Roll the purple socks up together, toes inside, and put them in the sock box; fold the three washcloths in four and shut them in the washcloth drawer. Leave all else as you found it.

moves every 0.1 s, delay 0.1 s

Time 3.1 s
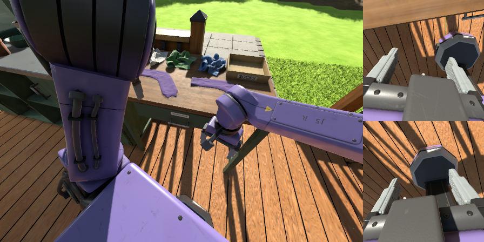C552 R533609305500600500583500444094e597542252 L447592361500600500582500443094e482512289 E535552

hold
R500498500 L500498500
R500495500e500495500 L500495500e500495500
R500489500e500489500 L500489500e500489500
R500482500e500481500 L500482500e500481500
R500475500e500476500 L500475500e500476500
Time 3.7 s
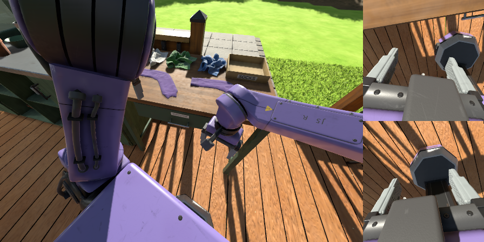C552 R533609305500600500583500444094e597542252 L447592361500600500582500443094e482512289 E535552

R500469500e500471499 L500469500e500472499
R500465500e500469499 L500465500e499470498
R500466500e500469499 L500466500e499470498
R500469500e500470499 L500469499e500471499
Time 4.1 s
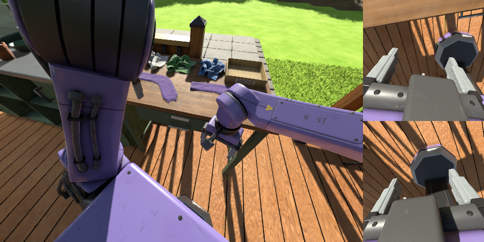C552 R533608305500600500583500444094e597541251 L447591361500600500582500443094e482512288 E535552

R500471500e500471500 L500471499e500471500
R500471500e500471500 L500471500e500471500
R500472500e500471500 L500472500e500471500
R500471499e500471500 L500471500e500471500
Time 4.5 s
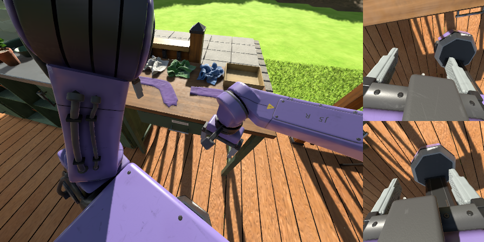C552 R533607305500600500583500444094e597541251 L447590361500600500582500443094e482512288 E535552

R500472499e500471500 L500472500e500471500
R500471500e500471500 L500471500e500471500
R500471500e500471500 L500470500e500471500
R500472500e500472500 L500472500e500471500
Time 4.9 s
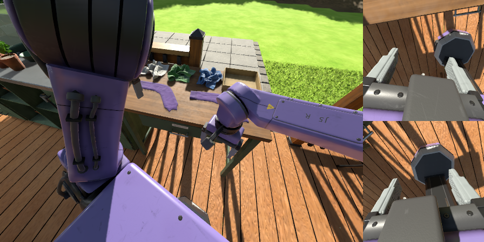C552 R533607305500600500583500444094e597541251 L447590361500600500582500443094e482512288 E535552

R500472500e500472500 L500472500e500471500
R500472500e500472500 L500472499e500471500
R500471500e500471500 L500471499e500471500
R500470500e500471500 L500470500e500471500
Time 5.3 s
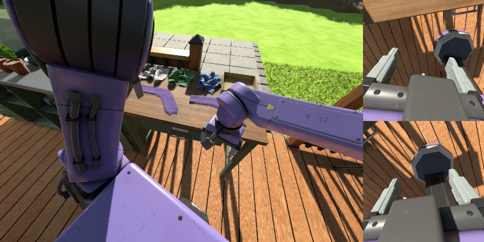C552 R533607305500600500583500444094e597541251 L447590361500600500582500443094e482511288 E535552

R500471500e500471500 L500471500e500471500
R500472500e500471500 L500471500e500471500
R500472500e500471500 L500472500e500471500
R500474500e500472500 L500474500e501472501
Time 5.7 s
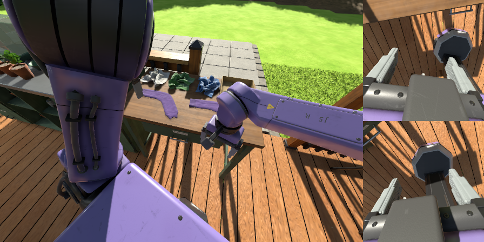C552 R533607305500600500583500444094e597541251 L447590361500600500582500443094e482511288 E535552

R500477499e501474501 L500478500e501473502
R500484499e501481501 L500484500e501479502
Le501487501
R500496500
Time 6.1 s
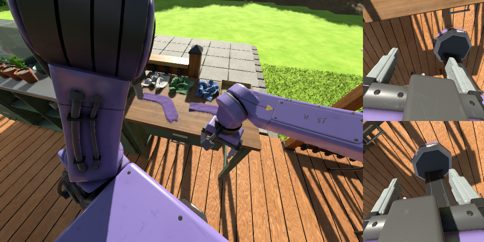C552 R533609305500600500583500444094e597542252 L447591361500600500582500443094e482512289 E535552

L500498500
hold
hold
hold
B500500505
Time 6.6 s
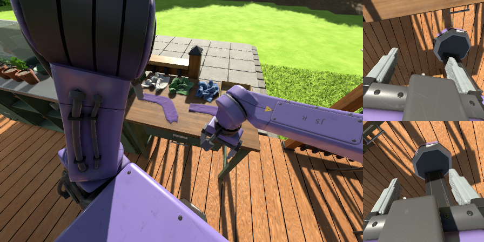C552 R533609305500600500583500444094e597542252 L447592361500600500582500443094e482512289 E535552

B501500514
B503500526
L499500500 B504500537
B504500547
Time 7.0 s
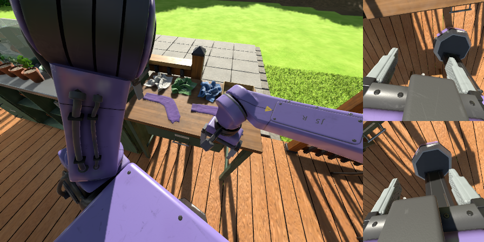C551 R533609305500600500583500444094e597542252 L447592361500600500582500443094e482512289 E535552

R499500501 L498500500 B505500556
B506500563
B507500570
B507501576
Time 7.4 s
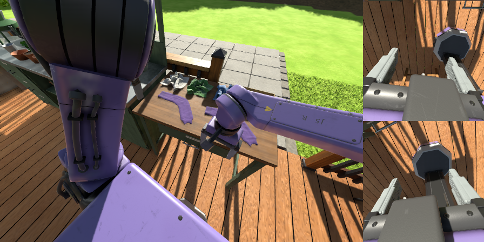C552 R533609305500600500583500444094e597542252 L447592361500600500582500443094e482512289 E535552

L499500500 B507501581
R499499500 B507501584
B508501585
B508501586
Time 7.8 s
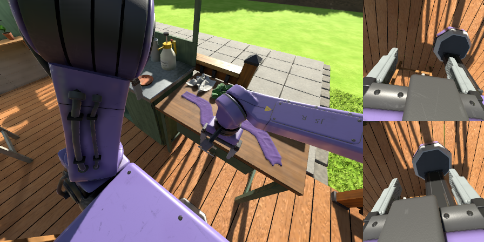C552 R533609305500600500583500444094e597542252 L446592360500600500582500443094e482512288 E535552

R500500500 B508501585
B507501583
B507501578
B507501573
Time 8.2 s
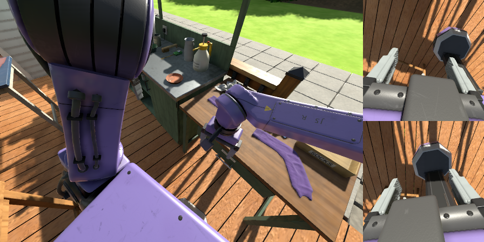C552 R533609305500600500583500444094e597542252 L446592360500600500582500443094e482512289 E535552

B507501567
B506500560
B504500550
L501500500 B503500541
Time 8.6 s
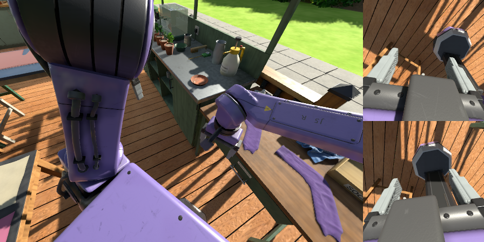C552 R533609305500600500583500444094e597542252 L446592360500600500582500443094e482512289 E535552

L501499499 B503500532
R501499499 B502500521
L502500500 B501500510
R502500499 L503500500 B506500502
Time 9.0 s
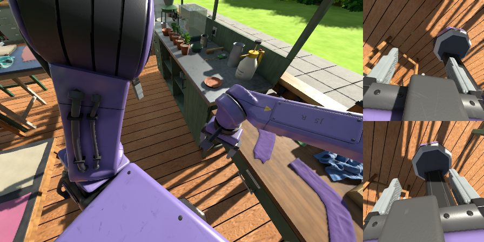C552 R533609305500600500583500444094e597542252 L447592361500600500582500443094e482512289 E535552

B518500500
B534500499
B547500499
B557500498
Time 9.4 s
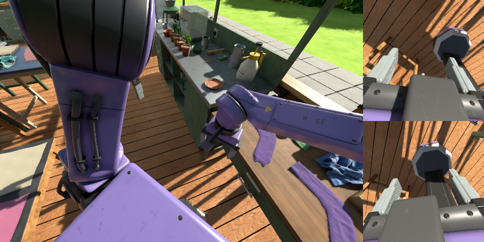C551 R533609305500600501583500444094e598542254 L447591361500600501582500443094e483512291 E535552

B562500499
B562500499
B558500499
B549500499
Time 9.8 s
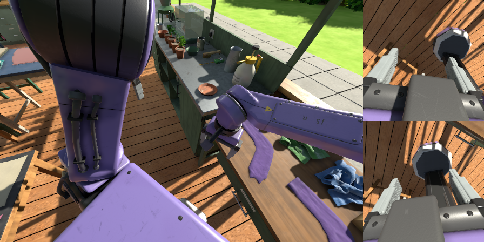C552 R533609304500600500583500444094e597542251 L447592360500600500582500443094e482512288 E535552

B537500500
B521500500
R498498497 B508500498
B502500489
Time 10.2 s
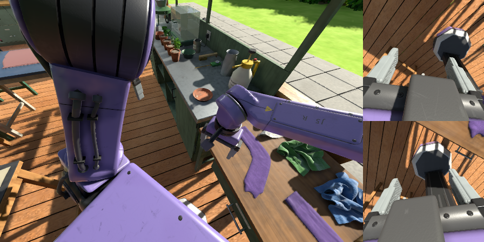C552 R533609304500600499583500444094e596542250 L447592360500600499582500443094e481512287 E535552

B502500476
L501499500 B505500461
B508500448
R504501502 L505500503 B510500436
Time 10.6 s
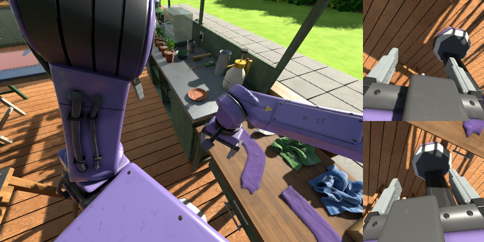C551 R533609305500600500583500444094e598542253 L447592361500600500582500443094e483512290 E535552

L503500501 B511499428
B511499422
B512499420
R501500499 B511499421
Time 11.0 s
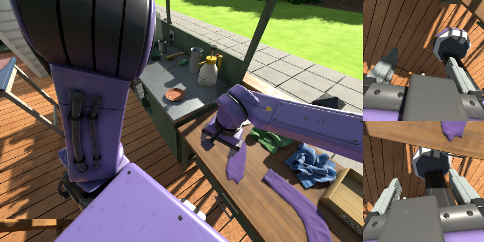C552 R533609304500600500583500444094e597542251 L447592361500600500582500443094e482512288 E535552

B511499424
B510499429
B510499437
B508500448
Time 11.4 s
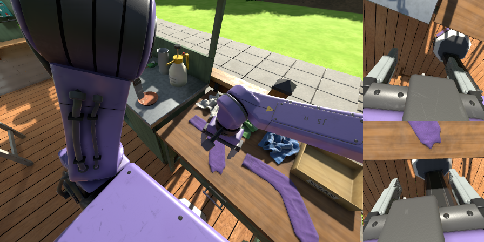C552 R533609304500600500583500444094e597542251 L447592361500600500582500443094e482512288 E535552

B506500461
R498500500 L498500499 B504500475
B502500489
R497500500 L497500499
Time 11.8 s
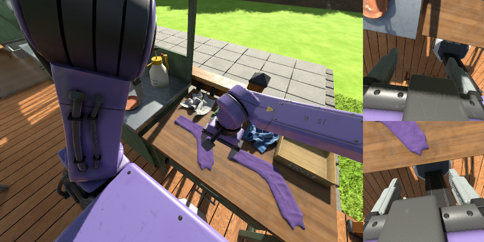C552 R533609304500600500583500444094e597542251 L447592361500600500582500443094e482512289 E535552

hold
hold
hold
hold
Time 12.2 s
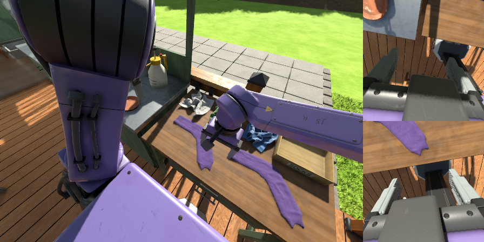C552 R533609305500600500583500444094e597542252 L447592361500600500582500443094e482512289 E535552

E498500
E481503
E451508
E417514
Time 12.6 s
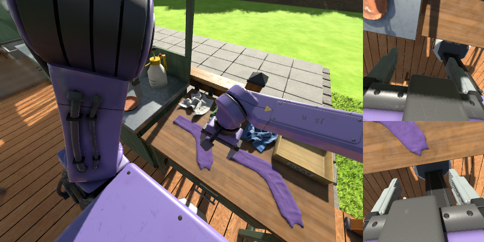C552 R532609305500600500583500445094e597542253 L445592360500600500583500444094e481512288 E534552

E393518
E387519
E404516
E437510
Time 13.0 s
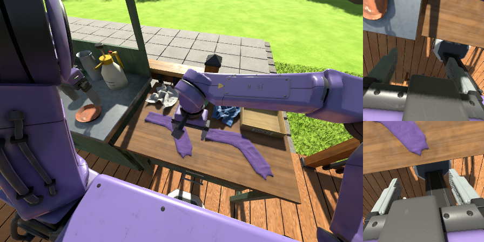C555 R504608312500600500598500479094e583541287 L403591331500600500598500478094e463511278 E513555

hold
hold
hold
hold
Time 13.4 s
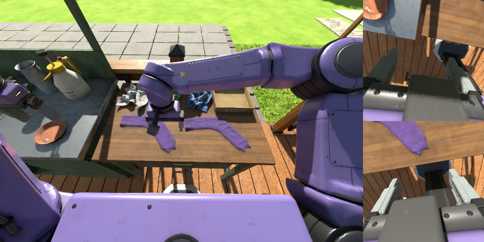C557 R488607311500600500600500500094e570540303 L385590308500600500600500500094e455510269 E500557

hold
hold
R514505502500504500497 L518507506500500500497
R527509504500508500500 L537514513500499500495e516500490
R540513506500511500500 L553521519e516497482
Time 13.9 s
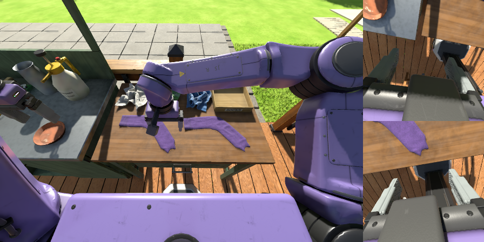C557 R488608311500600500600500500091e571540304 L385590308500600500600500500091e455510269 E500557

R546515506500512500495 L561522521500499500497e511494477
R547515506500512500500 L562523521e508494479
R545515505500512500500 L561523521500499500500e502494481
R544515506500512500500 L560524522e496494485
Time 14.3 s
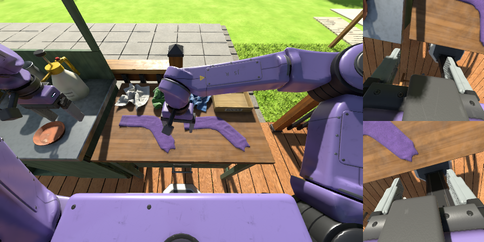C557 R500612313500600500599500488086e582542302 L402597314500600500600500501086e459509263 E500557

R544515506500512500495 L561524522500499499495e492494489
R545516507500513499500 L562523522e492496495
R545516506500513499497 L563523522501499499497e490497501
R545515506500513499500 L562523522e488499506
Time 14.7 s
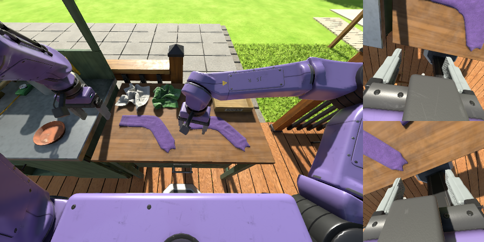C557 R514617315499600500597501475081e595545298 L421605321499600499600501502081e459508260 E500557

R545515506500512500500 L561523522501499499500e485500512
R545515506500512500500 L561523523e486503517
R545515506500512500495 L562523523501499499495e490506522
R545515507500513499500 L562524523e493509526
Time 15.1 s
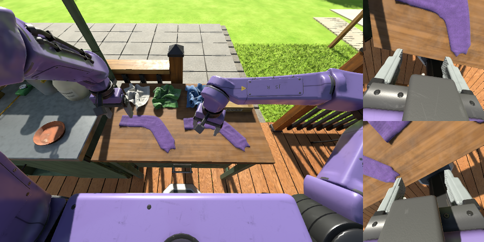C557 R528622317500600500593501462078e607549292 L440612328499600499600501503078e456508262 E500557

R545515506499513499500 L562524522500499499500e496512529
R545515506500513499500 L562524522500499499500e499515532
R545516506500512500495 L561524522500499499495e504518533
R545515507500512500500 L561524522e506521534
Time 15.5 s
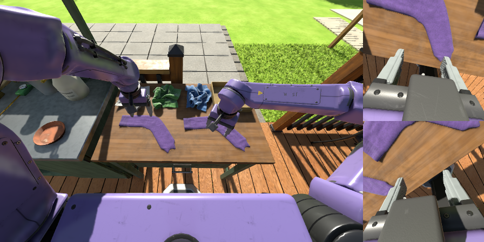C557 R542626319500600500586500450073e617553285 L458619335499600500600501504073e454511271 E500557

R545515507500512500497 L561524522501499499497e507524534
R545515506500512499500 L561524522e509527534
R545515506500513499500 L561524522501499500500e509531535
R545515506500513499500 L561524522500499500500e509535536
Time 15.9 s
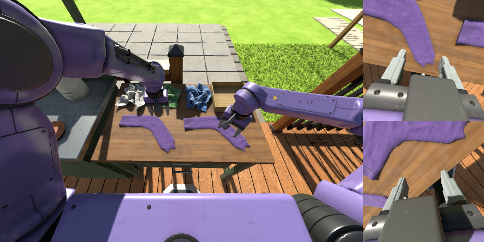C557 R556631321499600500579501439065e625558276 L477627342500600500600500505065e456518281 E500557

R545515506500513500495 L561524522500499500495e508539537
R545515507500512500500 L561524522e509544536
R543518506500512500500 L558526521501498499500e510548534
R536528505 L549534516e508551532
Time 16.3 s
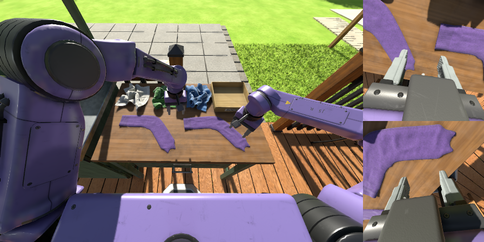C557 R571636324499600500570501429060e630564267 L497634349499600499600501506060e459530293 E500557

R527540502500505499495 L537543510501499499495e506552529
R520549501 L529551505e505552525
R516551500 L523553502e505552521
R511538500 L516540501e504539514
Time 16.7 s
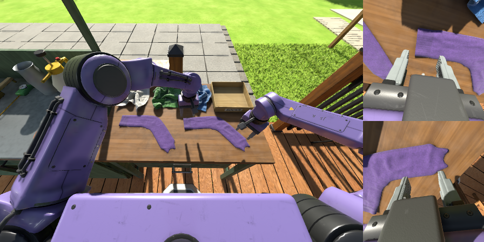C557 R580646325500600500564500423055e632568263 L510646353500600500600500507055e462546302 E500557

R507522499 L508524500e502524508
hold
R500502499
hold
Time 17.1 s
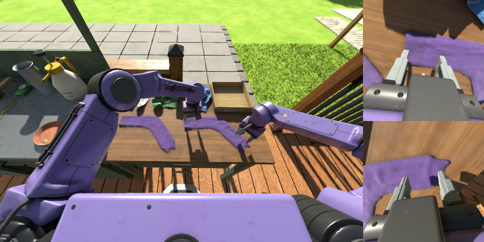C557 R584656325500600500564500423055e632570264 L515656353500600500600500507055e462555305 E500557

R499500500
R500501500 L500502500
R499507499 L500508498
R499514498 L499515496
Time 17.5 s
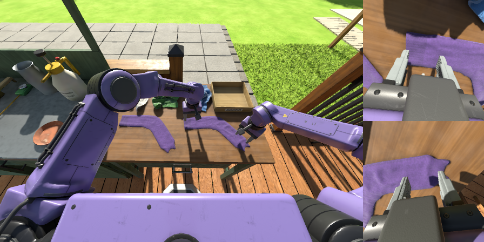C557 R584656325500600500564500423055e632570264 L515656353500600500600500507055e462555305 E500557

R499520498 L499520495
R499522498 L499522495e500515505
R499518498 L499518497e498514505
R500513499 L500514498e496513505
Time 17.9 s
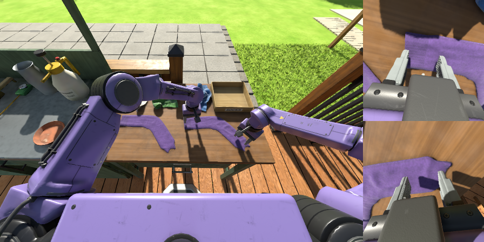C557 R583661324500600500564500423055e632571266 L514661352500600500600500507055e463558306 E500557

R500509499 L499509500
R500507499 L499507499
L500504500
hold
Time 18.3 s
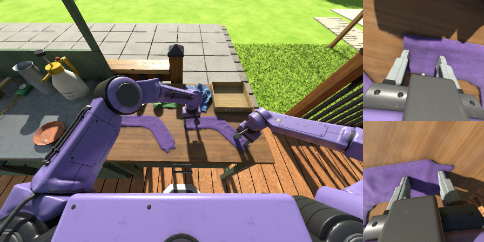C557 R583665324500600500564500423055e631571267 L514665352500600500600500507055e462561307 E500557

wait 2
R500503500 L500503500
R500504500 L500504500
R500504500
L500504500
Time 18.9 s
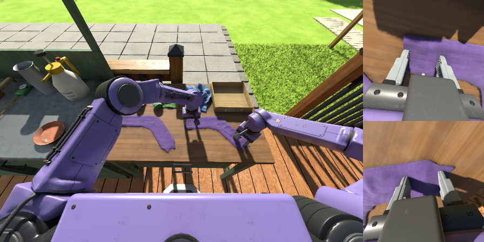C557 R583666324500600500564500423055e631571267 L514666352500600500600500507055e462562308 E500557

hold
R500504500
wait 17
R499504501499500500493 L501504500499500500493
R498504502499500500490 L502504500499500500490
R498504503499500500493 L503504500499500500490
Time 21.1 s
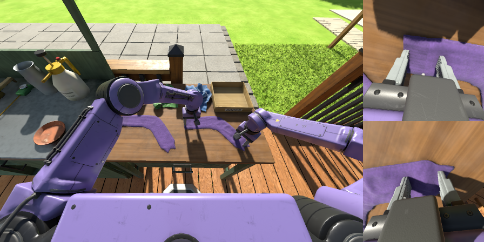C557 R583666325500600501564500423048e631571268 L514666352500600500600500507055e463562308 E500557

R498504503500500500490 L504504500500500500490
R498504503 L505503500
R499503503500500500492 L504503501500500500491
R498503503 L505503501
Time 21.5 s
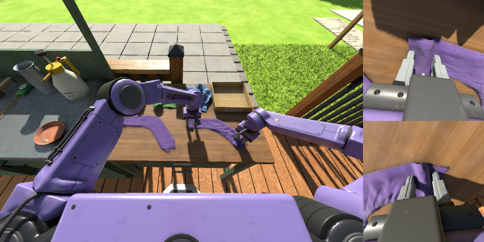C557 R583666325500600501564500423035e631571269 L515666352499600500600501507035e464563308 E500557

R498503503499500500493 L504503501500500499494
R498503504 L504503501
R498503504499500500493 L504503500500500500492e499505501
R498503504 L504503500
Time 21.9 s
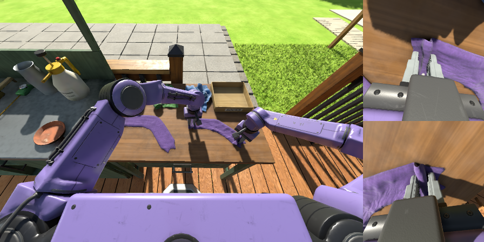C557 R582666326500600500564500423020e630571270 L517666352500600500600500507021e464563307 E500557

R498503504500500500495 L504503500499500500495
R498503504 L504503501
R498503504500500500495 L504503501
R498503504 L504503501500500500495
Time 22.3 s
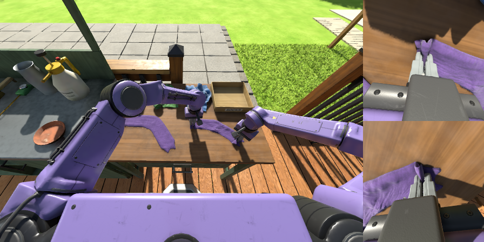C557 R581666327500600500564500423007e629570272 L518665352500600500600500507007e464564308 E500557

L504503501
R499503503
hold
hold
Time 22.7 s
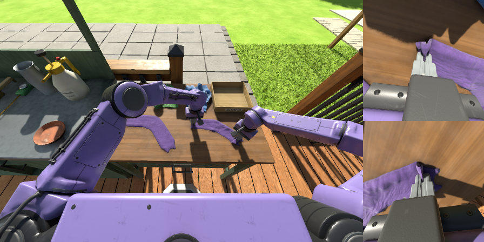C557 R581666327500600500564500423004e629570272 L519665352500600500600500507004e465565308 E500557

hold
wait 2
R495490503 L496490502
R490477505 L491477504
R486464506 L487464506
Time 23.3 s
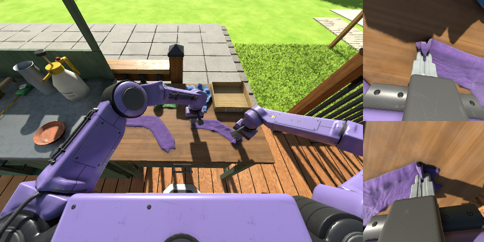C557 R580665328500600500564500423003e629570272 L518665352500600500600500507004e465565307 E500557

R484458505 L484458505
R483456504 L484456504
R483457505 L483458504e479473497
R478463505 L478464505
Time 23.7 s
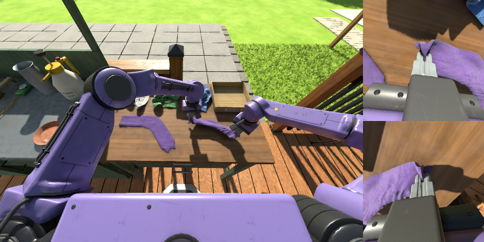C557 R575652329500600500564500423003e628566272 L514652354500600501600500507004e460555307 E500557

R472471506 L471470506
R465476505 L465475506
R463478505 L462478505
R462478505 L462479505
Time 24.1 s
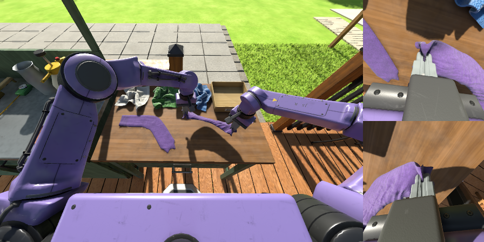C557 R566642331500600500564500423003e625562276 L505642356500600500600500507004e452547305 E500557

R461480505 L461480505
R455485506500501501500 L456485507e466488496
R448492505 L449491508499501500500
R441497505500502500500e465496537 L443497510499502500500
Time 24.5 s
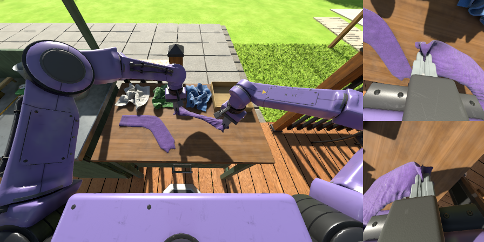C557 R554636333500600500564500423003e619557284 L492636357500600500600500507004e442542304 E500557

R437499504500503500500 L440500510500503500500
R436500504 L440501510500503500500
R437500504500503501500 L440500509500503500500
R438500503500503501500 L440500509500503501500e462503493
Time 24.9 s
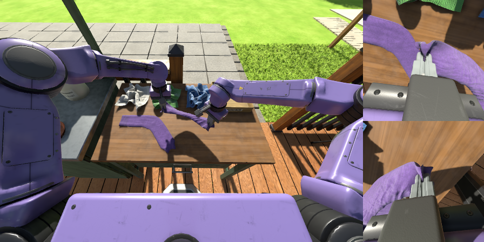C557 R535636334501600500562499421003e607556295 L474636360500600500600500504004e430540302 E500557

R437500504 L440500510
R437500504501503501500 L440500510500503501500
R437501504 L440500510500503500500
R437500504501503501500 L440500510500503500500
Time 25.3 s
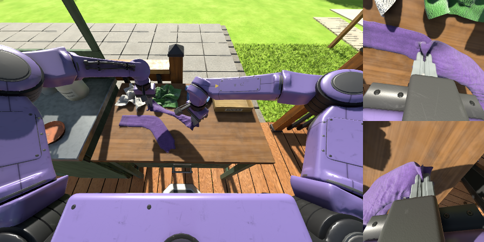C557 R515636335500600500560500420003e592556304 L456636363500600500600500501004e419541300 E500557

R438500504500503500500 L440500509500503500500e469509491
R437500504500503500500 L440500510e470511491
R440500505500503500500 L443500509500502500500e472512491
R456500503 L458501507500502501500
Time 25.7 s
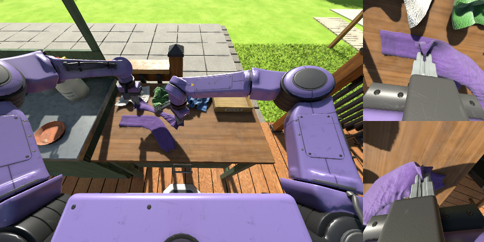C557 R496636336501600499557499418003e574558310 L437636366501600500600499498004e409544297 E500557

R475500502 L476500504
L491500501500501501500
hold
hold
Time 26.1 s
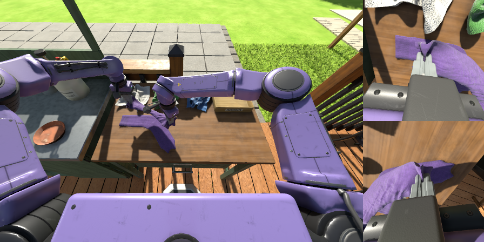C557 R487636336500600500556500417003e564559311 L429636368500600500600500497004e405546295 E500557

R500500501
hold
hold
hold
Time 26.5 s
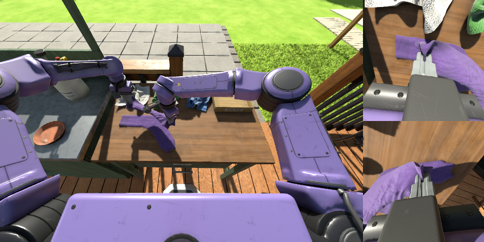C557 R487636337500600500556500417003e564559311 L429636368500600500600500497004e404546295 E500557

hold
hold
hold
R499508497 L498508497
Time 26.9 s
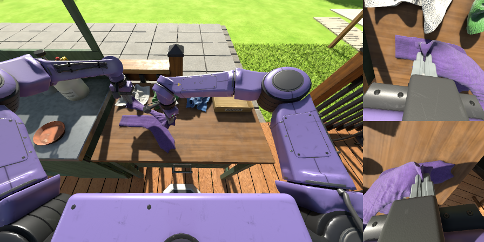C557 R487636337500600500556500417003e564559311 L428636368500600500600500497004e404546295 E500557

R497517494 L497517494
R496525491 L496524491
R495527491 L495527491
R494525490 L494525490
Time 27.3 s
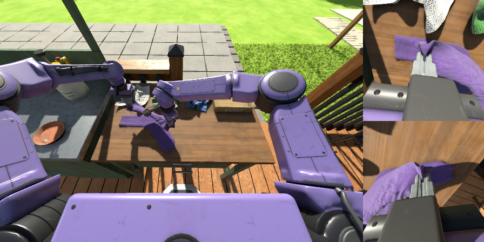C557 R486641335500600500556500417003e563561312 L428641366500600500600500497004e404547295 E500557

R494523489 L494523489
R494520488 L494521489
R494520488 L494520488
R494519488 L494519488
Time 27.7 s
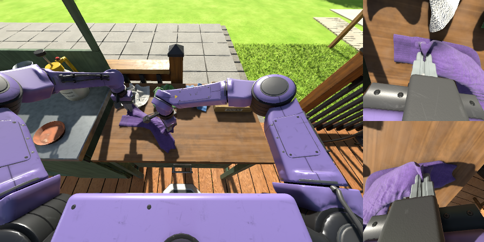C557 R484648332500600500556500417003e561565312 L426648363500600500600500497004e402549295 E500557

R494520488 L494520488e491507497
R493522487 L493522487
R492525486 L492525486
R492527485 L492527485
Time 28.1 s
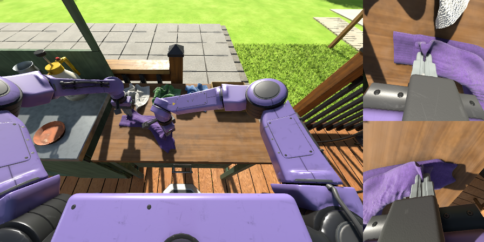C557 R482655328500600500556500417003e559569312 L424655359500600500600500497004e400551295 E500557

R492527485 L492527486
R494520489 L494519490
hold
L499504497
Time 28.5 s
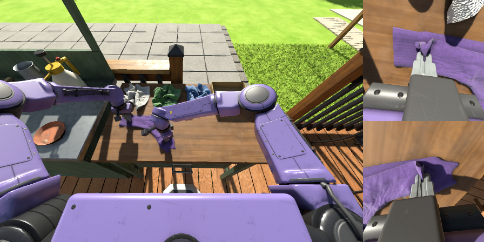C557 R480663324500600500556500417003e556573312 L422663355500600500600500497004e398554294 E500557

R500501499
hold
hold
R500504501 L501503502
R499507502500500500510 L502506503500500500510
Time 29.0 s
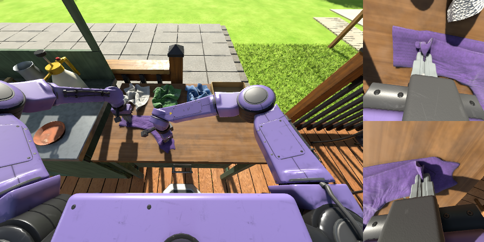C557 R480663323500600500556500417003e556574312 L421663354500600500600500497004e398554294 E500557

R500507501500500500506 L501507503500500500506
R501504499500500500505 L498505502500500500514
R503502496 L496502501
R504501494500500500514 L494501500500500500510
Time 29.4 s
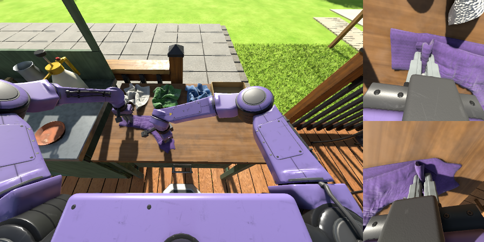C557 R480665324500600500556500417014e555575312 L422665355500600500600500497018e399555295 E500557

R504501494 L493501500
R504501494500500500509 L493501500500500500509
R504501495 L493501500
R504500495500500500509 L493500500500500500509
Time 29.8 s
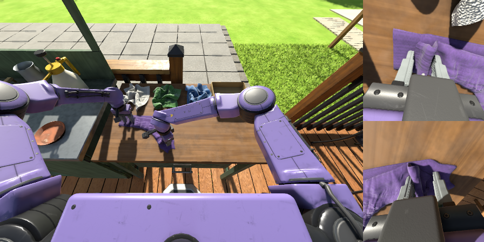C557 R481665322500600500556500417037e556575313 L420665355500600500600500497037e398556295 E500557

R504500494 L493501500
R504500494500500500509 L493500501500500500509
R504501494 L493501501
R503501495 L493500500
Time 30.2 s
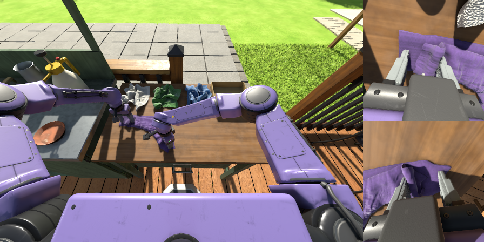C557 R482665320500600500556500417055e558574313 L418665355500600500600500497055e397556294 E500557

R502501496 L495501500
hold
hold
hold
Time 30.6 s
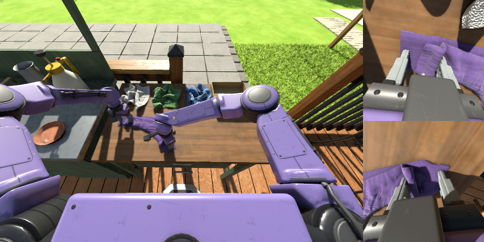C557 R483665319500600501556501417055e559574313 L416665355500600500600500497055e396556294 E500557

hold
R501487499 L499487500e496494494
R502473498 L498473500e493489490
R502461498 L498461500
R501458498 L498458500
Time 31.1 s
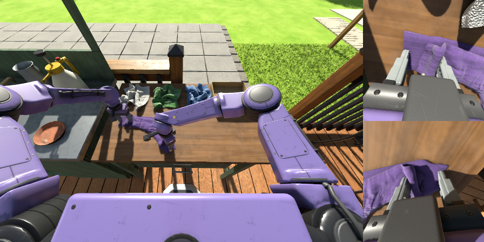C557 R483662318500600500556500417055e559572312 L416662355500600500600500497055e395555292 E500557

R501469498 L499468499
R500482499
L500493500
R500498501
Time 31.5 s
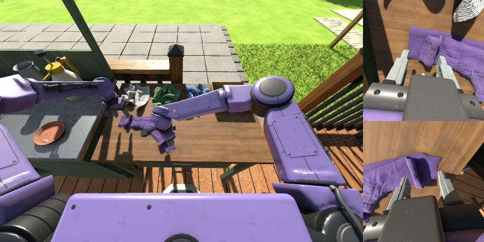C557 R483652318500600501556501417055e561566313 L415651356500600500600500497055e394550289 E500557

hold
hold
hold
L500500500
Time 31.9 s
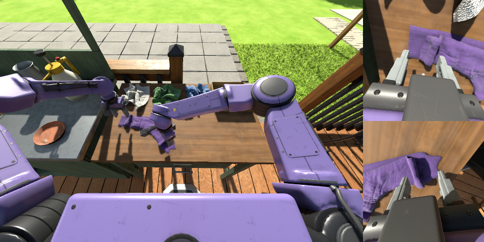C557 R483651318500600500556500417055e562566312 L415651355500600500600500497055e394550289 E500557

R500502502500500500491 L502503500500500500492
R498506505 L506506499
R497510508500500500483 L510509498500500500491
R496512510 L512511497
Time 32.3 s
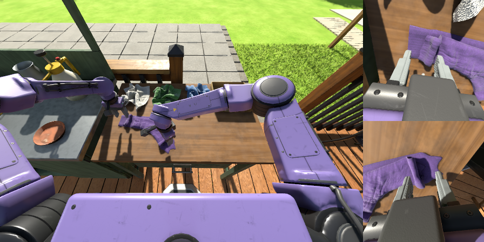C557 R483652319500600500556500417046e561566312 L416652355500600500600500497047e394550289 E500557

R496513511500500500491 L513513497500500500492
R496513511 L513513497
R496511510 L511511498
hold
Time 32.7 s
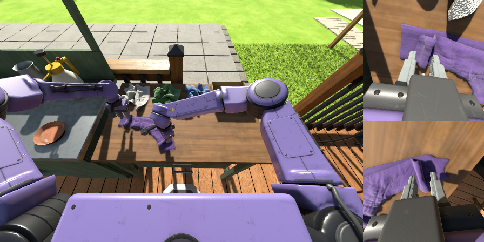C557 R482655322500600500556500417027e559569312 L419655354500600500600500497030e396550291 E500557

R499506503 L504506499
R500509501 L501509499
R500513500 L500513499
R500516500 L500516500
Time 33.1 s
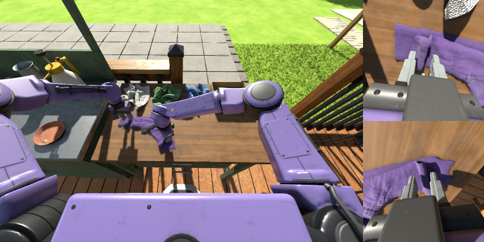C557 R481658324500600500556500417027e558571313 L421658354500600500600500497030e397551293 E500557

R500518500 L500518501
R500518500 L500518500e501511505
R500515500 L500515500e500510504
Le499507502
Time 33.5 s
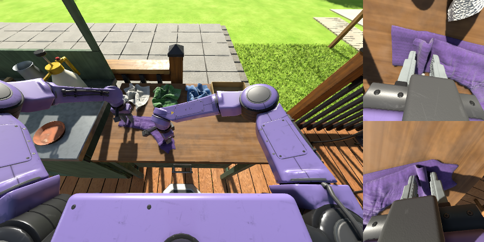C557 R481663324500600500556500417027e557574313 L421663354500600500600500497030e398554294 E500557

L500504500
hold
hold
hold
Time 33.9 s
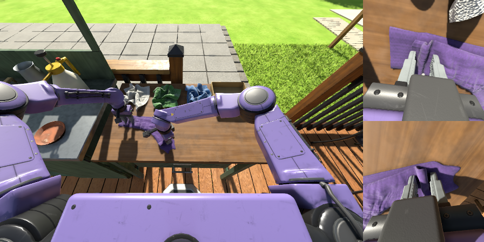C557 R481665324500600501556501417027e556575313 L421665355500600500600500497030e398556295 E500557

R501502498499500500506 L499502500500500500506
R502502497499500500512 L497502500500500500512
R503502496 L496502500
R503502496500500500506 L495502500500500500506
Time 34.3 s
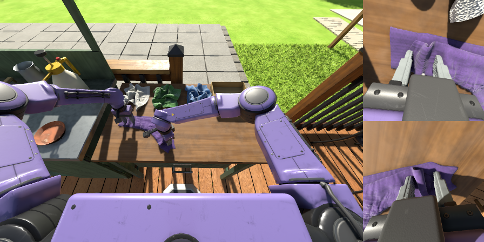C557 R481665323500600500556500417039e557575313 L421665355500600500600500497042e398556295 E500557

R503502496 L494502500
R503502496500500499506 L494502500500500500506
R503502496 L494502500
R503502496499500499506 L495502500499500500506
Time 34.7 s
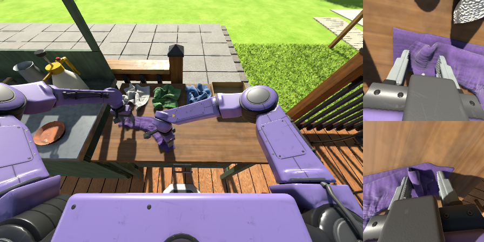C557 R482665322499600501556501417052e558575313 L419665355500600500600500497054e397556295 E500557

R503502496 L494502500
R503502496499500500505 L495502500499500500506
R504502495 L494502500
L495502500500500501500
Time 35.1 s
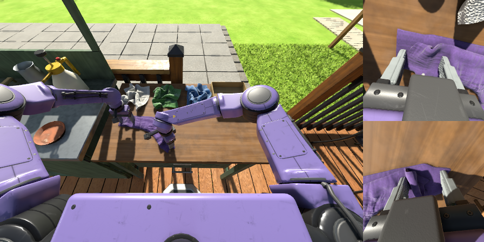C557 R483665321499600501556501417063e558575313 L418665355501600500600499497066e396556294 E500557

R503502496
hold
hold
hold
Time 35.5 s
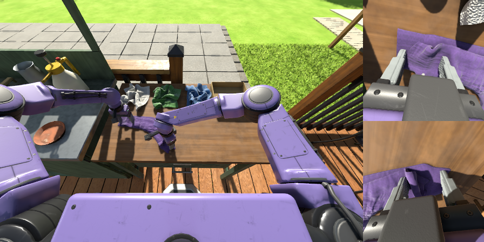C557 R483665320499600501556501417063e559574313 L417665355500600500600500497066e396556294 E500557

R501492499499500499496 L498491500
R501482499499500499492 L498480500
R501473500 L499470500
R499470502 L500464498e493482486
R489477513 L501458492
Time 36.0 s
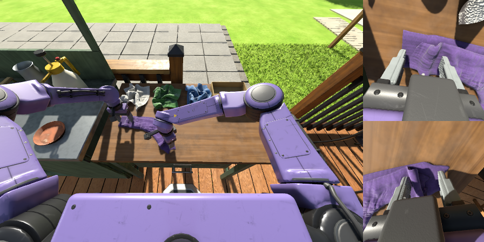C557 R484662320500600500556500417055e560572312 L417661354500600500600500497066e396553292 E500557

R478488525 L501454485
R467496537 L500450480
R465501540 L499451477500500500495e485474466
R473507530 L499456475
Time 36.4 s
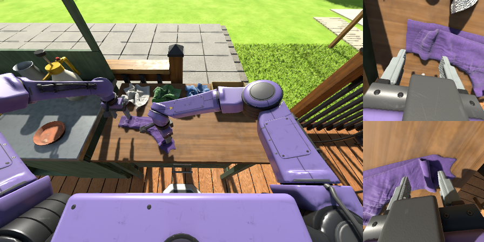C557 R479656326500600500556500417055e555570312 L417647351500600500600500497066e392546285 E500557

R485513517 L500463473499500500495
R494518507 L501469473
R499520502 L502472472499500500494
R500520501 L501473473
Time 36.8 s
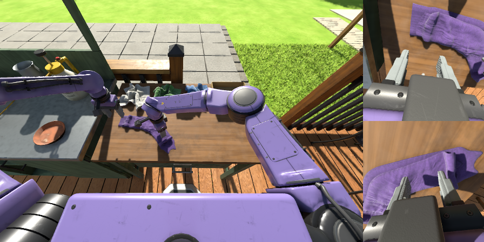C557 R472659333500600499556499417055e547574311 L417634343500600501600500497056e388539275 E500557

R500519500 L500475474e489492471
R500514500 L500482481
R500508500
L500496495
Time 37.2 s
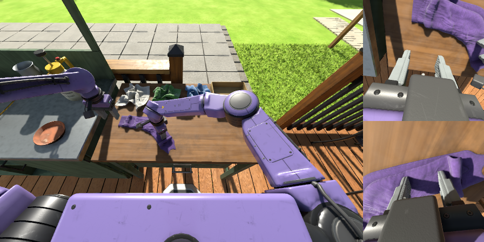C557 R472665334500600500556500417055e546578311 L417627336500600501600500497050e385536266 E500557

hold
L500500500
hold
R500503500500500500493
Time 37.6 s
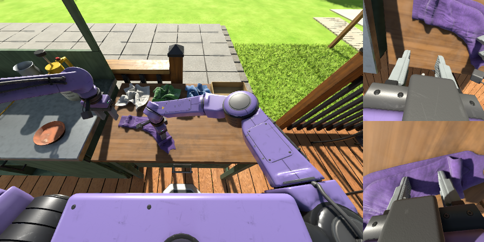C557 R472665334500600500556500417055e546578311 L417626334500600500600500497050e385536265 E500557

R500503501
R500503501500500500492
R499502502
R499503502500500500494
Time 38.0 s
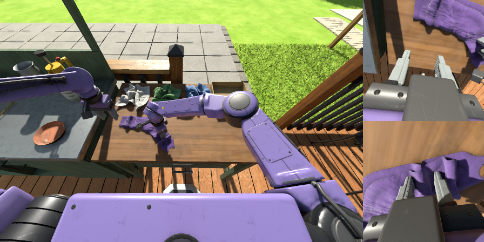C557 R472665334500600500556500417040e546578311 L417626334500600500600500497050e385536265 E500557

R499503502
R499503502500500500493
R499503503
R499502503500500500492
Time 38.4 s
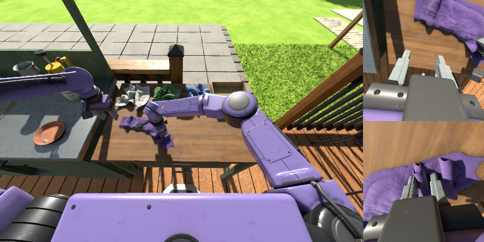C557 R471665334500600500556500417028e545579311 L417626334500600500600500497050e385536265 E500557

hold
R499503502500500500493
R498503503
R498503503500500500495
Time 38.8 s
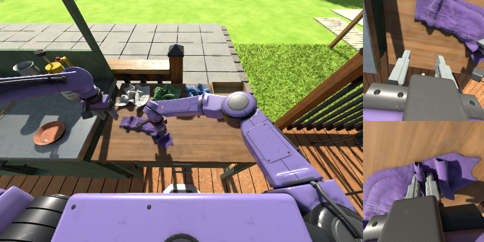C557 R471665335500600500556500417014e545579311 L417626334500600500600500497050e385536265 E500557

hold
R499503502
R499503503
hold
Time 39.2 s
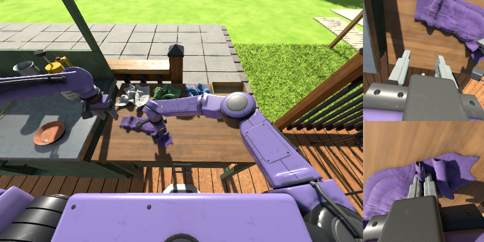C557 R471665336500600500556500417009e544579311 L417626335500600500600500497050e385536265 E500557

R499503503
R499503502
hold
hold
R498495502500498500500
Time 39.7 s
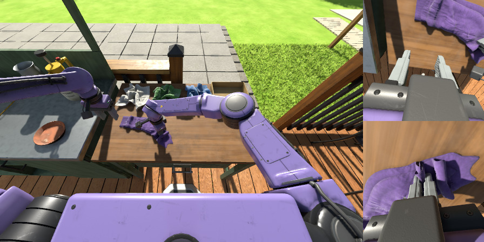C557 R470665336500600500556500417009e544579310 L417626335500600500600500497050e385536265 E500557

R496487502500495500500
R494479503500493500500
R494475502500492500500
R494474501500492500500
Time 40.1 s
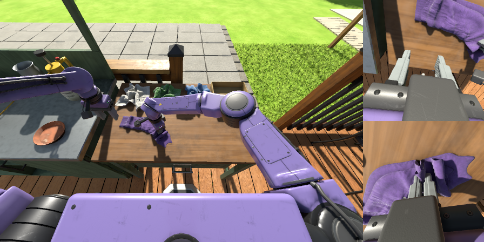C557 R469661336500600500560500420008e544578310 L417626334500600500600500497050e385536265 E500557

R494473502500492500500
R494470502500490500500
R495466502500489500500
R496464502500487500500
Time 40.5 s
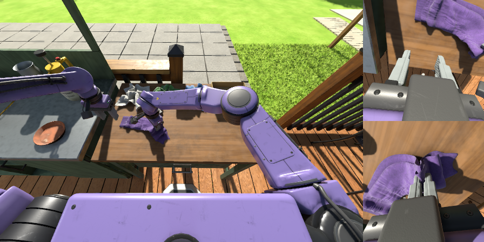C557 R467653337500600500567500426008e543573310 L417626334500600500600500497050e385536265 E500557

R496462501500486500500
R496462502500486500500
R496462502500486500500
R496462502500486500500
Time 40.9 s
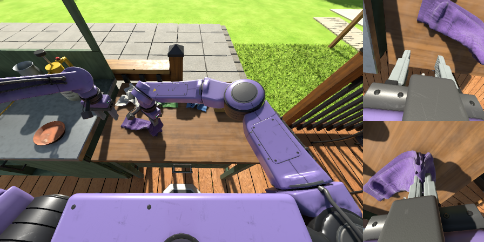C557 R466641338500600500577500437008e543567309 L417626334500600500600500497050e385536265 E500557

R496463502500487500500
R498473501500491500500
hold
R500494500500498500500
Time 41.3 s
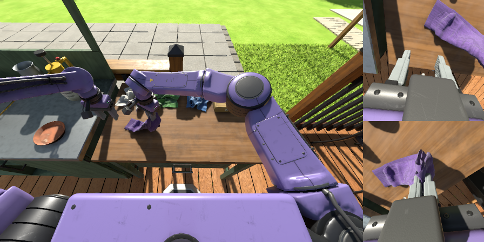C557 R465631338500600500585500447008e542561308 L417626334500600500600500497050e385536265 E500557

hold
hold
hold
hold
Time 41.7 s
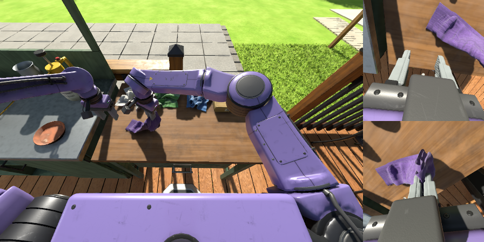C557 R465630338500600500585500448008e542560308 L417626334500600500600500497050e385536265 E500557

hold
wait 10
R502497506
R504495512
R506493518
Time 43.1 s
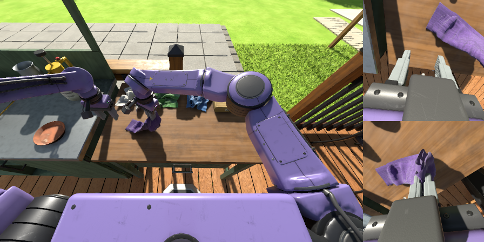C557 R465630338500600500585500448008e542560308 L417626334500600500600500497050e385536265 E500557

R507493520
R507492520
R506492519
R504494514
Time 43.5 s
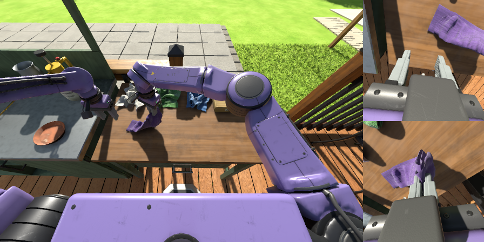C557 R467628344500600500585500448008e542560308 L417626334500600500600500497050e385536265 E500557

hold
R501499503
hold
hold
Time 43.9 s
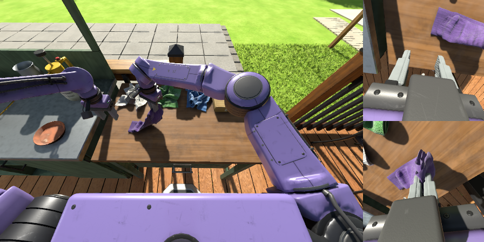C557 R468626348500600500585500448008e541560308 L417626334500600500600500497050e385536265 E500557

hold
L502501499500499499500
L507506496499495496500
L515513492498488490500e490514498
L525522487497480484500e483524496
L536528482494470478500e477535493
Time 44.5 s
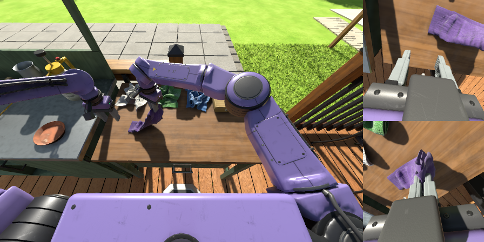C557 R468626348500600500585500448008e541560308 L419628333505600499600495504050e384537265 E500557

L546531477491461472500e474544489
L555530473485453467500e472554485
L562525471480445463500e472561478
L565517471473440460500e473567470
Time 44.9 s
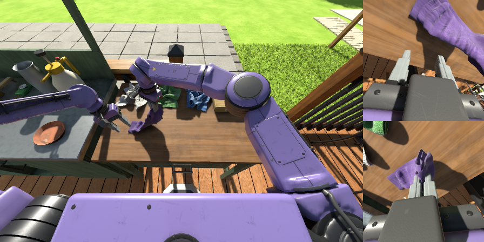C557 R468626348500600500585500448008e541560308 L434637326535594498584470545050e377549262 E500557

L564508474467435457500e477570461
L558498478461434455500e483572453
L550489484455434453500e489570446
L540481490452436452500
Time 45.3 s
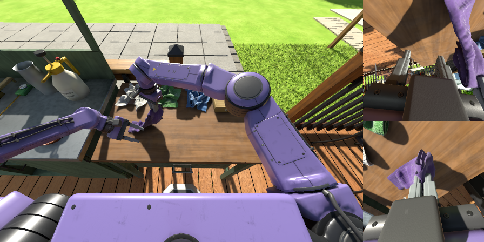C557 R468626348500600500585500448008e541560308 L453641318572569507519471594050e369569252 E500557

L528477496450440452500
L515475501451445453500e511552437
L505476504454452455500e515543440
L497479506459458458500e518536444
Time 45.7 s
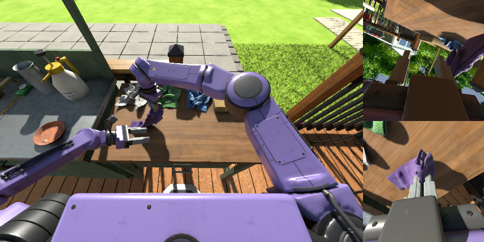C557 R468626348500600500585500448008e541560308 L462634317587537533456529585050e369588234 E500557

L492482506465465463500e519528452
L490486505472472469500e518521460
L490490504479480477500e514514470
L493494502487487485500
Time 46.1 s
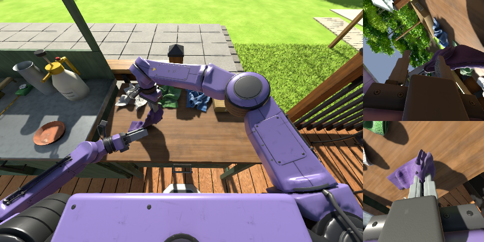C557 R468626348500600500585500448008e541560308 L460628319581519555451574547050e375598218 E500557

hold
hold
hold
hold
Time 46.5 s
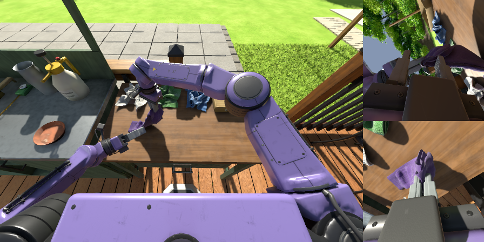C557 R468626348500600500585500448008e541560308 L458627319578516560455582536050e377600213 E500557

L500500500500500500500
L500499501499499499500
L499498501498499497500
L499496502496497493500
L498495504493496490500
L497493506490494485500e501502500
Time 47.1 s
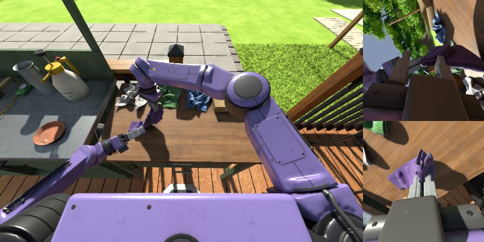C557 R468626348500600500585500448008e541560308 L458627319578515561457583534050e378601213 E500557

L495491507487492481500e502502499
L493490509485491477500e502503497
L490490510482489473500e505506494
L488490512479488470500e505507495
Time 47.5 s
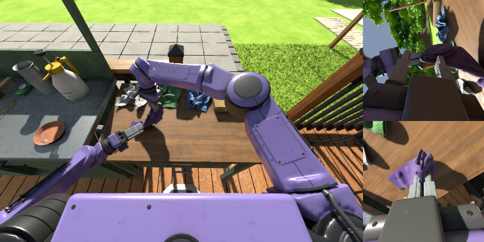C557 R468626348500600500585500448008e541560308 L457624322575509565471593521050e378601213 E500557

L486492514476487466500e506508495
L483494515474486463500e506508495
L481497516472486459500e507509495
L480501515470486456500e508510494
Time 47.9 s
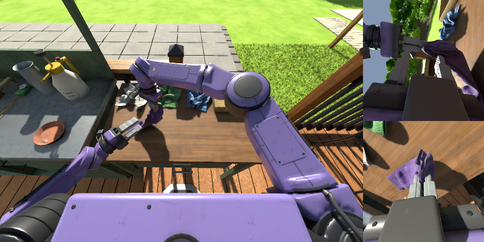C557 R468626348500600500585500448008e541560308 L453621326567500574504600496050e380604211 E500557

L479506515468486454500e508511494
L479511513466486452500e509511493
L480515512464487450500e509511494
L483519509463488447500e510512493
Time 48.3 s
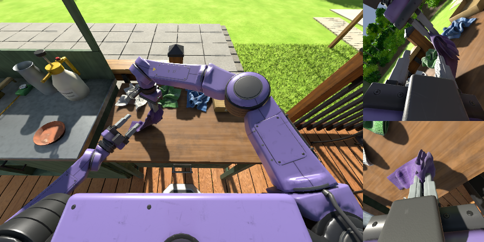C557 R468626348500600500585500448008e541560308 L446623330554497584552580469050e382607210 E500557

L487523506463489446500e510512494
L492525503463490444500e511512494
L498525501464492444500e511512495
L503525498464493443500e511512495
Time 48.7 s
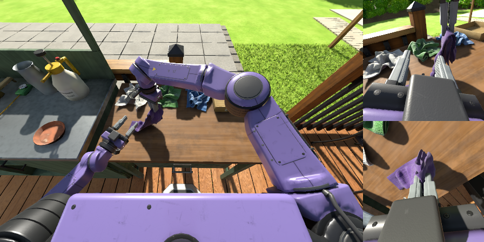C557 R468626348500600500585500448008e541560308 L441629333543503590588522457050e385610208 E500557

L507523496465495443500e511512495
L511520494467496443500e512511495
L515515494469497443500e511511496
L517511493470498444500e510510497
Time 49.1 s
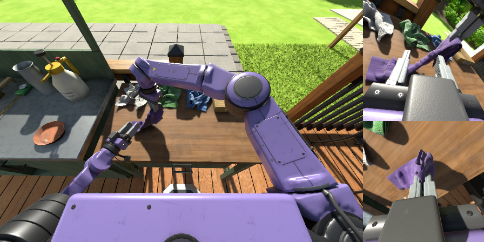C557 R468626348500600500585500448008e541560308 L443636332542511590582453468050e388614206 E500557

L519507493472499446500e510510498
L519502494475499448500e509510498
L518499494477500451500e509509498
L516495495480500453500e509508498
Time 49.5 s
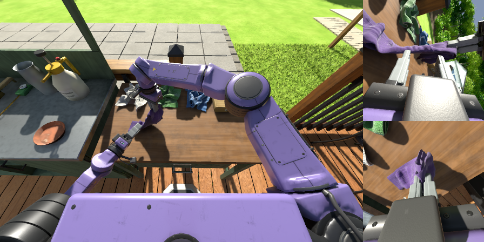C557 R468626348500600500585500448008e541560308 L448639330547512587539409491050e392617205 E500557

L514493496482500456500
L511491498484500460500
L509491499486500464500
L508492499488500469500e505506500
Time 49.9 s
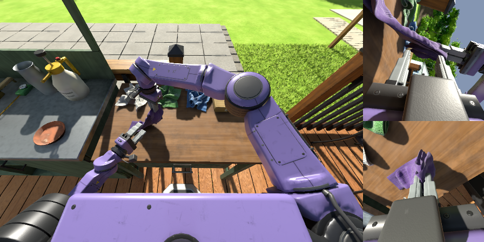C557 R468626348500600500585500448008e541560308 L453638329551505586491401511050e395620205 E500557

L506492499490500473500e504504500
L504493500492500478500
L503494500495500483500
L502496500496500489500
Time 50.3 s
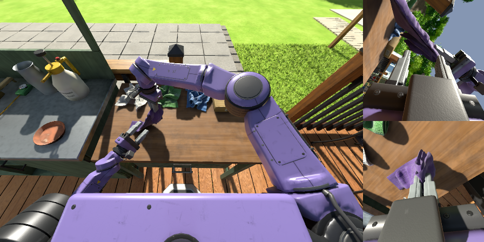C557 R468626348500600500585500448008e541560308 L455635329552499585461411523050e396621205 E500557

L501498500498500494500
hold
hold
R501499500 L501500500500500499496
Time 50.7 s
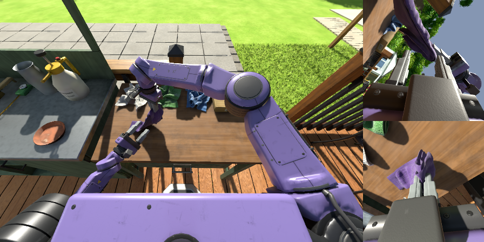C557 R468626348500600500585500448008e541560308 L455634329552497585453416526050e397622205 E500557

R503497499 L505505500
R505494497 L509510501500500500495
R506491496 L512514501
R507490496 L514516501500500500495
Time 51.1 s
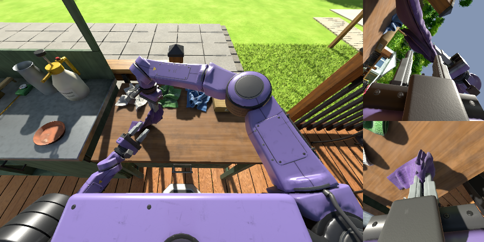C557 R468626347500600500585500448008e542560308 L456636329552496585452416526041e398623205 E500557

R507490496 L515517501
R506490496 L514516501500500500500e508510505
R505493497 L510513501
hold
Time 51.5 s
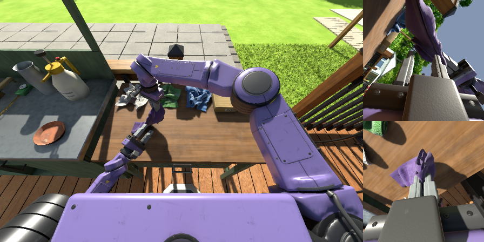C557 R470623346500600500585500448008e545557308 L461641329552496586452416525036e402627206 E500557

hold
hold
hold
hold
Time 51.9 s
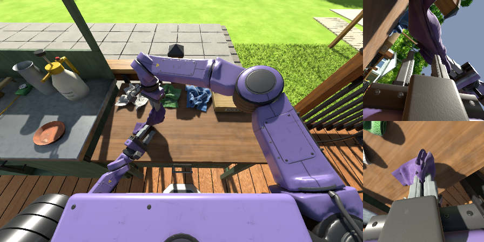C557 R471621346500600500585500448008e546556308 L462642330552497586452416525036e402628206 E500557

R498500497 L502499503
R495500494 L503499506
R493500491 L504499509
R492500490 L503499510
R492500489 L503499511
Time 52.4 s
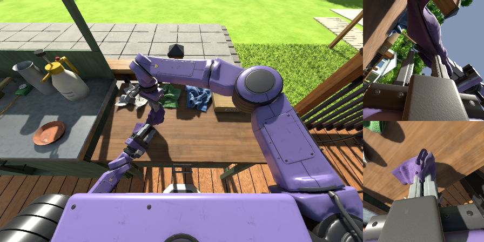C557 R470622344500600500585500448008e545556308 L463642331552496586452416525036e402628208 E500557

R492500489 L503499511
R492499490 L504500511
R492499490 L504500511500500500503
R492499490 L504500510
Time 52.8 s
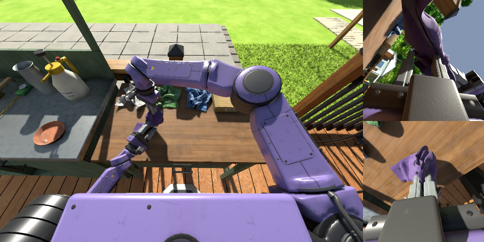C557 R467621341500600500585500448008e544556308 L464642335552496586452416525036e402630212 E500557

R492500490 L503498510500500499500
L503496507497501495497
L501493504494501491500
R499500498 L500490502492501487500
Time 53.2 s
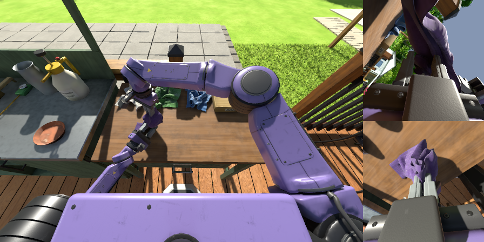C557 R465621338500600500585500448008e542556307 L465641338552496585450417527036e402632215 E500557

L500489501491500486500
L500492501493500489500
L500495500
L500498500499500498503
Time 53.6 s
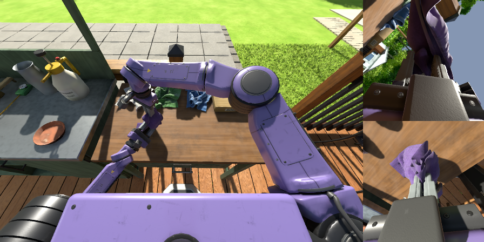C557 R465621338500600500585500448008e542556307 L465639338552497586440427533036e400631216 E500557

hold
L500500500500500500500
hold
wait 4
L500502500500500500508
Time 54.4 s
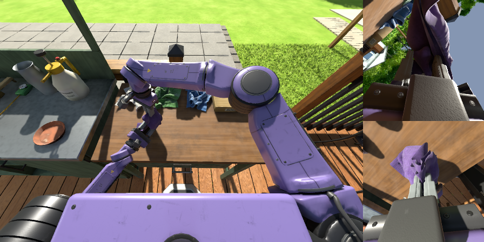C557 R465622338500600500585500448008e542556307 L464638338552497586439428534039e400631216 E500557

L499504501501500501518
L498507501
L497508501501500502509
L497508501
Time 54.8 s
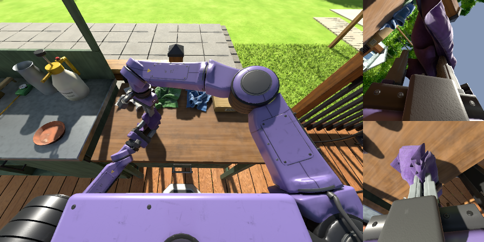C557 R465621338500600500585500448008e542556307 L464639338552496586440428534057e400631216 E500557

L497508502501500502509
L498508502
L498507502
L499505501501500501500
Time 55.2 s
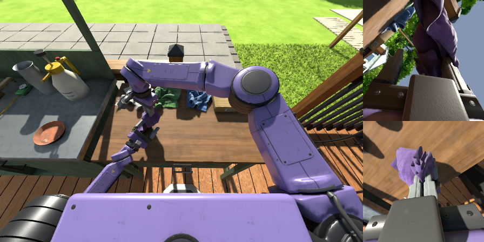C557 R465622338500600500585500448008e542556307 L463642339552497585441426533075e400631216 E500557

hold
hold
hold
hold
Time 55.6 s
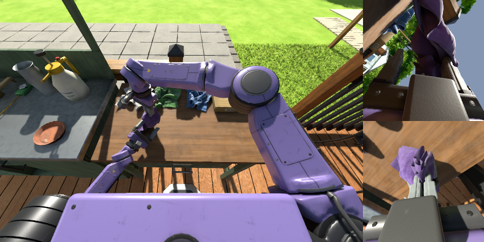C557 R465622338500600500585500448008e542556307 L463643339552496585442426532075e401632216 E500557

hold
hold
hold
hold
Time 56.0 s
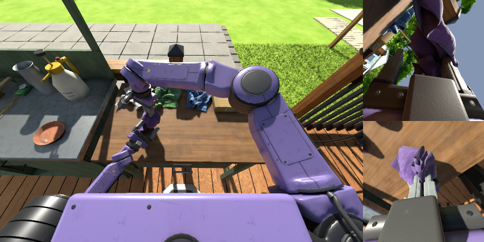C557 R465622338500600500585500448008e542556307 L463643339552496585442426532075e401632216 E500557

hold
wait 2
L503500504500500500503
L507500508500500500505
L511500512
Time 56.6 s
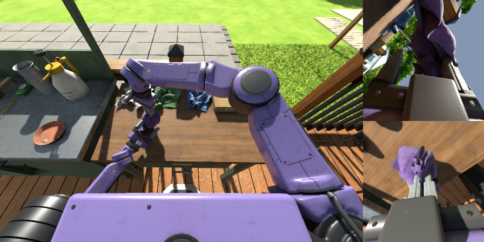C557 R465622338500600500585500448008e542556307 L463643340552496585442426532080e401632217 E500557

L511499512
L509496509
L506491504
L504487501
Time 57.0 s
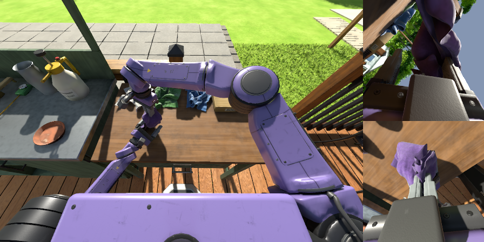C557 R465622338500600500585500448008e542556307 L466643343552496586442425532080e402634220 E500557

L503485499
L502485499
L502485499
L501489499
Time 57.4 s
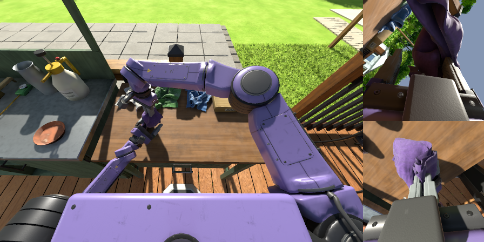C557 R465621338500600500585500448008e542556307 L467638343552496585442425532080e401634221 E500557

hold
hold
hold
hold
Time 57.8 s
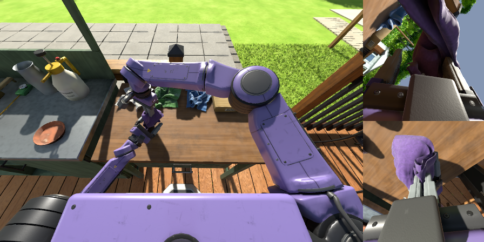C557 R465621338500600500585500448008e542556307 L467636343552496585442426532080e400633222 E500557

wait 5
L500498500500500500493
L500496500500500500490
L500495500501500500493
L500494500501500500490
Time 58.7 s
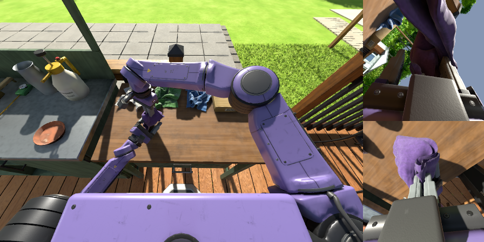C557 R465621338500600500585500448008e542556307 L467636343552496585441426532070e399633222 E500557

L499496500501500500490
L498497501501500501490
L497499501501500501490
L497499502501500502490
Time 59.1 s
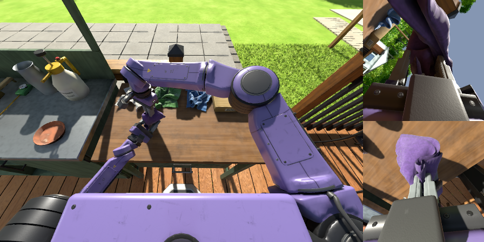C557 R465621338500600500585500448008e542556307 L467635343552496585442425532050e399632222 E500557

L497499502501500501490
L497499502500500502490
L497499502
L497499502500500502490
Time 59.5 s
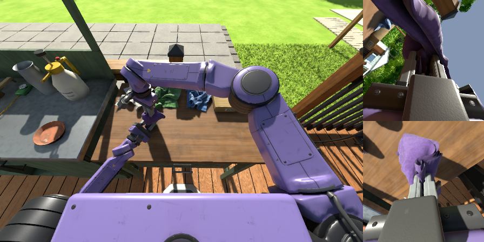C557 R465622338500600500585500448008e542556307 L466634343552496585443424531030e398632222 E500557

L497500502501500501500
L497500502501500501490
L497500502501500501500
L498499502501500501495
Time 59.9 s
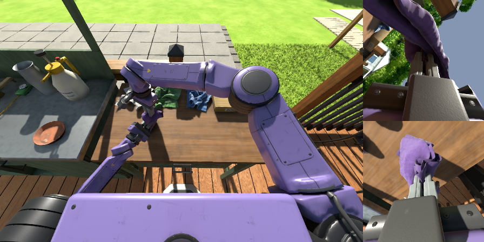C557 R465622338500600500585500448008e542556307 L465634344552496585444423531010e397631223 E500557

L498499502501500502495
L498499502
L498500501
hold
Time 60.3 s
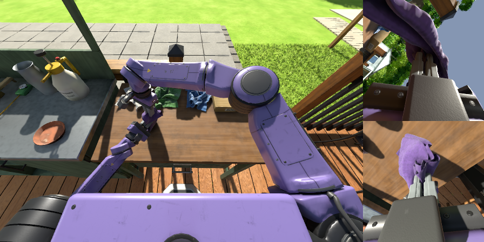C557 R465622338500600500585500448008e542556307 L464634345552496585445422530007e397631224 E500557

hold
L500500500
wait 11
R492498500
R485497501
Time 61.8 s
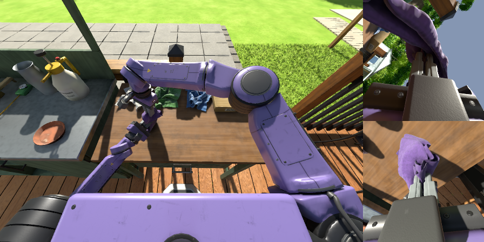C557 R465621338500600500585500448008e542556307 L464634345552496585445422530007e396631224 E500557

R478496501
R476496501
R477500502
R481504502
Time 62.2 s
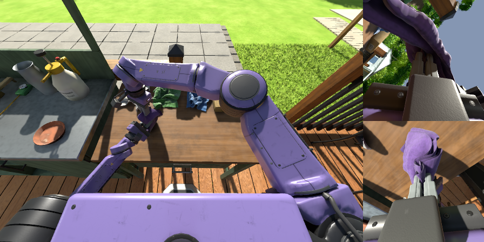C557 R459620338500600500585500448008e536557305 L464634345552496585445422530007e397631224 E500557

R486506502
R491506502
R494504501
hold
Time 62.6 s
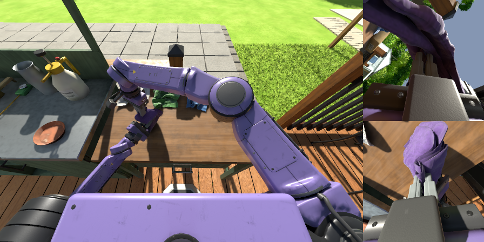C557 R454622339500600500585500448009e530560303 L464634345552496585445422530007e396631224 E500557

hold
hold
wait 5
R500499500500500500506
hold
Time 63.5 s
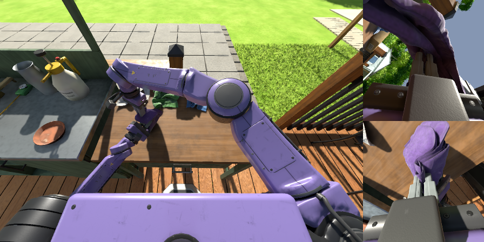C557 R454623339500600500585500448009e529560302 L464634345552496585445422530007e396631224 E500557

hold
hold
R500500500500500501515
hold
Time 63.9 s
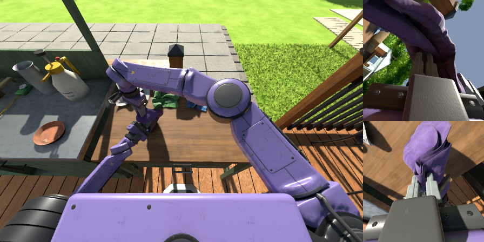C557 R454622339500600500585500448015e529560302 L464634345552496585445422530007e396631224 E500557

hold
R501500500500500500500
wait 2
R500496500500502500503
R500487500500505500500
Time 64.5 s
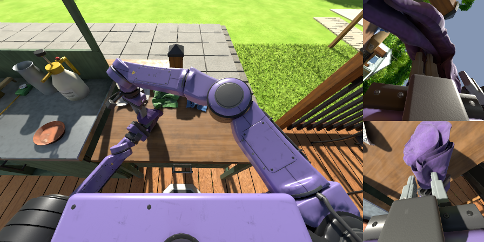C557 R454622339500600500585500448030e529560302 L464634345552496585445422530007e396631224 E500557

R500478500500509500504
R500471500500512500500e500493498
R502472500500515500500e501495500
R505479503500518500500
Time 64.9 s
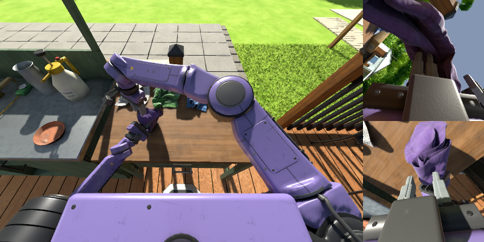C557 R454617339500600500581500442035e529558302 L464634345552496585445422530007e396631224 E500557

R509488505500522500505
R511494507500524500500
R512497507500524500500
R512497508500524500500
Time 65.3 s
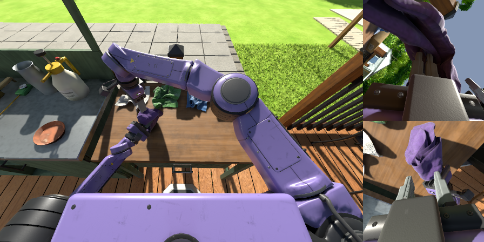C557 R456612340500600500567500426040e531557303 L464634345552496585445422530007e396631224 E500557

R512497507500525500505
R512497508500525500500
R513498508500525500500
R513498507500525500500
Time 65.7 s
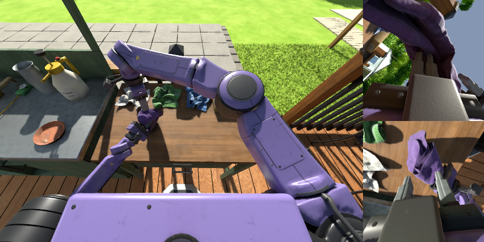C557 R459611343500600500545500411045e534557304 L464634345552496585445422530007e396631224 E500557

R513498507500525500505
R512497507500525500500
R512497508500524500500
R512497508500524500500
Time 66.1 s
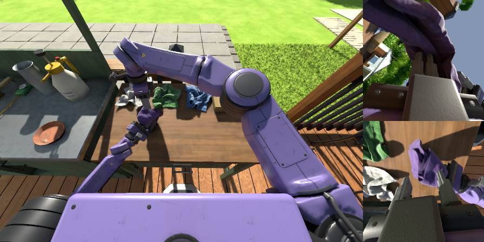C557 R463610345500600500519500402050e537556305 L464634345552496585445422530007e396631224 E500557

R512497508500525500505
R512497507500525500500
R513497507500525500500
R512497507500524500500
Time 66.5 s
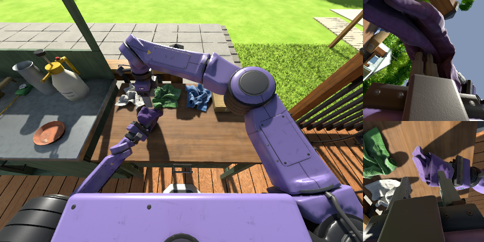C557 R467610348500600500493500400055e540556306 L464634345552496585445422530007e396631224 E500557

R513497507500525500505
R512497508500525500500
R511499507500525500500
R508501507500525500500
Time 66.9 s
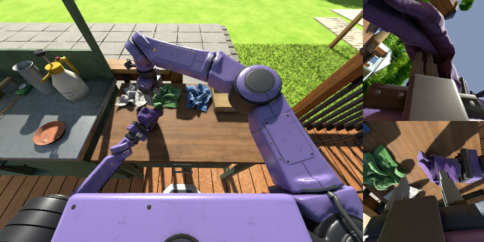C557 R471609350500600500466500406060e543555307 L464634345552496585445422530007e396631224 E500557

R506504507500525500503
R504506507500525500500
R503507507500525500500
R502507506500525500500
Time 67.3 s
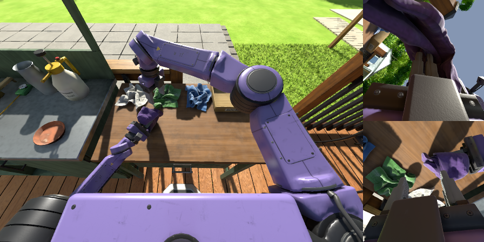C557 R473609352500600500442500418063e544556308 L464634345552496585445422530007e396631224 E500557

R502507506500525500503
R502506506500525500500
R503506506500525500500
R503506506500525500500
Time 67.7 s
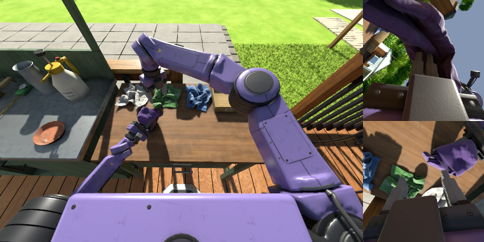C557 R473612354500600500422500437066e544558308 L464634345552496585445422530007e396631224 E500557

R503507506500525500504
R502507506500525500500
R502507506500525500500
R502506506500525500500
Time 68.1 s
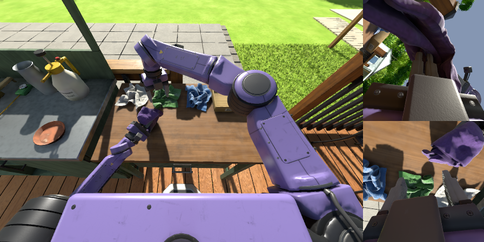C557 R474614356500600500408500460070e544560308 L464634345552496585445422530007e396631224 E500557

R503506506500525500503
R503506506500525500500
R503507507500525500500
R502507507500525500500
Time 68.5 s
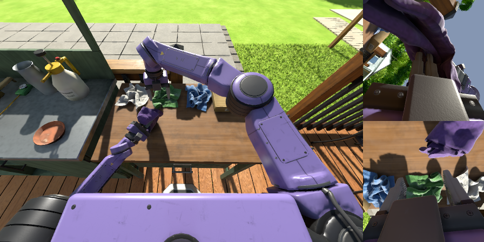C557 R475616358500600500401500486073e543561309 L464634345552496585445422530007e396631224 E500557

R502507506500525500503
R502506506500525500500
R502506506500525500500
R503507506500525500500
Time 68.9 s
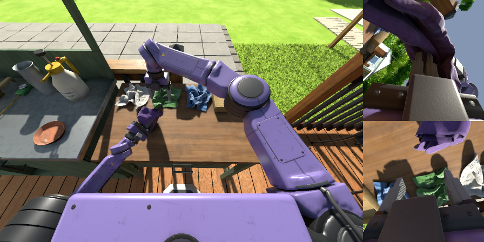C557 R476618360500600500401500514076e542563309 L464634345552496585445422530007e396631224 E500557

R503507506500525500504
R503507506500525500500
R502506506500522500500
R501504504500515500500
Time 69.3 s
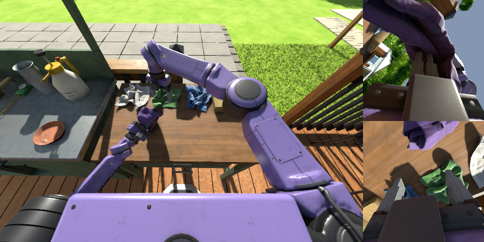C557 R476620362500600500408500540080e542565309 L464634345552496585445422530007e396631224 E500557

hold
hold
hold
hold
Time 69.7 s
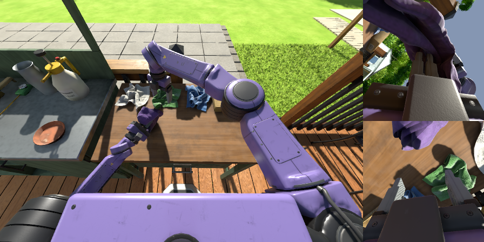C557 R477621363500600500414500552080e541566309 L464634345552496585445422530007e396631224 E500557

hold
L511501494500502501500
L522503488501505502500
L531504482502507503500
L535504480502508503500
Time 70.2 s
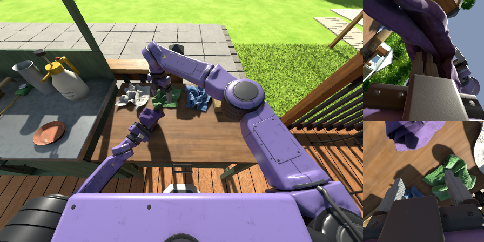C557 R477621363500600500414500552080e541566309 L468635343554497584447421531007e397631224 E500557

L536505479502508503500
L536505479502508503500
L536506479502508503500
L536505479502508503500
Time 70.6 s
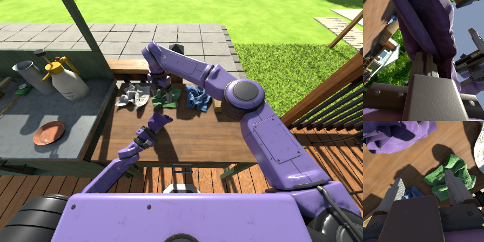C557 R477621363500600500414500552080e541566309 L479636337561497579452419533007e398632224 E500557

L536505479502508503500
L535505479502508503500
L535505479503508503500
L535506479503508503500
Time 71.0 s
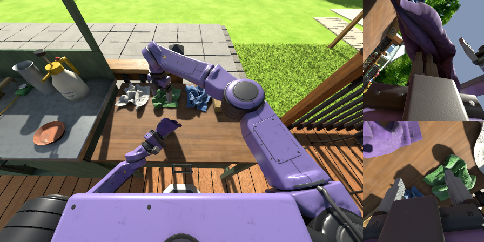C557 R477621363500600500414500552080e541566309 L490638330567497574458416535007e399633225 E500557

L536506479502508503500
L536506479502508503500
L536505479502508503500
L533505479502508503500
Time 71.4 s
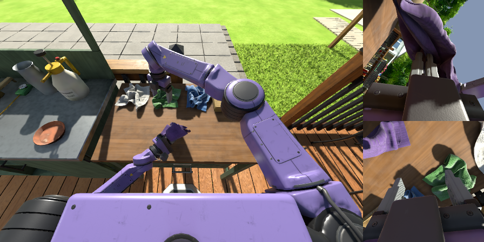C557 R477621363500600500414500552080e541566309 L501640324573497568463414536007e401635227 E500557

L524504485
L514502491501504502500
hold
hold
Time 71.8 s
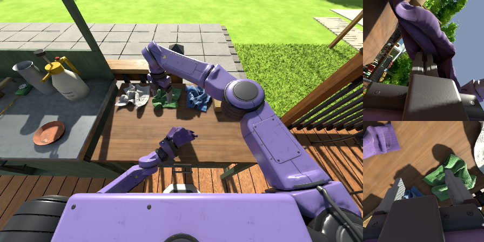C557 R477621363500600500414500552080e541566309 L508641320577498564467413537007e403637229 E500557

hold
hold
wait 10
R501500499500499500497
R502504494498493499500
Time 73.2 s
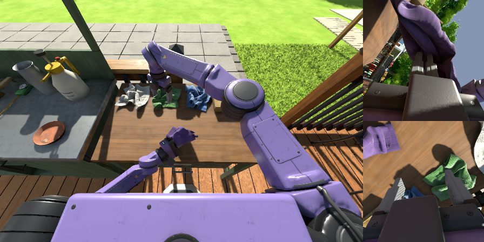C557 R477621363500600500414500552080e541566309 L508641320578498563468413537007e402637230 E500557

R503507489496486499500
R504511485494480499500
R504512483493477499495
R504512482492476499500
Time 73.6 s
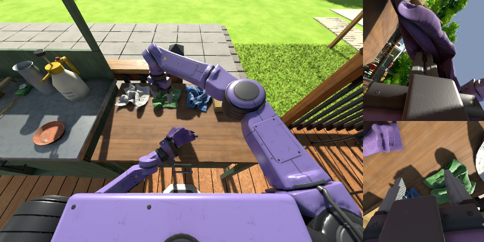C557 R477623361501600497409502542077e542566309 L508641320578498563468413537007e402637230 E500557

R504512482492475499500
R505512482492475499500
R505513482492475500495
R505513482492476500500
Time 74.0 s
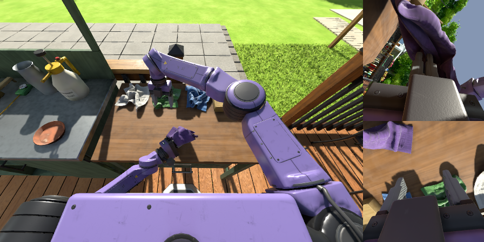C557 R479627355504599489401506516072e543567309 L508641320578498563468413537007e402637230 E500557

R505513483492476500500
R505512483492476499500
R505512483493476499495
R506512482493476499500
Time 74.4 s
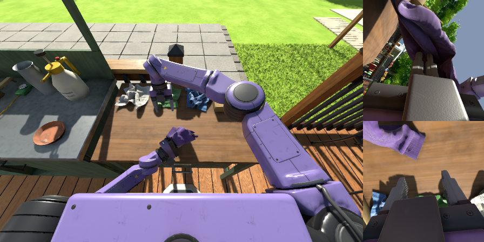C557 R480631350508598482401506489067e543569310 L508641320578498563468413537007e402637230 E500557

R506512482493476499500
R506512483492476499500
R506512483492476499495
R506512483492475499500
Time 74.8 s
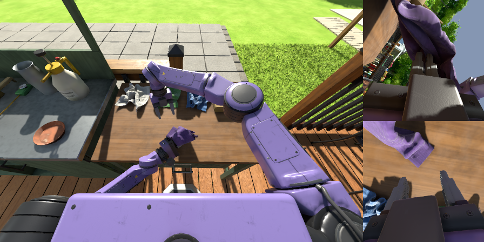C557 R482634344514596478407505463062e543569310 L508641320578498563468413537007e402637230 E500557

R505512483493475499500
R506512484493475499500
R506513484493477499500
R510518485494480499500
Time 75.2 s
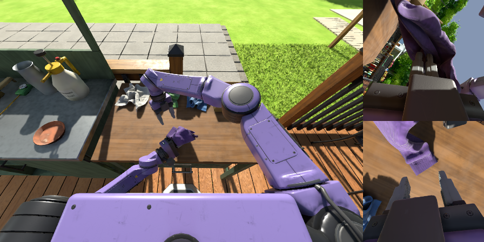C557 R484638339522594475420502440057e542570309 L508641320578498563468413537007e402637230 E500557

R513525487495483498497
R516531489496486497500
R518533489497487497500
R518534489497488496500
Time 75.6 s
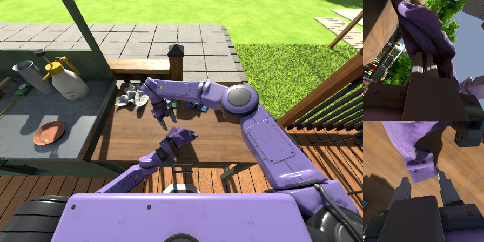C557 R487645335529592474434500425054e542572310 L508641320578498563468413537007e402637230 E500557

R517532490498488497500
R513524492
R507513496499495499500
hold
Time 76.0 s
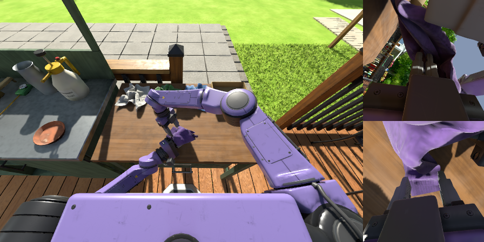C557 R492655332535590476444500417054e544576310 L508641320578498563468413537007e402637230 E500557

hold
R500500500
hold
R501501500
R501505499
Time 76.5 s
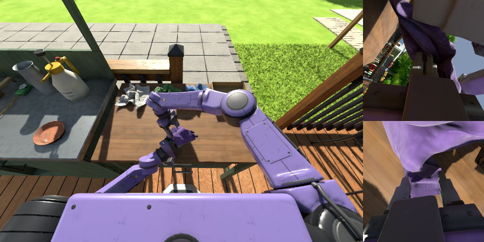C557 R493656331536590476446500416054e544577310 L508641320578498563468413537007e402637230 E500557

R503510498
R503515496
R504516496
R503515497
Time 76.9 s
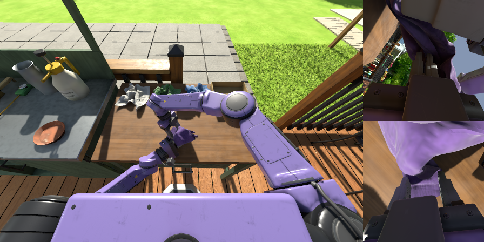C557 R494660331536590476446500416054e544578310 L508641320578498563468413537007e402637230 E500557

R502512498
R501509500
R500508500
hold
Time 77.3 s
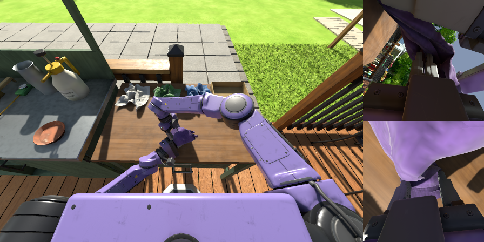C557 R495663330536590476446500416054e544580310 L508641320578498563468413537007e402637230 E500557

hold
hold
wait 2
R500503500500500500492
hold
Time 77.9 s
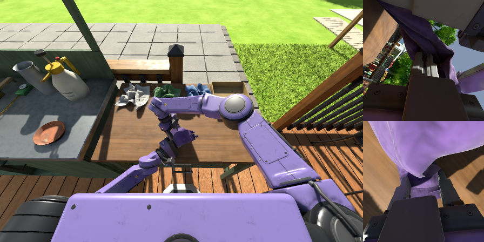C557 R494664331536590476446500416054e544581310 L508641320578498563468413537007e402637231 E500557

hold
hold
R500503500500500500492
hold
R501503500500500500492
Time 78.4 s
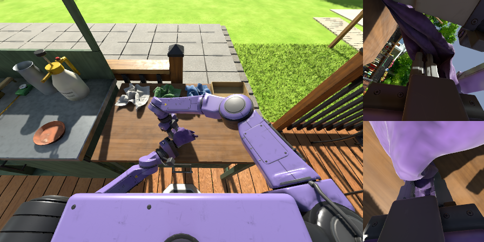C557 R494664331536590476446499416039e544581310 L508641320578498563468413537007e402637231 E500557

hold
R501504500500500500492
hold
R501504500500500500492
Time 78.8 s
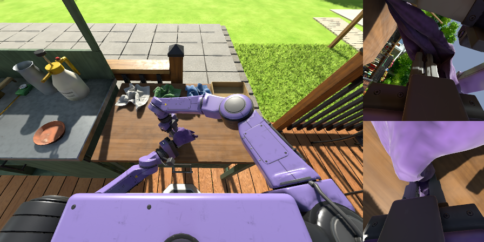C557 R494664331536590476445499416023e544581310 L508641320578498563468413537007e402637231 E500557

hold
R501504500500500500492
hold
R501503500500500500495
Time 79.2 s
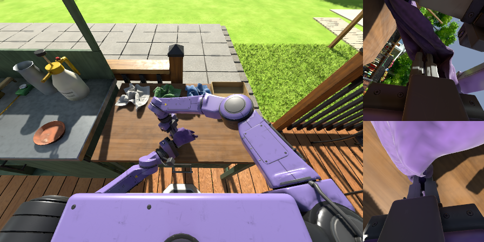C557 R494664331536590476445499416011e544581310 L508641320578498563468413537007e402637231 E500557

R501503500500500500495
R501504500500500500495
R501504500500500500495
R501504500500500500495
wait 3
R500502502
R494497507502503502500
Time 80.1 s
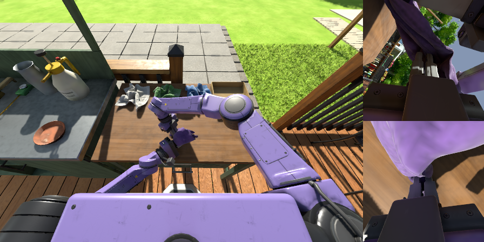C557 R494664330536590476445499416009e544581310 L508641320578498563468413537007e402637231 E500557

R486491515504506505500
R480486521506508508500
R476482524507509509500
R475483525508509510500
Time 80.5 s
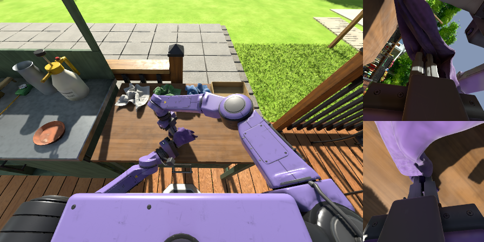C557 R491662334531592477442500419009e543580310 L508641320578498563468413537007e402637230 E500557

R473485528509510510500
R473487530510510511500
R472489531511510511500
R472489532511510511500
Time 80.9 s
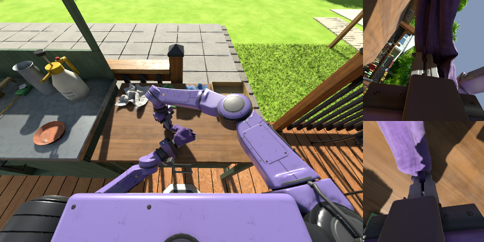C557 R483656342519597483434500425009e541580309 L508641320577498563468413537007e402637230 E500557

R472489532511509511500 L501500499
R472489532512509511500
R473489531512509511500
R481492523509507508500
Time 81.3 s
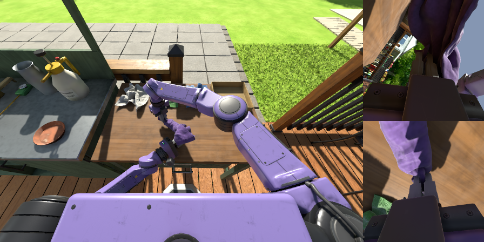C557 R475653351507599492427500432009e537580308 L508641320577498563468413537007e402637230 E500557

R489495514
hold
hold
hold
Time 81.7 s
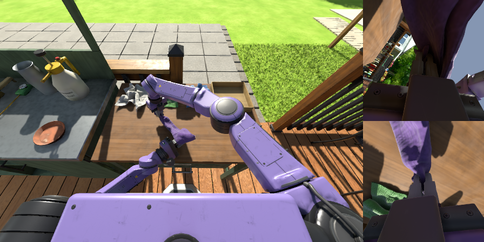C557 R470651357500600500423500436009e535581307 L509641319578498563468413537007e402637230 E500557

hold
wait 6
R501498498 L500497500506500504500
R502496497 L500494500511499508500
R503495496 L500492500516499511500
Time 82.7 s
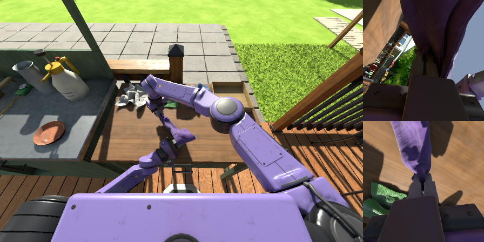C557 R470651357500600500423500436009e535581307 L509641320578498563469411535007e402637230 E500557

R503494496 L500491500519499512500
R504494496 L500490500520499513500
R504494496 L500490500520499513500
R504494496 L500490500519499513500
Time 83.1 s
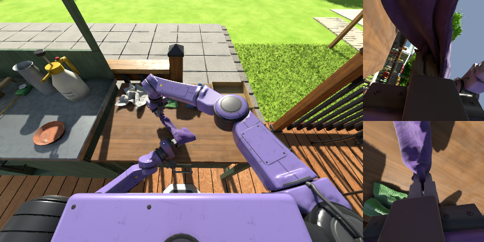C557 R471649356500600500423500436009e538579308 L508638320577495563481403516007e403637230 E500557

R503494496 L500492500518499513500
L500494500514499509500
R501497498
hold
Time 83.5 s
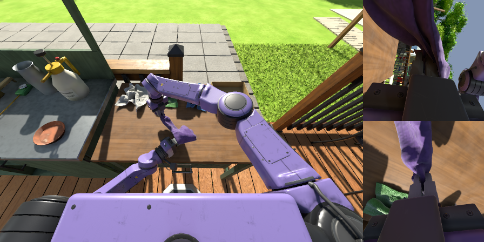C557 R471647355500600500423500436009e540578309 L508635320577494563494400498007e402637230 E500557

L500499500501500501500
hold
hold
hold
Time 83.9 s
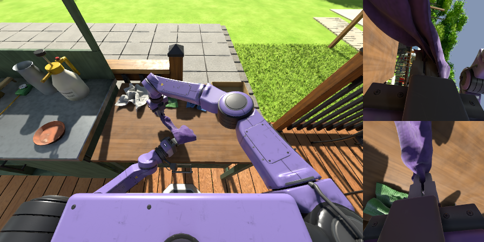C557 R472647355500600500423500436009e541577309 L508635320577494563495400496007e403637230 E500557

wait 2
R502500497499500499500 L500500500511499509500
R504500495497500498500 L500500500522498517500
R505499493496500497500 L500500500531497525500
R506499493495501497500 L500500499535497528500
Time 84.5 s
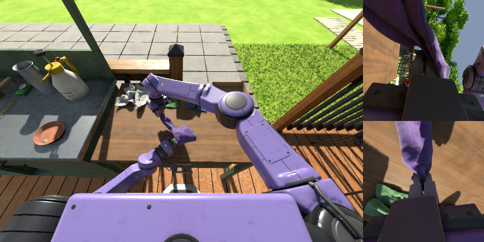C557 R472647354501600499423500436009e541577309 L508635320577494563501401488007e402637230 E500557

R506499493496501497500 L500500499536497529500
R506499492496501497500 L500500500536497529500
R506499492496500497500 L501500500536497529500
R507499492495500496500 L501500500536497529500
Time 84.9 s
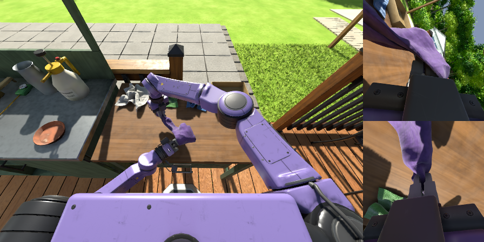C557 R474647352504600495423500436009e540577309 L508635319577494563531417454007e403637230 E500557

R507499492495500496500 L501500500536497529500
R506499492495501496500 L500500500536497529500
R506499492496500497500 L500500500535497528500e503500496
R506499492496501497500 L500500500535497528500
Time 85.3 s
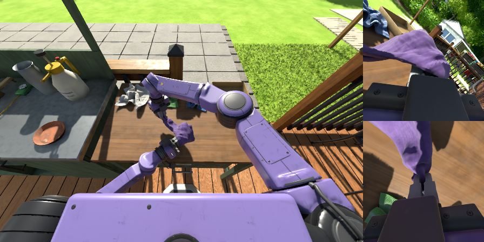C557 R476647349508599490423499436009e540576309 L509635320577494563554454430007e403637230 E500557

R506499493496500497500 L500500500535497529500
R507498493496500496500 L500500500536497529500
R506498493496500496500 L500500500536497529500e492496509
R506498492495501496500 L499500500536497529500e497499503
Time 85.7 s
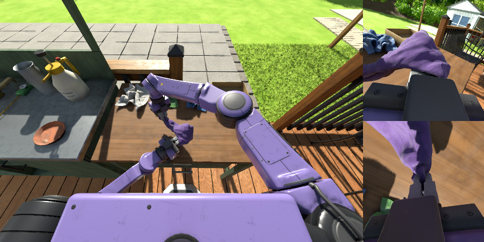C557 R478647347511598485423499436009e539576309 L508635320577494563563501423007e402637230 E500557

R506499492495501496500 L500500499536497529500e500500499
R507499492495501497500 L500500499536497529500e501501498
R507499492496500497500 L501500499536497528500e502501498
R506499493496500497500 L500500500534498527500
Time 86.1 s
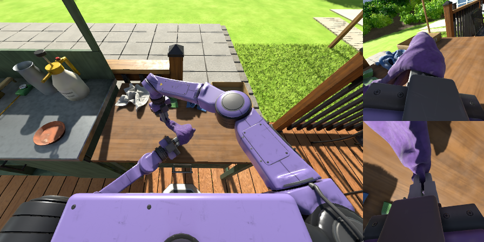C557 R480646345515597480423499436009e539576309 L508635320577494563558549434007e402636231 E500557

R504499495 L500500500525498520500
hold
hold
hold
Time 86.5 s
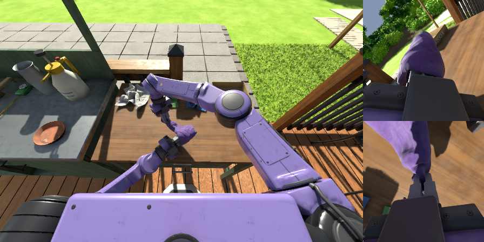C557 R481646343518596477423499436009e539575308 L508635319577494563543578455007e402636230 E500557

hold
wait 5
L500500500501500501500
hold
hold
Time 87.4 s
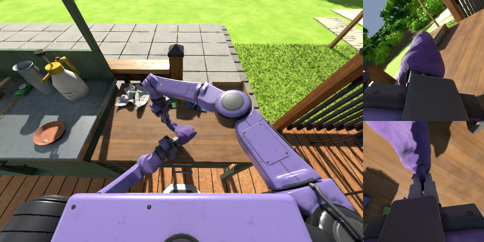C557 R481646343518596477423499436009e539575308 L508635319577494563542579456007e402637230 E500557

hold
R501500498499501499500 L500500500511499508500
R502500496498501498500 L500500500522498517500
R503500494497500497500 L500500500531498525500
R504500493497500497500 L500499500534497528500
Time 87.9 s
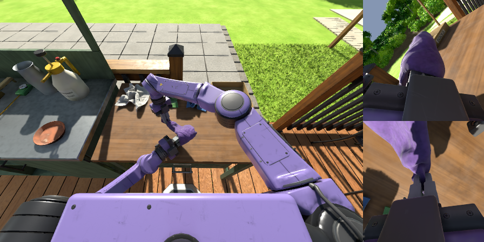C557 R481646343519595476423499436009e538575308 L508635320577494563537585464007e402636231 E500557

R504500493497500497500 L500499500535497529500
R504500492497501498500 L501500500536497529500
R504500493496501498500 L501500500536497529500
R504500493496500497500 L500500500536497529500
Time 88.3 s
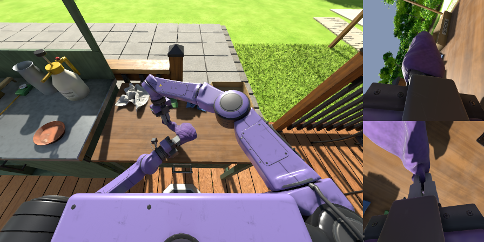C557 R483646340522594473423500436009e538575308 L508635320577494563508600499007e403637230 E500557

R504500493496500497500 L500500500536497529500
R503500493497500497500 L500500500536497528500
R503500493497501497500 L500500500536497528500
R504500493497501498500 L500500500536498529500
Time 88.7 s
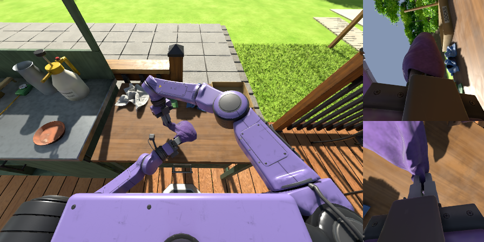C557 R484646338525592470423500436009e537576308 L508635320577494563477590537007e403637230 E500557

R504501493497500498500 L500500500536497529500
R504501493497500498500 L500499500536497529500
R504500493497500497500 L500499500536497529500
R503500493497500497500 L500499499536497529500
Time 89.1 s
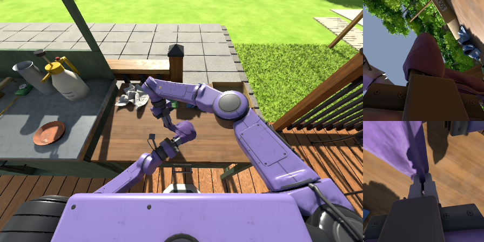C557 R485646336527590467423499436009e537576308 L508635320577494563452559565007e402637230 E500557

R503500494497500497500 L500499499536497529500
R503500494497501497500 L500500500536497529500
R503501493497501498500 L501499500536497529500
R504501493497501498500 L501500500536497529500
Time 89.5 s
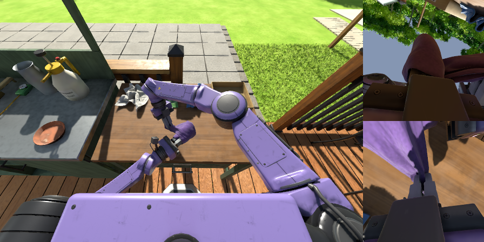C557 R486646334530588464423500436009e536576308 L508635320577494563438513577007e403637230 E500557

R504501493497500498500 L501499500536498529500
R504501494497500498500 L501499499534498527500
R502501496498500498500 L500499499526498520500
hold
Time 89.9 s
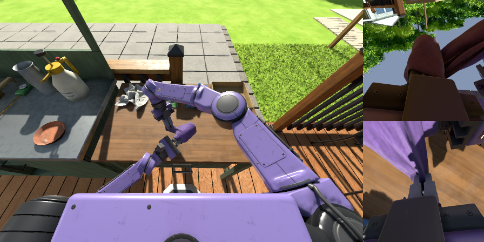C557 R487646332532586460423499436009e536576308 L508635320577494563439465571007e402637230 E500557

hold
L501498500
hold
hold
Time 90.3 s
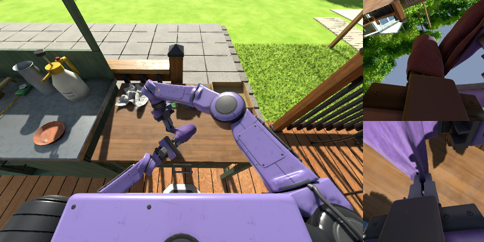C557 R488646331533585459423500436009e535576307 L508636320577494563443450565007e403637230 E500557

hold
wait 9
R505504498
R510507495
R515509493
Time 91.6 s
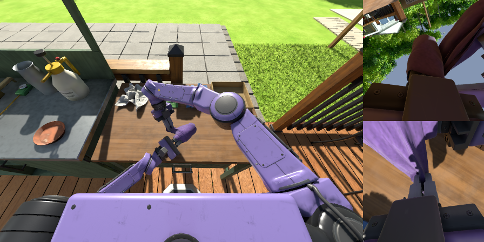C557 R488646331534585459423500436009e536576307 L508635320577493564443450564007e403637230 E500557

R516510493501501501510
R512507495500501501506
R507505497
R502501499500500500500
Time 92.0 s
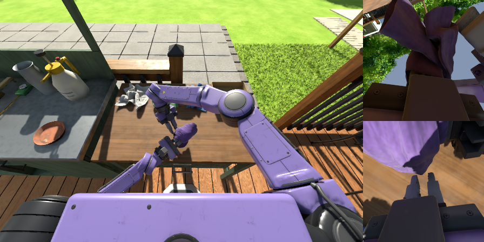C557 R492649329533585460423500436015e542576310 L508635320577493563443450565007e403637230 E500557

R500500499500500500515
hold
L500500500500500501500
hold
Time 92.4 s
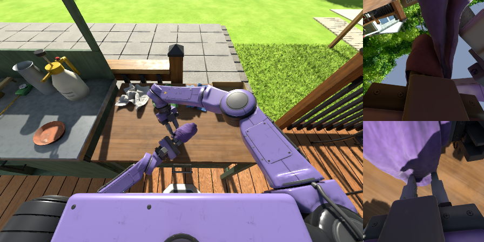C557 R493649329533585459423499437030e543576310 L508635320577493563443450565007e403637230 E500557

R500500500500500500515
hold
L500500499
hold
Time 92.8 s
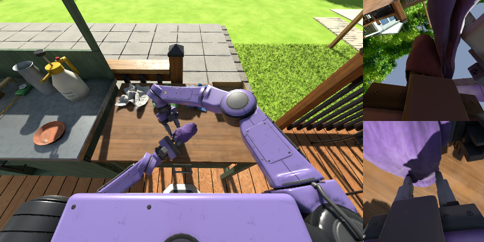C557 R493649329533585459423499437045e543576310 L508635320577494563443449565007e402637230 E500557

R500499501
R498491505502503501500
R495482510504505503504
R493475515506508504500
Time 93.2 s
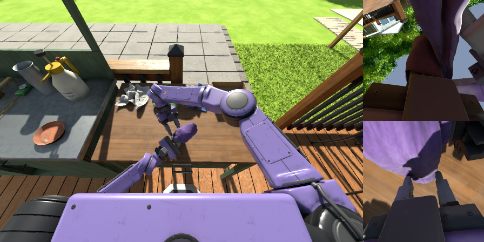C557 R493649329533585459422499437045e543576310 L508635319577494563443449565007e402637230 E500557

R493472517507509505504
R492470518507509504500
R492472516506509504500
R494479512504506503500
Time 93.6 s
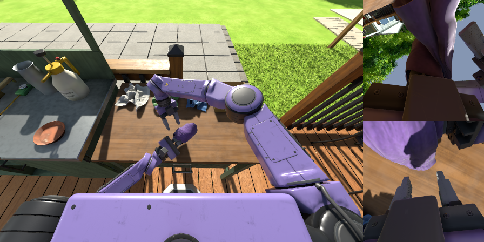C557 R491641334525589463417500444050e546572311 L508635319577494563443449565007e402637230 E500557

R497488507502504502500
hold
hold
hold
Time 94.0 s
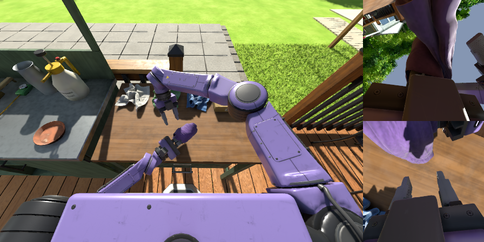C557 R489636337521591465414499449050e546569311 L508635319577494563443449565007e403637230 E500557

hold
hold
hold
hold
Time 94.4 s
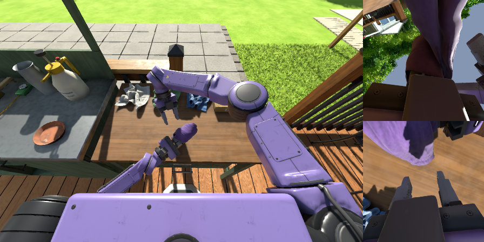C557 R489635337520591465414499449050e546569311 L508635319577494563443449565007e403637230 E500557

hold
hold
hold
hold
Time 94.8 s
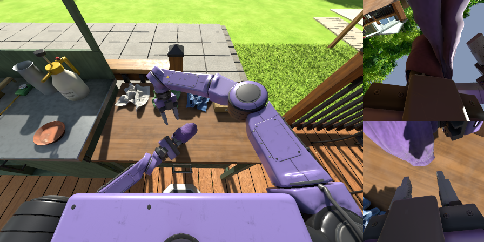C557 R489635337520591465414499449050e546569311 L508635319577494563443449565007e402637230 E500557

hold
hold
hold
hold
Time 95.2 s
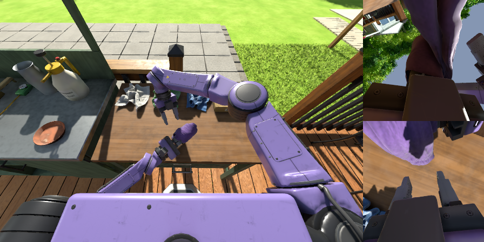C557 R489635337520591465414499449050e546569311 L508635319577494563443449565007e402637230 E500557

hold
hold
hold
hold
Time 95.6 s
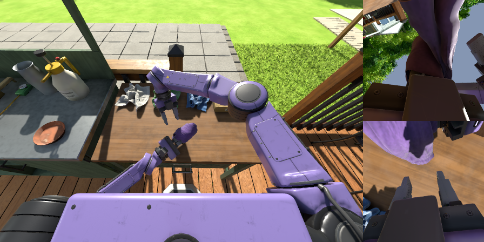C557 R489635337520591465414499449050e546569311 L508635319577494563443449565007e402637230 E500557

hold
hold
hold
R507498502501506500505 L500500500509500507500
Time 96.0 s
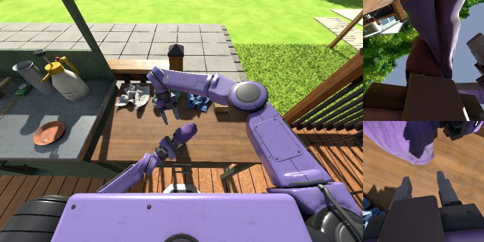C557 R489635337520591465414499449050e546569311 L508635319577494563443449565007e402637230 E500557

R514497504501513500510 L500500500517499514500
R521495507501519500500 L500500500525498520500
R524495508501521500505 L501500500528498522500
R524495508501521500500 L501500500529498523500
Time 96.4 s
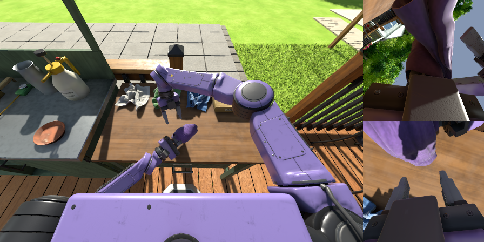C557 R492635338517592464409500458060e552569312 L508635319577494563449435557007e402636230 E500557

R524495508501521500505 L500500500529498523500
R523495508501521500500 L500500500529497523500
R523495509501522500505 L500500500529497523500
R524495509501522500500 L500499500528497523500
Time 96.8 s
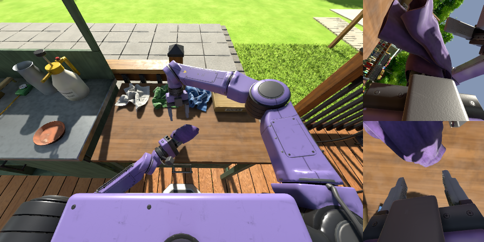C557 R499633340508592462402500479070e562569313 L508635319577494563467411531007e402637230 E500557

R524495509501522500505 L500499500528498523500
R524495509501521500500 L500499500528498523500
R523495508501521500500 L500500500529498523500
R521496503501522500500 L500500500529498523500
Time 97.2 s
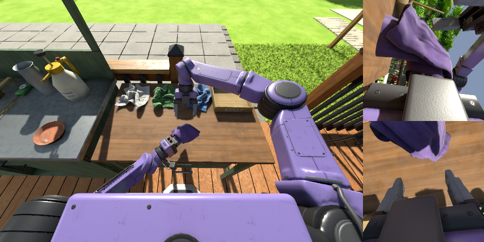C557 R507632343499593462400500503080e572570312 L508635320577494563491400502007e402636230 E500557

R518498496501522500504e536509492 L500500500529498523500
R516500491501522500500e536511491 L500500500529498523500
R515501489501522499503e536512489 L500500500529497523500
R515501489501522499500 L500500500529497523500
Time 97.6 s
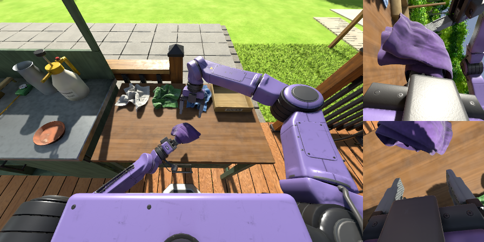C557 R513631343490593465404500526084e583572310 L508635320578494563516406471007e402637230 E500557

R515501489501522499500 L500500500529497523500
R516502489501522499500 L500500499528498523500
R516501489501522499504 L500500499528498523500
R516502489501522499500 L500500500528498523500
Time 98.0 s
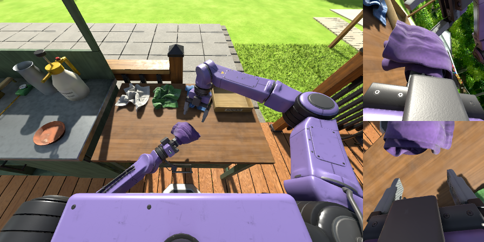C557 R518632340483594469413500549087e594575306 L508635320577494563539426445007e403637229 E500557

R515501489501522499503 L500499500529498523500
R515501489501522499500 L500499500529497523500
R514501490501521499500 L500500500528497522500
R511501492501515500500 L500500500520498516500
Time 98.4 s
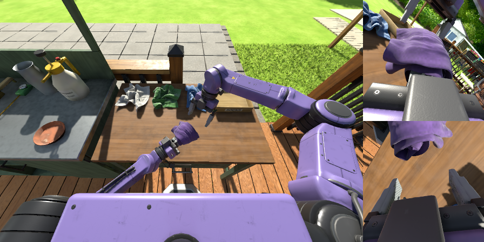C557 R522632337477594475427500568094e603578301 L508635320577494563555457428007e403637230 E500557

hold
L500500500
hold
hold
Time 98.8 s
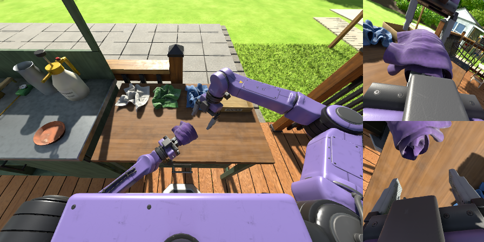C557 R525632335474594480436499577094e608579298 L508635320577494563561479424007e403637229 E500557

hold
hold
hold
hold
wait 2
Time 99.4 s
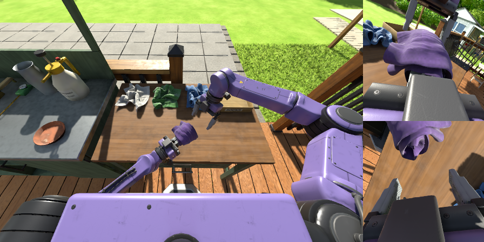C557 R525632335474594479436500577094e608579298 L508635320577494563561478424007e403637229 E500557

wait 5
R493491493503500496500
R487481486506500492500
R481473480509500488500
R478471477510500487500 L499499499501500500500
R478481478510500488500
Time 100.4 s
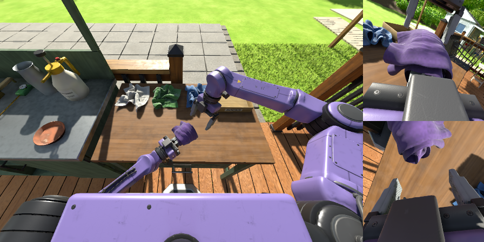C557 R522628332480597484436500577094e606575299 L508635320577494563561478424007e403637229 E500557

R480492480510500489500 L500500500
R481502482509500489500
R482507484508500490500
R486514489506500492500
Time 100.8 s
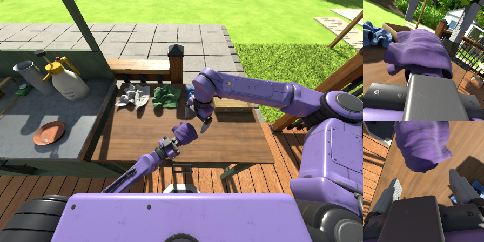C557 R516624325493600495436500577094e600570303 L508635320577493563561479423007e405638227 E500557

R491521493
R497526497
R499529499
R500530499
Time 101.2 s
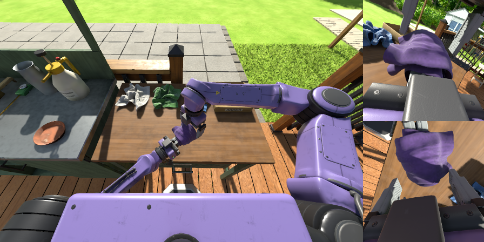C557 R512629322500600500436500577094e595570306 L509635320577493563561479423007e405638227 E500557

R499530499
R499530499
R499529499
R500521500
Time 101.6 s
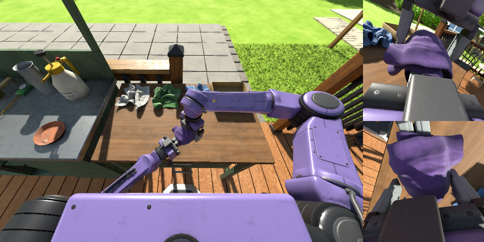C557 R512639322500600500436500577094e594574306 L508635320577493563561479423007e405638227 E500557

R500512500
hold
hold
hold
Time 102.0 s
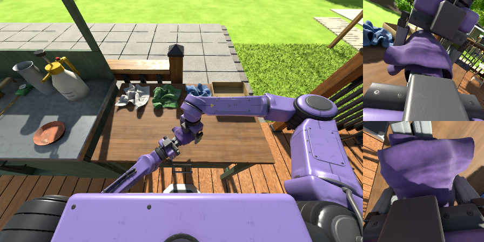C557 R512644322500600500436500577094e594577306 L508635320577493563561479423007e405638227 E500557

hold
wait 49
R500500500500500500488
hold
R500500499500500500490
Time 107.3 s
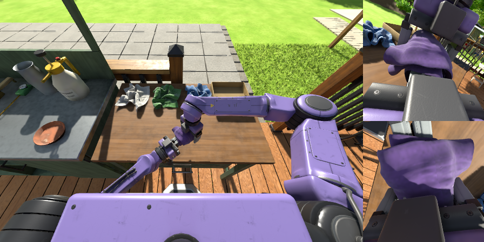C557 R512644322500600500436500577082e594577306 L508635320577493563561479423007e405638227 E500557

hold
R500499499500500500497
hold
R500499500500500500490
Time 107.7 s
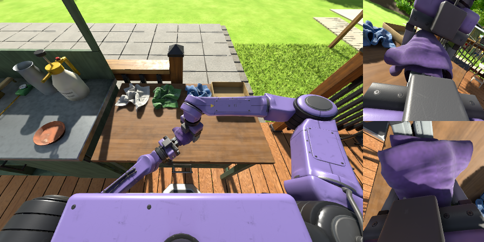C557 R512644322500600500436500577069e594577306 L508635320577493563561479423007e405638227 E500557

hold
R500500500500500500490
R500499499500500500490
R500499499500500500497
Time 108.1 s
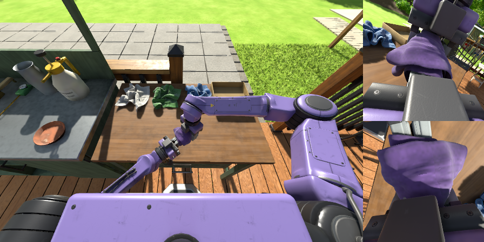C557 R512644322500600500436500577050e594577306 L509635319577493563561479423007e405638227 E500557

hold
R500500499500500501490
R500500499500500501490
R500499498500500501493
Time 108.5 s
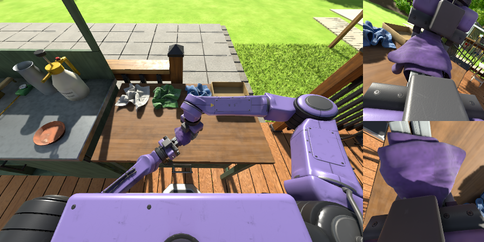C557 R512644322500600500437500577041e594577306 L508635319577493563561480423007e405638227 E500557

hold
R499499497500499500490
R499499497500499500490
R498499497501499500493
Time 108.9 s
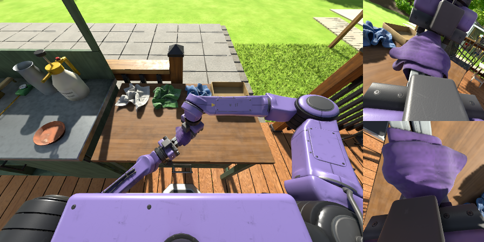C557 R513643322500600499437500578030e594577306 L508635319577493563561479423007e405637226 E500557

hold
R498500497500499500490
R498500497500499500490
R497500497500499501490
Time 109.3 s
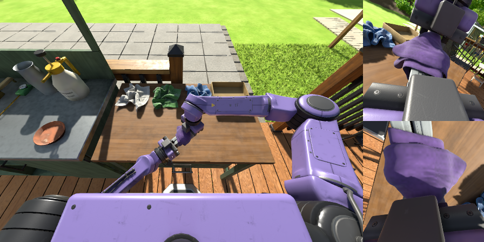C557 R513643322500600500437500578022e594577306 L508635319577493563561479423007e405637226 E500557

hold
R497499497500499501490
R497499496500499500491
R497499496500500500491
R497499496500500500491
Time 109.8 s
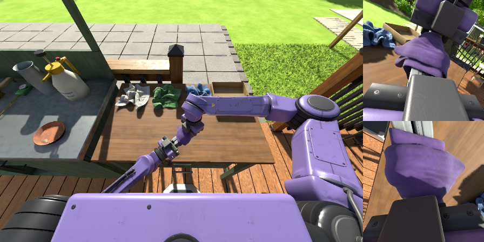C557 R513643322500600500437500577018e594577306 L508635319577493563561479423007e405637226 E500557

R497499497500500500491
hold
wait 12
R498500498 L503501502494501496500
R500500499 L503501502489501491507
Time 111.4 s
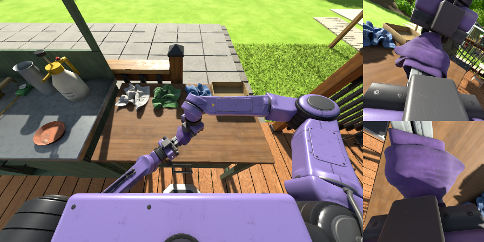C557 R513643322500600500437500578018e594577306 L508635319577493563561479423007e405637226 E500557

R501500500 L503501502484501488500
R502500501 L503501502483501486500
L503500501485502488500
L502500501488502490500
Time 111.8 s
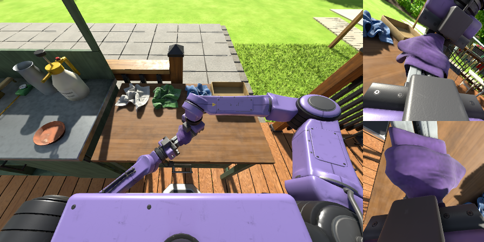C557 R514643322500600499437501578017e595577306 L508635319577494564557461427012e404637228 E500557

L502500500490501492500
R499500500 L501500500491501493500
R501500502
R504500504
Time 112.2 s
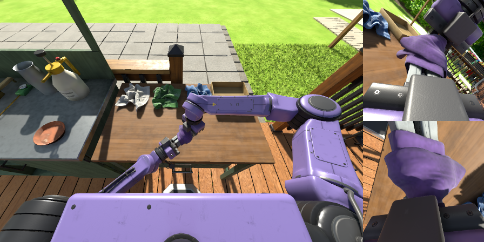C557 R514643323500600499437501578016e595576306 L508635319577494563552449431012e404637228 E500557

R507500506 L502500501
R509500508
R509500508
R510500508
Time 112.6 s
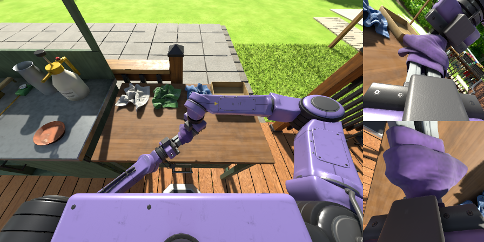C557 R516643324500600499437500577016e596576305 L508635320577494563551447432013e403637229 E500557

R510499508
R509499507
R507499506
R504500503
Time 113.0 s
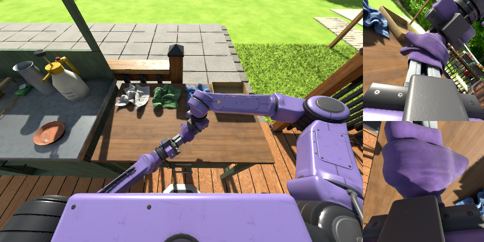C557 R519643327500600500437500577016e598576304 L509635320577494563551447432014e403637229 E500557

hold
hold
R500500500
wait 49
R501500501
R505500504
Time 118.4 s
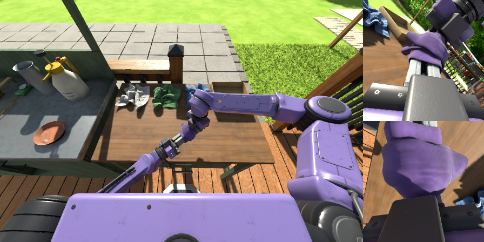C557 R519643327500600500437500577016e599576304 L509635320577494563551447432014e403637229 E500557

R511499509
R515499512
R517499514
R518499514
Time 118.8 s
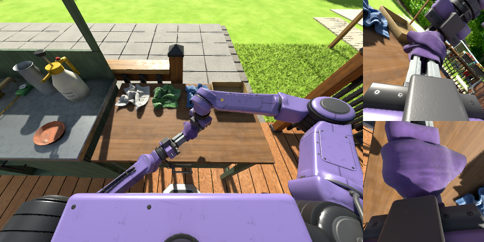C557 R522643330500600500437500577016e601576303 L509635320577494563551447432014e403637229 E500557

R518499514
R517499514
R517499514
R512499510
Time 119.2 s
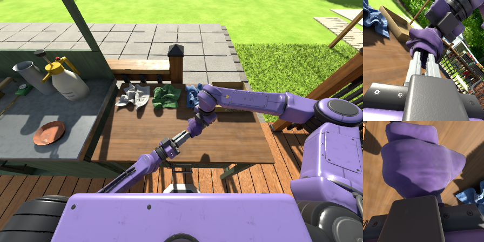C557 R528643334500600500437500577016e604575301 L509635320577494563551447432014e403637229 E500557

hold
hold
hold
R500500500
hold
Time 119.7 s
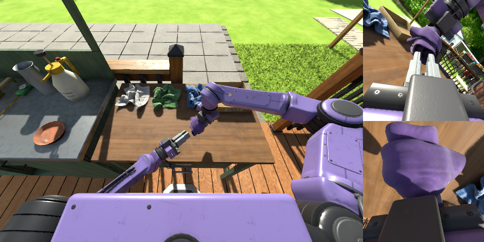C557 R530643336500600500437500577016e605575300 L509635320577494563551447432014e403637229 E500557

R501500501500498500500
R506498506500492499500
R512496513499485497500
R517495518499480495500
R519494521499476494500
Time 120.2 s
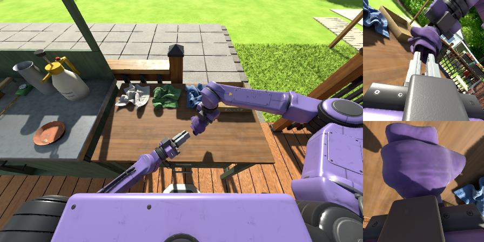C557 R532642338501600500432501573016e605574300 L509635320577494563551447432014e403637229 E500557

R519494522499475494500
R519494522499475494500
R519494521499475494500
R520494521499475494500
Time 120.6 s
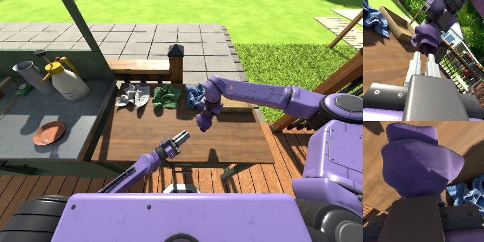C557 R537641344507600499416506554015e603570301 L509635320577494563551447432014e403637229 E500557

R520494522499475494500
R520494522499474494500
R519494522499474494500
R519494522499474494500
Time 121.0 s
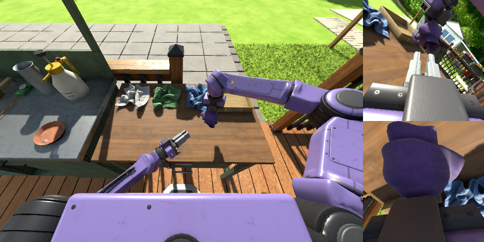C557 R543639351513599501405512530015e602566301 L509635320577494563551447432014e403637229 E500557

R519494522499475494500
R519494522499475494500
R519494523499475494500
R519494523499475494500
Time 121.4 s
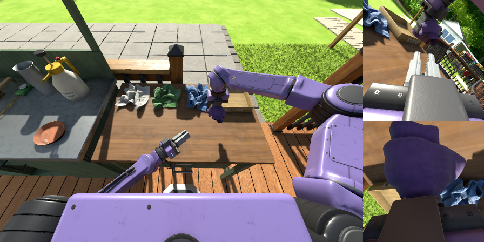C557 R549637358519598504402519503015e600563302 L509635320577494563551447432014e403637229 E500557

R519494523499474494500
R519494522499475494500e499497500
R519493522499474494500
R519494523500475494500
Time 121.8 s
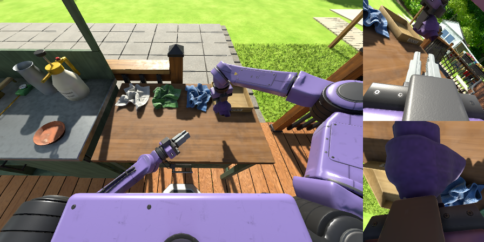C557 R555635365523597509406525476015e599561302 L509635320577494563551447432014e403637229 E500557

R519498527502475493500
R517501531506476493500
R516504535508477493500
R515505536509477493500
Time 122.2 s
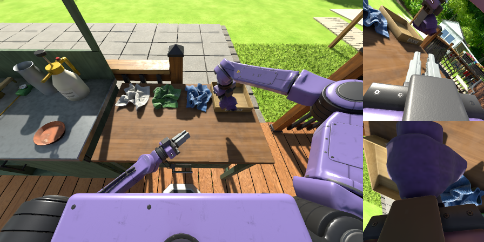C557 R561634373526595517417531453015e599561302 L508635320577494563551447432014e403637229 E500557

R515506537510477493500
R514505537510477493500
R514506536510477494500
R514505536510477494500
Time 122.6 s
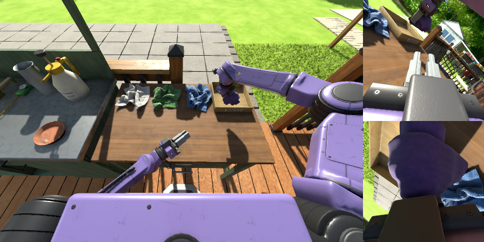C557 R566636385527591532433542438015e599563303 L508635320577494563551447432014e403637229 E500557

R514505536510477494500
R514505537510477494500
R514505536510477493500
R513505536511477493500
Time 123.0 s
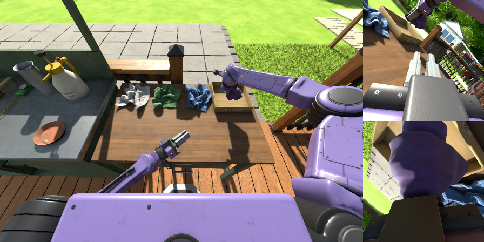C557 R570638396523585547453552429014e600566302 L508635320577494563551447432014e403637229 E500557

R513505536511477493500
R513505536511477494500
R512505536510477494500
R512507534510478494500
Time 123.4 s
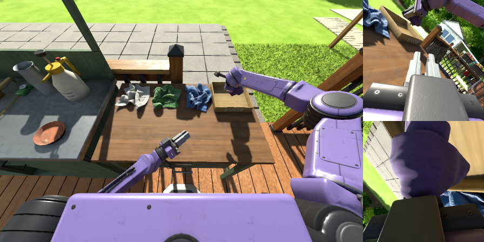C557 R574640408516578561475563427014e601571303 L508635320577494563551447432014e403637229 E500557

R508517525509481495500
R503530515508485497500
R499540506507488499500
R498544502506490500500
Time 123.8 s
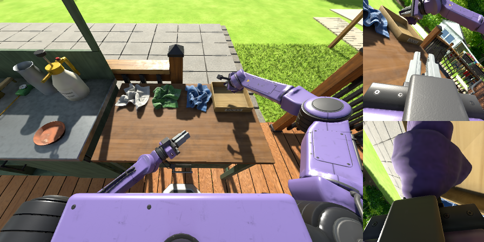C557 R577644416506571570494571429014e600577303 L508635320577494563551447432014e403637229 E500557

R499537500
R499529500
R499521500
R500516500
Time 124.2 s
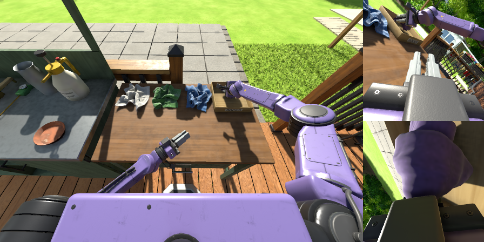C557 R576656417499567574500574433014e599584303 L508635319577494563551447432014e403637229 E500557

R499511500
hold
hold
hold
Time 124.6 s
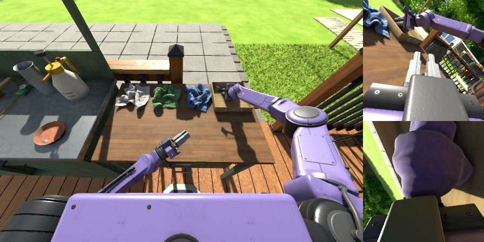C557 R576661417499567574500574433014e597587304 L509635320577494563551447432014e403637229 E500557

hold
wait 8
R501498501500499499509
R501496503500499500512
R500495504e499502501
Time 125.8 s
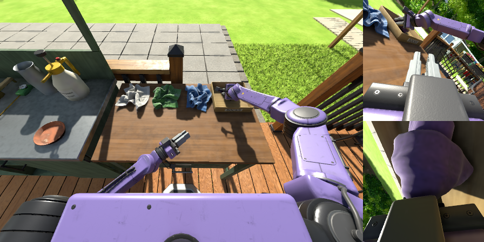C557 R576660417499567574500574433026e597587304 L509635320577494563551447432014e403637229 E500557

R500494505500500500513
R500495505
R500495505500500500513
R500494505
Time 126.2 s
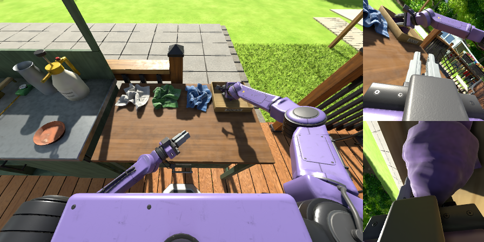C557 R576658419499567574500574433050e597587304 L509635320577494563551447432014e403637229 E500557

R500496505500500500500
hold
R499498503
R495498501
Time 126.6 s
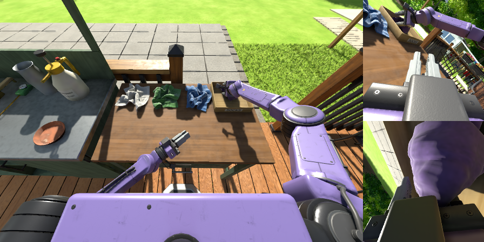C557 R576657420499567574500574433052e595586305 L508635319577494563551447432014e403637229 E500557

R491499500
R487499500
R485499500
R484499500
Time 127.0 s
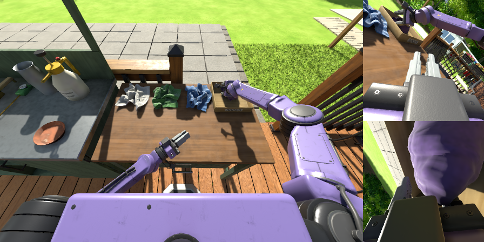C557 R574657420499567574500574433052e594586305 L508635320577494563551447432014e403637229 E500557

R484499499
R485499499
R486497498500500500503
R489489492496500500500
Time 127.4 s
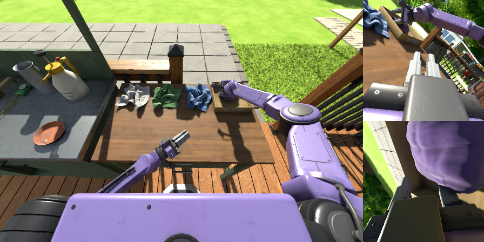C557 R569656420499567574500574433052e593586306 L509635320577494563551447432014e403637229 E500557

R492479483491500500506
R495471475487500500500
R497468470486500500508
R497466469485500500500
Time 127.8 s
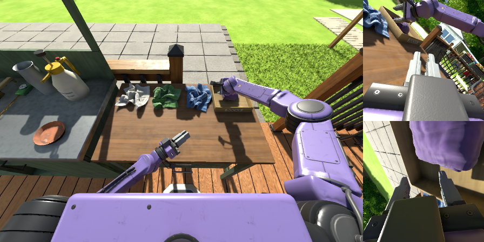C557 R566650415499573568500568427060e595581305 L509635320577494563551447432014e403637229 E500557

R497468471485500500500
R498476479
R499486487
hold
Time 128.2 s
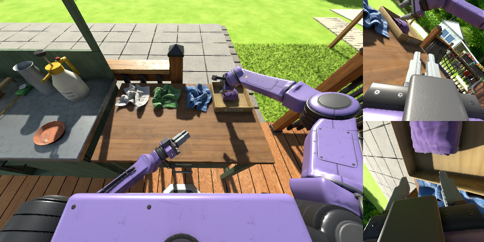C557 R566641407499582558500558418060e600571303 L509635320577494563551447432014e403637229 E500557

hold
R500500499499500500500
hold
hold
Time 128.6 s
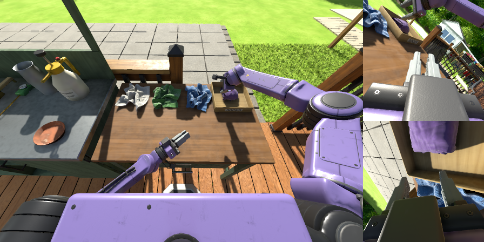C557 R566641406499582557500557418060e601570303 L508635320577494563551447432014e403637229 E500557

L499500500
L494499504499499499500
L480496513497497498500
L459488527494495496500
L437477540491492493500
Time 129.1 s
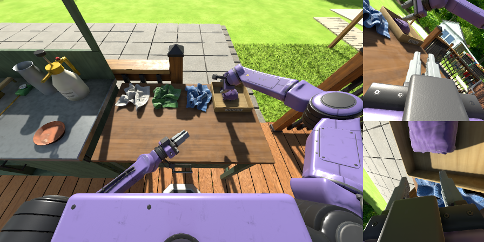C557 R566641406499583556500556417060e600570303 L507635321577494564551446433014e403637229 E500557

L421462548490491490500
L415446549490491487500
L419430543492492485500
R500500500 L431420533494495485500
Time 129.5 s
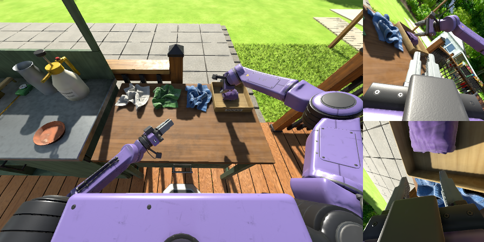C557 R566641406499583556500556417060e601570303 L485626333571494571551435444014e391628232 E500557

L448419522495498486500
L465428513497500488500
L479445506498501491500
L489466502499501494500
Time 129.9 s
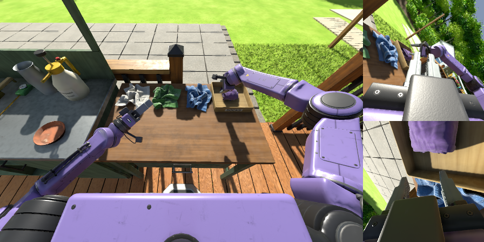C557 R566641406499583556500556417060e600570303 L466602342567489574543425450014e379613235 E500557

hold
L499493500
hold
hold
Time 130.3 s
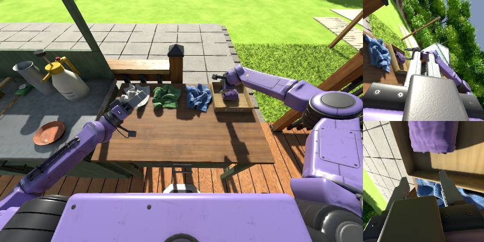C557 R566641406499583556500556417060e600570303 L464594343567486573538422450014e376609236 E500557

L500500500
hold
B505500500
B517500500
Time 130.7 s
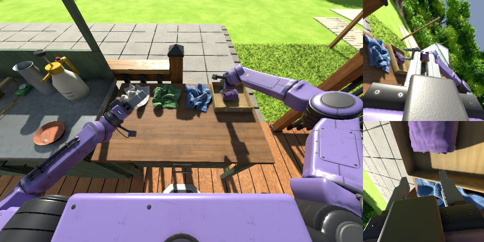C557 R566641406499583556500556417060e600570303 L464593343567486573538422450014e376609236 E500557

B529500500
B532500500
B522500499
hold
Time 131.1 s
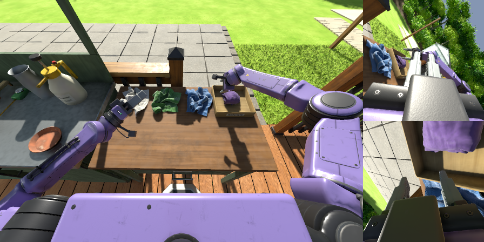C557 R566641406499583556500556417060e600570300 L464594342567486573538422450014e376609233 E500557

hold
hold
hold
hold
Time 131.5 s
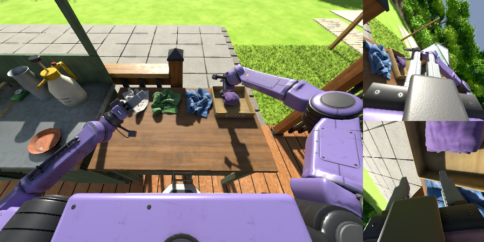C557 R566640407499582557500557418060e600570305 L464593343567485573538423450014e376610238 E500557

hold
hold
hold
hold
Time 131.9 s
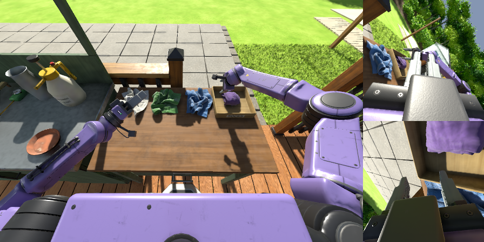C557 R566641406499583556500556417060e600570302 L464594343567486573538422450014e376609236 E500557

hold
hold
hold
hold
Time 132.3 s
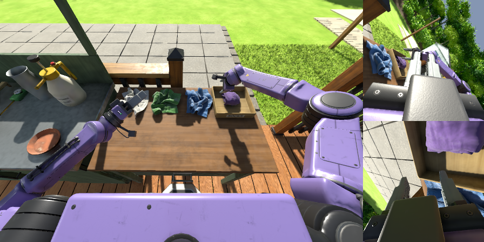C557 R566641406499583556500556417060e600570302 L464594343567486573538422450014e376609236 E500557

hold
L499502500500500501500
L497507503499500503500
L493514505499500507500
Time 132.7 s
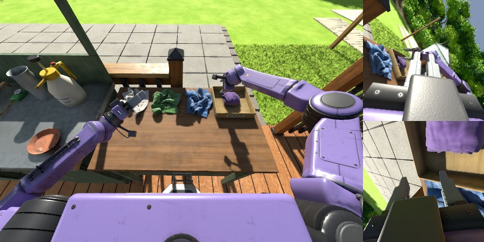C557 R566641406499583556500556417060e600570303 L464594343567486573539422450014e376609236 E500557

L488521507498501512500
L482528509498501516500
L477534512497502520500
L472538514497503524500
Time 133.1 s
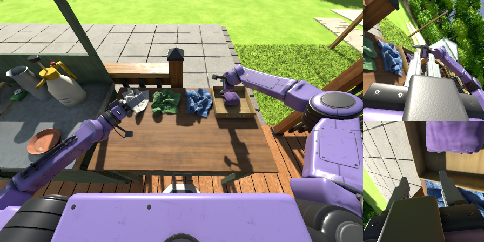C557 R566641406499583556500556417060e600570303 L460600345569496573548427451014e374605237 E500557

L468540515496504528500
L465541516496506531500
L463539518496508533500e490435526
Re501500500 L463535520496510535500e495432533
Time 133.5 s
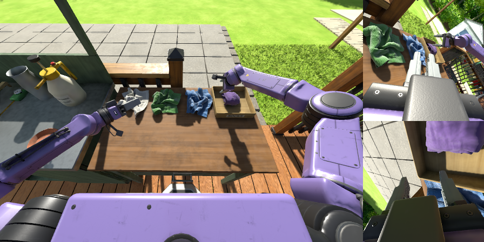C557 R566641406499583556500556417060e600570303 L450613349570519569565441451014e369591240 E500557

L465529522496512536500
L471523523496514537500
L481517525497517536500
L491512527497520536500
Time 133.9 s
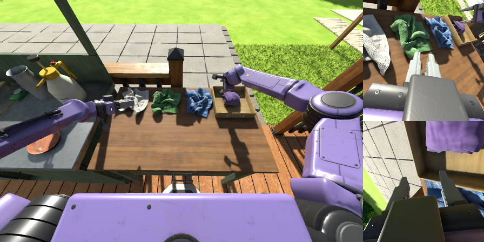C557 R566640406499583556500556417060e601570303 L439622356565548559576467444014e369570250 E500557

L504509528497522534500
L518506528497524532500
L533505527497525529500
L546505523497527526500
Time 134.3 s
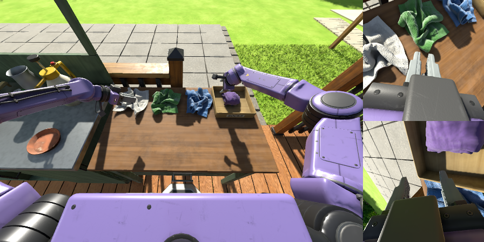C557 R566640406499583556500556417060e601570303 L440625365555572542568491427014e378552268 E500557

L558507518497527523500
L567509512497528520500
L574511506497527517500
L577513499497526514500
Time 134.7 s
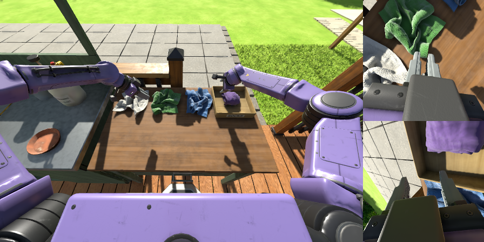C557 R566640406499583556500556417060e600570303 L457627371545586524544502410014e396544287 E500557

L576514493497525512500
L573515488497523509500
L567514485497520507500
L559512484497517505500
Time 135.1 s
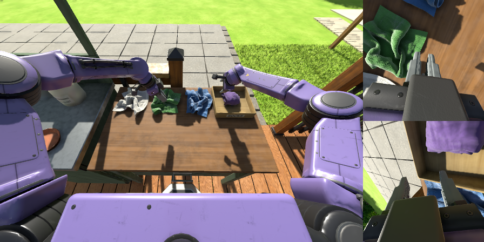C557 R566640406499583556500556417060e600570303 L481632369538592510518503402014e415544300 E500557

L549510484498514504500
L537508487498511503500
L526506490499507501500
hold
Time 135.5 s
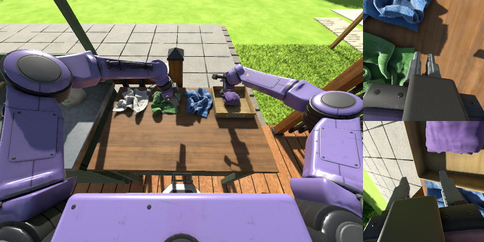C557 R566640406499583556500556417060e600570303 L496635364534594501503500400014e428547305 E500557

L506502497500502500500
hold
hold
L500499500
hold
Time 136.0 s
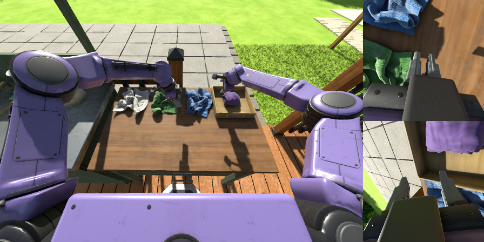C557 R566640406499583556500556417060e600570303 L498636363534594500500500400014e430548306 E500557

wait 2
R500498496498507501500 L500500501500500500503
R499497491496515502500 L501501501500500500506
R498495488495521503500 L502502502
R498495486494524503497 L503502502500500500503
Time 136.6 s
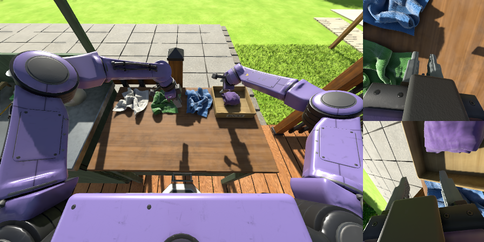C557 R566640405502583555495555417060e600569303 L498635364534594500500500400020e430548306 E500557

R498495486494525504500 L503502502
R498495485494525504500 L503502502500500500503
R498495485494524504500 L503502503
R498495484494524503500 L502502503500500500503
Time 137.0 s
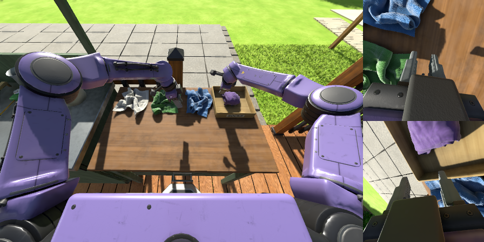C557 R565638401512587548471549418057e597566304 L499636364534594500500500400026e432549306 E500557

R498494485494524503500 L502502503
R497494485494525503500 L502502502500500500503
R497495484494525503500 L503502503
R497495484494525504497 L503501503500500500503
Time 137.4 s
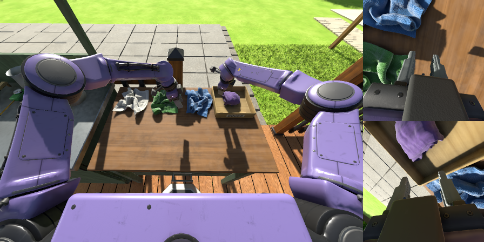C557 R565637396520590538449543425057e594564305 L500637365534594500500500400032e432550307 E500557

R497495484493524504500 L503501503
R497494484493524504500 L503502502500500500503
R496494484493524504500 L503502502
R496494484494525503500 L502502502500500500503
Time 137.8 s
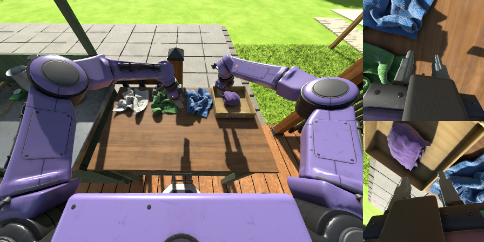C557 R564635391524593526429535439054e590562307 L501637366534594500500500400038e434551307 E500557

R496495484494525503500 L502502503
R496495484494525503500 L502502503500500500503
R496495484494524504497 L503502503
R495494484494524504500 L503501503500500500503
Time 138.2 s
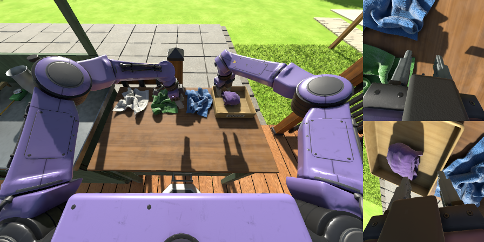C557 R563634387526596513414529458054e587561308 L502638367534594500500500400044e435552308 E500557

R495494484494524504500 L503501502
R495494484493524504500 L503502502500500500503
R495494485493524503500 L502502502
R494495485494524504500 L502502502
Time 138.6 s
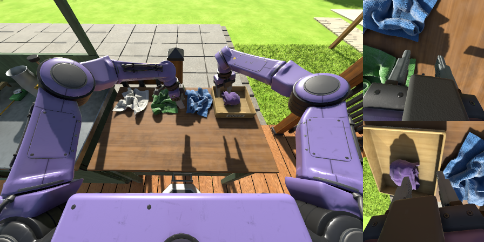C557 R561632382524597500405523481051e585561308 L503639368534594500500500400050e436553308 E500557

R493499487496525504500 L502502502
R492502489498526504500 L502503502
R491505491499526504500 L502503501
R490507492500526505500 L502503501
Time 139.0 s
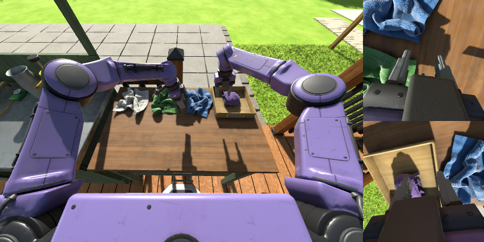C557 R559631377518598490402519506051e585562309 L503639369534594500500500400050e437554309 E500557

R490507492500526505500 L502503502
R490508492501526505500
R490507492501526504500 L502503501
R490507493501526504500 L502503501
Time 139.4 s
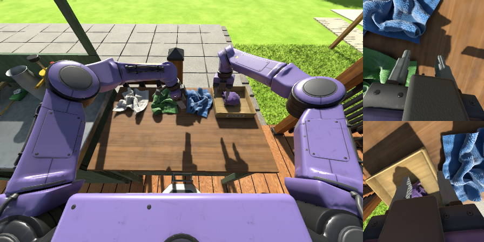C557 R556633375509599486407514533051e587564308 L504640369534594500500500400050e437555309 E500557

R489507493500526505500 L502503501
R490507493500526505500 L501503501
R490508493500526505500 L502503501
R490507494501526505500 L502503501
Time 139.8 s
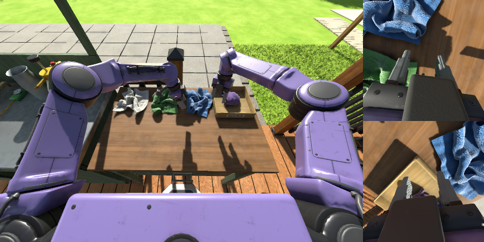C557 R553636373500599485419509558051e590566307 L504641369534594500500500400050e438555309 E500557

R490507494501526505500 L502503501
R490507494501526505500 L502503501
R490507494500527505500 L501503501
R489507494500527505500 L501503501
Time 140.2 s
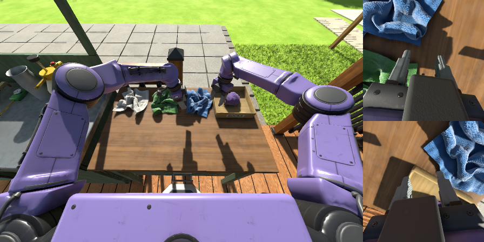C557 R550638371491599487438505578051e595569306 L505642370534594500500500400050e439556309 E500557

R490507494500526505500 L501503501
R490507494501526504500 L502503501
R490507494501526504500 L502503501
R490507494501526504500 L502503501
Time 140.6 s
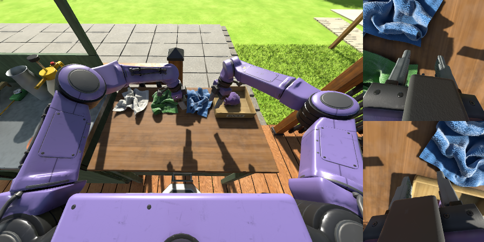C557 R547640369483598491463502593051e599571303 L505643370534594500500500400050e440557310 E500557

R490506495501526505500 L502503501
R491507495500526505500 L502503501
R491507495500526505500 L502503501
R491507495500526505500e513512491 L502503501e502502500
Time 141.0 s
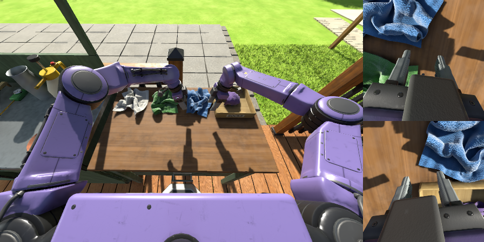C557 R544642367477597498490500599051e604574301 L506644371534594500500500400050e440558310 E500557

R491507494501527505500 L502503502e499506501
R491506495501525505500 Le499505501
R494504496501519504500
R496502498
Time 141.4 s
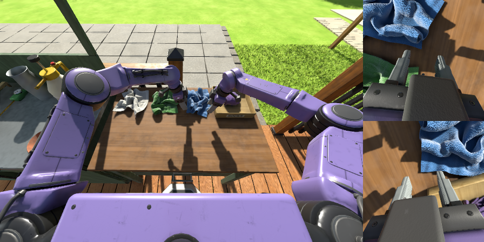C557 R541645366472596505518500598051e608578298 L507646371534594500500500400050e441560310 E500557

L500500500
hold
hold
hold
R500506503500500500496 L501506504500500501497
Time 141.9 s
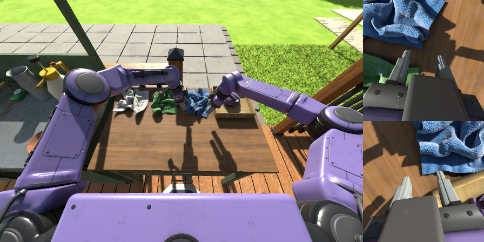C557 R540646365471595509527500596051e609578297 L507646371534594500500500400050e441561310 E500557

R500512505500500500493 L502513509500500502493
R499518508 L503519513
R500520509500500500496 L503521515500500503497
R500521509 L504521516
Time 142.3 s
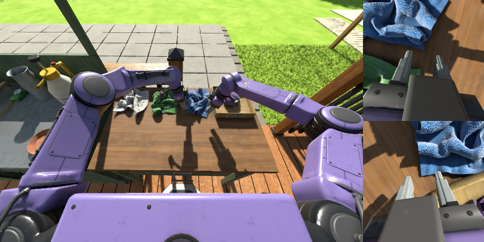C557 R540648367471595509527500596044e608580298 L507649373533594500500500400043e443564311 E500557

R499521509 L504521515501500503500
R497521507 L505521511
R496522505 L506522506
R494522503 L507522502
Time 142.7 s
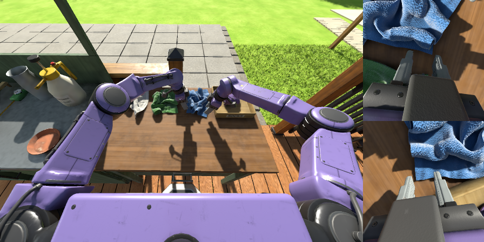C557 R540655369471595508527500596040e605583300 L508655378530595500500500400040e450573311 E500557

R494522502 L507522501
R494518501 L505518500
R496514501 L504514500
R497510500 L503510500
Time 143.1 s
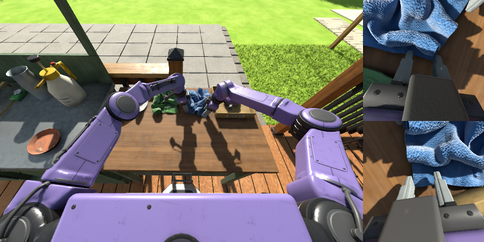C557 R538662370471595508527500596040e602586301 L511662378530595500500500400040e455580310 E500557

R497508500 L502508500
R498505500
L501503499
hold
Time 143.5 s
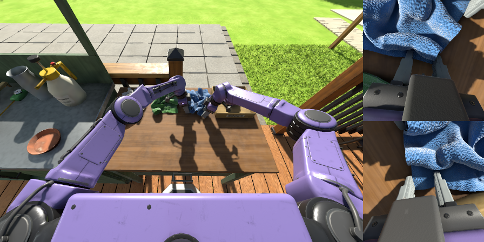C557 R537664370471595509527500596040e601587301 L511665379530595500500500400040e456583310 E500557

hold
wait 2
L501502501
R500502500499500500494 L502502501500500500494
hold
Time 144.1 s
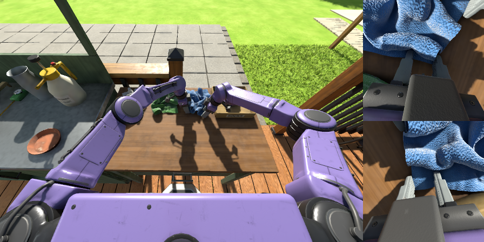C557 R537664371471595509528499596040e601587302 L511665379530595500500500400040e457583310 E500557

R500502501499500500494 L501502502500500500494
R500502502
R501502503500500500495 L500502503500500500494
L500502503
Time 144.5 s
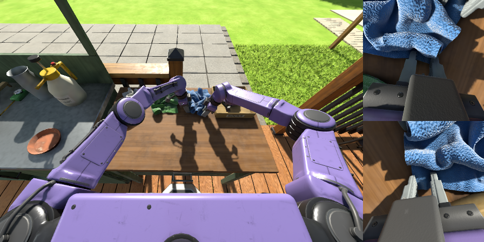C557 R537665371471595508527500596028e601587302 L512665379530595500500500400028e458584310 E500557

R501502503500500500494 L500502503500500500495
R501502503 L500502503
R501502503500500500494 L501502504500500500494
R501502503
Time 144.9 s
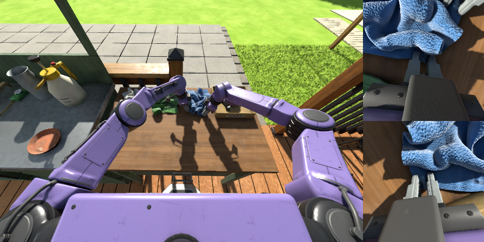C557 R537664372471595509527500596017e600587302 L512665380530595500500500400017e459585309 E500557

R501502503500500500497 L500502504500499500496
L500502503
R501502502499500500495 L500502503
R501502503 L500502503
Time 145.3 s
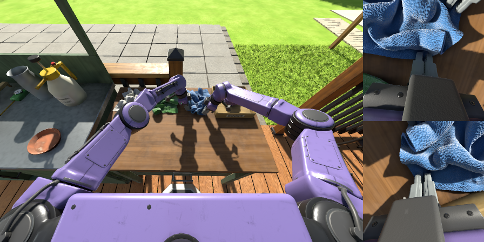C557 R537664372471595509527500596007e600588303 L512665380530595500500500400006e461588308 E500557

L500502503
hold
hold
hold
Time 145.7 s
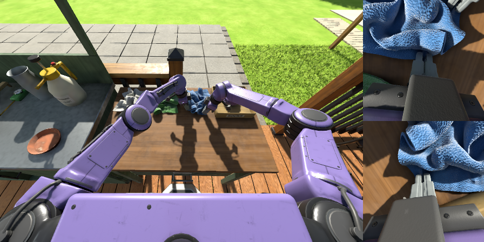C557 R537664373471595508527500596004e599588303 L512665381530595500501500400006e463590307 E500557

hold
R502494500 L499494498
R503487498 L497486494
R505480496 L495479490500500500495
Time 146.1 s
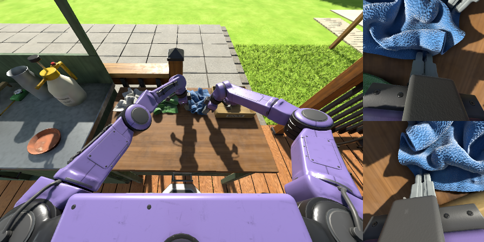C557 R538664373471595508527500596004e599587303 L512664381530596500501500400006e462589307 E500557

R505476495 L493474487
R505474493 L493473485
R505473493500499500500 L492472485
R509468492500497501500 L491467483500500499500
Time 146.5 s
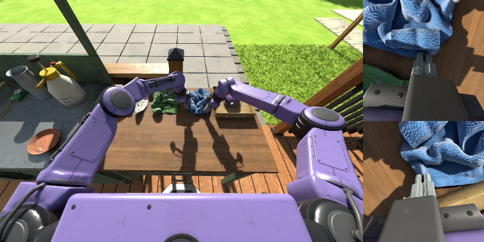C557 R539657371471595508527500596004e603584301 L510657377530596500501500400004e452575311 E500557

R513461490500493502500 L490460481500500498500
R516455487500491502500 L489454478500500497500
R517452485501489503500 L488452475
R517451484501489503500 L488451474499501497500
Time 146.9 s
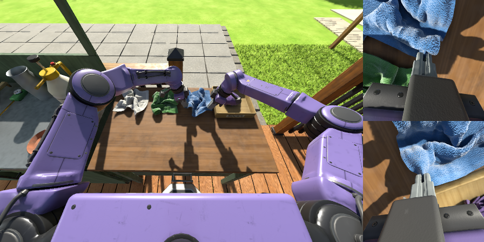C557 R543645368469595507521500598004e608579298 L507645371531595501501501400004e444560310 E500557

R517454486501489503500 L488454476499501497500e469463486
R512466490500492502500 L491466483e476476489
L495480490
hold
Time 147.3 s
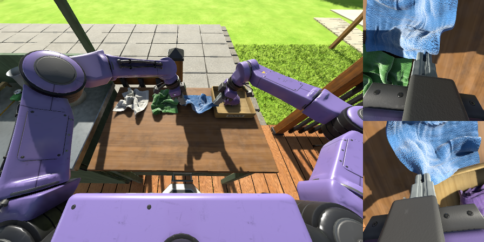C557 R548631364466594504511499599004e614573293 L503632364534594500500500400004e434548306 E500557

hold
hold
hold
R500499499500499500500
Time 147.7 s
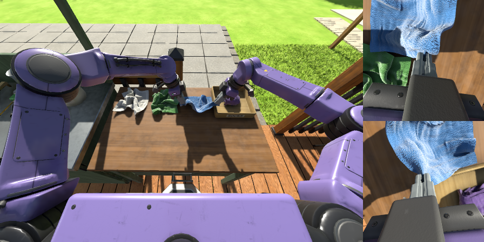C557 R548630364466594504510500599004e614573292 L503630363534594500500500400004e433546305 E500557

hold
R500500500
hold
R500499500 L500499500
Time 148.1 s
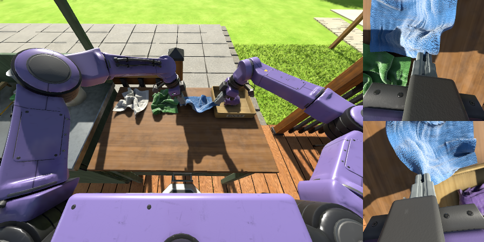C557 R548630364466594503509500600004e614572292 L503630364534594500500500400004e433546306 E500557

R505487497500498500500 L501487497
R511471494500497500500 L503471494
R517456490500495500500 L504456491
R520449488500494500500 L505448489
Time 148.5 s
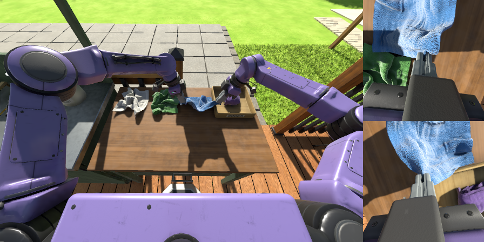C557 R550626363466594503508500600004e615571291 L504626362534594500500500400004e433545304 E500557

R521447487500493500500 L505446488
R522447488500494500500 L506446489
R525449485499495500500 L510449486
R530452480 L517453481
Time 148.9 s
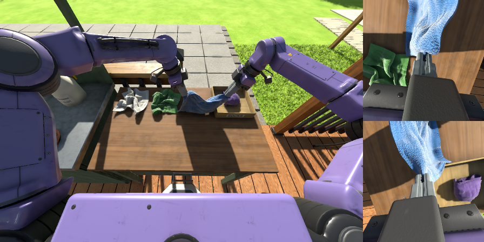C557 R557609359465594501501499600004e618565287 L505609359534594500500500400004e432536300 E500557

R534455476 L523455475
R537457473 L526456472
R538457472 L527457472
R537458473 L526458473
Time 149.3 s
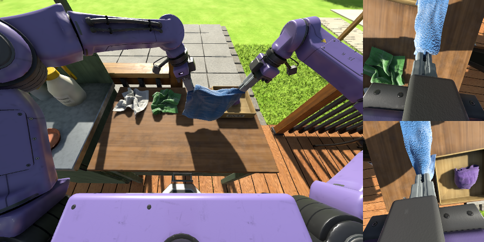C557 R567595352465594500500500600004e623561280 L512595352534594500500500400004e434529295 E500557

R528468479 L520468480
R517481487
L505492495
hold
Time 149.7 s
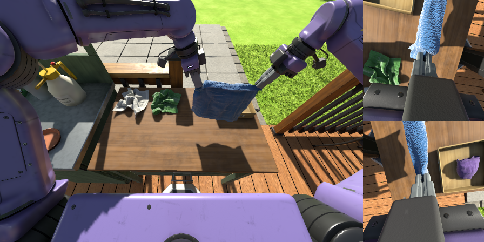C557 R576586346465594500500500600004e626559273 L518586346534594500500500400004e437524291 E500557

R499500501
hold
hold
hold
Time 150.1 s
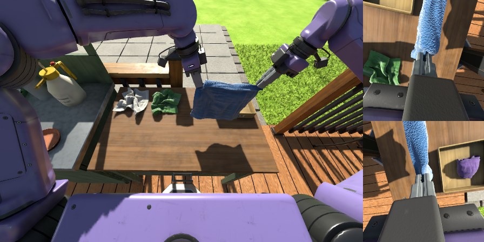C557 R576585346465594499500500600004e627559272 L518585346534594500500500400004e437524290 E500557

hold
hold
hold
hold
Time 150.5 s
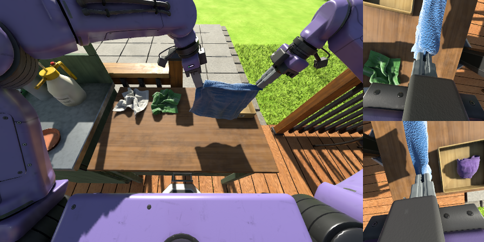C557 R576585346465594500500500600004e627559272 L518586346534594500500500400004e437524290 E500557

hold
hold
hold
hold
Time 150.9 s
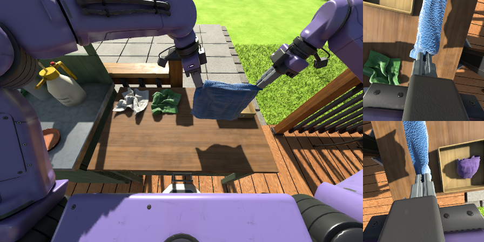C557 R576585346465594500500500600004e627559273 L518586346534594500500500400004e437524291 E500557

hold
hold
hold
hold
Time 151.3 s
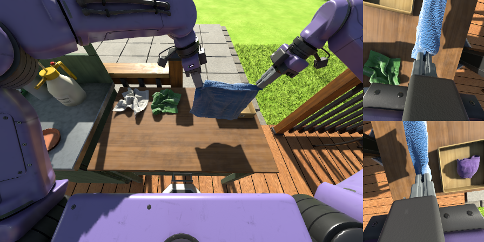C557 R576585346465594500500500600004e627559273 L518586346534594500500500400004e437524291 E500557

hold
hold
hold
hold
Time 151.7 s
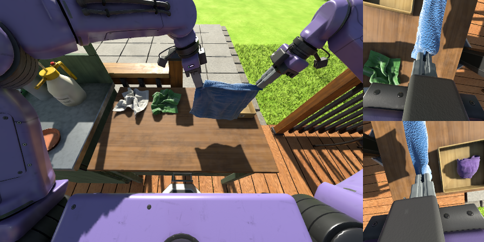C557 R576585346465594500500500600004e627559273 L518586346534594500500500400004e437524290 E500557

hold
hold
R513508503 L513508503
R527516506 L526516506e521512512
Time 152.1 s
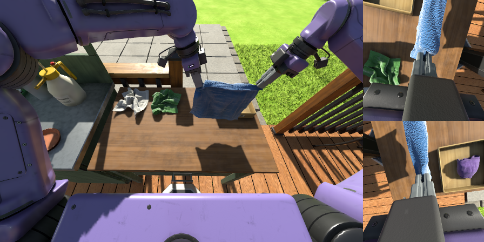C557 R576585346465594500500500600004e627559273 L518586346534594500500500400004e437524291 E500557

R539523509 L537523509
R545526511 L543526511
R546527511 L544527511
R543527510 L542527510
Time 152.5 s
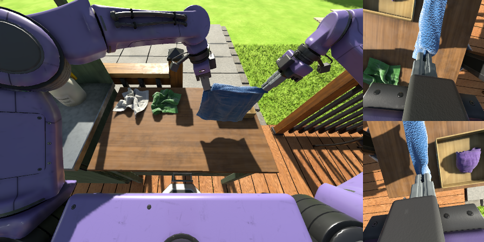C557 R587592349465594499500501600004e628561271 L529592349534594499500499400004e445528295 E500557

R537528506 L536528507
R532530503 L531529504
R527531501 L527531501
R524531499 L524531499
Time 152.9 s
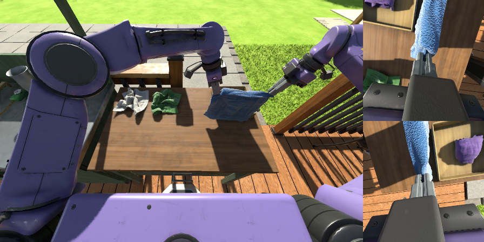C557 R599601351465594499500500600004e629564269 L540601351534594500500499400004e457536298 E500557

R517528493 L517528493
R509524485 L509524486
R503521479 L503521479
R500519475 L500519475
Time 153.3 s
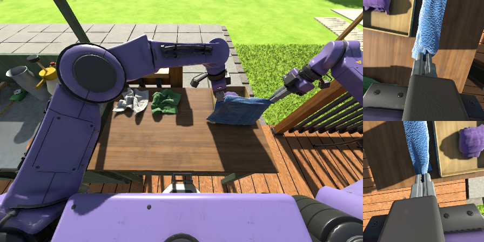C557 R604610349465594500500500600004e631567266 L546610349534594500500500400004e462540299 E500557

R499519473 L499520472
R499520471 L499520471
R500521469 L499521470
R500521468 L499521469
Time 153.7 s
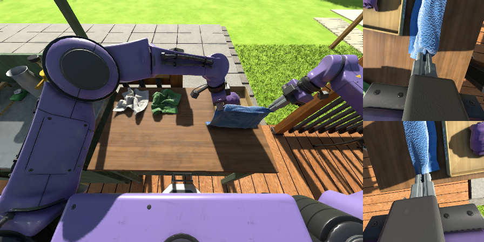C557 R604616341466594500500500600004e634570259 L546617341534594500500500400004e461537298 E500557

R499521467 L499521468
R499521467 L499521467
R499522468 L500522468
R500523470 L500523469
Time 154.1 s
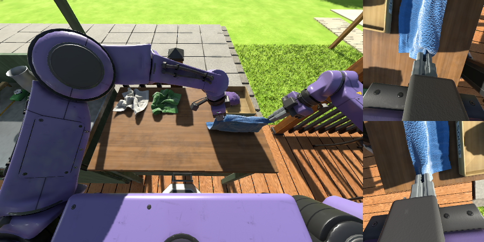C557 R604623330465594500500500600004e636575249 L546623331534594500500500400004e461534296 E500557

R500523470 L500523469
R499523470e500509470 L500523470
R499523470e499507468 L499523470
R499523469 L499524470e508499495
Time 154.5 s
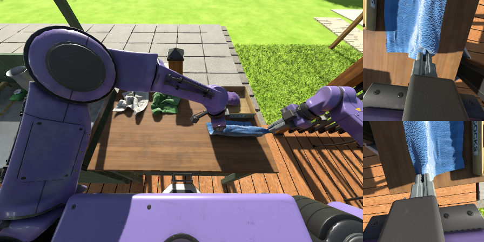C557 R604630321465594500500500600004e636578239 L546631321534594500500500400004e463532293 E500557

R500524470 L499524470e508501497
R500523471 L499523471e507502499
R499517479 L500516479e505502499
L500509487
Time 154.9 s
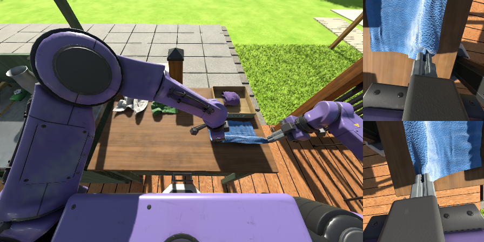C557 R604638312465594500500500600004e635581230 L546638312534594500500500400004e465532292 E500557

hold
hold
hold
hold
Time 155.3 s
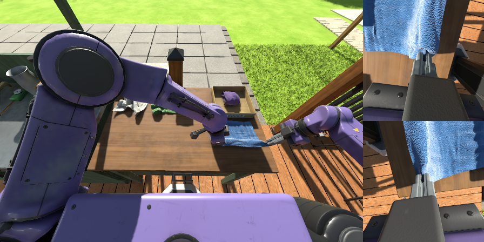C557 R604639310465594500500500600004e635581227 L546639310534594500500500400004e466532292 E500557

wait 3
R500501511 L498501510
R499502522 L496503520
R499503531 L494504529
R498504535 L494505532
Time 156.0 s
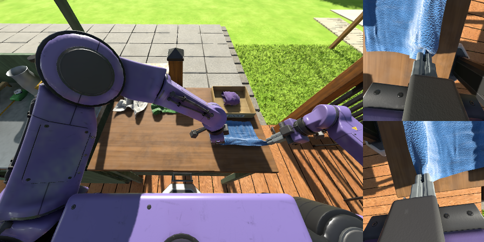C557 R604639312465594499500500600004e635581230 L545639312534594500500500400004e465533294 E500557

R498507533 L493507530
R497509530501500500500 L494509526
R497511526 L494511523
R497512525 L495512523
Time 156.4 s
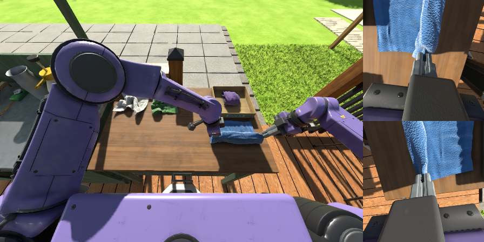C557 R603641322465594499499501600004e636578241 L544641321534594500500499400004e463538297 E500557

R498513525 L495513523
R498513525 L495513522
R498514524 L495514521
R498514522 L495514520
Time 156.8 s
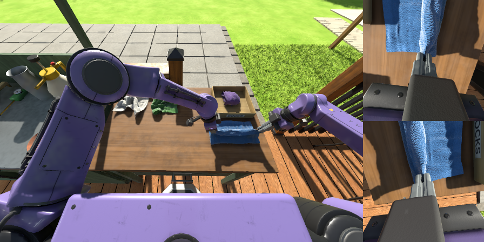C557 R603645330465594500500500600004e636576250 L542645328534594500500500400004e462543301 E500557

R497515521 L496515518
R497515519 L496516518
R498516519 L496516518
R498516519 L496517517
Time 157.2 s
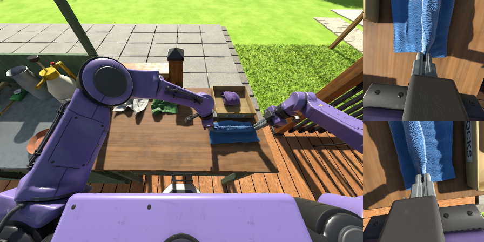C557 R602650337465594500500500600004e634575258 L541650334534594500500500400004e461549304 E500557

R498518519 L496518516
R498519518 L497519514
R498521517 L497521513
R498521515 L497521512
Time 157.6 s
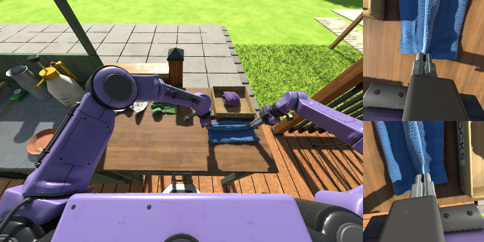C557 R601655343465594500500500600004e632575265 L540655339534594500500500400004e461555306 E500557

R499516511 L498516509
hold
hold
hold
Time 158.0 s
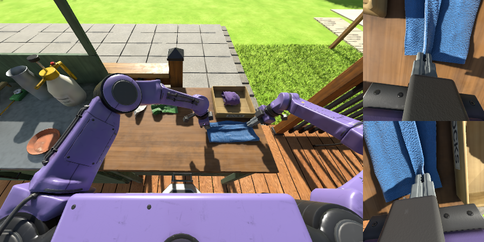C557 R601661347465594500500500600004e630576270 L539661342534594500500500400004e462560307 E500557

hold
R500500502500500500510 L499499503500500500510
R500499504500500500516 L499499506500500500518
R500499506 L500499508
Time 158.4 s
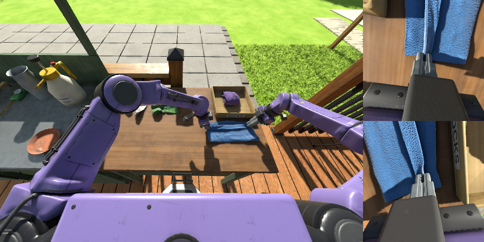C557 R601661347465594500500500600014e630576271 L539661343534594500500500400009e462561307 E500557

R500498507500500500510 L500499508500500500511
R500499507 L500499507
R500499507500500500510 L500499507500500500511
R500499507 L500499508
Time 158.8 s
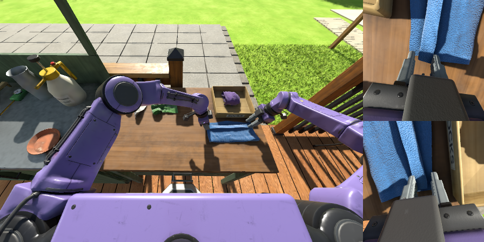C557 R601661349465594500500500600030e629576273 L539661345534594500500500400033e462562307 E500557

R500498507 L500498508
R500495506 L499495509
R500491505 L499492508
R501488504 L498488509
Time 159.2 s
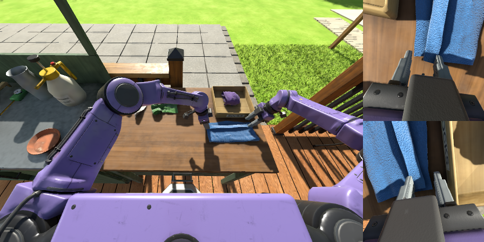C557 R601660351465594500500500600040e628576274 L539660348534594500500500400044e462563308 E500557

R501487503500500500503 L498487509500500500503
R501487503 L498486509
R501486503 L498486508
R501484503 L498484507
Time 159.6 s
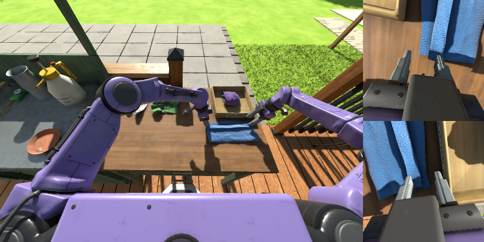C557 R601657352465594500500500600043e628575274 L538657350534594500500500400047e461562308 E500557

R502482501 L497483505
R502481500 L496481503
R502481500 L496481501
R501486500 L497486501
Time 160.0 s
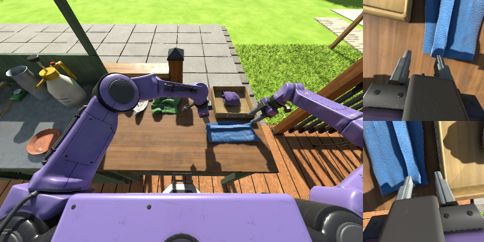C557 R602652353465594500500500600043e628574274 L538652352534594500500500400047e460560308 E500557

hold
hold
R500499500 L500499500
hold
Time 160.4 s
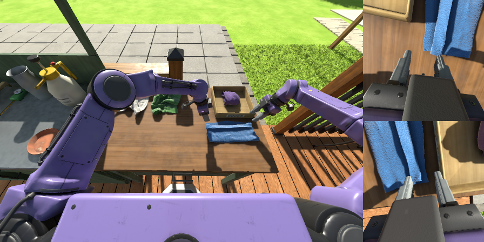C557 R602648353465594500500500600043e628573273 L537648353534594500500500400047e459558307 E500557

hold
hold
R491503488500500500486 L510503488500500499484
R483507477500500500472 L520507476500500498468
R475510466 L528510464
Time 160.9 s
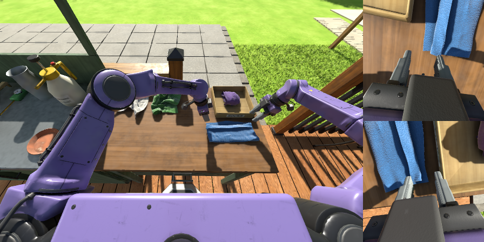C557 R602648353465594500500500600035e629573273 L537648352534594500500500400045e459558307 E500557

R473511463500500500495 L531511461501500497495
R474515468 L529514465
R476518475500500500497 L525519472500500497497e516509497
R478522481 L521522478e513515499
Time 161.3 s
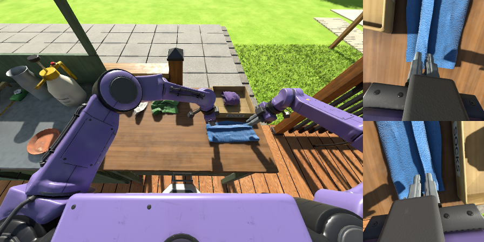C557 R594652343466594500500500600010e632574265 L546651342537593500500500400010e464556305 E500557

R480522484 L519523482e510519500
R485519490 L514518489500500498500e506517501
R492514496 L508514494e503515502
R497511501 L503510500e497514504
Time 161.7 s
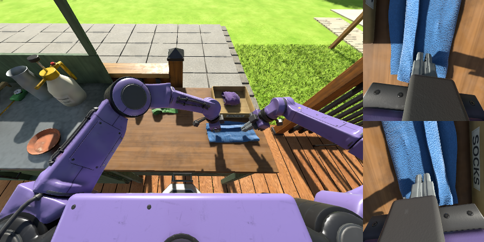C557 R588658337466594500500500600003e633575263 L553658335538592500500500400004e468561305 E500557

R499509504 L501509504e497515504
R499506508 L500507508e497513503
R499504511 L499504512e499511502
R500501513 L499501514e499511502
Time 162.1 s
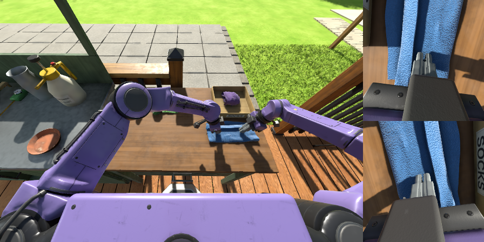C557 R587662338465594500500500600003e632576265 L554662336539592500500500400004e468566306 E500557

R500500514 L499500515
R500499514 L500500515
R500499515 L500499516
R500500515 L500500515
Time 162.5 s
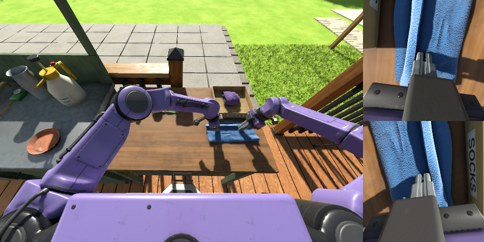C557 R587662342465594500500500600003e630576269 L553661340539592500500500400004e467569306 E500557

R500500514 L500500515
R500500514 L500499515
R500499514 L500499516
R500499515 L500499516
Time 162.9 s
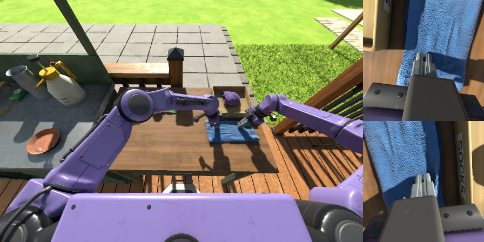C557 R587662346465594500500500600003e628575273 L553661345539592500500500400004e468572306 E500557

R500499515 L500500516
R500500515 L500500515
R500498514 L499498515
R501489511 L497489512
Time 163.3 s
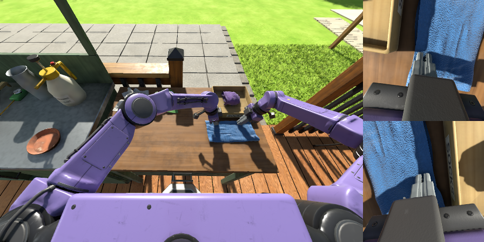C557 R587661351465594500500500600003e626575277 L553661350539592500500500400004e469576306 E500557

R502478508 L495478510
R503469505 L493469508
R504467503 L493467506
R503475502 L494475504
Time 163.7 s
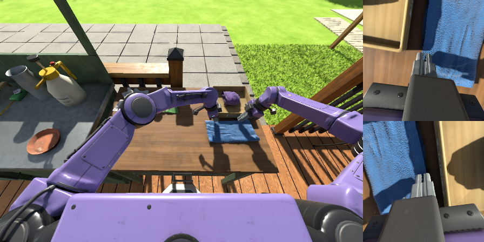C557 R587656354465594500500500600003e625574278 L552656353539592500500500400004e469574306 E500557

hold
hold
R500498501
hold
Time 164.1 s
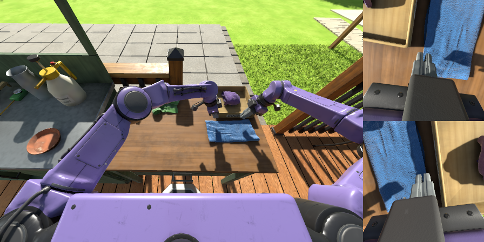C557 R588650355465594500500500600003e626572277 L551650355539592500500500400004e467570307 E500557

hold
hold
hold
R504504493500499499517 L497504493500499502516
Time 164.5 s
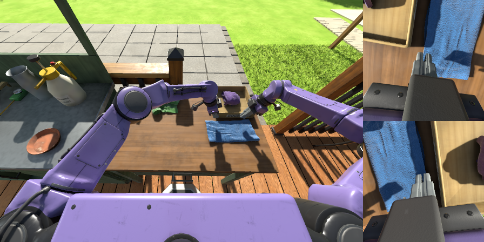C557 R588650355465594500500500600003e626572277 L551650355539592500500500400004e467570307 E500557

R508508486500499498533 L494507485500499503533
R512511479500498498500 L491510478500498504500
R514511477500498498517 L490512475500498505516
R514511476500498498500 L490512474500498505500
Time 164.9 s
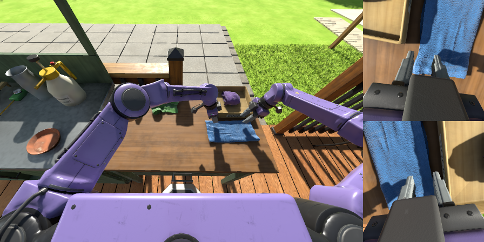C557 R591652351467594500499500600050e627572275 L549652350537593501501500400050e466567307 E500557

R514512477500499498517 L490513474500499505517e498487499
R515513477500499498500 L491512475500499505500
R514512478500499498500 L491512476500499504500
R510513484 L493513482500499503500
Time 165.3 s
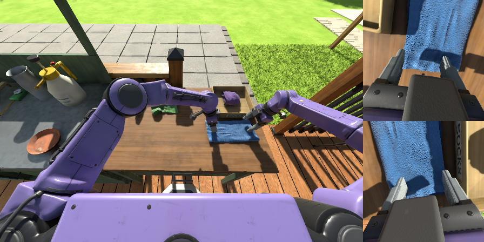C557 R595656344469595499497500600070e630574269 L546656343532595501503500400070e465563306 E500557

R506513490500499499500 L496514489
R502514496 L498514496
R501514499 L499514499
R500512500 L499511501
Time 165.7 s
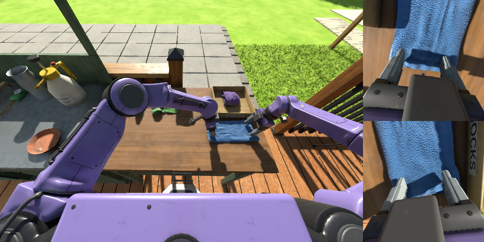C557 R597661341470595499496500600070e632575266 L545661339530595502504500400070e466562306 E500557

R500508500 L500508500
R499506500 L500506500
R499505500 L500505499
hold
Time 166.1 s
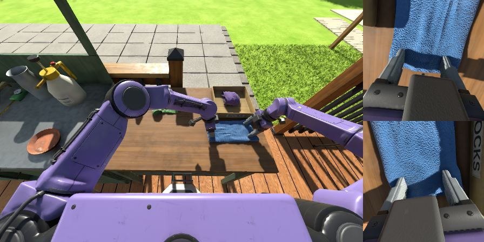C557 R597663341470595499496500600070e631575267 L545663339530595502504500400070e467564306 E500557

hold
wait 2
Le493510505
Re500504499 Le485520509
Le478528511
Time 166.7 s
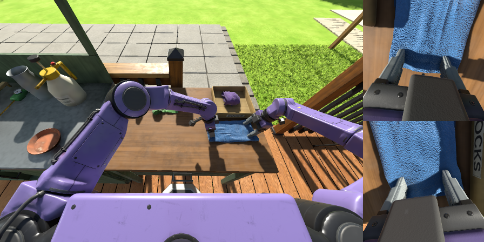C557 R598664341470595499496500600070e631575267 L545664339530595502504501400070e467565307 E500557

Le478533509
Re500501500 Le478536508
L500503500e478539506
R499502499500499500500e501502501 L499503498499499500500e476541504
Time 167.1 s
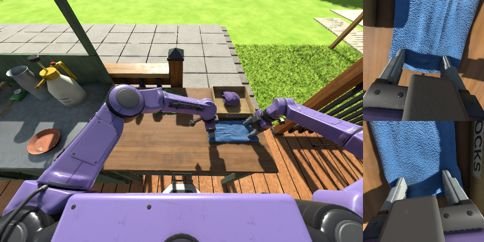C557 R598664341470595499496500600070e631576267 L545664339530595501504500400070e461572309 E500557

R496502498500496500500e500501501 L496502493500496500500e481523503
R494502496500493500500 L494503486500493500500e486508503
R492502495500491500500 L493502480500491500500
R491502495499490500500 L493502477500490500500
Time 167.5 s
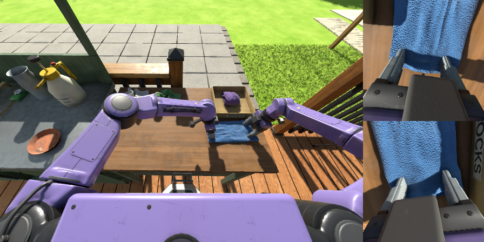C557 R597664340470595499493499600070e631576267 L545664337530595502506500400070e454581311 E500557

R490501495499490500500 L493502477499490500500
R490501495499490500500 L493502477499490501500
R490501495500490500500 L493502477499490501500
R490502495500490500500 L493502477499489501500
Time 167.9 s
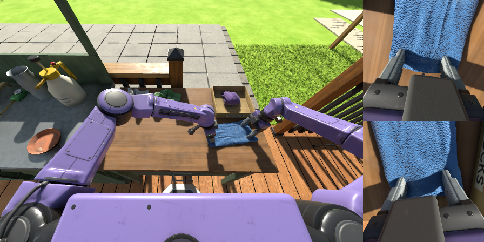C557 R594664339471596495483500599070e631576268 L543664330530595505517500401070e452576311 E500557

R488502497500489500500 L493502477500489500500e498487500
R485502499500488500500 L492502479500488500500
R483501501500487500500 L492502479500487500500
R482501501499487501500 L492502480499487500500
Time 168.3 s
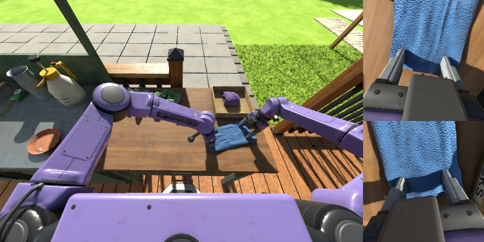C557 R591664338472596492472500596070e630576270 L541664324528595509528501404070e451572311 E500557

R482501502499487501500 L492502480499487500500
R482502502500487501500 L492502480499487500500
R482502502500487500500 L492502480499487500500
R482502502500487500500 L491502479500487500500
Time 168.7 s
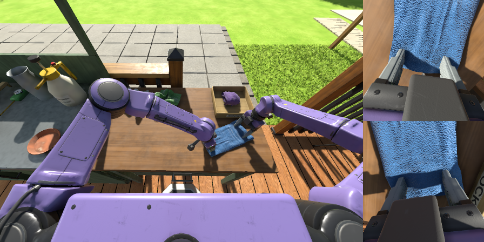C557 R586664338473595488459500591070e628575274 L538664318527595513542500409070e452567311 E500557

R482501502500486500500 L491502479500487500500
R484501502500488500500 L492502482500488501500e504493498
L495502488e503498499
R494502500 Le501501500
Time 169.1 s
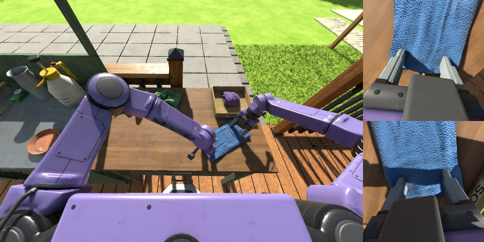C557 R580664339475596484446500584070e625575279 L536664312525595516554500416070e454563310 E500557

L499502497
hold
hold
R492501501500495500500 L498502495499495500500
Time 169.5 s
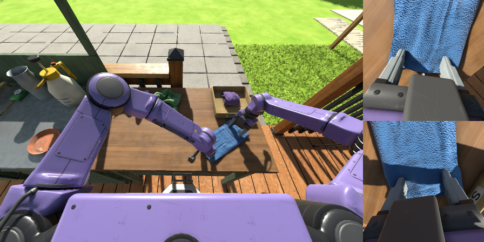C557 R579664339476596484444500583070e625575280 L536664310524595517557501418070e454563310 E500557

R485501503500490500500 L497502491499491500500
R479501505500487500500 L496502488500487500500
R477502505500486500500 L495502487500486500500
R476502505499485500500 L495502486500485500500
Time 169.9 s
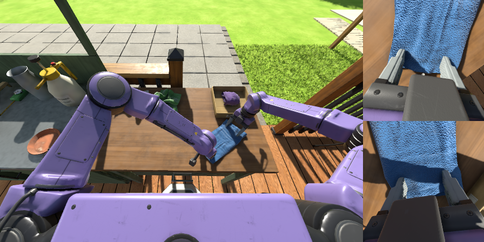C557 R575664340477596482436500577070e623575282 L535664308523595519564500423070e455562309 E500557

R476502505499485500500 L496502486500485500500
R476501505500485500500 L496502485500485500500
R475501505500485501500 L495502486499485500500
R475501505500485501500 L495502486499485500500
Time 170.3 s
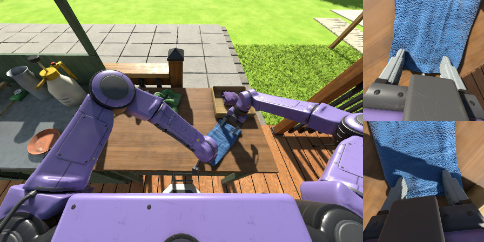C557 R568664342481596478425500566070e618574289 L534664304520595523575500434070e459559308 E500557

R476502505500485500500 L495502486499485500500e508498497
R476502505500485500500 L497502488500485500500e508502498
R477502505500486500500 L498502491500486500500e505507500
R478501504500486500500 L500502493500487500500e506509500
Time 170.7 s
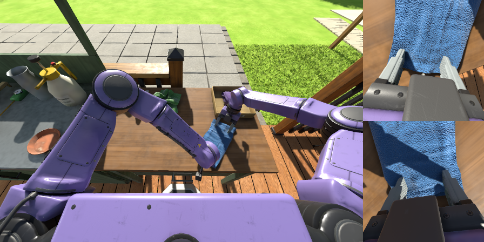C557 R560664343484596475415500553070e613574294 L532664300516595525585500447070e462558307 E500557

R478501504500487500500 L500502495500487500500e504510501
R478501504500487500500 L501502496499487500500e504511501
R478501504500487500500 L501502496499487500500e504512501
R478501504500487501500 L501502496499486500500e504513501
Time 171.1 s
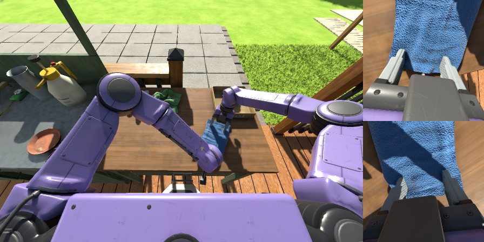C557 R554664344488596473409500541070e607574299 L532664298512595527591500459070e463560307 E500557

R478501504500487501500 L501502496500486500500e504513501
R478501505500487500500 L501502495500486500500e503511501
R478502505500487500500 L501502495500487500500e505512500
R478502505500487500500 L502502495500487500500e505512500
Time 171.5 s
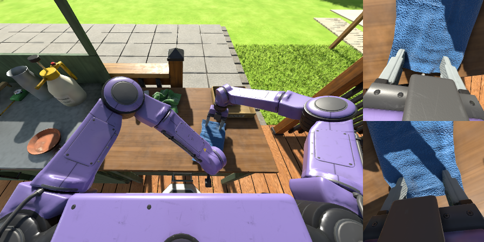C557 R547664345492596472404500528070e601574303 L533664297508595529596500472070e464563307 E500557

R479501504500487500500 L502502496500488500500e504510500
R485501503 L501502497500491500500e503508500
R491501501500494500500
hold
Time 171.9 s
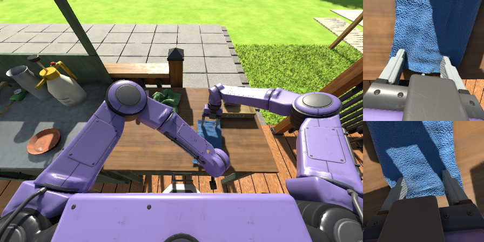C557 R542663347496596471401500516070e595574306 L533664296505595529599500484070e465566307 E500557

hold
L500502500500499500500
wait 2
R500491500 L500491500
R500481500 L500481500
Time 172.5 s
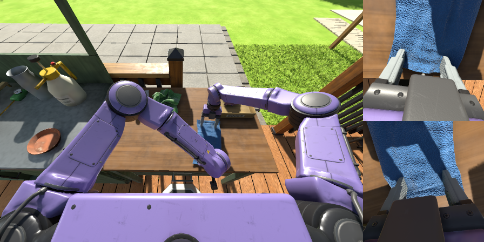C557 R541663347496596471401500515070e594574307 L533664296504595530599500485070e465566307 E500557

R500472500 L500472501e493485500
R499467500 L500467500
R499466500 L500466500
R500467500 L500468500
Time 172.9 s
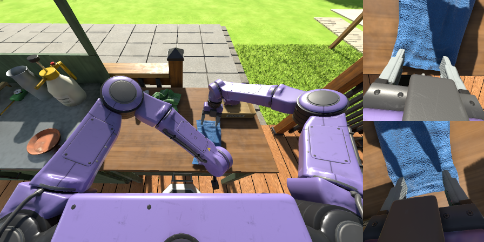C557 R541657346496596471401500515070e595571305 L533657295504595529599500485070e463562307 E500557

R500476500 L500476500
hold
L500495500
hold
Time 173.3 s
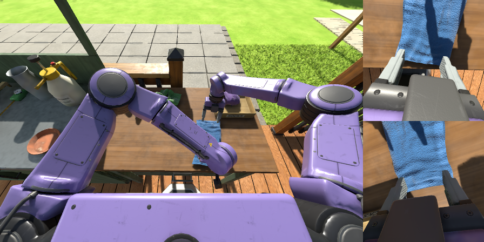C557 R541648347496596471401500515070e596566305 L533649295504595529599500485070e461557306 E500557

R500500500
hold
R499499500500501500496 L498499501500501500496
R494496503500507500500 L485495509500507500500e476501507
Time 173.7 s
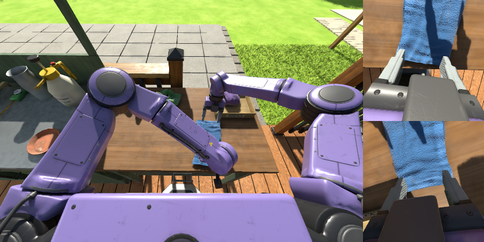C557 R541648347496596471401500515070e596566304 L533648295504595529599500485070e462557306 E500557

R487492507500514500493 L471490519500514500496e453500511
R481489511500519500500 L458487528500519500500e434500512
R478488513500522500496 L452485532500522500496e425500508
R477487513500523500500 L450485532500522500500e422501502
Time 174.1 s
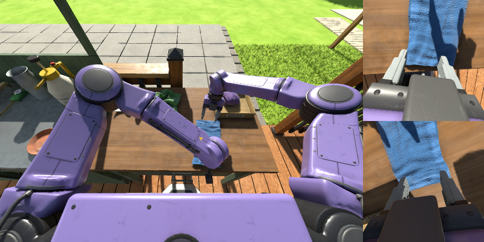C557 R538646348493596472403500525062e595566305 L526646300507595529597500474062e450557309 E500557

R479488513500523500496 L451484531500523500496e422502495
R479487513500523500500 L451484531500523500500e422506489
R479487513500523501496 L451484531500523500496e424508483
R478487513500523501500 L450484532500523500500e428508477
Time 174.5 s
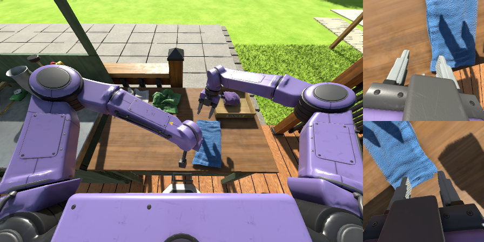C557 R531642352486596474412500548054e593566306 L511641310515595526588500452054e426557308 E500557

R478488513500523500500 L450486532500523501500e433509473
R478493513500523500500 L452491536500523501500e440514472
R477499513500524500497 L453497539500524501497e450518473
R476505512500524500500 L453502542500524500500e455520473
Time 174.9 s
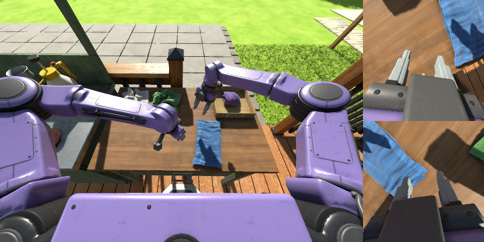C557 R525638356480596478427500568050e590566307 L496636320521596521573500432050e404560301 E500557

R475508512500524500500 L453505544501524500500e465519476
R475508512500524500500 L452505544501525500500e471517478
R475508512500524500497 L452506544501525500497e479517483
R475508512500525500500 L452505544501525501500e483517486
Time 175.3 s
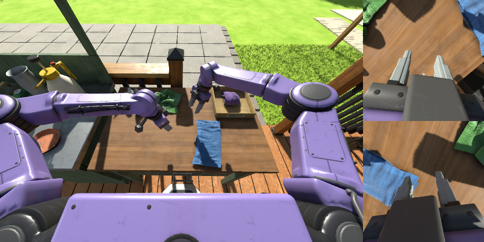C557 R517640360475596484447500585047e587569309 L481637333525595515553499415047e392566292 E500557

R475508512500525501500 L452506544500525501500
R475508513501525501500 L452506544500525500500
R476508513501525501496 L452506544500525500496
R476508513501524500500 L453505543501525500500
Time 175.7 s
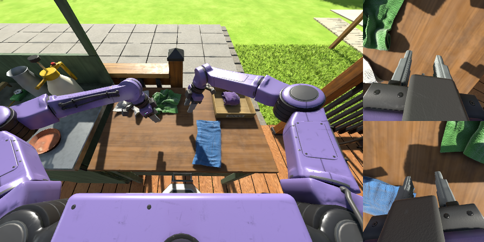C557 R509643364472595491472500596044e582571310 L466639347528596508529499404044e388572289 E500557

R477507512500523500500 L455505541501524500500
R483505509500517500500 L467503530501517500500
L481502517
hold
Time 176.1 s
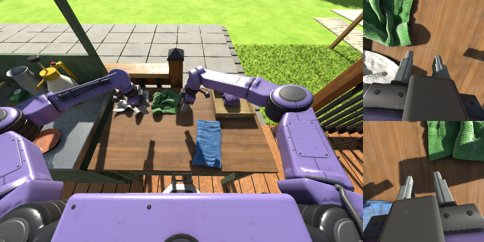C557 R502646367470596499496500600040e577573312 L452641359530595501504499400040e389574291 E500557

hold
hold
hold
R508498497500496500500 L506501503500493500500
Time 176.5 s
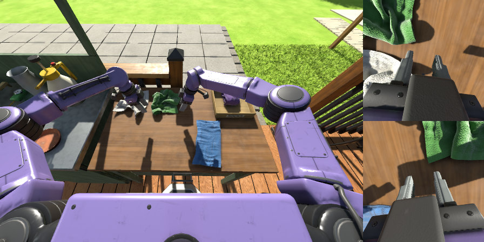C557 R501646368470595500500500600040e576573312 L450641361530596500501500400040e389574291 E500557

R516495495500493500497 L512502506500486500497e504501504
R524493492500490500500 L519502508500479500500e507501507
R527492491500488500500 L522502509500476500500
R527492490500488500500 L522502509500476500500
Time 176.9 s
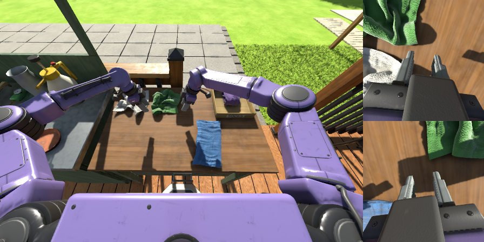C557 R505645367470595498494500600037e580572311 L453641362529596503512500401037e391574292 E500557

R527492491500487500500 L521502510500475500500
R527492491500488500500 L520502510501476500500
R527492491500488500497 L521502510501475500497
R527492490500488500500 L521503509500476500500
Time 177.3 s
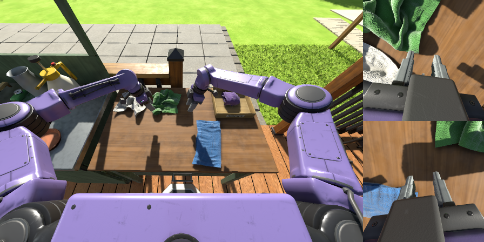C557 R513643364471595495481499598037e587570309 L460642366527596511538500407037e394573295 E500557

R527491491500487500497 L521502509500475500500
R527492491500487500500 L520502509500476500500e516495511
R526492491499488499500 L520503509501475500500e517495511
R522495492499489499500 L519506509500476500500e518497511
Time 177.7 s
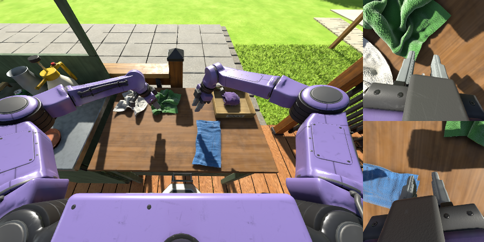C557 R522640361471595491468499595032e593568306 L466643368523596518561500421034e398571298 E500557

R516496493499490500500 L519509508500477500500e519497511
R512499494500491500500 L517512507500477500500e521498512
R510500494500492500500 L517514506500478500500e521498511
R509500495500492500500 L517514506501478500500e522498511
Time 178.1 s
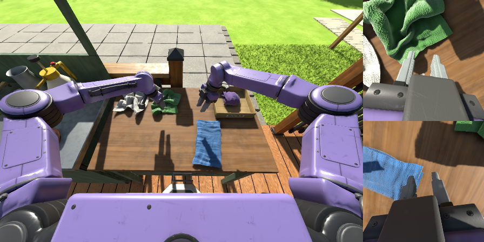C557 R528638359473595487457500590032e596567305 L472645371518596523579500438034e404569302 E500557

R510500495500492500500 L517515505501478500500e523500511
R510499495500492500500 L517514505501478500500
R509500495500492500500 L517515505500477500500
R509500495500492500500 L517514505500477499500
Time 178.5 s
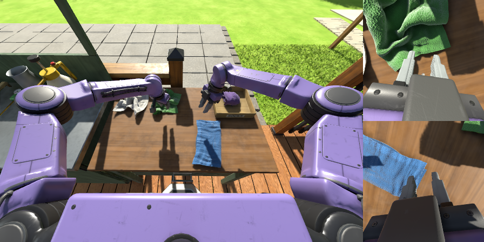C557 R531638358474595485450500586032e598567304 L477650373512596527591500459034e411569306 E500557

R509500494500492500500 L517514505500478500500
R510500494500492500500 L517514505500478500500
R510500494500493500500 L517514505500478500500e529507508
R510500495500492500500 L517514505500478500500
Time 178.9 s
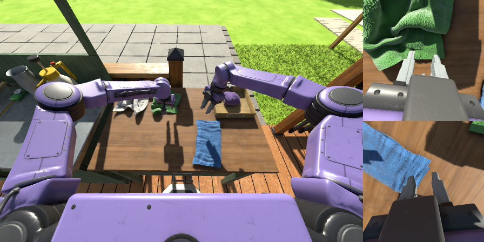C557 R534638356475595483442499582032e600566303 L482654375505596529598500482034e420569309 E500557

R509500495500493500500 L516514505501479500500
L512510503501484500500
R504500498500497500500
hold
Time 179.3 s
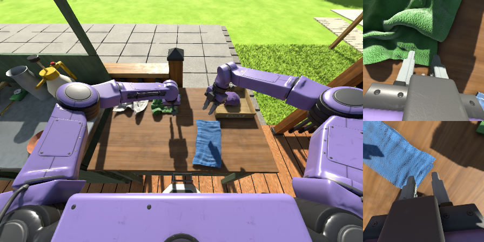C557 R536638354477595481436499577032e601566302 L487659376498596529600500505034e429572311 E500557

hold
hold
hold
L501504499
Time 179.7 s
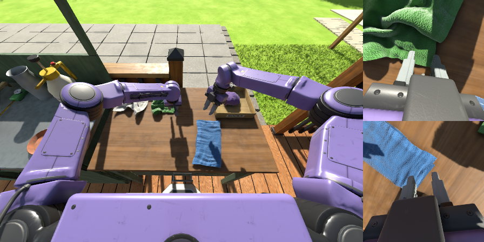C557 R537638354477595481435499576032e601566302 L488659376497595530600500509034e431572311 E500557

L502508498
L503511497
L503512497
L503510498
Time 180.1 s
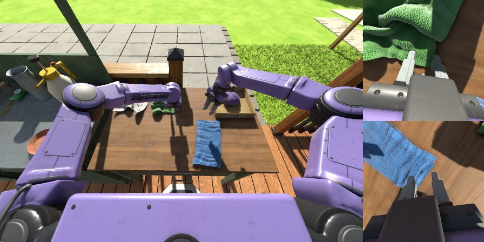C557 R537638354477595481435499576032e601566302 L489661376497595530600500508034e431572311 E500557

L502509499
L501507500
L500506500
L500504500500500500497
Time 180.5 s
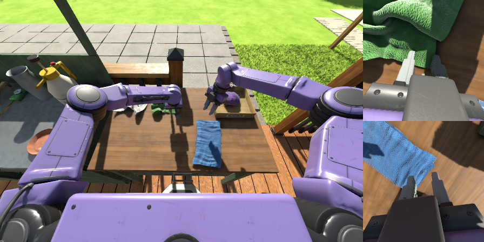C557 R537638354477595481435499576032e601566302 L489664376497595530600500508034e432574311 E500557

L500503499500500500508
hold
L500502500499500500495
hold
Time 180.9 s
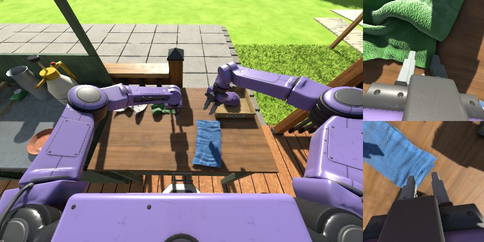C557 R537638354477595481435499576032e601566302 L489664376497595530600500508031e433574312 E500557

hold
L500502500500500500500
hold
L500502500500500500494
hold
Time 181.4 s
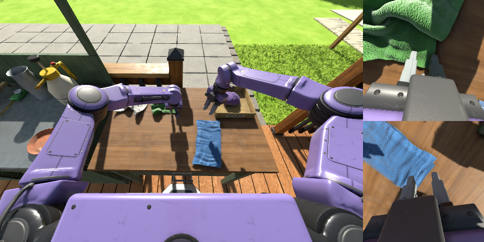C557 R537638354477595481435499576032e601566302 L489664376497596529600500508027e433574312 E500557

L500502500500500500495
hold
L499502500500500500494
hold
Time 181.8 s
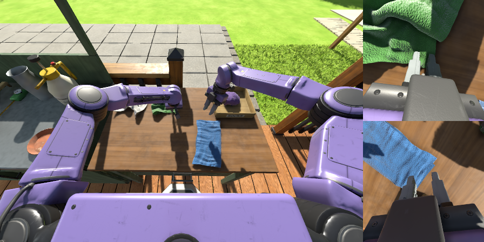C557 R537638354477595481435499576032e601566302 L489664376497595530600500508016e433574312 E500557

L499502500500500500497
hold
L500502500500500500495
hold
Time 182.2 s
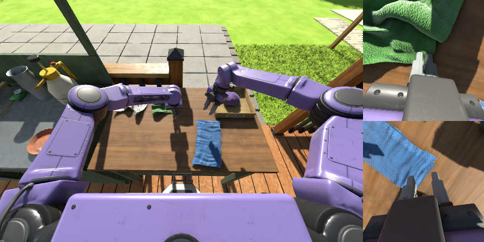C557 R537638354477595481435499576032e601566302 L489664376497595530600500508006e433574312 E500557

hold
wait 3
L499498490e492497499
L498494481
L498490473
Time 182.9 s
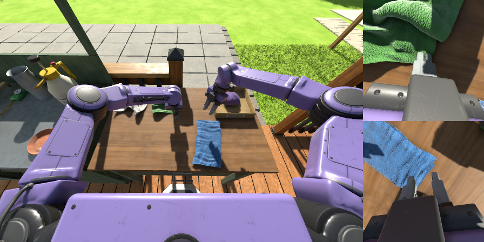C557 R537638354477595481435499576032e601566302 L489664374497595530600500508003e433574312 E500557

L498487470
L496489467499503500500
L494493463499505500500e478484494
L492496461499508500500e475487493
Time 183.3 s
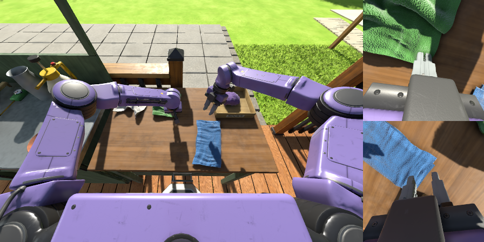C557 R537638354477595481435499576032e601566302 L489661365498595530600500507003e428569311 E500557

L491497460500509500500e476490493
L490498460500509500500e476490492
L491498459500509500500e478491492
L491498459499509500500e480493492
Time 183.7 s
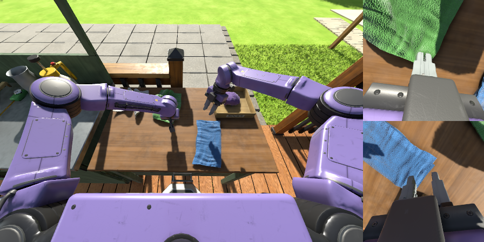C557 R537638354477595481435499576032e601566302 L486660353501595530600500498003e420565308 E500557

L491498460499510500500
L489499460499510500500
L487500460500511500500
L486500459500511500500
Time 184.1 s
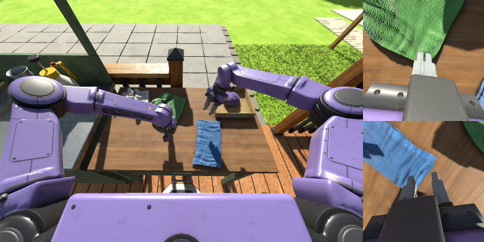C557 R537638354477595481435499576032e601566302 L483659340504595530599500488003e413562305 E500557

L485500459500512500500e475498487
L485500459500512501500e475499487
L485500459500512501500e474501486
L485500460500512501500
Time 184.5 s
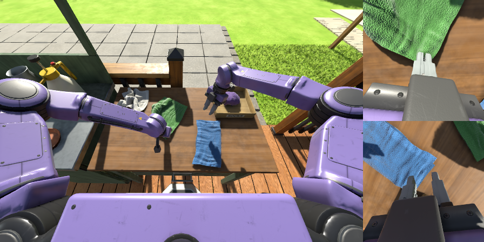C557 R537638354477595481435499576032e601566302 L478659328507595529597500475003e406561301 E500557

L486500462499511500500
L490500472499508500500
L494500483
hold
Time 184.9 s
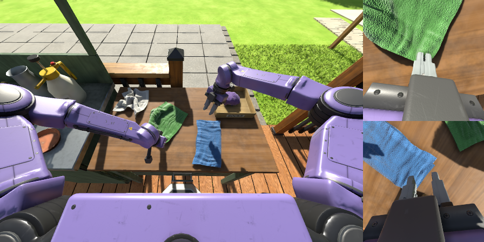C557 R537638354477595481435499576032e601566302 L475659317510595528594500465003e399561297 E500557

R500500500
hold
hold
R481508505500493499500
R463517510500485499500
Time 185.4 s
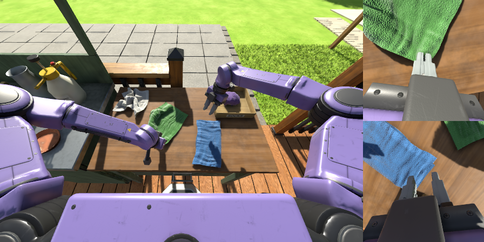C557 R537638354477595481435499576032e601566302 L474659316510596527593500464003e398561296 E500557

R447526515500479500500
R441529517500476500500
R439530518500476500500
R441529517500476500500
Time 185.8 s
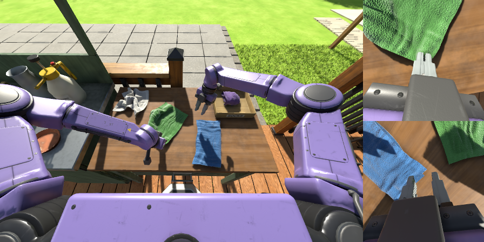C557 R524644358481595477423500563032e587569309 L474659316510596527593500464003e398561296 E500557

R453529513501483500500
R465529509501490501500
R477529506
R484527505
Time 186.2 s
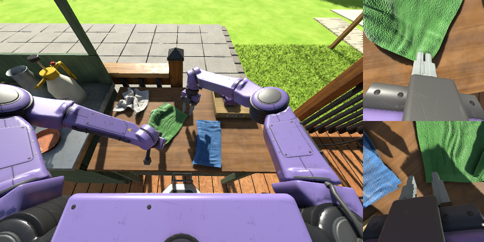C557 R509653362487595473411500546032e565577313 L474659316510596527593500464003e398561297 E500557

R490520503
R494511502
R497504501
hold
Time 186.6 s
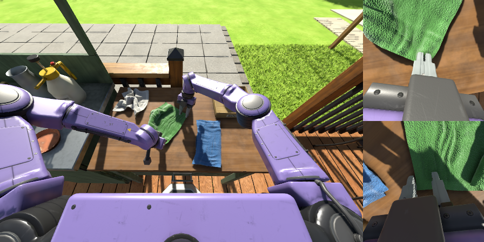C557 R504660364486595473411500545032e557583312 L474659316510596527593500464003e398561296 E500557

hold
hold
R499505501
R498509502
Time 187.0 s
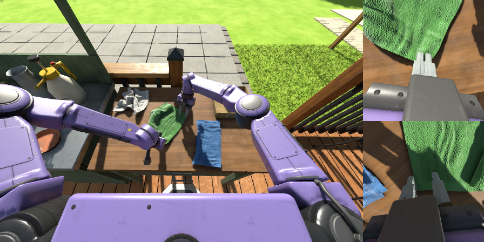C557 R504660364486596474411499545032e557583312 L474659316510596527593500464003e398561297 E500557

R498511502
R498510501
R499508500
R500506500
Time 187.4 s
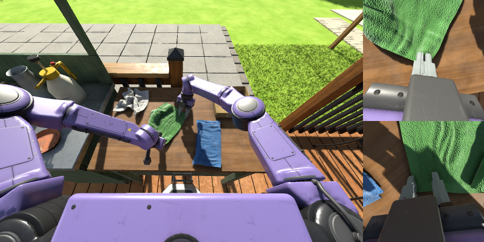C557 R503663364486595474411500545032e555585312 L474659316510596527593500464003e398561296 E500557

R500504500
hold
hold
R500503500500500499494
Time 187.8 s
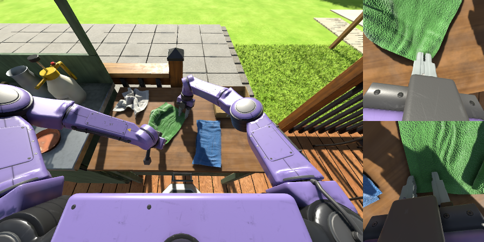C557 R503664365486596474411499545032e554586312 L474659316510596528593500464003e398561297 E500557

hold
hold
hold
R500503500499500500494
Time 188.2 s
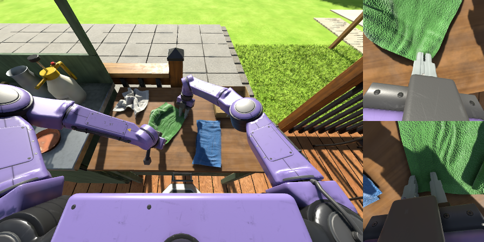C557 R503664365487596474411500545027e554586312 L474659316510596527593500464003e398561297 E500557

hold
hold
hold
R500503500500500500500
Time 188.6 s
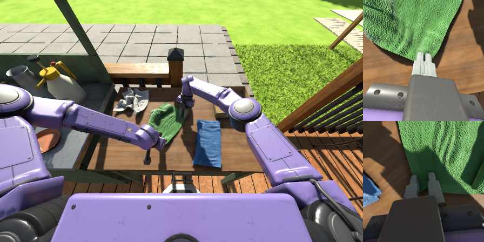C557 R503664365487596474411500545021e553586312 L474659316510596528593500464003e398561297 E500557

R500503500500500500495
hold
hold
R501503500500500500494
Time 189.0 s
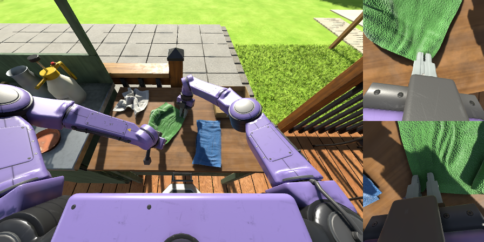C557 R503664365487596474411500545016e553586312 L474659316510596528593500464003e398561297 E500557

hold
hold
hold
R501503500500500500497
hold
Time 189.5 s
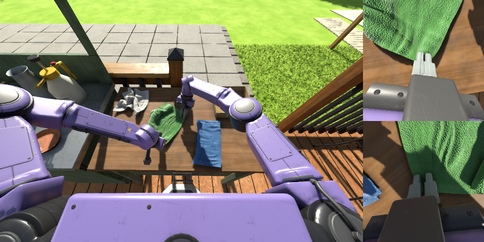C557 R503664365487596474411500545011e554586312 L474659316510596528593500464003e398561297 E500557

hold
hold
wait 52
R500492499 L500493500500503500500
R499481499500501499500 L500486499499506500500
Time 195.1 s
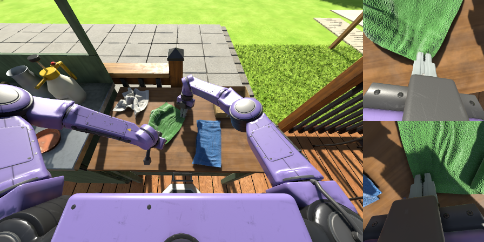C557 R503664365486596474411499545006e554586312 L474659316510596527593500464003e398561297 E500557

R498470498501502499495 L500479498499508500500
R497465498501503499500 L500477497499509501500
R497463497 L500476497499509501500
R497466498501502500500 L500478497499508501500
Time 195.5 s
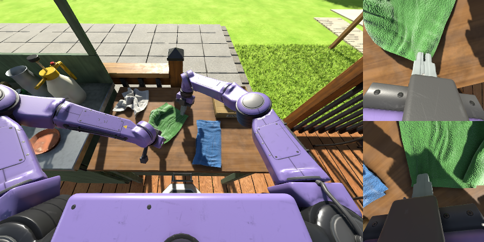C557 R503656364487596475412500547000e557581312 L474653315512596526590500457003e396557294 E500557

R498477499
R499488499500501500500 L500492499
hold
R500499500
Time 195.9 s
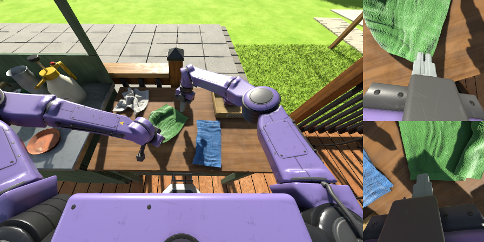C557 R502649364487596476412500548000e560576313 L474648315513596524588500452003e395554292 E500557

hold
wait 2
R501500500
L501500500 B500500502
R503500500 L502500500500501500500 B500500504
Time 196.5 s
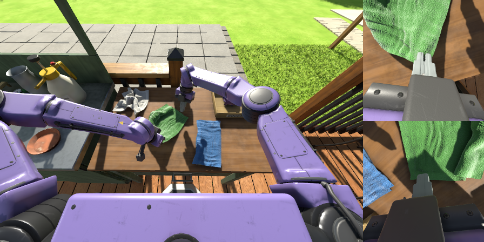C557 R502649364487596476412500548000e560576313 L474648315513596524588500452003e395553291 E500557

R503499500500501500500 B500500506
R504499500 L503500501 B500500508
R505500499 L504500501500501500500 B500500510
R507500499500502500500 L505500501500502500500 B500500513
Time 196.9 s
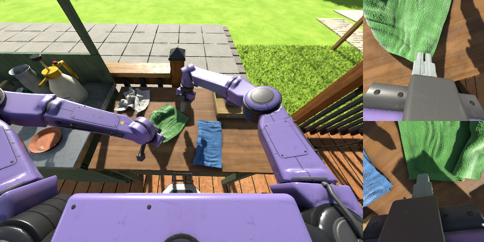C557 R503648364486596476413500549000e561575313 L474648315513596524587500452003e395553292 E500557

R510500499 L507500501500503500500 B500500514
R513500500500503500500 L508500502500503500500 B500500516
R516500499500503500500 L511500502500504500500 B500500517
R519500499500504500500 L512499503500504500500 B500500519
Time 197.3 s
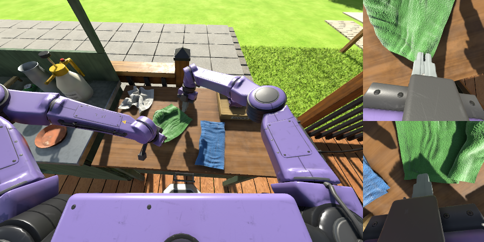C557 R506648364486596476414500551000e564575313 L476648315514596524586500450003e397553293 E500557

R521499499500504500500 L514499503500504500500 B500500520
R523499499500505500500 L515499504500504500500 B500500521
R524499498500505500500 L516500503500505500500 B500500522
R525500497500505500500 L517500503500506500500 B500500524
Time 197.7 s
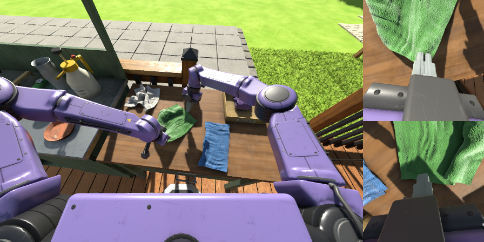C557 R512648363485596477416500554000e570574313 L480648316514596523584500446003e401553296 E500557

R527500496500505500500 L518500503500506499500 B500500525
R528500496500506500500 L519500503500506499500e513504509 B500500525
R530500495500506500500 L520500503500506499500e513504509 B500500525
R531500495500506500500 L521500503500506500500e516504510 B500500525
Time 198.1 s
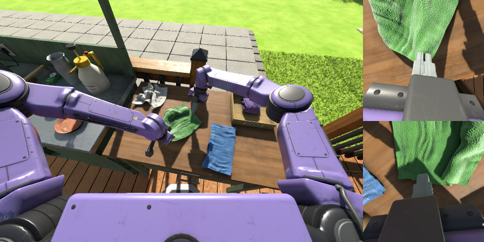C557 R520648363483596478419500559000e579573311 L486648317516596522581500441003e405553298 E500557

R532500494500506500500 L522500503500507500500e518503510 B500500526
R532500494500506500500 L522500502500507500500e518501509 B500500526
R531500493499506500500 L522500501500507500500e518502509 B500500526
R531500493499507500500 L522499501500507500500e518502508 B500500525
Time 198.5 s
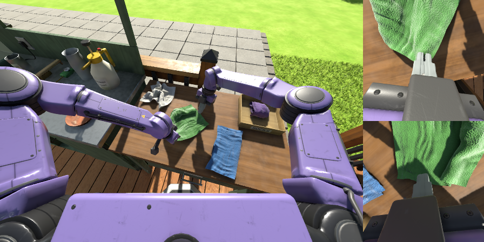C557 R529648361482596479423499564000e588571308 L492648318517596521577500436003e410554302 E500557

R531500492499507500500 L522499501500507500500e517503508 B500500525
R531500491500507500500 L522500500500507500500e517504508 B500500524
R531500491500506500500 L522500500500506499500 B500500523
R530500490500506500500 L521500500500506499500 B500500522
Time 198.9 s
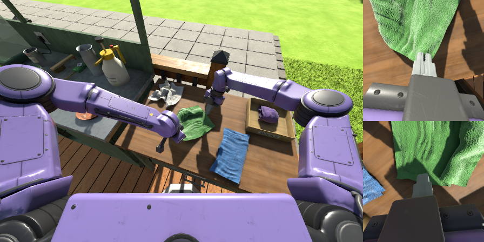C557 R539648359480596480428500570000e597571305 L499648319519596520572500430003e416554304 E500557

R529500490500506500500 L521500500500506499500 B500500521
R527500490500506500500 L520499499500506500500 B500500520
R526499490500506499500 L519500499501506500500 B500500518
R524499491500505499500 L518500498501506500500 B500500516
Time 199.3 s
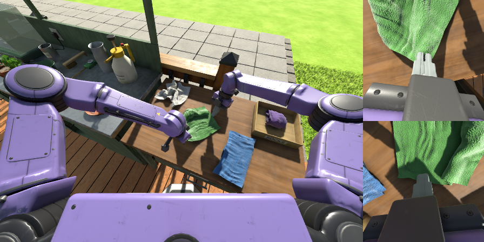C557 R548649356479596482433499574000e605570300 L506649319521596518567500426003e421555306 E500557

R523500491500505500500 L517500498500505500500 B500500515
R520500491499504500500 L515499498500505500500e511506504 B500500513
R519500492499504500500 L514499498500504500500e510505503 B500500511
R516500492500504500500 L512500499500504500500 B500500509
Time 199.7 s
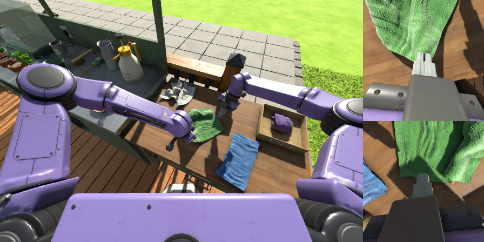C557 R556649353478596483438499578000e611570295 L511649318521596517563500422003e425556308 E500557

R514500493500503500500 L511500498500504500500 B500500508
R512500494500503500500 L509500499 B500500506
R510499495 L508499499
R509500496500502500500 L506500499500502500500
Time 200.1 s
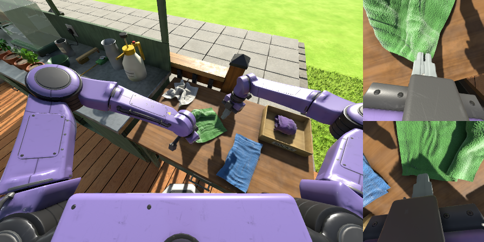C557 R561648351478596484440500580000e614569292 L515648318522596517560500420003e428557308 E500557

R507500497 L505500499
R506500497 L504500499500502500500
hold
hold
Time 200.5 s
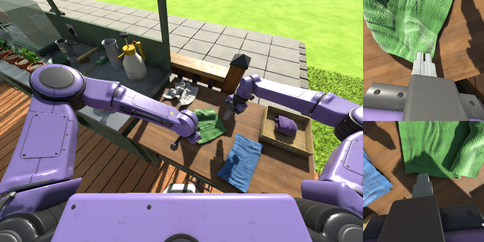C557 R563648350477596484442500581000e616569290 L517648318522596516559500419003e430557309 E500557

hold
hold
R498507495500503500514
R496514490500506501527
R495520485499509501500
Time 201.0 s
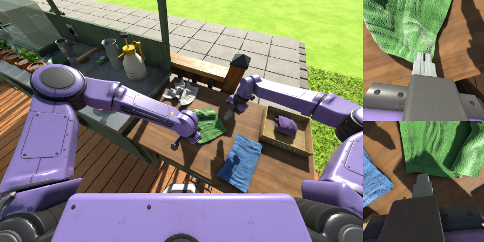C557 R563648349477596484442500582006e617569289 L517648318522596516558500419003e430557309 E500557

R494522484499510501514
R494523484499510501500
R494523484499510501500
R495520488
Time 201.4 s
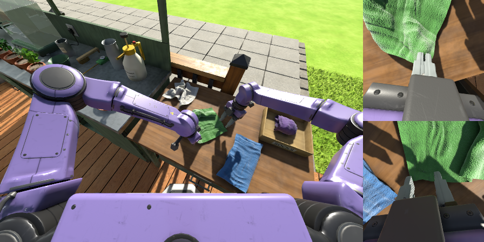C557 R562655345475596486450500587041e619572287 L517648318522596516558500419003e430557309 E500557

R497516492
R498513496
R499512498
R499510499
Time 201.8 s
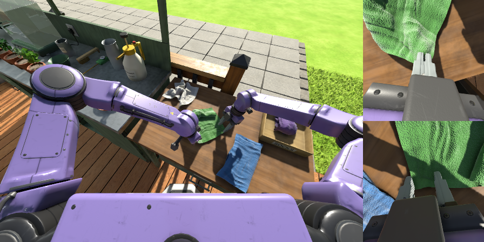C557 R561661342473596487456500590041e620574286 L517648318522596516558500419003e430557309 E500557

R500508499
R500506500
R500505500
R500504500
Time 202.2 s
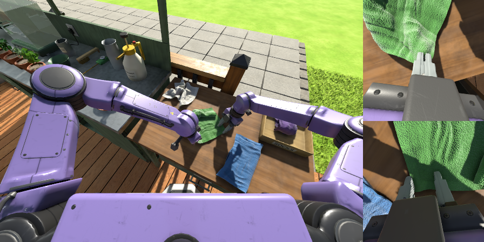C557 R561664341473595487456500590041e619576287 L517648318522596516558500419003e430557309 E500557

hold
R500503500500500500494
hold
hold
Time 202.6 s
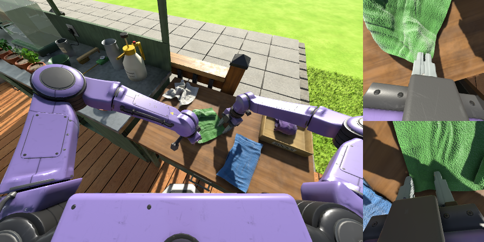C557 R561664342473596487456500590035e619576287 L517648318522596516558500419003e430557309 E500557

hold
R500503499500500500495
hold
R500502499499500500495
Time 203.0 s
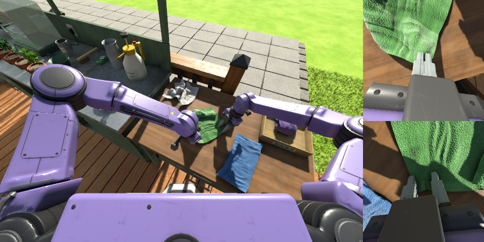C557 R561664342473596488456499590030e619576287 L517648318522596516558500419003e430557309 E500557

hold
R500503499499500500495
hold
R500503499500500500494
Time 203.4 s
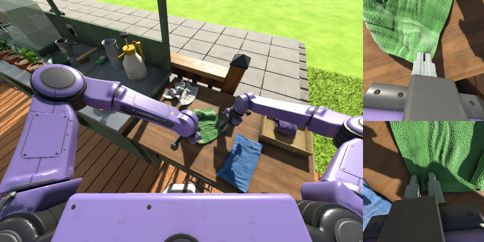C557 R560664342473596487456500590021e619576287 L517648318522596516558500419003e430557309 E500557

hold
R500503499500500500495
hold
R500502499499500500497
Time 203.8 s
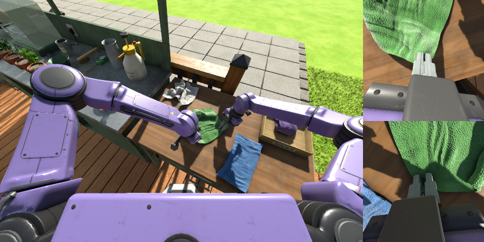C557 R560664342473596488456499590011e619576287 L517648318522596516558500419003e430557309 E500557

hold
hold
hold
hold
hold
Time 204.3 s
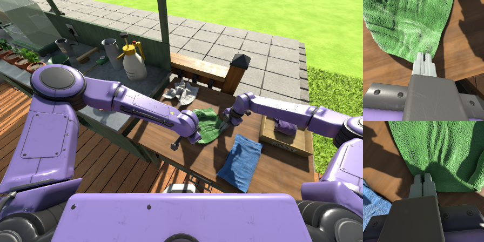C557 R560664342473596487456500590007e619576287 L517648318522596516558500419003e430557309 E500557

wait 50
R500489502500499499500 L500497500500501500500
R499475504500497499500 L499493500500503500500
R499461506501495499495 L499490500500504500500
R498454506501494499500 L498489500500504500500
R498453505500494499500 L498489500500504500500
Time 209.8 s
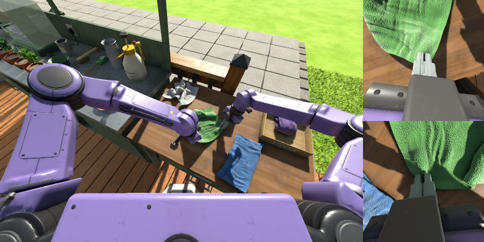C557 R560659342474596487454500589005e619573287 L517647318522596516557500418003e429556308 E500557

R497453506500493499500 L498487499
R494453509500492499500 L497478498500500500500
R489453513501490499500 L496467497499495501500e492480492
R486452515501488498500 L494458496499491501500e491474489
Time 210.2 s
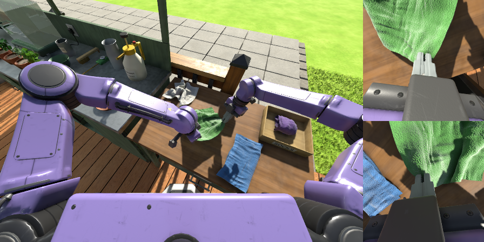C557 R559644345476596486448500585004e619567287 L516643318523596515554500416003e427554307 E500557

R484452516501488498500 L492454495498489501500e491471486
R483452516501487498500 L492452494499488501500e492469484
R484452516501488499500 L492452495499488502500e493470483
R485453513501489499500 L494453494499489502500e494472484
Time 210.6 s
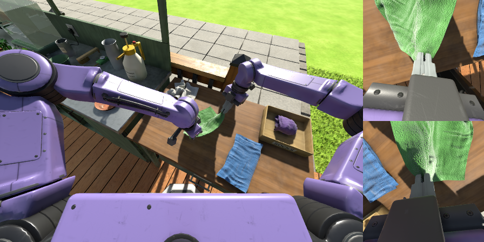C557 R555629349480597484438500578004e614561291 L514629316521596516563500422003e425545304 E500557

R488454510502491499500 L495455493498491502500e495475484
R489456507502492498500 L496456492498492502500e496476484
R490456505502492498500 L497456492498493502500e496477484
R490456505502492498500 L497456493498493502500e497478483
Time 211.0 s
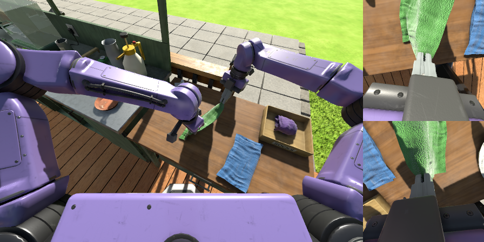C557 R551615353483597484430500571004e608554294 L512615314517597517571500429003e423537298 E500557

R490456505501492498500 L497456493498493502500e497479483
R490456505501493499500 L496456493498493501500e497480483
R490458505501493499500 L497458493498493501500e498481483
R493469504 L497469494e499486488
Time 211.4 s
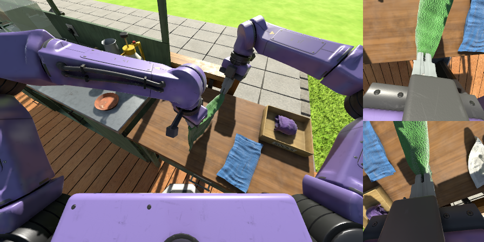C557 R548601355486598484424500565004e603547295 L511601312514598516576500435003e422530293 E500557

R496483502501497499500 L499482496499497501500e500492493
R499493501
hold
hold
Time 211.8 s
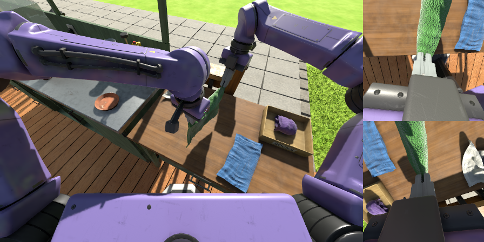C557 R546593356488598484422500562004e600544295 L511593311513598516578500438003e422527290 E500557

hold
hold
R500500499500499500500
hold
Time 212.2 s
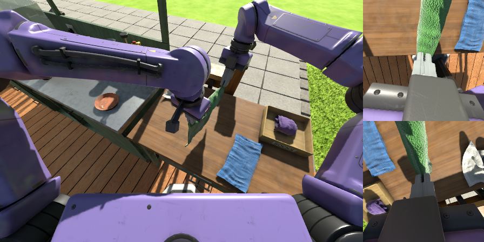C557 R546593356488598485422500562004e600544295 L511593311512598516578500438003e422527290 E500557

hold
R500500500
hold
hold
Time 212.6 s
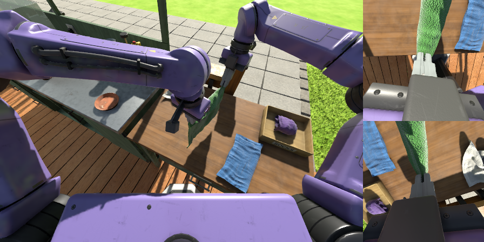C557 R546593356488598484421500562004e600544295 L511593311512598516578500438003e422527290 E500557

hold
hold
hold
hold
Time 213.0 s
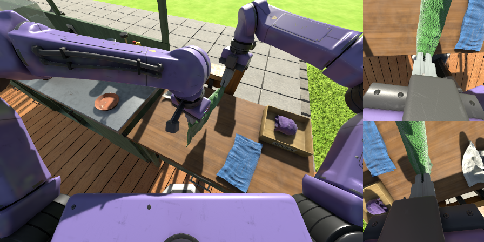C557 R546593356488598484421500562004e600544295 L511593311512598516578500438003e422527290 E500557

hold
hold
hold
hold
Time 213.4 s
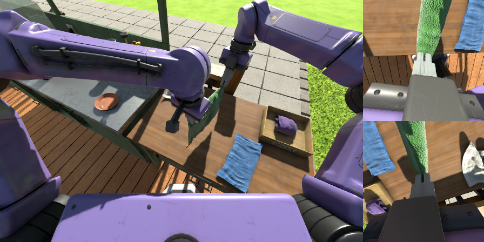C557 R546593356488598484421500562004e600544295 L511593311512598516578500438003e422527290 E500557

hold
hold
hold
hold
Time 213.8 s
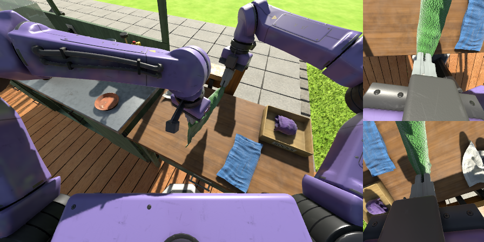C557 R546593356488598484421500562004e600544295 L511593311512598516578500438003e422527290 E500557

hold
hold
hold
hold
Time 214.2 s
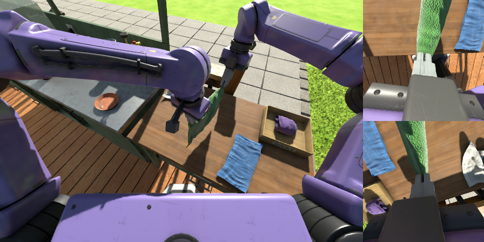C557 R546593356488598484421500562004e600544295 L511593311512598516578500438003e422527290 E500557

hold
hold
hold
hold
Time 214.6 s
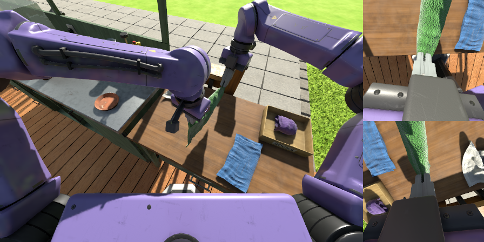C557 R546593356488598484421500562004e600544295 L511593311512598516578500438003e422527290 E500557

hold
hold
hold
hold
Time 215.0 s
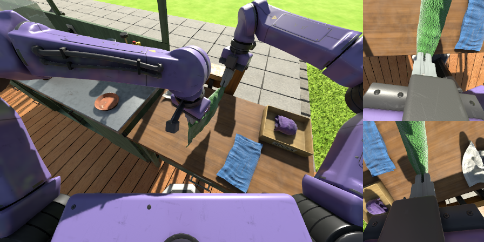C557 R546593356488598484421500562004e600544295 L511593311512598516578500438003e422527290 E500557

hold
hold
hold
hold
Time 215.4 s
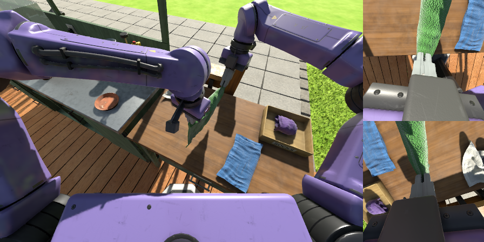C557 R546593356488598484421500562004e600544295 L511593311512598516578500438003e422527290 E500557

hold
hold
hold
hold
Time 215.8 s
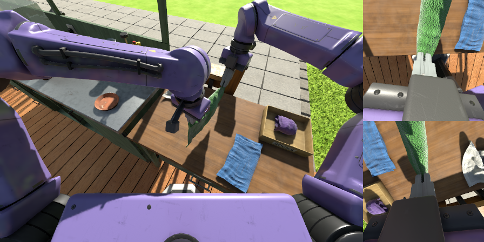C557 R546593356488598484421500562004e600544295 L511593311512598516578500438003e422527290 E500557

R500502500 L499502500
R499512503 L497512500
R499524504 L495524500
R502535502 L498535498
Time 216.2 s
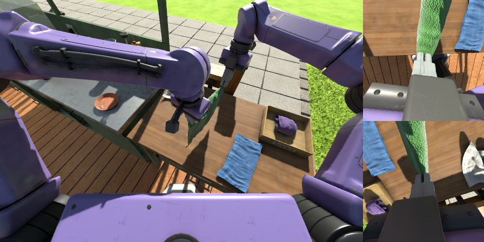C557 R546594356488598484421500562004e600544295 L511594311512598516578500438003e422527290 E500557

R506540497 L504540495e509511512
R511537493 L510537491
R514530489 L514531488
R516525487 L516525487
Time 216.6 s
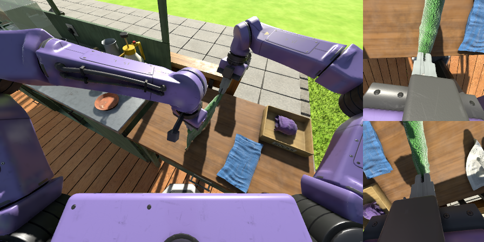C557 R547605355488598484421500562004e603549296 L511605310512598516578500438003e424530293 E500557

R517522487 L516522486
R519521485 L518521484
R521521483 L520521482e527503506
R523521481 L523521481e530504506
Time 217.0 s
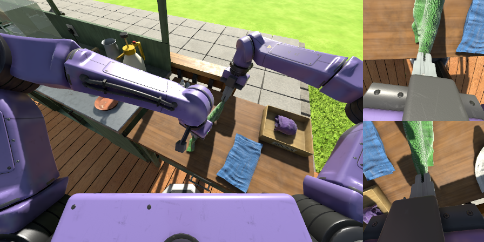C557 R552613352488598484421500562004e608552293 L516613306512598516579500438003e430530295 E500557

R525521480 L525521480e532504505
R525521480 L526521480e534503503
R525521480 L525521479e535504502
R524522480 L524522480
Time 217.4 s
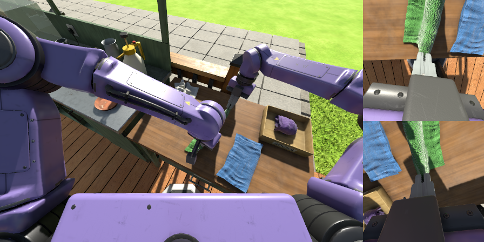C557 R560619346488598484421500562004e615555287 L523619300512598516579500438003e440531297 E500557

R524523480 L524523480
R523523481 L523523480
R523523481 L523523481
R523524481 L523523481
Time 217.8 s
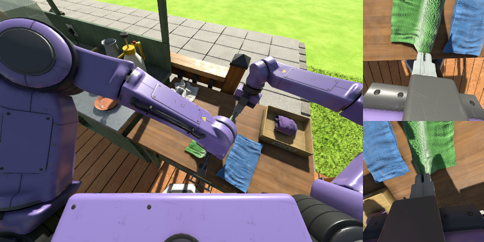C557 R567626340488598485421500562004e622559281 L531626294512598516579500438003e451533297 E500557

R523524481 L523524481e534512497
R524524482 L523524481e534513497
R522522482 L521522482e531513496
R516516487 L515515487
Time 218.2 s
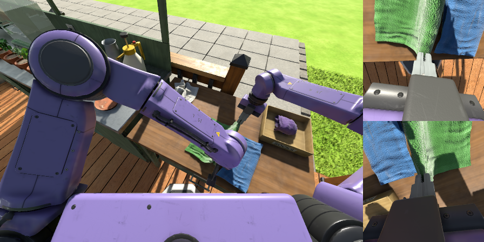C557 R574634334488598484421500562004e627563274 L538634288512598516578500438003e462536296 E500557

R509509492 L509509493
L503503497
hold
hold
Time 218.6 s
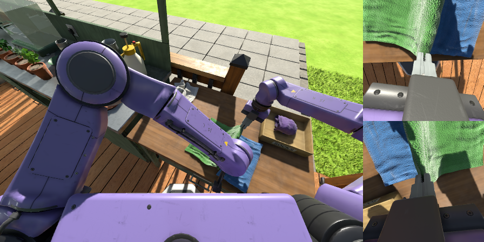C557 R578638331488598484421500562004e629565270 L542638285512598516578500438003e468538295 E500557

hold
hold
hold
hold
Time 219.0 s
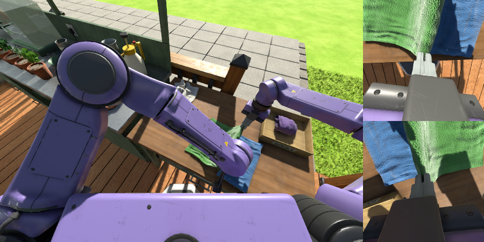C557 R579638331488598484421500562004e629565270 L542638285512598516578500438003e468538295 E500557

hold
hold
R492501507 L491501506
R484503514 L482502513
R477504520 L474503519
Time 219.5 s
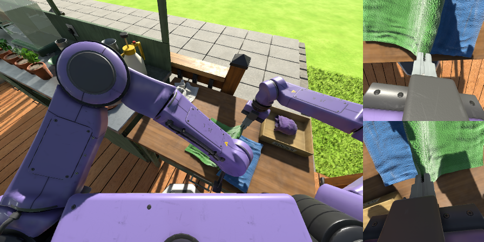C557 R578638331488598484421500562004e629565271 L542638285512598516578500438003e467538296 E500557

R474505522 L470505521e473499510
R473508521500500501500 L471509520501499499500e475501510
R475513519499500502500 L474514519502499499500e479502509
R477517518498500503500 L476518518503499498500
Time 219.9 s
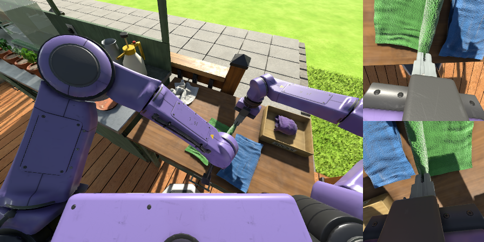C557 R571640337488598484421501562004e624564279 L534639291513598516578500438003e460537298 E500557

R478519518497500503500 L477519519503500498500
R478521517497500503500 L477521519503500497500
R478522516497499503500 L477522519503500497500
R478523515497499503500 L478523518503500497500
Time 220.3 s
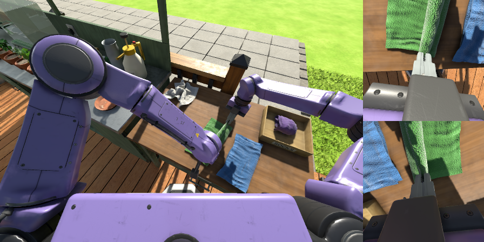C557 R564645343485597481422500562004e617565288 L526645297515597519579500438003e455538300 E500557

R479523515497499503500 L479523518504500498500e489509507
R481524514 L481523516
R483525513 L482524514
R485525511 L484525512
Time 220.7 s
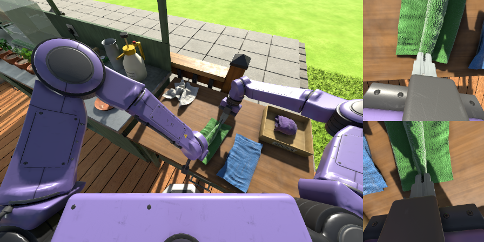C557 R557652347482596477421500561004e611569295 L520652303518596523578500438003e451541302 E500557

R487524510 L486524511
R491517507 L490518508
R495510504
hold
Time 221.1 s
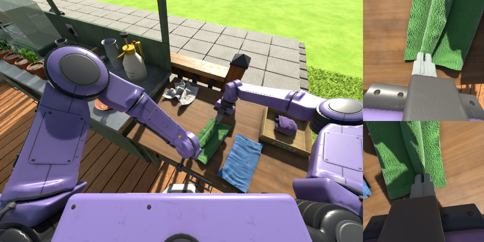C557 R553660351482596477421500561004e606573299 L515660306518596523579500438003e450545304 E500557

hold
R500500500500500500500
hold
R499501500500501500510 L499500500500500499510
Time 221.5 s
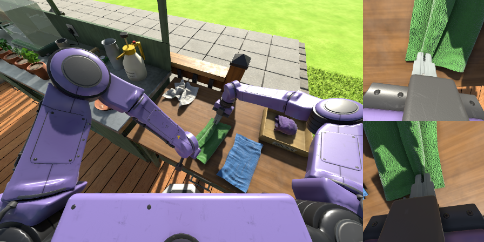C557 R552661351482596477421500561004e605574300 L515661307518596523579500438003e450545305 E500557

R498501501500500500507 L498500501500500499508
R496500503500500500507 L496500503500500500519
R495499504 L495500504500500500500
R494499505500500500513 L494500505500500500511
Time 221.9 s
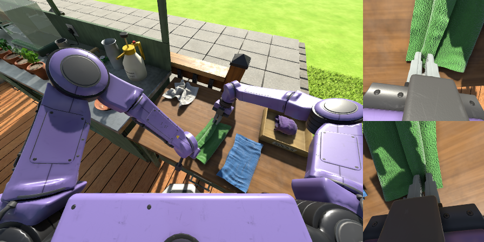C557 R552661351482596477421500562019e605574300 L514661307518595523579500438021e449545305 E500557

R494500505 L494500505
R494500505 L494500505
R493501505 L493500505
R491501505 L492501506
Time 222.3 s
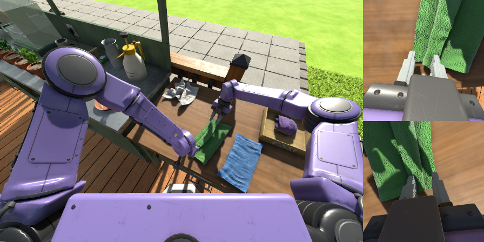C557 R550661353482596477421500562032e603574301 L513661309518595523579500438032e448545305 E500557

R490502506 L492502508
R489502506 L491502509
R489501507 L491501509
R489500507 L490500508
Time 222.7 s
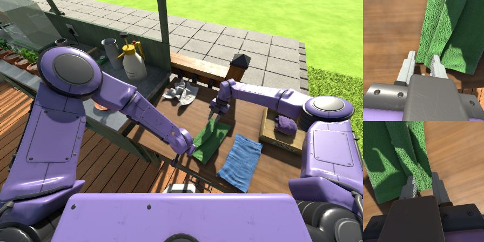C557 R547661355482596477421500562032e600575303 L510661311518595523579500438032e445545305 E500557

R490500508 L490500508
R490500508 L490500508
R490500509 L489500508
R490498508 L490498508
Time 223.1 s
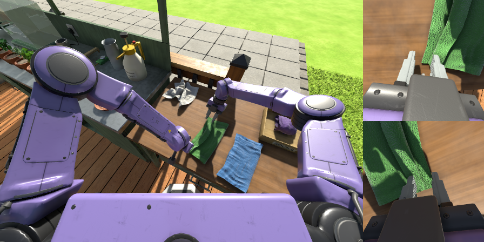C557 R544661357482596477421500562032e596576305 L507661314519595523579500438032e442545305 E500557

R492489507 L491489506e487492497
R494479505 L494478504e486485493
R496470505 L495470502
R498468503 L496468501
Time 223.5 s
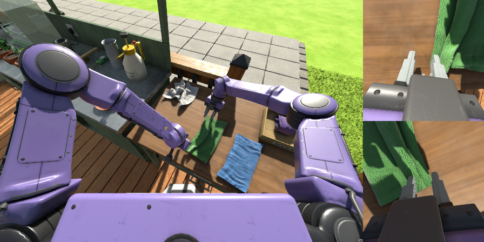C557 R541659359482596477421500562032e594575306 L504659315518596523579500438032e439543304 E500557

R499475502 L497476500
hold
hold
hold
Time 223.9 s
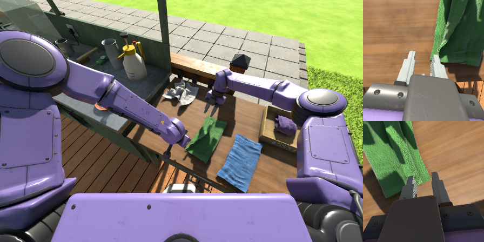C557 R541651360482596477421500562032e594571306 L503651316519595523579500438032e435537301 E500557

hold
hold
hold
hold
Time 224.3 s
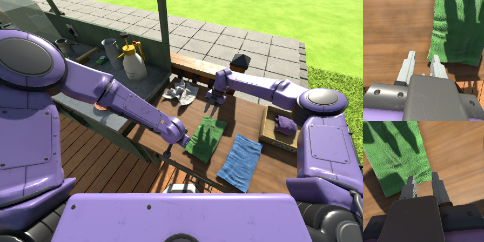C557 R541651360482596477421500562032e594571306 L503650316518596523579500438032e435537301 E500557

hold
R497496500500503500500 L492497512503506503500
R494492500500506500503 L485495525505511506500
R492488499500509500500 L478492536508516508500e483498497
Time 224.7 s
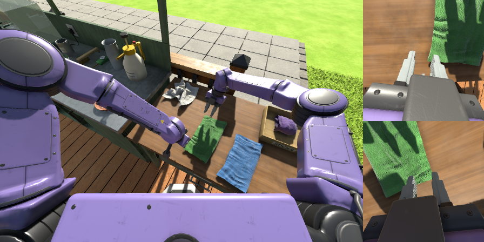C557 R540650360481596477422500563032e594571306 L502650317518595524577502436032e435537301 E500557

R491486499500511500504 L475492539508518509500e481500497
R491486499500511500500 L474492541509519509500e481501497
R491487499500511500500 L475491541509519510500e482501497
R491487499500511500500 L475491541509519510500
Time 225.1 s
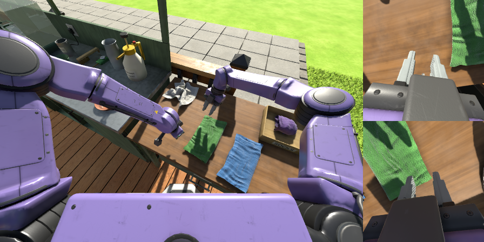C557 R538646360479596480430500571036e595569305 L495648329514595529563514423032e430536300 E500557

R491486500500511500500 L476491540509519510503
R491486500500511500503 L475491541509519509500
R491486500500510500504 L475491541509519509500
R491487499500510500500 L475491541509519509500
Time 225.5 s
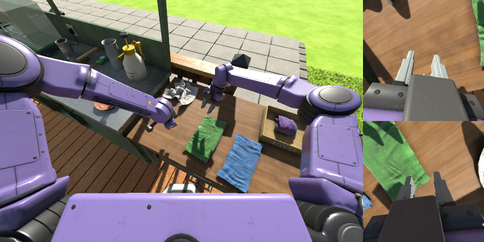C557 R535642360477596482439500579040e596567305 L487645342511593535544527414035e425537299 E500557

R491487499500510500500 L476492541510519509500e485506499
R492491498500510500500 L478497541511518508500e486510502
R493495498499508500500 L481503541513518506500e487514504
R494498497499507500500 L483509541514517505500e488518506
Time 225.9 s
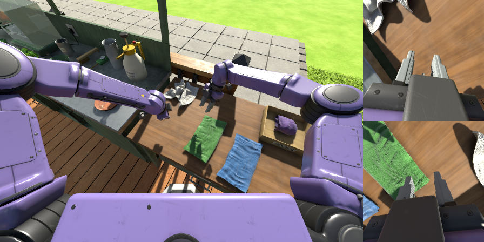C557 R532638359475596485447500585040e597566304 L480643355511590543523540411035e420538298 E500557

R495499497500506501500 L483511540515517504500
R495500497500506501500 L484512540515517504500
R495500497500506500500 L484511540515518504500
R495500496500506500500 L485511539515518504500
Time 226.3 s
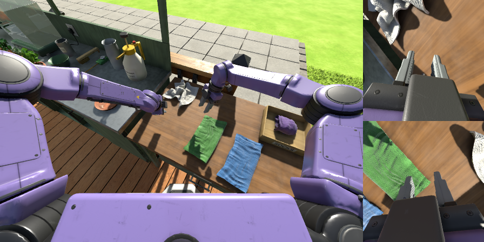C557 R531638359474595486453500589040e598566304 L475646367515583554504554416035e416544300 E500557

R495500496500506500500 L485511539515518504500
R495500497500506500500 L485511540515517503500
R495500497500506500500 L485511540515517503500
R495500497500506500500 L485511539515517503500
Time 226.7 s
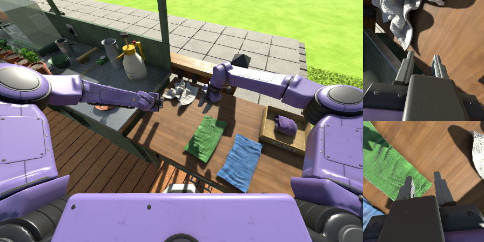C557 R529638357473596488459500591040e598566303 L470649380523575562486566426035e412552302 E500557

R495500497500506500500 L485511537514517503500
L489508526510512502500
L493505515506507501500
hold
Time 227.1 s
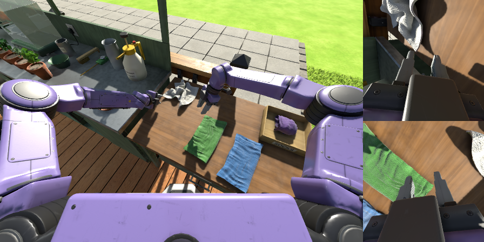C557 R528638357472596490465500594040e599566303 L466653391532567567473574439035e407562303 E500557

hold
R500500499
hold
L500500501500500500497
L501504505
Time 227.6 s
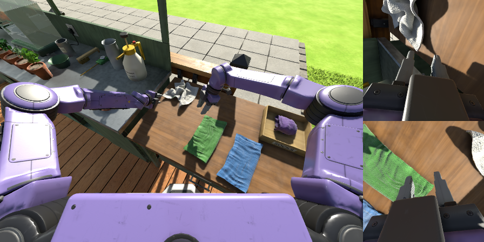C557 R528638357472596490465500594040e599566303 L465653391533566568472575440035e406565303 E500557

L503509509500500500494e506512505
L504513513e507518506
L504515515500500500497e511519508
R500500500 L503515516
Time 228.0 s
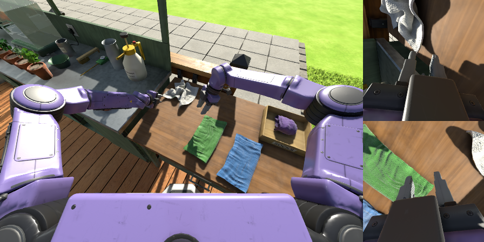C557 R528638357472596490465500594040e599566303 L466656394533566568472575440026e408567304 E500557

L503515516
L506510517
L507506518
L509503519
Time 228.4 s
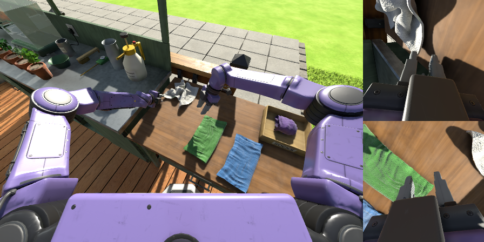C557 R528638357472596490465500594040e599566303 L467660399533566568472575440026e412572306 E500557

L510501520
L510500520
L510499519
L507499514
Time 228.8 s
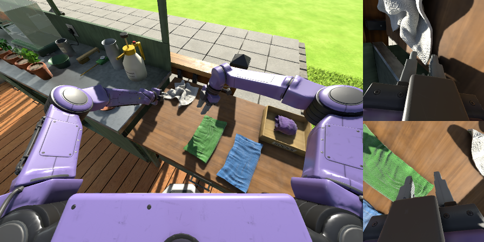C557 R528638357472596490465500594040e599566303 L470661406533566568472575440026e421573309 E500557

hold
hold
hold
hold
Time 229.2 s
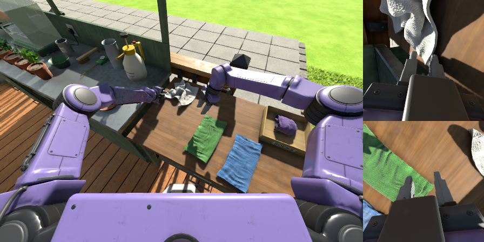C557 R528638357472596490465500594040e599566303 L472661408533566568472575440026e426573311 E500557

hold
L498501497
L495501495
L493501493
L493501493
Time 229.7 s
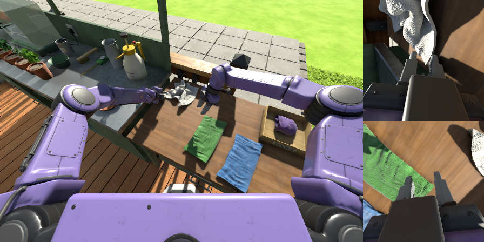C557 R528638357472596490465500594040e599566303 L471661408532566568472575440026e425573310 E500557

L494501495
L496501499
L498502501
L499502503
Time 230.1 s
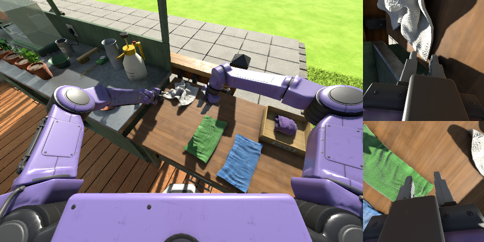C557 R528638357472596490465500594040e599566303 L469661406532566568472575440026e422573310 E500557

L499502502
hold
hold
hold
L499495494499497504507
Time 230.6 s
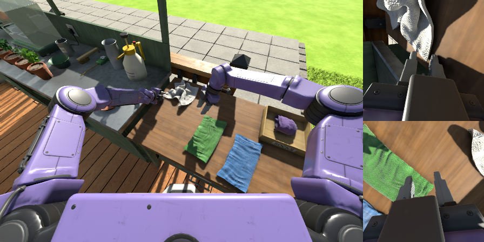C557 R528638357472596490465500594040e599566303 L469662407533566568472575440026e422574310 E500557

L499490486498494508515
L498486478496492511500
L498485474495491512500
R496500498 L499488476492493511500
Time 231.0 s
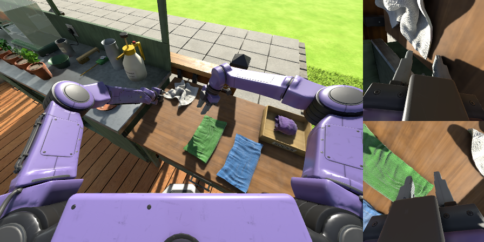C557 R528638356472596490465500594040e599566303 L469659404526569568470572438041e424568309 E500557

R493501497500499500500 L501495480490496509500e573456495
R489503496 L500497485488498508500e606464488
R491503497 L498492493491499507500e597475485
R494502497500499500500 L496488499e563486487
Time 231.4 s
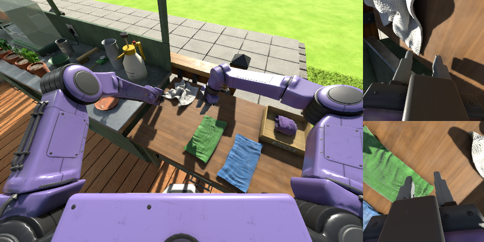C557 R526638356472596489464500593040e598566304 L469658397515577562466563430041e441554309 E500557

Le526493493
L498496500499499501500e505498498
Le497500501
R499500501500500500503
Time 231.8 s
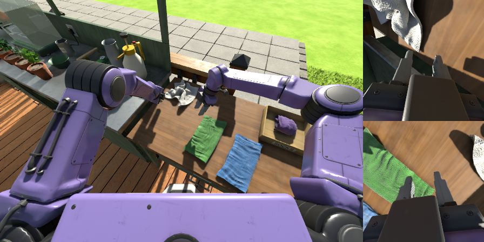C557 R524639355472596489464500593040e597566304 L468655396511580558465558427041e455551306 E500557

R496501499 L501498496495500502500e511499497
R490502496500499500500 L502496490489500505500e531500491
R488503495500498500500 L501495489487500506500e533500490
R491502496 L501496491e520500494
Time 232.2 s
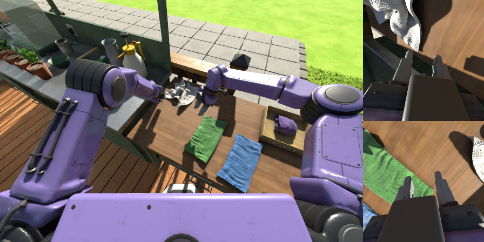C557 R523639355473596489464500593043e597566304 L468655395510583555464555425041e458550305 E500557

L500497496e503498498
R498500500500500500503 Le493498502
R494501498500499500500 L499498496495500503500
R489502496 L501496490488500506500
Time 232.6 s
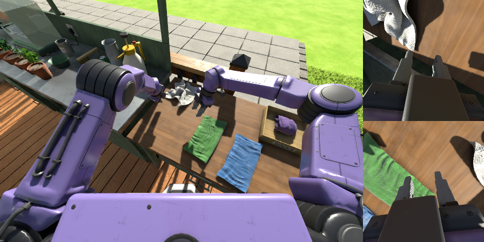C557 R521640354473596489462500593045e595566305 L469654393507587548462547420041e462550304 E500557

R485504494500498500500 L502495487483501506500
R484504493500498500500 L504496487480501503500
R485504493500497500500 L504498489480502499500
R484504493 L503499491480502497500
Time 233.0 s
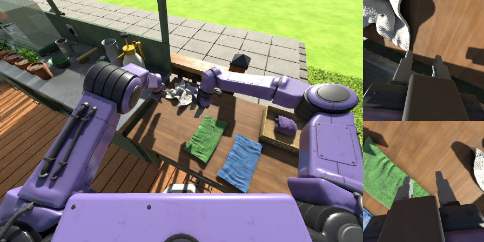C557 R517641353473596488461500592046e593567306 L469653390502594535460533415041e465552303 E500557

R485504494500497500500 L503499491480502496500
R485504493 L503498491480502496500
R486504493500498500500 L505498491480502496500
R486504493500498500500 L505498491480502496500
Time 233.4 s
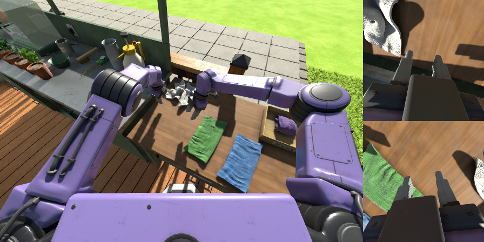C557 R513642351474596488458500591046e591567307 L470652387506599514459516410041e464558306 E500557

R489503495 L504498492484502496500
hold
hold
hold
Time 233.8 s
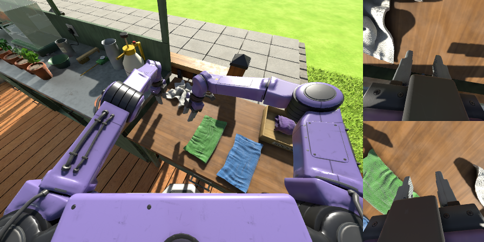C557 R509643349474596487456500590046e589568308 L471652385510599496457501410041e462569308 E500557

hold
hold
hold
B506500500
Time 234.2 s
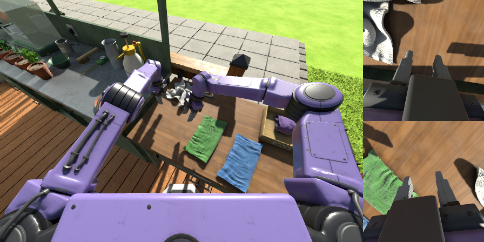C557 R509643349474596487456500590046e588568308 L471652385511599495457500410041e461569309 E500557

B519500500
B536500500
B547500500
B550500500
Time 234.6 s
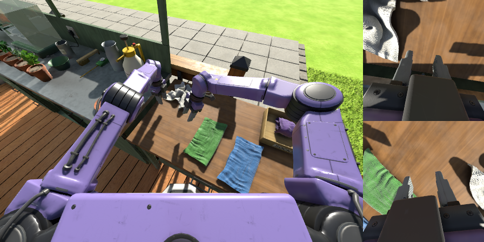C557 R509642350474596488456499590046e589568311 L471651386511599496457501410041e461569311 E500557

B544500500
B531500500
L500496495
hold
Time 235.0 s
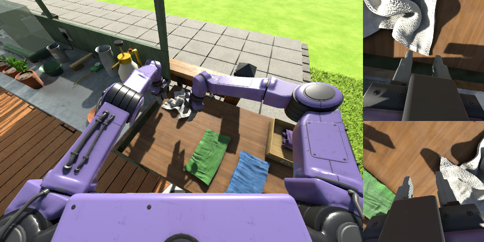C558 R509644348474596486456501590046e589568305 L472653384511599494457499410041e461569306 E500557

hold
hold
hold
hold
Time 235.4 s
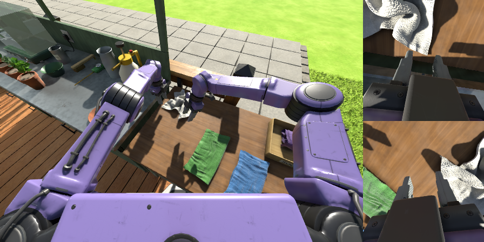C557 R509642350474596488456500590046e588568310 L472651386511599495457501410041e461569311 E500557

hold
hold
hold
hold
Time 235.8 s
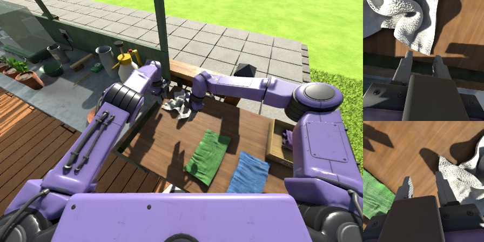C557 R509643349474596487456500590046e588568308 L471652385511599495457500410041e461569308 E500557

hold
hold
hold
L500498499500500499500
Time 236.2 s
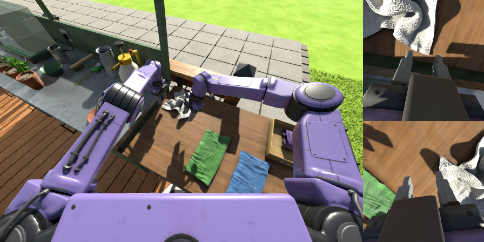C557 R509643349474596487456500590046e589568308 L472652385511599495457500410041e461569308 E500557

L503494497502500494500
L506490496503501488500
L509486495505501483500
L510484493506501480500
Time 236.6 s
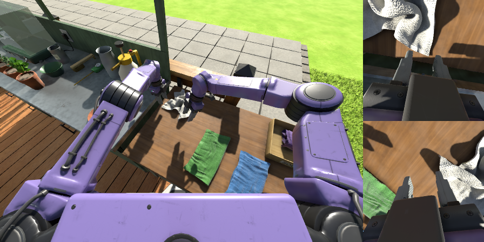C557 R509643349474596487456500590046e589568308 L472651385516599496457503410041e461566308 E500557

L509483488509501481500
L507484483512502482500
L506484479515502484500
L506484476516502485500
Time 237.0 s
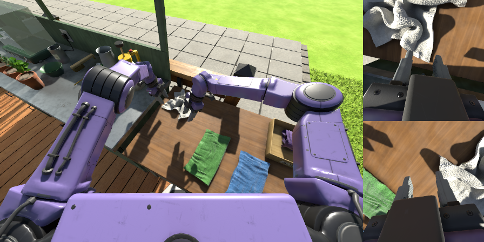C557 R509643349474596487456500590046e589568308 L475646382535593504458520412041e459554306 E500557

L506484475516502486500
L505485475515502486500
L504489481511502490500
hold
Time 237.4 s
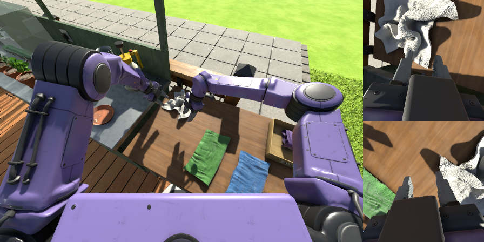C557 R509643349474596487456500590046e588568308 L477641375550585519461542418041e452539301 E500557

hold
L501499499
hold
hold
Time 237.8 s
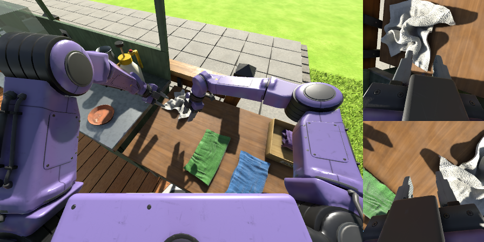C557 R509643349474596487456500590046e589568308 L477639372554581523462548421041e447535300 E500557

hold
L500500502501500500500
L503501506503500500500
L506503513507499501500
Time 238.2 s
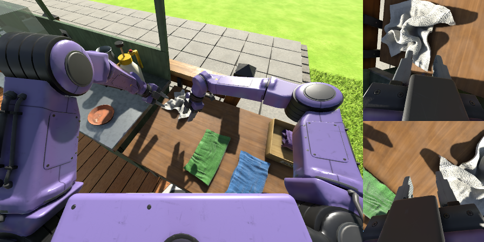C557 R509643349474596487456500590046e589568308 L477639372554581523462548421041e447535300 E500557

L510504521511499502500
L513505530515498504500e497510507
L515505537518497505500
L514505543520495507500
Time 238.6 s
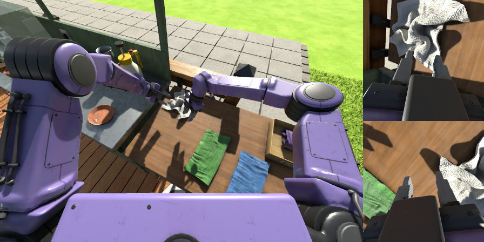C557 R509643349474596487456500590046e589568308 L480641379552579533462556427041e447537301 E500557

L512506546521493509500
L508506546520490512500
L503508544518487515500
L496510538514484518500e497525511
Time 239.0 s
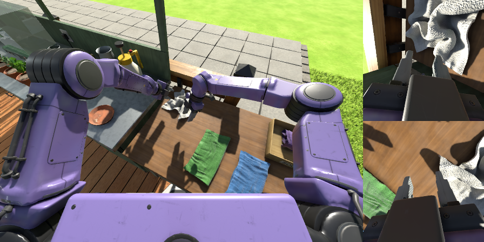C557 R509643349474596487456500590046e589568308 L484643393541574553460567437041e446543304 E500557

L490514531509483520500e495528511
L483518520503482522500e496529511
L480522509496482522500e496530510
L479520498489483520500e494530510
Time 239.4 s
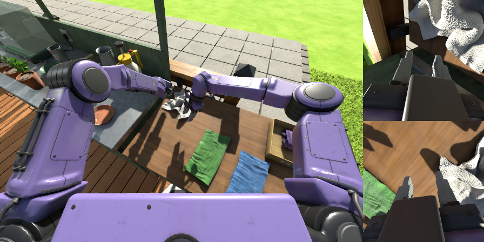C557 R509643349474596487456500590046e588568308 L481647402515575565457564436041e445551308 E500557

L483515490483485516500e492528508
L486508483477487512500e487527506
L488503478473490507500e486525505
L489500473471494503500e485523505
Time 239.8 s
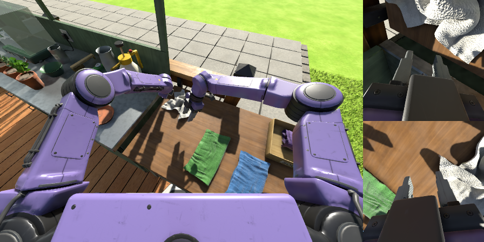C557 R509643349474596487456500590046e588568308 L476651399491585551460544420041e443560310 E500557

L490498471470498499500e485522504
L491496471471501496500e485518501
L492494473474504494500e487516502
L493493476477505494500e490515501
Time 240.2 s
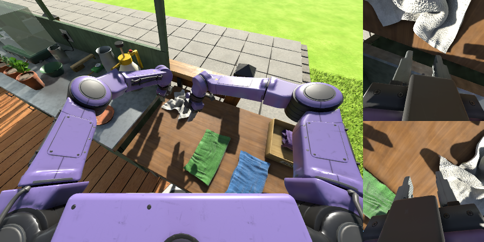C557 R509643349474596487456500590046e589568308 L473651391491597522462517409041e438567311 E500557

L494493480482505494500
L496495484486505495500
L497496490491503496500
hold
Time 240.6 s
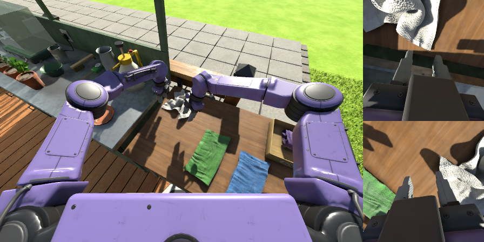C557 R509643349474596487456500590046e589568308 L471649385498600503458502409041e435570312 E500557

hold
hold
L500500499
hold
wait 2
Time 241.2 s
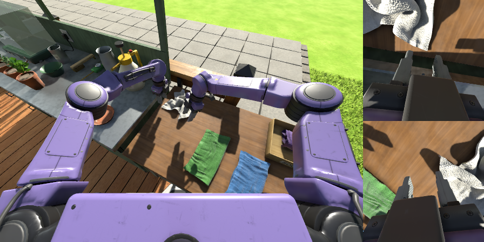C557 R509643349474596487456500590046e589568308 L471649384500600500457500410041e434571312 E500557

R500505500e500505500 L500504500e499506500
R500512500e500513500 L500512500e500514500
R500521500e500521500 L500521500e500523500
R500525500e500525500 L500525500e500526500
R500522500e500523500 L500522500e500523501
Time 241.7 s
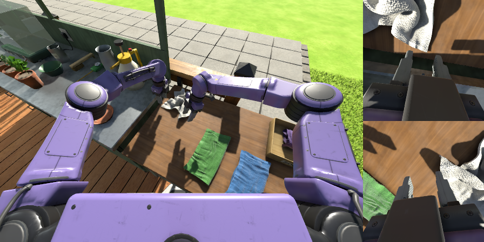C557 R509643349474596487456500590046e588568308 L471648384500600500457500410041e434571312 E500557

R500514500 L500514500
hold
R500502499
hold
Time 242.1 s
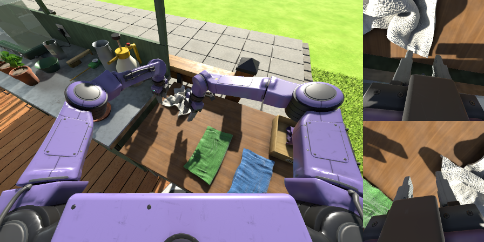C557 R509643349474596487456500590046e589567308 L471648384500600500457500410041e434571311 E500557

hold
hold
hold
L502505503
L503509505499500499500
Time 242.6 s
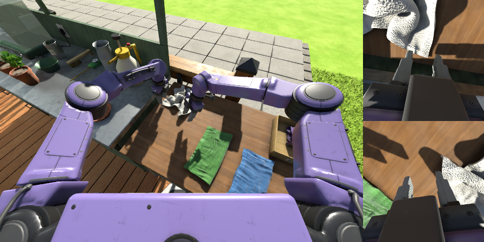C557 R509643349474596487456500590046e589568308 L471648384500600500457500410041e434571311 E500557

L505514508
L505515508
L504511506
hold
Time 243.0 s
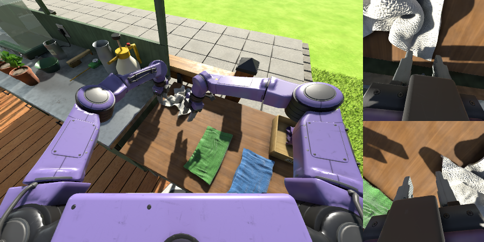C557 R509643349474596487456500590046e589568308 L472652386500600499457500410041e439575312 E500557

hold
hold
hold
L501502500
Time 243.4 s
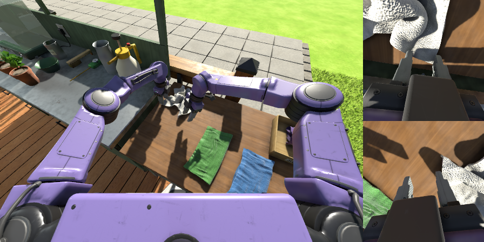C557 R509643349474596487456500590046e589568308 L473653386501600499457500410041e441577312 E500557

L501505500
L501507500
L501508500
L502508500
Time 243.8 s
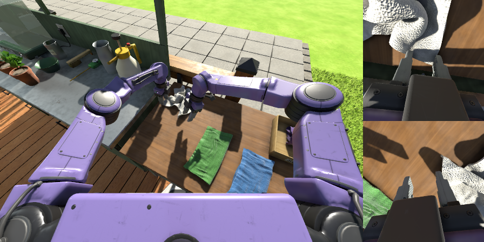C557 R509643349474596487456500590046e589568308 L473655386500600499457500410041e441578312 E500557

L502507500
L501505500
hold
L500503500
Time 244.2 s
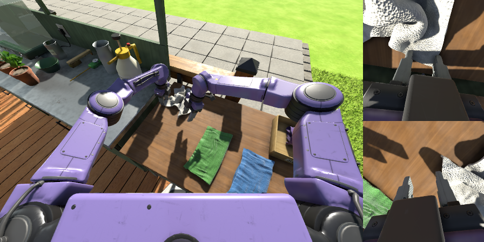C557 R509643349474596487456500590046e589568308 L473656387500600500457500410041e442579312 E500557

L500503500500500500494
hold
hold
hold
L500503500500500500495
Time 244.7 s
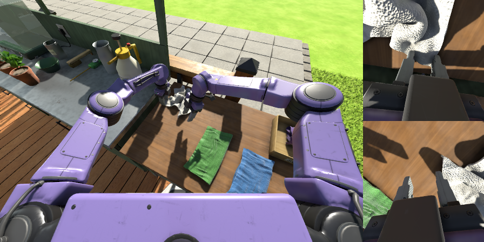C557 R509643349474596487456500590046e589568308 L473656387501600500457500410035e442579312 E500557

hold
L500503500500500500495
hold
L500503500499500500495
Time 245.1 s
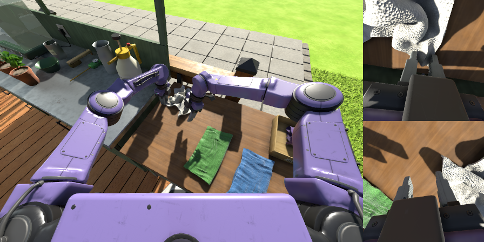C557 R509643349474596487456500590046e589568308 L474656387501600500457500410026e442579312 E500557

hold
hold
hold
hold
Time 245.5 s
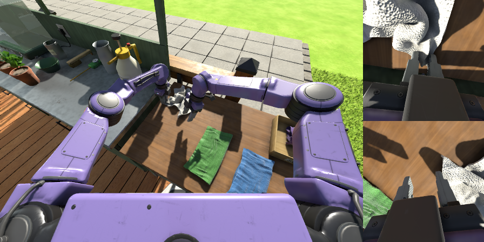C557 R509643349474596487456500590046e588568308 L474656387501600499457500410021e443580312 E500557

L500503500500500500494
hold
L500502500500500500495
hold
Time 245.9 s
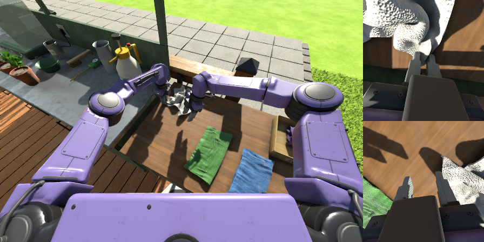C557 R509643349474596487456500590046e589568308 L474656387501600499457500410015e443580312 E500557

L500503500500500501497
hold
hold
L499503500500500500500
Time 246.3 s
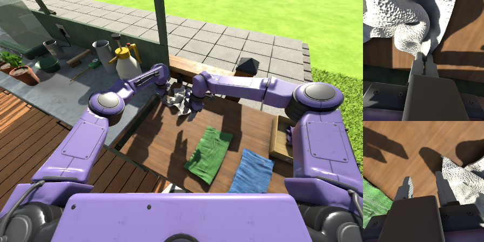C557 R509643349474596487456500590046e589568308 L474656387500600500457500410007e443580312 E500557

hold
hold
hold
hold
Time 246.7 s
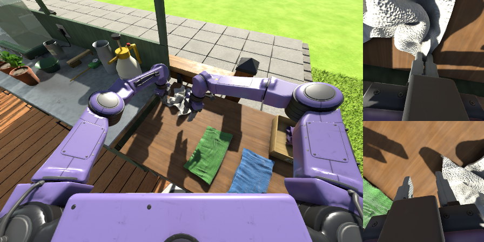C557 R509643349474596487456500590046e588568308 L474656387501600500457500410007e443580312 E500557

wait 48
R502497498 L497499495499500499500
R504494495 L495496489
R505491493 L493492485499500498500
R506489491 L492489482499500498500
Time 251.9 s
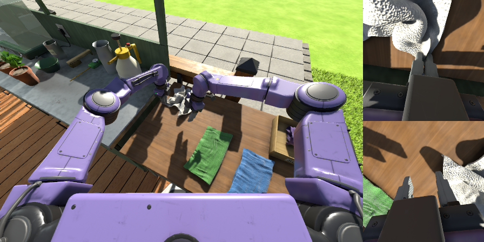C557 R510642348474596487456500590046e589567308 L473656385501600499457500410007e440578312 E500557

R506489490 L492487482498500497500
R507489490 L492488481498500497495
R506491492500501500500 L491491476498497496500
R506494493500503500500 L489494469498493496500e458481489
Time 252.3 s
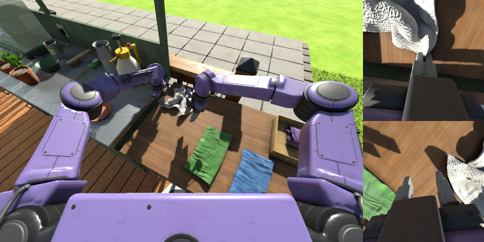C557 R512639345474596487456500590046e593565306 L471652380504600498457500410004e431571311 E500557

R505495495500504500500 L487496463499490495500
R504496495500505500500 L487497460498489495500
R505496495500505500500 L487498460498488494500
R505497495500505500500 L487498460498488494500
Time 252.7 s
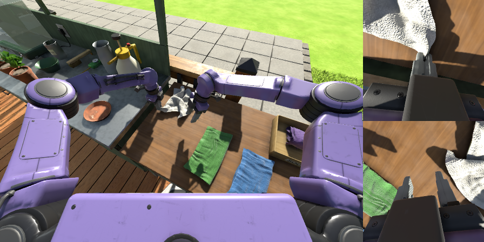C557 R513637343473596488460500592046e596564305 L467651369509600498466501406004e418565308 E500557

R505497495500505500500 L487498460498488494500
R505497495500505500500 L486498460498488495500
R505496495500506500500 L486498459498488495500e464492477
R505496495500505500500 L486498459498488495500
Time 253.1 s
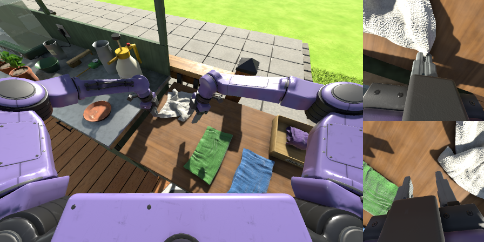C557 R515636342472596490465500594046e598563303 L463650356516599498479501402004e406560301 E500557

R505497495500505500500 L487498460498488495500
R505497495500505500500 L487498460498488495500
R505497495500505500500 L487498460498488495500
R505496496500505500500 L487498462498489495500
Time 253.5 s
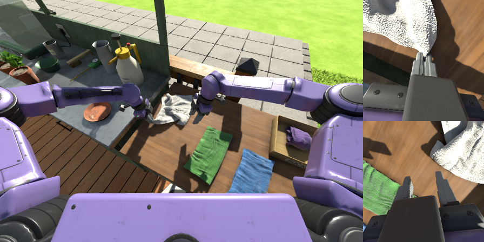C557 R516635340472596492471500596046e601563302 L458650344521598499491501400004e395558293 E500557

L491498472499492496500
L495499484
R501500499
hold
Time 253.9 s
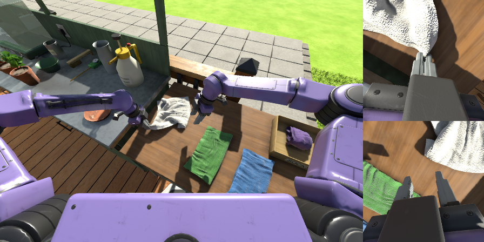C557 R517634340472596493474500597046e602562301 L456649336525597500500500400004e387557286 E500557

hold
hold
R493504499500507499492 L500500499500499500500
R487509499499513498485
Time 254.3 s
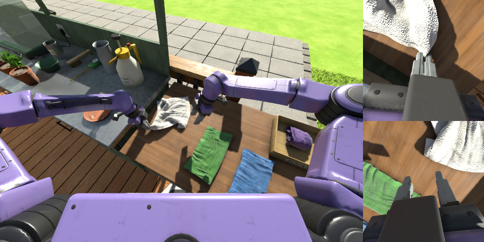C557 R518634339472596493474500597046e602562300 L456649335525597500500500400004e387557285 E500557

R481513498499519496500 L500500500
R480515498499521495493
R479514498500521495500
R479515497500521495493
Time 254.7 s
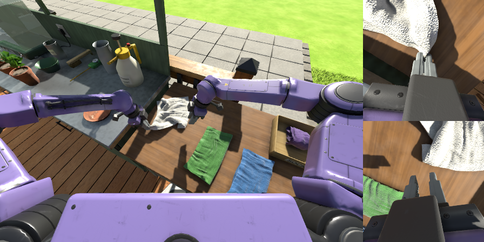C557 R512638339475597497493501600024e599563303 L456649335525597500500500400004e387557285 E500557

R479515497500521496500
R479515497500522496493
R480514498500522496500
R480514498500522495496
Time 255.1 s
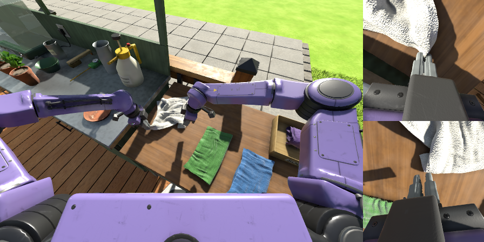C557 R506643338479598502516501599010e592563306 L456649335525597500500500400004e387557285 E500557

R479515497499521495500e476510510
R480515497499520496500e482538510
R483515499500515497500e490543507
R488515501e494537505
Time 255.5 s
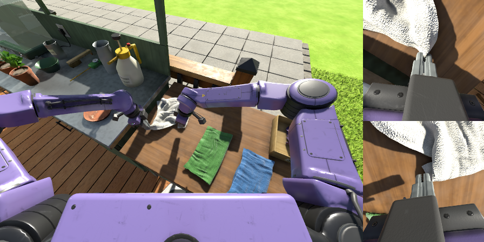C557 R499647337485599505538501593002e584566309 L456649335525597500500500400004e387557285 E500557

R492515503e494523502
R493514502
R495510501
R497506501
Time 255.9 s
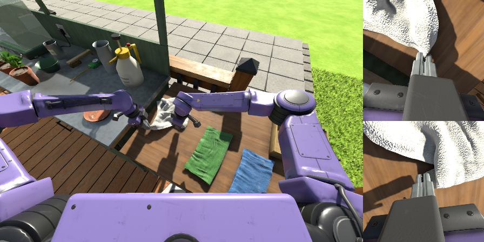C557 R496652338487599506543500590002e582576311 L456649335525597500500500400004e387557285 E500557

hold
hold
hold
R500503503500497500500
R500506506500495500500
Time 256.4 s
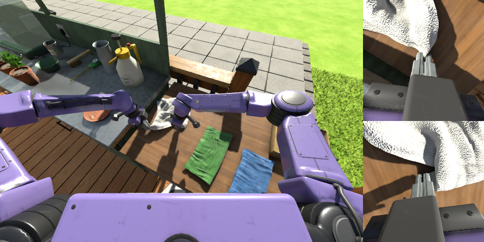C557 R496653338487599507543500590002e581577311 L456649335525597500500500400004e387557285 E500557

R500508506
R500507505500497500500
R500506502
R500505500500499500500
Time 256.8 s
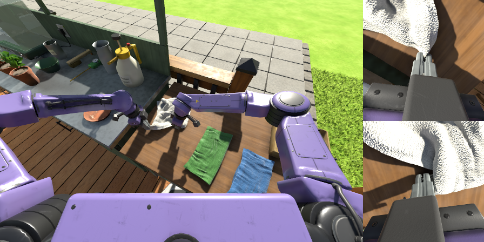C557 R496655340486599506539500592002e580578311 L456649335525597500500500400004e387557285 E500557

R500504496500495500500
R500503492500491500500
R500503488500487500500
R500503486500485500500
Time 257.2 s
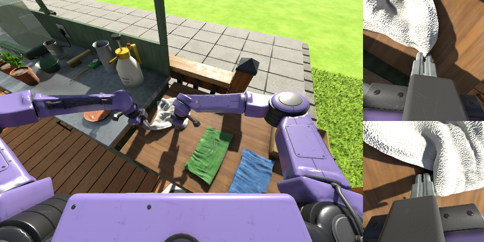C557 R496656339486599506535500594002e580579311 L456649335525597500500500400004e387557285 E500557

R500502484499485500500
R501502484499484500500
R502502484499484500500
R504503486499483500500
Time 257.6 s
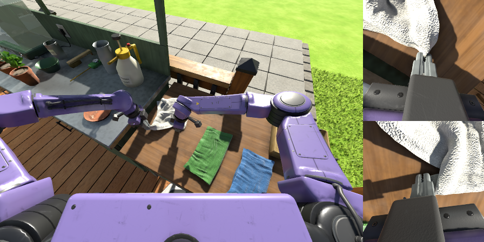C557 R496656335485599504520499598002e581578311 L456649335525597500500500400004e387557285 E500557

R506503486499482500500
R507503487499481500500
R508502487500481500500
R508502486500481500500
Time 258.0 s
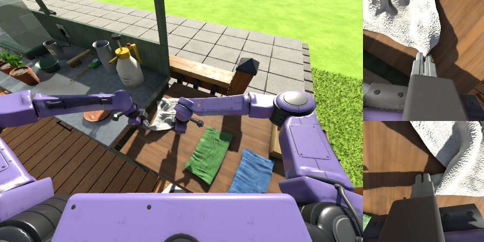C557 R497656331485599501501500600002e583577310 L456649335525597500500500400004e387557285 E500557

R508502486499481500500
R508502486499481500500
R510503487499482500500
R511503488499483500500
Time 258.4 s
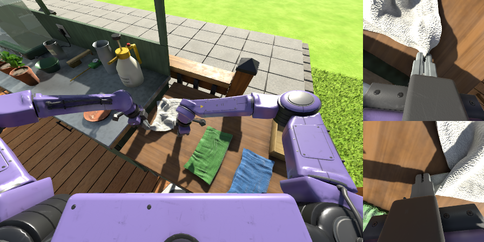C557 R499656327485599498481499598002e585576310 L456649335525597500500500400004e387557285 E500557

R513503488499484500500
R514502489499485500500
R514502488500485499500
R514503489500486499500
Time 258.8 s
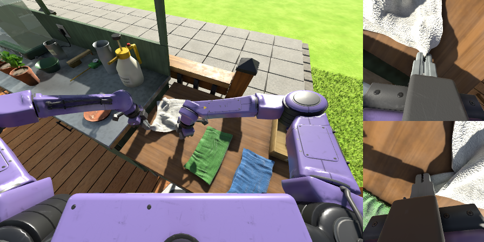C557 R503656324485599495464499593002e588575309 L456649335525597500500500400004e387557285 E500557

R510503491499489499500
hold
R503502497499497500500
hold
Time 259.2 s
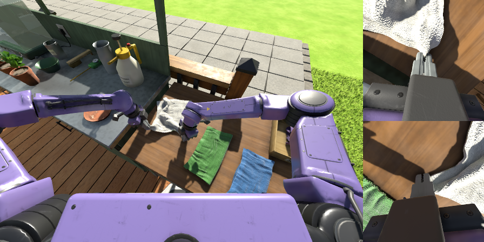C557 R506656322487599493452499588003e590574308 L456649335525597500500500400004e387557285 E500557

hold
hold
R502498500499505502510
R502494502498510504520
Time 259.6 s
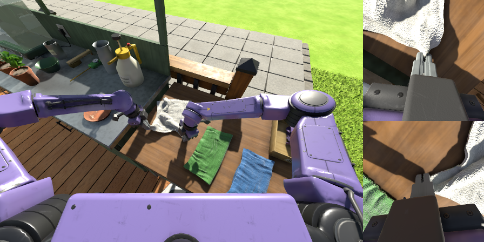C557 R506656321486599493451499587002e591574308 L456649335525597500500500400004e387557285 E500557

R503491503497514505500
R502488504497516506529
R502486504498516506500
R501486504498516507537
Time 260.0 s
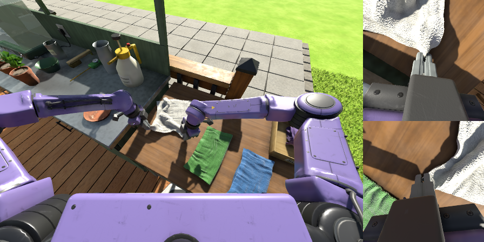C557 R506653322480598493464499593020e594575306 L456649335525597500500500400004e387557285 E500557

R502486504498516507500
R502487505498515507500
R501491503498511505500
R500495502
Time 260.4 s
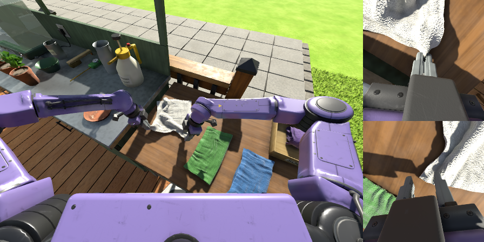C557 R507649323472596495481499598041e600575303 L456649335525597500500500400004e387557285 E500557

R500498501
hold
hold
hold
R499502502500507500500
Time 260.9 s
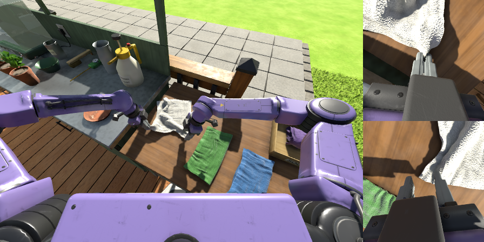C557 R507648324471595495484500599041e601576302 L456649335525597500500500400004e387557285 E500557

R497505504500513500500
R495507506500518500500
R495508507500520500500
R495508507500520500500
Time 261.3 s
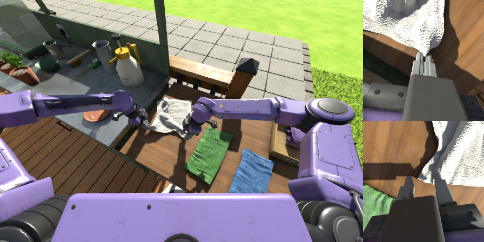C557 R506649325470595498494500600041e601577303 L456649335525597500500500400004e387557285 E500557

R495509507500521500500
R495508507500521500500
R495508506500520500500
R497508504500514500500
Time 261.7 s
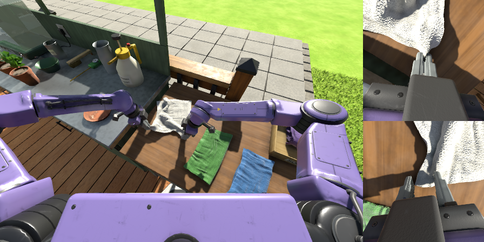C557 R505652327471595505517500599041e599579303 L456649335525597500500500400004e387557285 E500557

R498509502
R500509501
R500508501
R500506500
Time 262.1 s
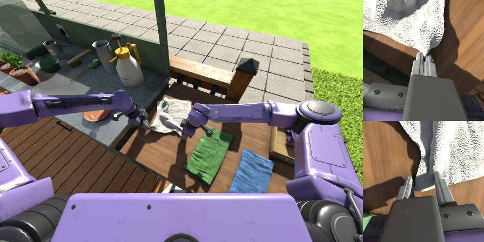C557 R504655328472596508529500596041e598580304 L456649335525597500500500400004e387557285 E500557

hold
hold
R500503500500500500495
hold
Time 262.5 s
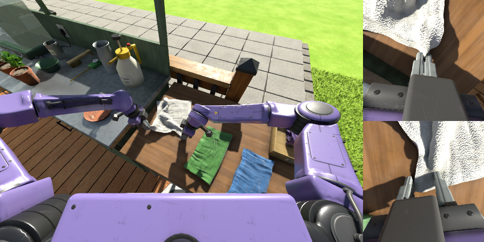C557 R504656328471595509529500596041e598581304 L456649335525597500500500400004e387557285 E500557

hold
hold
R500502499499500500495
hold
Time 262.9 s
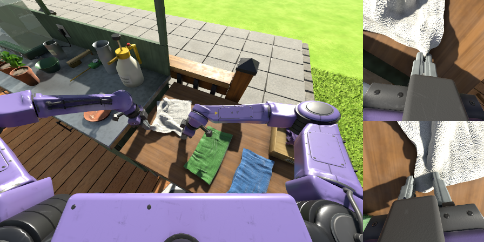C557 R504656329471595509529500596031e598581304 L456649335525597500500500400004e387557285 E500557

R500502499499500500494
hold
R500503499500500500495
hold
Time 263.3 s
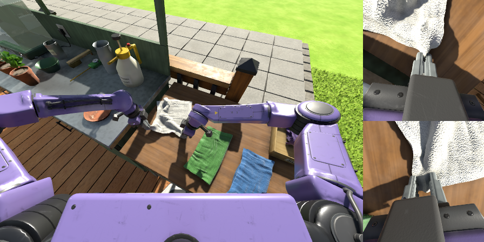C557 R504656328471595509529500596020e598581304 L456649335525597500500500400004e387557285 E500557

R500503499500500500495
hold
hold
R500502499499500500494
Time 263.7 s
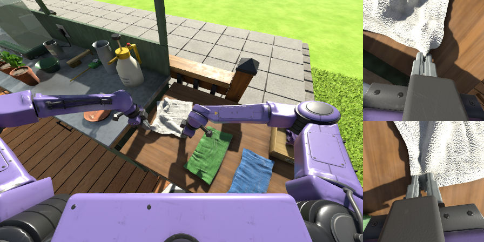C557 R504656328471595509529499596016e598581304 L456649335525597500500500400004e387557285 E500557

hold
hold
hold
R500503499500500500497
hold
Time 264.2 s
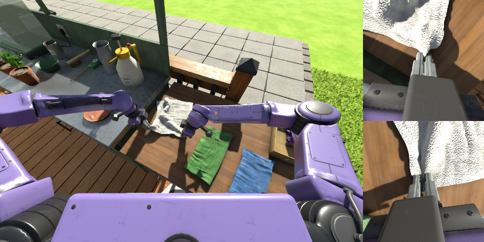C557 R504656328471595509529500596011e598581304 L456649335525597500500500400004e387557285 E500557

hold
hold
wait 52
R501487505499494499500 L499489501
R503472510499489499500 L499478501500500499500
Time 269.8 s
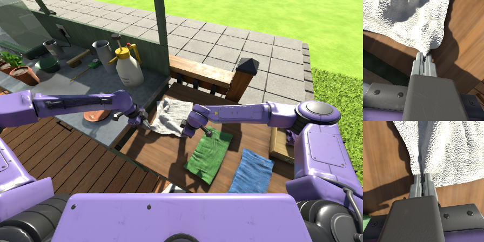C557 R504656328471595509529499596007e598581304 L456649335525597500500500400004e387557285 E500557

R503457516499484499500 L499467502500500498500e493493488
R504450517500482499495 L499463502e492493487
R504447517500481499500 L499462502500500498500
R505448517500481499500 L499463501499499498500
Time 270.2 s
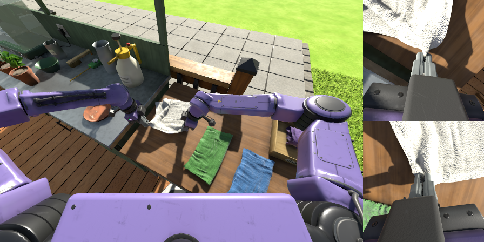C557 R505643333472596504514500599004e598575304 L455640336527596500500500400004e385555282 E500557

R505452519500481499500 L502463498499494499500
R504458521500481499500 L504464495499489500500
R504461522500481499500 L506464491499484501500
R504463522500481498500 L506464490500482501500
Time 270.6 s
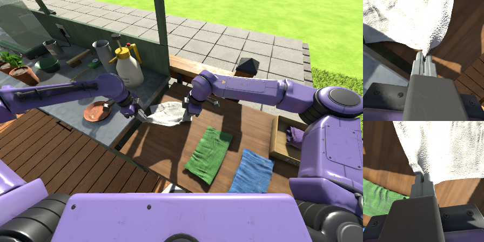C557 R506629339473596498494500600004e598568304 L456628335527596501507500400004e384551278 E500557

R504464523500481498500 L506464489500481501500
R504464523500481498500 L506464489500481501500e500483485
R504464523500482499500 L506464489499482501500e501483486
R504464522501482499500 L507465489499482501500e502483487
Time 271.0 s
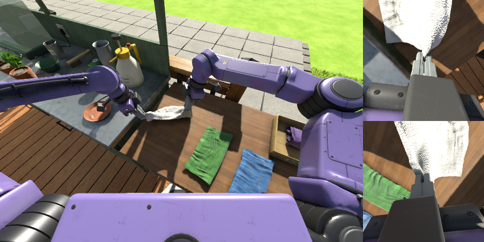C557 R508617346475597493474500596004e593562305 L458617332525597507527500404004e384545273 E500557

R501467519501482499500 L508467488499482501500e504481487
R497470515501482499500 L509470486499482502500e505481488
R494472511501482499500 L509472484499483502500e507480488
R493473510501483499500 L509473483499483501500
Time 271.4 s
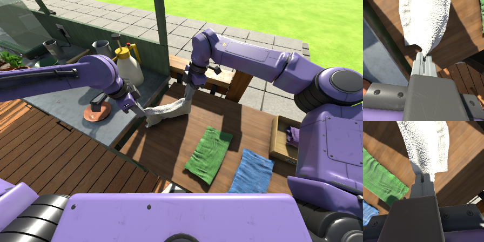C557 R508607352478597489456500590004e587556306 L460607328522597511545500411004e384540269 E500557

R493473509501483499500 L510473482499483501500
R493474509501483499500 L510473482498483501500e506484489
R493473509502483499500 L510473482498483501500e505489492
R493474510502483499500 L510474483498483501500e503492494
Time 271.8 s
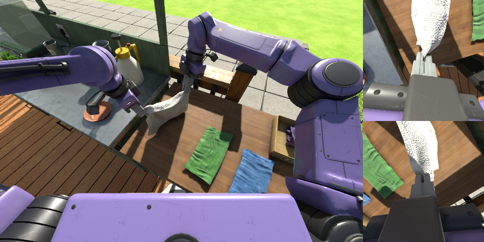C557 R506599355481597486440500580004e580551307 L463598323518597513560499420004e387534265 E500557

R492474510502483499500 L510474483499483501500e504493495
R492474510501482499500 L510474482499483501500e504493496
R492473510501482498500 L510473482499483501500e505493497
R493475509501483498500 L509474483499484501500e506493497
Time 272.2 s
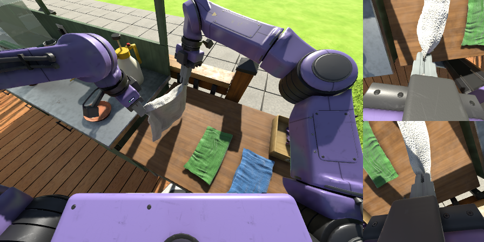C557 R503590358485598485426500568004e571547307 L466590317515598515574499432004e388531263 E500557

R495481507501488499500 L507481488499488501500e505494499
hold
hold
hold
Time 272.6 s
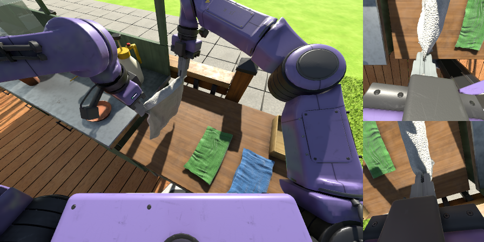C557 R502585360488598484419500558004e562544306 L468584314512598516581500442004e389529263 E500557

hold
hold
hold
hold
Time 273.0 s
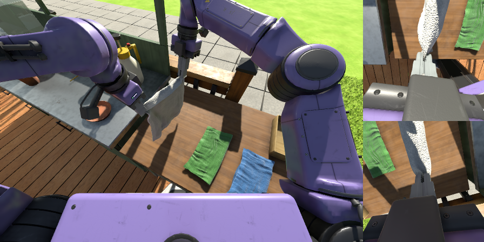C557 R502585360488598484419500558004e562544306 L468584314512598516582499442004e389529263 E500557

R500500500500499500500
hold
hold
hold
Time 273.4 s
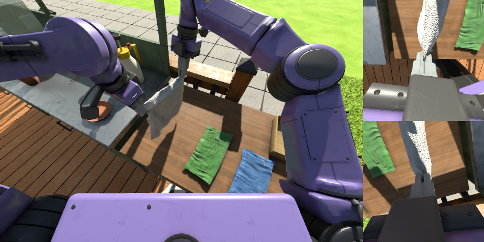C557 R502585360488598484418500558004e562544306 L468584314512598516581499442004e389529263 E500557

hold
hold
hold
hold
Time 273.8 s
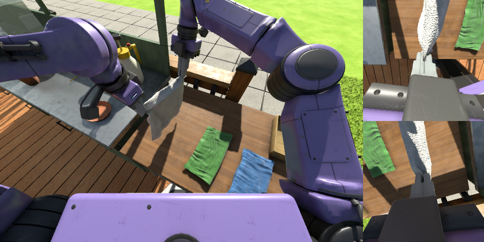C557 R502585360488598484418500558004e562544306 L468584314512598516581499442004e389529263 E500557

hold
hold
hold
hold
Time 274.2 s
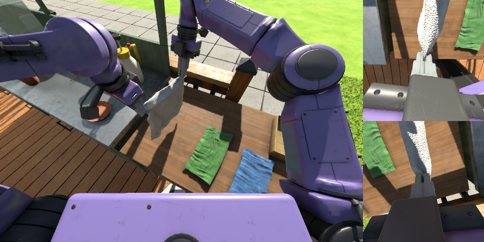C557 R502585360488598484418500558004e562544306 L468584314512598516581499442004e389529263 E500557

hold
hold
R500512501 L498512499e495510507
R500523502 L497523499e492516510
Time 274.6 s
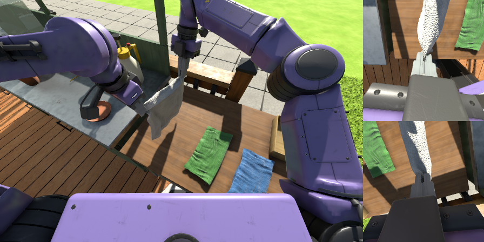C557 R502585360488598484418500558004e562544306 L468584314512598516581500442004e389529263 E500557

R501530501 L499530498e492516511
R503529500 L502529498e497510510
R506526497 L505526495e500505508
R508524495 L508524493e503502508
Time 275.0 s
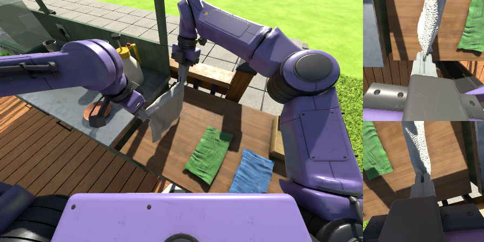C557 R502593360488598483418500558004e564547307 L468593313512598516582499442004e388533265 E500557

R511523492 L511523491e505500509
R514522490 L514522489
R516522489 L516522488
R518522487 L518521487
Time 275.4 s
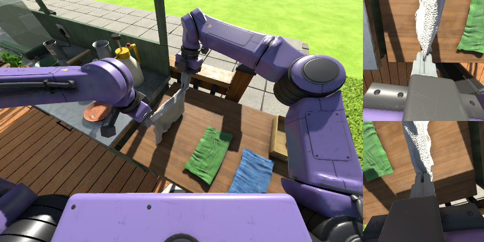C557 R505600358488598484418500558004e570550308 L472600311512598516582500442004e389534269 E500557

R521521485 L520521485
R523520483 L523521483
R525521482 L525521481
R526521481 L526521481
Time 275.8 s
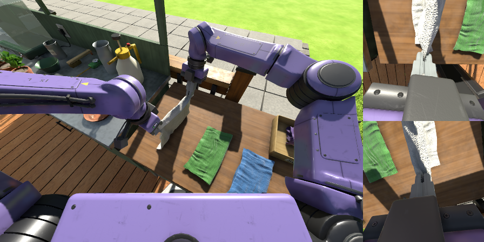C557 R511607354488598484418500558004e580553307 L478607307512598516582500442004e393531273 E500557

R527521481 L526521480e528490518
R527521481 L526521480e531490518
R526522482 L526521480e535487515
R525523482 L525522481e539485513
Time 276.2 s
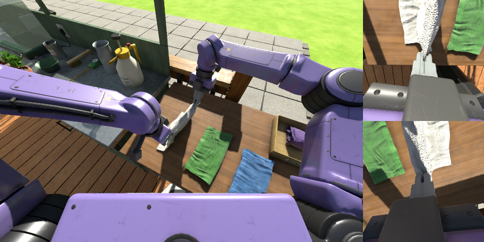C557 R520614348488598484418500558004e590555305 L486614301511598516582500442004e402527278 E500557

R525524482 L525523481e541487513
R525524482 L525523481
R525523482 L525524481
R524523483 L525524481
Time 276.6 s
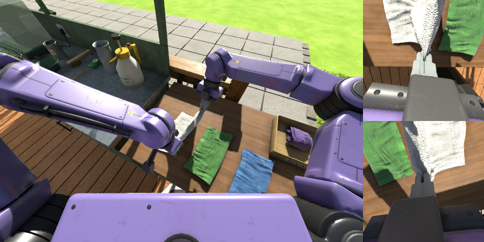C557 R527621342488598484418500558004e599558301 L494621295512598516582500442004e414523282 E500557

R524523483 L524524481
R523523483 L523522482
R517517487 L517516487
hold
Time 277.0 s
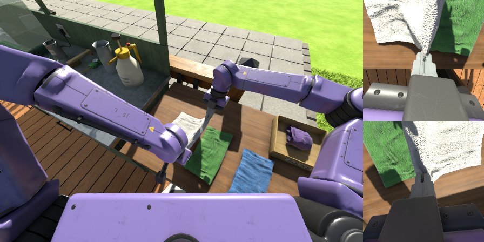C557 R535629337488598483418500558004e607561297 L501628290512598516582500442004e428521286 E500557

hold
L500501499
hold
hold
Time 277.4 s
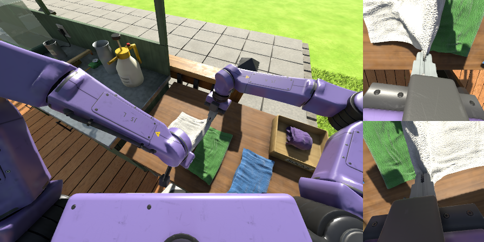C557 R536630336488598483418500558004e609562295 L503630289512598516581499442004e433521287 E500557

hold
R492501507 L494502504497500502500
R482503514 L487504509494500504500e485513511
R473505520 L481506514492499506500e480517514
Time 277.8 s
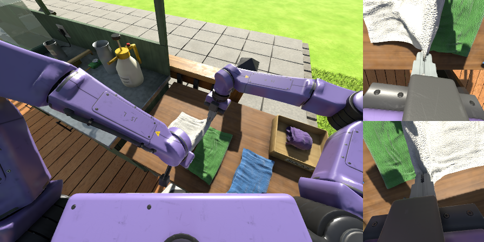C557 R535630337488598483418500558004e608562296 L502630289511598515581500442004e433521287 E500557

R469508522 L479508516491499506500
R470511521500500501500 L479511515491499507500
R473514519499500502500 L481515513491500507500
R475517518498500503500 L481518512491500507500
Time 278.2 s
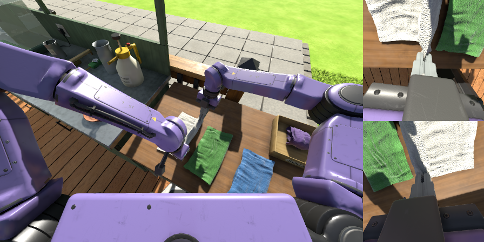C557 R527633343488598483418500558004e600563302 L496632293505600505582499442004e427526291 E500557

R476519518497500503500 L482519512491500507500
R476521517497500503500 L482520512492500506500
R476521516497500503500 L482521512494500505500
R477522515497500503500 L483522511495500504500e495518512
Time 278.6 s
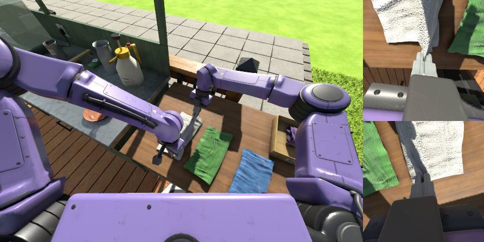C557 R519639348485597479418500558004e591568307 L491638297498600496582499442004e425531295 E500557

R477522514497499503500 L483522510496500503500
R480522513 L485523510
R482523512 L487523509
R485523511500500500500 L488524508
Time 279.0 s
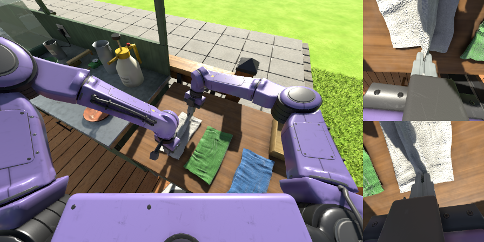C557 R512646353483596476418500557004e582573310 L485645301495600491581499442004e424537299 E500557

R487522510 L490522506
R491517507 L493516504
L496509502
hold
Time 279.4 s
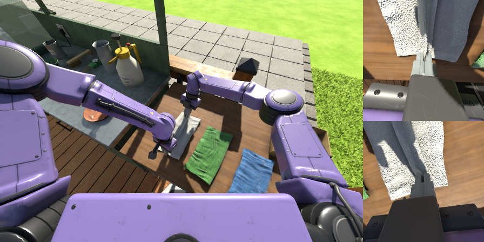C557 R508652355483595476418500558004e576577312 L482652303495599491582499442004e423541301 E500557

hold
hold
R499501502500500500510 L498500502500500500510
R497501504500500500517 L496500503500500500517
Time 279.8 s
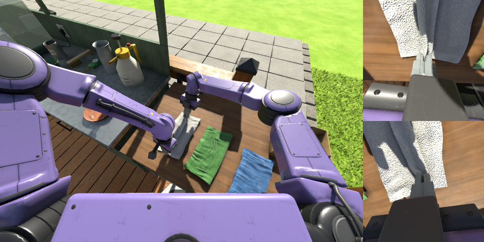C557 R507652356483595476418500558004e575578312 L482652303495600492581499442004e423541301 E500557

R495500505 L494500504
R494499504500500500511 L494500504500500500511
R494499504 L494500504
R494500504 L494500505e492503499
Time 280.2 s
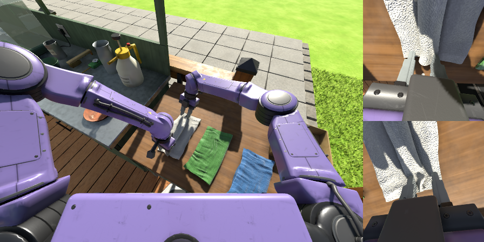C557 R506652357483595476418500558032e573578312 L481652304495600492581499442032e422541301 E500557

R492500505 L494500506501500500500e491503499
R491500505 L493502508502500499500
R490501505 L492502508503500498500
R489501505 L491503509503500497500
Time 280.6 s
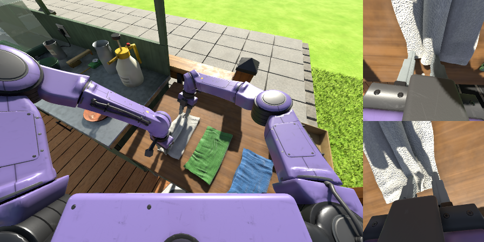C557 R504652358483595476418500558032e569579313 L479653306495600493581500442032e420542300 E500557

R489501506 L490502509503500498500
R489500507 L488502510503500498500
R490500507 L487501510
R490500507 L486500511502500499500
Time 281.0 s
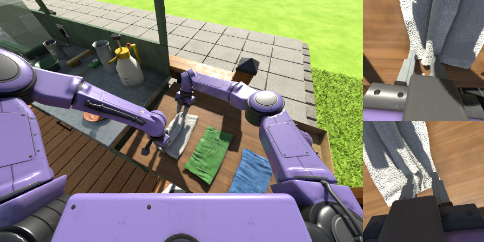C557 R500653360483595476418500558032e565580313 L475653309498600496581499442032e416542299 E500557

R490500508 L486500511502500499500
R489500508 L486500511502500499500
R489500508 L486500511502500498500
R490498507 L487498510
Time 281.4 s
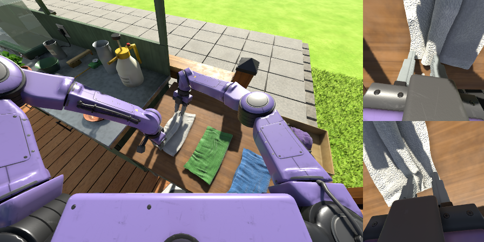C557 R497653363483595476418500558032e559581313 L471653312499600498581499442032e411542297 E500557

R492490505 L490489508502500499500
R496480503 L494478505e487492487
R499471501 L497469502501500500500e487487484
R500468500 L499466500e488487484
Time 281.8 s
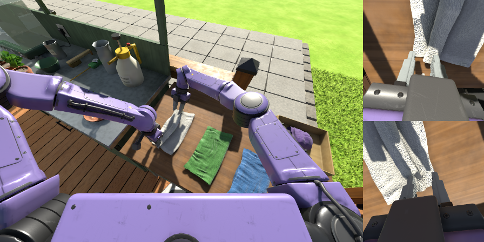C557 R495649364483595476418500558032e554580312 L468650314501600500581499442032e407541294 E500557

R500476500 L500474500
R500486500
R500495500
hold
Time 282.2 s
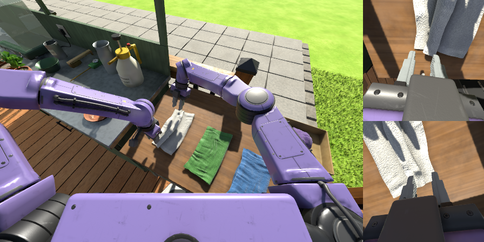C557 R495642364483596476418500558032e556576313 L468642315500600500581499442032e404538290 E500557

hold
hold
R506504490502497501494 L512504501502497500493
R511508479503494501487 L524508503504494500487
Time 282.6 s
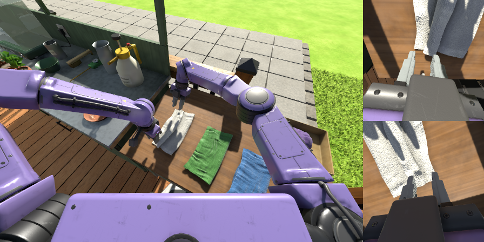C557 R495642364483595476418500558032e556576313 L468642315500600500581499442032e404538290 E500557

R517511470504491502500 L536511505506491501500
R520512466505490502494 L541512505507490501494e548495519
R520512465505489503500 L542512505508490501500e550497518
R518512466504490502500 L539513505508490500500
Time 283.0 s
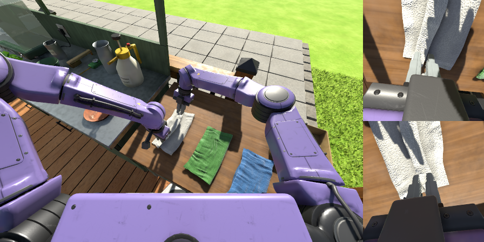C557 R500645356483596479414496550013e568575313 L478645316499600506586504450013e414536295 E500557

R512513475503493502500 L528514503
R508515484501496501500 L517516501
R505517493 L508517500
R503517497 L503517499
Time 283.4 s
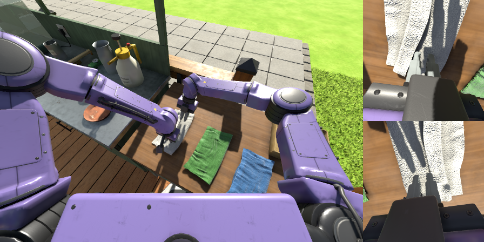C557 R504650348483597481410492543013e579575311 L487650317498599511590507456013e428536300 E500557

R502514499 L501514499
R501510500 L501510500
R501507500 L501506500
R500505500 L500505500
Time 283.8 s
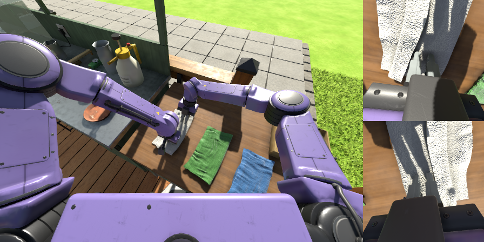C557 R505654348483597481410493543013e579577311 L487654317498599511590506457013e431538301 E500557

R500504500
hold
hold
L500501500
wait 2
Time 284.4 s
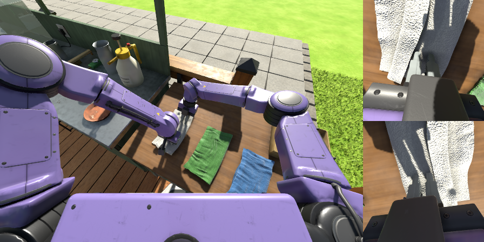C557 R505655348483597481410493543013e579578311 L487655317499599512590506457013e431539302 E500557

R498502501500500500508 L498501501500500500508
R496501501500500500516 L496501502500500500516
R495501502 L495500503
R494502502500500500508 L494500503500500500508
R493502503 L494501503
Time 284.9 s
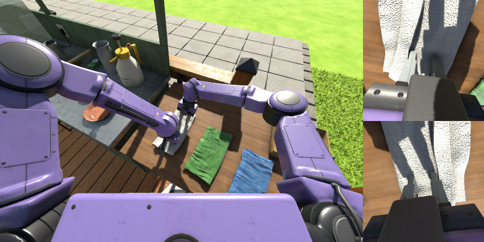C557 R504655348483597481410493543029e578578312 L487655318499599512590506457029e431539302 E500557

R494502503500500500508 L494501503500500500507
R493501503 L494501504
R494502503500500500508 L494500504500500501508e493502500
R493502503 L493501504
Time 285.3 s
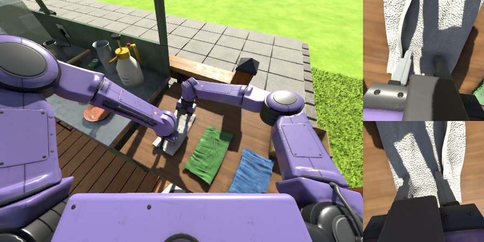C557 R502655349483597481410493543045e576578312 L485655318499599511590506457044e429539302 E500557

R493502503500500500507 L493501504500500500508
R493501503 L493501504
R493502503500499501508 L494501504500500500508
R493502503 L494501504
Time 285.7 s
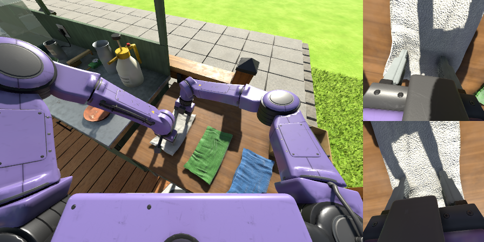C557 R500654350484597480410494543060e574578312 L483655319499599511590506457060e426540301 E500557

R494502503500500501508 L494500504500500501508
R494502504 L493500504
R494502504500500501508 L493501504501500501507
R493502504 L493501504
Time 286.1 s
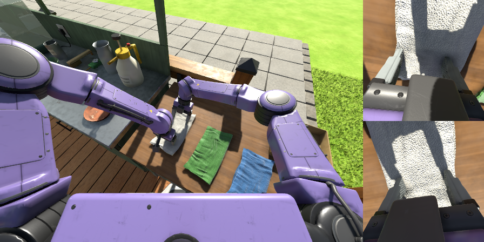C557 R499654351484597480410494543077e572579313 L481655320499599511590506457077e425540301 E500557

R493502503501500501507 L494501504500500500508
R493502503 L494501504
R494502503 L494501504
R495502503 L495501503
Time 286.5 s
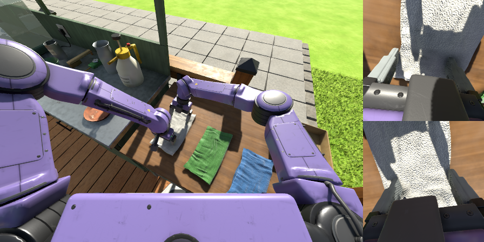C557 R497654352484597480410494543092e569579313 L480655321499599511590506457092e423540301 E500557

hold
hold
L499501501501500501500
hold
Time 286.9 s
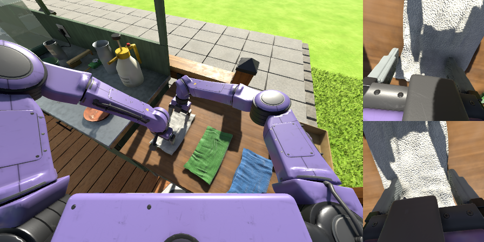C557 R496654352484597481410493543092e568579313 L479655322499599511590506457092e422540300 E500557

hold
hold
R500502494 L500501494
R501502487 L501501487
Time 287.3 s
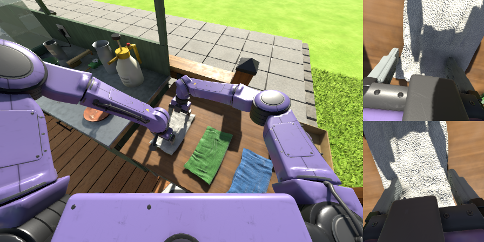C557 R496654352484597481410493543092e568579313 L478655322499599512590506457092e423539300 E500557

R502502480 L502501480
R503502476 L503501477e506496499
R503502476 L504501476
R503502476 L504501476
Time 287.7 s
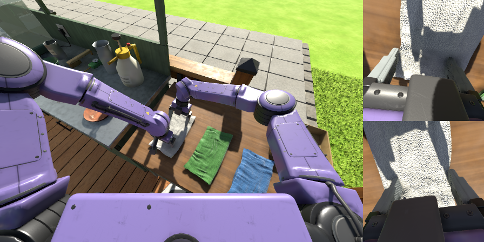C557 R496654348484597481410493543092e572578312 L479655317499599512590506457092e424538299 E500557

R503502476 L503501476
R503502476 L503501476
R503502476 L503501476
R503502477 L503501477
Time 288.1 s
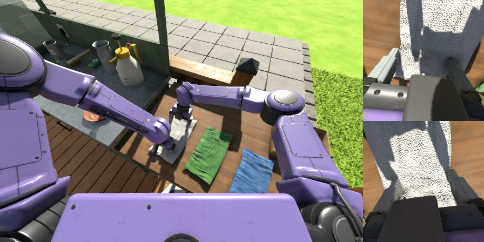C557 R497654341483597481410493543092e577577312 L480655310499599512590506457092e426536299 E500557

R502502483 L502501483
hold
R501502495
hold
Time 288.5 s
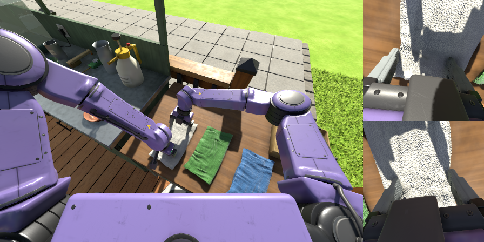C557 R498654335483597481410493543092e580577311 L481655304499599512590506457092e429534299 E500557

hold
hold
R500491499 L501489500e493495495
R500480500 L501477501e488489489
R500469500 L501467502e483484484
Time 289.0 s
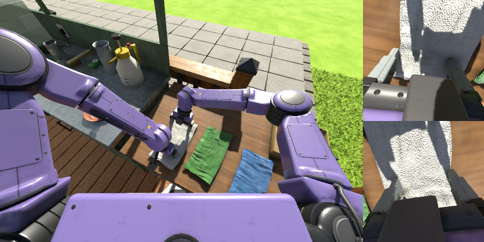C557 R498654334483597481410493543092e580577311 L481654304499599512590506457092e429534298 E500557

R499463500 L501463502e481482481
R500461499 L501462502e481483481
R500463500 L501463502
R500473500 L501473502
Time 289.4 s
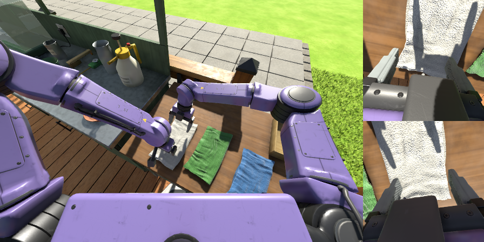C557 R498644334483597481410492543092e582572311 L481643304498599512590507457092e423529293 E500557

hold
hold
hold
hold
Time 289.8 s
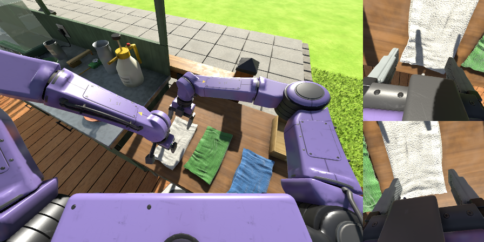C557 R498637334483597481410492543092e583568310 L481637305498599512590507457092e420526289 E500557

hold
L500499499
R500495500e499495500 L500494499e499495500
R500487500e499487500 L500486500e499487500
R500478500e499478500 L500478500e499479500
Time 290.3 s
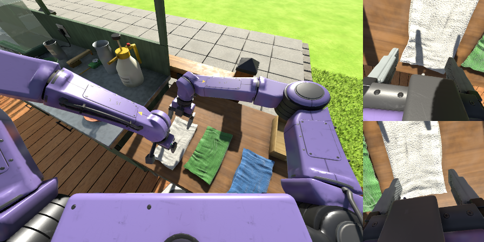C557 R498637334483597481410493543092e582568310 L481637305498599512590507457092e420526289 E500557

R500474499e499474500 L500475500e500475501
R500477499e500477500 L500478500e500477501
L500486500e500485501
Le500493500
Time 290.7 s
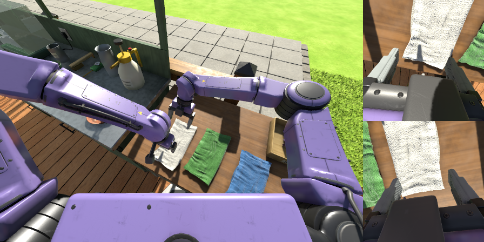C557 R498637334483597481410493543092e582568310 L481636305498599512590507457092e420526289 E500557

L500498500
hold
hold
hold
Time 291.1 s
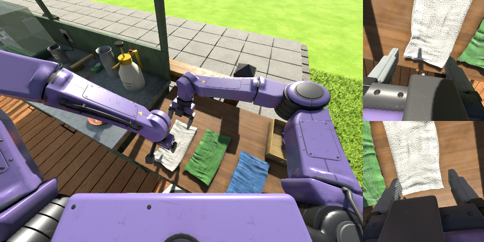C557 R498637334483597481410493543092e582568310 L481637305498599512590507457092e420526289 E500557

hold
B500500499
B497500491
B493500476
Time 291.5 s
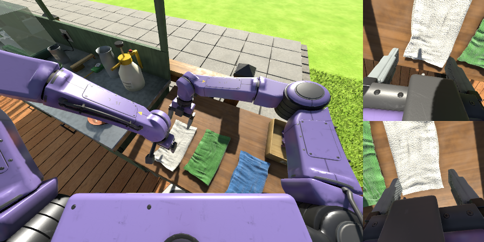C557 R498637334483597481410492543092e582568310 L481637305498599512590507457092e420526289 E500557

R502499499 B488500457
R503498498500500500500 L502499498 B484501442
B481501431
R502499499 L502499499 B480501427
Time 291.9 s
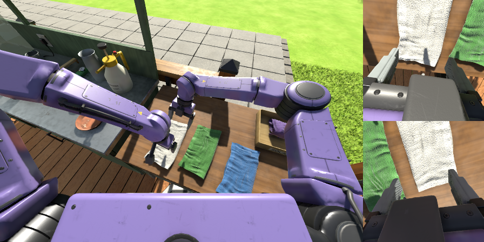C557 R498637334483597481410493543092e581568313 L482637305498599512590507457092e418526288 E500557

B481501429
B482501435
B485501446
B489501461
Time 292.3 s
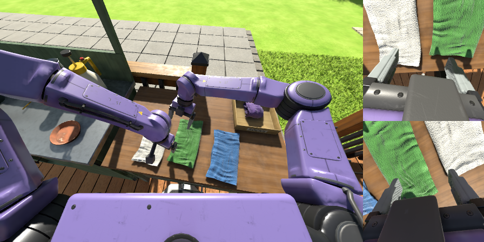C557 R499637334483597481410493543092e581568313 L482636305498599512590507457092e419526288 E500557

B494500479
R498501501 B494500494
R497501501 L497501501 B485500501
B469500502
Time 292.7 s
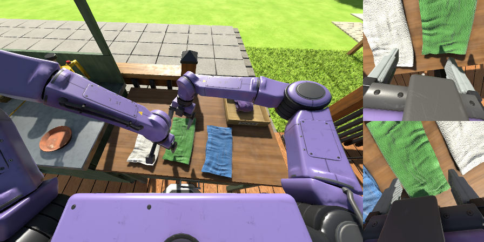C557 R498637334483597481410493543092e583568310 L482636305498599512590507457092e420526289 E500557

B454500501
L501497493 B444500501
B439500500
R500499499 B439500500
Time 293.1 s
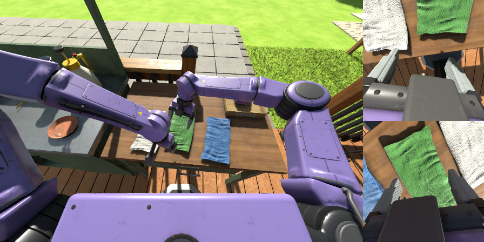C557 R498637334483597481410493543092e582568314 L481636305498599512590507457092e420526293 E500557

B445500500
B454500500
B467500500
B483500500
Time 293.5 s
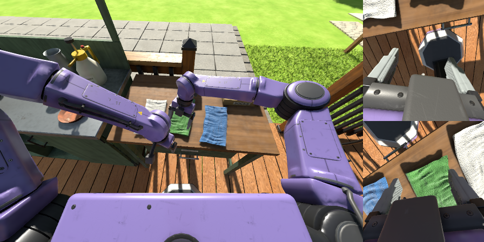C557 R498637335483597481410493543092e582568313 L481636305498599512590507457092e420526292 E500557

hold
hold
hold
hold
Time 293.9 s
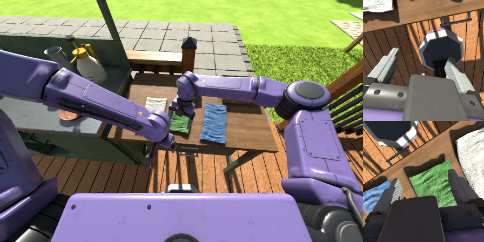C557 R498637334483597481410493543092e582568309 L481637304498599512590507457092e420526288 E500557

hold
hold
hold
hold
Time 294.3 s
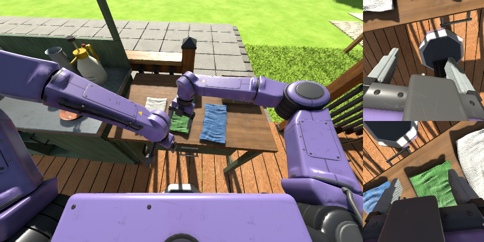C557 R498637335483597481410493543092e582568311 L481636305498599512590507457092e420526290 E500557

R516501501499507500491 L505508497502507502488
R531501500498514500481 L510514491504514504475
R545501500497520499500 L515521487505520505500
R551501501497523500491 L518523486506523506488e539506514
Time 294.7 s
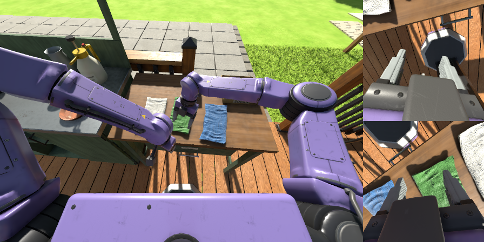C557 R504637334482596481414493550073e587568309 L483639304497599514586510450067e424526290 E500557

R553502502497524499500 L518525487506524506500
R552502502496524499491 L516525487506524506488
R551502501496523499500 L515524487506524506500
R551502501496523499490 L516524486506523506487
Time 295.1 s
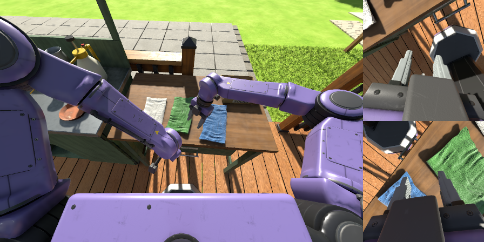C557 R519637335478596483429496571055e600569302 L488647300495598521570519431043e436528294 E500557

R552502501497523499500 L518524486506523506500
R552503502497524499500 L518524487506523506500e543517507
R551504504497524500500 L518525491507523505500
R549506505498524501500 L518526496509522503500
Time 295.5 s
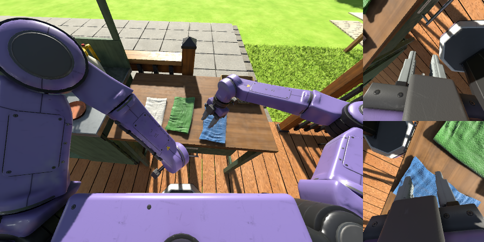C557 R535638336474596486449499586045e613570294 L493654296494596529549528417030e450532297 E500557

R548508506499524501500 L519527499510521502500e535528508
R547509506499524501500 L520528500511520502500e530535511
R548510507500524501500 L521527500511520502500e524541513
R548510508500524502500 L521527501511520502500e520544513
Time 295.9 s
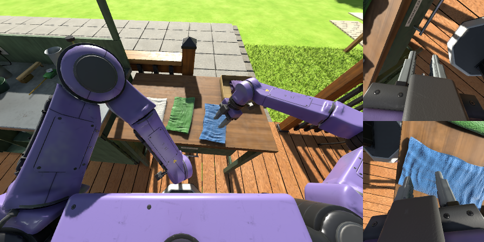C557 R550640338470595492474500596045e622572283 L499663295499592540528538412030e461540299 E500557

R548510508500523502500 L521527501511520502500e517545512
R548509508499523502500 L521527500511520502500e515546510
R548509508499524501500 L521527500511520502500e513546508
R546509507499523501500 L520526500511519501500e509544507
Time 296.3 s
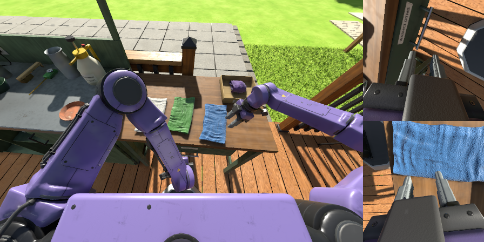C557 R565644341466594500499500600045e628574273 L506671296506587550508549413030e467554303 E500557

R533507505500517501500 L515519500508514501500e508532503
R519504502 Le503519502
L503504500502504500500
R502500500
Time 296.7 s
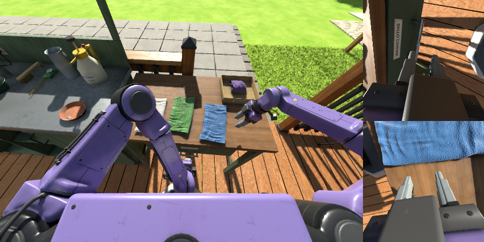C557 R576646342466594506517500599045e631575266 L511677296513582555495556417030e470565305 E500557

L499500500
hold
L500501501500500500497
L500508509e488512507
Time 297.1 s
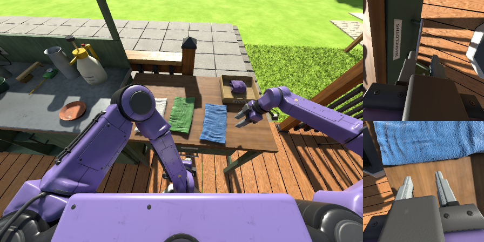C557 R576646342466594506517500599045e632575266 L511677296514582555494556418030e470566305 E500557

L499516519500500500496e476525512
L497522527e463535517
L495525530e466534512
L497523526e475527508
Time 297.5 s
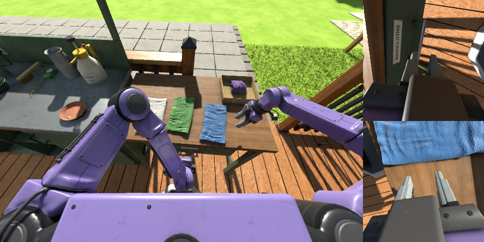C557 R576646342466594506517500599045e631575266 L511682301514582555494556418023e464571308 E500557

L499520519
L502517513e493517501
L502516511e493515501
L503515510e493518500
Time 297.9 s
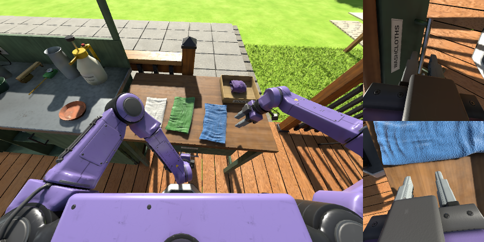C557 R576645342466594506517500599045e631575266 L510688307514582555494556418023e458579310 E500557

L502515510e491519500
hold
L500506504
hold
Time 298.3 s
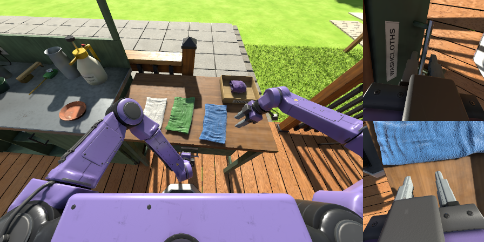C557 R576646342466594506517500599045e632575266 L511693310514582555494556418023e456585310 E500557

hold
hold
L500500500500500500493
hold
hold
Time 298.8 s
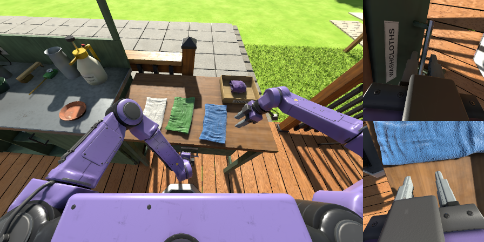C557 R576646342466594506517500599045e632575266 L511693310514582555494556418018e455585310 E500557

hold
L500500500500500500493
hold
hold
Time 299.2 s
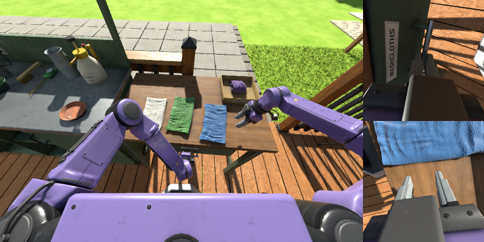C557 R576646342466594506517500599045e632575266 L511693311514582555494556418010e455585310 E500557

L500500499500500500495
L500500499500499500495
L500500499500499499495
hold
hold
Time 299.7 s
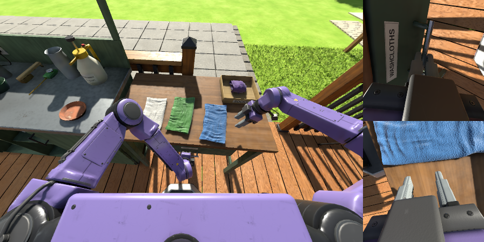C557 R576646342466594506517500599045e632575266 L511693310514582555493556418010e456585310 E500557

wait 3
L500500497
L500500494
L500500491
L499500487
L499500479498499500500
L498500470497499500500
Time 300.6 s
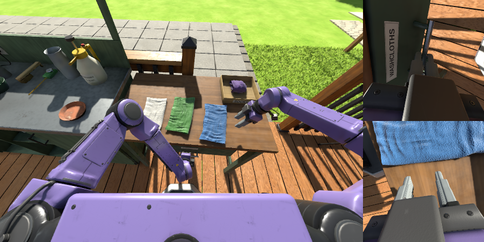C557 R576646342466594505517500599045e631575265 L511693310514581556494558419010e456585309 E500557

L497500462496499500500
L497500460495499500500
L497500460
L497500460494499500500e501510498
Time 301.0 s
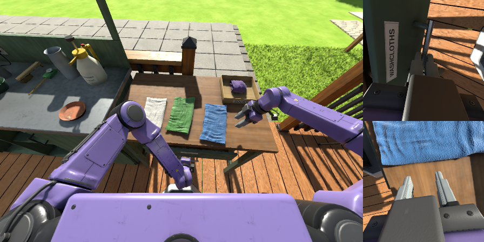C557 R576646342466594505517500599045e631575265 L510693302513582555494556418010e457587308 E500557

L498501460e496517498
L498501460494500499500e489522498
L498501460495500499500e491522497
L498501460494500499500e496519496
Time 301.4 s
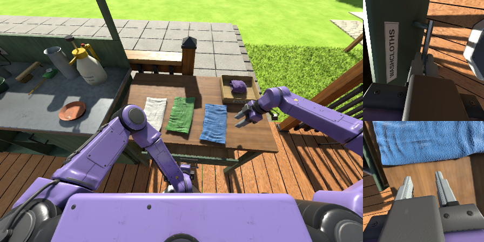C557 R576646342466594505517500599045e632575265 L509693293513584553493554416010e457591307 E500557

L498501460494500499500e501514496
L498501460494500499500e503514495
L498501460494500499500
L498501462
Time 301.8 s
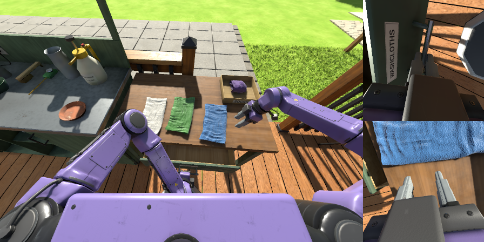C557 R576646342466594505517500599045e632575265 L509693283512585551493552415009e457595306 E500557

L499501469495500499500
hold
hold
hold
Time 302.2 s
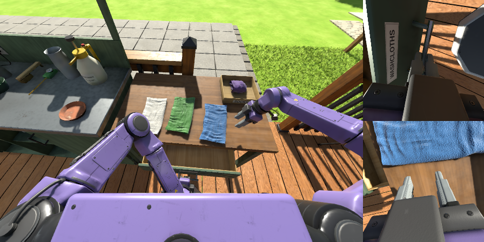C557 R576646342466594506517500599045e632575265 L508693277512586549493550414009e459598305 E500557

hold
L500501487e496507499
L500501485e493511498
L500501484
hold
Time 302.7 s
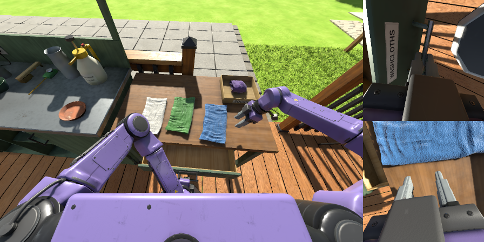C557 R576646342466594505517500599045e632575265 L508693276512586549493550414009e459599305 E500557

hold
hold
hold
L500501484495500499500
L500501476493500499500
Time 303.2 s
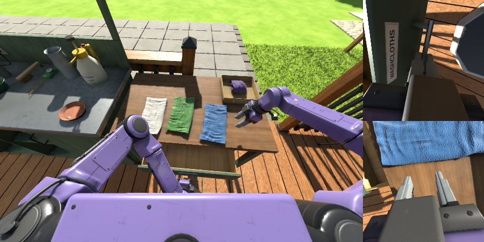C557 R576646342466594506517500599045e632575265 L508693275512586549493550414009e458601304 E500557

L499501469491500499500
L499502466491500499500
L499502465491500499500
L499502465491499499500e500511495
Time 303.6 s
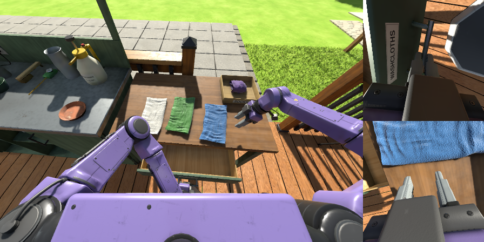C557 R576646342466594506517500599045e632575265 L508693269512589544493545411009e459602304 E500557

L499502465490499499500e498513495
L499502466490499499500e492518494
L499502465490499499500e487523492
L499502467491499499500e488522492
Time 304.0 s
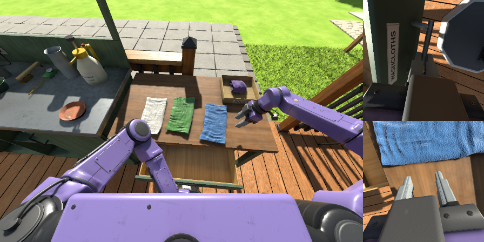C557 R576646342466594505517500599045e632575265 L507692261511592538493539408009e459605302 E500557

L500502472492500499500
hold
hold
hold
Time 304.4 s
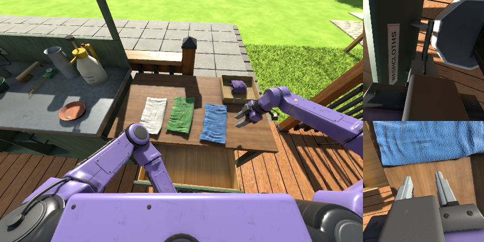C557 R576646342466594506517500599045e632575265 L507692256511593535493536407009e457610301 E500557

hold
L501502487495499499500
L501502482494499499500
L500503478493499499500
L500503477493499499500
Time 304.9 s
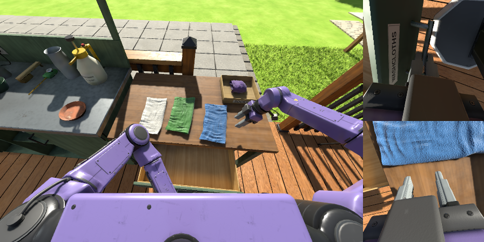C557 R576646342466594506517500599045e632575265 L507692254511594534493534406009e457610300 E500557

L501503480493500499500
L501503485
hold
hold
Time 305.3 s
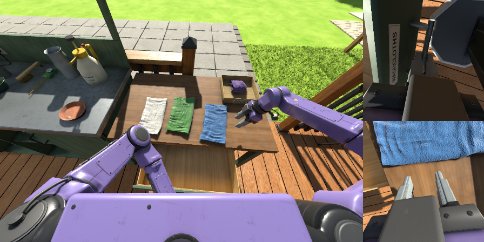C557 R576646342466594506517500599045e632575265 L507692251511594531493532406009e458611299 E500557

hold
L501503487495499499500
L501503482494499499500
L501503478493499499500
L500503477492500499500
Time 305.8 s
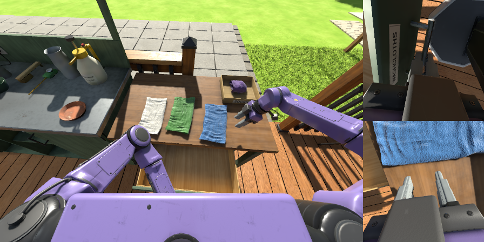C557 R576646342466594506517500599045e632575265 L506692249511595530493531405009e458611299 E500557

L501503480e496507497
hold
hold
L502503491496499499500
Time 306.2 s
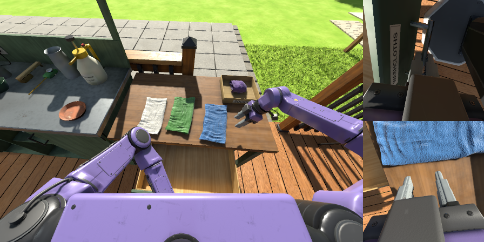C557 R576646342466594506517500599045e632575265 L506692246511596527492528404009e458613298 E500557

hold
hold
L502503493497499499507
L502502494497499499510
L501502496497499499504
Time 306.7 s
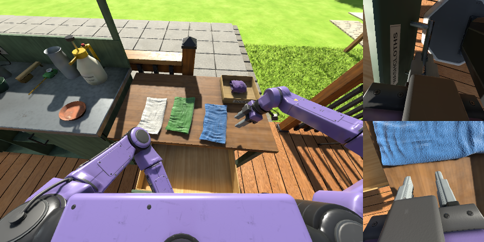C557 R576646342466594506517500599045e632575265 L506693245511596526493526404019e458613298 E500557

L500500501499500499500e494500501
Le481514495
Le466528487
Le454538479
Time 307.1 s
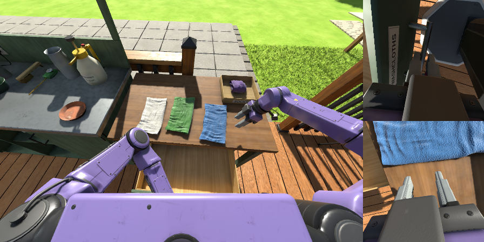C557 R576646342466594506517500599045e631575266 L506693246512596525493526404014e456614298 E500557

Le450542472
L499501499e451541466
L499501499500500500506e453538461
L498501500e464528467
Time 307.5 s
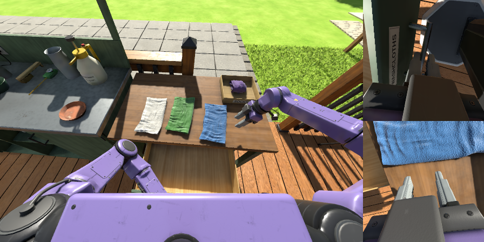C557 R576646342466594506517500599045e632575266 L507693246512596525493526404014e442626291 E500557

L498501502e480514482
L500495502500500497500e490500498
L503486500498502492500e491490510
L505478497496503487500e487485515
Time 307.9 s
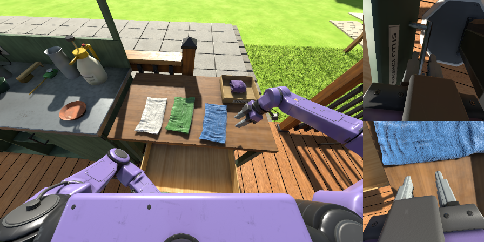C557 R576645342466594506517500599045e632575266 L507692246513596525493526404020e434632284 E500557

L505474495494504484500
L510474494493504482500
L517476495491503482500
L524478496490503481500
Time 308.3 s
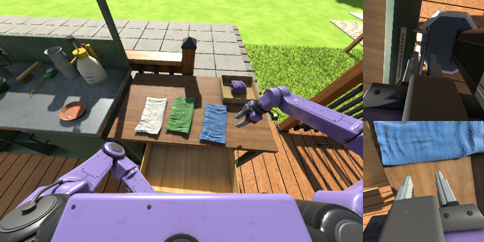C557 R576646342466594506517500599045e632575266 L509685245530594519493521403020e430627289 E500557

L528479497489502482500
L529479497489502481500
L529478496488502481500
L529478496488502481500e487492503
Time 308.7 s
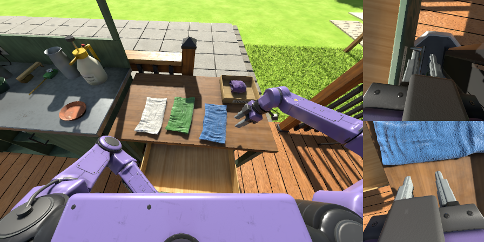C557 R576646342466594506517500599045e631575266 L517678244548587508495511401020e427622293 E500557

L528478497488503481500e485495499
L525481508491502485500
L519485526
L514489544
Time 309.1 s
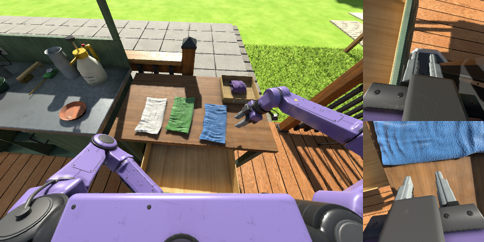C557 R576646342466594506517500599045e632575266 L525672244563577497493501400020e423619294 E500557

L511492554499500499500
L510493558
L510493558500500501500
L508494548
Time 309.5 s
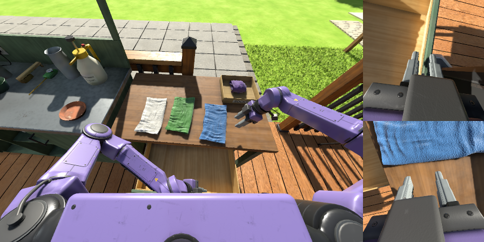C557 R576646342466594506517500599045e632575266 L529669260565576495493500400020e422609301 E500557

L505496531
hold
hold
hold
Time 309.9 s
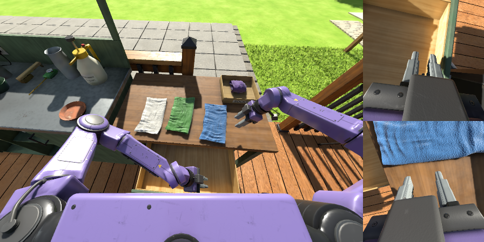C557 R576646342466594506517500599045e631575266 L530668270564576496493500400020e422601305 E500557

hold
L500492514500501505506
L501484529501501510512
L501476542501502514500
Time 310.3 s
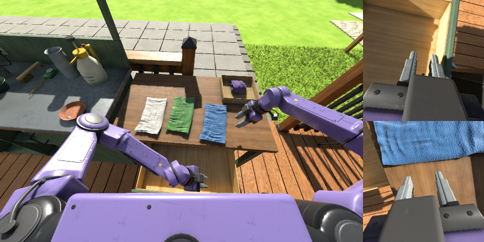C557 R576646342466594506517500599045e632575266 L531667272563578495493500400032e422600305 E500557

L501473546502502516507e527431516
Re500500500 L501472548502502516500e524433510
L500471548502502516506e522442504
L500471548501502516500e518450501
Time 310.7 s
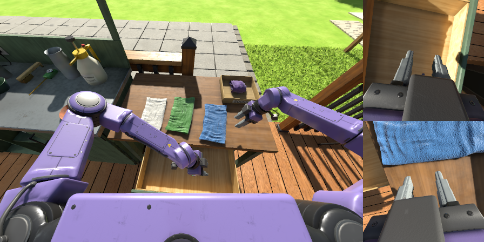C557 R576646342466594506517500599045e631575266 L530660286549587496491501400045e429580311 E500557

L500472548501502515500e515463499
L500477551500502511500e506481499
L499486554500503506500
L498492558500503501500
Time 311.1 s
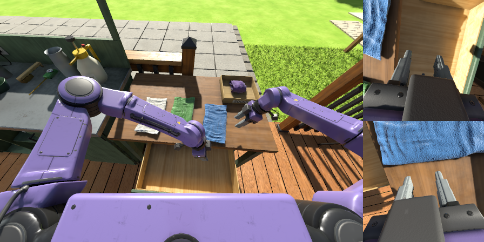C557 R576646342466594506517500599045e631575266 L530651302535593496488500401045e434567311 E500557

L498496560500503499500
L498496561500502498500e495517501
L498497561500502498500e497519501
L498497560500502498500e500520501
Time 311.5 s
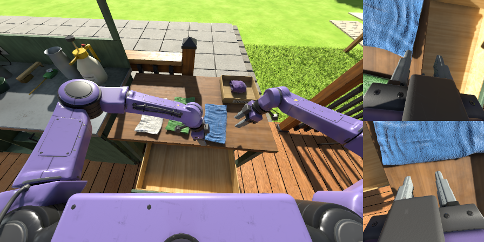C557 R576646342466594506517500599045e632575266 L530650320536593494485500401045e432569311 E500557

L498497561500502498500e505518502
L498497561500503498500e511517501
L498497558e515516501
L498498542500502499500
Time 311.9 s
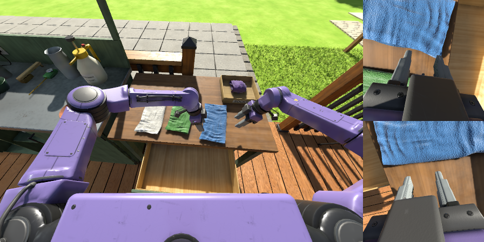C557 R576646342466594506517500599045e632576266 L529649339537593493482500402045e433575312 E500557

L499499524
hold
hold
hold
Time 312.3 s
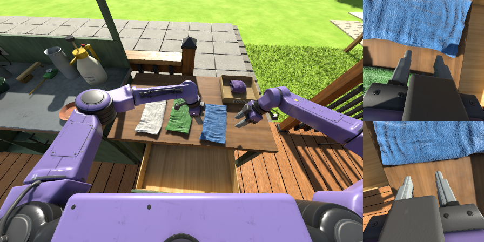C557 R576646342466594506517500599045e631575266 L529648347538592492481499402045e437578312 E500557

hold
R492507507500500498504 L507506506500499500504
R485515515499499496508 L514511512500498500507
R478522521499499494500 L521516517
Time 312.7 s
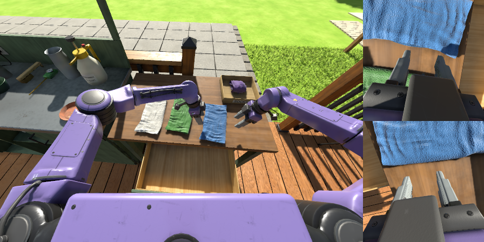C557 R575646343467594506517500599053e631575267 L530649348538592493481500402052e437578312 E500557

R477524523499499494503 L523518520500498500504
R476525523499499494500 L524519521501497500500
R477524522499499494500 L523519519
R481522516 L518518513
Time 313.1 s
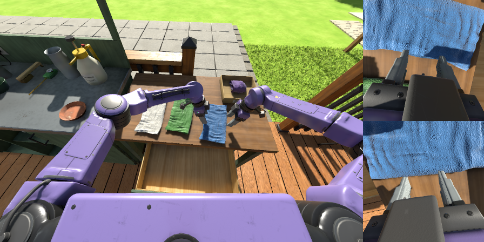C557 R568654350473596504516500599056e626576277 L537654354538592493484499401056e448583311 E500557

R487519510 L512517507
R491517504 L507517502
R494516501 L505516500
R496513500 L504513499
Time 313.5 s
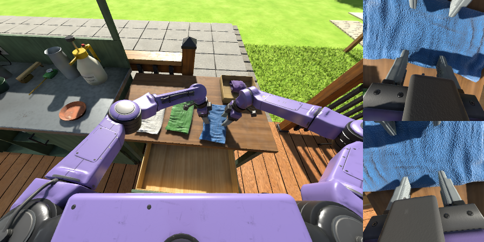C557 R564660353476597503515501599056e621578285 L541660357538592494485500401056e456587309 E500557

R498510500 L502510500
R499508500 L501508500
R500507500 L500506500
L500505500
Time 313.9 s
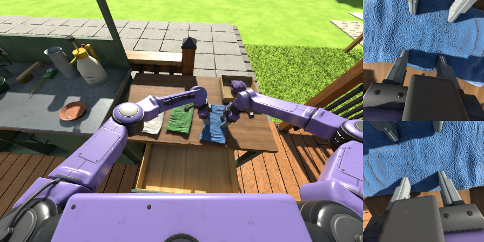C557 R563663353476597503515500599056e620579286 L542663357538592494485500401056e458589308 E500557

hold
hold
L500504500499500500500
hold
hold
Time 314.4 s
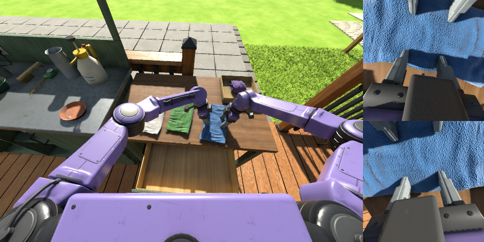C557 R563664354476597504515500599056e620580287 L542663357538592495485500401056e459590309 E500557

R500503500500500500494 L500503500500500500494
hold
hold
hold
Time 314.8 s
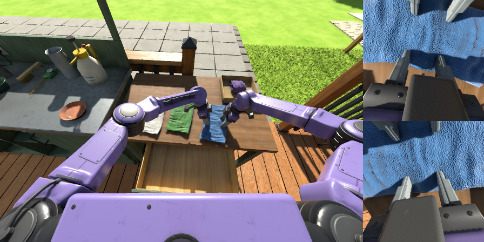C557 R563664354476597504515500599050e620580287 L542663357538592494485500401050e459590309 E500557

hold
R500503500500500500495 L500504500500500500494
hold
hold
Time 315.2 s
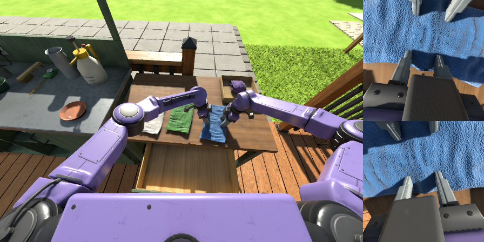C557 R563664354476597504515500599045e620580287 L542663357539592495485500401045e459590309 E500557

hold
R500503500499500500494 L500503500499500500494
hold
R500503500499500500494 L500504501499500500494
hold
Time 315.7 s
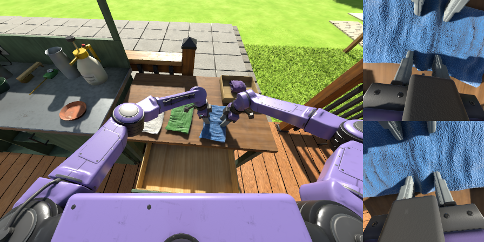C557 R563664354476597504515500599039e620580287 L542663357539592494485500401039e458590309 E500557

hold
hold
hold
R500503500500500501494 L499504500500500501495
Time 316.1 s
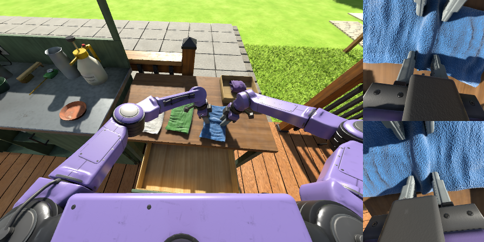C557 R563664354476597504515500599034e620580287 L542663357539592494485500401033e459590309 E500557

hold
hold
hold
hold
R500503501499500500494 L500503500500500500494
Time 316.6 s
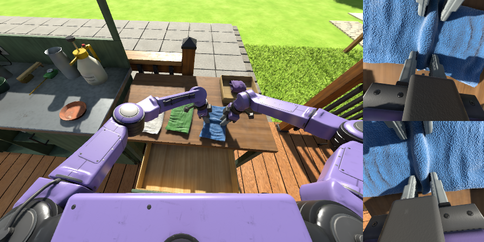C557 R563664354475597504515500599028e620580287 L542663357538592494485500401028e459590309 E500557

hold
hold
hold
hold
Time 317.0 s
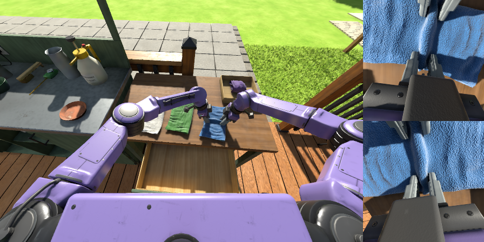C557 R563664354475597503515500599022e620580287 L542663357539592495485500401023e458589309 E500557

R500503500500500500494 L500504501500500500493
hold
hold
hold
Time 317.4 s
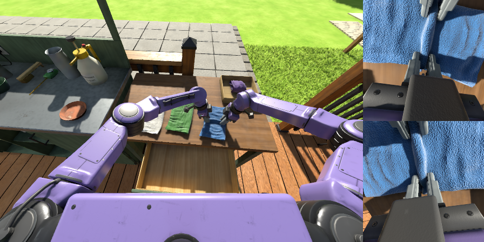C557 R563664354476597504515500599017e620580287 L542663357539592495486500401017e458589309 E500557

R501503500500500500494 L500504501500500501494
hold
R501503501500500500495 L500504501500500501493
hold
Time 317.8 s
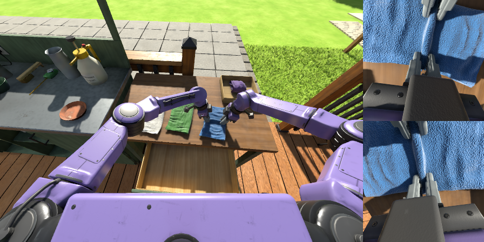C557 R563664354476597504515500599011e620580287 L542663357538592495486500401012e459589309 E500557

R500503500499500500495 L499504500500500500494
R500503500499500500495 L499504500500500500494
L499504501500500500494
hold
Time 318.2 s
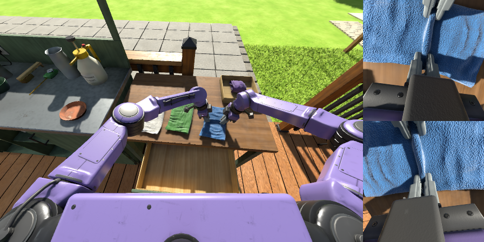C557 R563664354476597504515500599009e620580287 L542663357539592495486500401011e458589309 E500557

hold
hold
R501498500 L499498501
R501492500 L499493501
R501487500 L499488501e496496503
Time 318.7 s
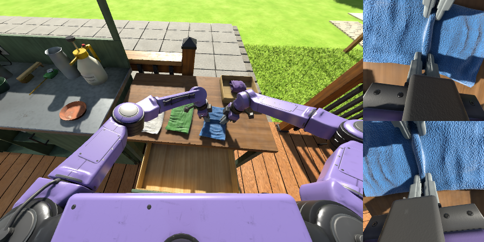C557 R563663354476597504515500599009e620580287 L542663357539592495485500401011e458589309 E500557

R500483500 L499484501500500500495
R500482500 L499482500500500500495
R500480499 L499480500500500500495
R500477499 L499477499
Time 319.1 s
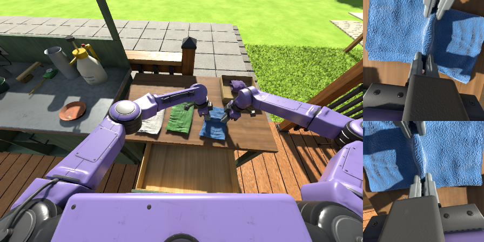C557 R563658353475597503515500599008e620578286 L542658357539592495485500401009e457587309 E500557

R500473498 L500472498
R500469498 L499469497
R500467496 L499467496
R500466496 L499466496
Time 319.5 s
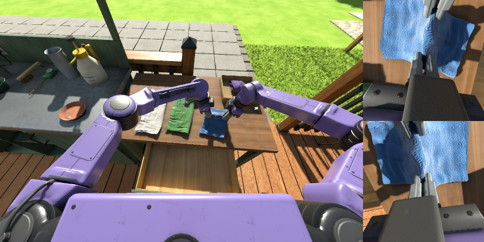C557 R563650353475597504515500599008e621575284 L542650356538592495485500401009e454583310 E500557

R500466496 L499466497e492483502
R500467496 L499466497e492484502
R500467496 L499466496e494486502
R500466496 L499466497
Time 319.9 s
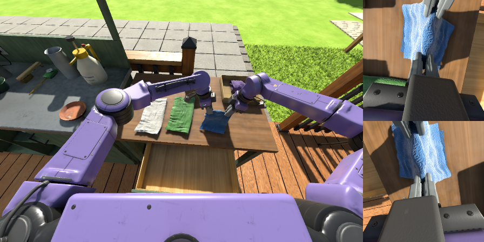C557 R563639352475597504515500599008e623571282 L541639355539592495485500401009e452577311 E500557

R500468496 L499468496
R500476498 L499476498
hold
hold
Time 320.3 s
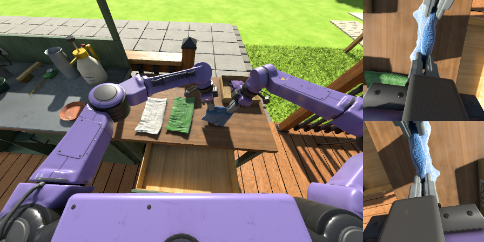C557 R563631351475597504515500599008e624568281 L541630354538592494485500401009e450572311 E500557

hold
hold
hold
hold
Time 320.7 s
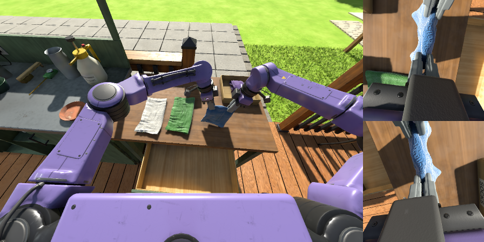C557 R563630351475597503515501599008e624568280 L541630354538592494485500401009e450572311 E500557

hold
hold
hold
hold
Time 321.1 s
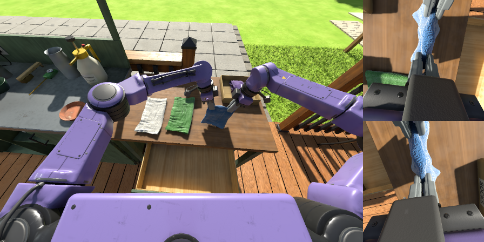C557 R563630351475597503515501599008e624568280 L541630354538592494485500401009e450572311 E500557

hold
hold
hold
hold
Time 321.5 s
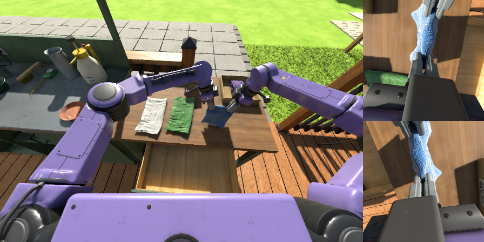C557 R563630351475597503515501599008e624568280 L541630354538592494485500401009e450572311 E500557

hold
hold
hold
hold
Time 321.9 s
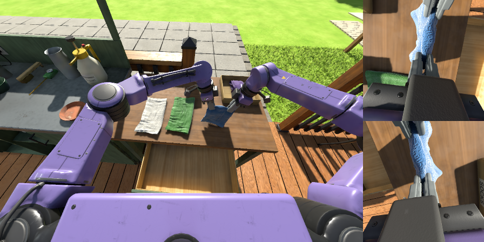C557 R563630351475597503515501599008e624568280 L541630354538592494485500401009e450572311 E500557

hold
hold
hold
hold
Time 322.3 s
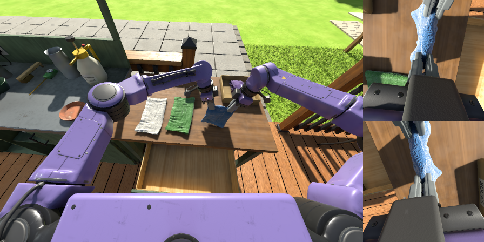C557 R563630351475597503515501599008e624568280 L541630354538592494485500401009e450572311 E500557

hold
hold
hold
hold
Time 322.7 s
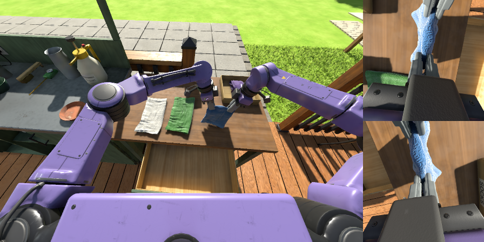C557 R563630351475597503515501599008e624568280 L541630354538592494485500401009e450572311 E500557

hold
hold
hold
hold
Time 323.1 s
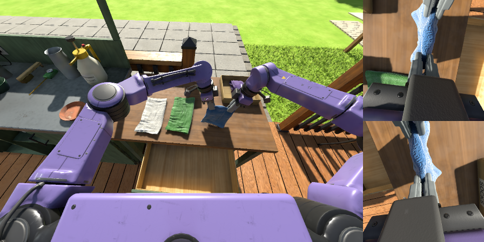C557 R563630351475597503515501599008e624568280 L541630354538592494485500401009e450572311 E500557

hold
hold
hold
hold
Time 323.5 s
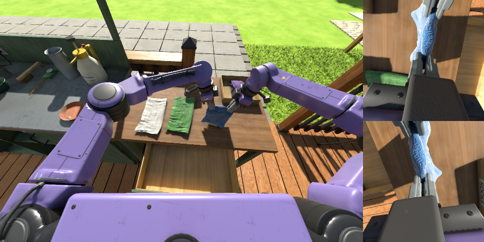C557 R563630351475597503515501599008e624568280 L541630354538592494485500401009e450572311 E500557

hold
hold
hold
hold
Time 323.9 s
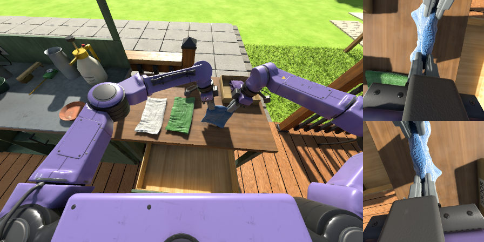C557 R563630351475597503515501599008e624568280 L541630354538592494485500401009e450572311 E500557

hold
hold
hold
B496500500
B484500500
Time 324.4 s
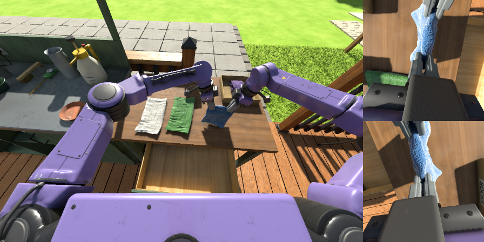C557 R563630351475597503515501599008e624568280 L541630354538592494485500401009e450572311 E500557

B467500500
B453500500
B448500500
B452500500
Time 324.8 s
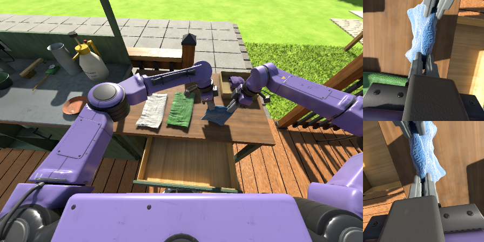C557 R563630350475597503515501599008e623568282 L541630354538592494485500401009e450571313 E500557

B464500500
B482500500
hold
hold
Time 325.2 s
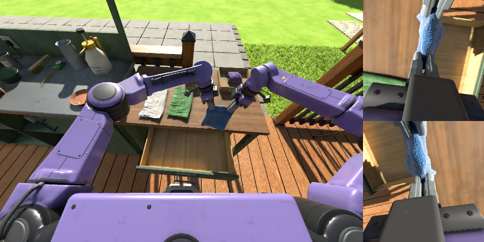C557 R563629352475597504515500599008e624568282 L541629355538592495485501401009e450572313 E500557

hold
hold
hold
hold
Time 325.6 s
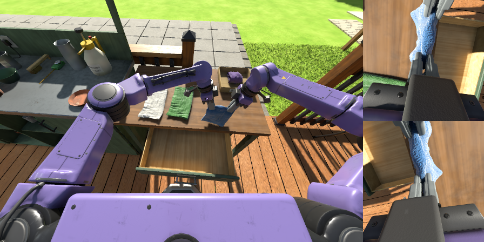C557 R563630351475597503515500599008e624568281 L541630354539592494485500401009e450572311 E500557

hold
hold
L500500500
hold
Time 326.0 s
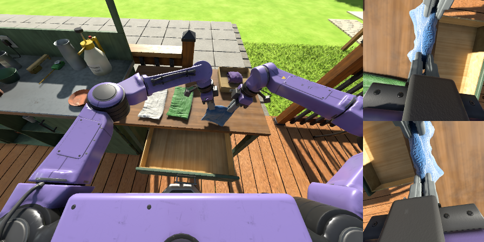C557 R563630351475597503515501599008e624568280 L541630354538592494485500401009e450572311 E500557

hold
hold
hold
hold
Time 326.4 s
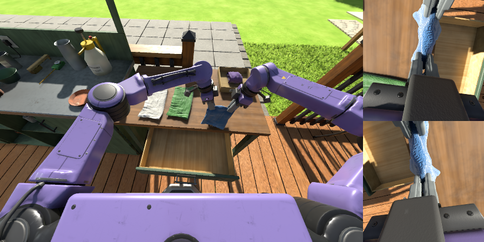C557 R563630351475597503515501599008e624568280 L541630354538592494485500401009e450572311 E500557

hold
hold
hold
hold
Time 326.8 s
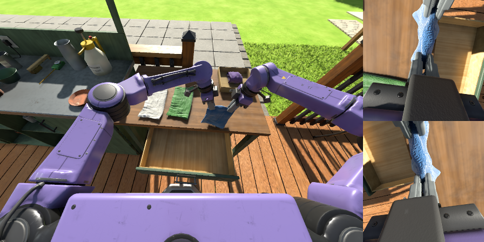C557 R563630351475597503515500599008e624568280 L541630354538592494485500401009e450572311 E500557

hold
hold
hold
hold
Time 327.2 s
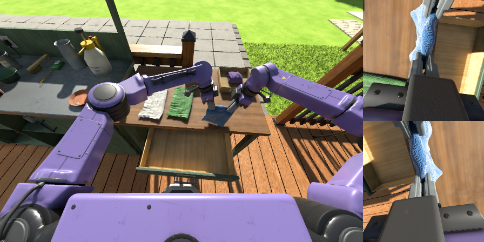C557 R563630351475597503515501599008e624568280 L541630354538592494485500401009e450572311 E500557

hold
hold
hold
hold
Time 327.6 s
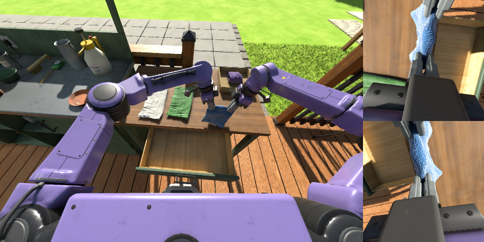C557 R563630351475597503515501599008e624568280 L541630354538592494485500401009e450572311 E500557

hold
hold
hold
hold
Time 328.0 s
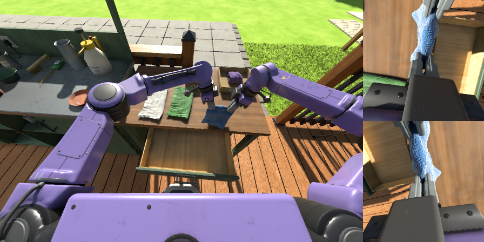C557 R563630351475597503515501599008e624568280 L541630354538592494485500401009e450572311 E500557

hold
hold
hold
hold
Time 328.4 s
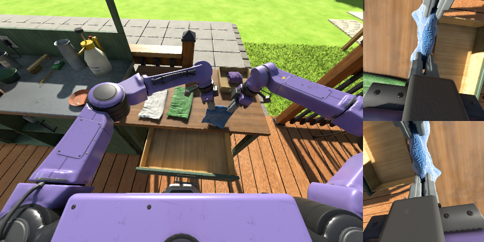C557 R563630351475597503515501599008e624568280 L541630354538592494485500401009e450572311 E500557

hold
hold
hold
R498500491502498500500 L498500490502499500500
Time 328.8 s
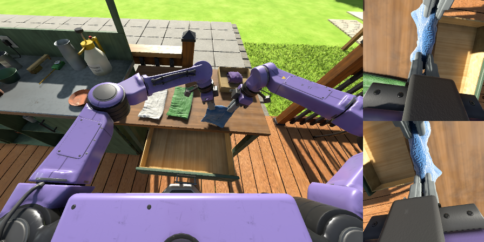C557 R563630351475597503515501599008e624568280 L541630354538592494485500401009e450572311 E500557

R497501482504497500500 L496501480504497500500
R495502474506495499500 L494501472505496499500
R494502471506495499500 L494501467506495499500
R494502470506495499500 L493502466505495499500e475484499
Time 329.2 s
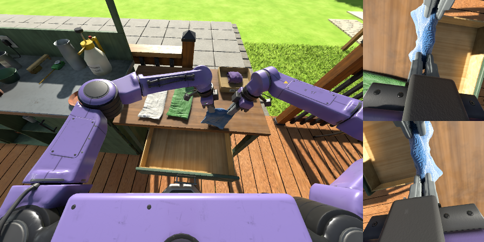C557 R562630346476597507512496599008e626568277 L541630349539592499488504401009e446569311 E500557

R495503471506495499500 L494503466506496499500e479483498
R497507471507496499500 L494507467506497499500e483486498
R497510471508497499500 L496510468507498499500e488488498
R498513470508499499500 L496513469508499499500
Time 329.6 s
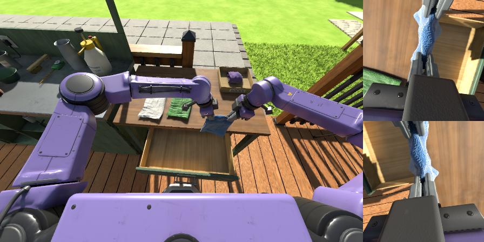C557 R560632337476596512507489599008e630570270 L539631338540591507493511401009e439564311 E500557

R498515470509500499500 L497514469509500500500
R498515470509500499500 L497515470509500500500
R498517471510500499500 L497516471510500500500
R498522477511500499500 L498522478511500499500e506494499
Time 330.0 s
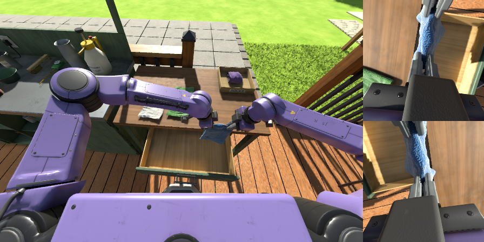C557 R560636328477595521507480598008e633573261 L538636329540590516493520402009e437560310 E500557

R499529485512500499500 L498530485512500499500e508503501
R499535491513500499500 L499535491513500499500
R500538495513500499500 L499539495514500499500
R500541498514500499500 L500541497514500499500
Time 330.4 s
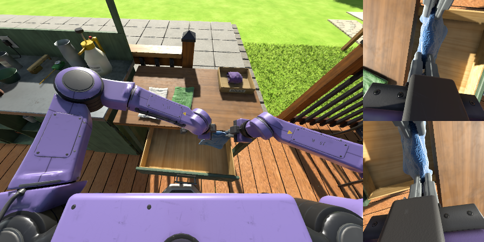C557 R559645323478592533507467594008e635576254 L538645324541587527494532406009e439559310 E500557

R500543500514500499500 L500544500514500499500e514531504
R500545501514500499500 L500545501514500499500e512539504
R500544502514500499500 L499544503514500499500
R500532502 L500532503
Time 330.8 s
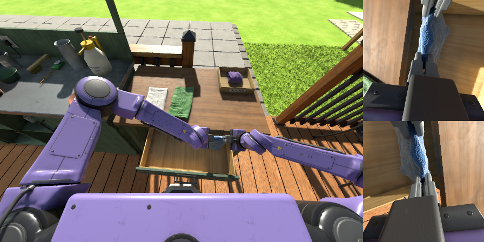C557 R559658323478586546507454589008e635579253 L538658324542582539494545411009e443567312 E500557

R500519501 L500519502
R501508500 L500508501503500500500
hold
hold
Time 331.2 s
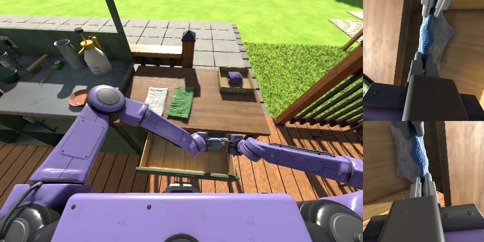C557 R559665323478583552506448585008e634580256 L538665324542579544494551414009e445575312 E500557

hold
hold
hold
hold
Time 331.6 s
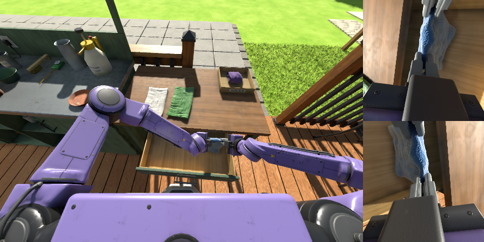C557 R559665323479583552506448585008e634581256 L538665324542579545494552415009e445575312 E500557

hold
hold
hold
hold
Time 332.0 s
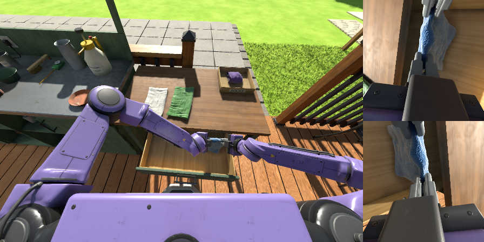C557 R559665323479583552506448585008e634581256 L538665324542579545494552415009e445575312 E500557

hold
hold
hold
hold
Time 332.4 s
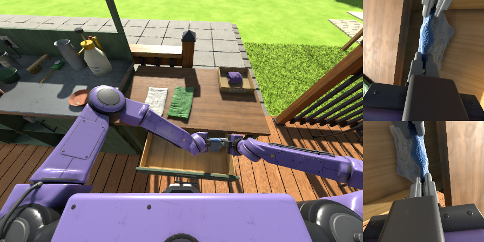C557 R559665323479583552506448585008e634581256 L538665324542579545494552415009e445575312 E500557

hold
hold
hold
hold
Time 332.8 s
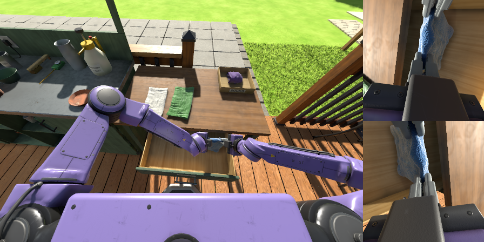C557 R559665323479583552506448585008e634581256 L538665324542579545494552415009e445575312 E500557

hold
hold
R500497504 L499497504
R501494507 L500494507
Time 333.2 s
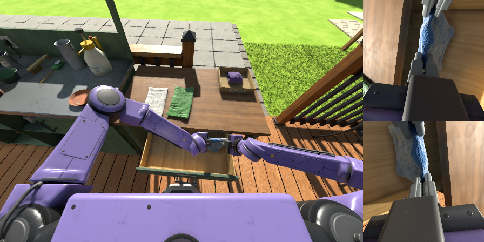C557 R559665323479583552506448585008e634581256 L538665324542579545494552415009e445575312 E500557

R501492510 L500492511
R501492512 L500492512
R501495516 L500496516
R502498521 L501499520
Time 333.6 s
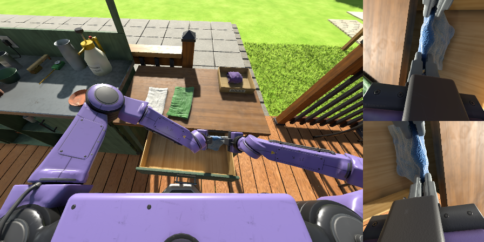C557 R559663326479583552506448585008e634580256 L538663327542579545494552415009e445573312 E500557

R502501524 L501501524
R502503524 L502502524
R502505516 L501504516
R501506506 L500507506
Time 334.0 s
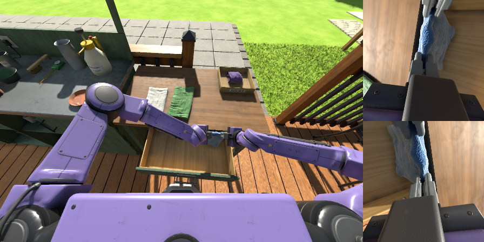C557 R560664333479583551506449586008e633580261 L538663334542579545494552415009e445573312 E500557

R500507497 L499508497
R499508493 L499508493
R499508488 L498508488
R499509483 L498508484
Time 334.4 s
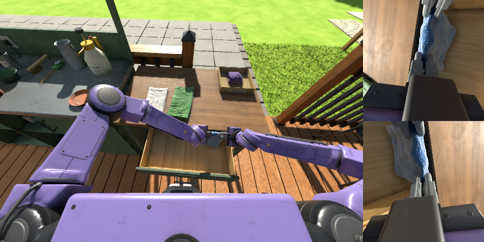C557 R560666333479583552506448585008e633580263 L538665334542579545494552415009e446574312 E500557

R499508480 L498508480
R498508478 L498508478
R499509479 L498509478
R499510480499500500500 L498511479499500500500e499511500
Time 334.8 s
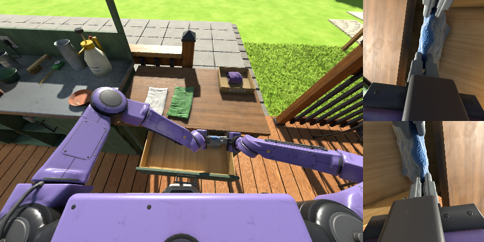C557 R559669327479583552506448585008e633581261 L538668328542579545494552415009e446576312 E500557

R499512480498500500500 L498512481498500500500e501514499
R499512481497500500500 L498512481497500500500
R499512481497500500500 L498512481497500501500
R499512482497500500500 L498512482497500501500
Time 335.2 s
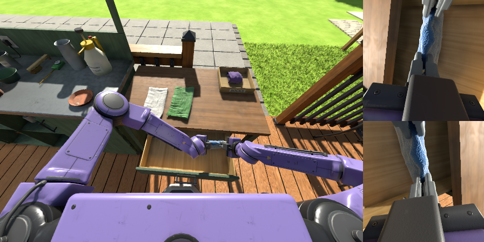C557 R559672321478584550506450587008e634582259 L538672322542580543494550414009e446580311 E500557

R499509486 L499509487
hold
L499502497
hold
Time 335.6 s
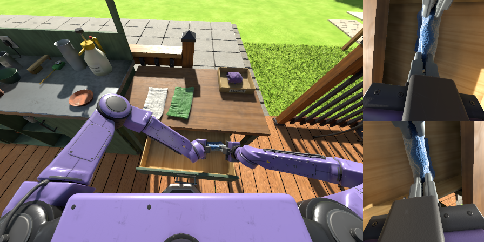C557 R559675317478585548507452588008e633583259 L537675318542581541493548412009e447583311 E500557

hold
hold
R500507494498500500500 L499507494498500500500
R499515488496500500500 L499514488496500500500
R499521482494500500500 L498521482494500500500
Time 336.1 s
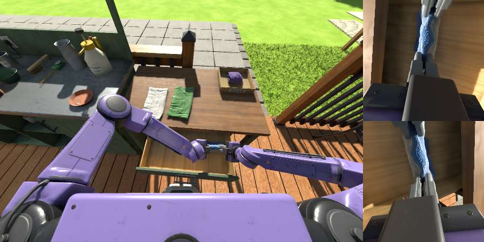C557 R559675316478585548506452588008e634583259 L537675318542581541493548412009e447583311 E500557

R498523480493500500500 L498524480493499501500
R499524481492500500500e498508506 L498524482492499501500
R499524484492500501500 L498523484491500501500
R499523487491500501500 L498522487491500500500
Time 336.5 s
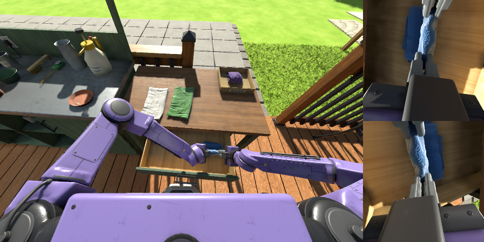C557 R558682311478588542506459591008e633584261 L537682312541584535494541409009e448587311 E500557

R499522488491500501500 L498522488491500500500
R499520490491500500500 L499521490492500500500
R499519492492500500500 L499519493492500501500
R500518494492500500500 L499518495493500501500
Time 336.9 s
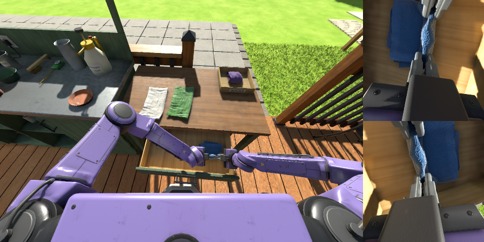C557 R558689307477591534507467594008e631586264 L537688308541587527494533406009e449590310 E500557

R500517496493500501500 L499516496493500501500
R500512497 L499512497
R500507499497500500500 L499507498
hold
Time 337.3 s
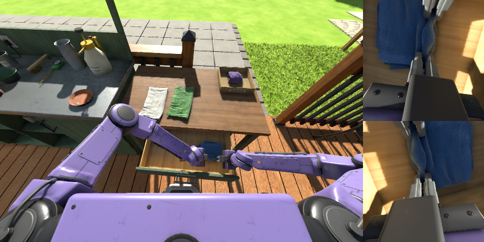C557 R558694305477593527507474596007e630588268 L537693307541589521493526404009e450592309 E500557

hold
hold
R500500500499500500505 L499502499498500501508
R500499500499500500509 L499501499498500501510
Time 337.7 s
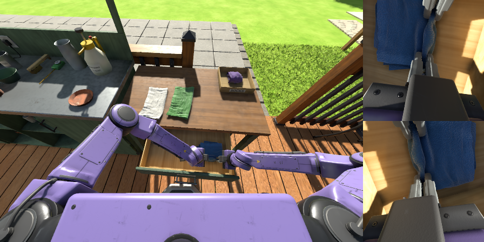C557 R558695305477594526507475597007e629588268 L537694307541589521493526404009e450592309 E500557

R500498500 L499500500499500500504
R500497500500500500508 L500498500500500500504
R500497500 L499498500
R500497499500500500506 L500497500500500500506
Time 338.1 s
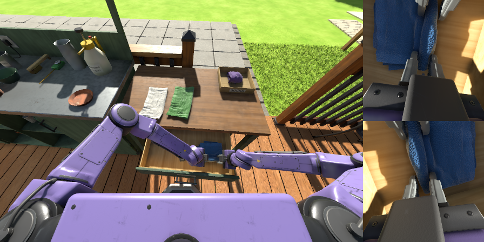C557 R558694305477594525507476597025e630587268 L536694307541589520493525403024e450592309 E500557

R500494500 L500494500
R500492500500500500506 L500492500500500500506
R500490501 L500490500
R500489501500500500504 L500488501500500500505
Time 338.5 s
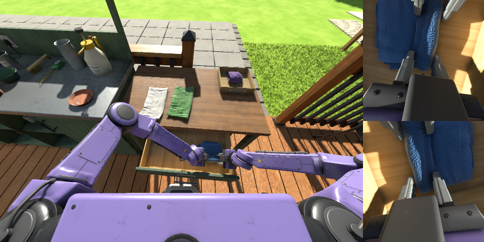C557 R558692305477594525507476597037e630587267 L536692307540589520493525403036e450591310 E500557

R500484502499499500500 L500484502499500500500
R500480502498500500505 L500480503498500500504
R500477503498500500500 L500477503497500500500e497482503
R500475503497500500500e505492487 L501474503497500500503e495479504
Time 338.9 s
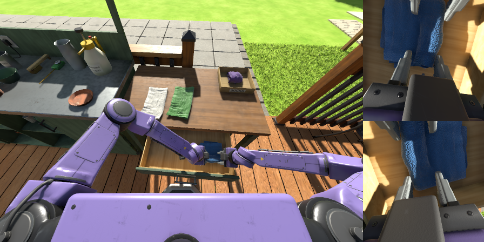C557 R558687306477594524507476597046e631585265 L536687307540589519493524403045e450587310 E500557

R500469505496500500500 L501469504496500500500e495474503
R501464506495500501505 L501464506495500501500e495468503
R501459507494500501500 L501459508494500501500
R500459507494500501500 L501459508494500501500
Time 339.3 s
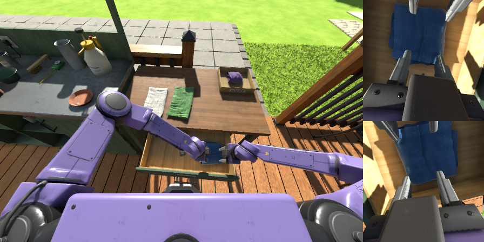C557 R558678307477595521507481598051e633582261 L537678309540590515493520402048e448580311 E500557

R500469505 L501469505
L500482503497500500503
hold
hold
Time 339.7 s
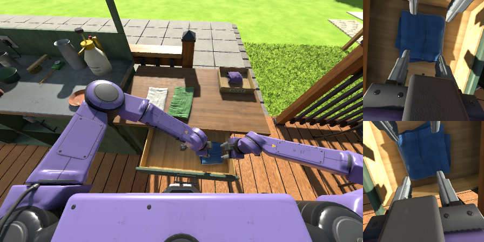C557 R558669309476596516507485599051e634579258 L537668310540591511493515401051e447570312 E500557

hold
hold
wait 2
R492487508499499500500 L493487507499500500500
R485474516497499501503 L485474515498500501503
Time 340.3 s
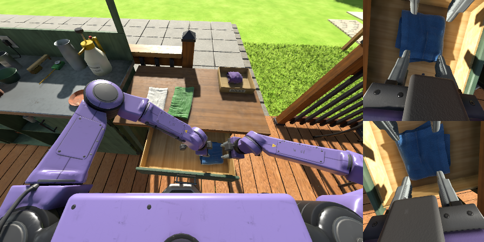C557 R558669309476596516507485599051e634579258 L537668311540591511493514401051e446570312 E500557

R478463523496499502500 L479463522497500501500e471475498
R476459524496500502500 L476459524496500502504e467478497
R475458524496500502500 L476458525495500501500
R475458525496500502500 L475459526495500502500
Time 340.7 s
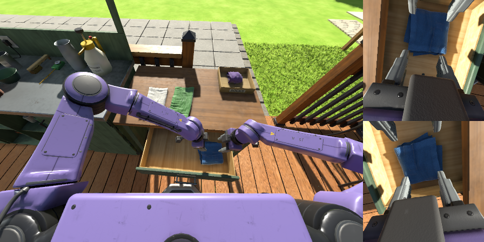C557 R552658315475596512507489599054e632577264 L531658317538592508493511401056e439563311 E500557

R470465532495501502500 L471465532495501502500
R465473540495501502503 L466473540496501502500
R460480546495502502500 L461480547495502502500e465508495
R457482549495502502500 L458484551495502502500e468511495
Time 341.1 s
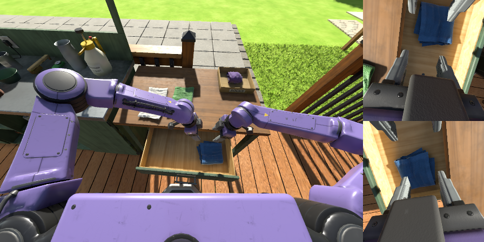C557 R543647326473596508508494600057e627572276 L521647327537593503492506401056e428560310 E500557

R456483549496502502500 L457485552495502502500e473515496
R457484549496502502500 L458486551496503502500
R460491550498503502500 L460491552497503502500
R462498551499503503500 L462498553498503502500
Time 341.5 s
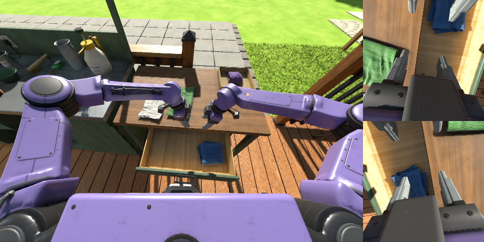C557 R530642341471596503510500600057e615569292 L508642343535594497489501401056e419563308 E500557

R464505552500503503500 L463505555499503502500
R464507553500503502500 L465508555500503502500
R465509553501503502500 L465508555e509521505
R466508551501503502500 L466508552501502501500
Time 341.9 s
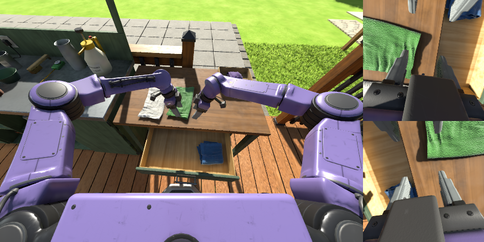C557 R518643357469595503513501599057e600571303 L497643360533594495486499401056e418568308 E500557

R476507537 L475506538
R486504522501502501500 L485504522501501501500
hold
hold
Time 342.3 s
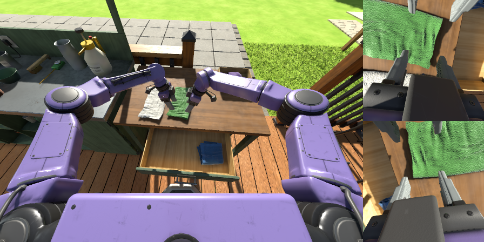C557 R510645368468595504515501599057e588574308 L489645371532594494484499401056e422574309 E500557

R502500500
L500500500500500500500
L500500500
hold
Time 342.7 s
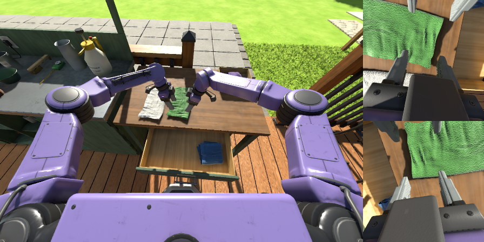C557 R510645368468595505516501599057e587574309 L489645372532595495484500401056e422574310 E500557

B501500500
B509500500
B524500500
B540500500
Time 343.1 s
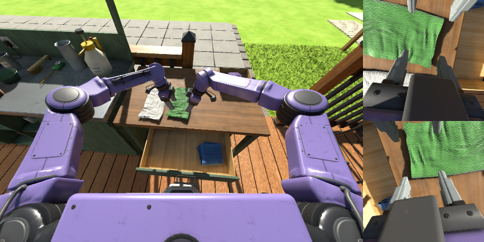C557 R510645369468595505516500599057e587575310 L489645372532595495484500401056e422574310 E500557

B549500500
B550500500
B544500500
B530500500
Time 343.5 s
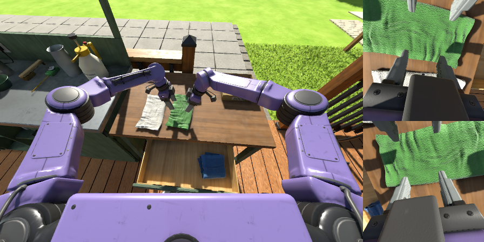C557 R510646368468595504516501599057e587574305 L489646371532595494484499401056e422573305 E500557

B513500500
hold
hold
hold
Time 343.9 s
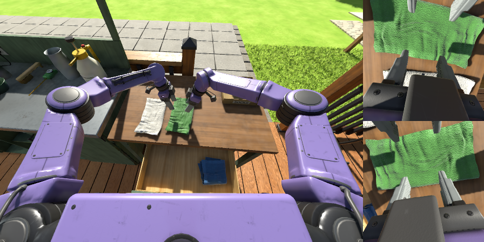C557 R510645368468595505516501599057e587575309 L489645372532595494484499401056e422574310 E500557

hold
hold
hold
hold
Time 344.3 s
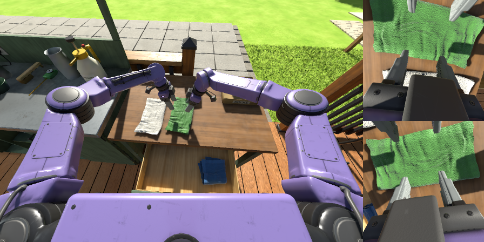C557 R510645368468595505516501599057e587574308 L489646371532595494484499401056e422574309 E500557

hold
hold
hold
R501512499 L501512499
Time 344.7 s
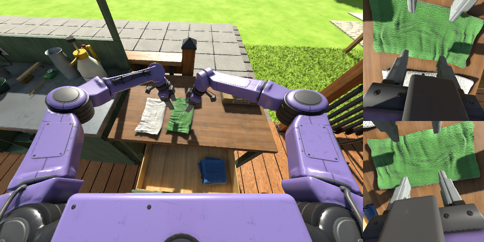C557 R510645368468595505516500599057e587574309 L489645372532595495484500401056e422574310 E500557

R501524498500499500500 L503524497500499500500
R502535496500498500500 L504535495500498500500
R502537497 L504538496
R501533498 L503533497
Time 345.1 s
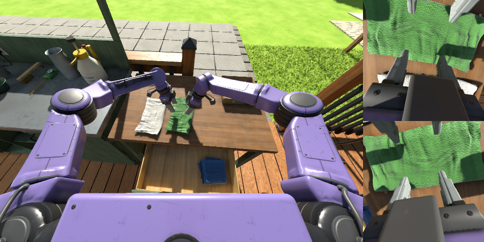C557 R511652368468595504515501599057e587577309 L490652371532595495485500401056e423576310 E500557

R501526499 L502526498
R500520499 L501519498
R501517499 L500517499
R500514499 L500514499
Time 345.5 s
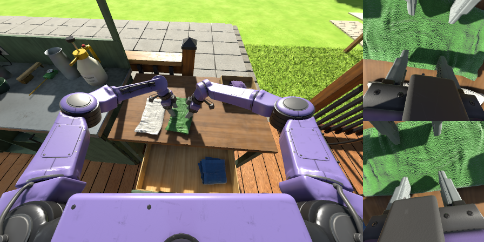C557 R511661367468595504514501599057e586582309 L491661370532595495486499401056e425580310 E500557

R500510500 L500511500
R500508500 L500508500
R500506500 L499506500
R500505500
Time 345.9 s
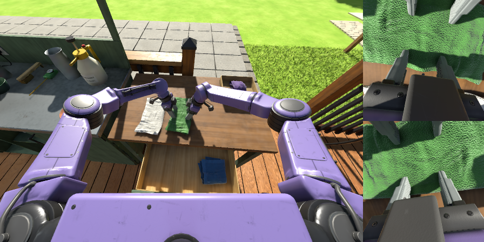C557 R511664367468595504514501599057e585584309 L491664370532595495486500401056e425582310 E500557

L499504500
hold
hold
hold
R500503500500500500493 L500503500500500500494
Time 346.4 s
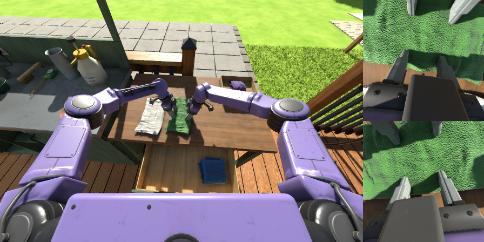C557 R511664368468594505514500599057e585584310 L490664371532595495486500401056e426583311 E500557

hold
hold
hold
R500503500499500500495 L500503501500500500494
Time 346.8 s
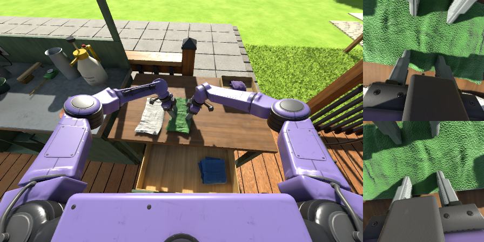C557 R511664368468594505514500599050e585584310 L491664370532594495486500401050e425582311 E500557

hold
R500503500499500500494 L500503501500500500494
hold
R500503500500500500494 L500503500500500501494
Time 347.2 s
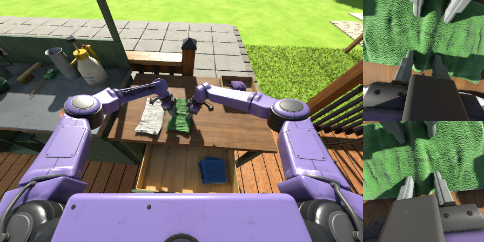C557 R511664368468594504514500599039e585584310 L491664371532594495486500401039e426583311 E500557

hold
R500503500500500499494 L500503500500500500495
hold
hold
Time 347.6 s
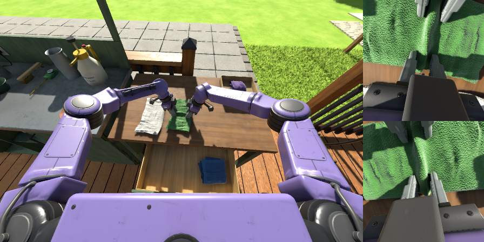C557 R511664368468595505514500599028e585584310 L490664370532595496486500401028e426582311 E500557

hold
hold
R500503501500500500494 L500503501500500500494
hold
hold
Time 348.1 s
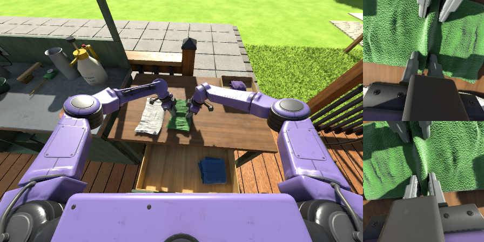C557 R511664368468595505514500599022e585584310 L491664370532595496486500401022e425582310 E500557

hold
R500503500499499500494 L500503501500500500494
hold
hold
hold
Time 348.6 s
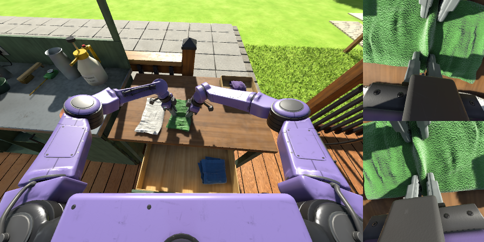C557 R511664368468595505514500599017e585584310 L491664370532594496486500401017e425582311 E500557

hold
R500503500500500500494 L500503501500500500494
hold
hold
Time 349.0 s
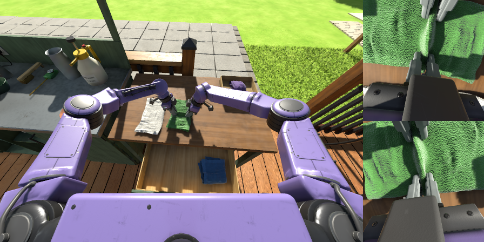C557 R511664368468595505513500599013e585584310 L491664370532594496486500401013e425582310 E500557

hold
R500503500499500500495 L500503501500499500494
Le498505499
R500503500499500500494 L499503500500500501495
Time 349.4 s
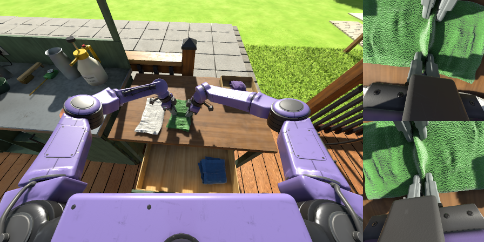C557 R511664368468595505513500599011e585584310 L491664370533594496486500401011e425582310 E500557

R500503500499500500494 L499503500500500500495
R500503500500500500495
R500503500500500500495
hold
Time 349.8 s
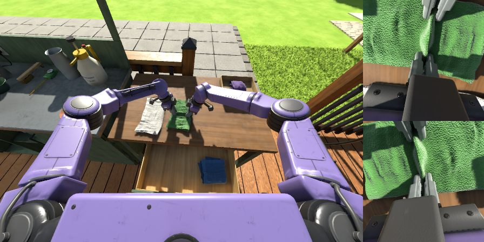C557 R511664368468595505513500599009e584584310 L490664370533594496486500401009e425583310 E500557

hold
R500497500 L500497501
R500490500 L500490501
R500484500 L500484501
R500480500 L500480500
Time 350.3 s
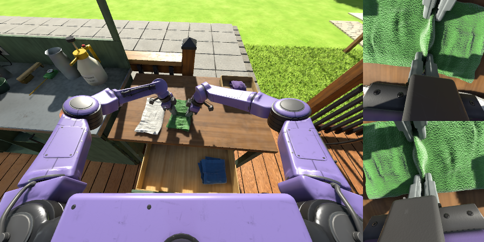C557 R511663367468595505513500599009e585584309 L491663370533594496486500401008e424583310 E500557

R500479500 L500479499
R500479500 L500479499
R501485500 L500485500
hold
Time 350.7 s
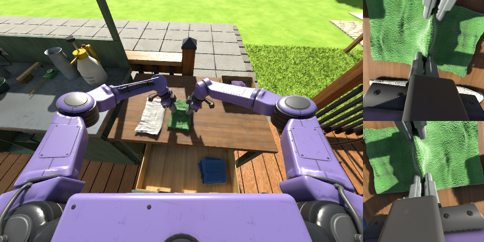C557 R511657367468595505513500599009e586580309 L491657370532594496486500401008e423579310 E500557

hold
hold
hold
R500493499 L500492499
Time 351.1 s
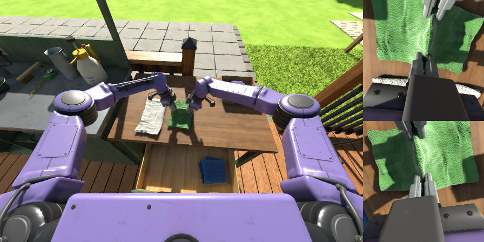C557 R511655367468595504513500599009e587579309 L490655370532594496486500401008e423578310 E500557

R500486500 L500485499
R500479500 L500479500
R500476500 L500477500
R500475500 L500476500
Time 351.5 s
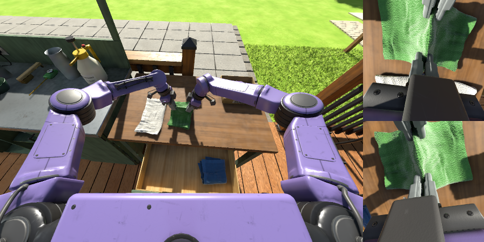C557 R511651367468595505514500599009e587578309 L491651370533594496486500401008e422576310 E500557

R499476499499500500500 L500476500
R500476499 L500475499e497490500
R500476498499499500500 L500476498499499500500e496489498
R501476499 L500476497e496491499
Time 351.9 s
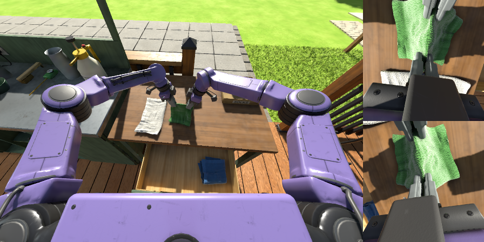C557 R511643367468595504514500599009e588574309 L491643370532594496486500401008e421572309 E500557

R501476499 L500476497
R501476499500499500500 L501476497500499500500
R501476498500498500500 L501475497
R501476498 L501476497500498500500
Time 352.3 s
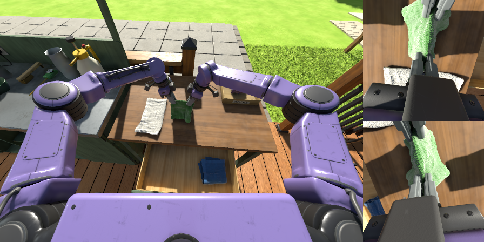C557 R511636367468595504513500599009e589570308 L491636369533594496487500401008e420569309 E500557

R501477498 L501477498
R500483499500499500500 L500483498
R500490499
hold
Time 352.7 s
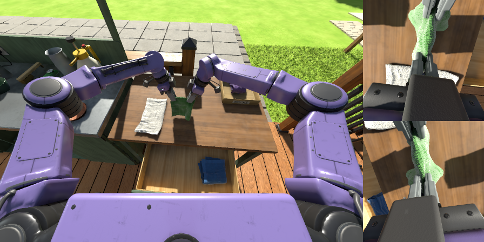C557 R511630367468595503511500599009e590567308 L491629369533594496489500401008e419564308 E500557

hold
hold
hold
hold
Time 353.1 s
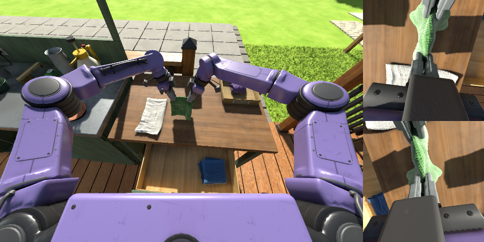C557 R511629366468595503511500599009e590566307 L491629368533594496489500401008e419564308 E500557

hold
hold
hold
hold
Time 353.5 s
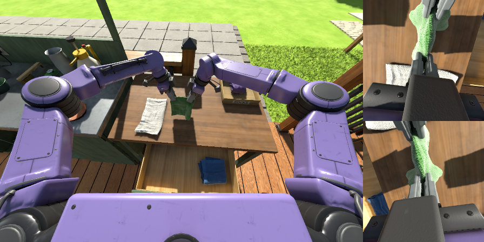C557 R511629366468595503511500599009e590566307 L491629368533594496489500401008e419564308 E500557

hold
hold
hold
hold
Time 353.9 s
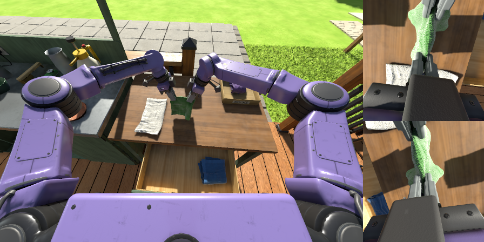C557 R511629366468595503511500599009e590566307 L491629368533594496489500401008e419564308 E500557

hold
hold
hold
hold
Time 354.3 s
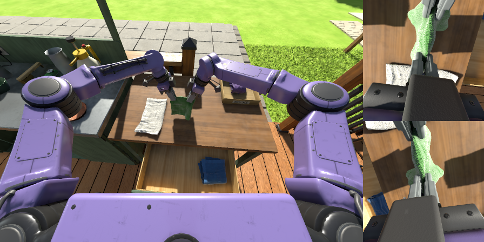C557 R511629366468595503511500599009e590566307 L491629368533594496489500401008e419564308 E500557

hold
B495500500
B482500500
B465500500
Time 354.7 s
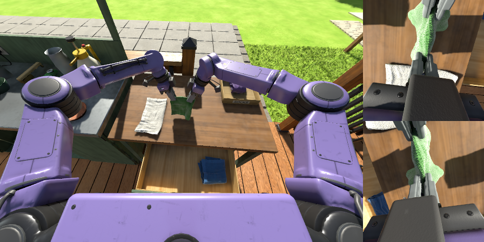C557 R511629366468595503511501599009e590566307 L491629368533594496489499401008e419564307 E500557

B452500500
B448500500
B453500500
R500499499 B465500500
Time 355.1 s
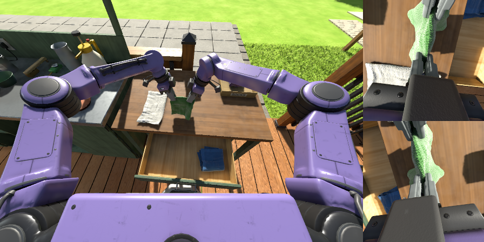C557 R511628367468595504511500599009e590566311 L491628369533594496489500401008e418564311 E500557

B483500500
hold
hold
hold
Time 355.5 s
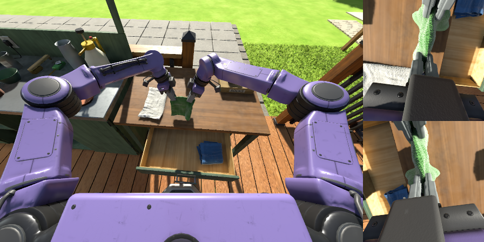C557 R511629366468595503511500599009e590566307 L491629368533594496489500401008e419564307 E500557

hold
hold
hold
hold
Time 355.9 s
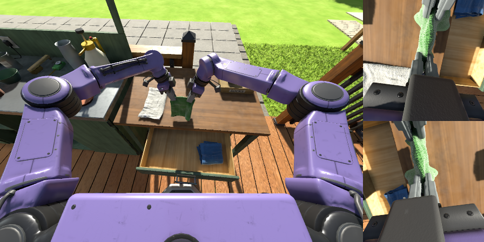C557 R511629367468595504511500599009e590566308 L491629369533594496489500401008e419564309 E500557

hold
hold
hold
hold
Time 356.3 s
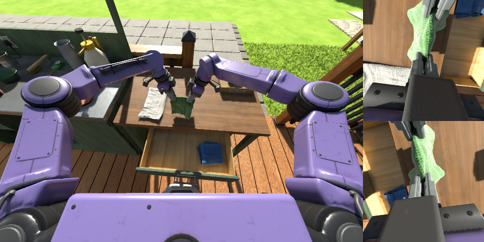C557 R511629366468595503511500599009e590566307 L491629368533594496489500401008e419564308 E500557

hold
hold
hold
hold
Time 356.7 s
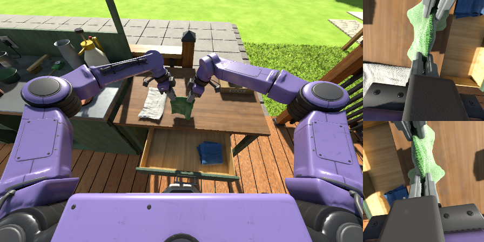C557 R511629366468595503511500599009e590566307 L491629368533594496489500401008e419564307 E500557

hold
hold
hold
hold
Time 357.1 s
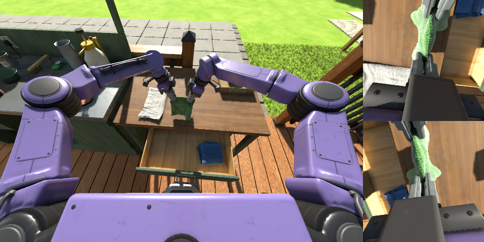C557 R511629366468595503511500599009e590566308 L491629368533594496489500401008e419564308 E500557

hold
hold
hold
hold
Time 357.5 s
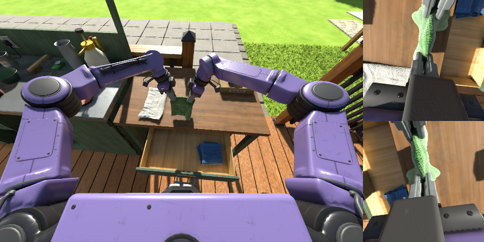C557 R511629366468595503511500599009e590566308 L491629368533594496489500401008e419564308 E500557

hold
hold
R503500483502499500500 L503500483502499500500
R506501466504498500500 L507501465504498500500
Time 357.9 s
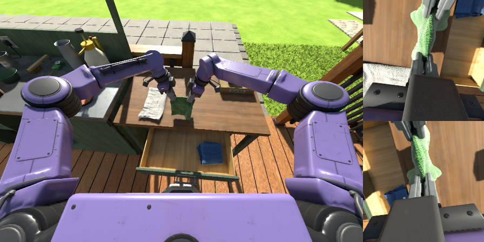C557 R511629366468595503511500599009e590566307 L491629368533594496489500401008e419564308 E500557

R509502451505498500500 L509502449505498500500
R511502444506498500500 L511502442506498500500e471484484
R511502442506497499500 L511502440506498499500
R511504443506497499500 L510504442506498499500
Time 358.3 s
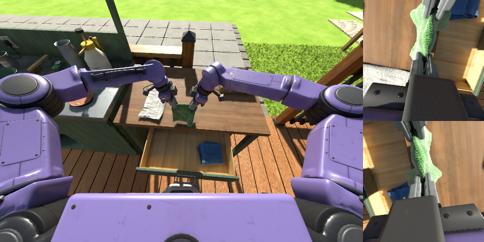C557 R514629353468594509509494599009e599565303 L493630354532595502491506401008e411559304 E500557

R511511447508498499500 L510510447508498499500
R511518450510499499500 L510518450510499499500e491489492
R511524452512499499500 L511523452512500499500e496492495
R510526455513499499500 L511526454513500499500e501495499
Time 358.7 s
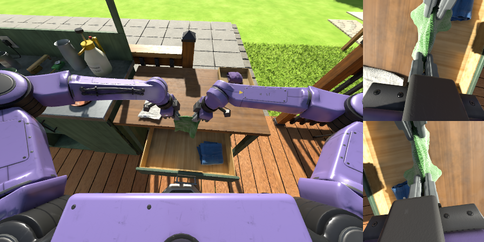C557 R518633336469594517507485599009e610565295 L497633338533594512493515401008e406555300 E500557

R507529466513499499500 L508530465513500499500e503499502
R503533478513500499500 L504534478514500499500e505508506
R501536488513500499500e503526501 L501537488514500499500e504517508
R499538494513500499500e501535501 L500538495514501498500e503526509
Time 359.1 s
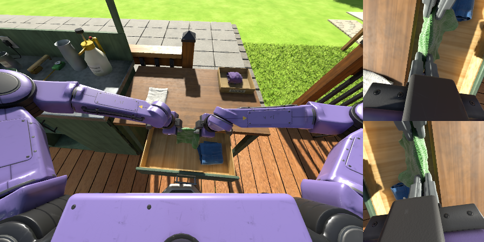C557 R520643326470591529507471596008e615567292 L499643328533591525494529405008e406554300 E500557

R500537501514500499500e501541500 L500537501514501498500e503531509
R501536507514500499500e500542498 L501535507514500499500e503535509
R501534512515500499500e500542496 L502534511514500499500
R501532514514500499500e500543493 L501532513514500499500
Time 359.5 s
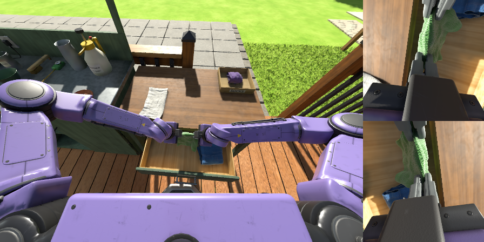C557 R520654326470586542506458590008e615579292 L499654327535586538494542410008e408563303 E500557

R501524511 L501524510
R501514507506500500500 L500514506
R500505502503500500500
R500501500 L500501501502500500500
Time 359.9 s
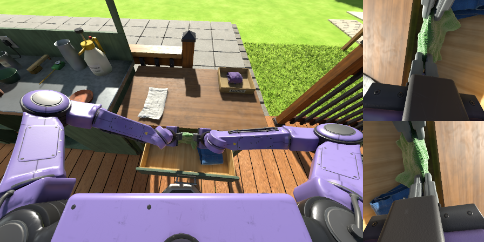C557 R520662329471581550506449586008e615589290 L500662330536581546494551414008e409572304 E500557

hold
hold
hold
hold
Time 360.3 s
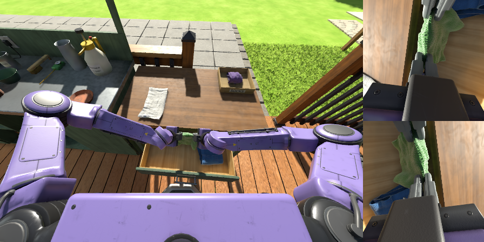C557 R520662329471581551506448585008e615590290 L500662331536581547494552415008e409573305 E500557

hold
hold
hold
hold
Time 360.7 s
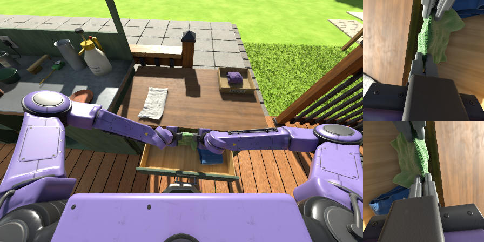C557 R520662329471581551506448585008e615590290 L500662331536581547494552415008e409573305 E500557

hold
R500500500501500500500
hold
hold
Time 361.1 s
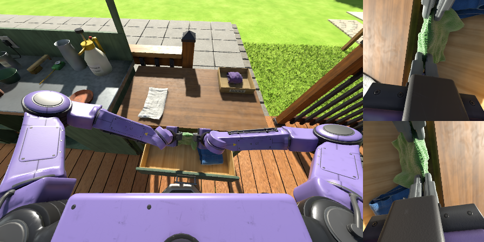C557 R520662329471581551506448585008e615590290 L500662331536581547494552415008e409573305 E500557

hold
hold
hold
R501502505e500505498 L500502506
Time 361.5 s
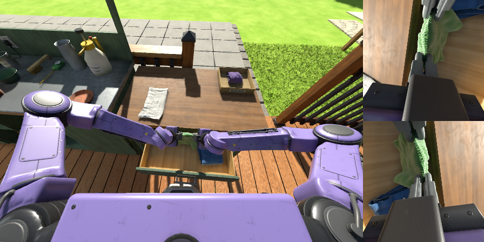C557 R520662329471581552506448585008e615590290 L500662331536581547494552415008e409573305 E500557

R501505511e500511496 L500505511501500500500
R502507516501500500500e500516494 L501507516
R502508519e498518494 L501509518502500500500
R502509519502500500500e499519493 L501509519
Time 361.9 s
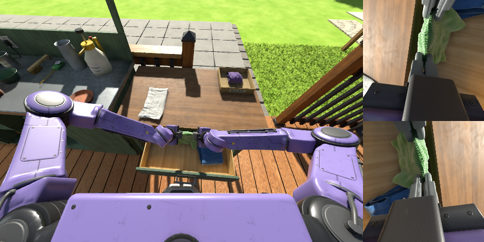C557 R520663332471581552506448585008e615592289 L500663334536581547494552415008e409574305 E500557

R502509518e498518494 L501509518
R501511512e498517494 L501510512
R501512506e498516494 L500512506
R500513501e498515494 L500514501
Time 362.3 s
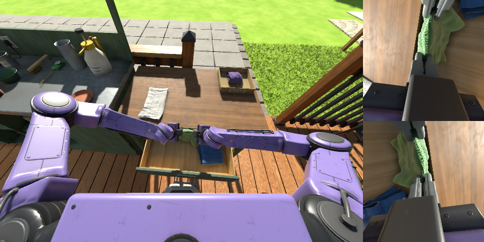C557 R521666337471580553506447584008e614598287 L500666339536580548494553416008e411575306 E500557

R500514498e499514493 L500514497
R499511493e499513493 L499511493
R499508488e501511492 L499508489
R499505485499500500500e502510491 L499505485
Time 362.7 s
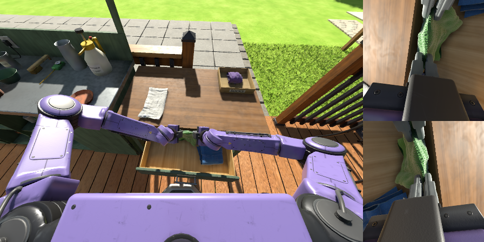C557 R521671337471580553506446584008e614602285 L500671338536580548494553416008e412578306 E500557

R499503483e503508491 L499503483499500500500
R499503482e502507492 L498503482
R499503482499500500500e502505493 L498503483
R499504482498500500500 L498505482498500500500
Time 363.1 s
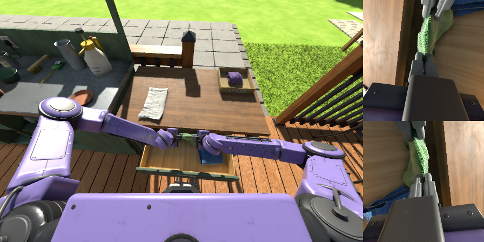C557 R520672332471580552506447585008e615605282 L500672333536581547494553415008e411580305 E500557

R499506482497500500500 L499505482498500500500
R499507481497500500500 L499507481497500500500
R498507481497500500500e501508493 L499507481497500500500
R498507480497500500500e501510491 L498507480497500500500
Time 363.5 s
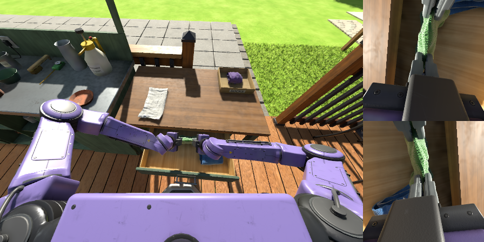C557 R520674326471582550506450586008e615607281 L499674327536582545494550414008e410582305 E500557

R498507481497500500500e501511490 L498506481
R499505486e501508492 L498505486498500500500
hold
hold
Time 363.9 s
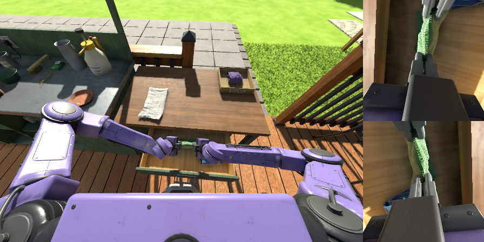C557 R520676320471583548506452587008e615609278 L499675322536583543494548413008e409584305 E500557

hold
L500500500
hold
R500500499 L500500499
R500504495498500500500 L500504495499500500500
R499508490497500500500 L499508490497500500500
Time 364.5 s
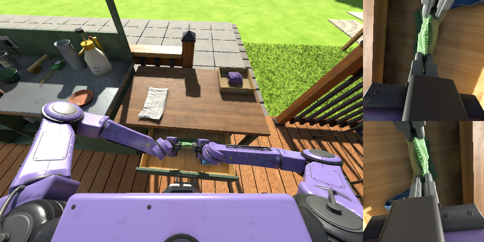C557 R520676320471583548506452587008e615610278 L499676322536583543494548412008e409584304 E500557

R499512486495500501500 L499512486496500501500
R499513484495500501500 L499513484495500501500
R499514483495500501500 L499514483495500501500
R499514483495500500500 L499514484495500500500
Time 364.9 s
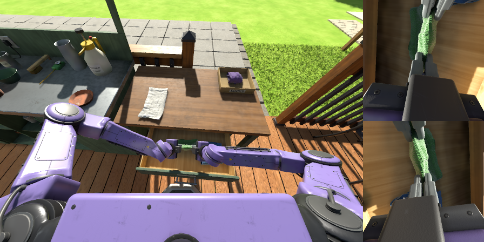C557 R519679317470585544506455589008e615611277 L499679318535585540494545411008e410585304 E500557

R499514485494500500500 L499514486495500500500
R499515488494500500500 L498514489495500500500
R499515491494500500500 L499515490494500500500
R500515492494500500500e498507495 L499516491494500501500
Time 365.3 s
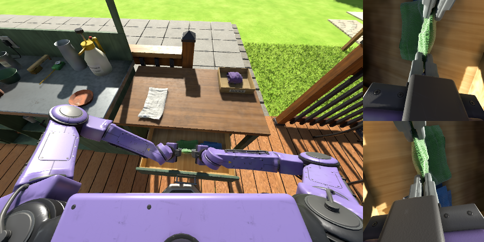C557 R519683312470587540507460592008e615612276 L499683314535587535494540409008e411588304 E500557

R500515492494500501500e498509493 L499515492494500501500
R500515492494500501500e498510491 L499515493494500501500
R500516493494500501500 L499516494494500500500
R500517495493500500500 L500517495493500500500
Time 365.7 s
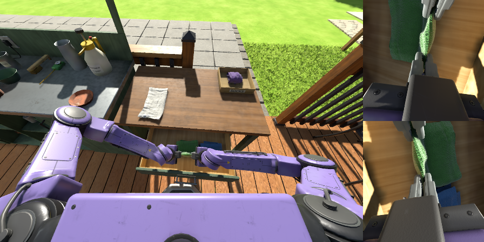C557 R519688309470589534507466594008e614615274 L498688311534589530493534406008e412589305 E500557

R499518496492500500500 L499519496493500501500
R500518497493500500500 L499518496493500501500
R500513498495500501500 L499513497
L500507499497500500500
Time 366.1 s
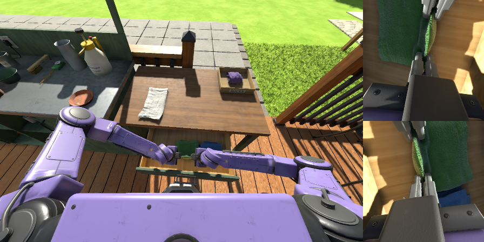C557 R519693308470591528507473596007e613617274 L498693309534591523493527404008e414591305 E500557

R500503499498500500500
hold
hold
hold
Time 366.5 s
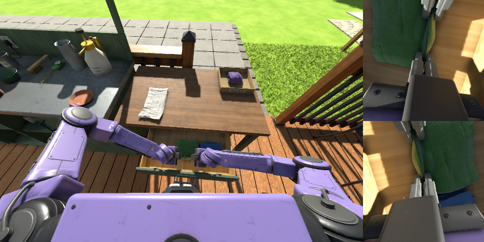C557 R519695308469592526507475597007e613617274 L498695309534592521493525403008e415591306 E500557

R501501500
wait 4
R501500500500500500505 L500500500500500500504
R501499500500500500509 L500499500500500500508
hold
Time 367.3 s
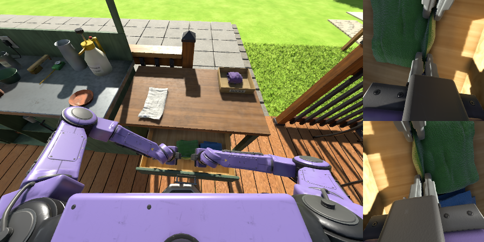C557 R519695308469592525507475597013e613617274 L498695309534592521493525403011e415591306 E500557

R500498500500500500508 L500497500500500500508
R499497500 L500497500
R499497500500500500506 L500496500500500500506
R500494501 L500495500
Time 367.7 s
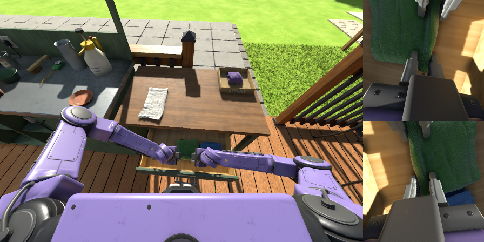C557 R519695308469592525507475597024e613617274 L498694309534592521493525403024e415591306 E500557

R500492501500500500506 L500492500500500500506
R500490501 L500490500
R500489500500500500504 L500488501499500500505
R500485501499500500500 L500485502
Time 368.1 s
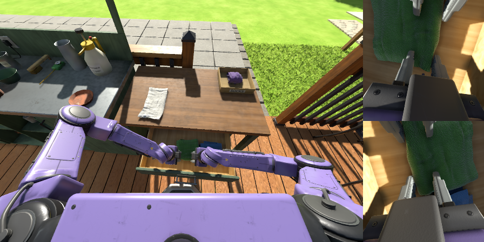C557 R519692308469592525507475597036e613616275 L498692309534592521493525403036e414589306 E500557

R500480502498500500505 L501481502498500500504
R500476503 L501477503498500500500
R500474504497500500500 L501474504497500500503
R501469507496500500500 L501469507496500501500
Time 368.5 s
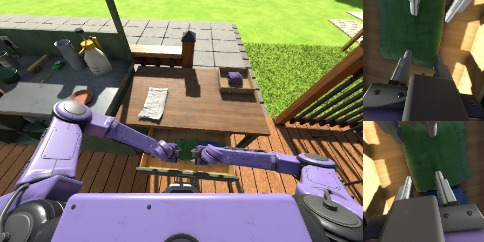C557 R519687308469592524507477597045e614614276 L498687310534592520493523403045e414584306 E500557

R501464511495500501505e503489506 L501463511495500501500e501462501
R501459514494500501500e504483510 L501459514494500501500
R501460514494500501500 L502459515494500500500
R501469511 L501469511
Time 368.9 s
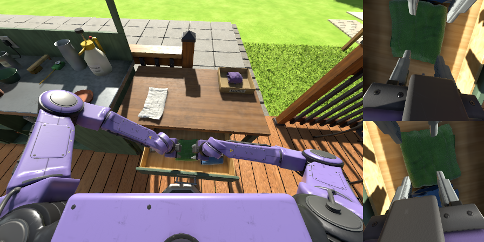C557 R519677311469593520507481598050e616610278 L498677313533593515493519402048e414573307 E500557

L501482506497500500503
R500493502
hold
hold
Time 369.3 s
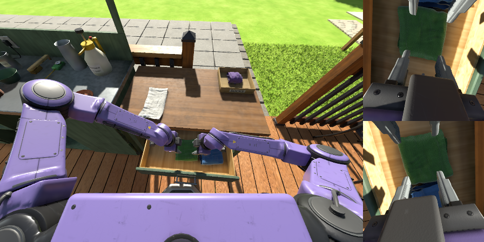C557 R519669314468593517507485599050e616606280 L499669315533594512493515401051e414565306 E500557

hold
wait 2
R494487506498500500500 L494487506499500500500
R488474512497500501504 L488475512498500501503
R483463517496500501500 L483463517497500501500
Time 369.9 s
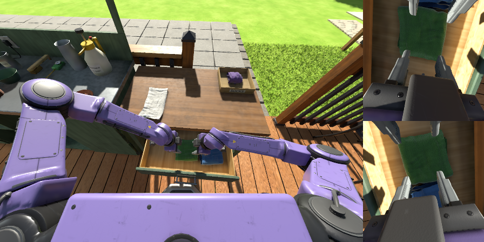C557 R519668314468593516507485599050e616606280 L498668316533594511493514401051e414565306 E500557

R481459518496500501500 L481459518496500501504e481474484
R481458519496499501500 L481458519495500501500e476477482
R480458521496499502500 L480459520495500502500e474485482
R471465526495500502500 L472465527495500502500
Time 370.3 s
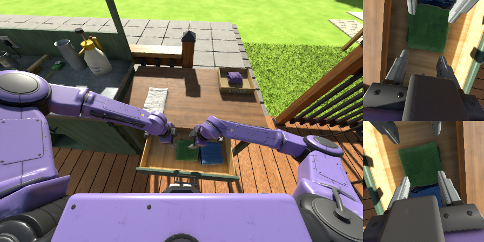C557 R514657320467594512507489599054e612603287 L493657321532594508493511401056e409556302 E500557

R462473533495500502500 L463473533495500502500
R454479539495500502500 L454480539495500502500
R450482542495500502500 L450483542495500502500
R448483543496500502500 L449485543495500502500e479509487
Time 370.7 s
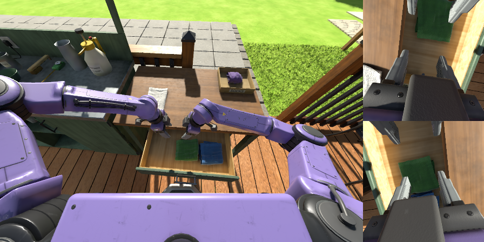C557 R503647329466594507507495600054e601600297 L482647330530595503493505400056e400554296 E500557

R449485543496500503500 L449486543496500502500e484508490
R451491545 L451492544497500502500e489511495
R452498547 L452498547499500502500e495512500
R453504549500500502500 L453505548499500503500e501514505
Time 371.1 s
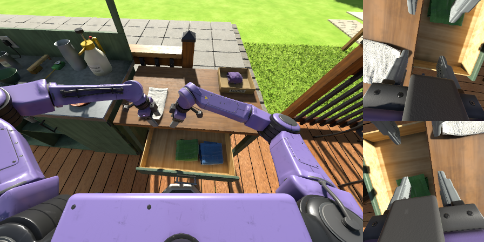C557 R488642342463593502507500600054e584598306 L467642344528596499493501400056e394557292 E500557

R454507550 L453507550
R455508551 L454508550
R457508549501501502500 L456508547501500502500
R469506535 L468506534
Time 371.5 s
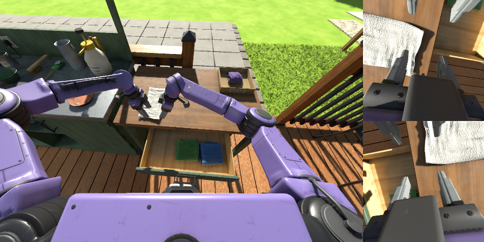C557 R473643357462593501506501600054e563596310 L452644359526596497493499400056e395561294 E500557

R482504520 L481503520
R494502508
hold
R501500501501500500500
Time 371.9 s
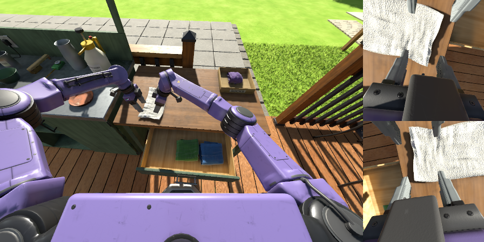C557 R465645366461592502507501600054e550593309 L444645367525597498493500400056e398564296 E500557

hold
hold
B501500500
B509500500
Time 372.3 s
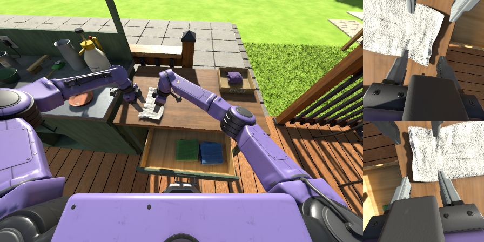C557 R465645366461592502507500600054e549593309 L444645368525597498493500400056e397564297 E500557

B524500500
B540500500
B550500500
B551500500
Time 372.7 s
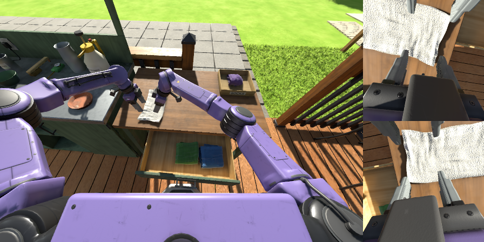C557 R465644367461592503507499600054e549593311 L444644369525597499493501400056e397564299 E500557

B544500500
R500498496 B529500500
hold
hold
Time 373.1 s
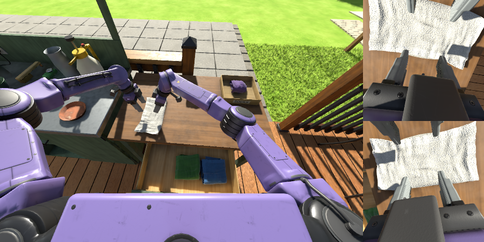C558 R465646365461592502507501600054e549593307 L444646367525597497493499400056e397564294 E500557

hold
hold
hold
hold
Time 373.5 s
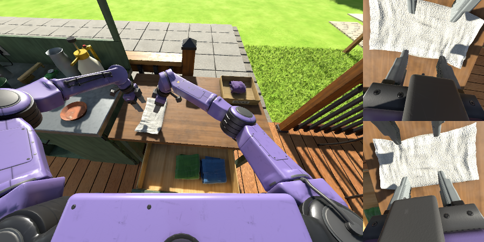C557 R465644367461592503507500600054e549593311 L444645368525597499493501400056e397564298 E500557

hold
hold
hold
hold
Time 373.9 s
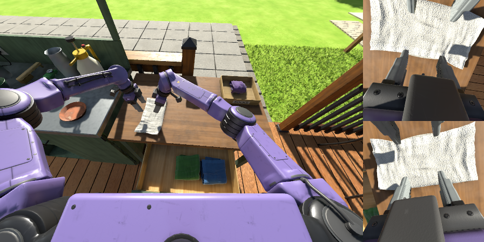C557 R465645366461592502507500600054e549593309 L444645368525597498493500400056e397564297 E500557

hold
R500512500500501500500 L501512501500501500500
R500524499500502500500 L501524500500502500500
R499534498500503500500 L502534500
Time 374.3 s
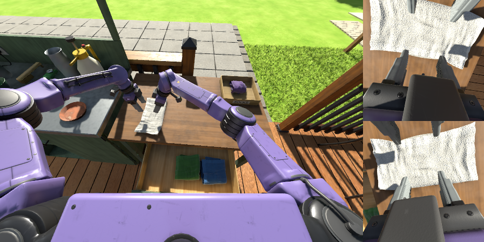C557 R465645366461592502507500600054e549594309 L444646368525597498493500400056e397564296 E500557

R499537499500503500500 L501538501500502500500
R499533500 L501533501500502500500
R500527500 L500526500
R500520500 L500520500
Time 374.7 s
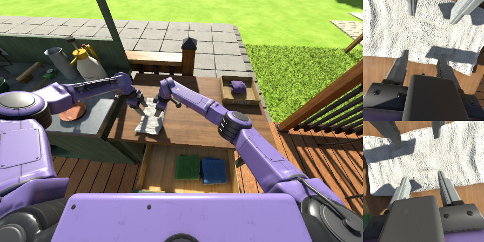C557 R464656366461592503510500600054e547598307 L444657368525597497490500400056e400569299 E500557

R501517499 L500517499
R500513499 L500514500
R501511500 L500511500
R500508501 L500508500
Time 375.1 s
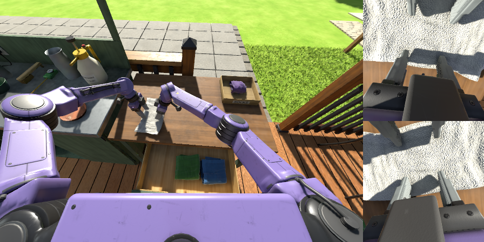C557 R465662366461592504510500599054e546601306 L444663368525597497490500401056e401572300 E500557

R500507500 L500506500
L500505500
hold
hold
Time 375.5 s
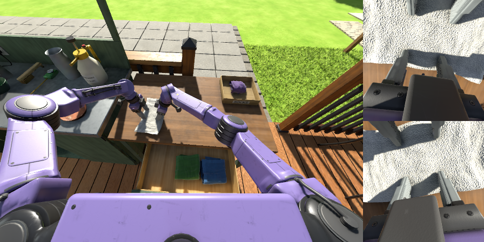C557 R464664366461592504510500599054e545601306 L444664368525597498490500401056e401573301 E500557

hold
R500504500500500500496 L500503500500500500494
hold
hold
hold
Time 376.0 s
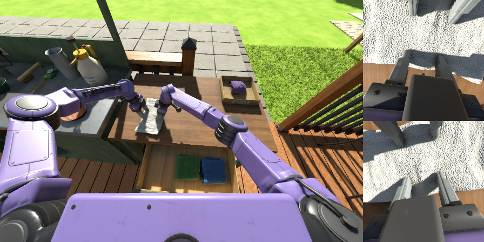C557 R464664366461592504510500599051e545601306 L444664368525597498490500401050e401573301 E500557

hold
R500504501499500499494 L500503500499500500494
hold
hold
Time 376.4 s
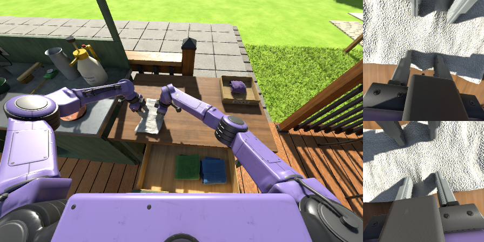C557 R464664366461592504510500600045e545601306 L444664368525597498490500401045e401573301 E500557

hold
hold
R500503500500500500494 L500504500500500500494
hold
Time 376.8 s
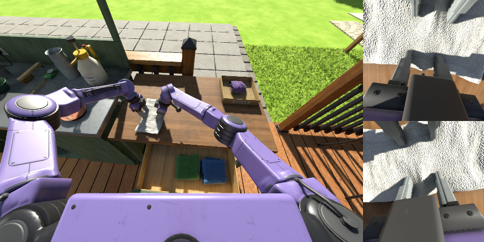C557 R464664366461592504510500600039e544601306 L444664368525597498490500401039e401573301 E500557

hold
hold
hold
R500504500499501500494 L500503500499500500494
hold
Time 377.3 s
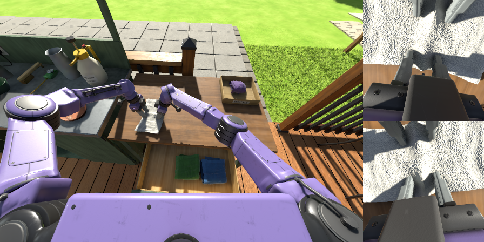C557 R464664366461592504510500600039e545601306 L444664368524597498490500401039e401573301 E500557

hold
hold
hold
R501504501500500500495 L500503500500500500495
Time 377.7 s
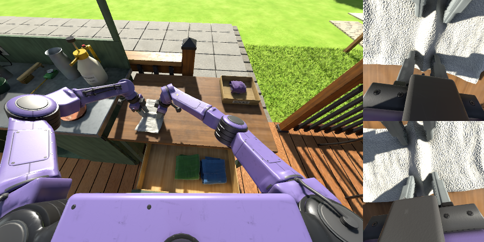C557 R464664366461592504511500599033e545601306 L444664368524597497490500401033e401573301 E500557

hold
hold
hold
R500504501499500500493 L500504500499500499494
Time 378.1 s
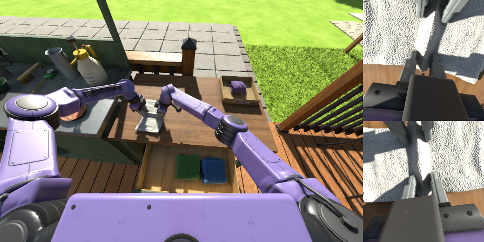C557 R464664366461592504510500599029e545601306 L444664368524597498490500401028e401573301 E500557

hold
R500504500499500499494 L500504500499500500494
R500504500500500499500 L500503500500500500500
hold
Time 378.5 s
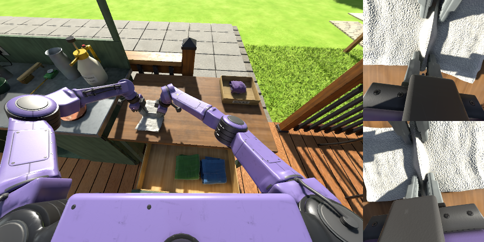C557 R464664366461592504510500599017e545601306 L444664368525597497490500401017e401573301 E500557

hold
hold
hold
R500504500499500500493 L499504500499500500494
hold
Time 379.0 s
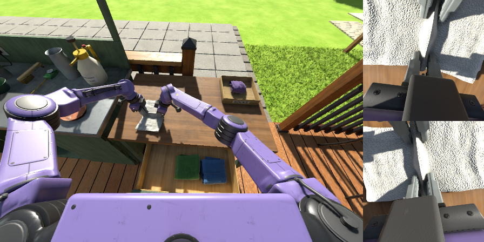C557 R464664366461592505510499599017e545601306 L444664368525597498490500401017e401573301 E500557

hold
hold
hold
R501504501500500500495 L499504501500500500495
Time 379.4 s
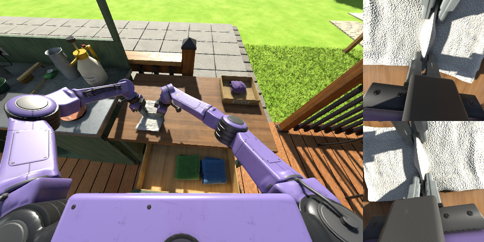C557 R464664366461592504510500599012e545601306 L444664368525597497489500401012e401573301 E500557

hold
hold
hold
hold
R501505501499500499495 L499504500499500500495
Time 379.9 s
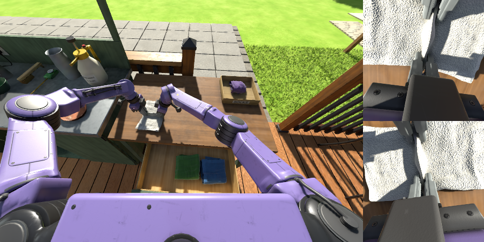C557 R464664366461592504510500599010e545601306 L444664368525597498489500401009e401573301 E500557

L499504500499500500495
hold
hold
hold
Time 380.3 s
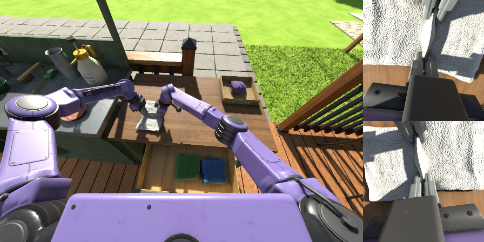C557 R464664366461592504510500599008e545601306 L444664368525597497489500401008e401573301 E500557

hold
R501498501 L499497500
R501492501 L499491500e496496497
R501486501 L499485501e495494496
R500481500 L499480501
R501478500 L500478500
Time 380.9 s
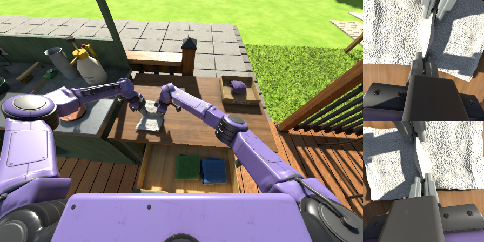C557 R464662366461592504510500599008e546600306 L445662368525597497489500401008e401572300 E500557

R501477499 L500477499
R501478500 L500477500
R501477500 L500477500
R501477500 L500477500
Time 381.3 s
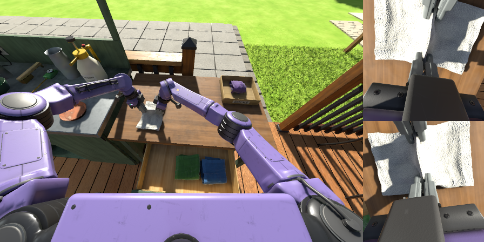C557 R464655366461592504510500599008e548598308 L444655368525597497489500401008e399569299 E500557

R501476500 L500476500
R500476500 L500475500
R500476500 L499475500
R501476499 L500476499
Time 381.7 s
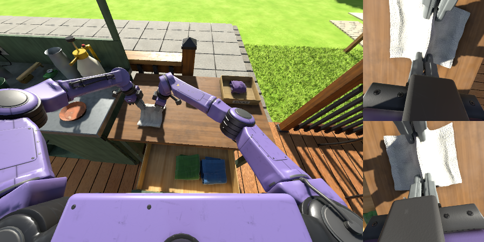C557 R464648366461592504510500599008e549595309 L445648368525597497489500401008e399565298 E500557

R501476498 L501476498500499500500
R502476498 L501476498
R503476498500499500500 L502476498e496491495
R503476498 L502476498e496492495
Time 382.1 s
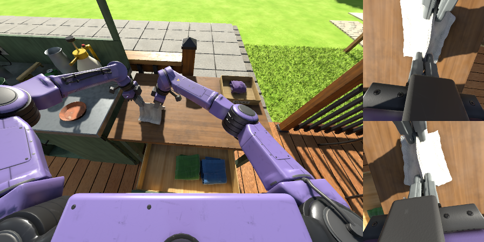C557 R465640366461592504510500599008e551591310 L445641368525597497490500400008e398561296 E500557

R502476498 L502476498500499500500
R502476498 L501476498
R502477498 L501477498
R502483499 L501483498
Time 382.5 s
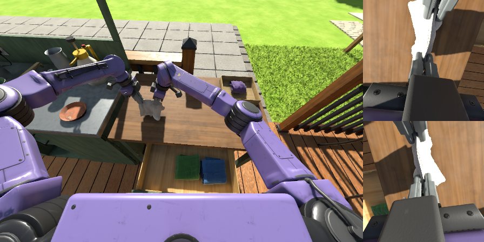C557 R465633365461592503509500600008e552588311 L445633367525597498491500400008e397559295 E500557

hold
R501496500
hold
hold
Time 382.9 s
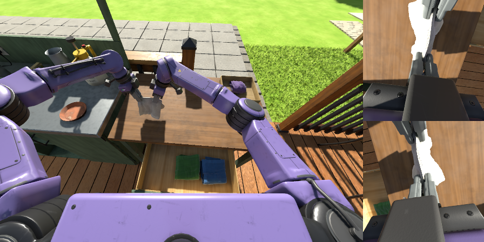C557 R466629365461592503509500600008e553586311 L446629367525597498491500400008e396557294 E500557

hold
hold
hold
hold
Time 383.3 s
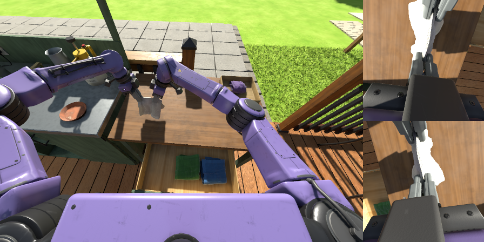C557 R466629365461592503509500600008e553586311 L446629367525597498491500400008e396557294 E500557

hold
hold
hold
hold
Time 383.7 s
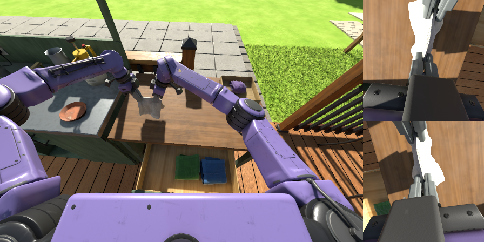C557 R466629365461592503509500600008e553586311 L446629367525597498491500400008e396557294 E500557

hold
hold
hold
B496500500
B483500500
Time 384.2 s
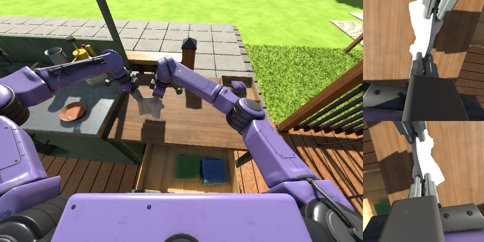C557 R466629365461592503509500600008e553586311 L446629367525597498491500400008e396557294 E500557

B467500500
B453500500
B448500500
B452500501
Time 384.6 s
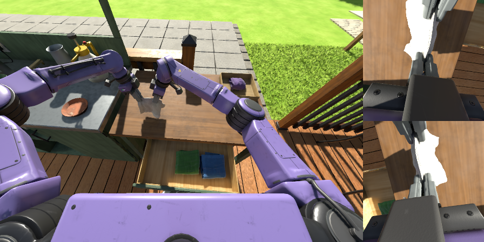C558 R466630364461592503509501600008e553586309 L446630366525597497491499400008e397557291 E500557

B464500501
B481500500
R500505508499499500500
hold
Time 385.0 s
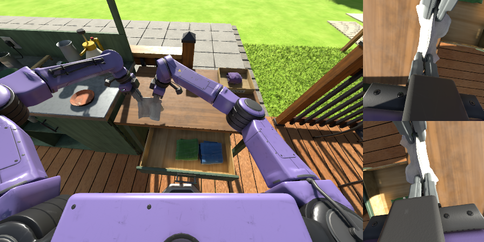C557 R466628366461592504510500600008e553586314 L446629367525597498491501400008e396557296 E500557

hold
R501498497 L500498497
hold
hold
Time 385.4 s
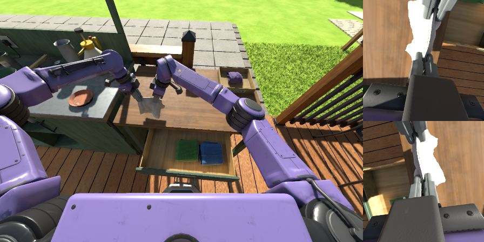C557 R465629365461592503509500600008e553586311 L446629367525597498491500400008e396557294 E500557

hold
hold
hold
hold
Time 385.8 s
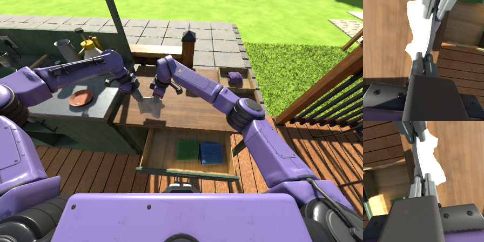C557 R466629365461592503509500600008e553586311 L446629366525597498491500400008e396557294 E500557

hold
L500500500
hold
R502500497 L502500497
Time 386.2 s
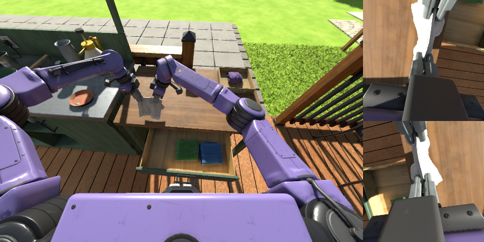C557 R466629365461592503509500600008e553586311 L446629367525597498491500400008e396557294 E500557

R507500484502500500500 L507500483502500500500
R514501470504499500500 L513500469504499500500
R519501458506499499500 L519500457506499500500
R522501452506498499500 L522500452506499500500
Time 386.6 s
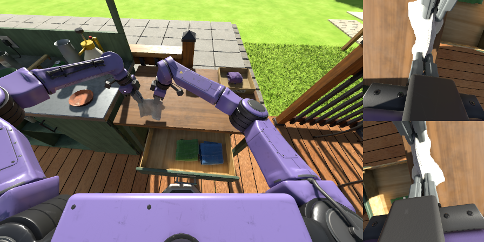C557 R467629361461592505509499600008e558588311 L447630363525597499491501400008e394556291 E500557

R523501450506498499500 L522501450506499499500e478494474
R522504451506498499500 L521503451506499499500e479497475
R521510452508499499500 L520511452508499499500e479502476
R520518452511500499500 L520518453511499499500
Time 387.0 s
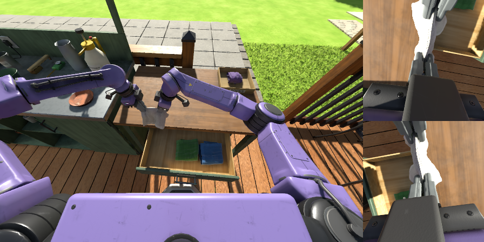C557 R474630347461592511507492599008e572591311 L454630348525597506493508401008e387553284 E500557

R520524452513500498500 L520524453513499499500
R519527455514500498500 L519526455514500499500
R514530467514500498500 L513530466514500499500
R508534479513500499500 L507534479514500499500e491518495
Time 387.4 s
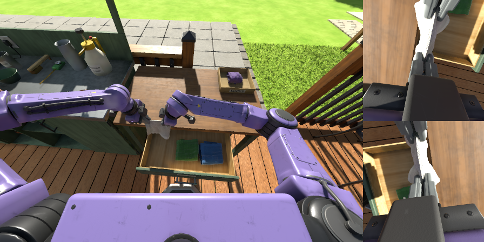C557 R480636332462590522507479598008e583595307 L460636334525595518494520402008e382554278 E500557

R503537489513500499500e504521491 L503537489514500498500e492522498
R500538496514500499500e501530488 L500538495514500498500e494525500
R500538502514500499500e499535485 L500537501515500499500e496526503
R501536508515500499500e497536483 L501536507515500499500
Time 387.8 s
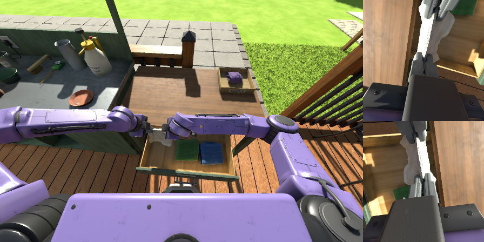C557 R482647327463586534507466594008e586601304 L462647329527591531494534406008e380560277 E500557

R501535512515500498500e498536481 L501535512515500499500
R501533514514500498500e498533481 L501532513514501499500
R501524511e498524485 L500524510
R501513507506500499500
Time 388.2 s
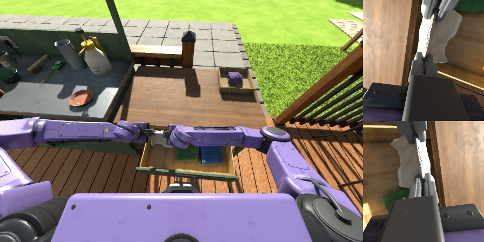C557 R482658330464581547506452588008e586612299 L462658331528585544494548412008e380568279 E500557

L500505502503500500500
hold
hold
hold
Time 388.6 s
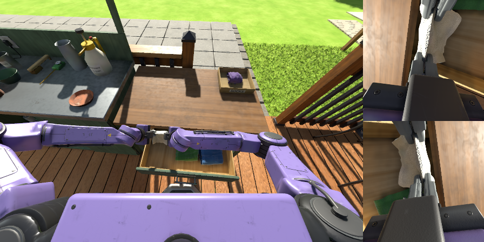C557 R482661331464579550506448585008e585616297 L462662333528583548494552415008e380571280 E500557

R500500500
hold
hold
hold
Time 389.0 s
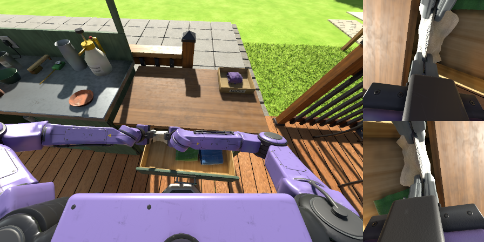C557 R482661331464579550506448585008e585616297 L462662333528583548494552415008e380571280 E500557

hold
hold
hold
hold
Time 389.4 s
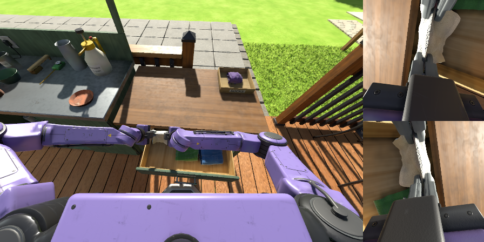C557 R482661331465579550506448585008e585616297 L462662333528583548494552415008e380571280 E500557

hold
hold
hold
hold
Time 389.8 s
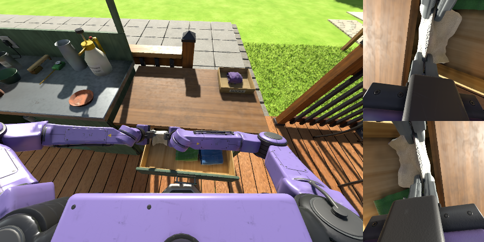C557 R482661331464579550506448585008e585616297 L462662333528583548494552415008e380571280 E500557

hold
hold
hold
hold
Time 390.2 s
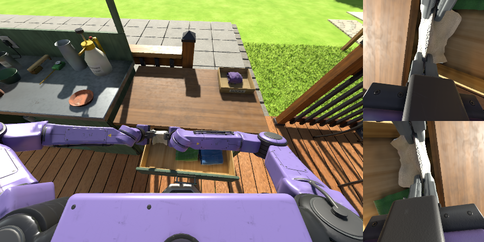C557 R482661331464579550506448585008e585616297 L462662333528583548494552415008e380571280 E500557

hold
hold
hold
hold
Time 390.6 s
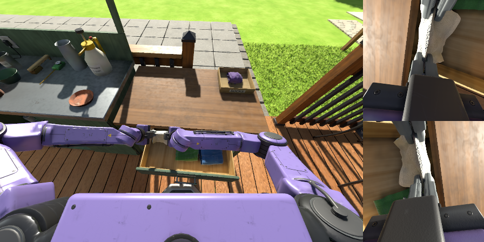C557 R482661331464579550506448585008e585616297 L462662333528583548494552415008e380571280 E500557

hold
hold
hold
hold
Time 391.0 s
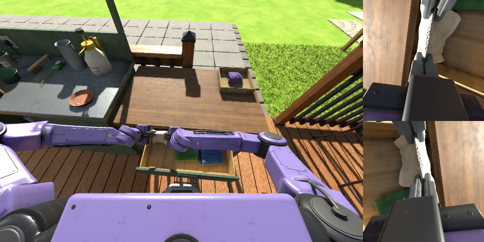C557 R482661331464579550506448585008e585616297 L462662333528583548494552415008e380571280 E500557

hold
hold
R501503506501500500500e500506496 L501502506501500500500
R502505512e500512492 L501505512
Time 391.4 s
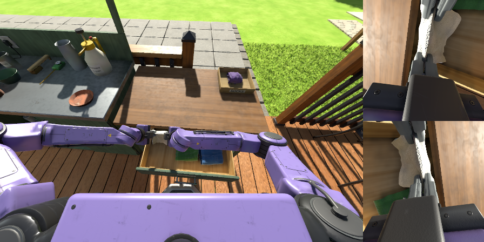C557 R482661331464579550506448585008e585616297 L462662333528583548494552415008e380571280 E500557

R503508517 L502507517502500500500
R503508519502500500500 L502508519
R503509520 L503508520502500500500
R503509518 L502509518
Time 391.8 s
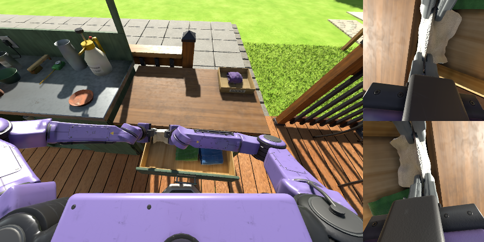C557 R483663335464578551506448585008e585618295 L463663337528582549494553415008e382572283 E500557

R502511513 L502511512
R501513506 L501513506
R500515501 L500515501501500500500
R500515497 L499515498
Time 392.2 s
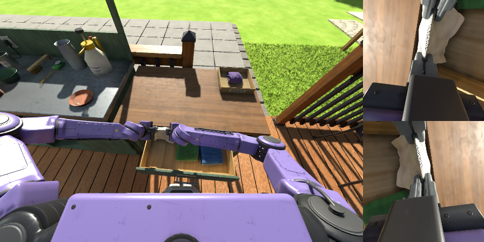C557 R483666340464578551506447584008e585619294 L463667341528582550494553416008e385573286 E500557

R500512493 L499512493
R500509488 L499508489500500500500
R500506485 L499505484
R499504483 L498504483
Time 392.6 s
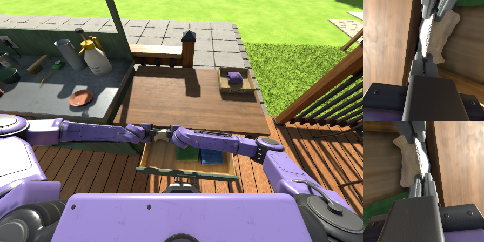C557 R483671338464578552506447584008e585621292 L463671340528582550494554416008e385576286 E500557

R499503482499500500500e500507493 L498504482499500500500
R499504482e500509491 L498504482
R499505482498500500500e500511489 L498505482498500500500
R499505481498501500500e500511488 L499505481
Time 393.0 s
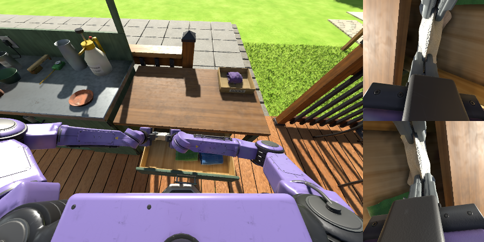C557 R483672333464578551506447585008e585623291 L463672335528582549494553415008e383577284 E500557

R499506481498501500500e499510490 L499506481498500501500
R499506481498500500500 L498506480497500501500
R499507481497500500500 L498507480497500500500
R499506482 L498507481497500500500
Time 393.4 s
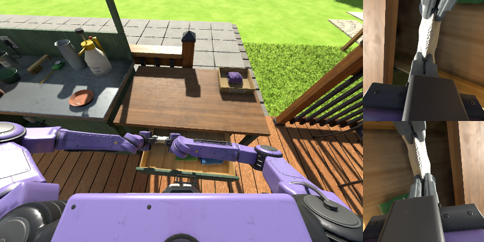C557 R482674327464579549506449586008e585626287 L462674329528584547494551414008e382579283 E500557

R499505486498500500500 L499505486
hold
hold
hold
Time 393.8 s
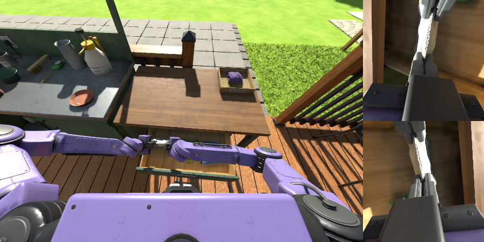C557 R482676323464580547506451587008e585627286 L462676324528585545494548413008e381580281 E500557

hold
R500504495498500500500 L499504496498500500500
R499508490497500500500 L499507491497500500500
R499511486496500500500 L499511486496500501500
R499512485495500500500 L499512484495500501500
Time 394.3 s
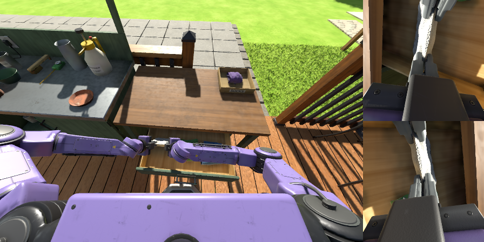C557 R482677321464581546506453588008e585628286 L462677323528585544494547412008e381580281 E500557

R499513485495500500500e499507491 L499513484495500501500
R499513485495500500500e499510488 L499513484495500500500
R499514487495500501500e499511486 L499514487494500500500
R500514489494500501500e499511486 L499514489494500500500
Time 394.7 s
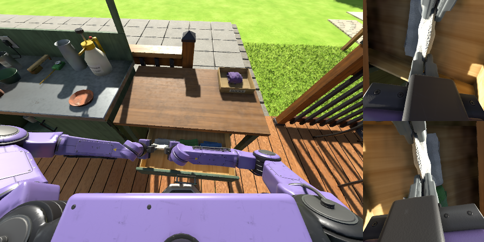C557 R482681317464583542506457590008e585630283 L462681318528587540494543410008e382581282 E500557

R500515491494500501500e499509488 L499515491494500501500
R500515492494500500500 L499515492494500501500
R500515492494500500500 L499515492494500501500
R500515493494500500500 L499515492494500501500
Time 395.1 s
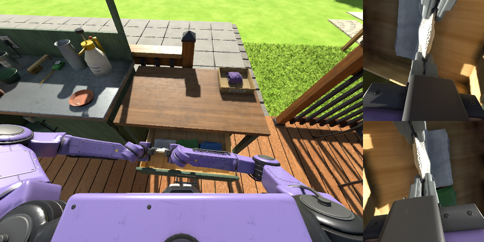C557 R481685313463585537506462592008e584633279 L461685315527590535494538408008e383582283 E500557

R500516493493500501500 L499516493493500501500
R500517495493500501500 L500517495493500500500
R500518495492500501500 L500518496492500500500
R500517497493500500500 L500517497493500500500
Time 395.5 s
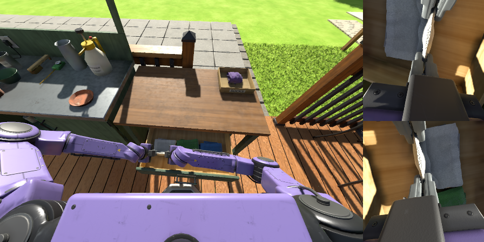C557 R481690311463587532506468595008e584634278 L461690313527592529493531405008e385583286 E500557

R500513498494500500500 L500513497494500501500
R500507499
hold
hold
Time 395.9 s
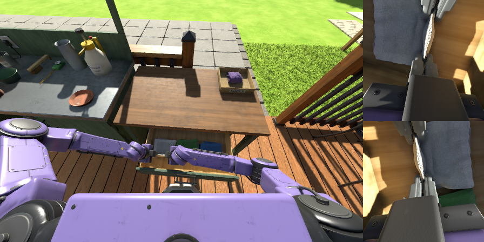C557 R481694311463589526506475597008e583635278 L461695312526594523493525403008e388584289 E500557

hold
R500500500500501500510 L499499500500500500510
R500499500500500500508 L499499500500500500508
L500498500
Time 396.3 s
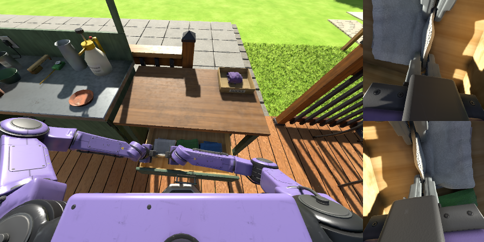C557 R481694311463589526507475597018e583635277 L461695312526594522493525403018e388584289 E500557

R500497500500500500506 L500497500500500500508
hold
R500496500500500500506 L500496500500500500506
R500495500 L500495500
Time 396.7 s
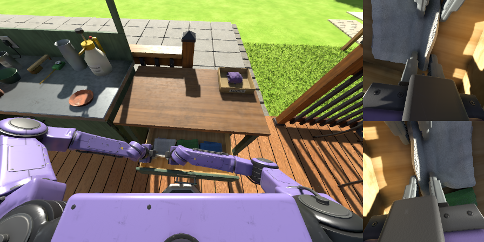C557 R481694310463589526507475597030e583635278 L461694312526594522493525403030e388583289 E500557

R500492501500500500506 L500492501500500500506
R500491501 L500491501
R500489501500500500504 L501489501500500500505
R500485501499500500500 L501485501499500500500
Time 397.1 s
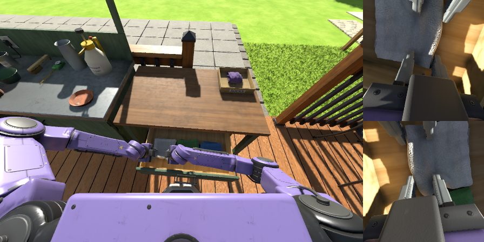C557 R481692311463589526507475597040e583634278 L461692312526594522493525403041e388582289 E500557

R500480501498500500505 L501480502498500500504
R501477502 L500477502
R501474502497500500500 L501475503497500500503
R505469505496500500500 L504469505496500500500
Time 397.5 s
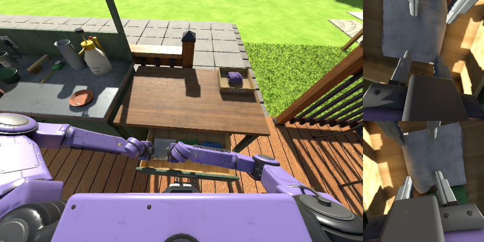C557 R481686311463589524507476597045e584632280 L461686313526594521493523403048e387577288 E500557

R507464507495500501505 L508464507495500500500e506467504
R511459510494500501500 L511459509494500501500e509464505
R512459509494500501500 L512459509494500501500
R509469507495500500500 L510469507
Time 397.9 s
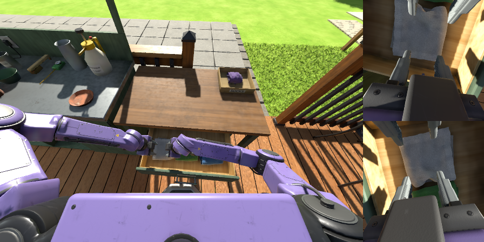C557 R484674313462590520507482598050e586629284 L463675315526595516494518402048e388568289 E500557

L506482503497500500503
hold
hold
hold
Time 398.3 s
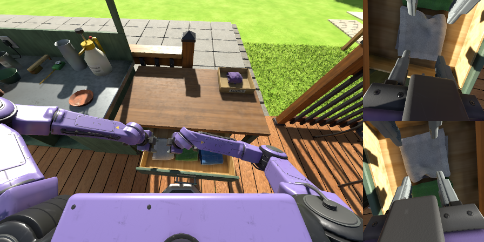C557 R485668315462591517507485599050e588625287 L465669316526596513494515401051e390561290 E500557

hold
hold
hold
R498517501496500498493
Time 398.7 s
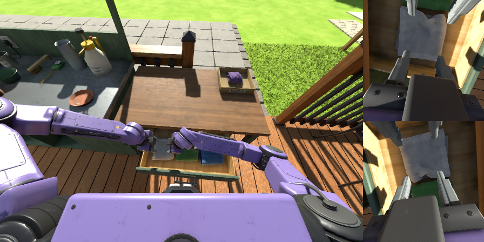C557 R485668315462591517507485599050e588625287 L465669316526596513493515401051e390561290 E500557

R496535503491500495486
R495550504487500493500
R495553505487501492500
R496545505490501494500
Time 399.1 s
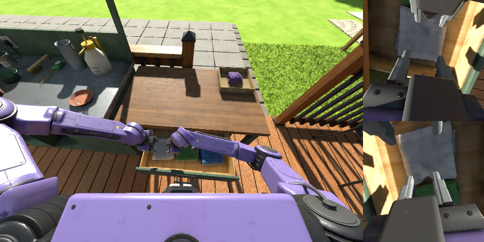C557 R484679316467594508506494600036e584627287 L465669316526596513493515401051e390561290 E500557

R497535504
R498527503498500499500
R499522503
R499518502
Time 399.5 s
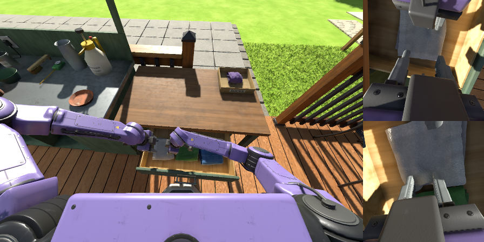C557 R483690317471596502507500600036e578629287 L465669316526596513493515401051e390561290 E500557

R500515502
R500512501
R500510500
R500507499
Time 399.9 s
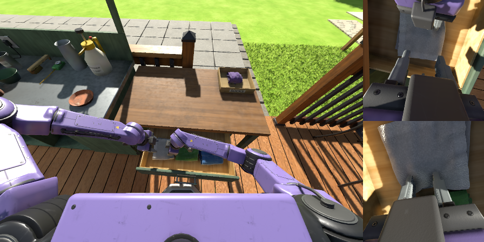C557 R483695318471596502507500600036e577630286 L465669316526596513493515401051e390561290 E500557

hold
R500504500
hold
hold
hold
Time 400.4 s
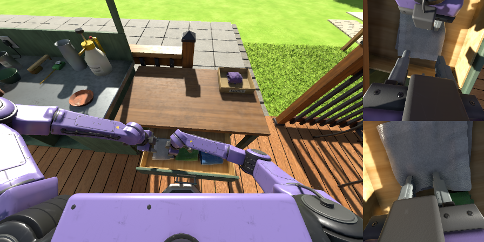C557 R483696318471596502507500600036e576631286 L465669316526596513493515401051e390561290 E500557

R501503499500500500505
R500503498500500500509
R500503497
R500502497500500500505
R500502496
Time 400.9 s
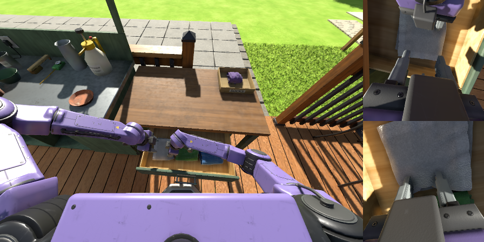C557 R483696317470595502507500600045e576631285 L465669316526596513493515401051e390561290 E500557

R501502496500500500505
R500502496
R500502497
R500502497
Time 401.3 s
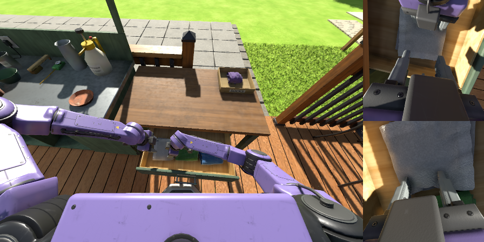C557 R483696316470595503507499600054e577631285 L465669316526596513493515401051e390561290 E500557

R500501498
R501496498
R501490499
R501485499
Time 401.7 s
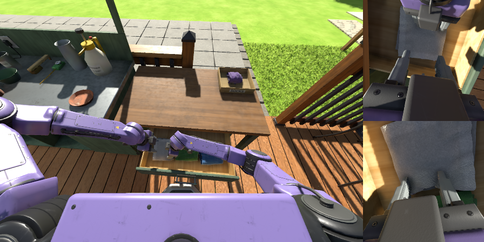C557 R483695316470595503507499600054e577631285 L465669316526596513493515401051e390561290 E500557

R502480500
R503468499501500501500
R506456499503500502500
R507445499504500504500
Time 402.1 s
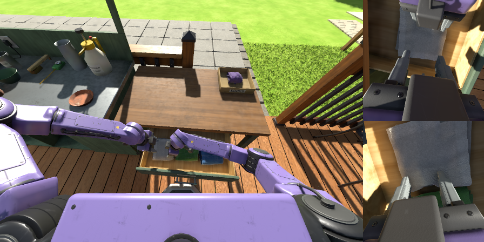C557 R483690315470595503507499600054e579630286 L465669316526596513493515401051e390561290 E500557

R508444498504500504500e519487506
R506458498
R503476499
hold
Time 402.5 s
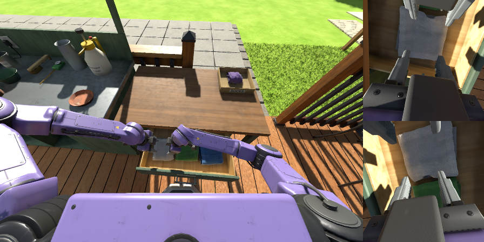C557 R485673315466594507507495600054e584626288 L465669316526596513493515401051e390561290 E500557

hold
hold
hold
R521493499501500500505 L510500494501500501496
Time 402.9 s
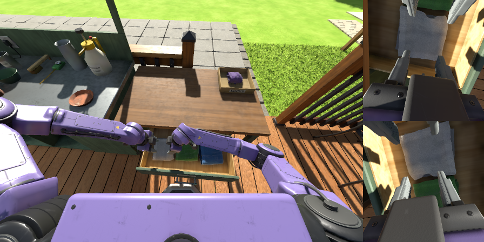C557 R486671315466594507507495600054e585625289 L465669316526596513493515401051e390561290 E500557

R541487499501500499510 L519500489502500502493
R560481498 L527501483502500503500
R567479498500500499505 L531500481503499503496
R569478497 L532500480502499503500
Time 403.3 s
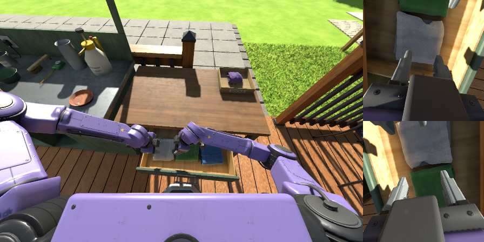C557 R498667315467594508507494600069e594623287 L471669313524596514493516402040e393562293 E500557

R568478498499500499505 L531500480503499503497
R568478498499500498500 L530500480503499503500
R568479498499500498505 L530501480503499503496e531512520
R569479497 L531501480502499503500
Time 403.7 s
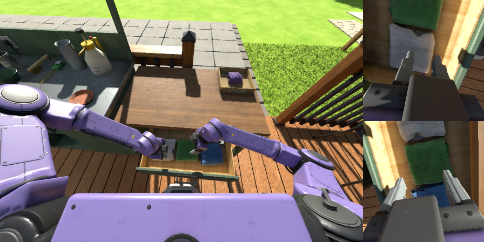C557 R519660314468594507507495600079e612614279 L480669307520596517494519402033e402564300 E500557

R569479497500500498505 L532501480502500503497
R569478497 L531500480502500503500
R568478498500500498505 L531500480503500503497
R568478498 L530500480503499503500
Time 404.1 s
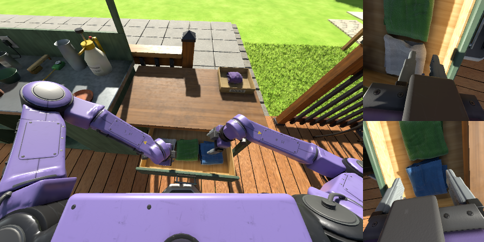C557 R540653314469595508507494600089e626600267 L490669301517597520493521402027e413566306 E500557

R568478498499500499505 L531500480503499503496
R568478498499500499500 L531500480503499503500e545510510
R565479498 L530500480e543509507
R547484499500500499500 L521501485501500502500e532507504
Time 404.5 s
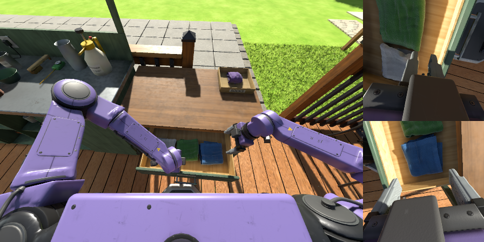C557 R561647313470595507507495600094e635582252 L499669295513596523494524403023e427569310 E500557

R527491499 L512500492501500501500e518503502
L504500497
hold
hold
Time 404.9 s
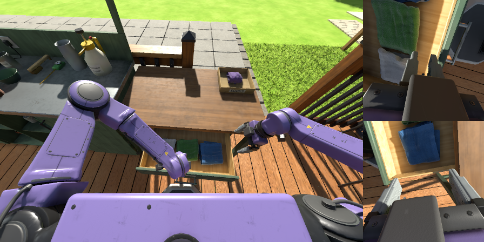C557 R570644313470595507507495600094e636572244 L504669292512596524493525403023e435570312 E500557

hold
B499500500
B490500500
B475500500
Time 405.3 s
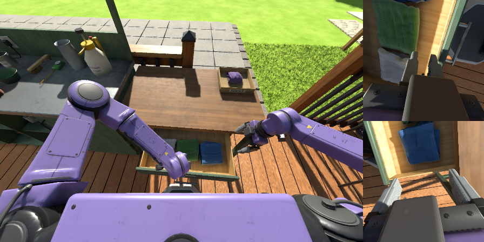C557 R571644313471595507507495600094e636572244 L504669292512596524493525403023e435570312 E500557

B460500500
R500497494 B453500500
B455500500
B467500500
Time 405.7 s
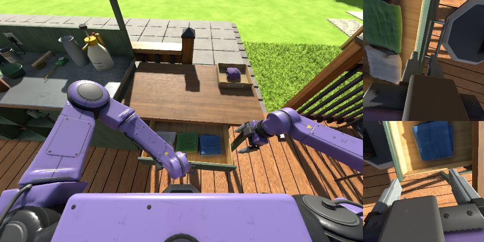C557 R571644314471595507507495600094e636573248 L504669292512596524493525403023e435570315 E500557

B484500500
hold
hold
hold
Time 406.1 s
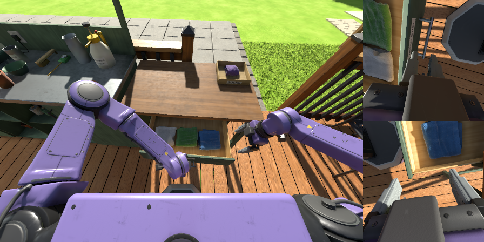C557 R571644313471595507507495600094e636572244 L504669292512596524493525403023e435570311 E500557

hold
hold
hold
hold
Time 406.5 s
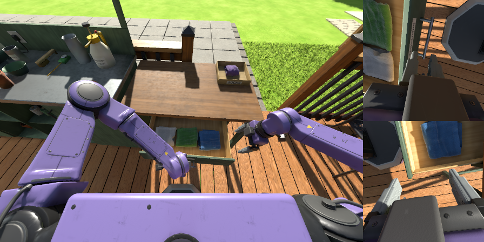C557 R571644313471595507507495600094e636572245 L504669292512596524493525403023e435570312 E500557

R494513508501500500479 L510499515502500499495
R489524513502500499460 L520497528504501498489
R484535519502500499469 L529495541506501496500
R482539522503500498477 L533495546507501496496e508502501
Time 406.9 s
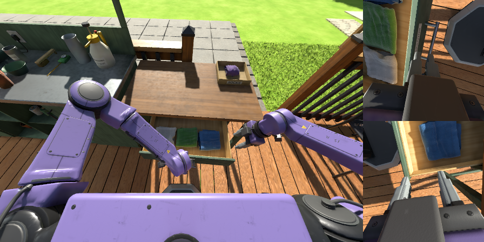C557 R569648316471595508507494600052e636575246 L507669297513596526493527404012e436570312 E500557

R482541524503500498500 L534495549508501496500e509503501
R481540523503500498479 L534494548508501496495e510506501
R481540522503500498500 L533494548508501496500
R482540521503500498500 L533495548508502496500
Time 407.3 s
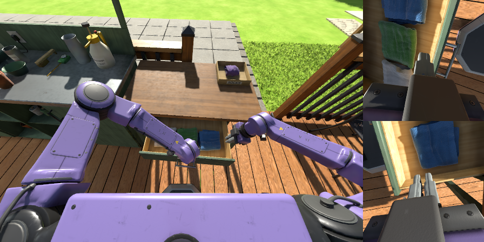C557 R563661322473596510507491599009e634588255 L517668311517593534494535407000e439571312 E500557

R486542516 L529506550509501496500
R490543511502500499497 L525516552510501497500
R494544506 L521525554510501497500e516527499
R495545504501500500495e491521508 L520528554511501497500e517531497
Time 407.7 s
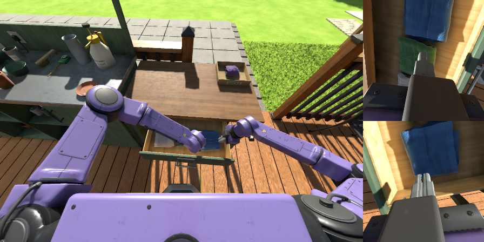C557 R559674327474596512506489599003e629598262 L526670327520589542494544410000e444575312 E500557

R496545503e490521507 L519530554511501497500e518534496
R496542503 L519529553511501498500e522532494
R497535502 L517529542508501499500
R499526501 L516526531
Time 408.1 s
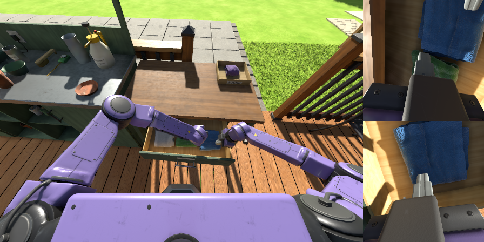C557 R557687328474596512506489599000e626604264 L532678344523583551494553416000e450583311 E500557

R500518500 L515524521503500499500
R500515499 L515524516
R499513500 L515524514
R500512500 L514522514
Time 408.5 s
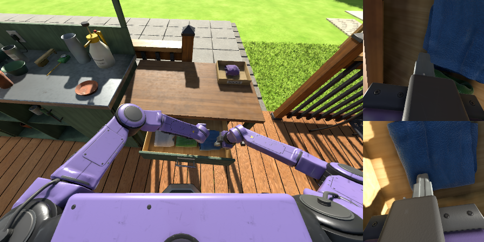C557 R557693329474596513506488599000e624607265 L537686351523581554494556417000e457590308 E500557

R500509500 L510516510
hold
hold
hold
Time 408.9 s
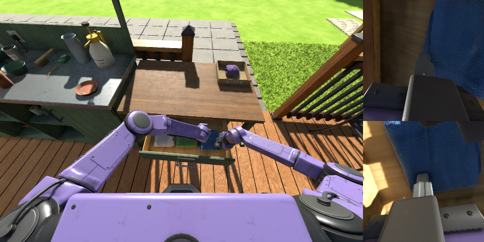C557 R557695329474596513506488599000e623608265 L540691354524581554494556418000e463596305 E500557

hold
R500502500 L502505505
L505509510
R500503500 L507512514
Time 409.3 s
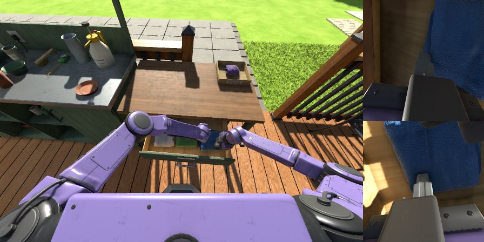C557 R557696329474596513506488599000e623608265 L541691355524581554495557418000e463596305 E500557

L507513514
L505512511
L503511507
L502510503
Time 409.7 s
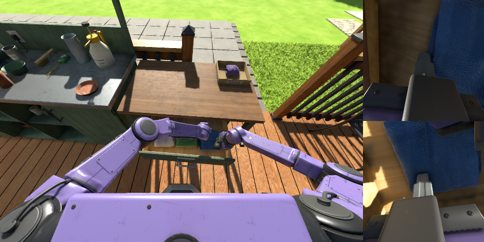C557 R557696329474596513506488599000e623608266 L543695359524581554495556418000e468601302 E500557

L501509502
L501507501
hold
hold
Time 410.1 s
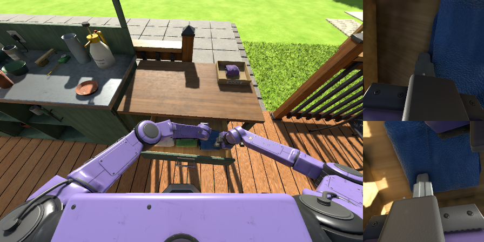C557 R557696329474596513506488599000e623608266 L543697360524581554495557418000e470603301 E500557

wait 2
L498505500499499500500
L496505499499498500500
L494505498499497500500
L492505497499496500500
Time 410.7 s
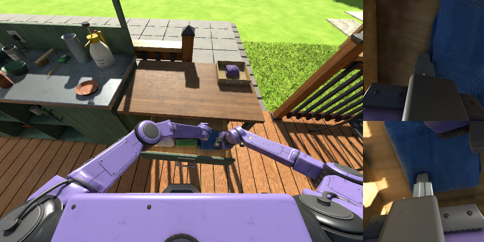C557 R557696329474596513506488599000e623608266 L543697360523581555495557418000e469603301 E500557

L491505496499496500500
L491505496499496500500
L491504496499496500500e494502502
L491504496499496500500e494502502
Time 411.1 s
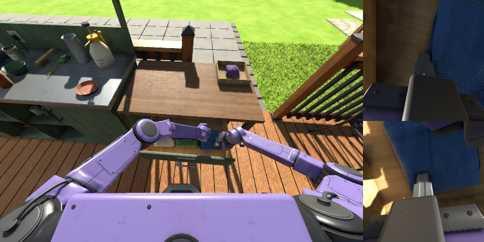C557 R557696329474596513506488599000e623608266 L541697359521580556499557418000e468602302 E500557

L491504496499496500500e495502502
L492504496499496500500e495501501
L491504497499496501500e495501501
L492504497499496501500
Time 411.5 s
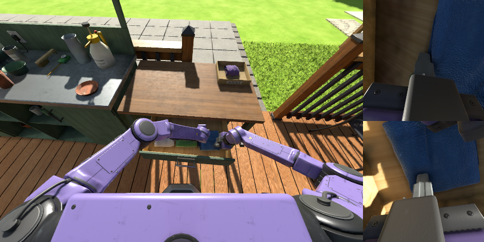C557 R557696329474596513506488599000e623609266 L539697358519580556502557418000e466602302 E500557

L493504497
hold
hold
hold
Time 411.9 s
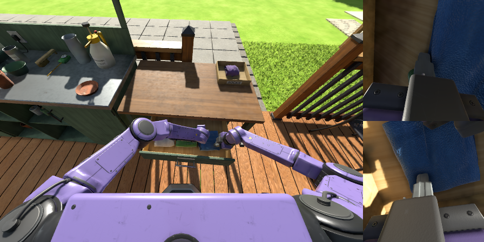C557 R557696329474596513506488599000e623609266 L537697357517580557504557418000e465602303 E500557

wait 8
L499498500
R500502500 L499493500
L500488501
R500500500500501500510 L500483500499500500510
R500493500500501500507 L502480493498502500507
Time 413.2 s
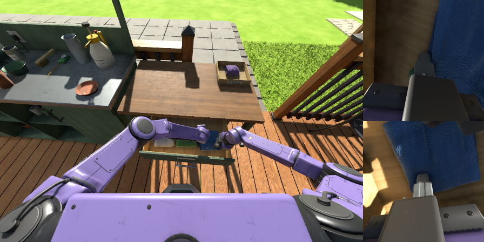C557 R557696329474596513506488599000e623609266 L537696357517581556504557418000e464601303 E500557

R500485500500500500508 L502477486497504500500
R500477500 L504475480496506500506
R500471500500500500534 L503474476495506500513e485478511
R504460498499500501500 L502471470493505500500e483476510
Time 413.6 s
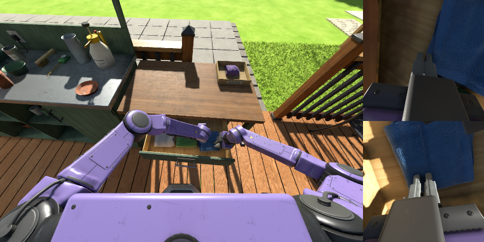C557 R557693329474596513507488599010e624607265 L537689353519582554501555416008e461594306 E500557

R508448496498500502531 L501469464491505501506e484475510
R512438495497500503500 L500466460489504502500e486471509
R512438493496499503500 L500468460489504502500e488474507
R509453495 L500476470491503502500
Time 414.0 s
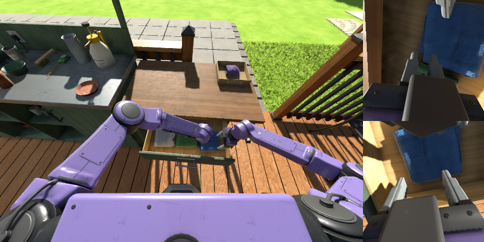C557 R559678328473595512507490599070e628599263 L538680343521586546496547412023e456586309 E500557

R504473496 L500486482
R501490498 L500495493
R500497500
hold
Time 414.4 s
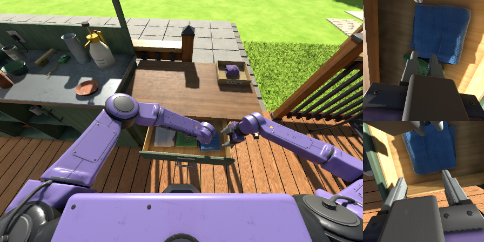C557 R561666327471595509506492599070e631593261 L538673336521590539493541409023e454581311 E500557

hold
R504492498500500500508 L489496487499499501500
R508485496499500500516 L478492475497499501500
R511479495 L468489464496499502500e474481505
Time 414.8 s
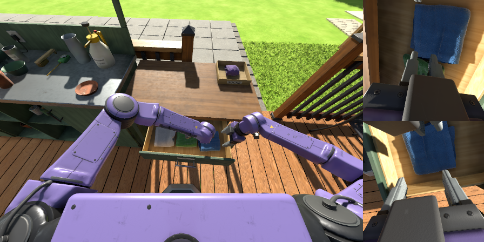C557 R561666326471595509506493600075e631593260 L538673335520590538493540409023e454581310 E500557

R512477493499500500508 L465488460495499502500e474482505
R512477493e503487492 L464488458494499503500e474482503
R512476493499500500500e505483488 L464488458494499503500e477482501
R513476493 L464493457494499504500e477486501
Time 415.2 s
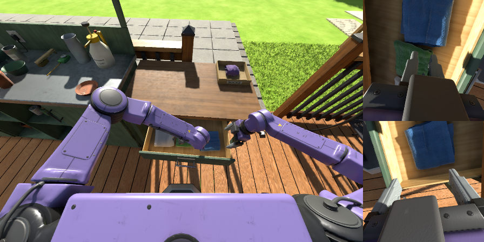C557 R565659325471595508506493600094e633588257 L528670324518592534494536407023e446575312 E500557

R513476493 L464498455495499503500
R513476493499500500500 L465502454495499503500
R513476494 L465504453495499503500
R513476494 L465505454495499503500e486496500
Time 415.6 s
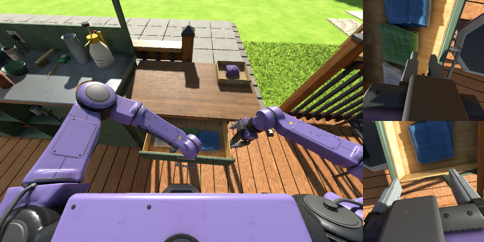C557 R569652323471595508506494600094e635583253 L517668310515594529494531405023e440571312 E500557

R512478494499500500500 L467507455495500503500e488500500
R509484495 L475515465e495509500
R505491497 L484523476e500518501
L492530485
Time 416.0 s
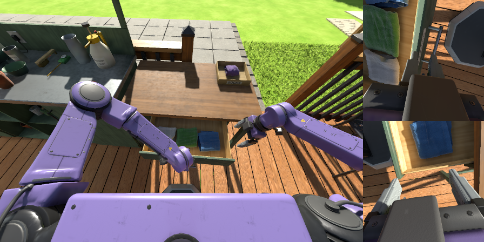C557 R573645321471595507507495600094e636578249 L507671297513596525493526404023e436571312 E500557

L496532490499500501500
L498524494
L498514496
hold
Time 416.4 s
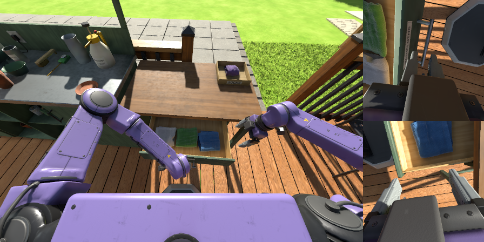C557 R574644321471595507507495600094e636577248 L505680292512596524493525403023e438578312 E500557

hold
hold
hold
L501508502
L502517504
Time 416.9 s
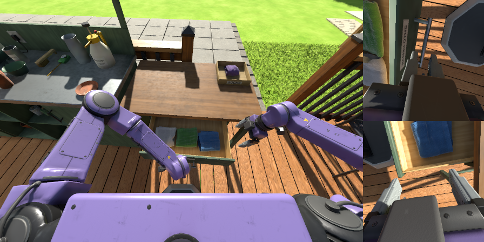C557 R574644321471595507507495600094e636577248 L504681292511597524493524403023e438579312 E500557

L503525505
L503528506
L503528506e504523497
L503526506
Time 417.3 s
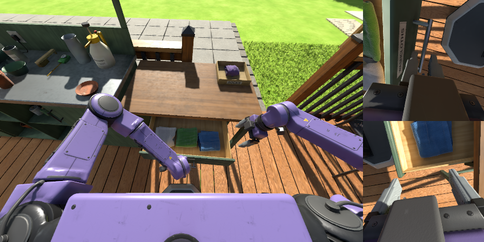C557 R574644321471595507507495600094e636577249 L505687293511597523493524403023e440583312 E500557

L502519504
hold
L501504501
L500501500500500500492
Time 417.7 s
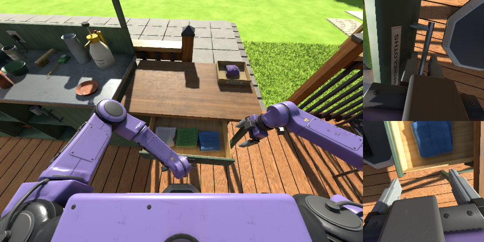C557 R574644321471595507507495600094e636577248 L506694295511597523493524403023e441588311 E500557

hold
hold
L500500500
hold
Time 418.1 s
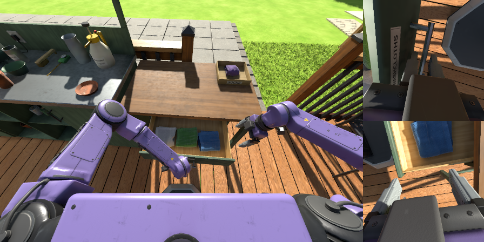C557 R574644321471595507507495600094e636577248 L506694295511597523493524403015e441589311 E500557

hold
L500500500500500500494
hold
L500500500500500499495
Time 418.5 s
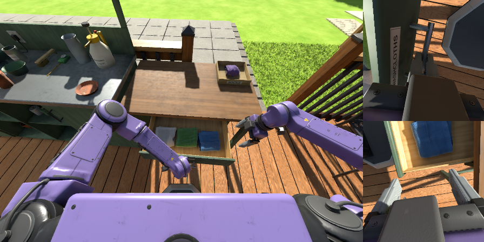C557 R574644321471595507507495600094e636577248 L506694295511597523493524403009e441589311 E500557

L500500500500499499495
L500500500500499499495
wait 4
L500500504
L501500508501499500500
L501500512
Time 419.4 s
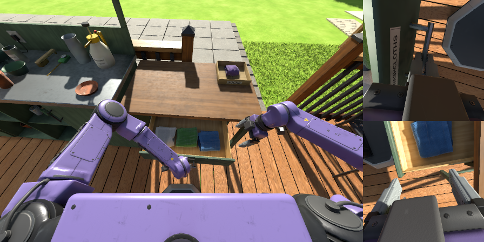C557 R573644321471595507507495600094e636577249 L506694295511596524492525403009e441589311 E500557

L501500516502499499500
L502500523504499499500
L502500530506499499500
L503500534507499499500
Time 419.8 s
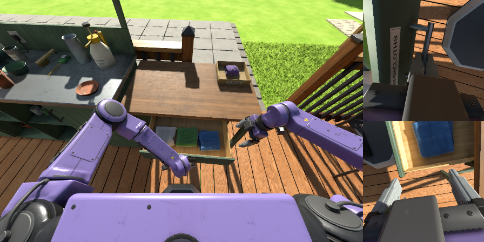C557 R574644321471595507507495600094e636577249 L506694297512597523492524403009e441588312 E500557

L503500535507499499500
L502499535508499500500
L502499535508499500500
L502499536508499500500e498500500
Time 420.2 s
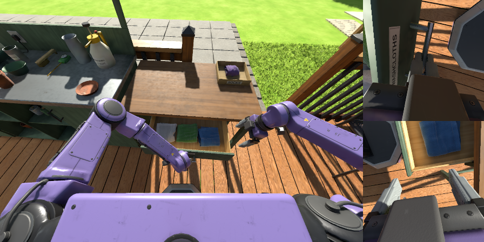C557 R574644321471595507507495600094e636577249 L507694304513595528492529405009e441587312 E500557

L502499538508499500500
L502499538508499499500
L502499539508499499500
L502499538508499499500
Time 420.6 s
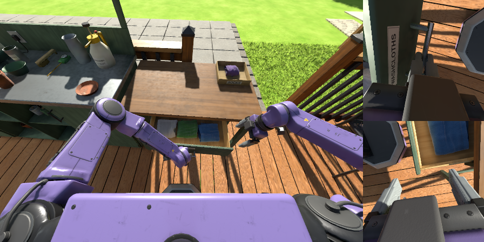C557 R574644321471595507507495600094e636577249 L508694313513593533492534406009e440587312 E500557

L502499539508499500500
L502499539508499500500
L502499540509498500500
L502499541509498500500
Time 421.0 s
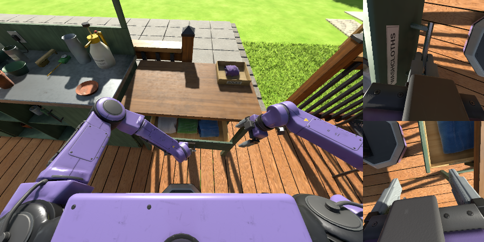C557 R574644321471595507507495600094e636577249 L508694321514592538493539408009e441586312 E500557

L502499541509499500500e501506499
L502499543509499500500e501505499
L502499543509499500500
L502499543509499499500
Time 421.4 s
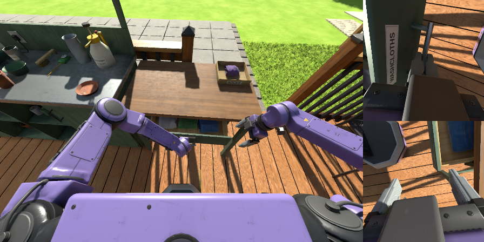C557 R574644321471595507507495600094e636577249 L509694331514589543493544411009e441587312 E500557

L502499542509499499500
L502499540508499500500
L501499537507499500500
L501499534506498500500
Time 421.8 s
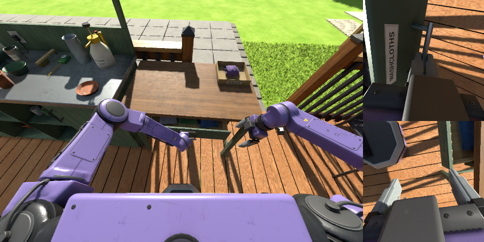C557 R574644321471595507507495600094e636577249 L510694341514586549493550414009e442588312 E500557

L501499532506499500500
L501499531506499500500
L501499531506499500500
L500499528
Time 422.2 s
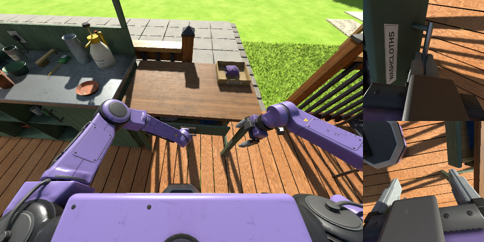C557 R574644321471595507507495600094e636577249 L510694348514585551493553415009e444588311 E500557

L500499525
L500499522
L500499521
L500499521
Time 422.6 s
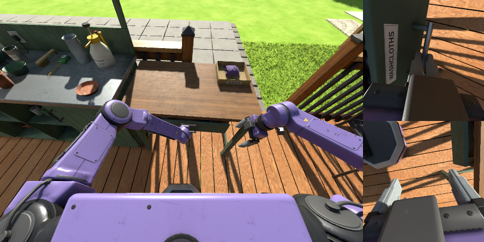C557 R574644321471595507507495600094e636577249 L511694353514584553493554416009e445589311 E500557

L500498520e500505499
L499498517e498505499
Le500504500
hold
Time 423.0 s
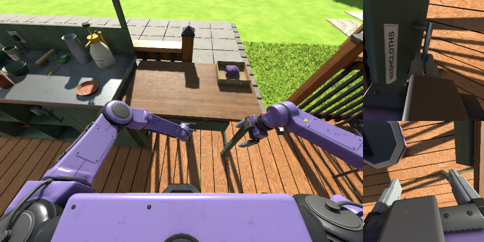C557 R574644321471595507507495600094e636577249 L511694356514584553493554416009e446589311 E500557

hold
hold
hold
L499498512
L499498513504499500500
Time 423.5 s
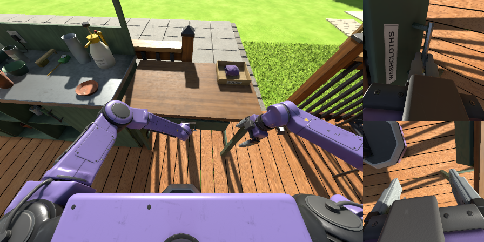C557 R574644321471595507507495600094e636577249 L511694357514584553493554416009e446589311 E500557

L499498515
L499498515
L499498516504499500500
L499498515505499500500
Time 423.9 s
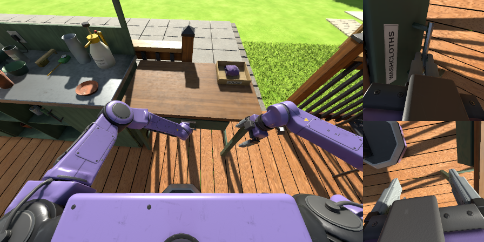C557 R574644321471595507507495600094e636577249 L511694358514583554493555417010e446589311 E500557

L499498515
L499498515
L499498514504499500500
hold
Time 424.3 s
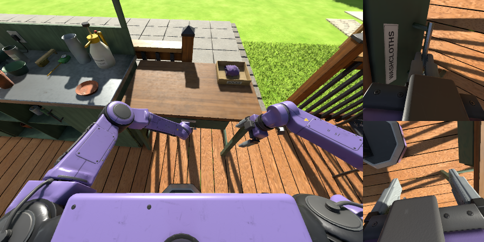C557 R574644321471595507507495600094e636577249 L511694360515582555493556417010e447590311 E500557

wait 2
L499498513
L499498514
L499498516
L499498517
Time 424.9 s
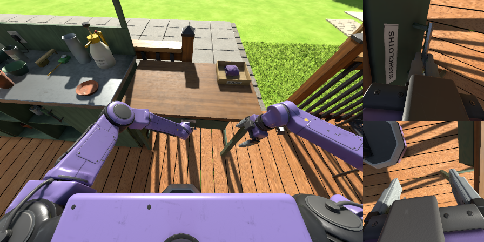C557 R574644321471595507507495600094e636577249 L511694360515582555493556418010e447590311 E500557

hold
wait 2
L499499513
L499499509503499500500
L499499505502499500500
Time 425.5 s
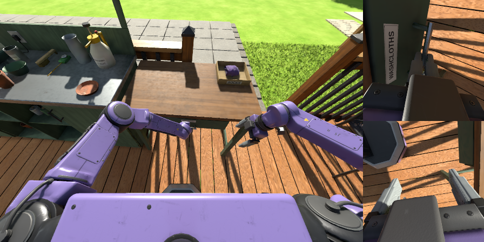C557 R574644321471595507507495600094e636577250 L511694360514582555493556417010e447590311 E500557

L499499502502499500508
L499499501
L499499501501499500510
L499500501501499500506
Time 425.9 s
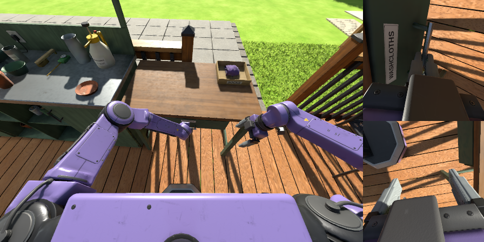C557 R573644321471595507507495600094e636577248 L511694359514582555494557418010e447589310 E500557

hold
hold
L500500500500500500507
hold
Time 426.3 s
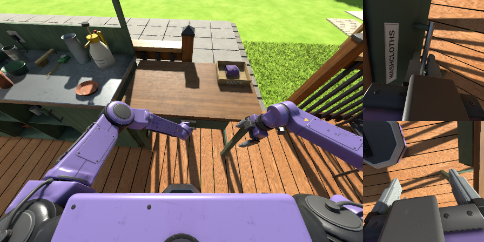C557 R574644321471595507507495600094e636577248 L511694359514582556494557418016e447590310 E500557

hold
hold
L499498499
L498490493
L496480486e488485504
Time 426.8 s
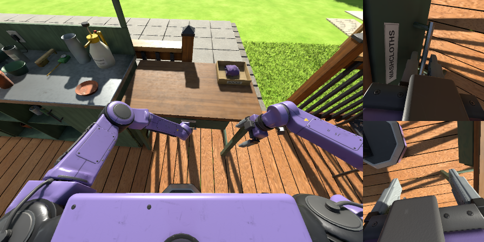C557 R574644321471595507507495600094e636577248 L511694359514582556494557418023e447590310 E500557

L495472481e482479504
L494468477499500500519
L490465469497501499500
L486462460494501498526
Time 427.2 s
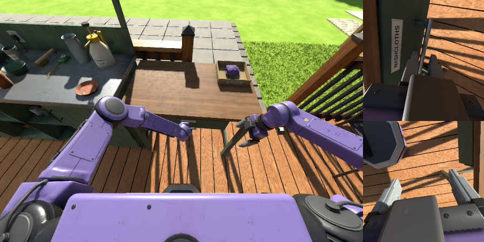C557 R574644321471595507507495600094e636577248 L510687354514582556494557418034e442584311 E500557

L481460453491502497500
L479459450490502497511
L478460454490502497500
L478462459490502498512e465464490
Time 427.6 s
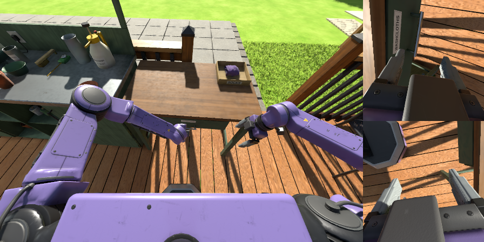C557 R573645321471595507507495600094e636577249 L505675341517585550494551414071e432573311 E500557

L478463464490501498500e465466488
L477464466490501498511e465467485
L477463467490501498500e465466482
L478466468490501498500e467469480
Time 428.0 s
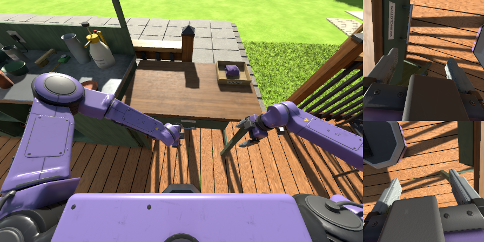C557 R574644321471595507507495600094e636577248 L498663329520589541494543410094e421561308 E500557

L484475477492501499500
L491486486
hold
hold
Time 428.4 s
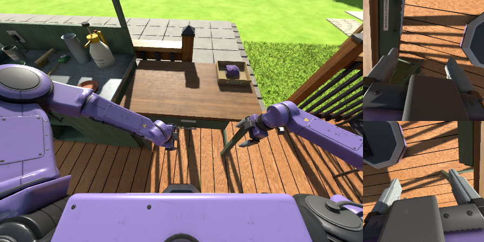C557 R574644321471595507507495600094e636577249 L492654321522592533494535406094e413553303 E500557

hold
hold
L500499500
hold
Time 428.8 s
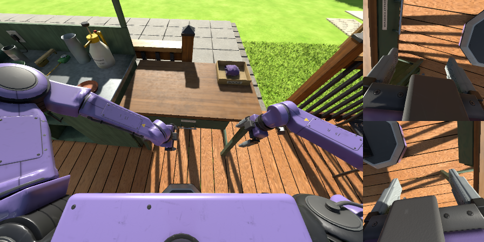C557 R574644321471595507507495600094e636577248 L492654321522592532493534406094e413552302 E500557

hold
hold
hold
hold
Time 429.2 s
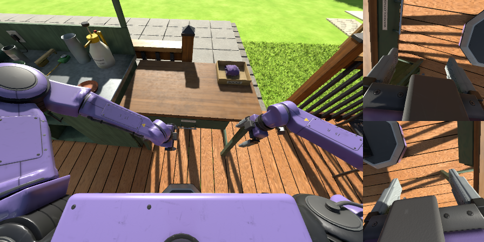C557 R574644321471595507507495600094e636577248 L492653321522592532493534406094e413552302 E500557

hold
hold
hold
hold
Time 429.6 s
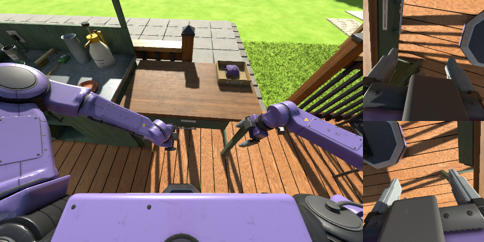C557 R574644321471595507507495600094e636577248 L492653321522592532493534406094e413552302 E500557

done
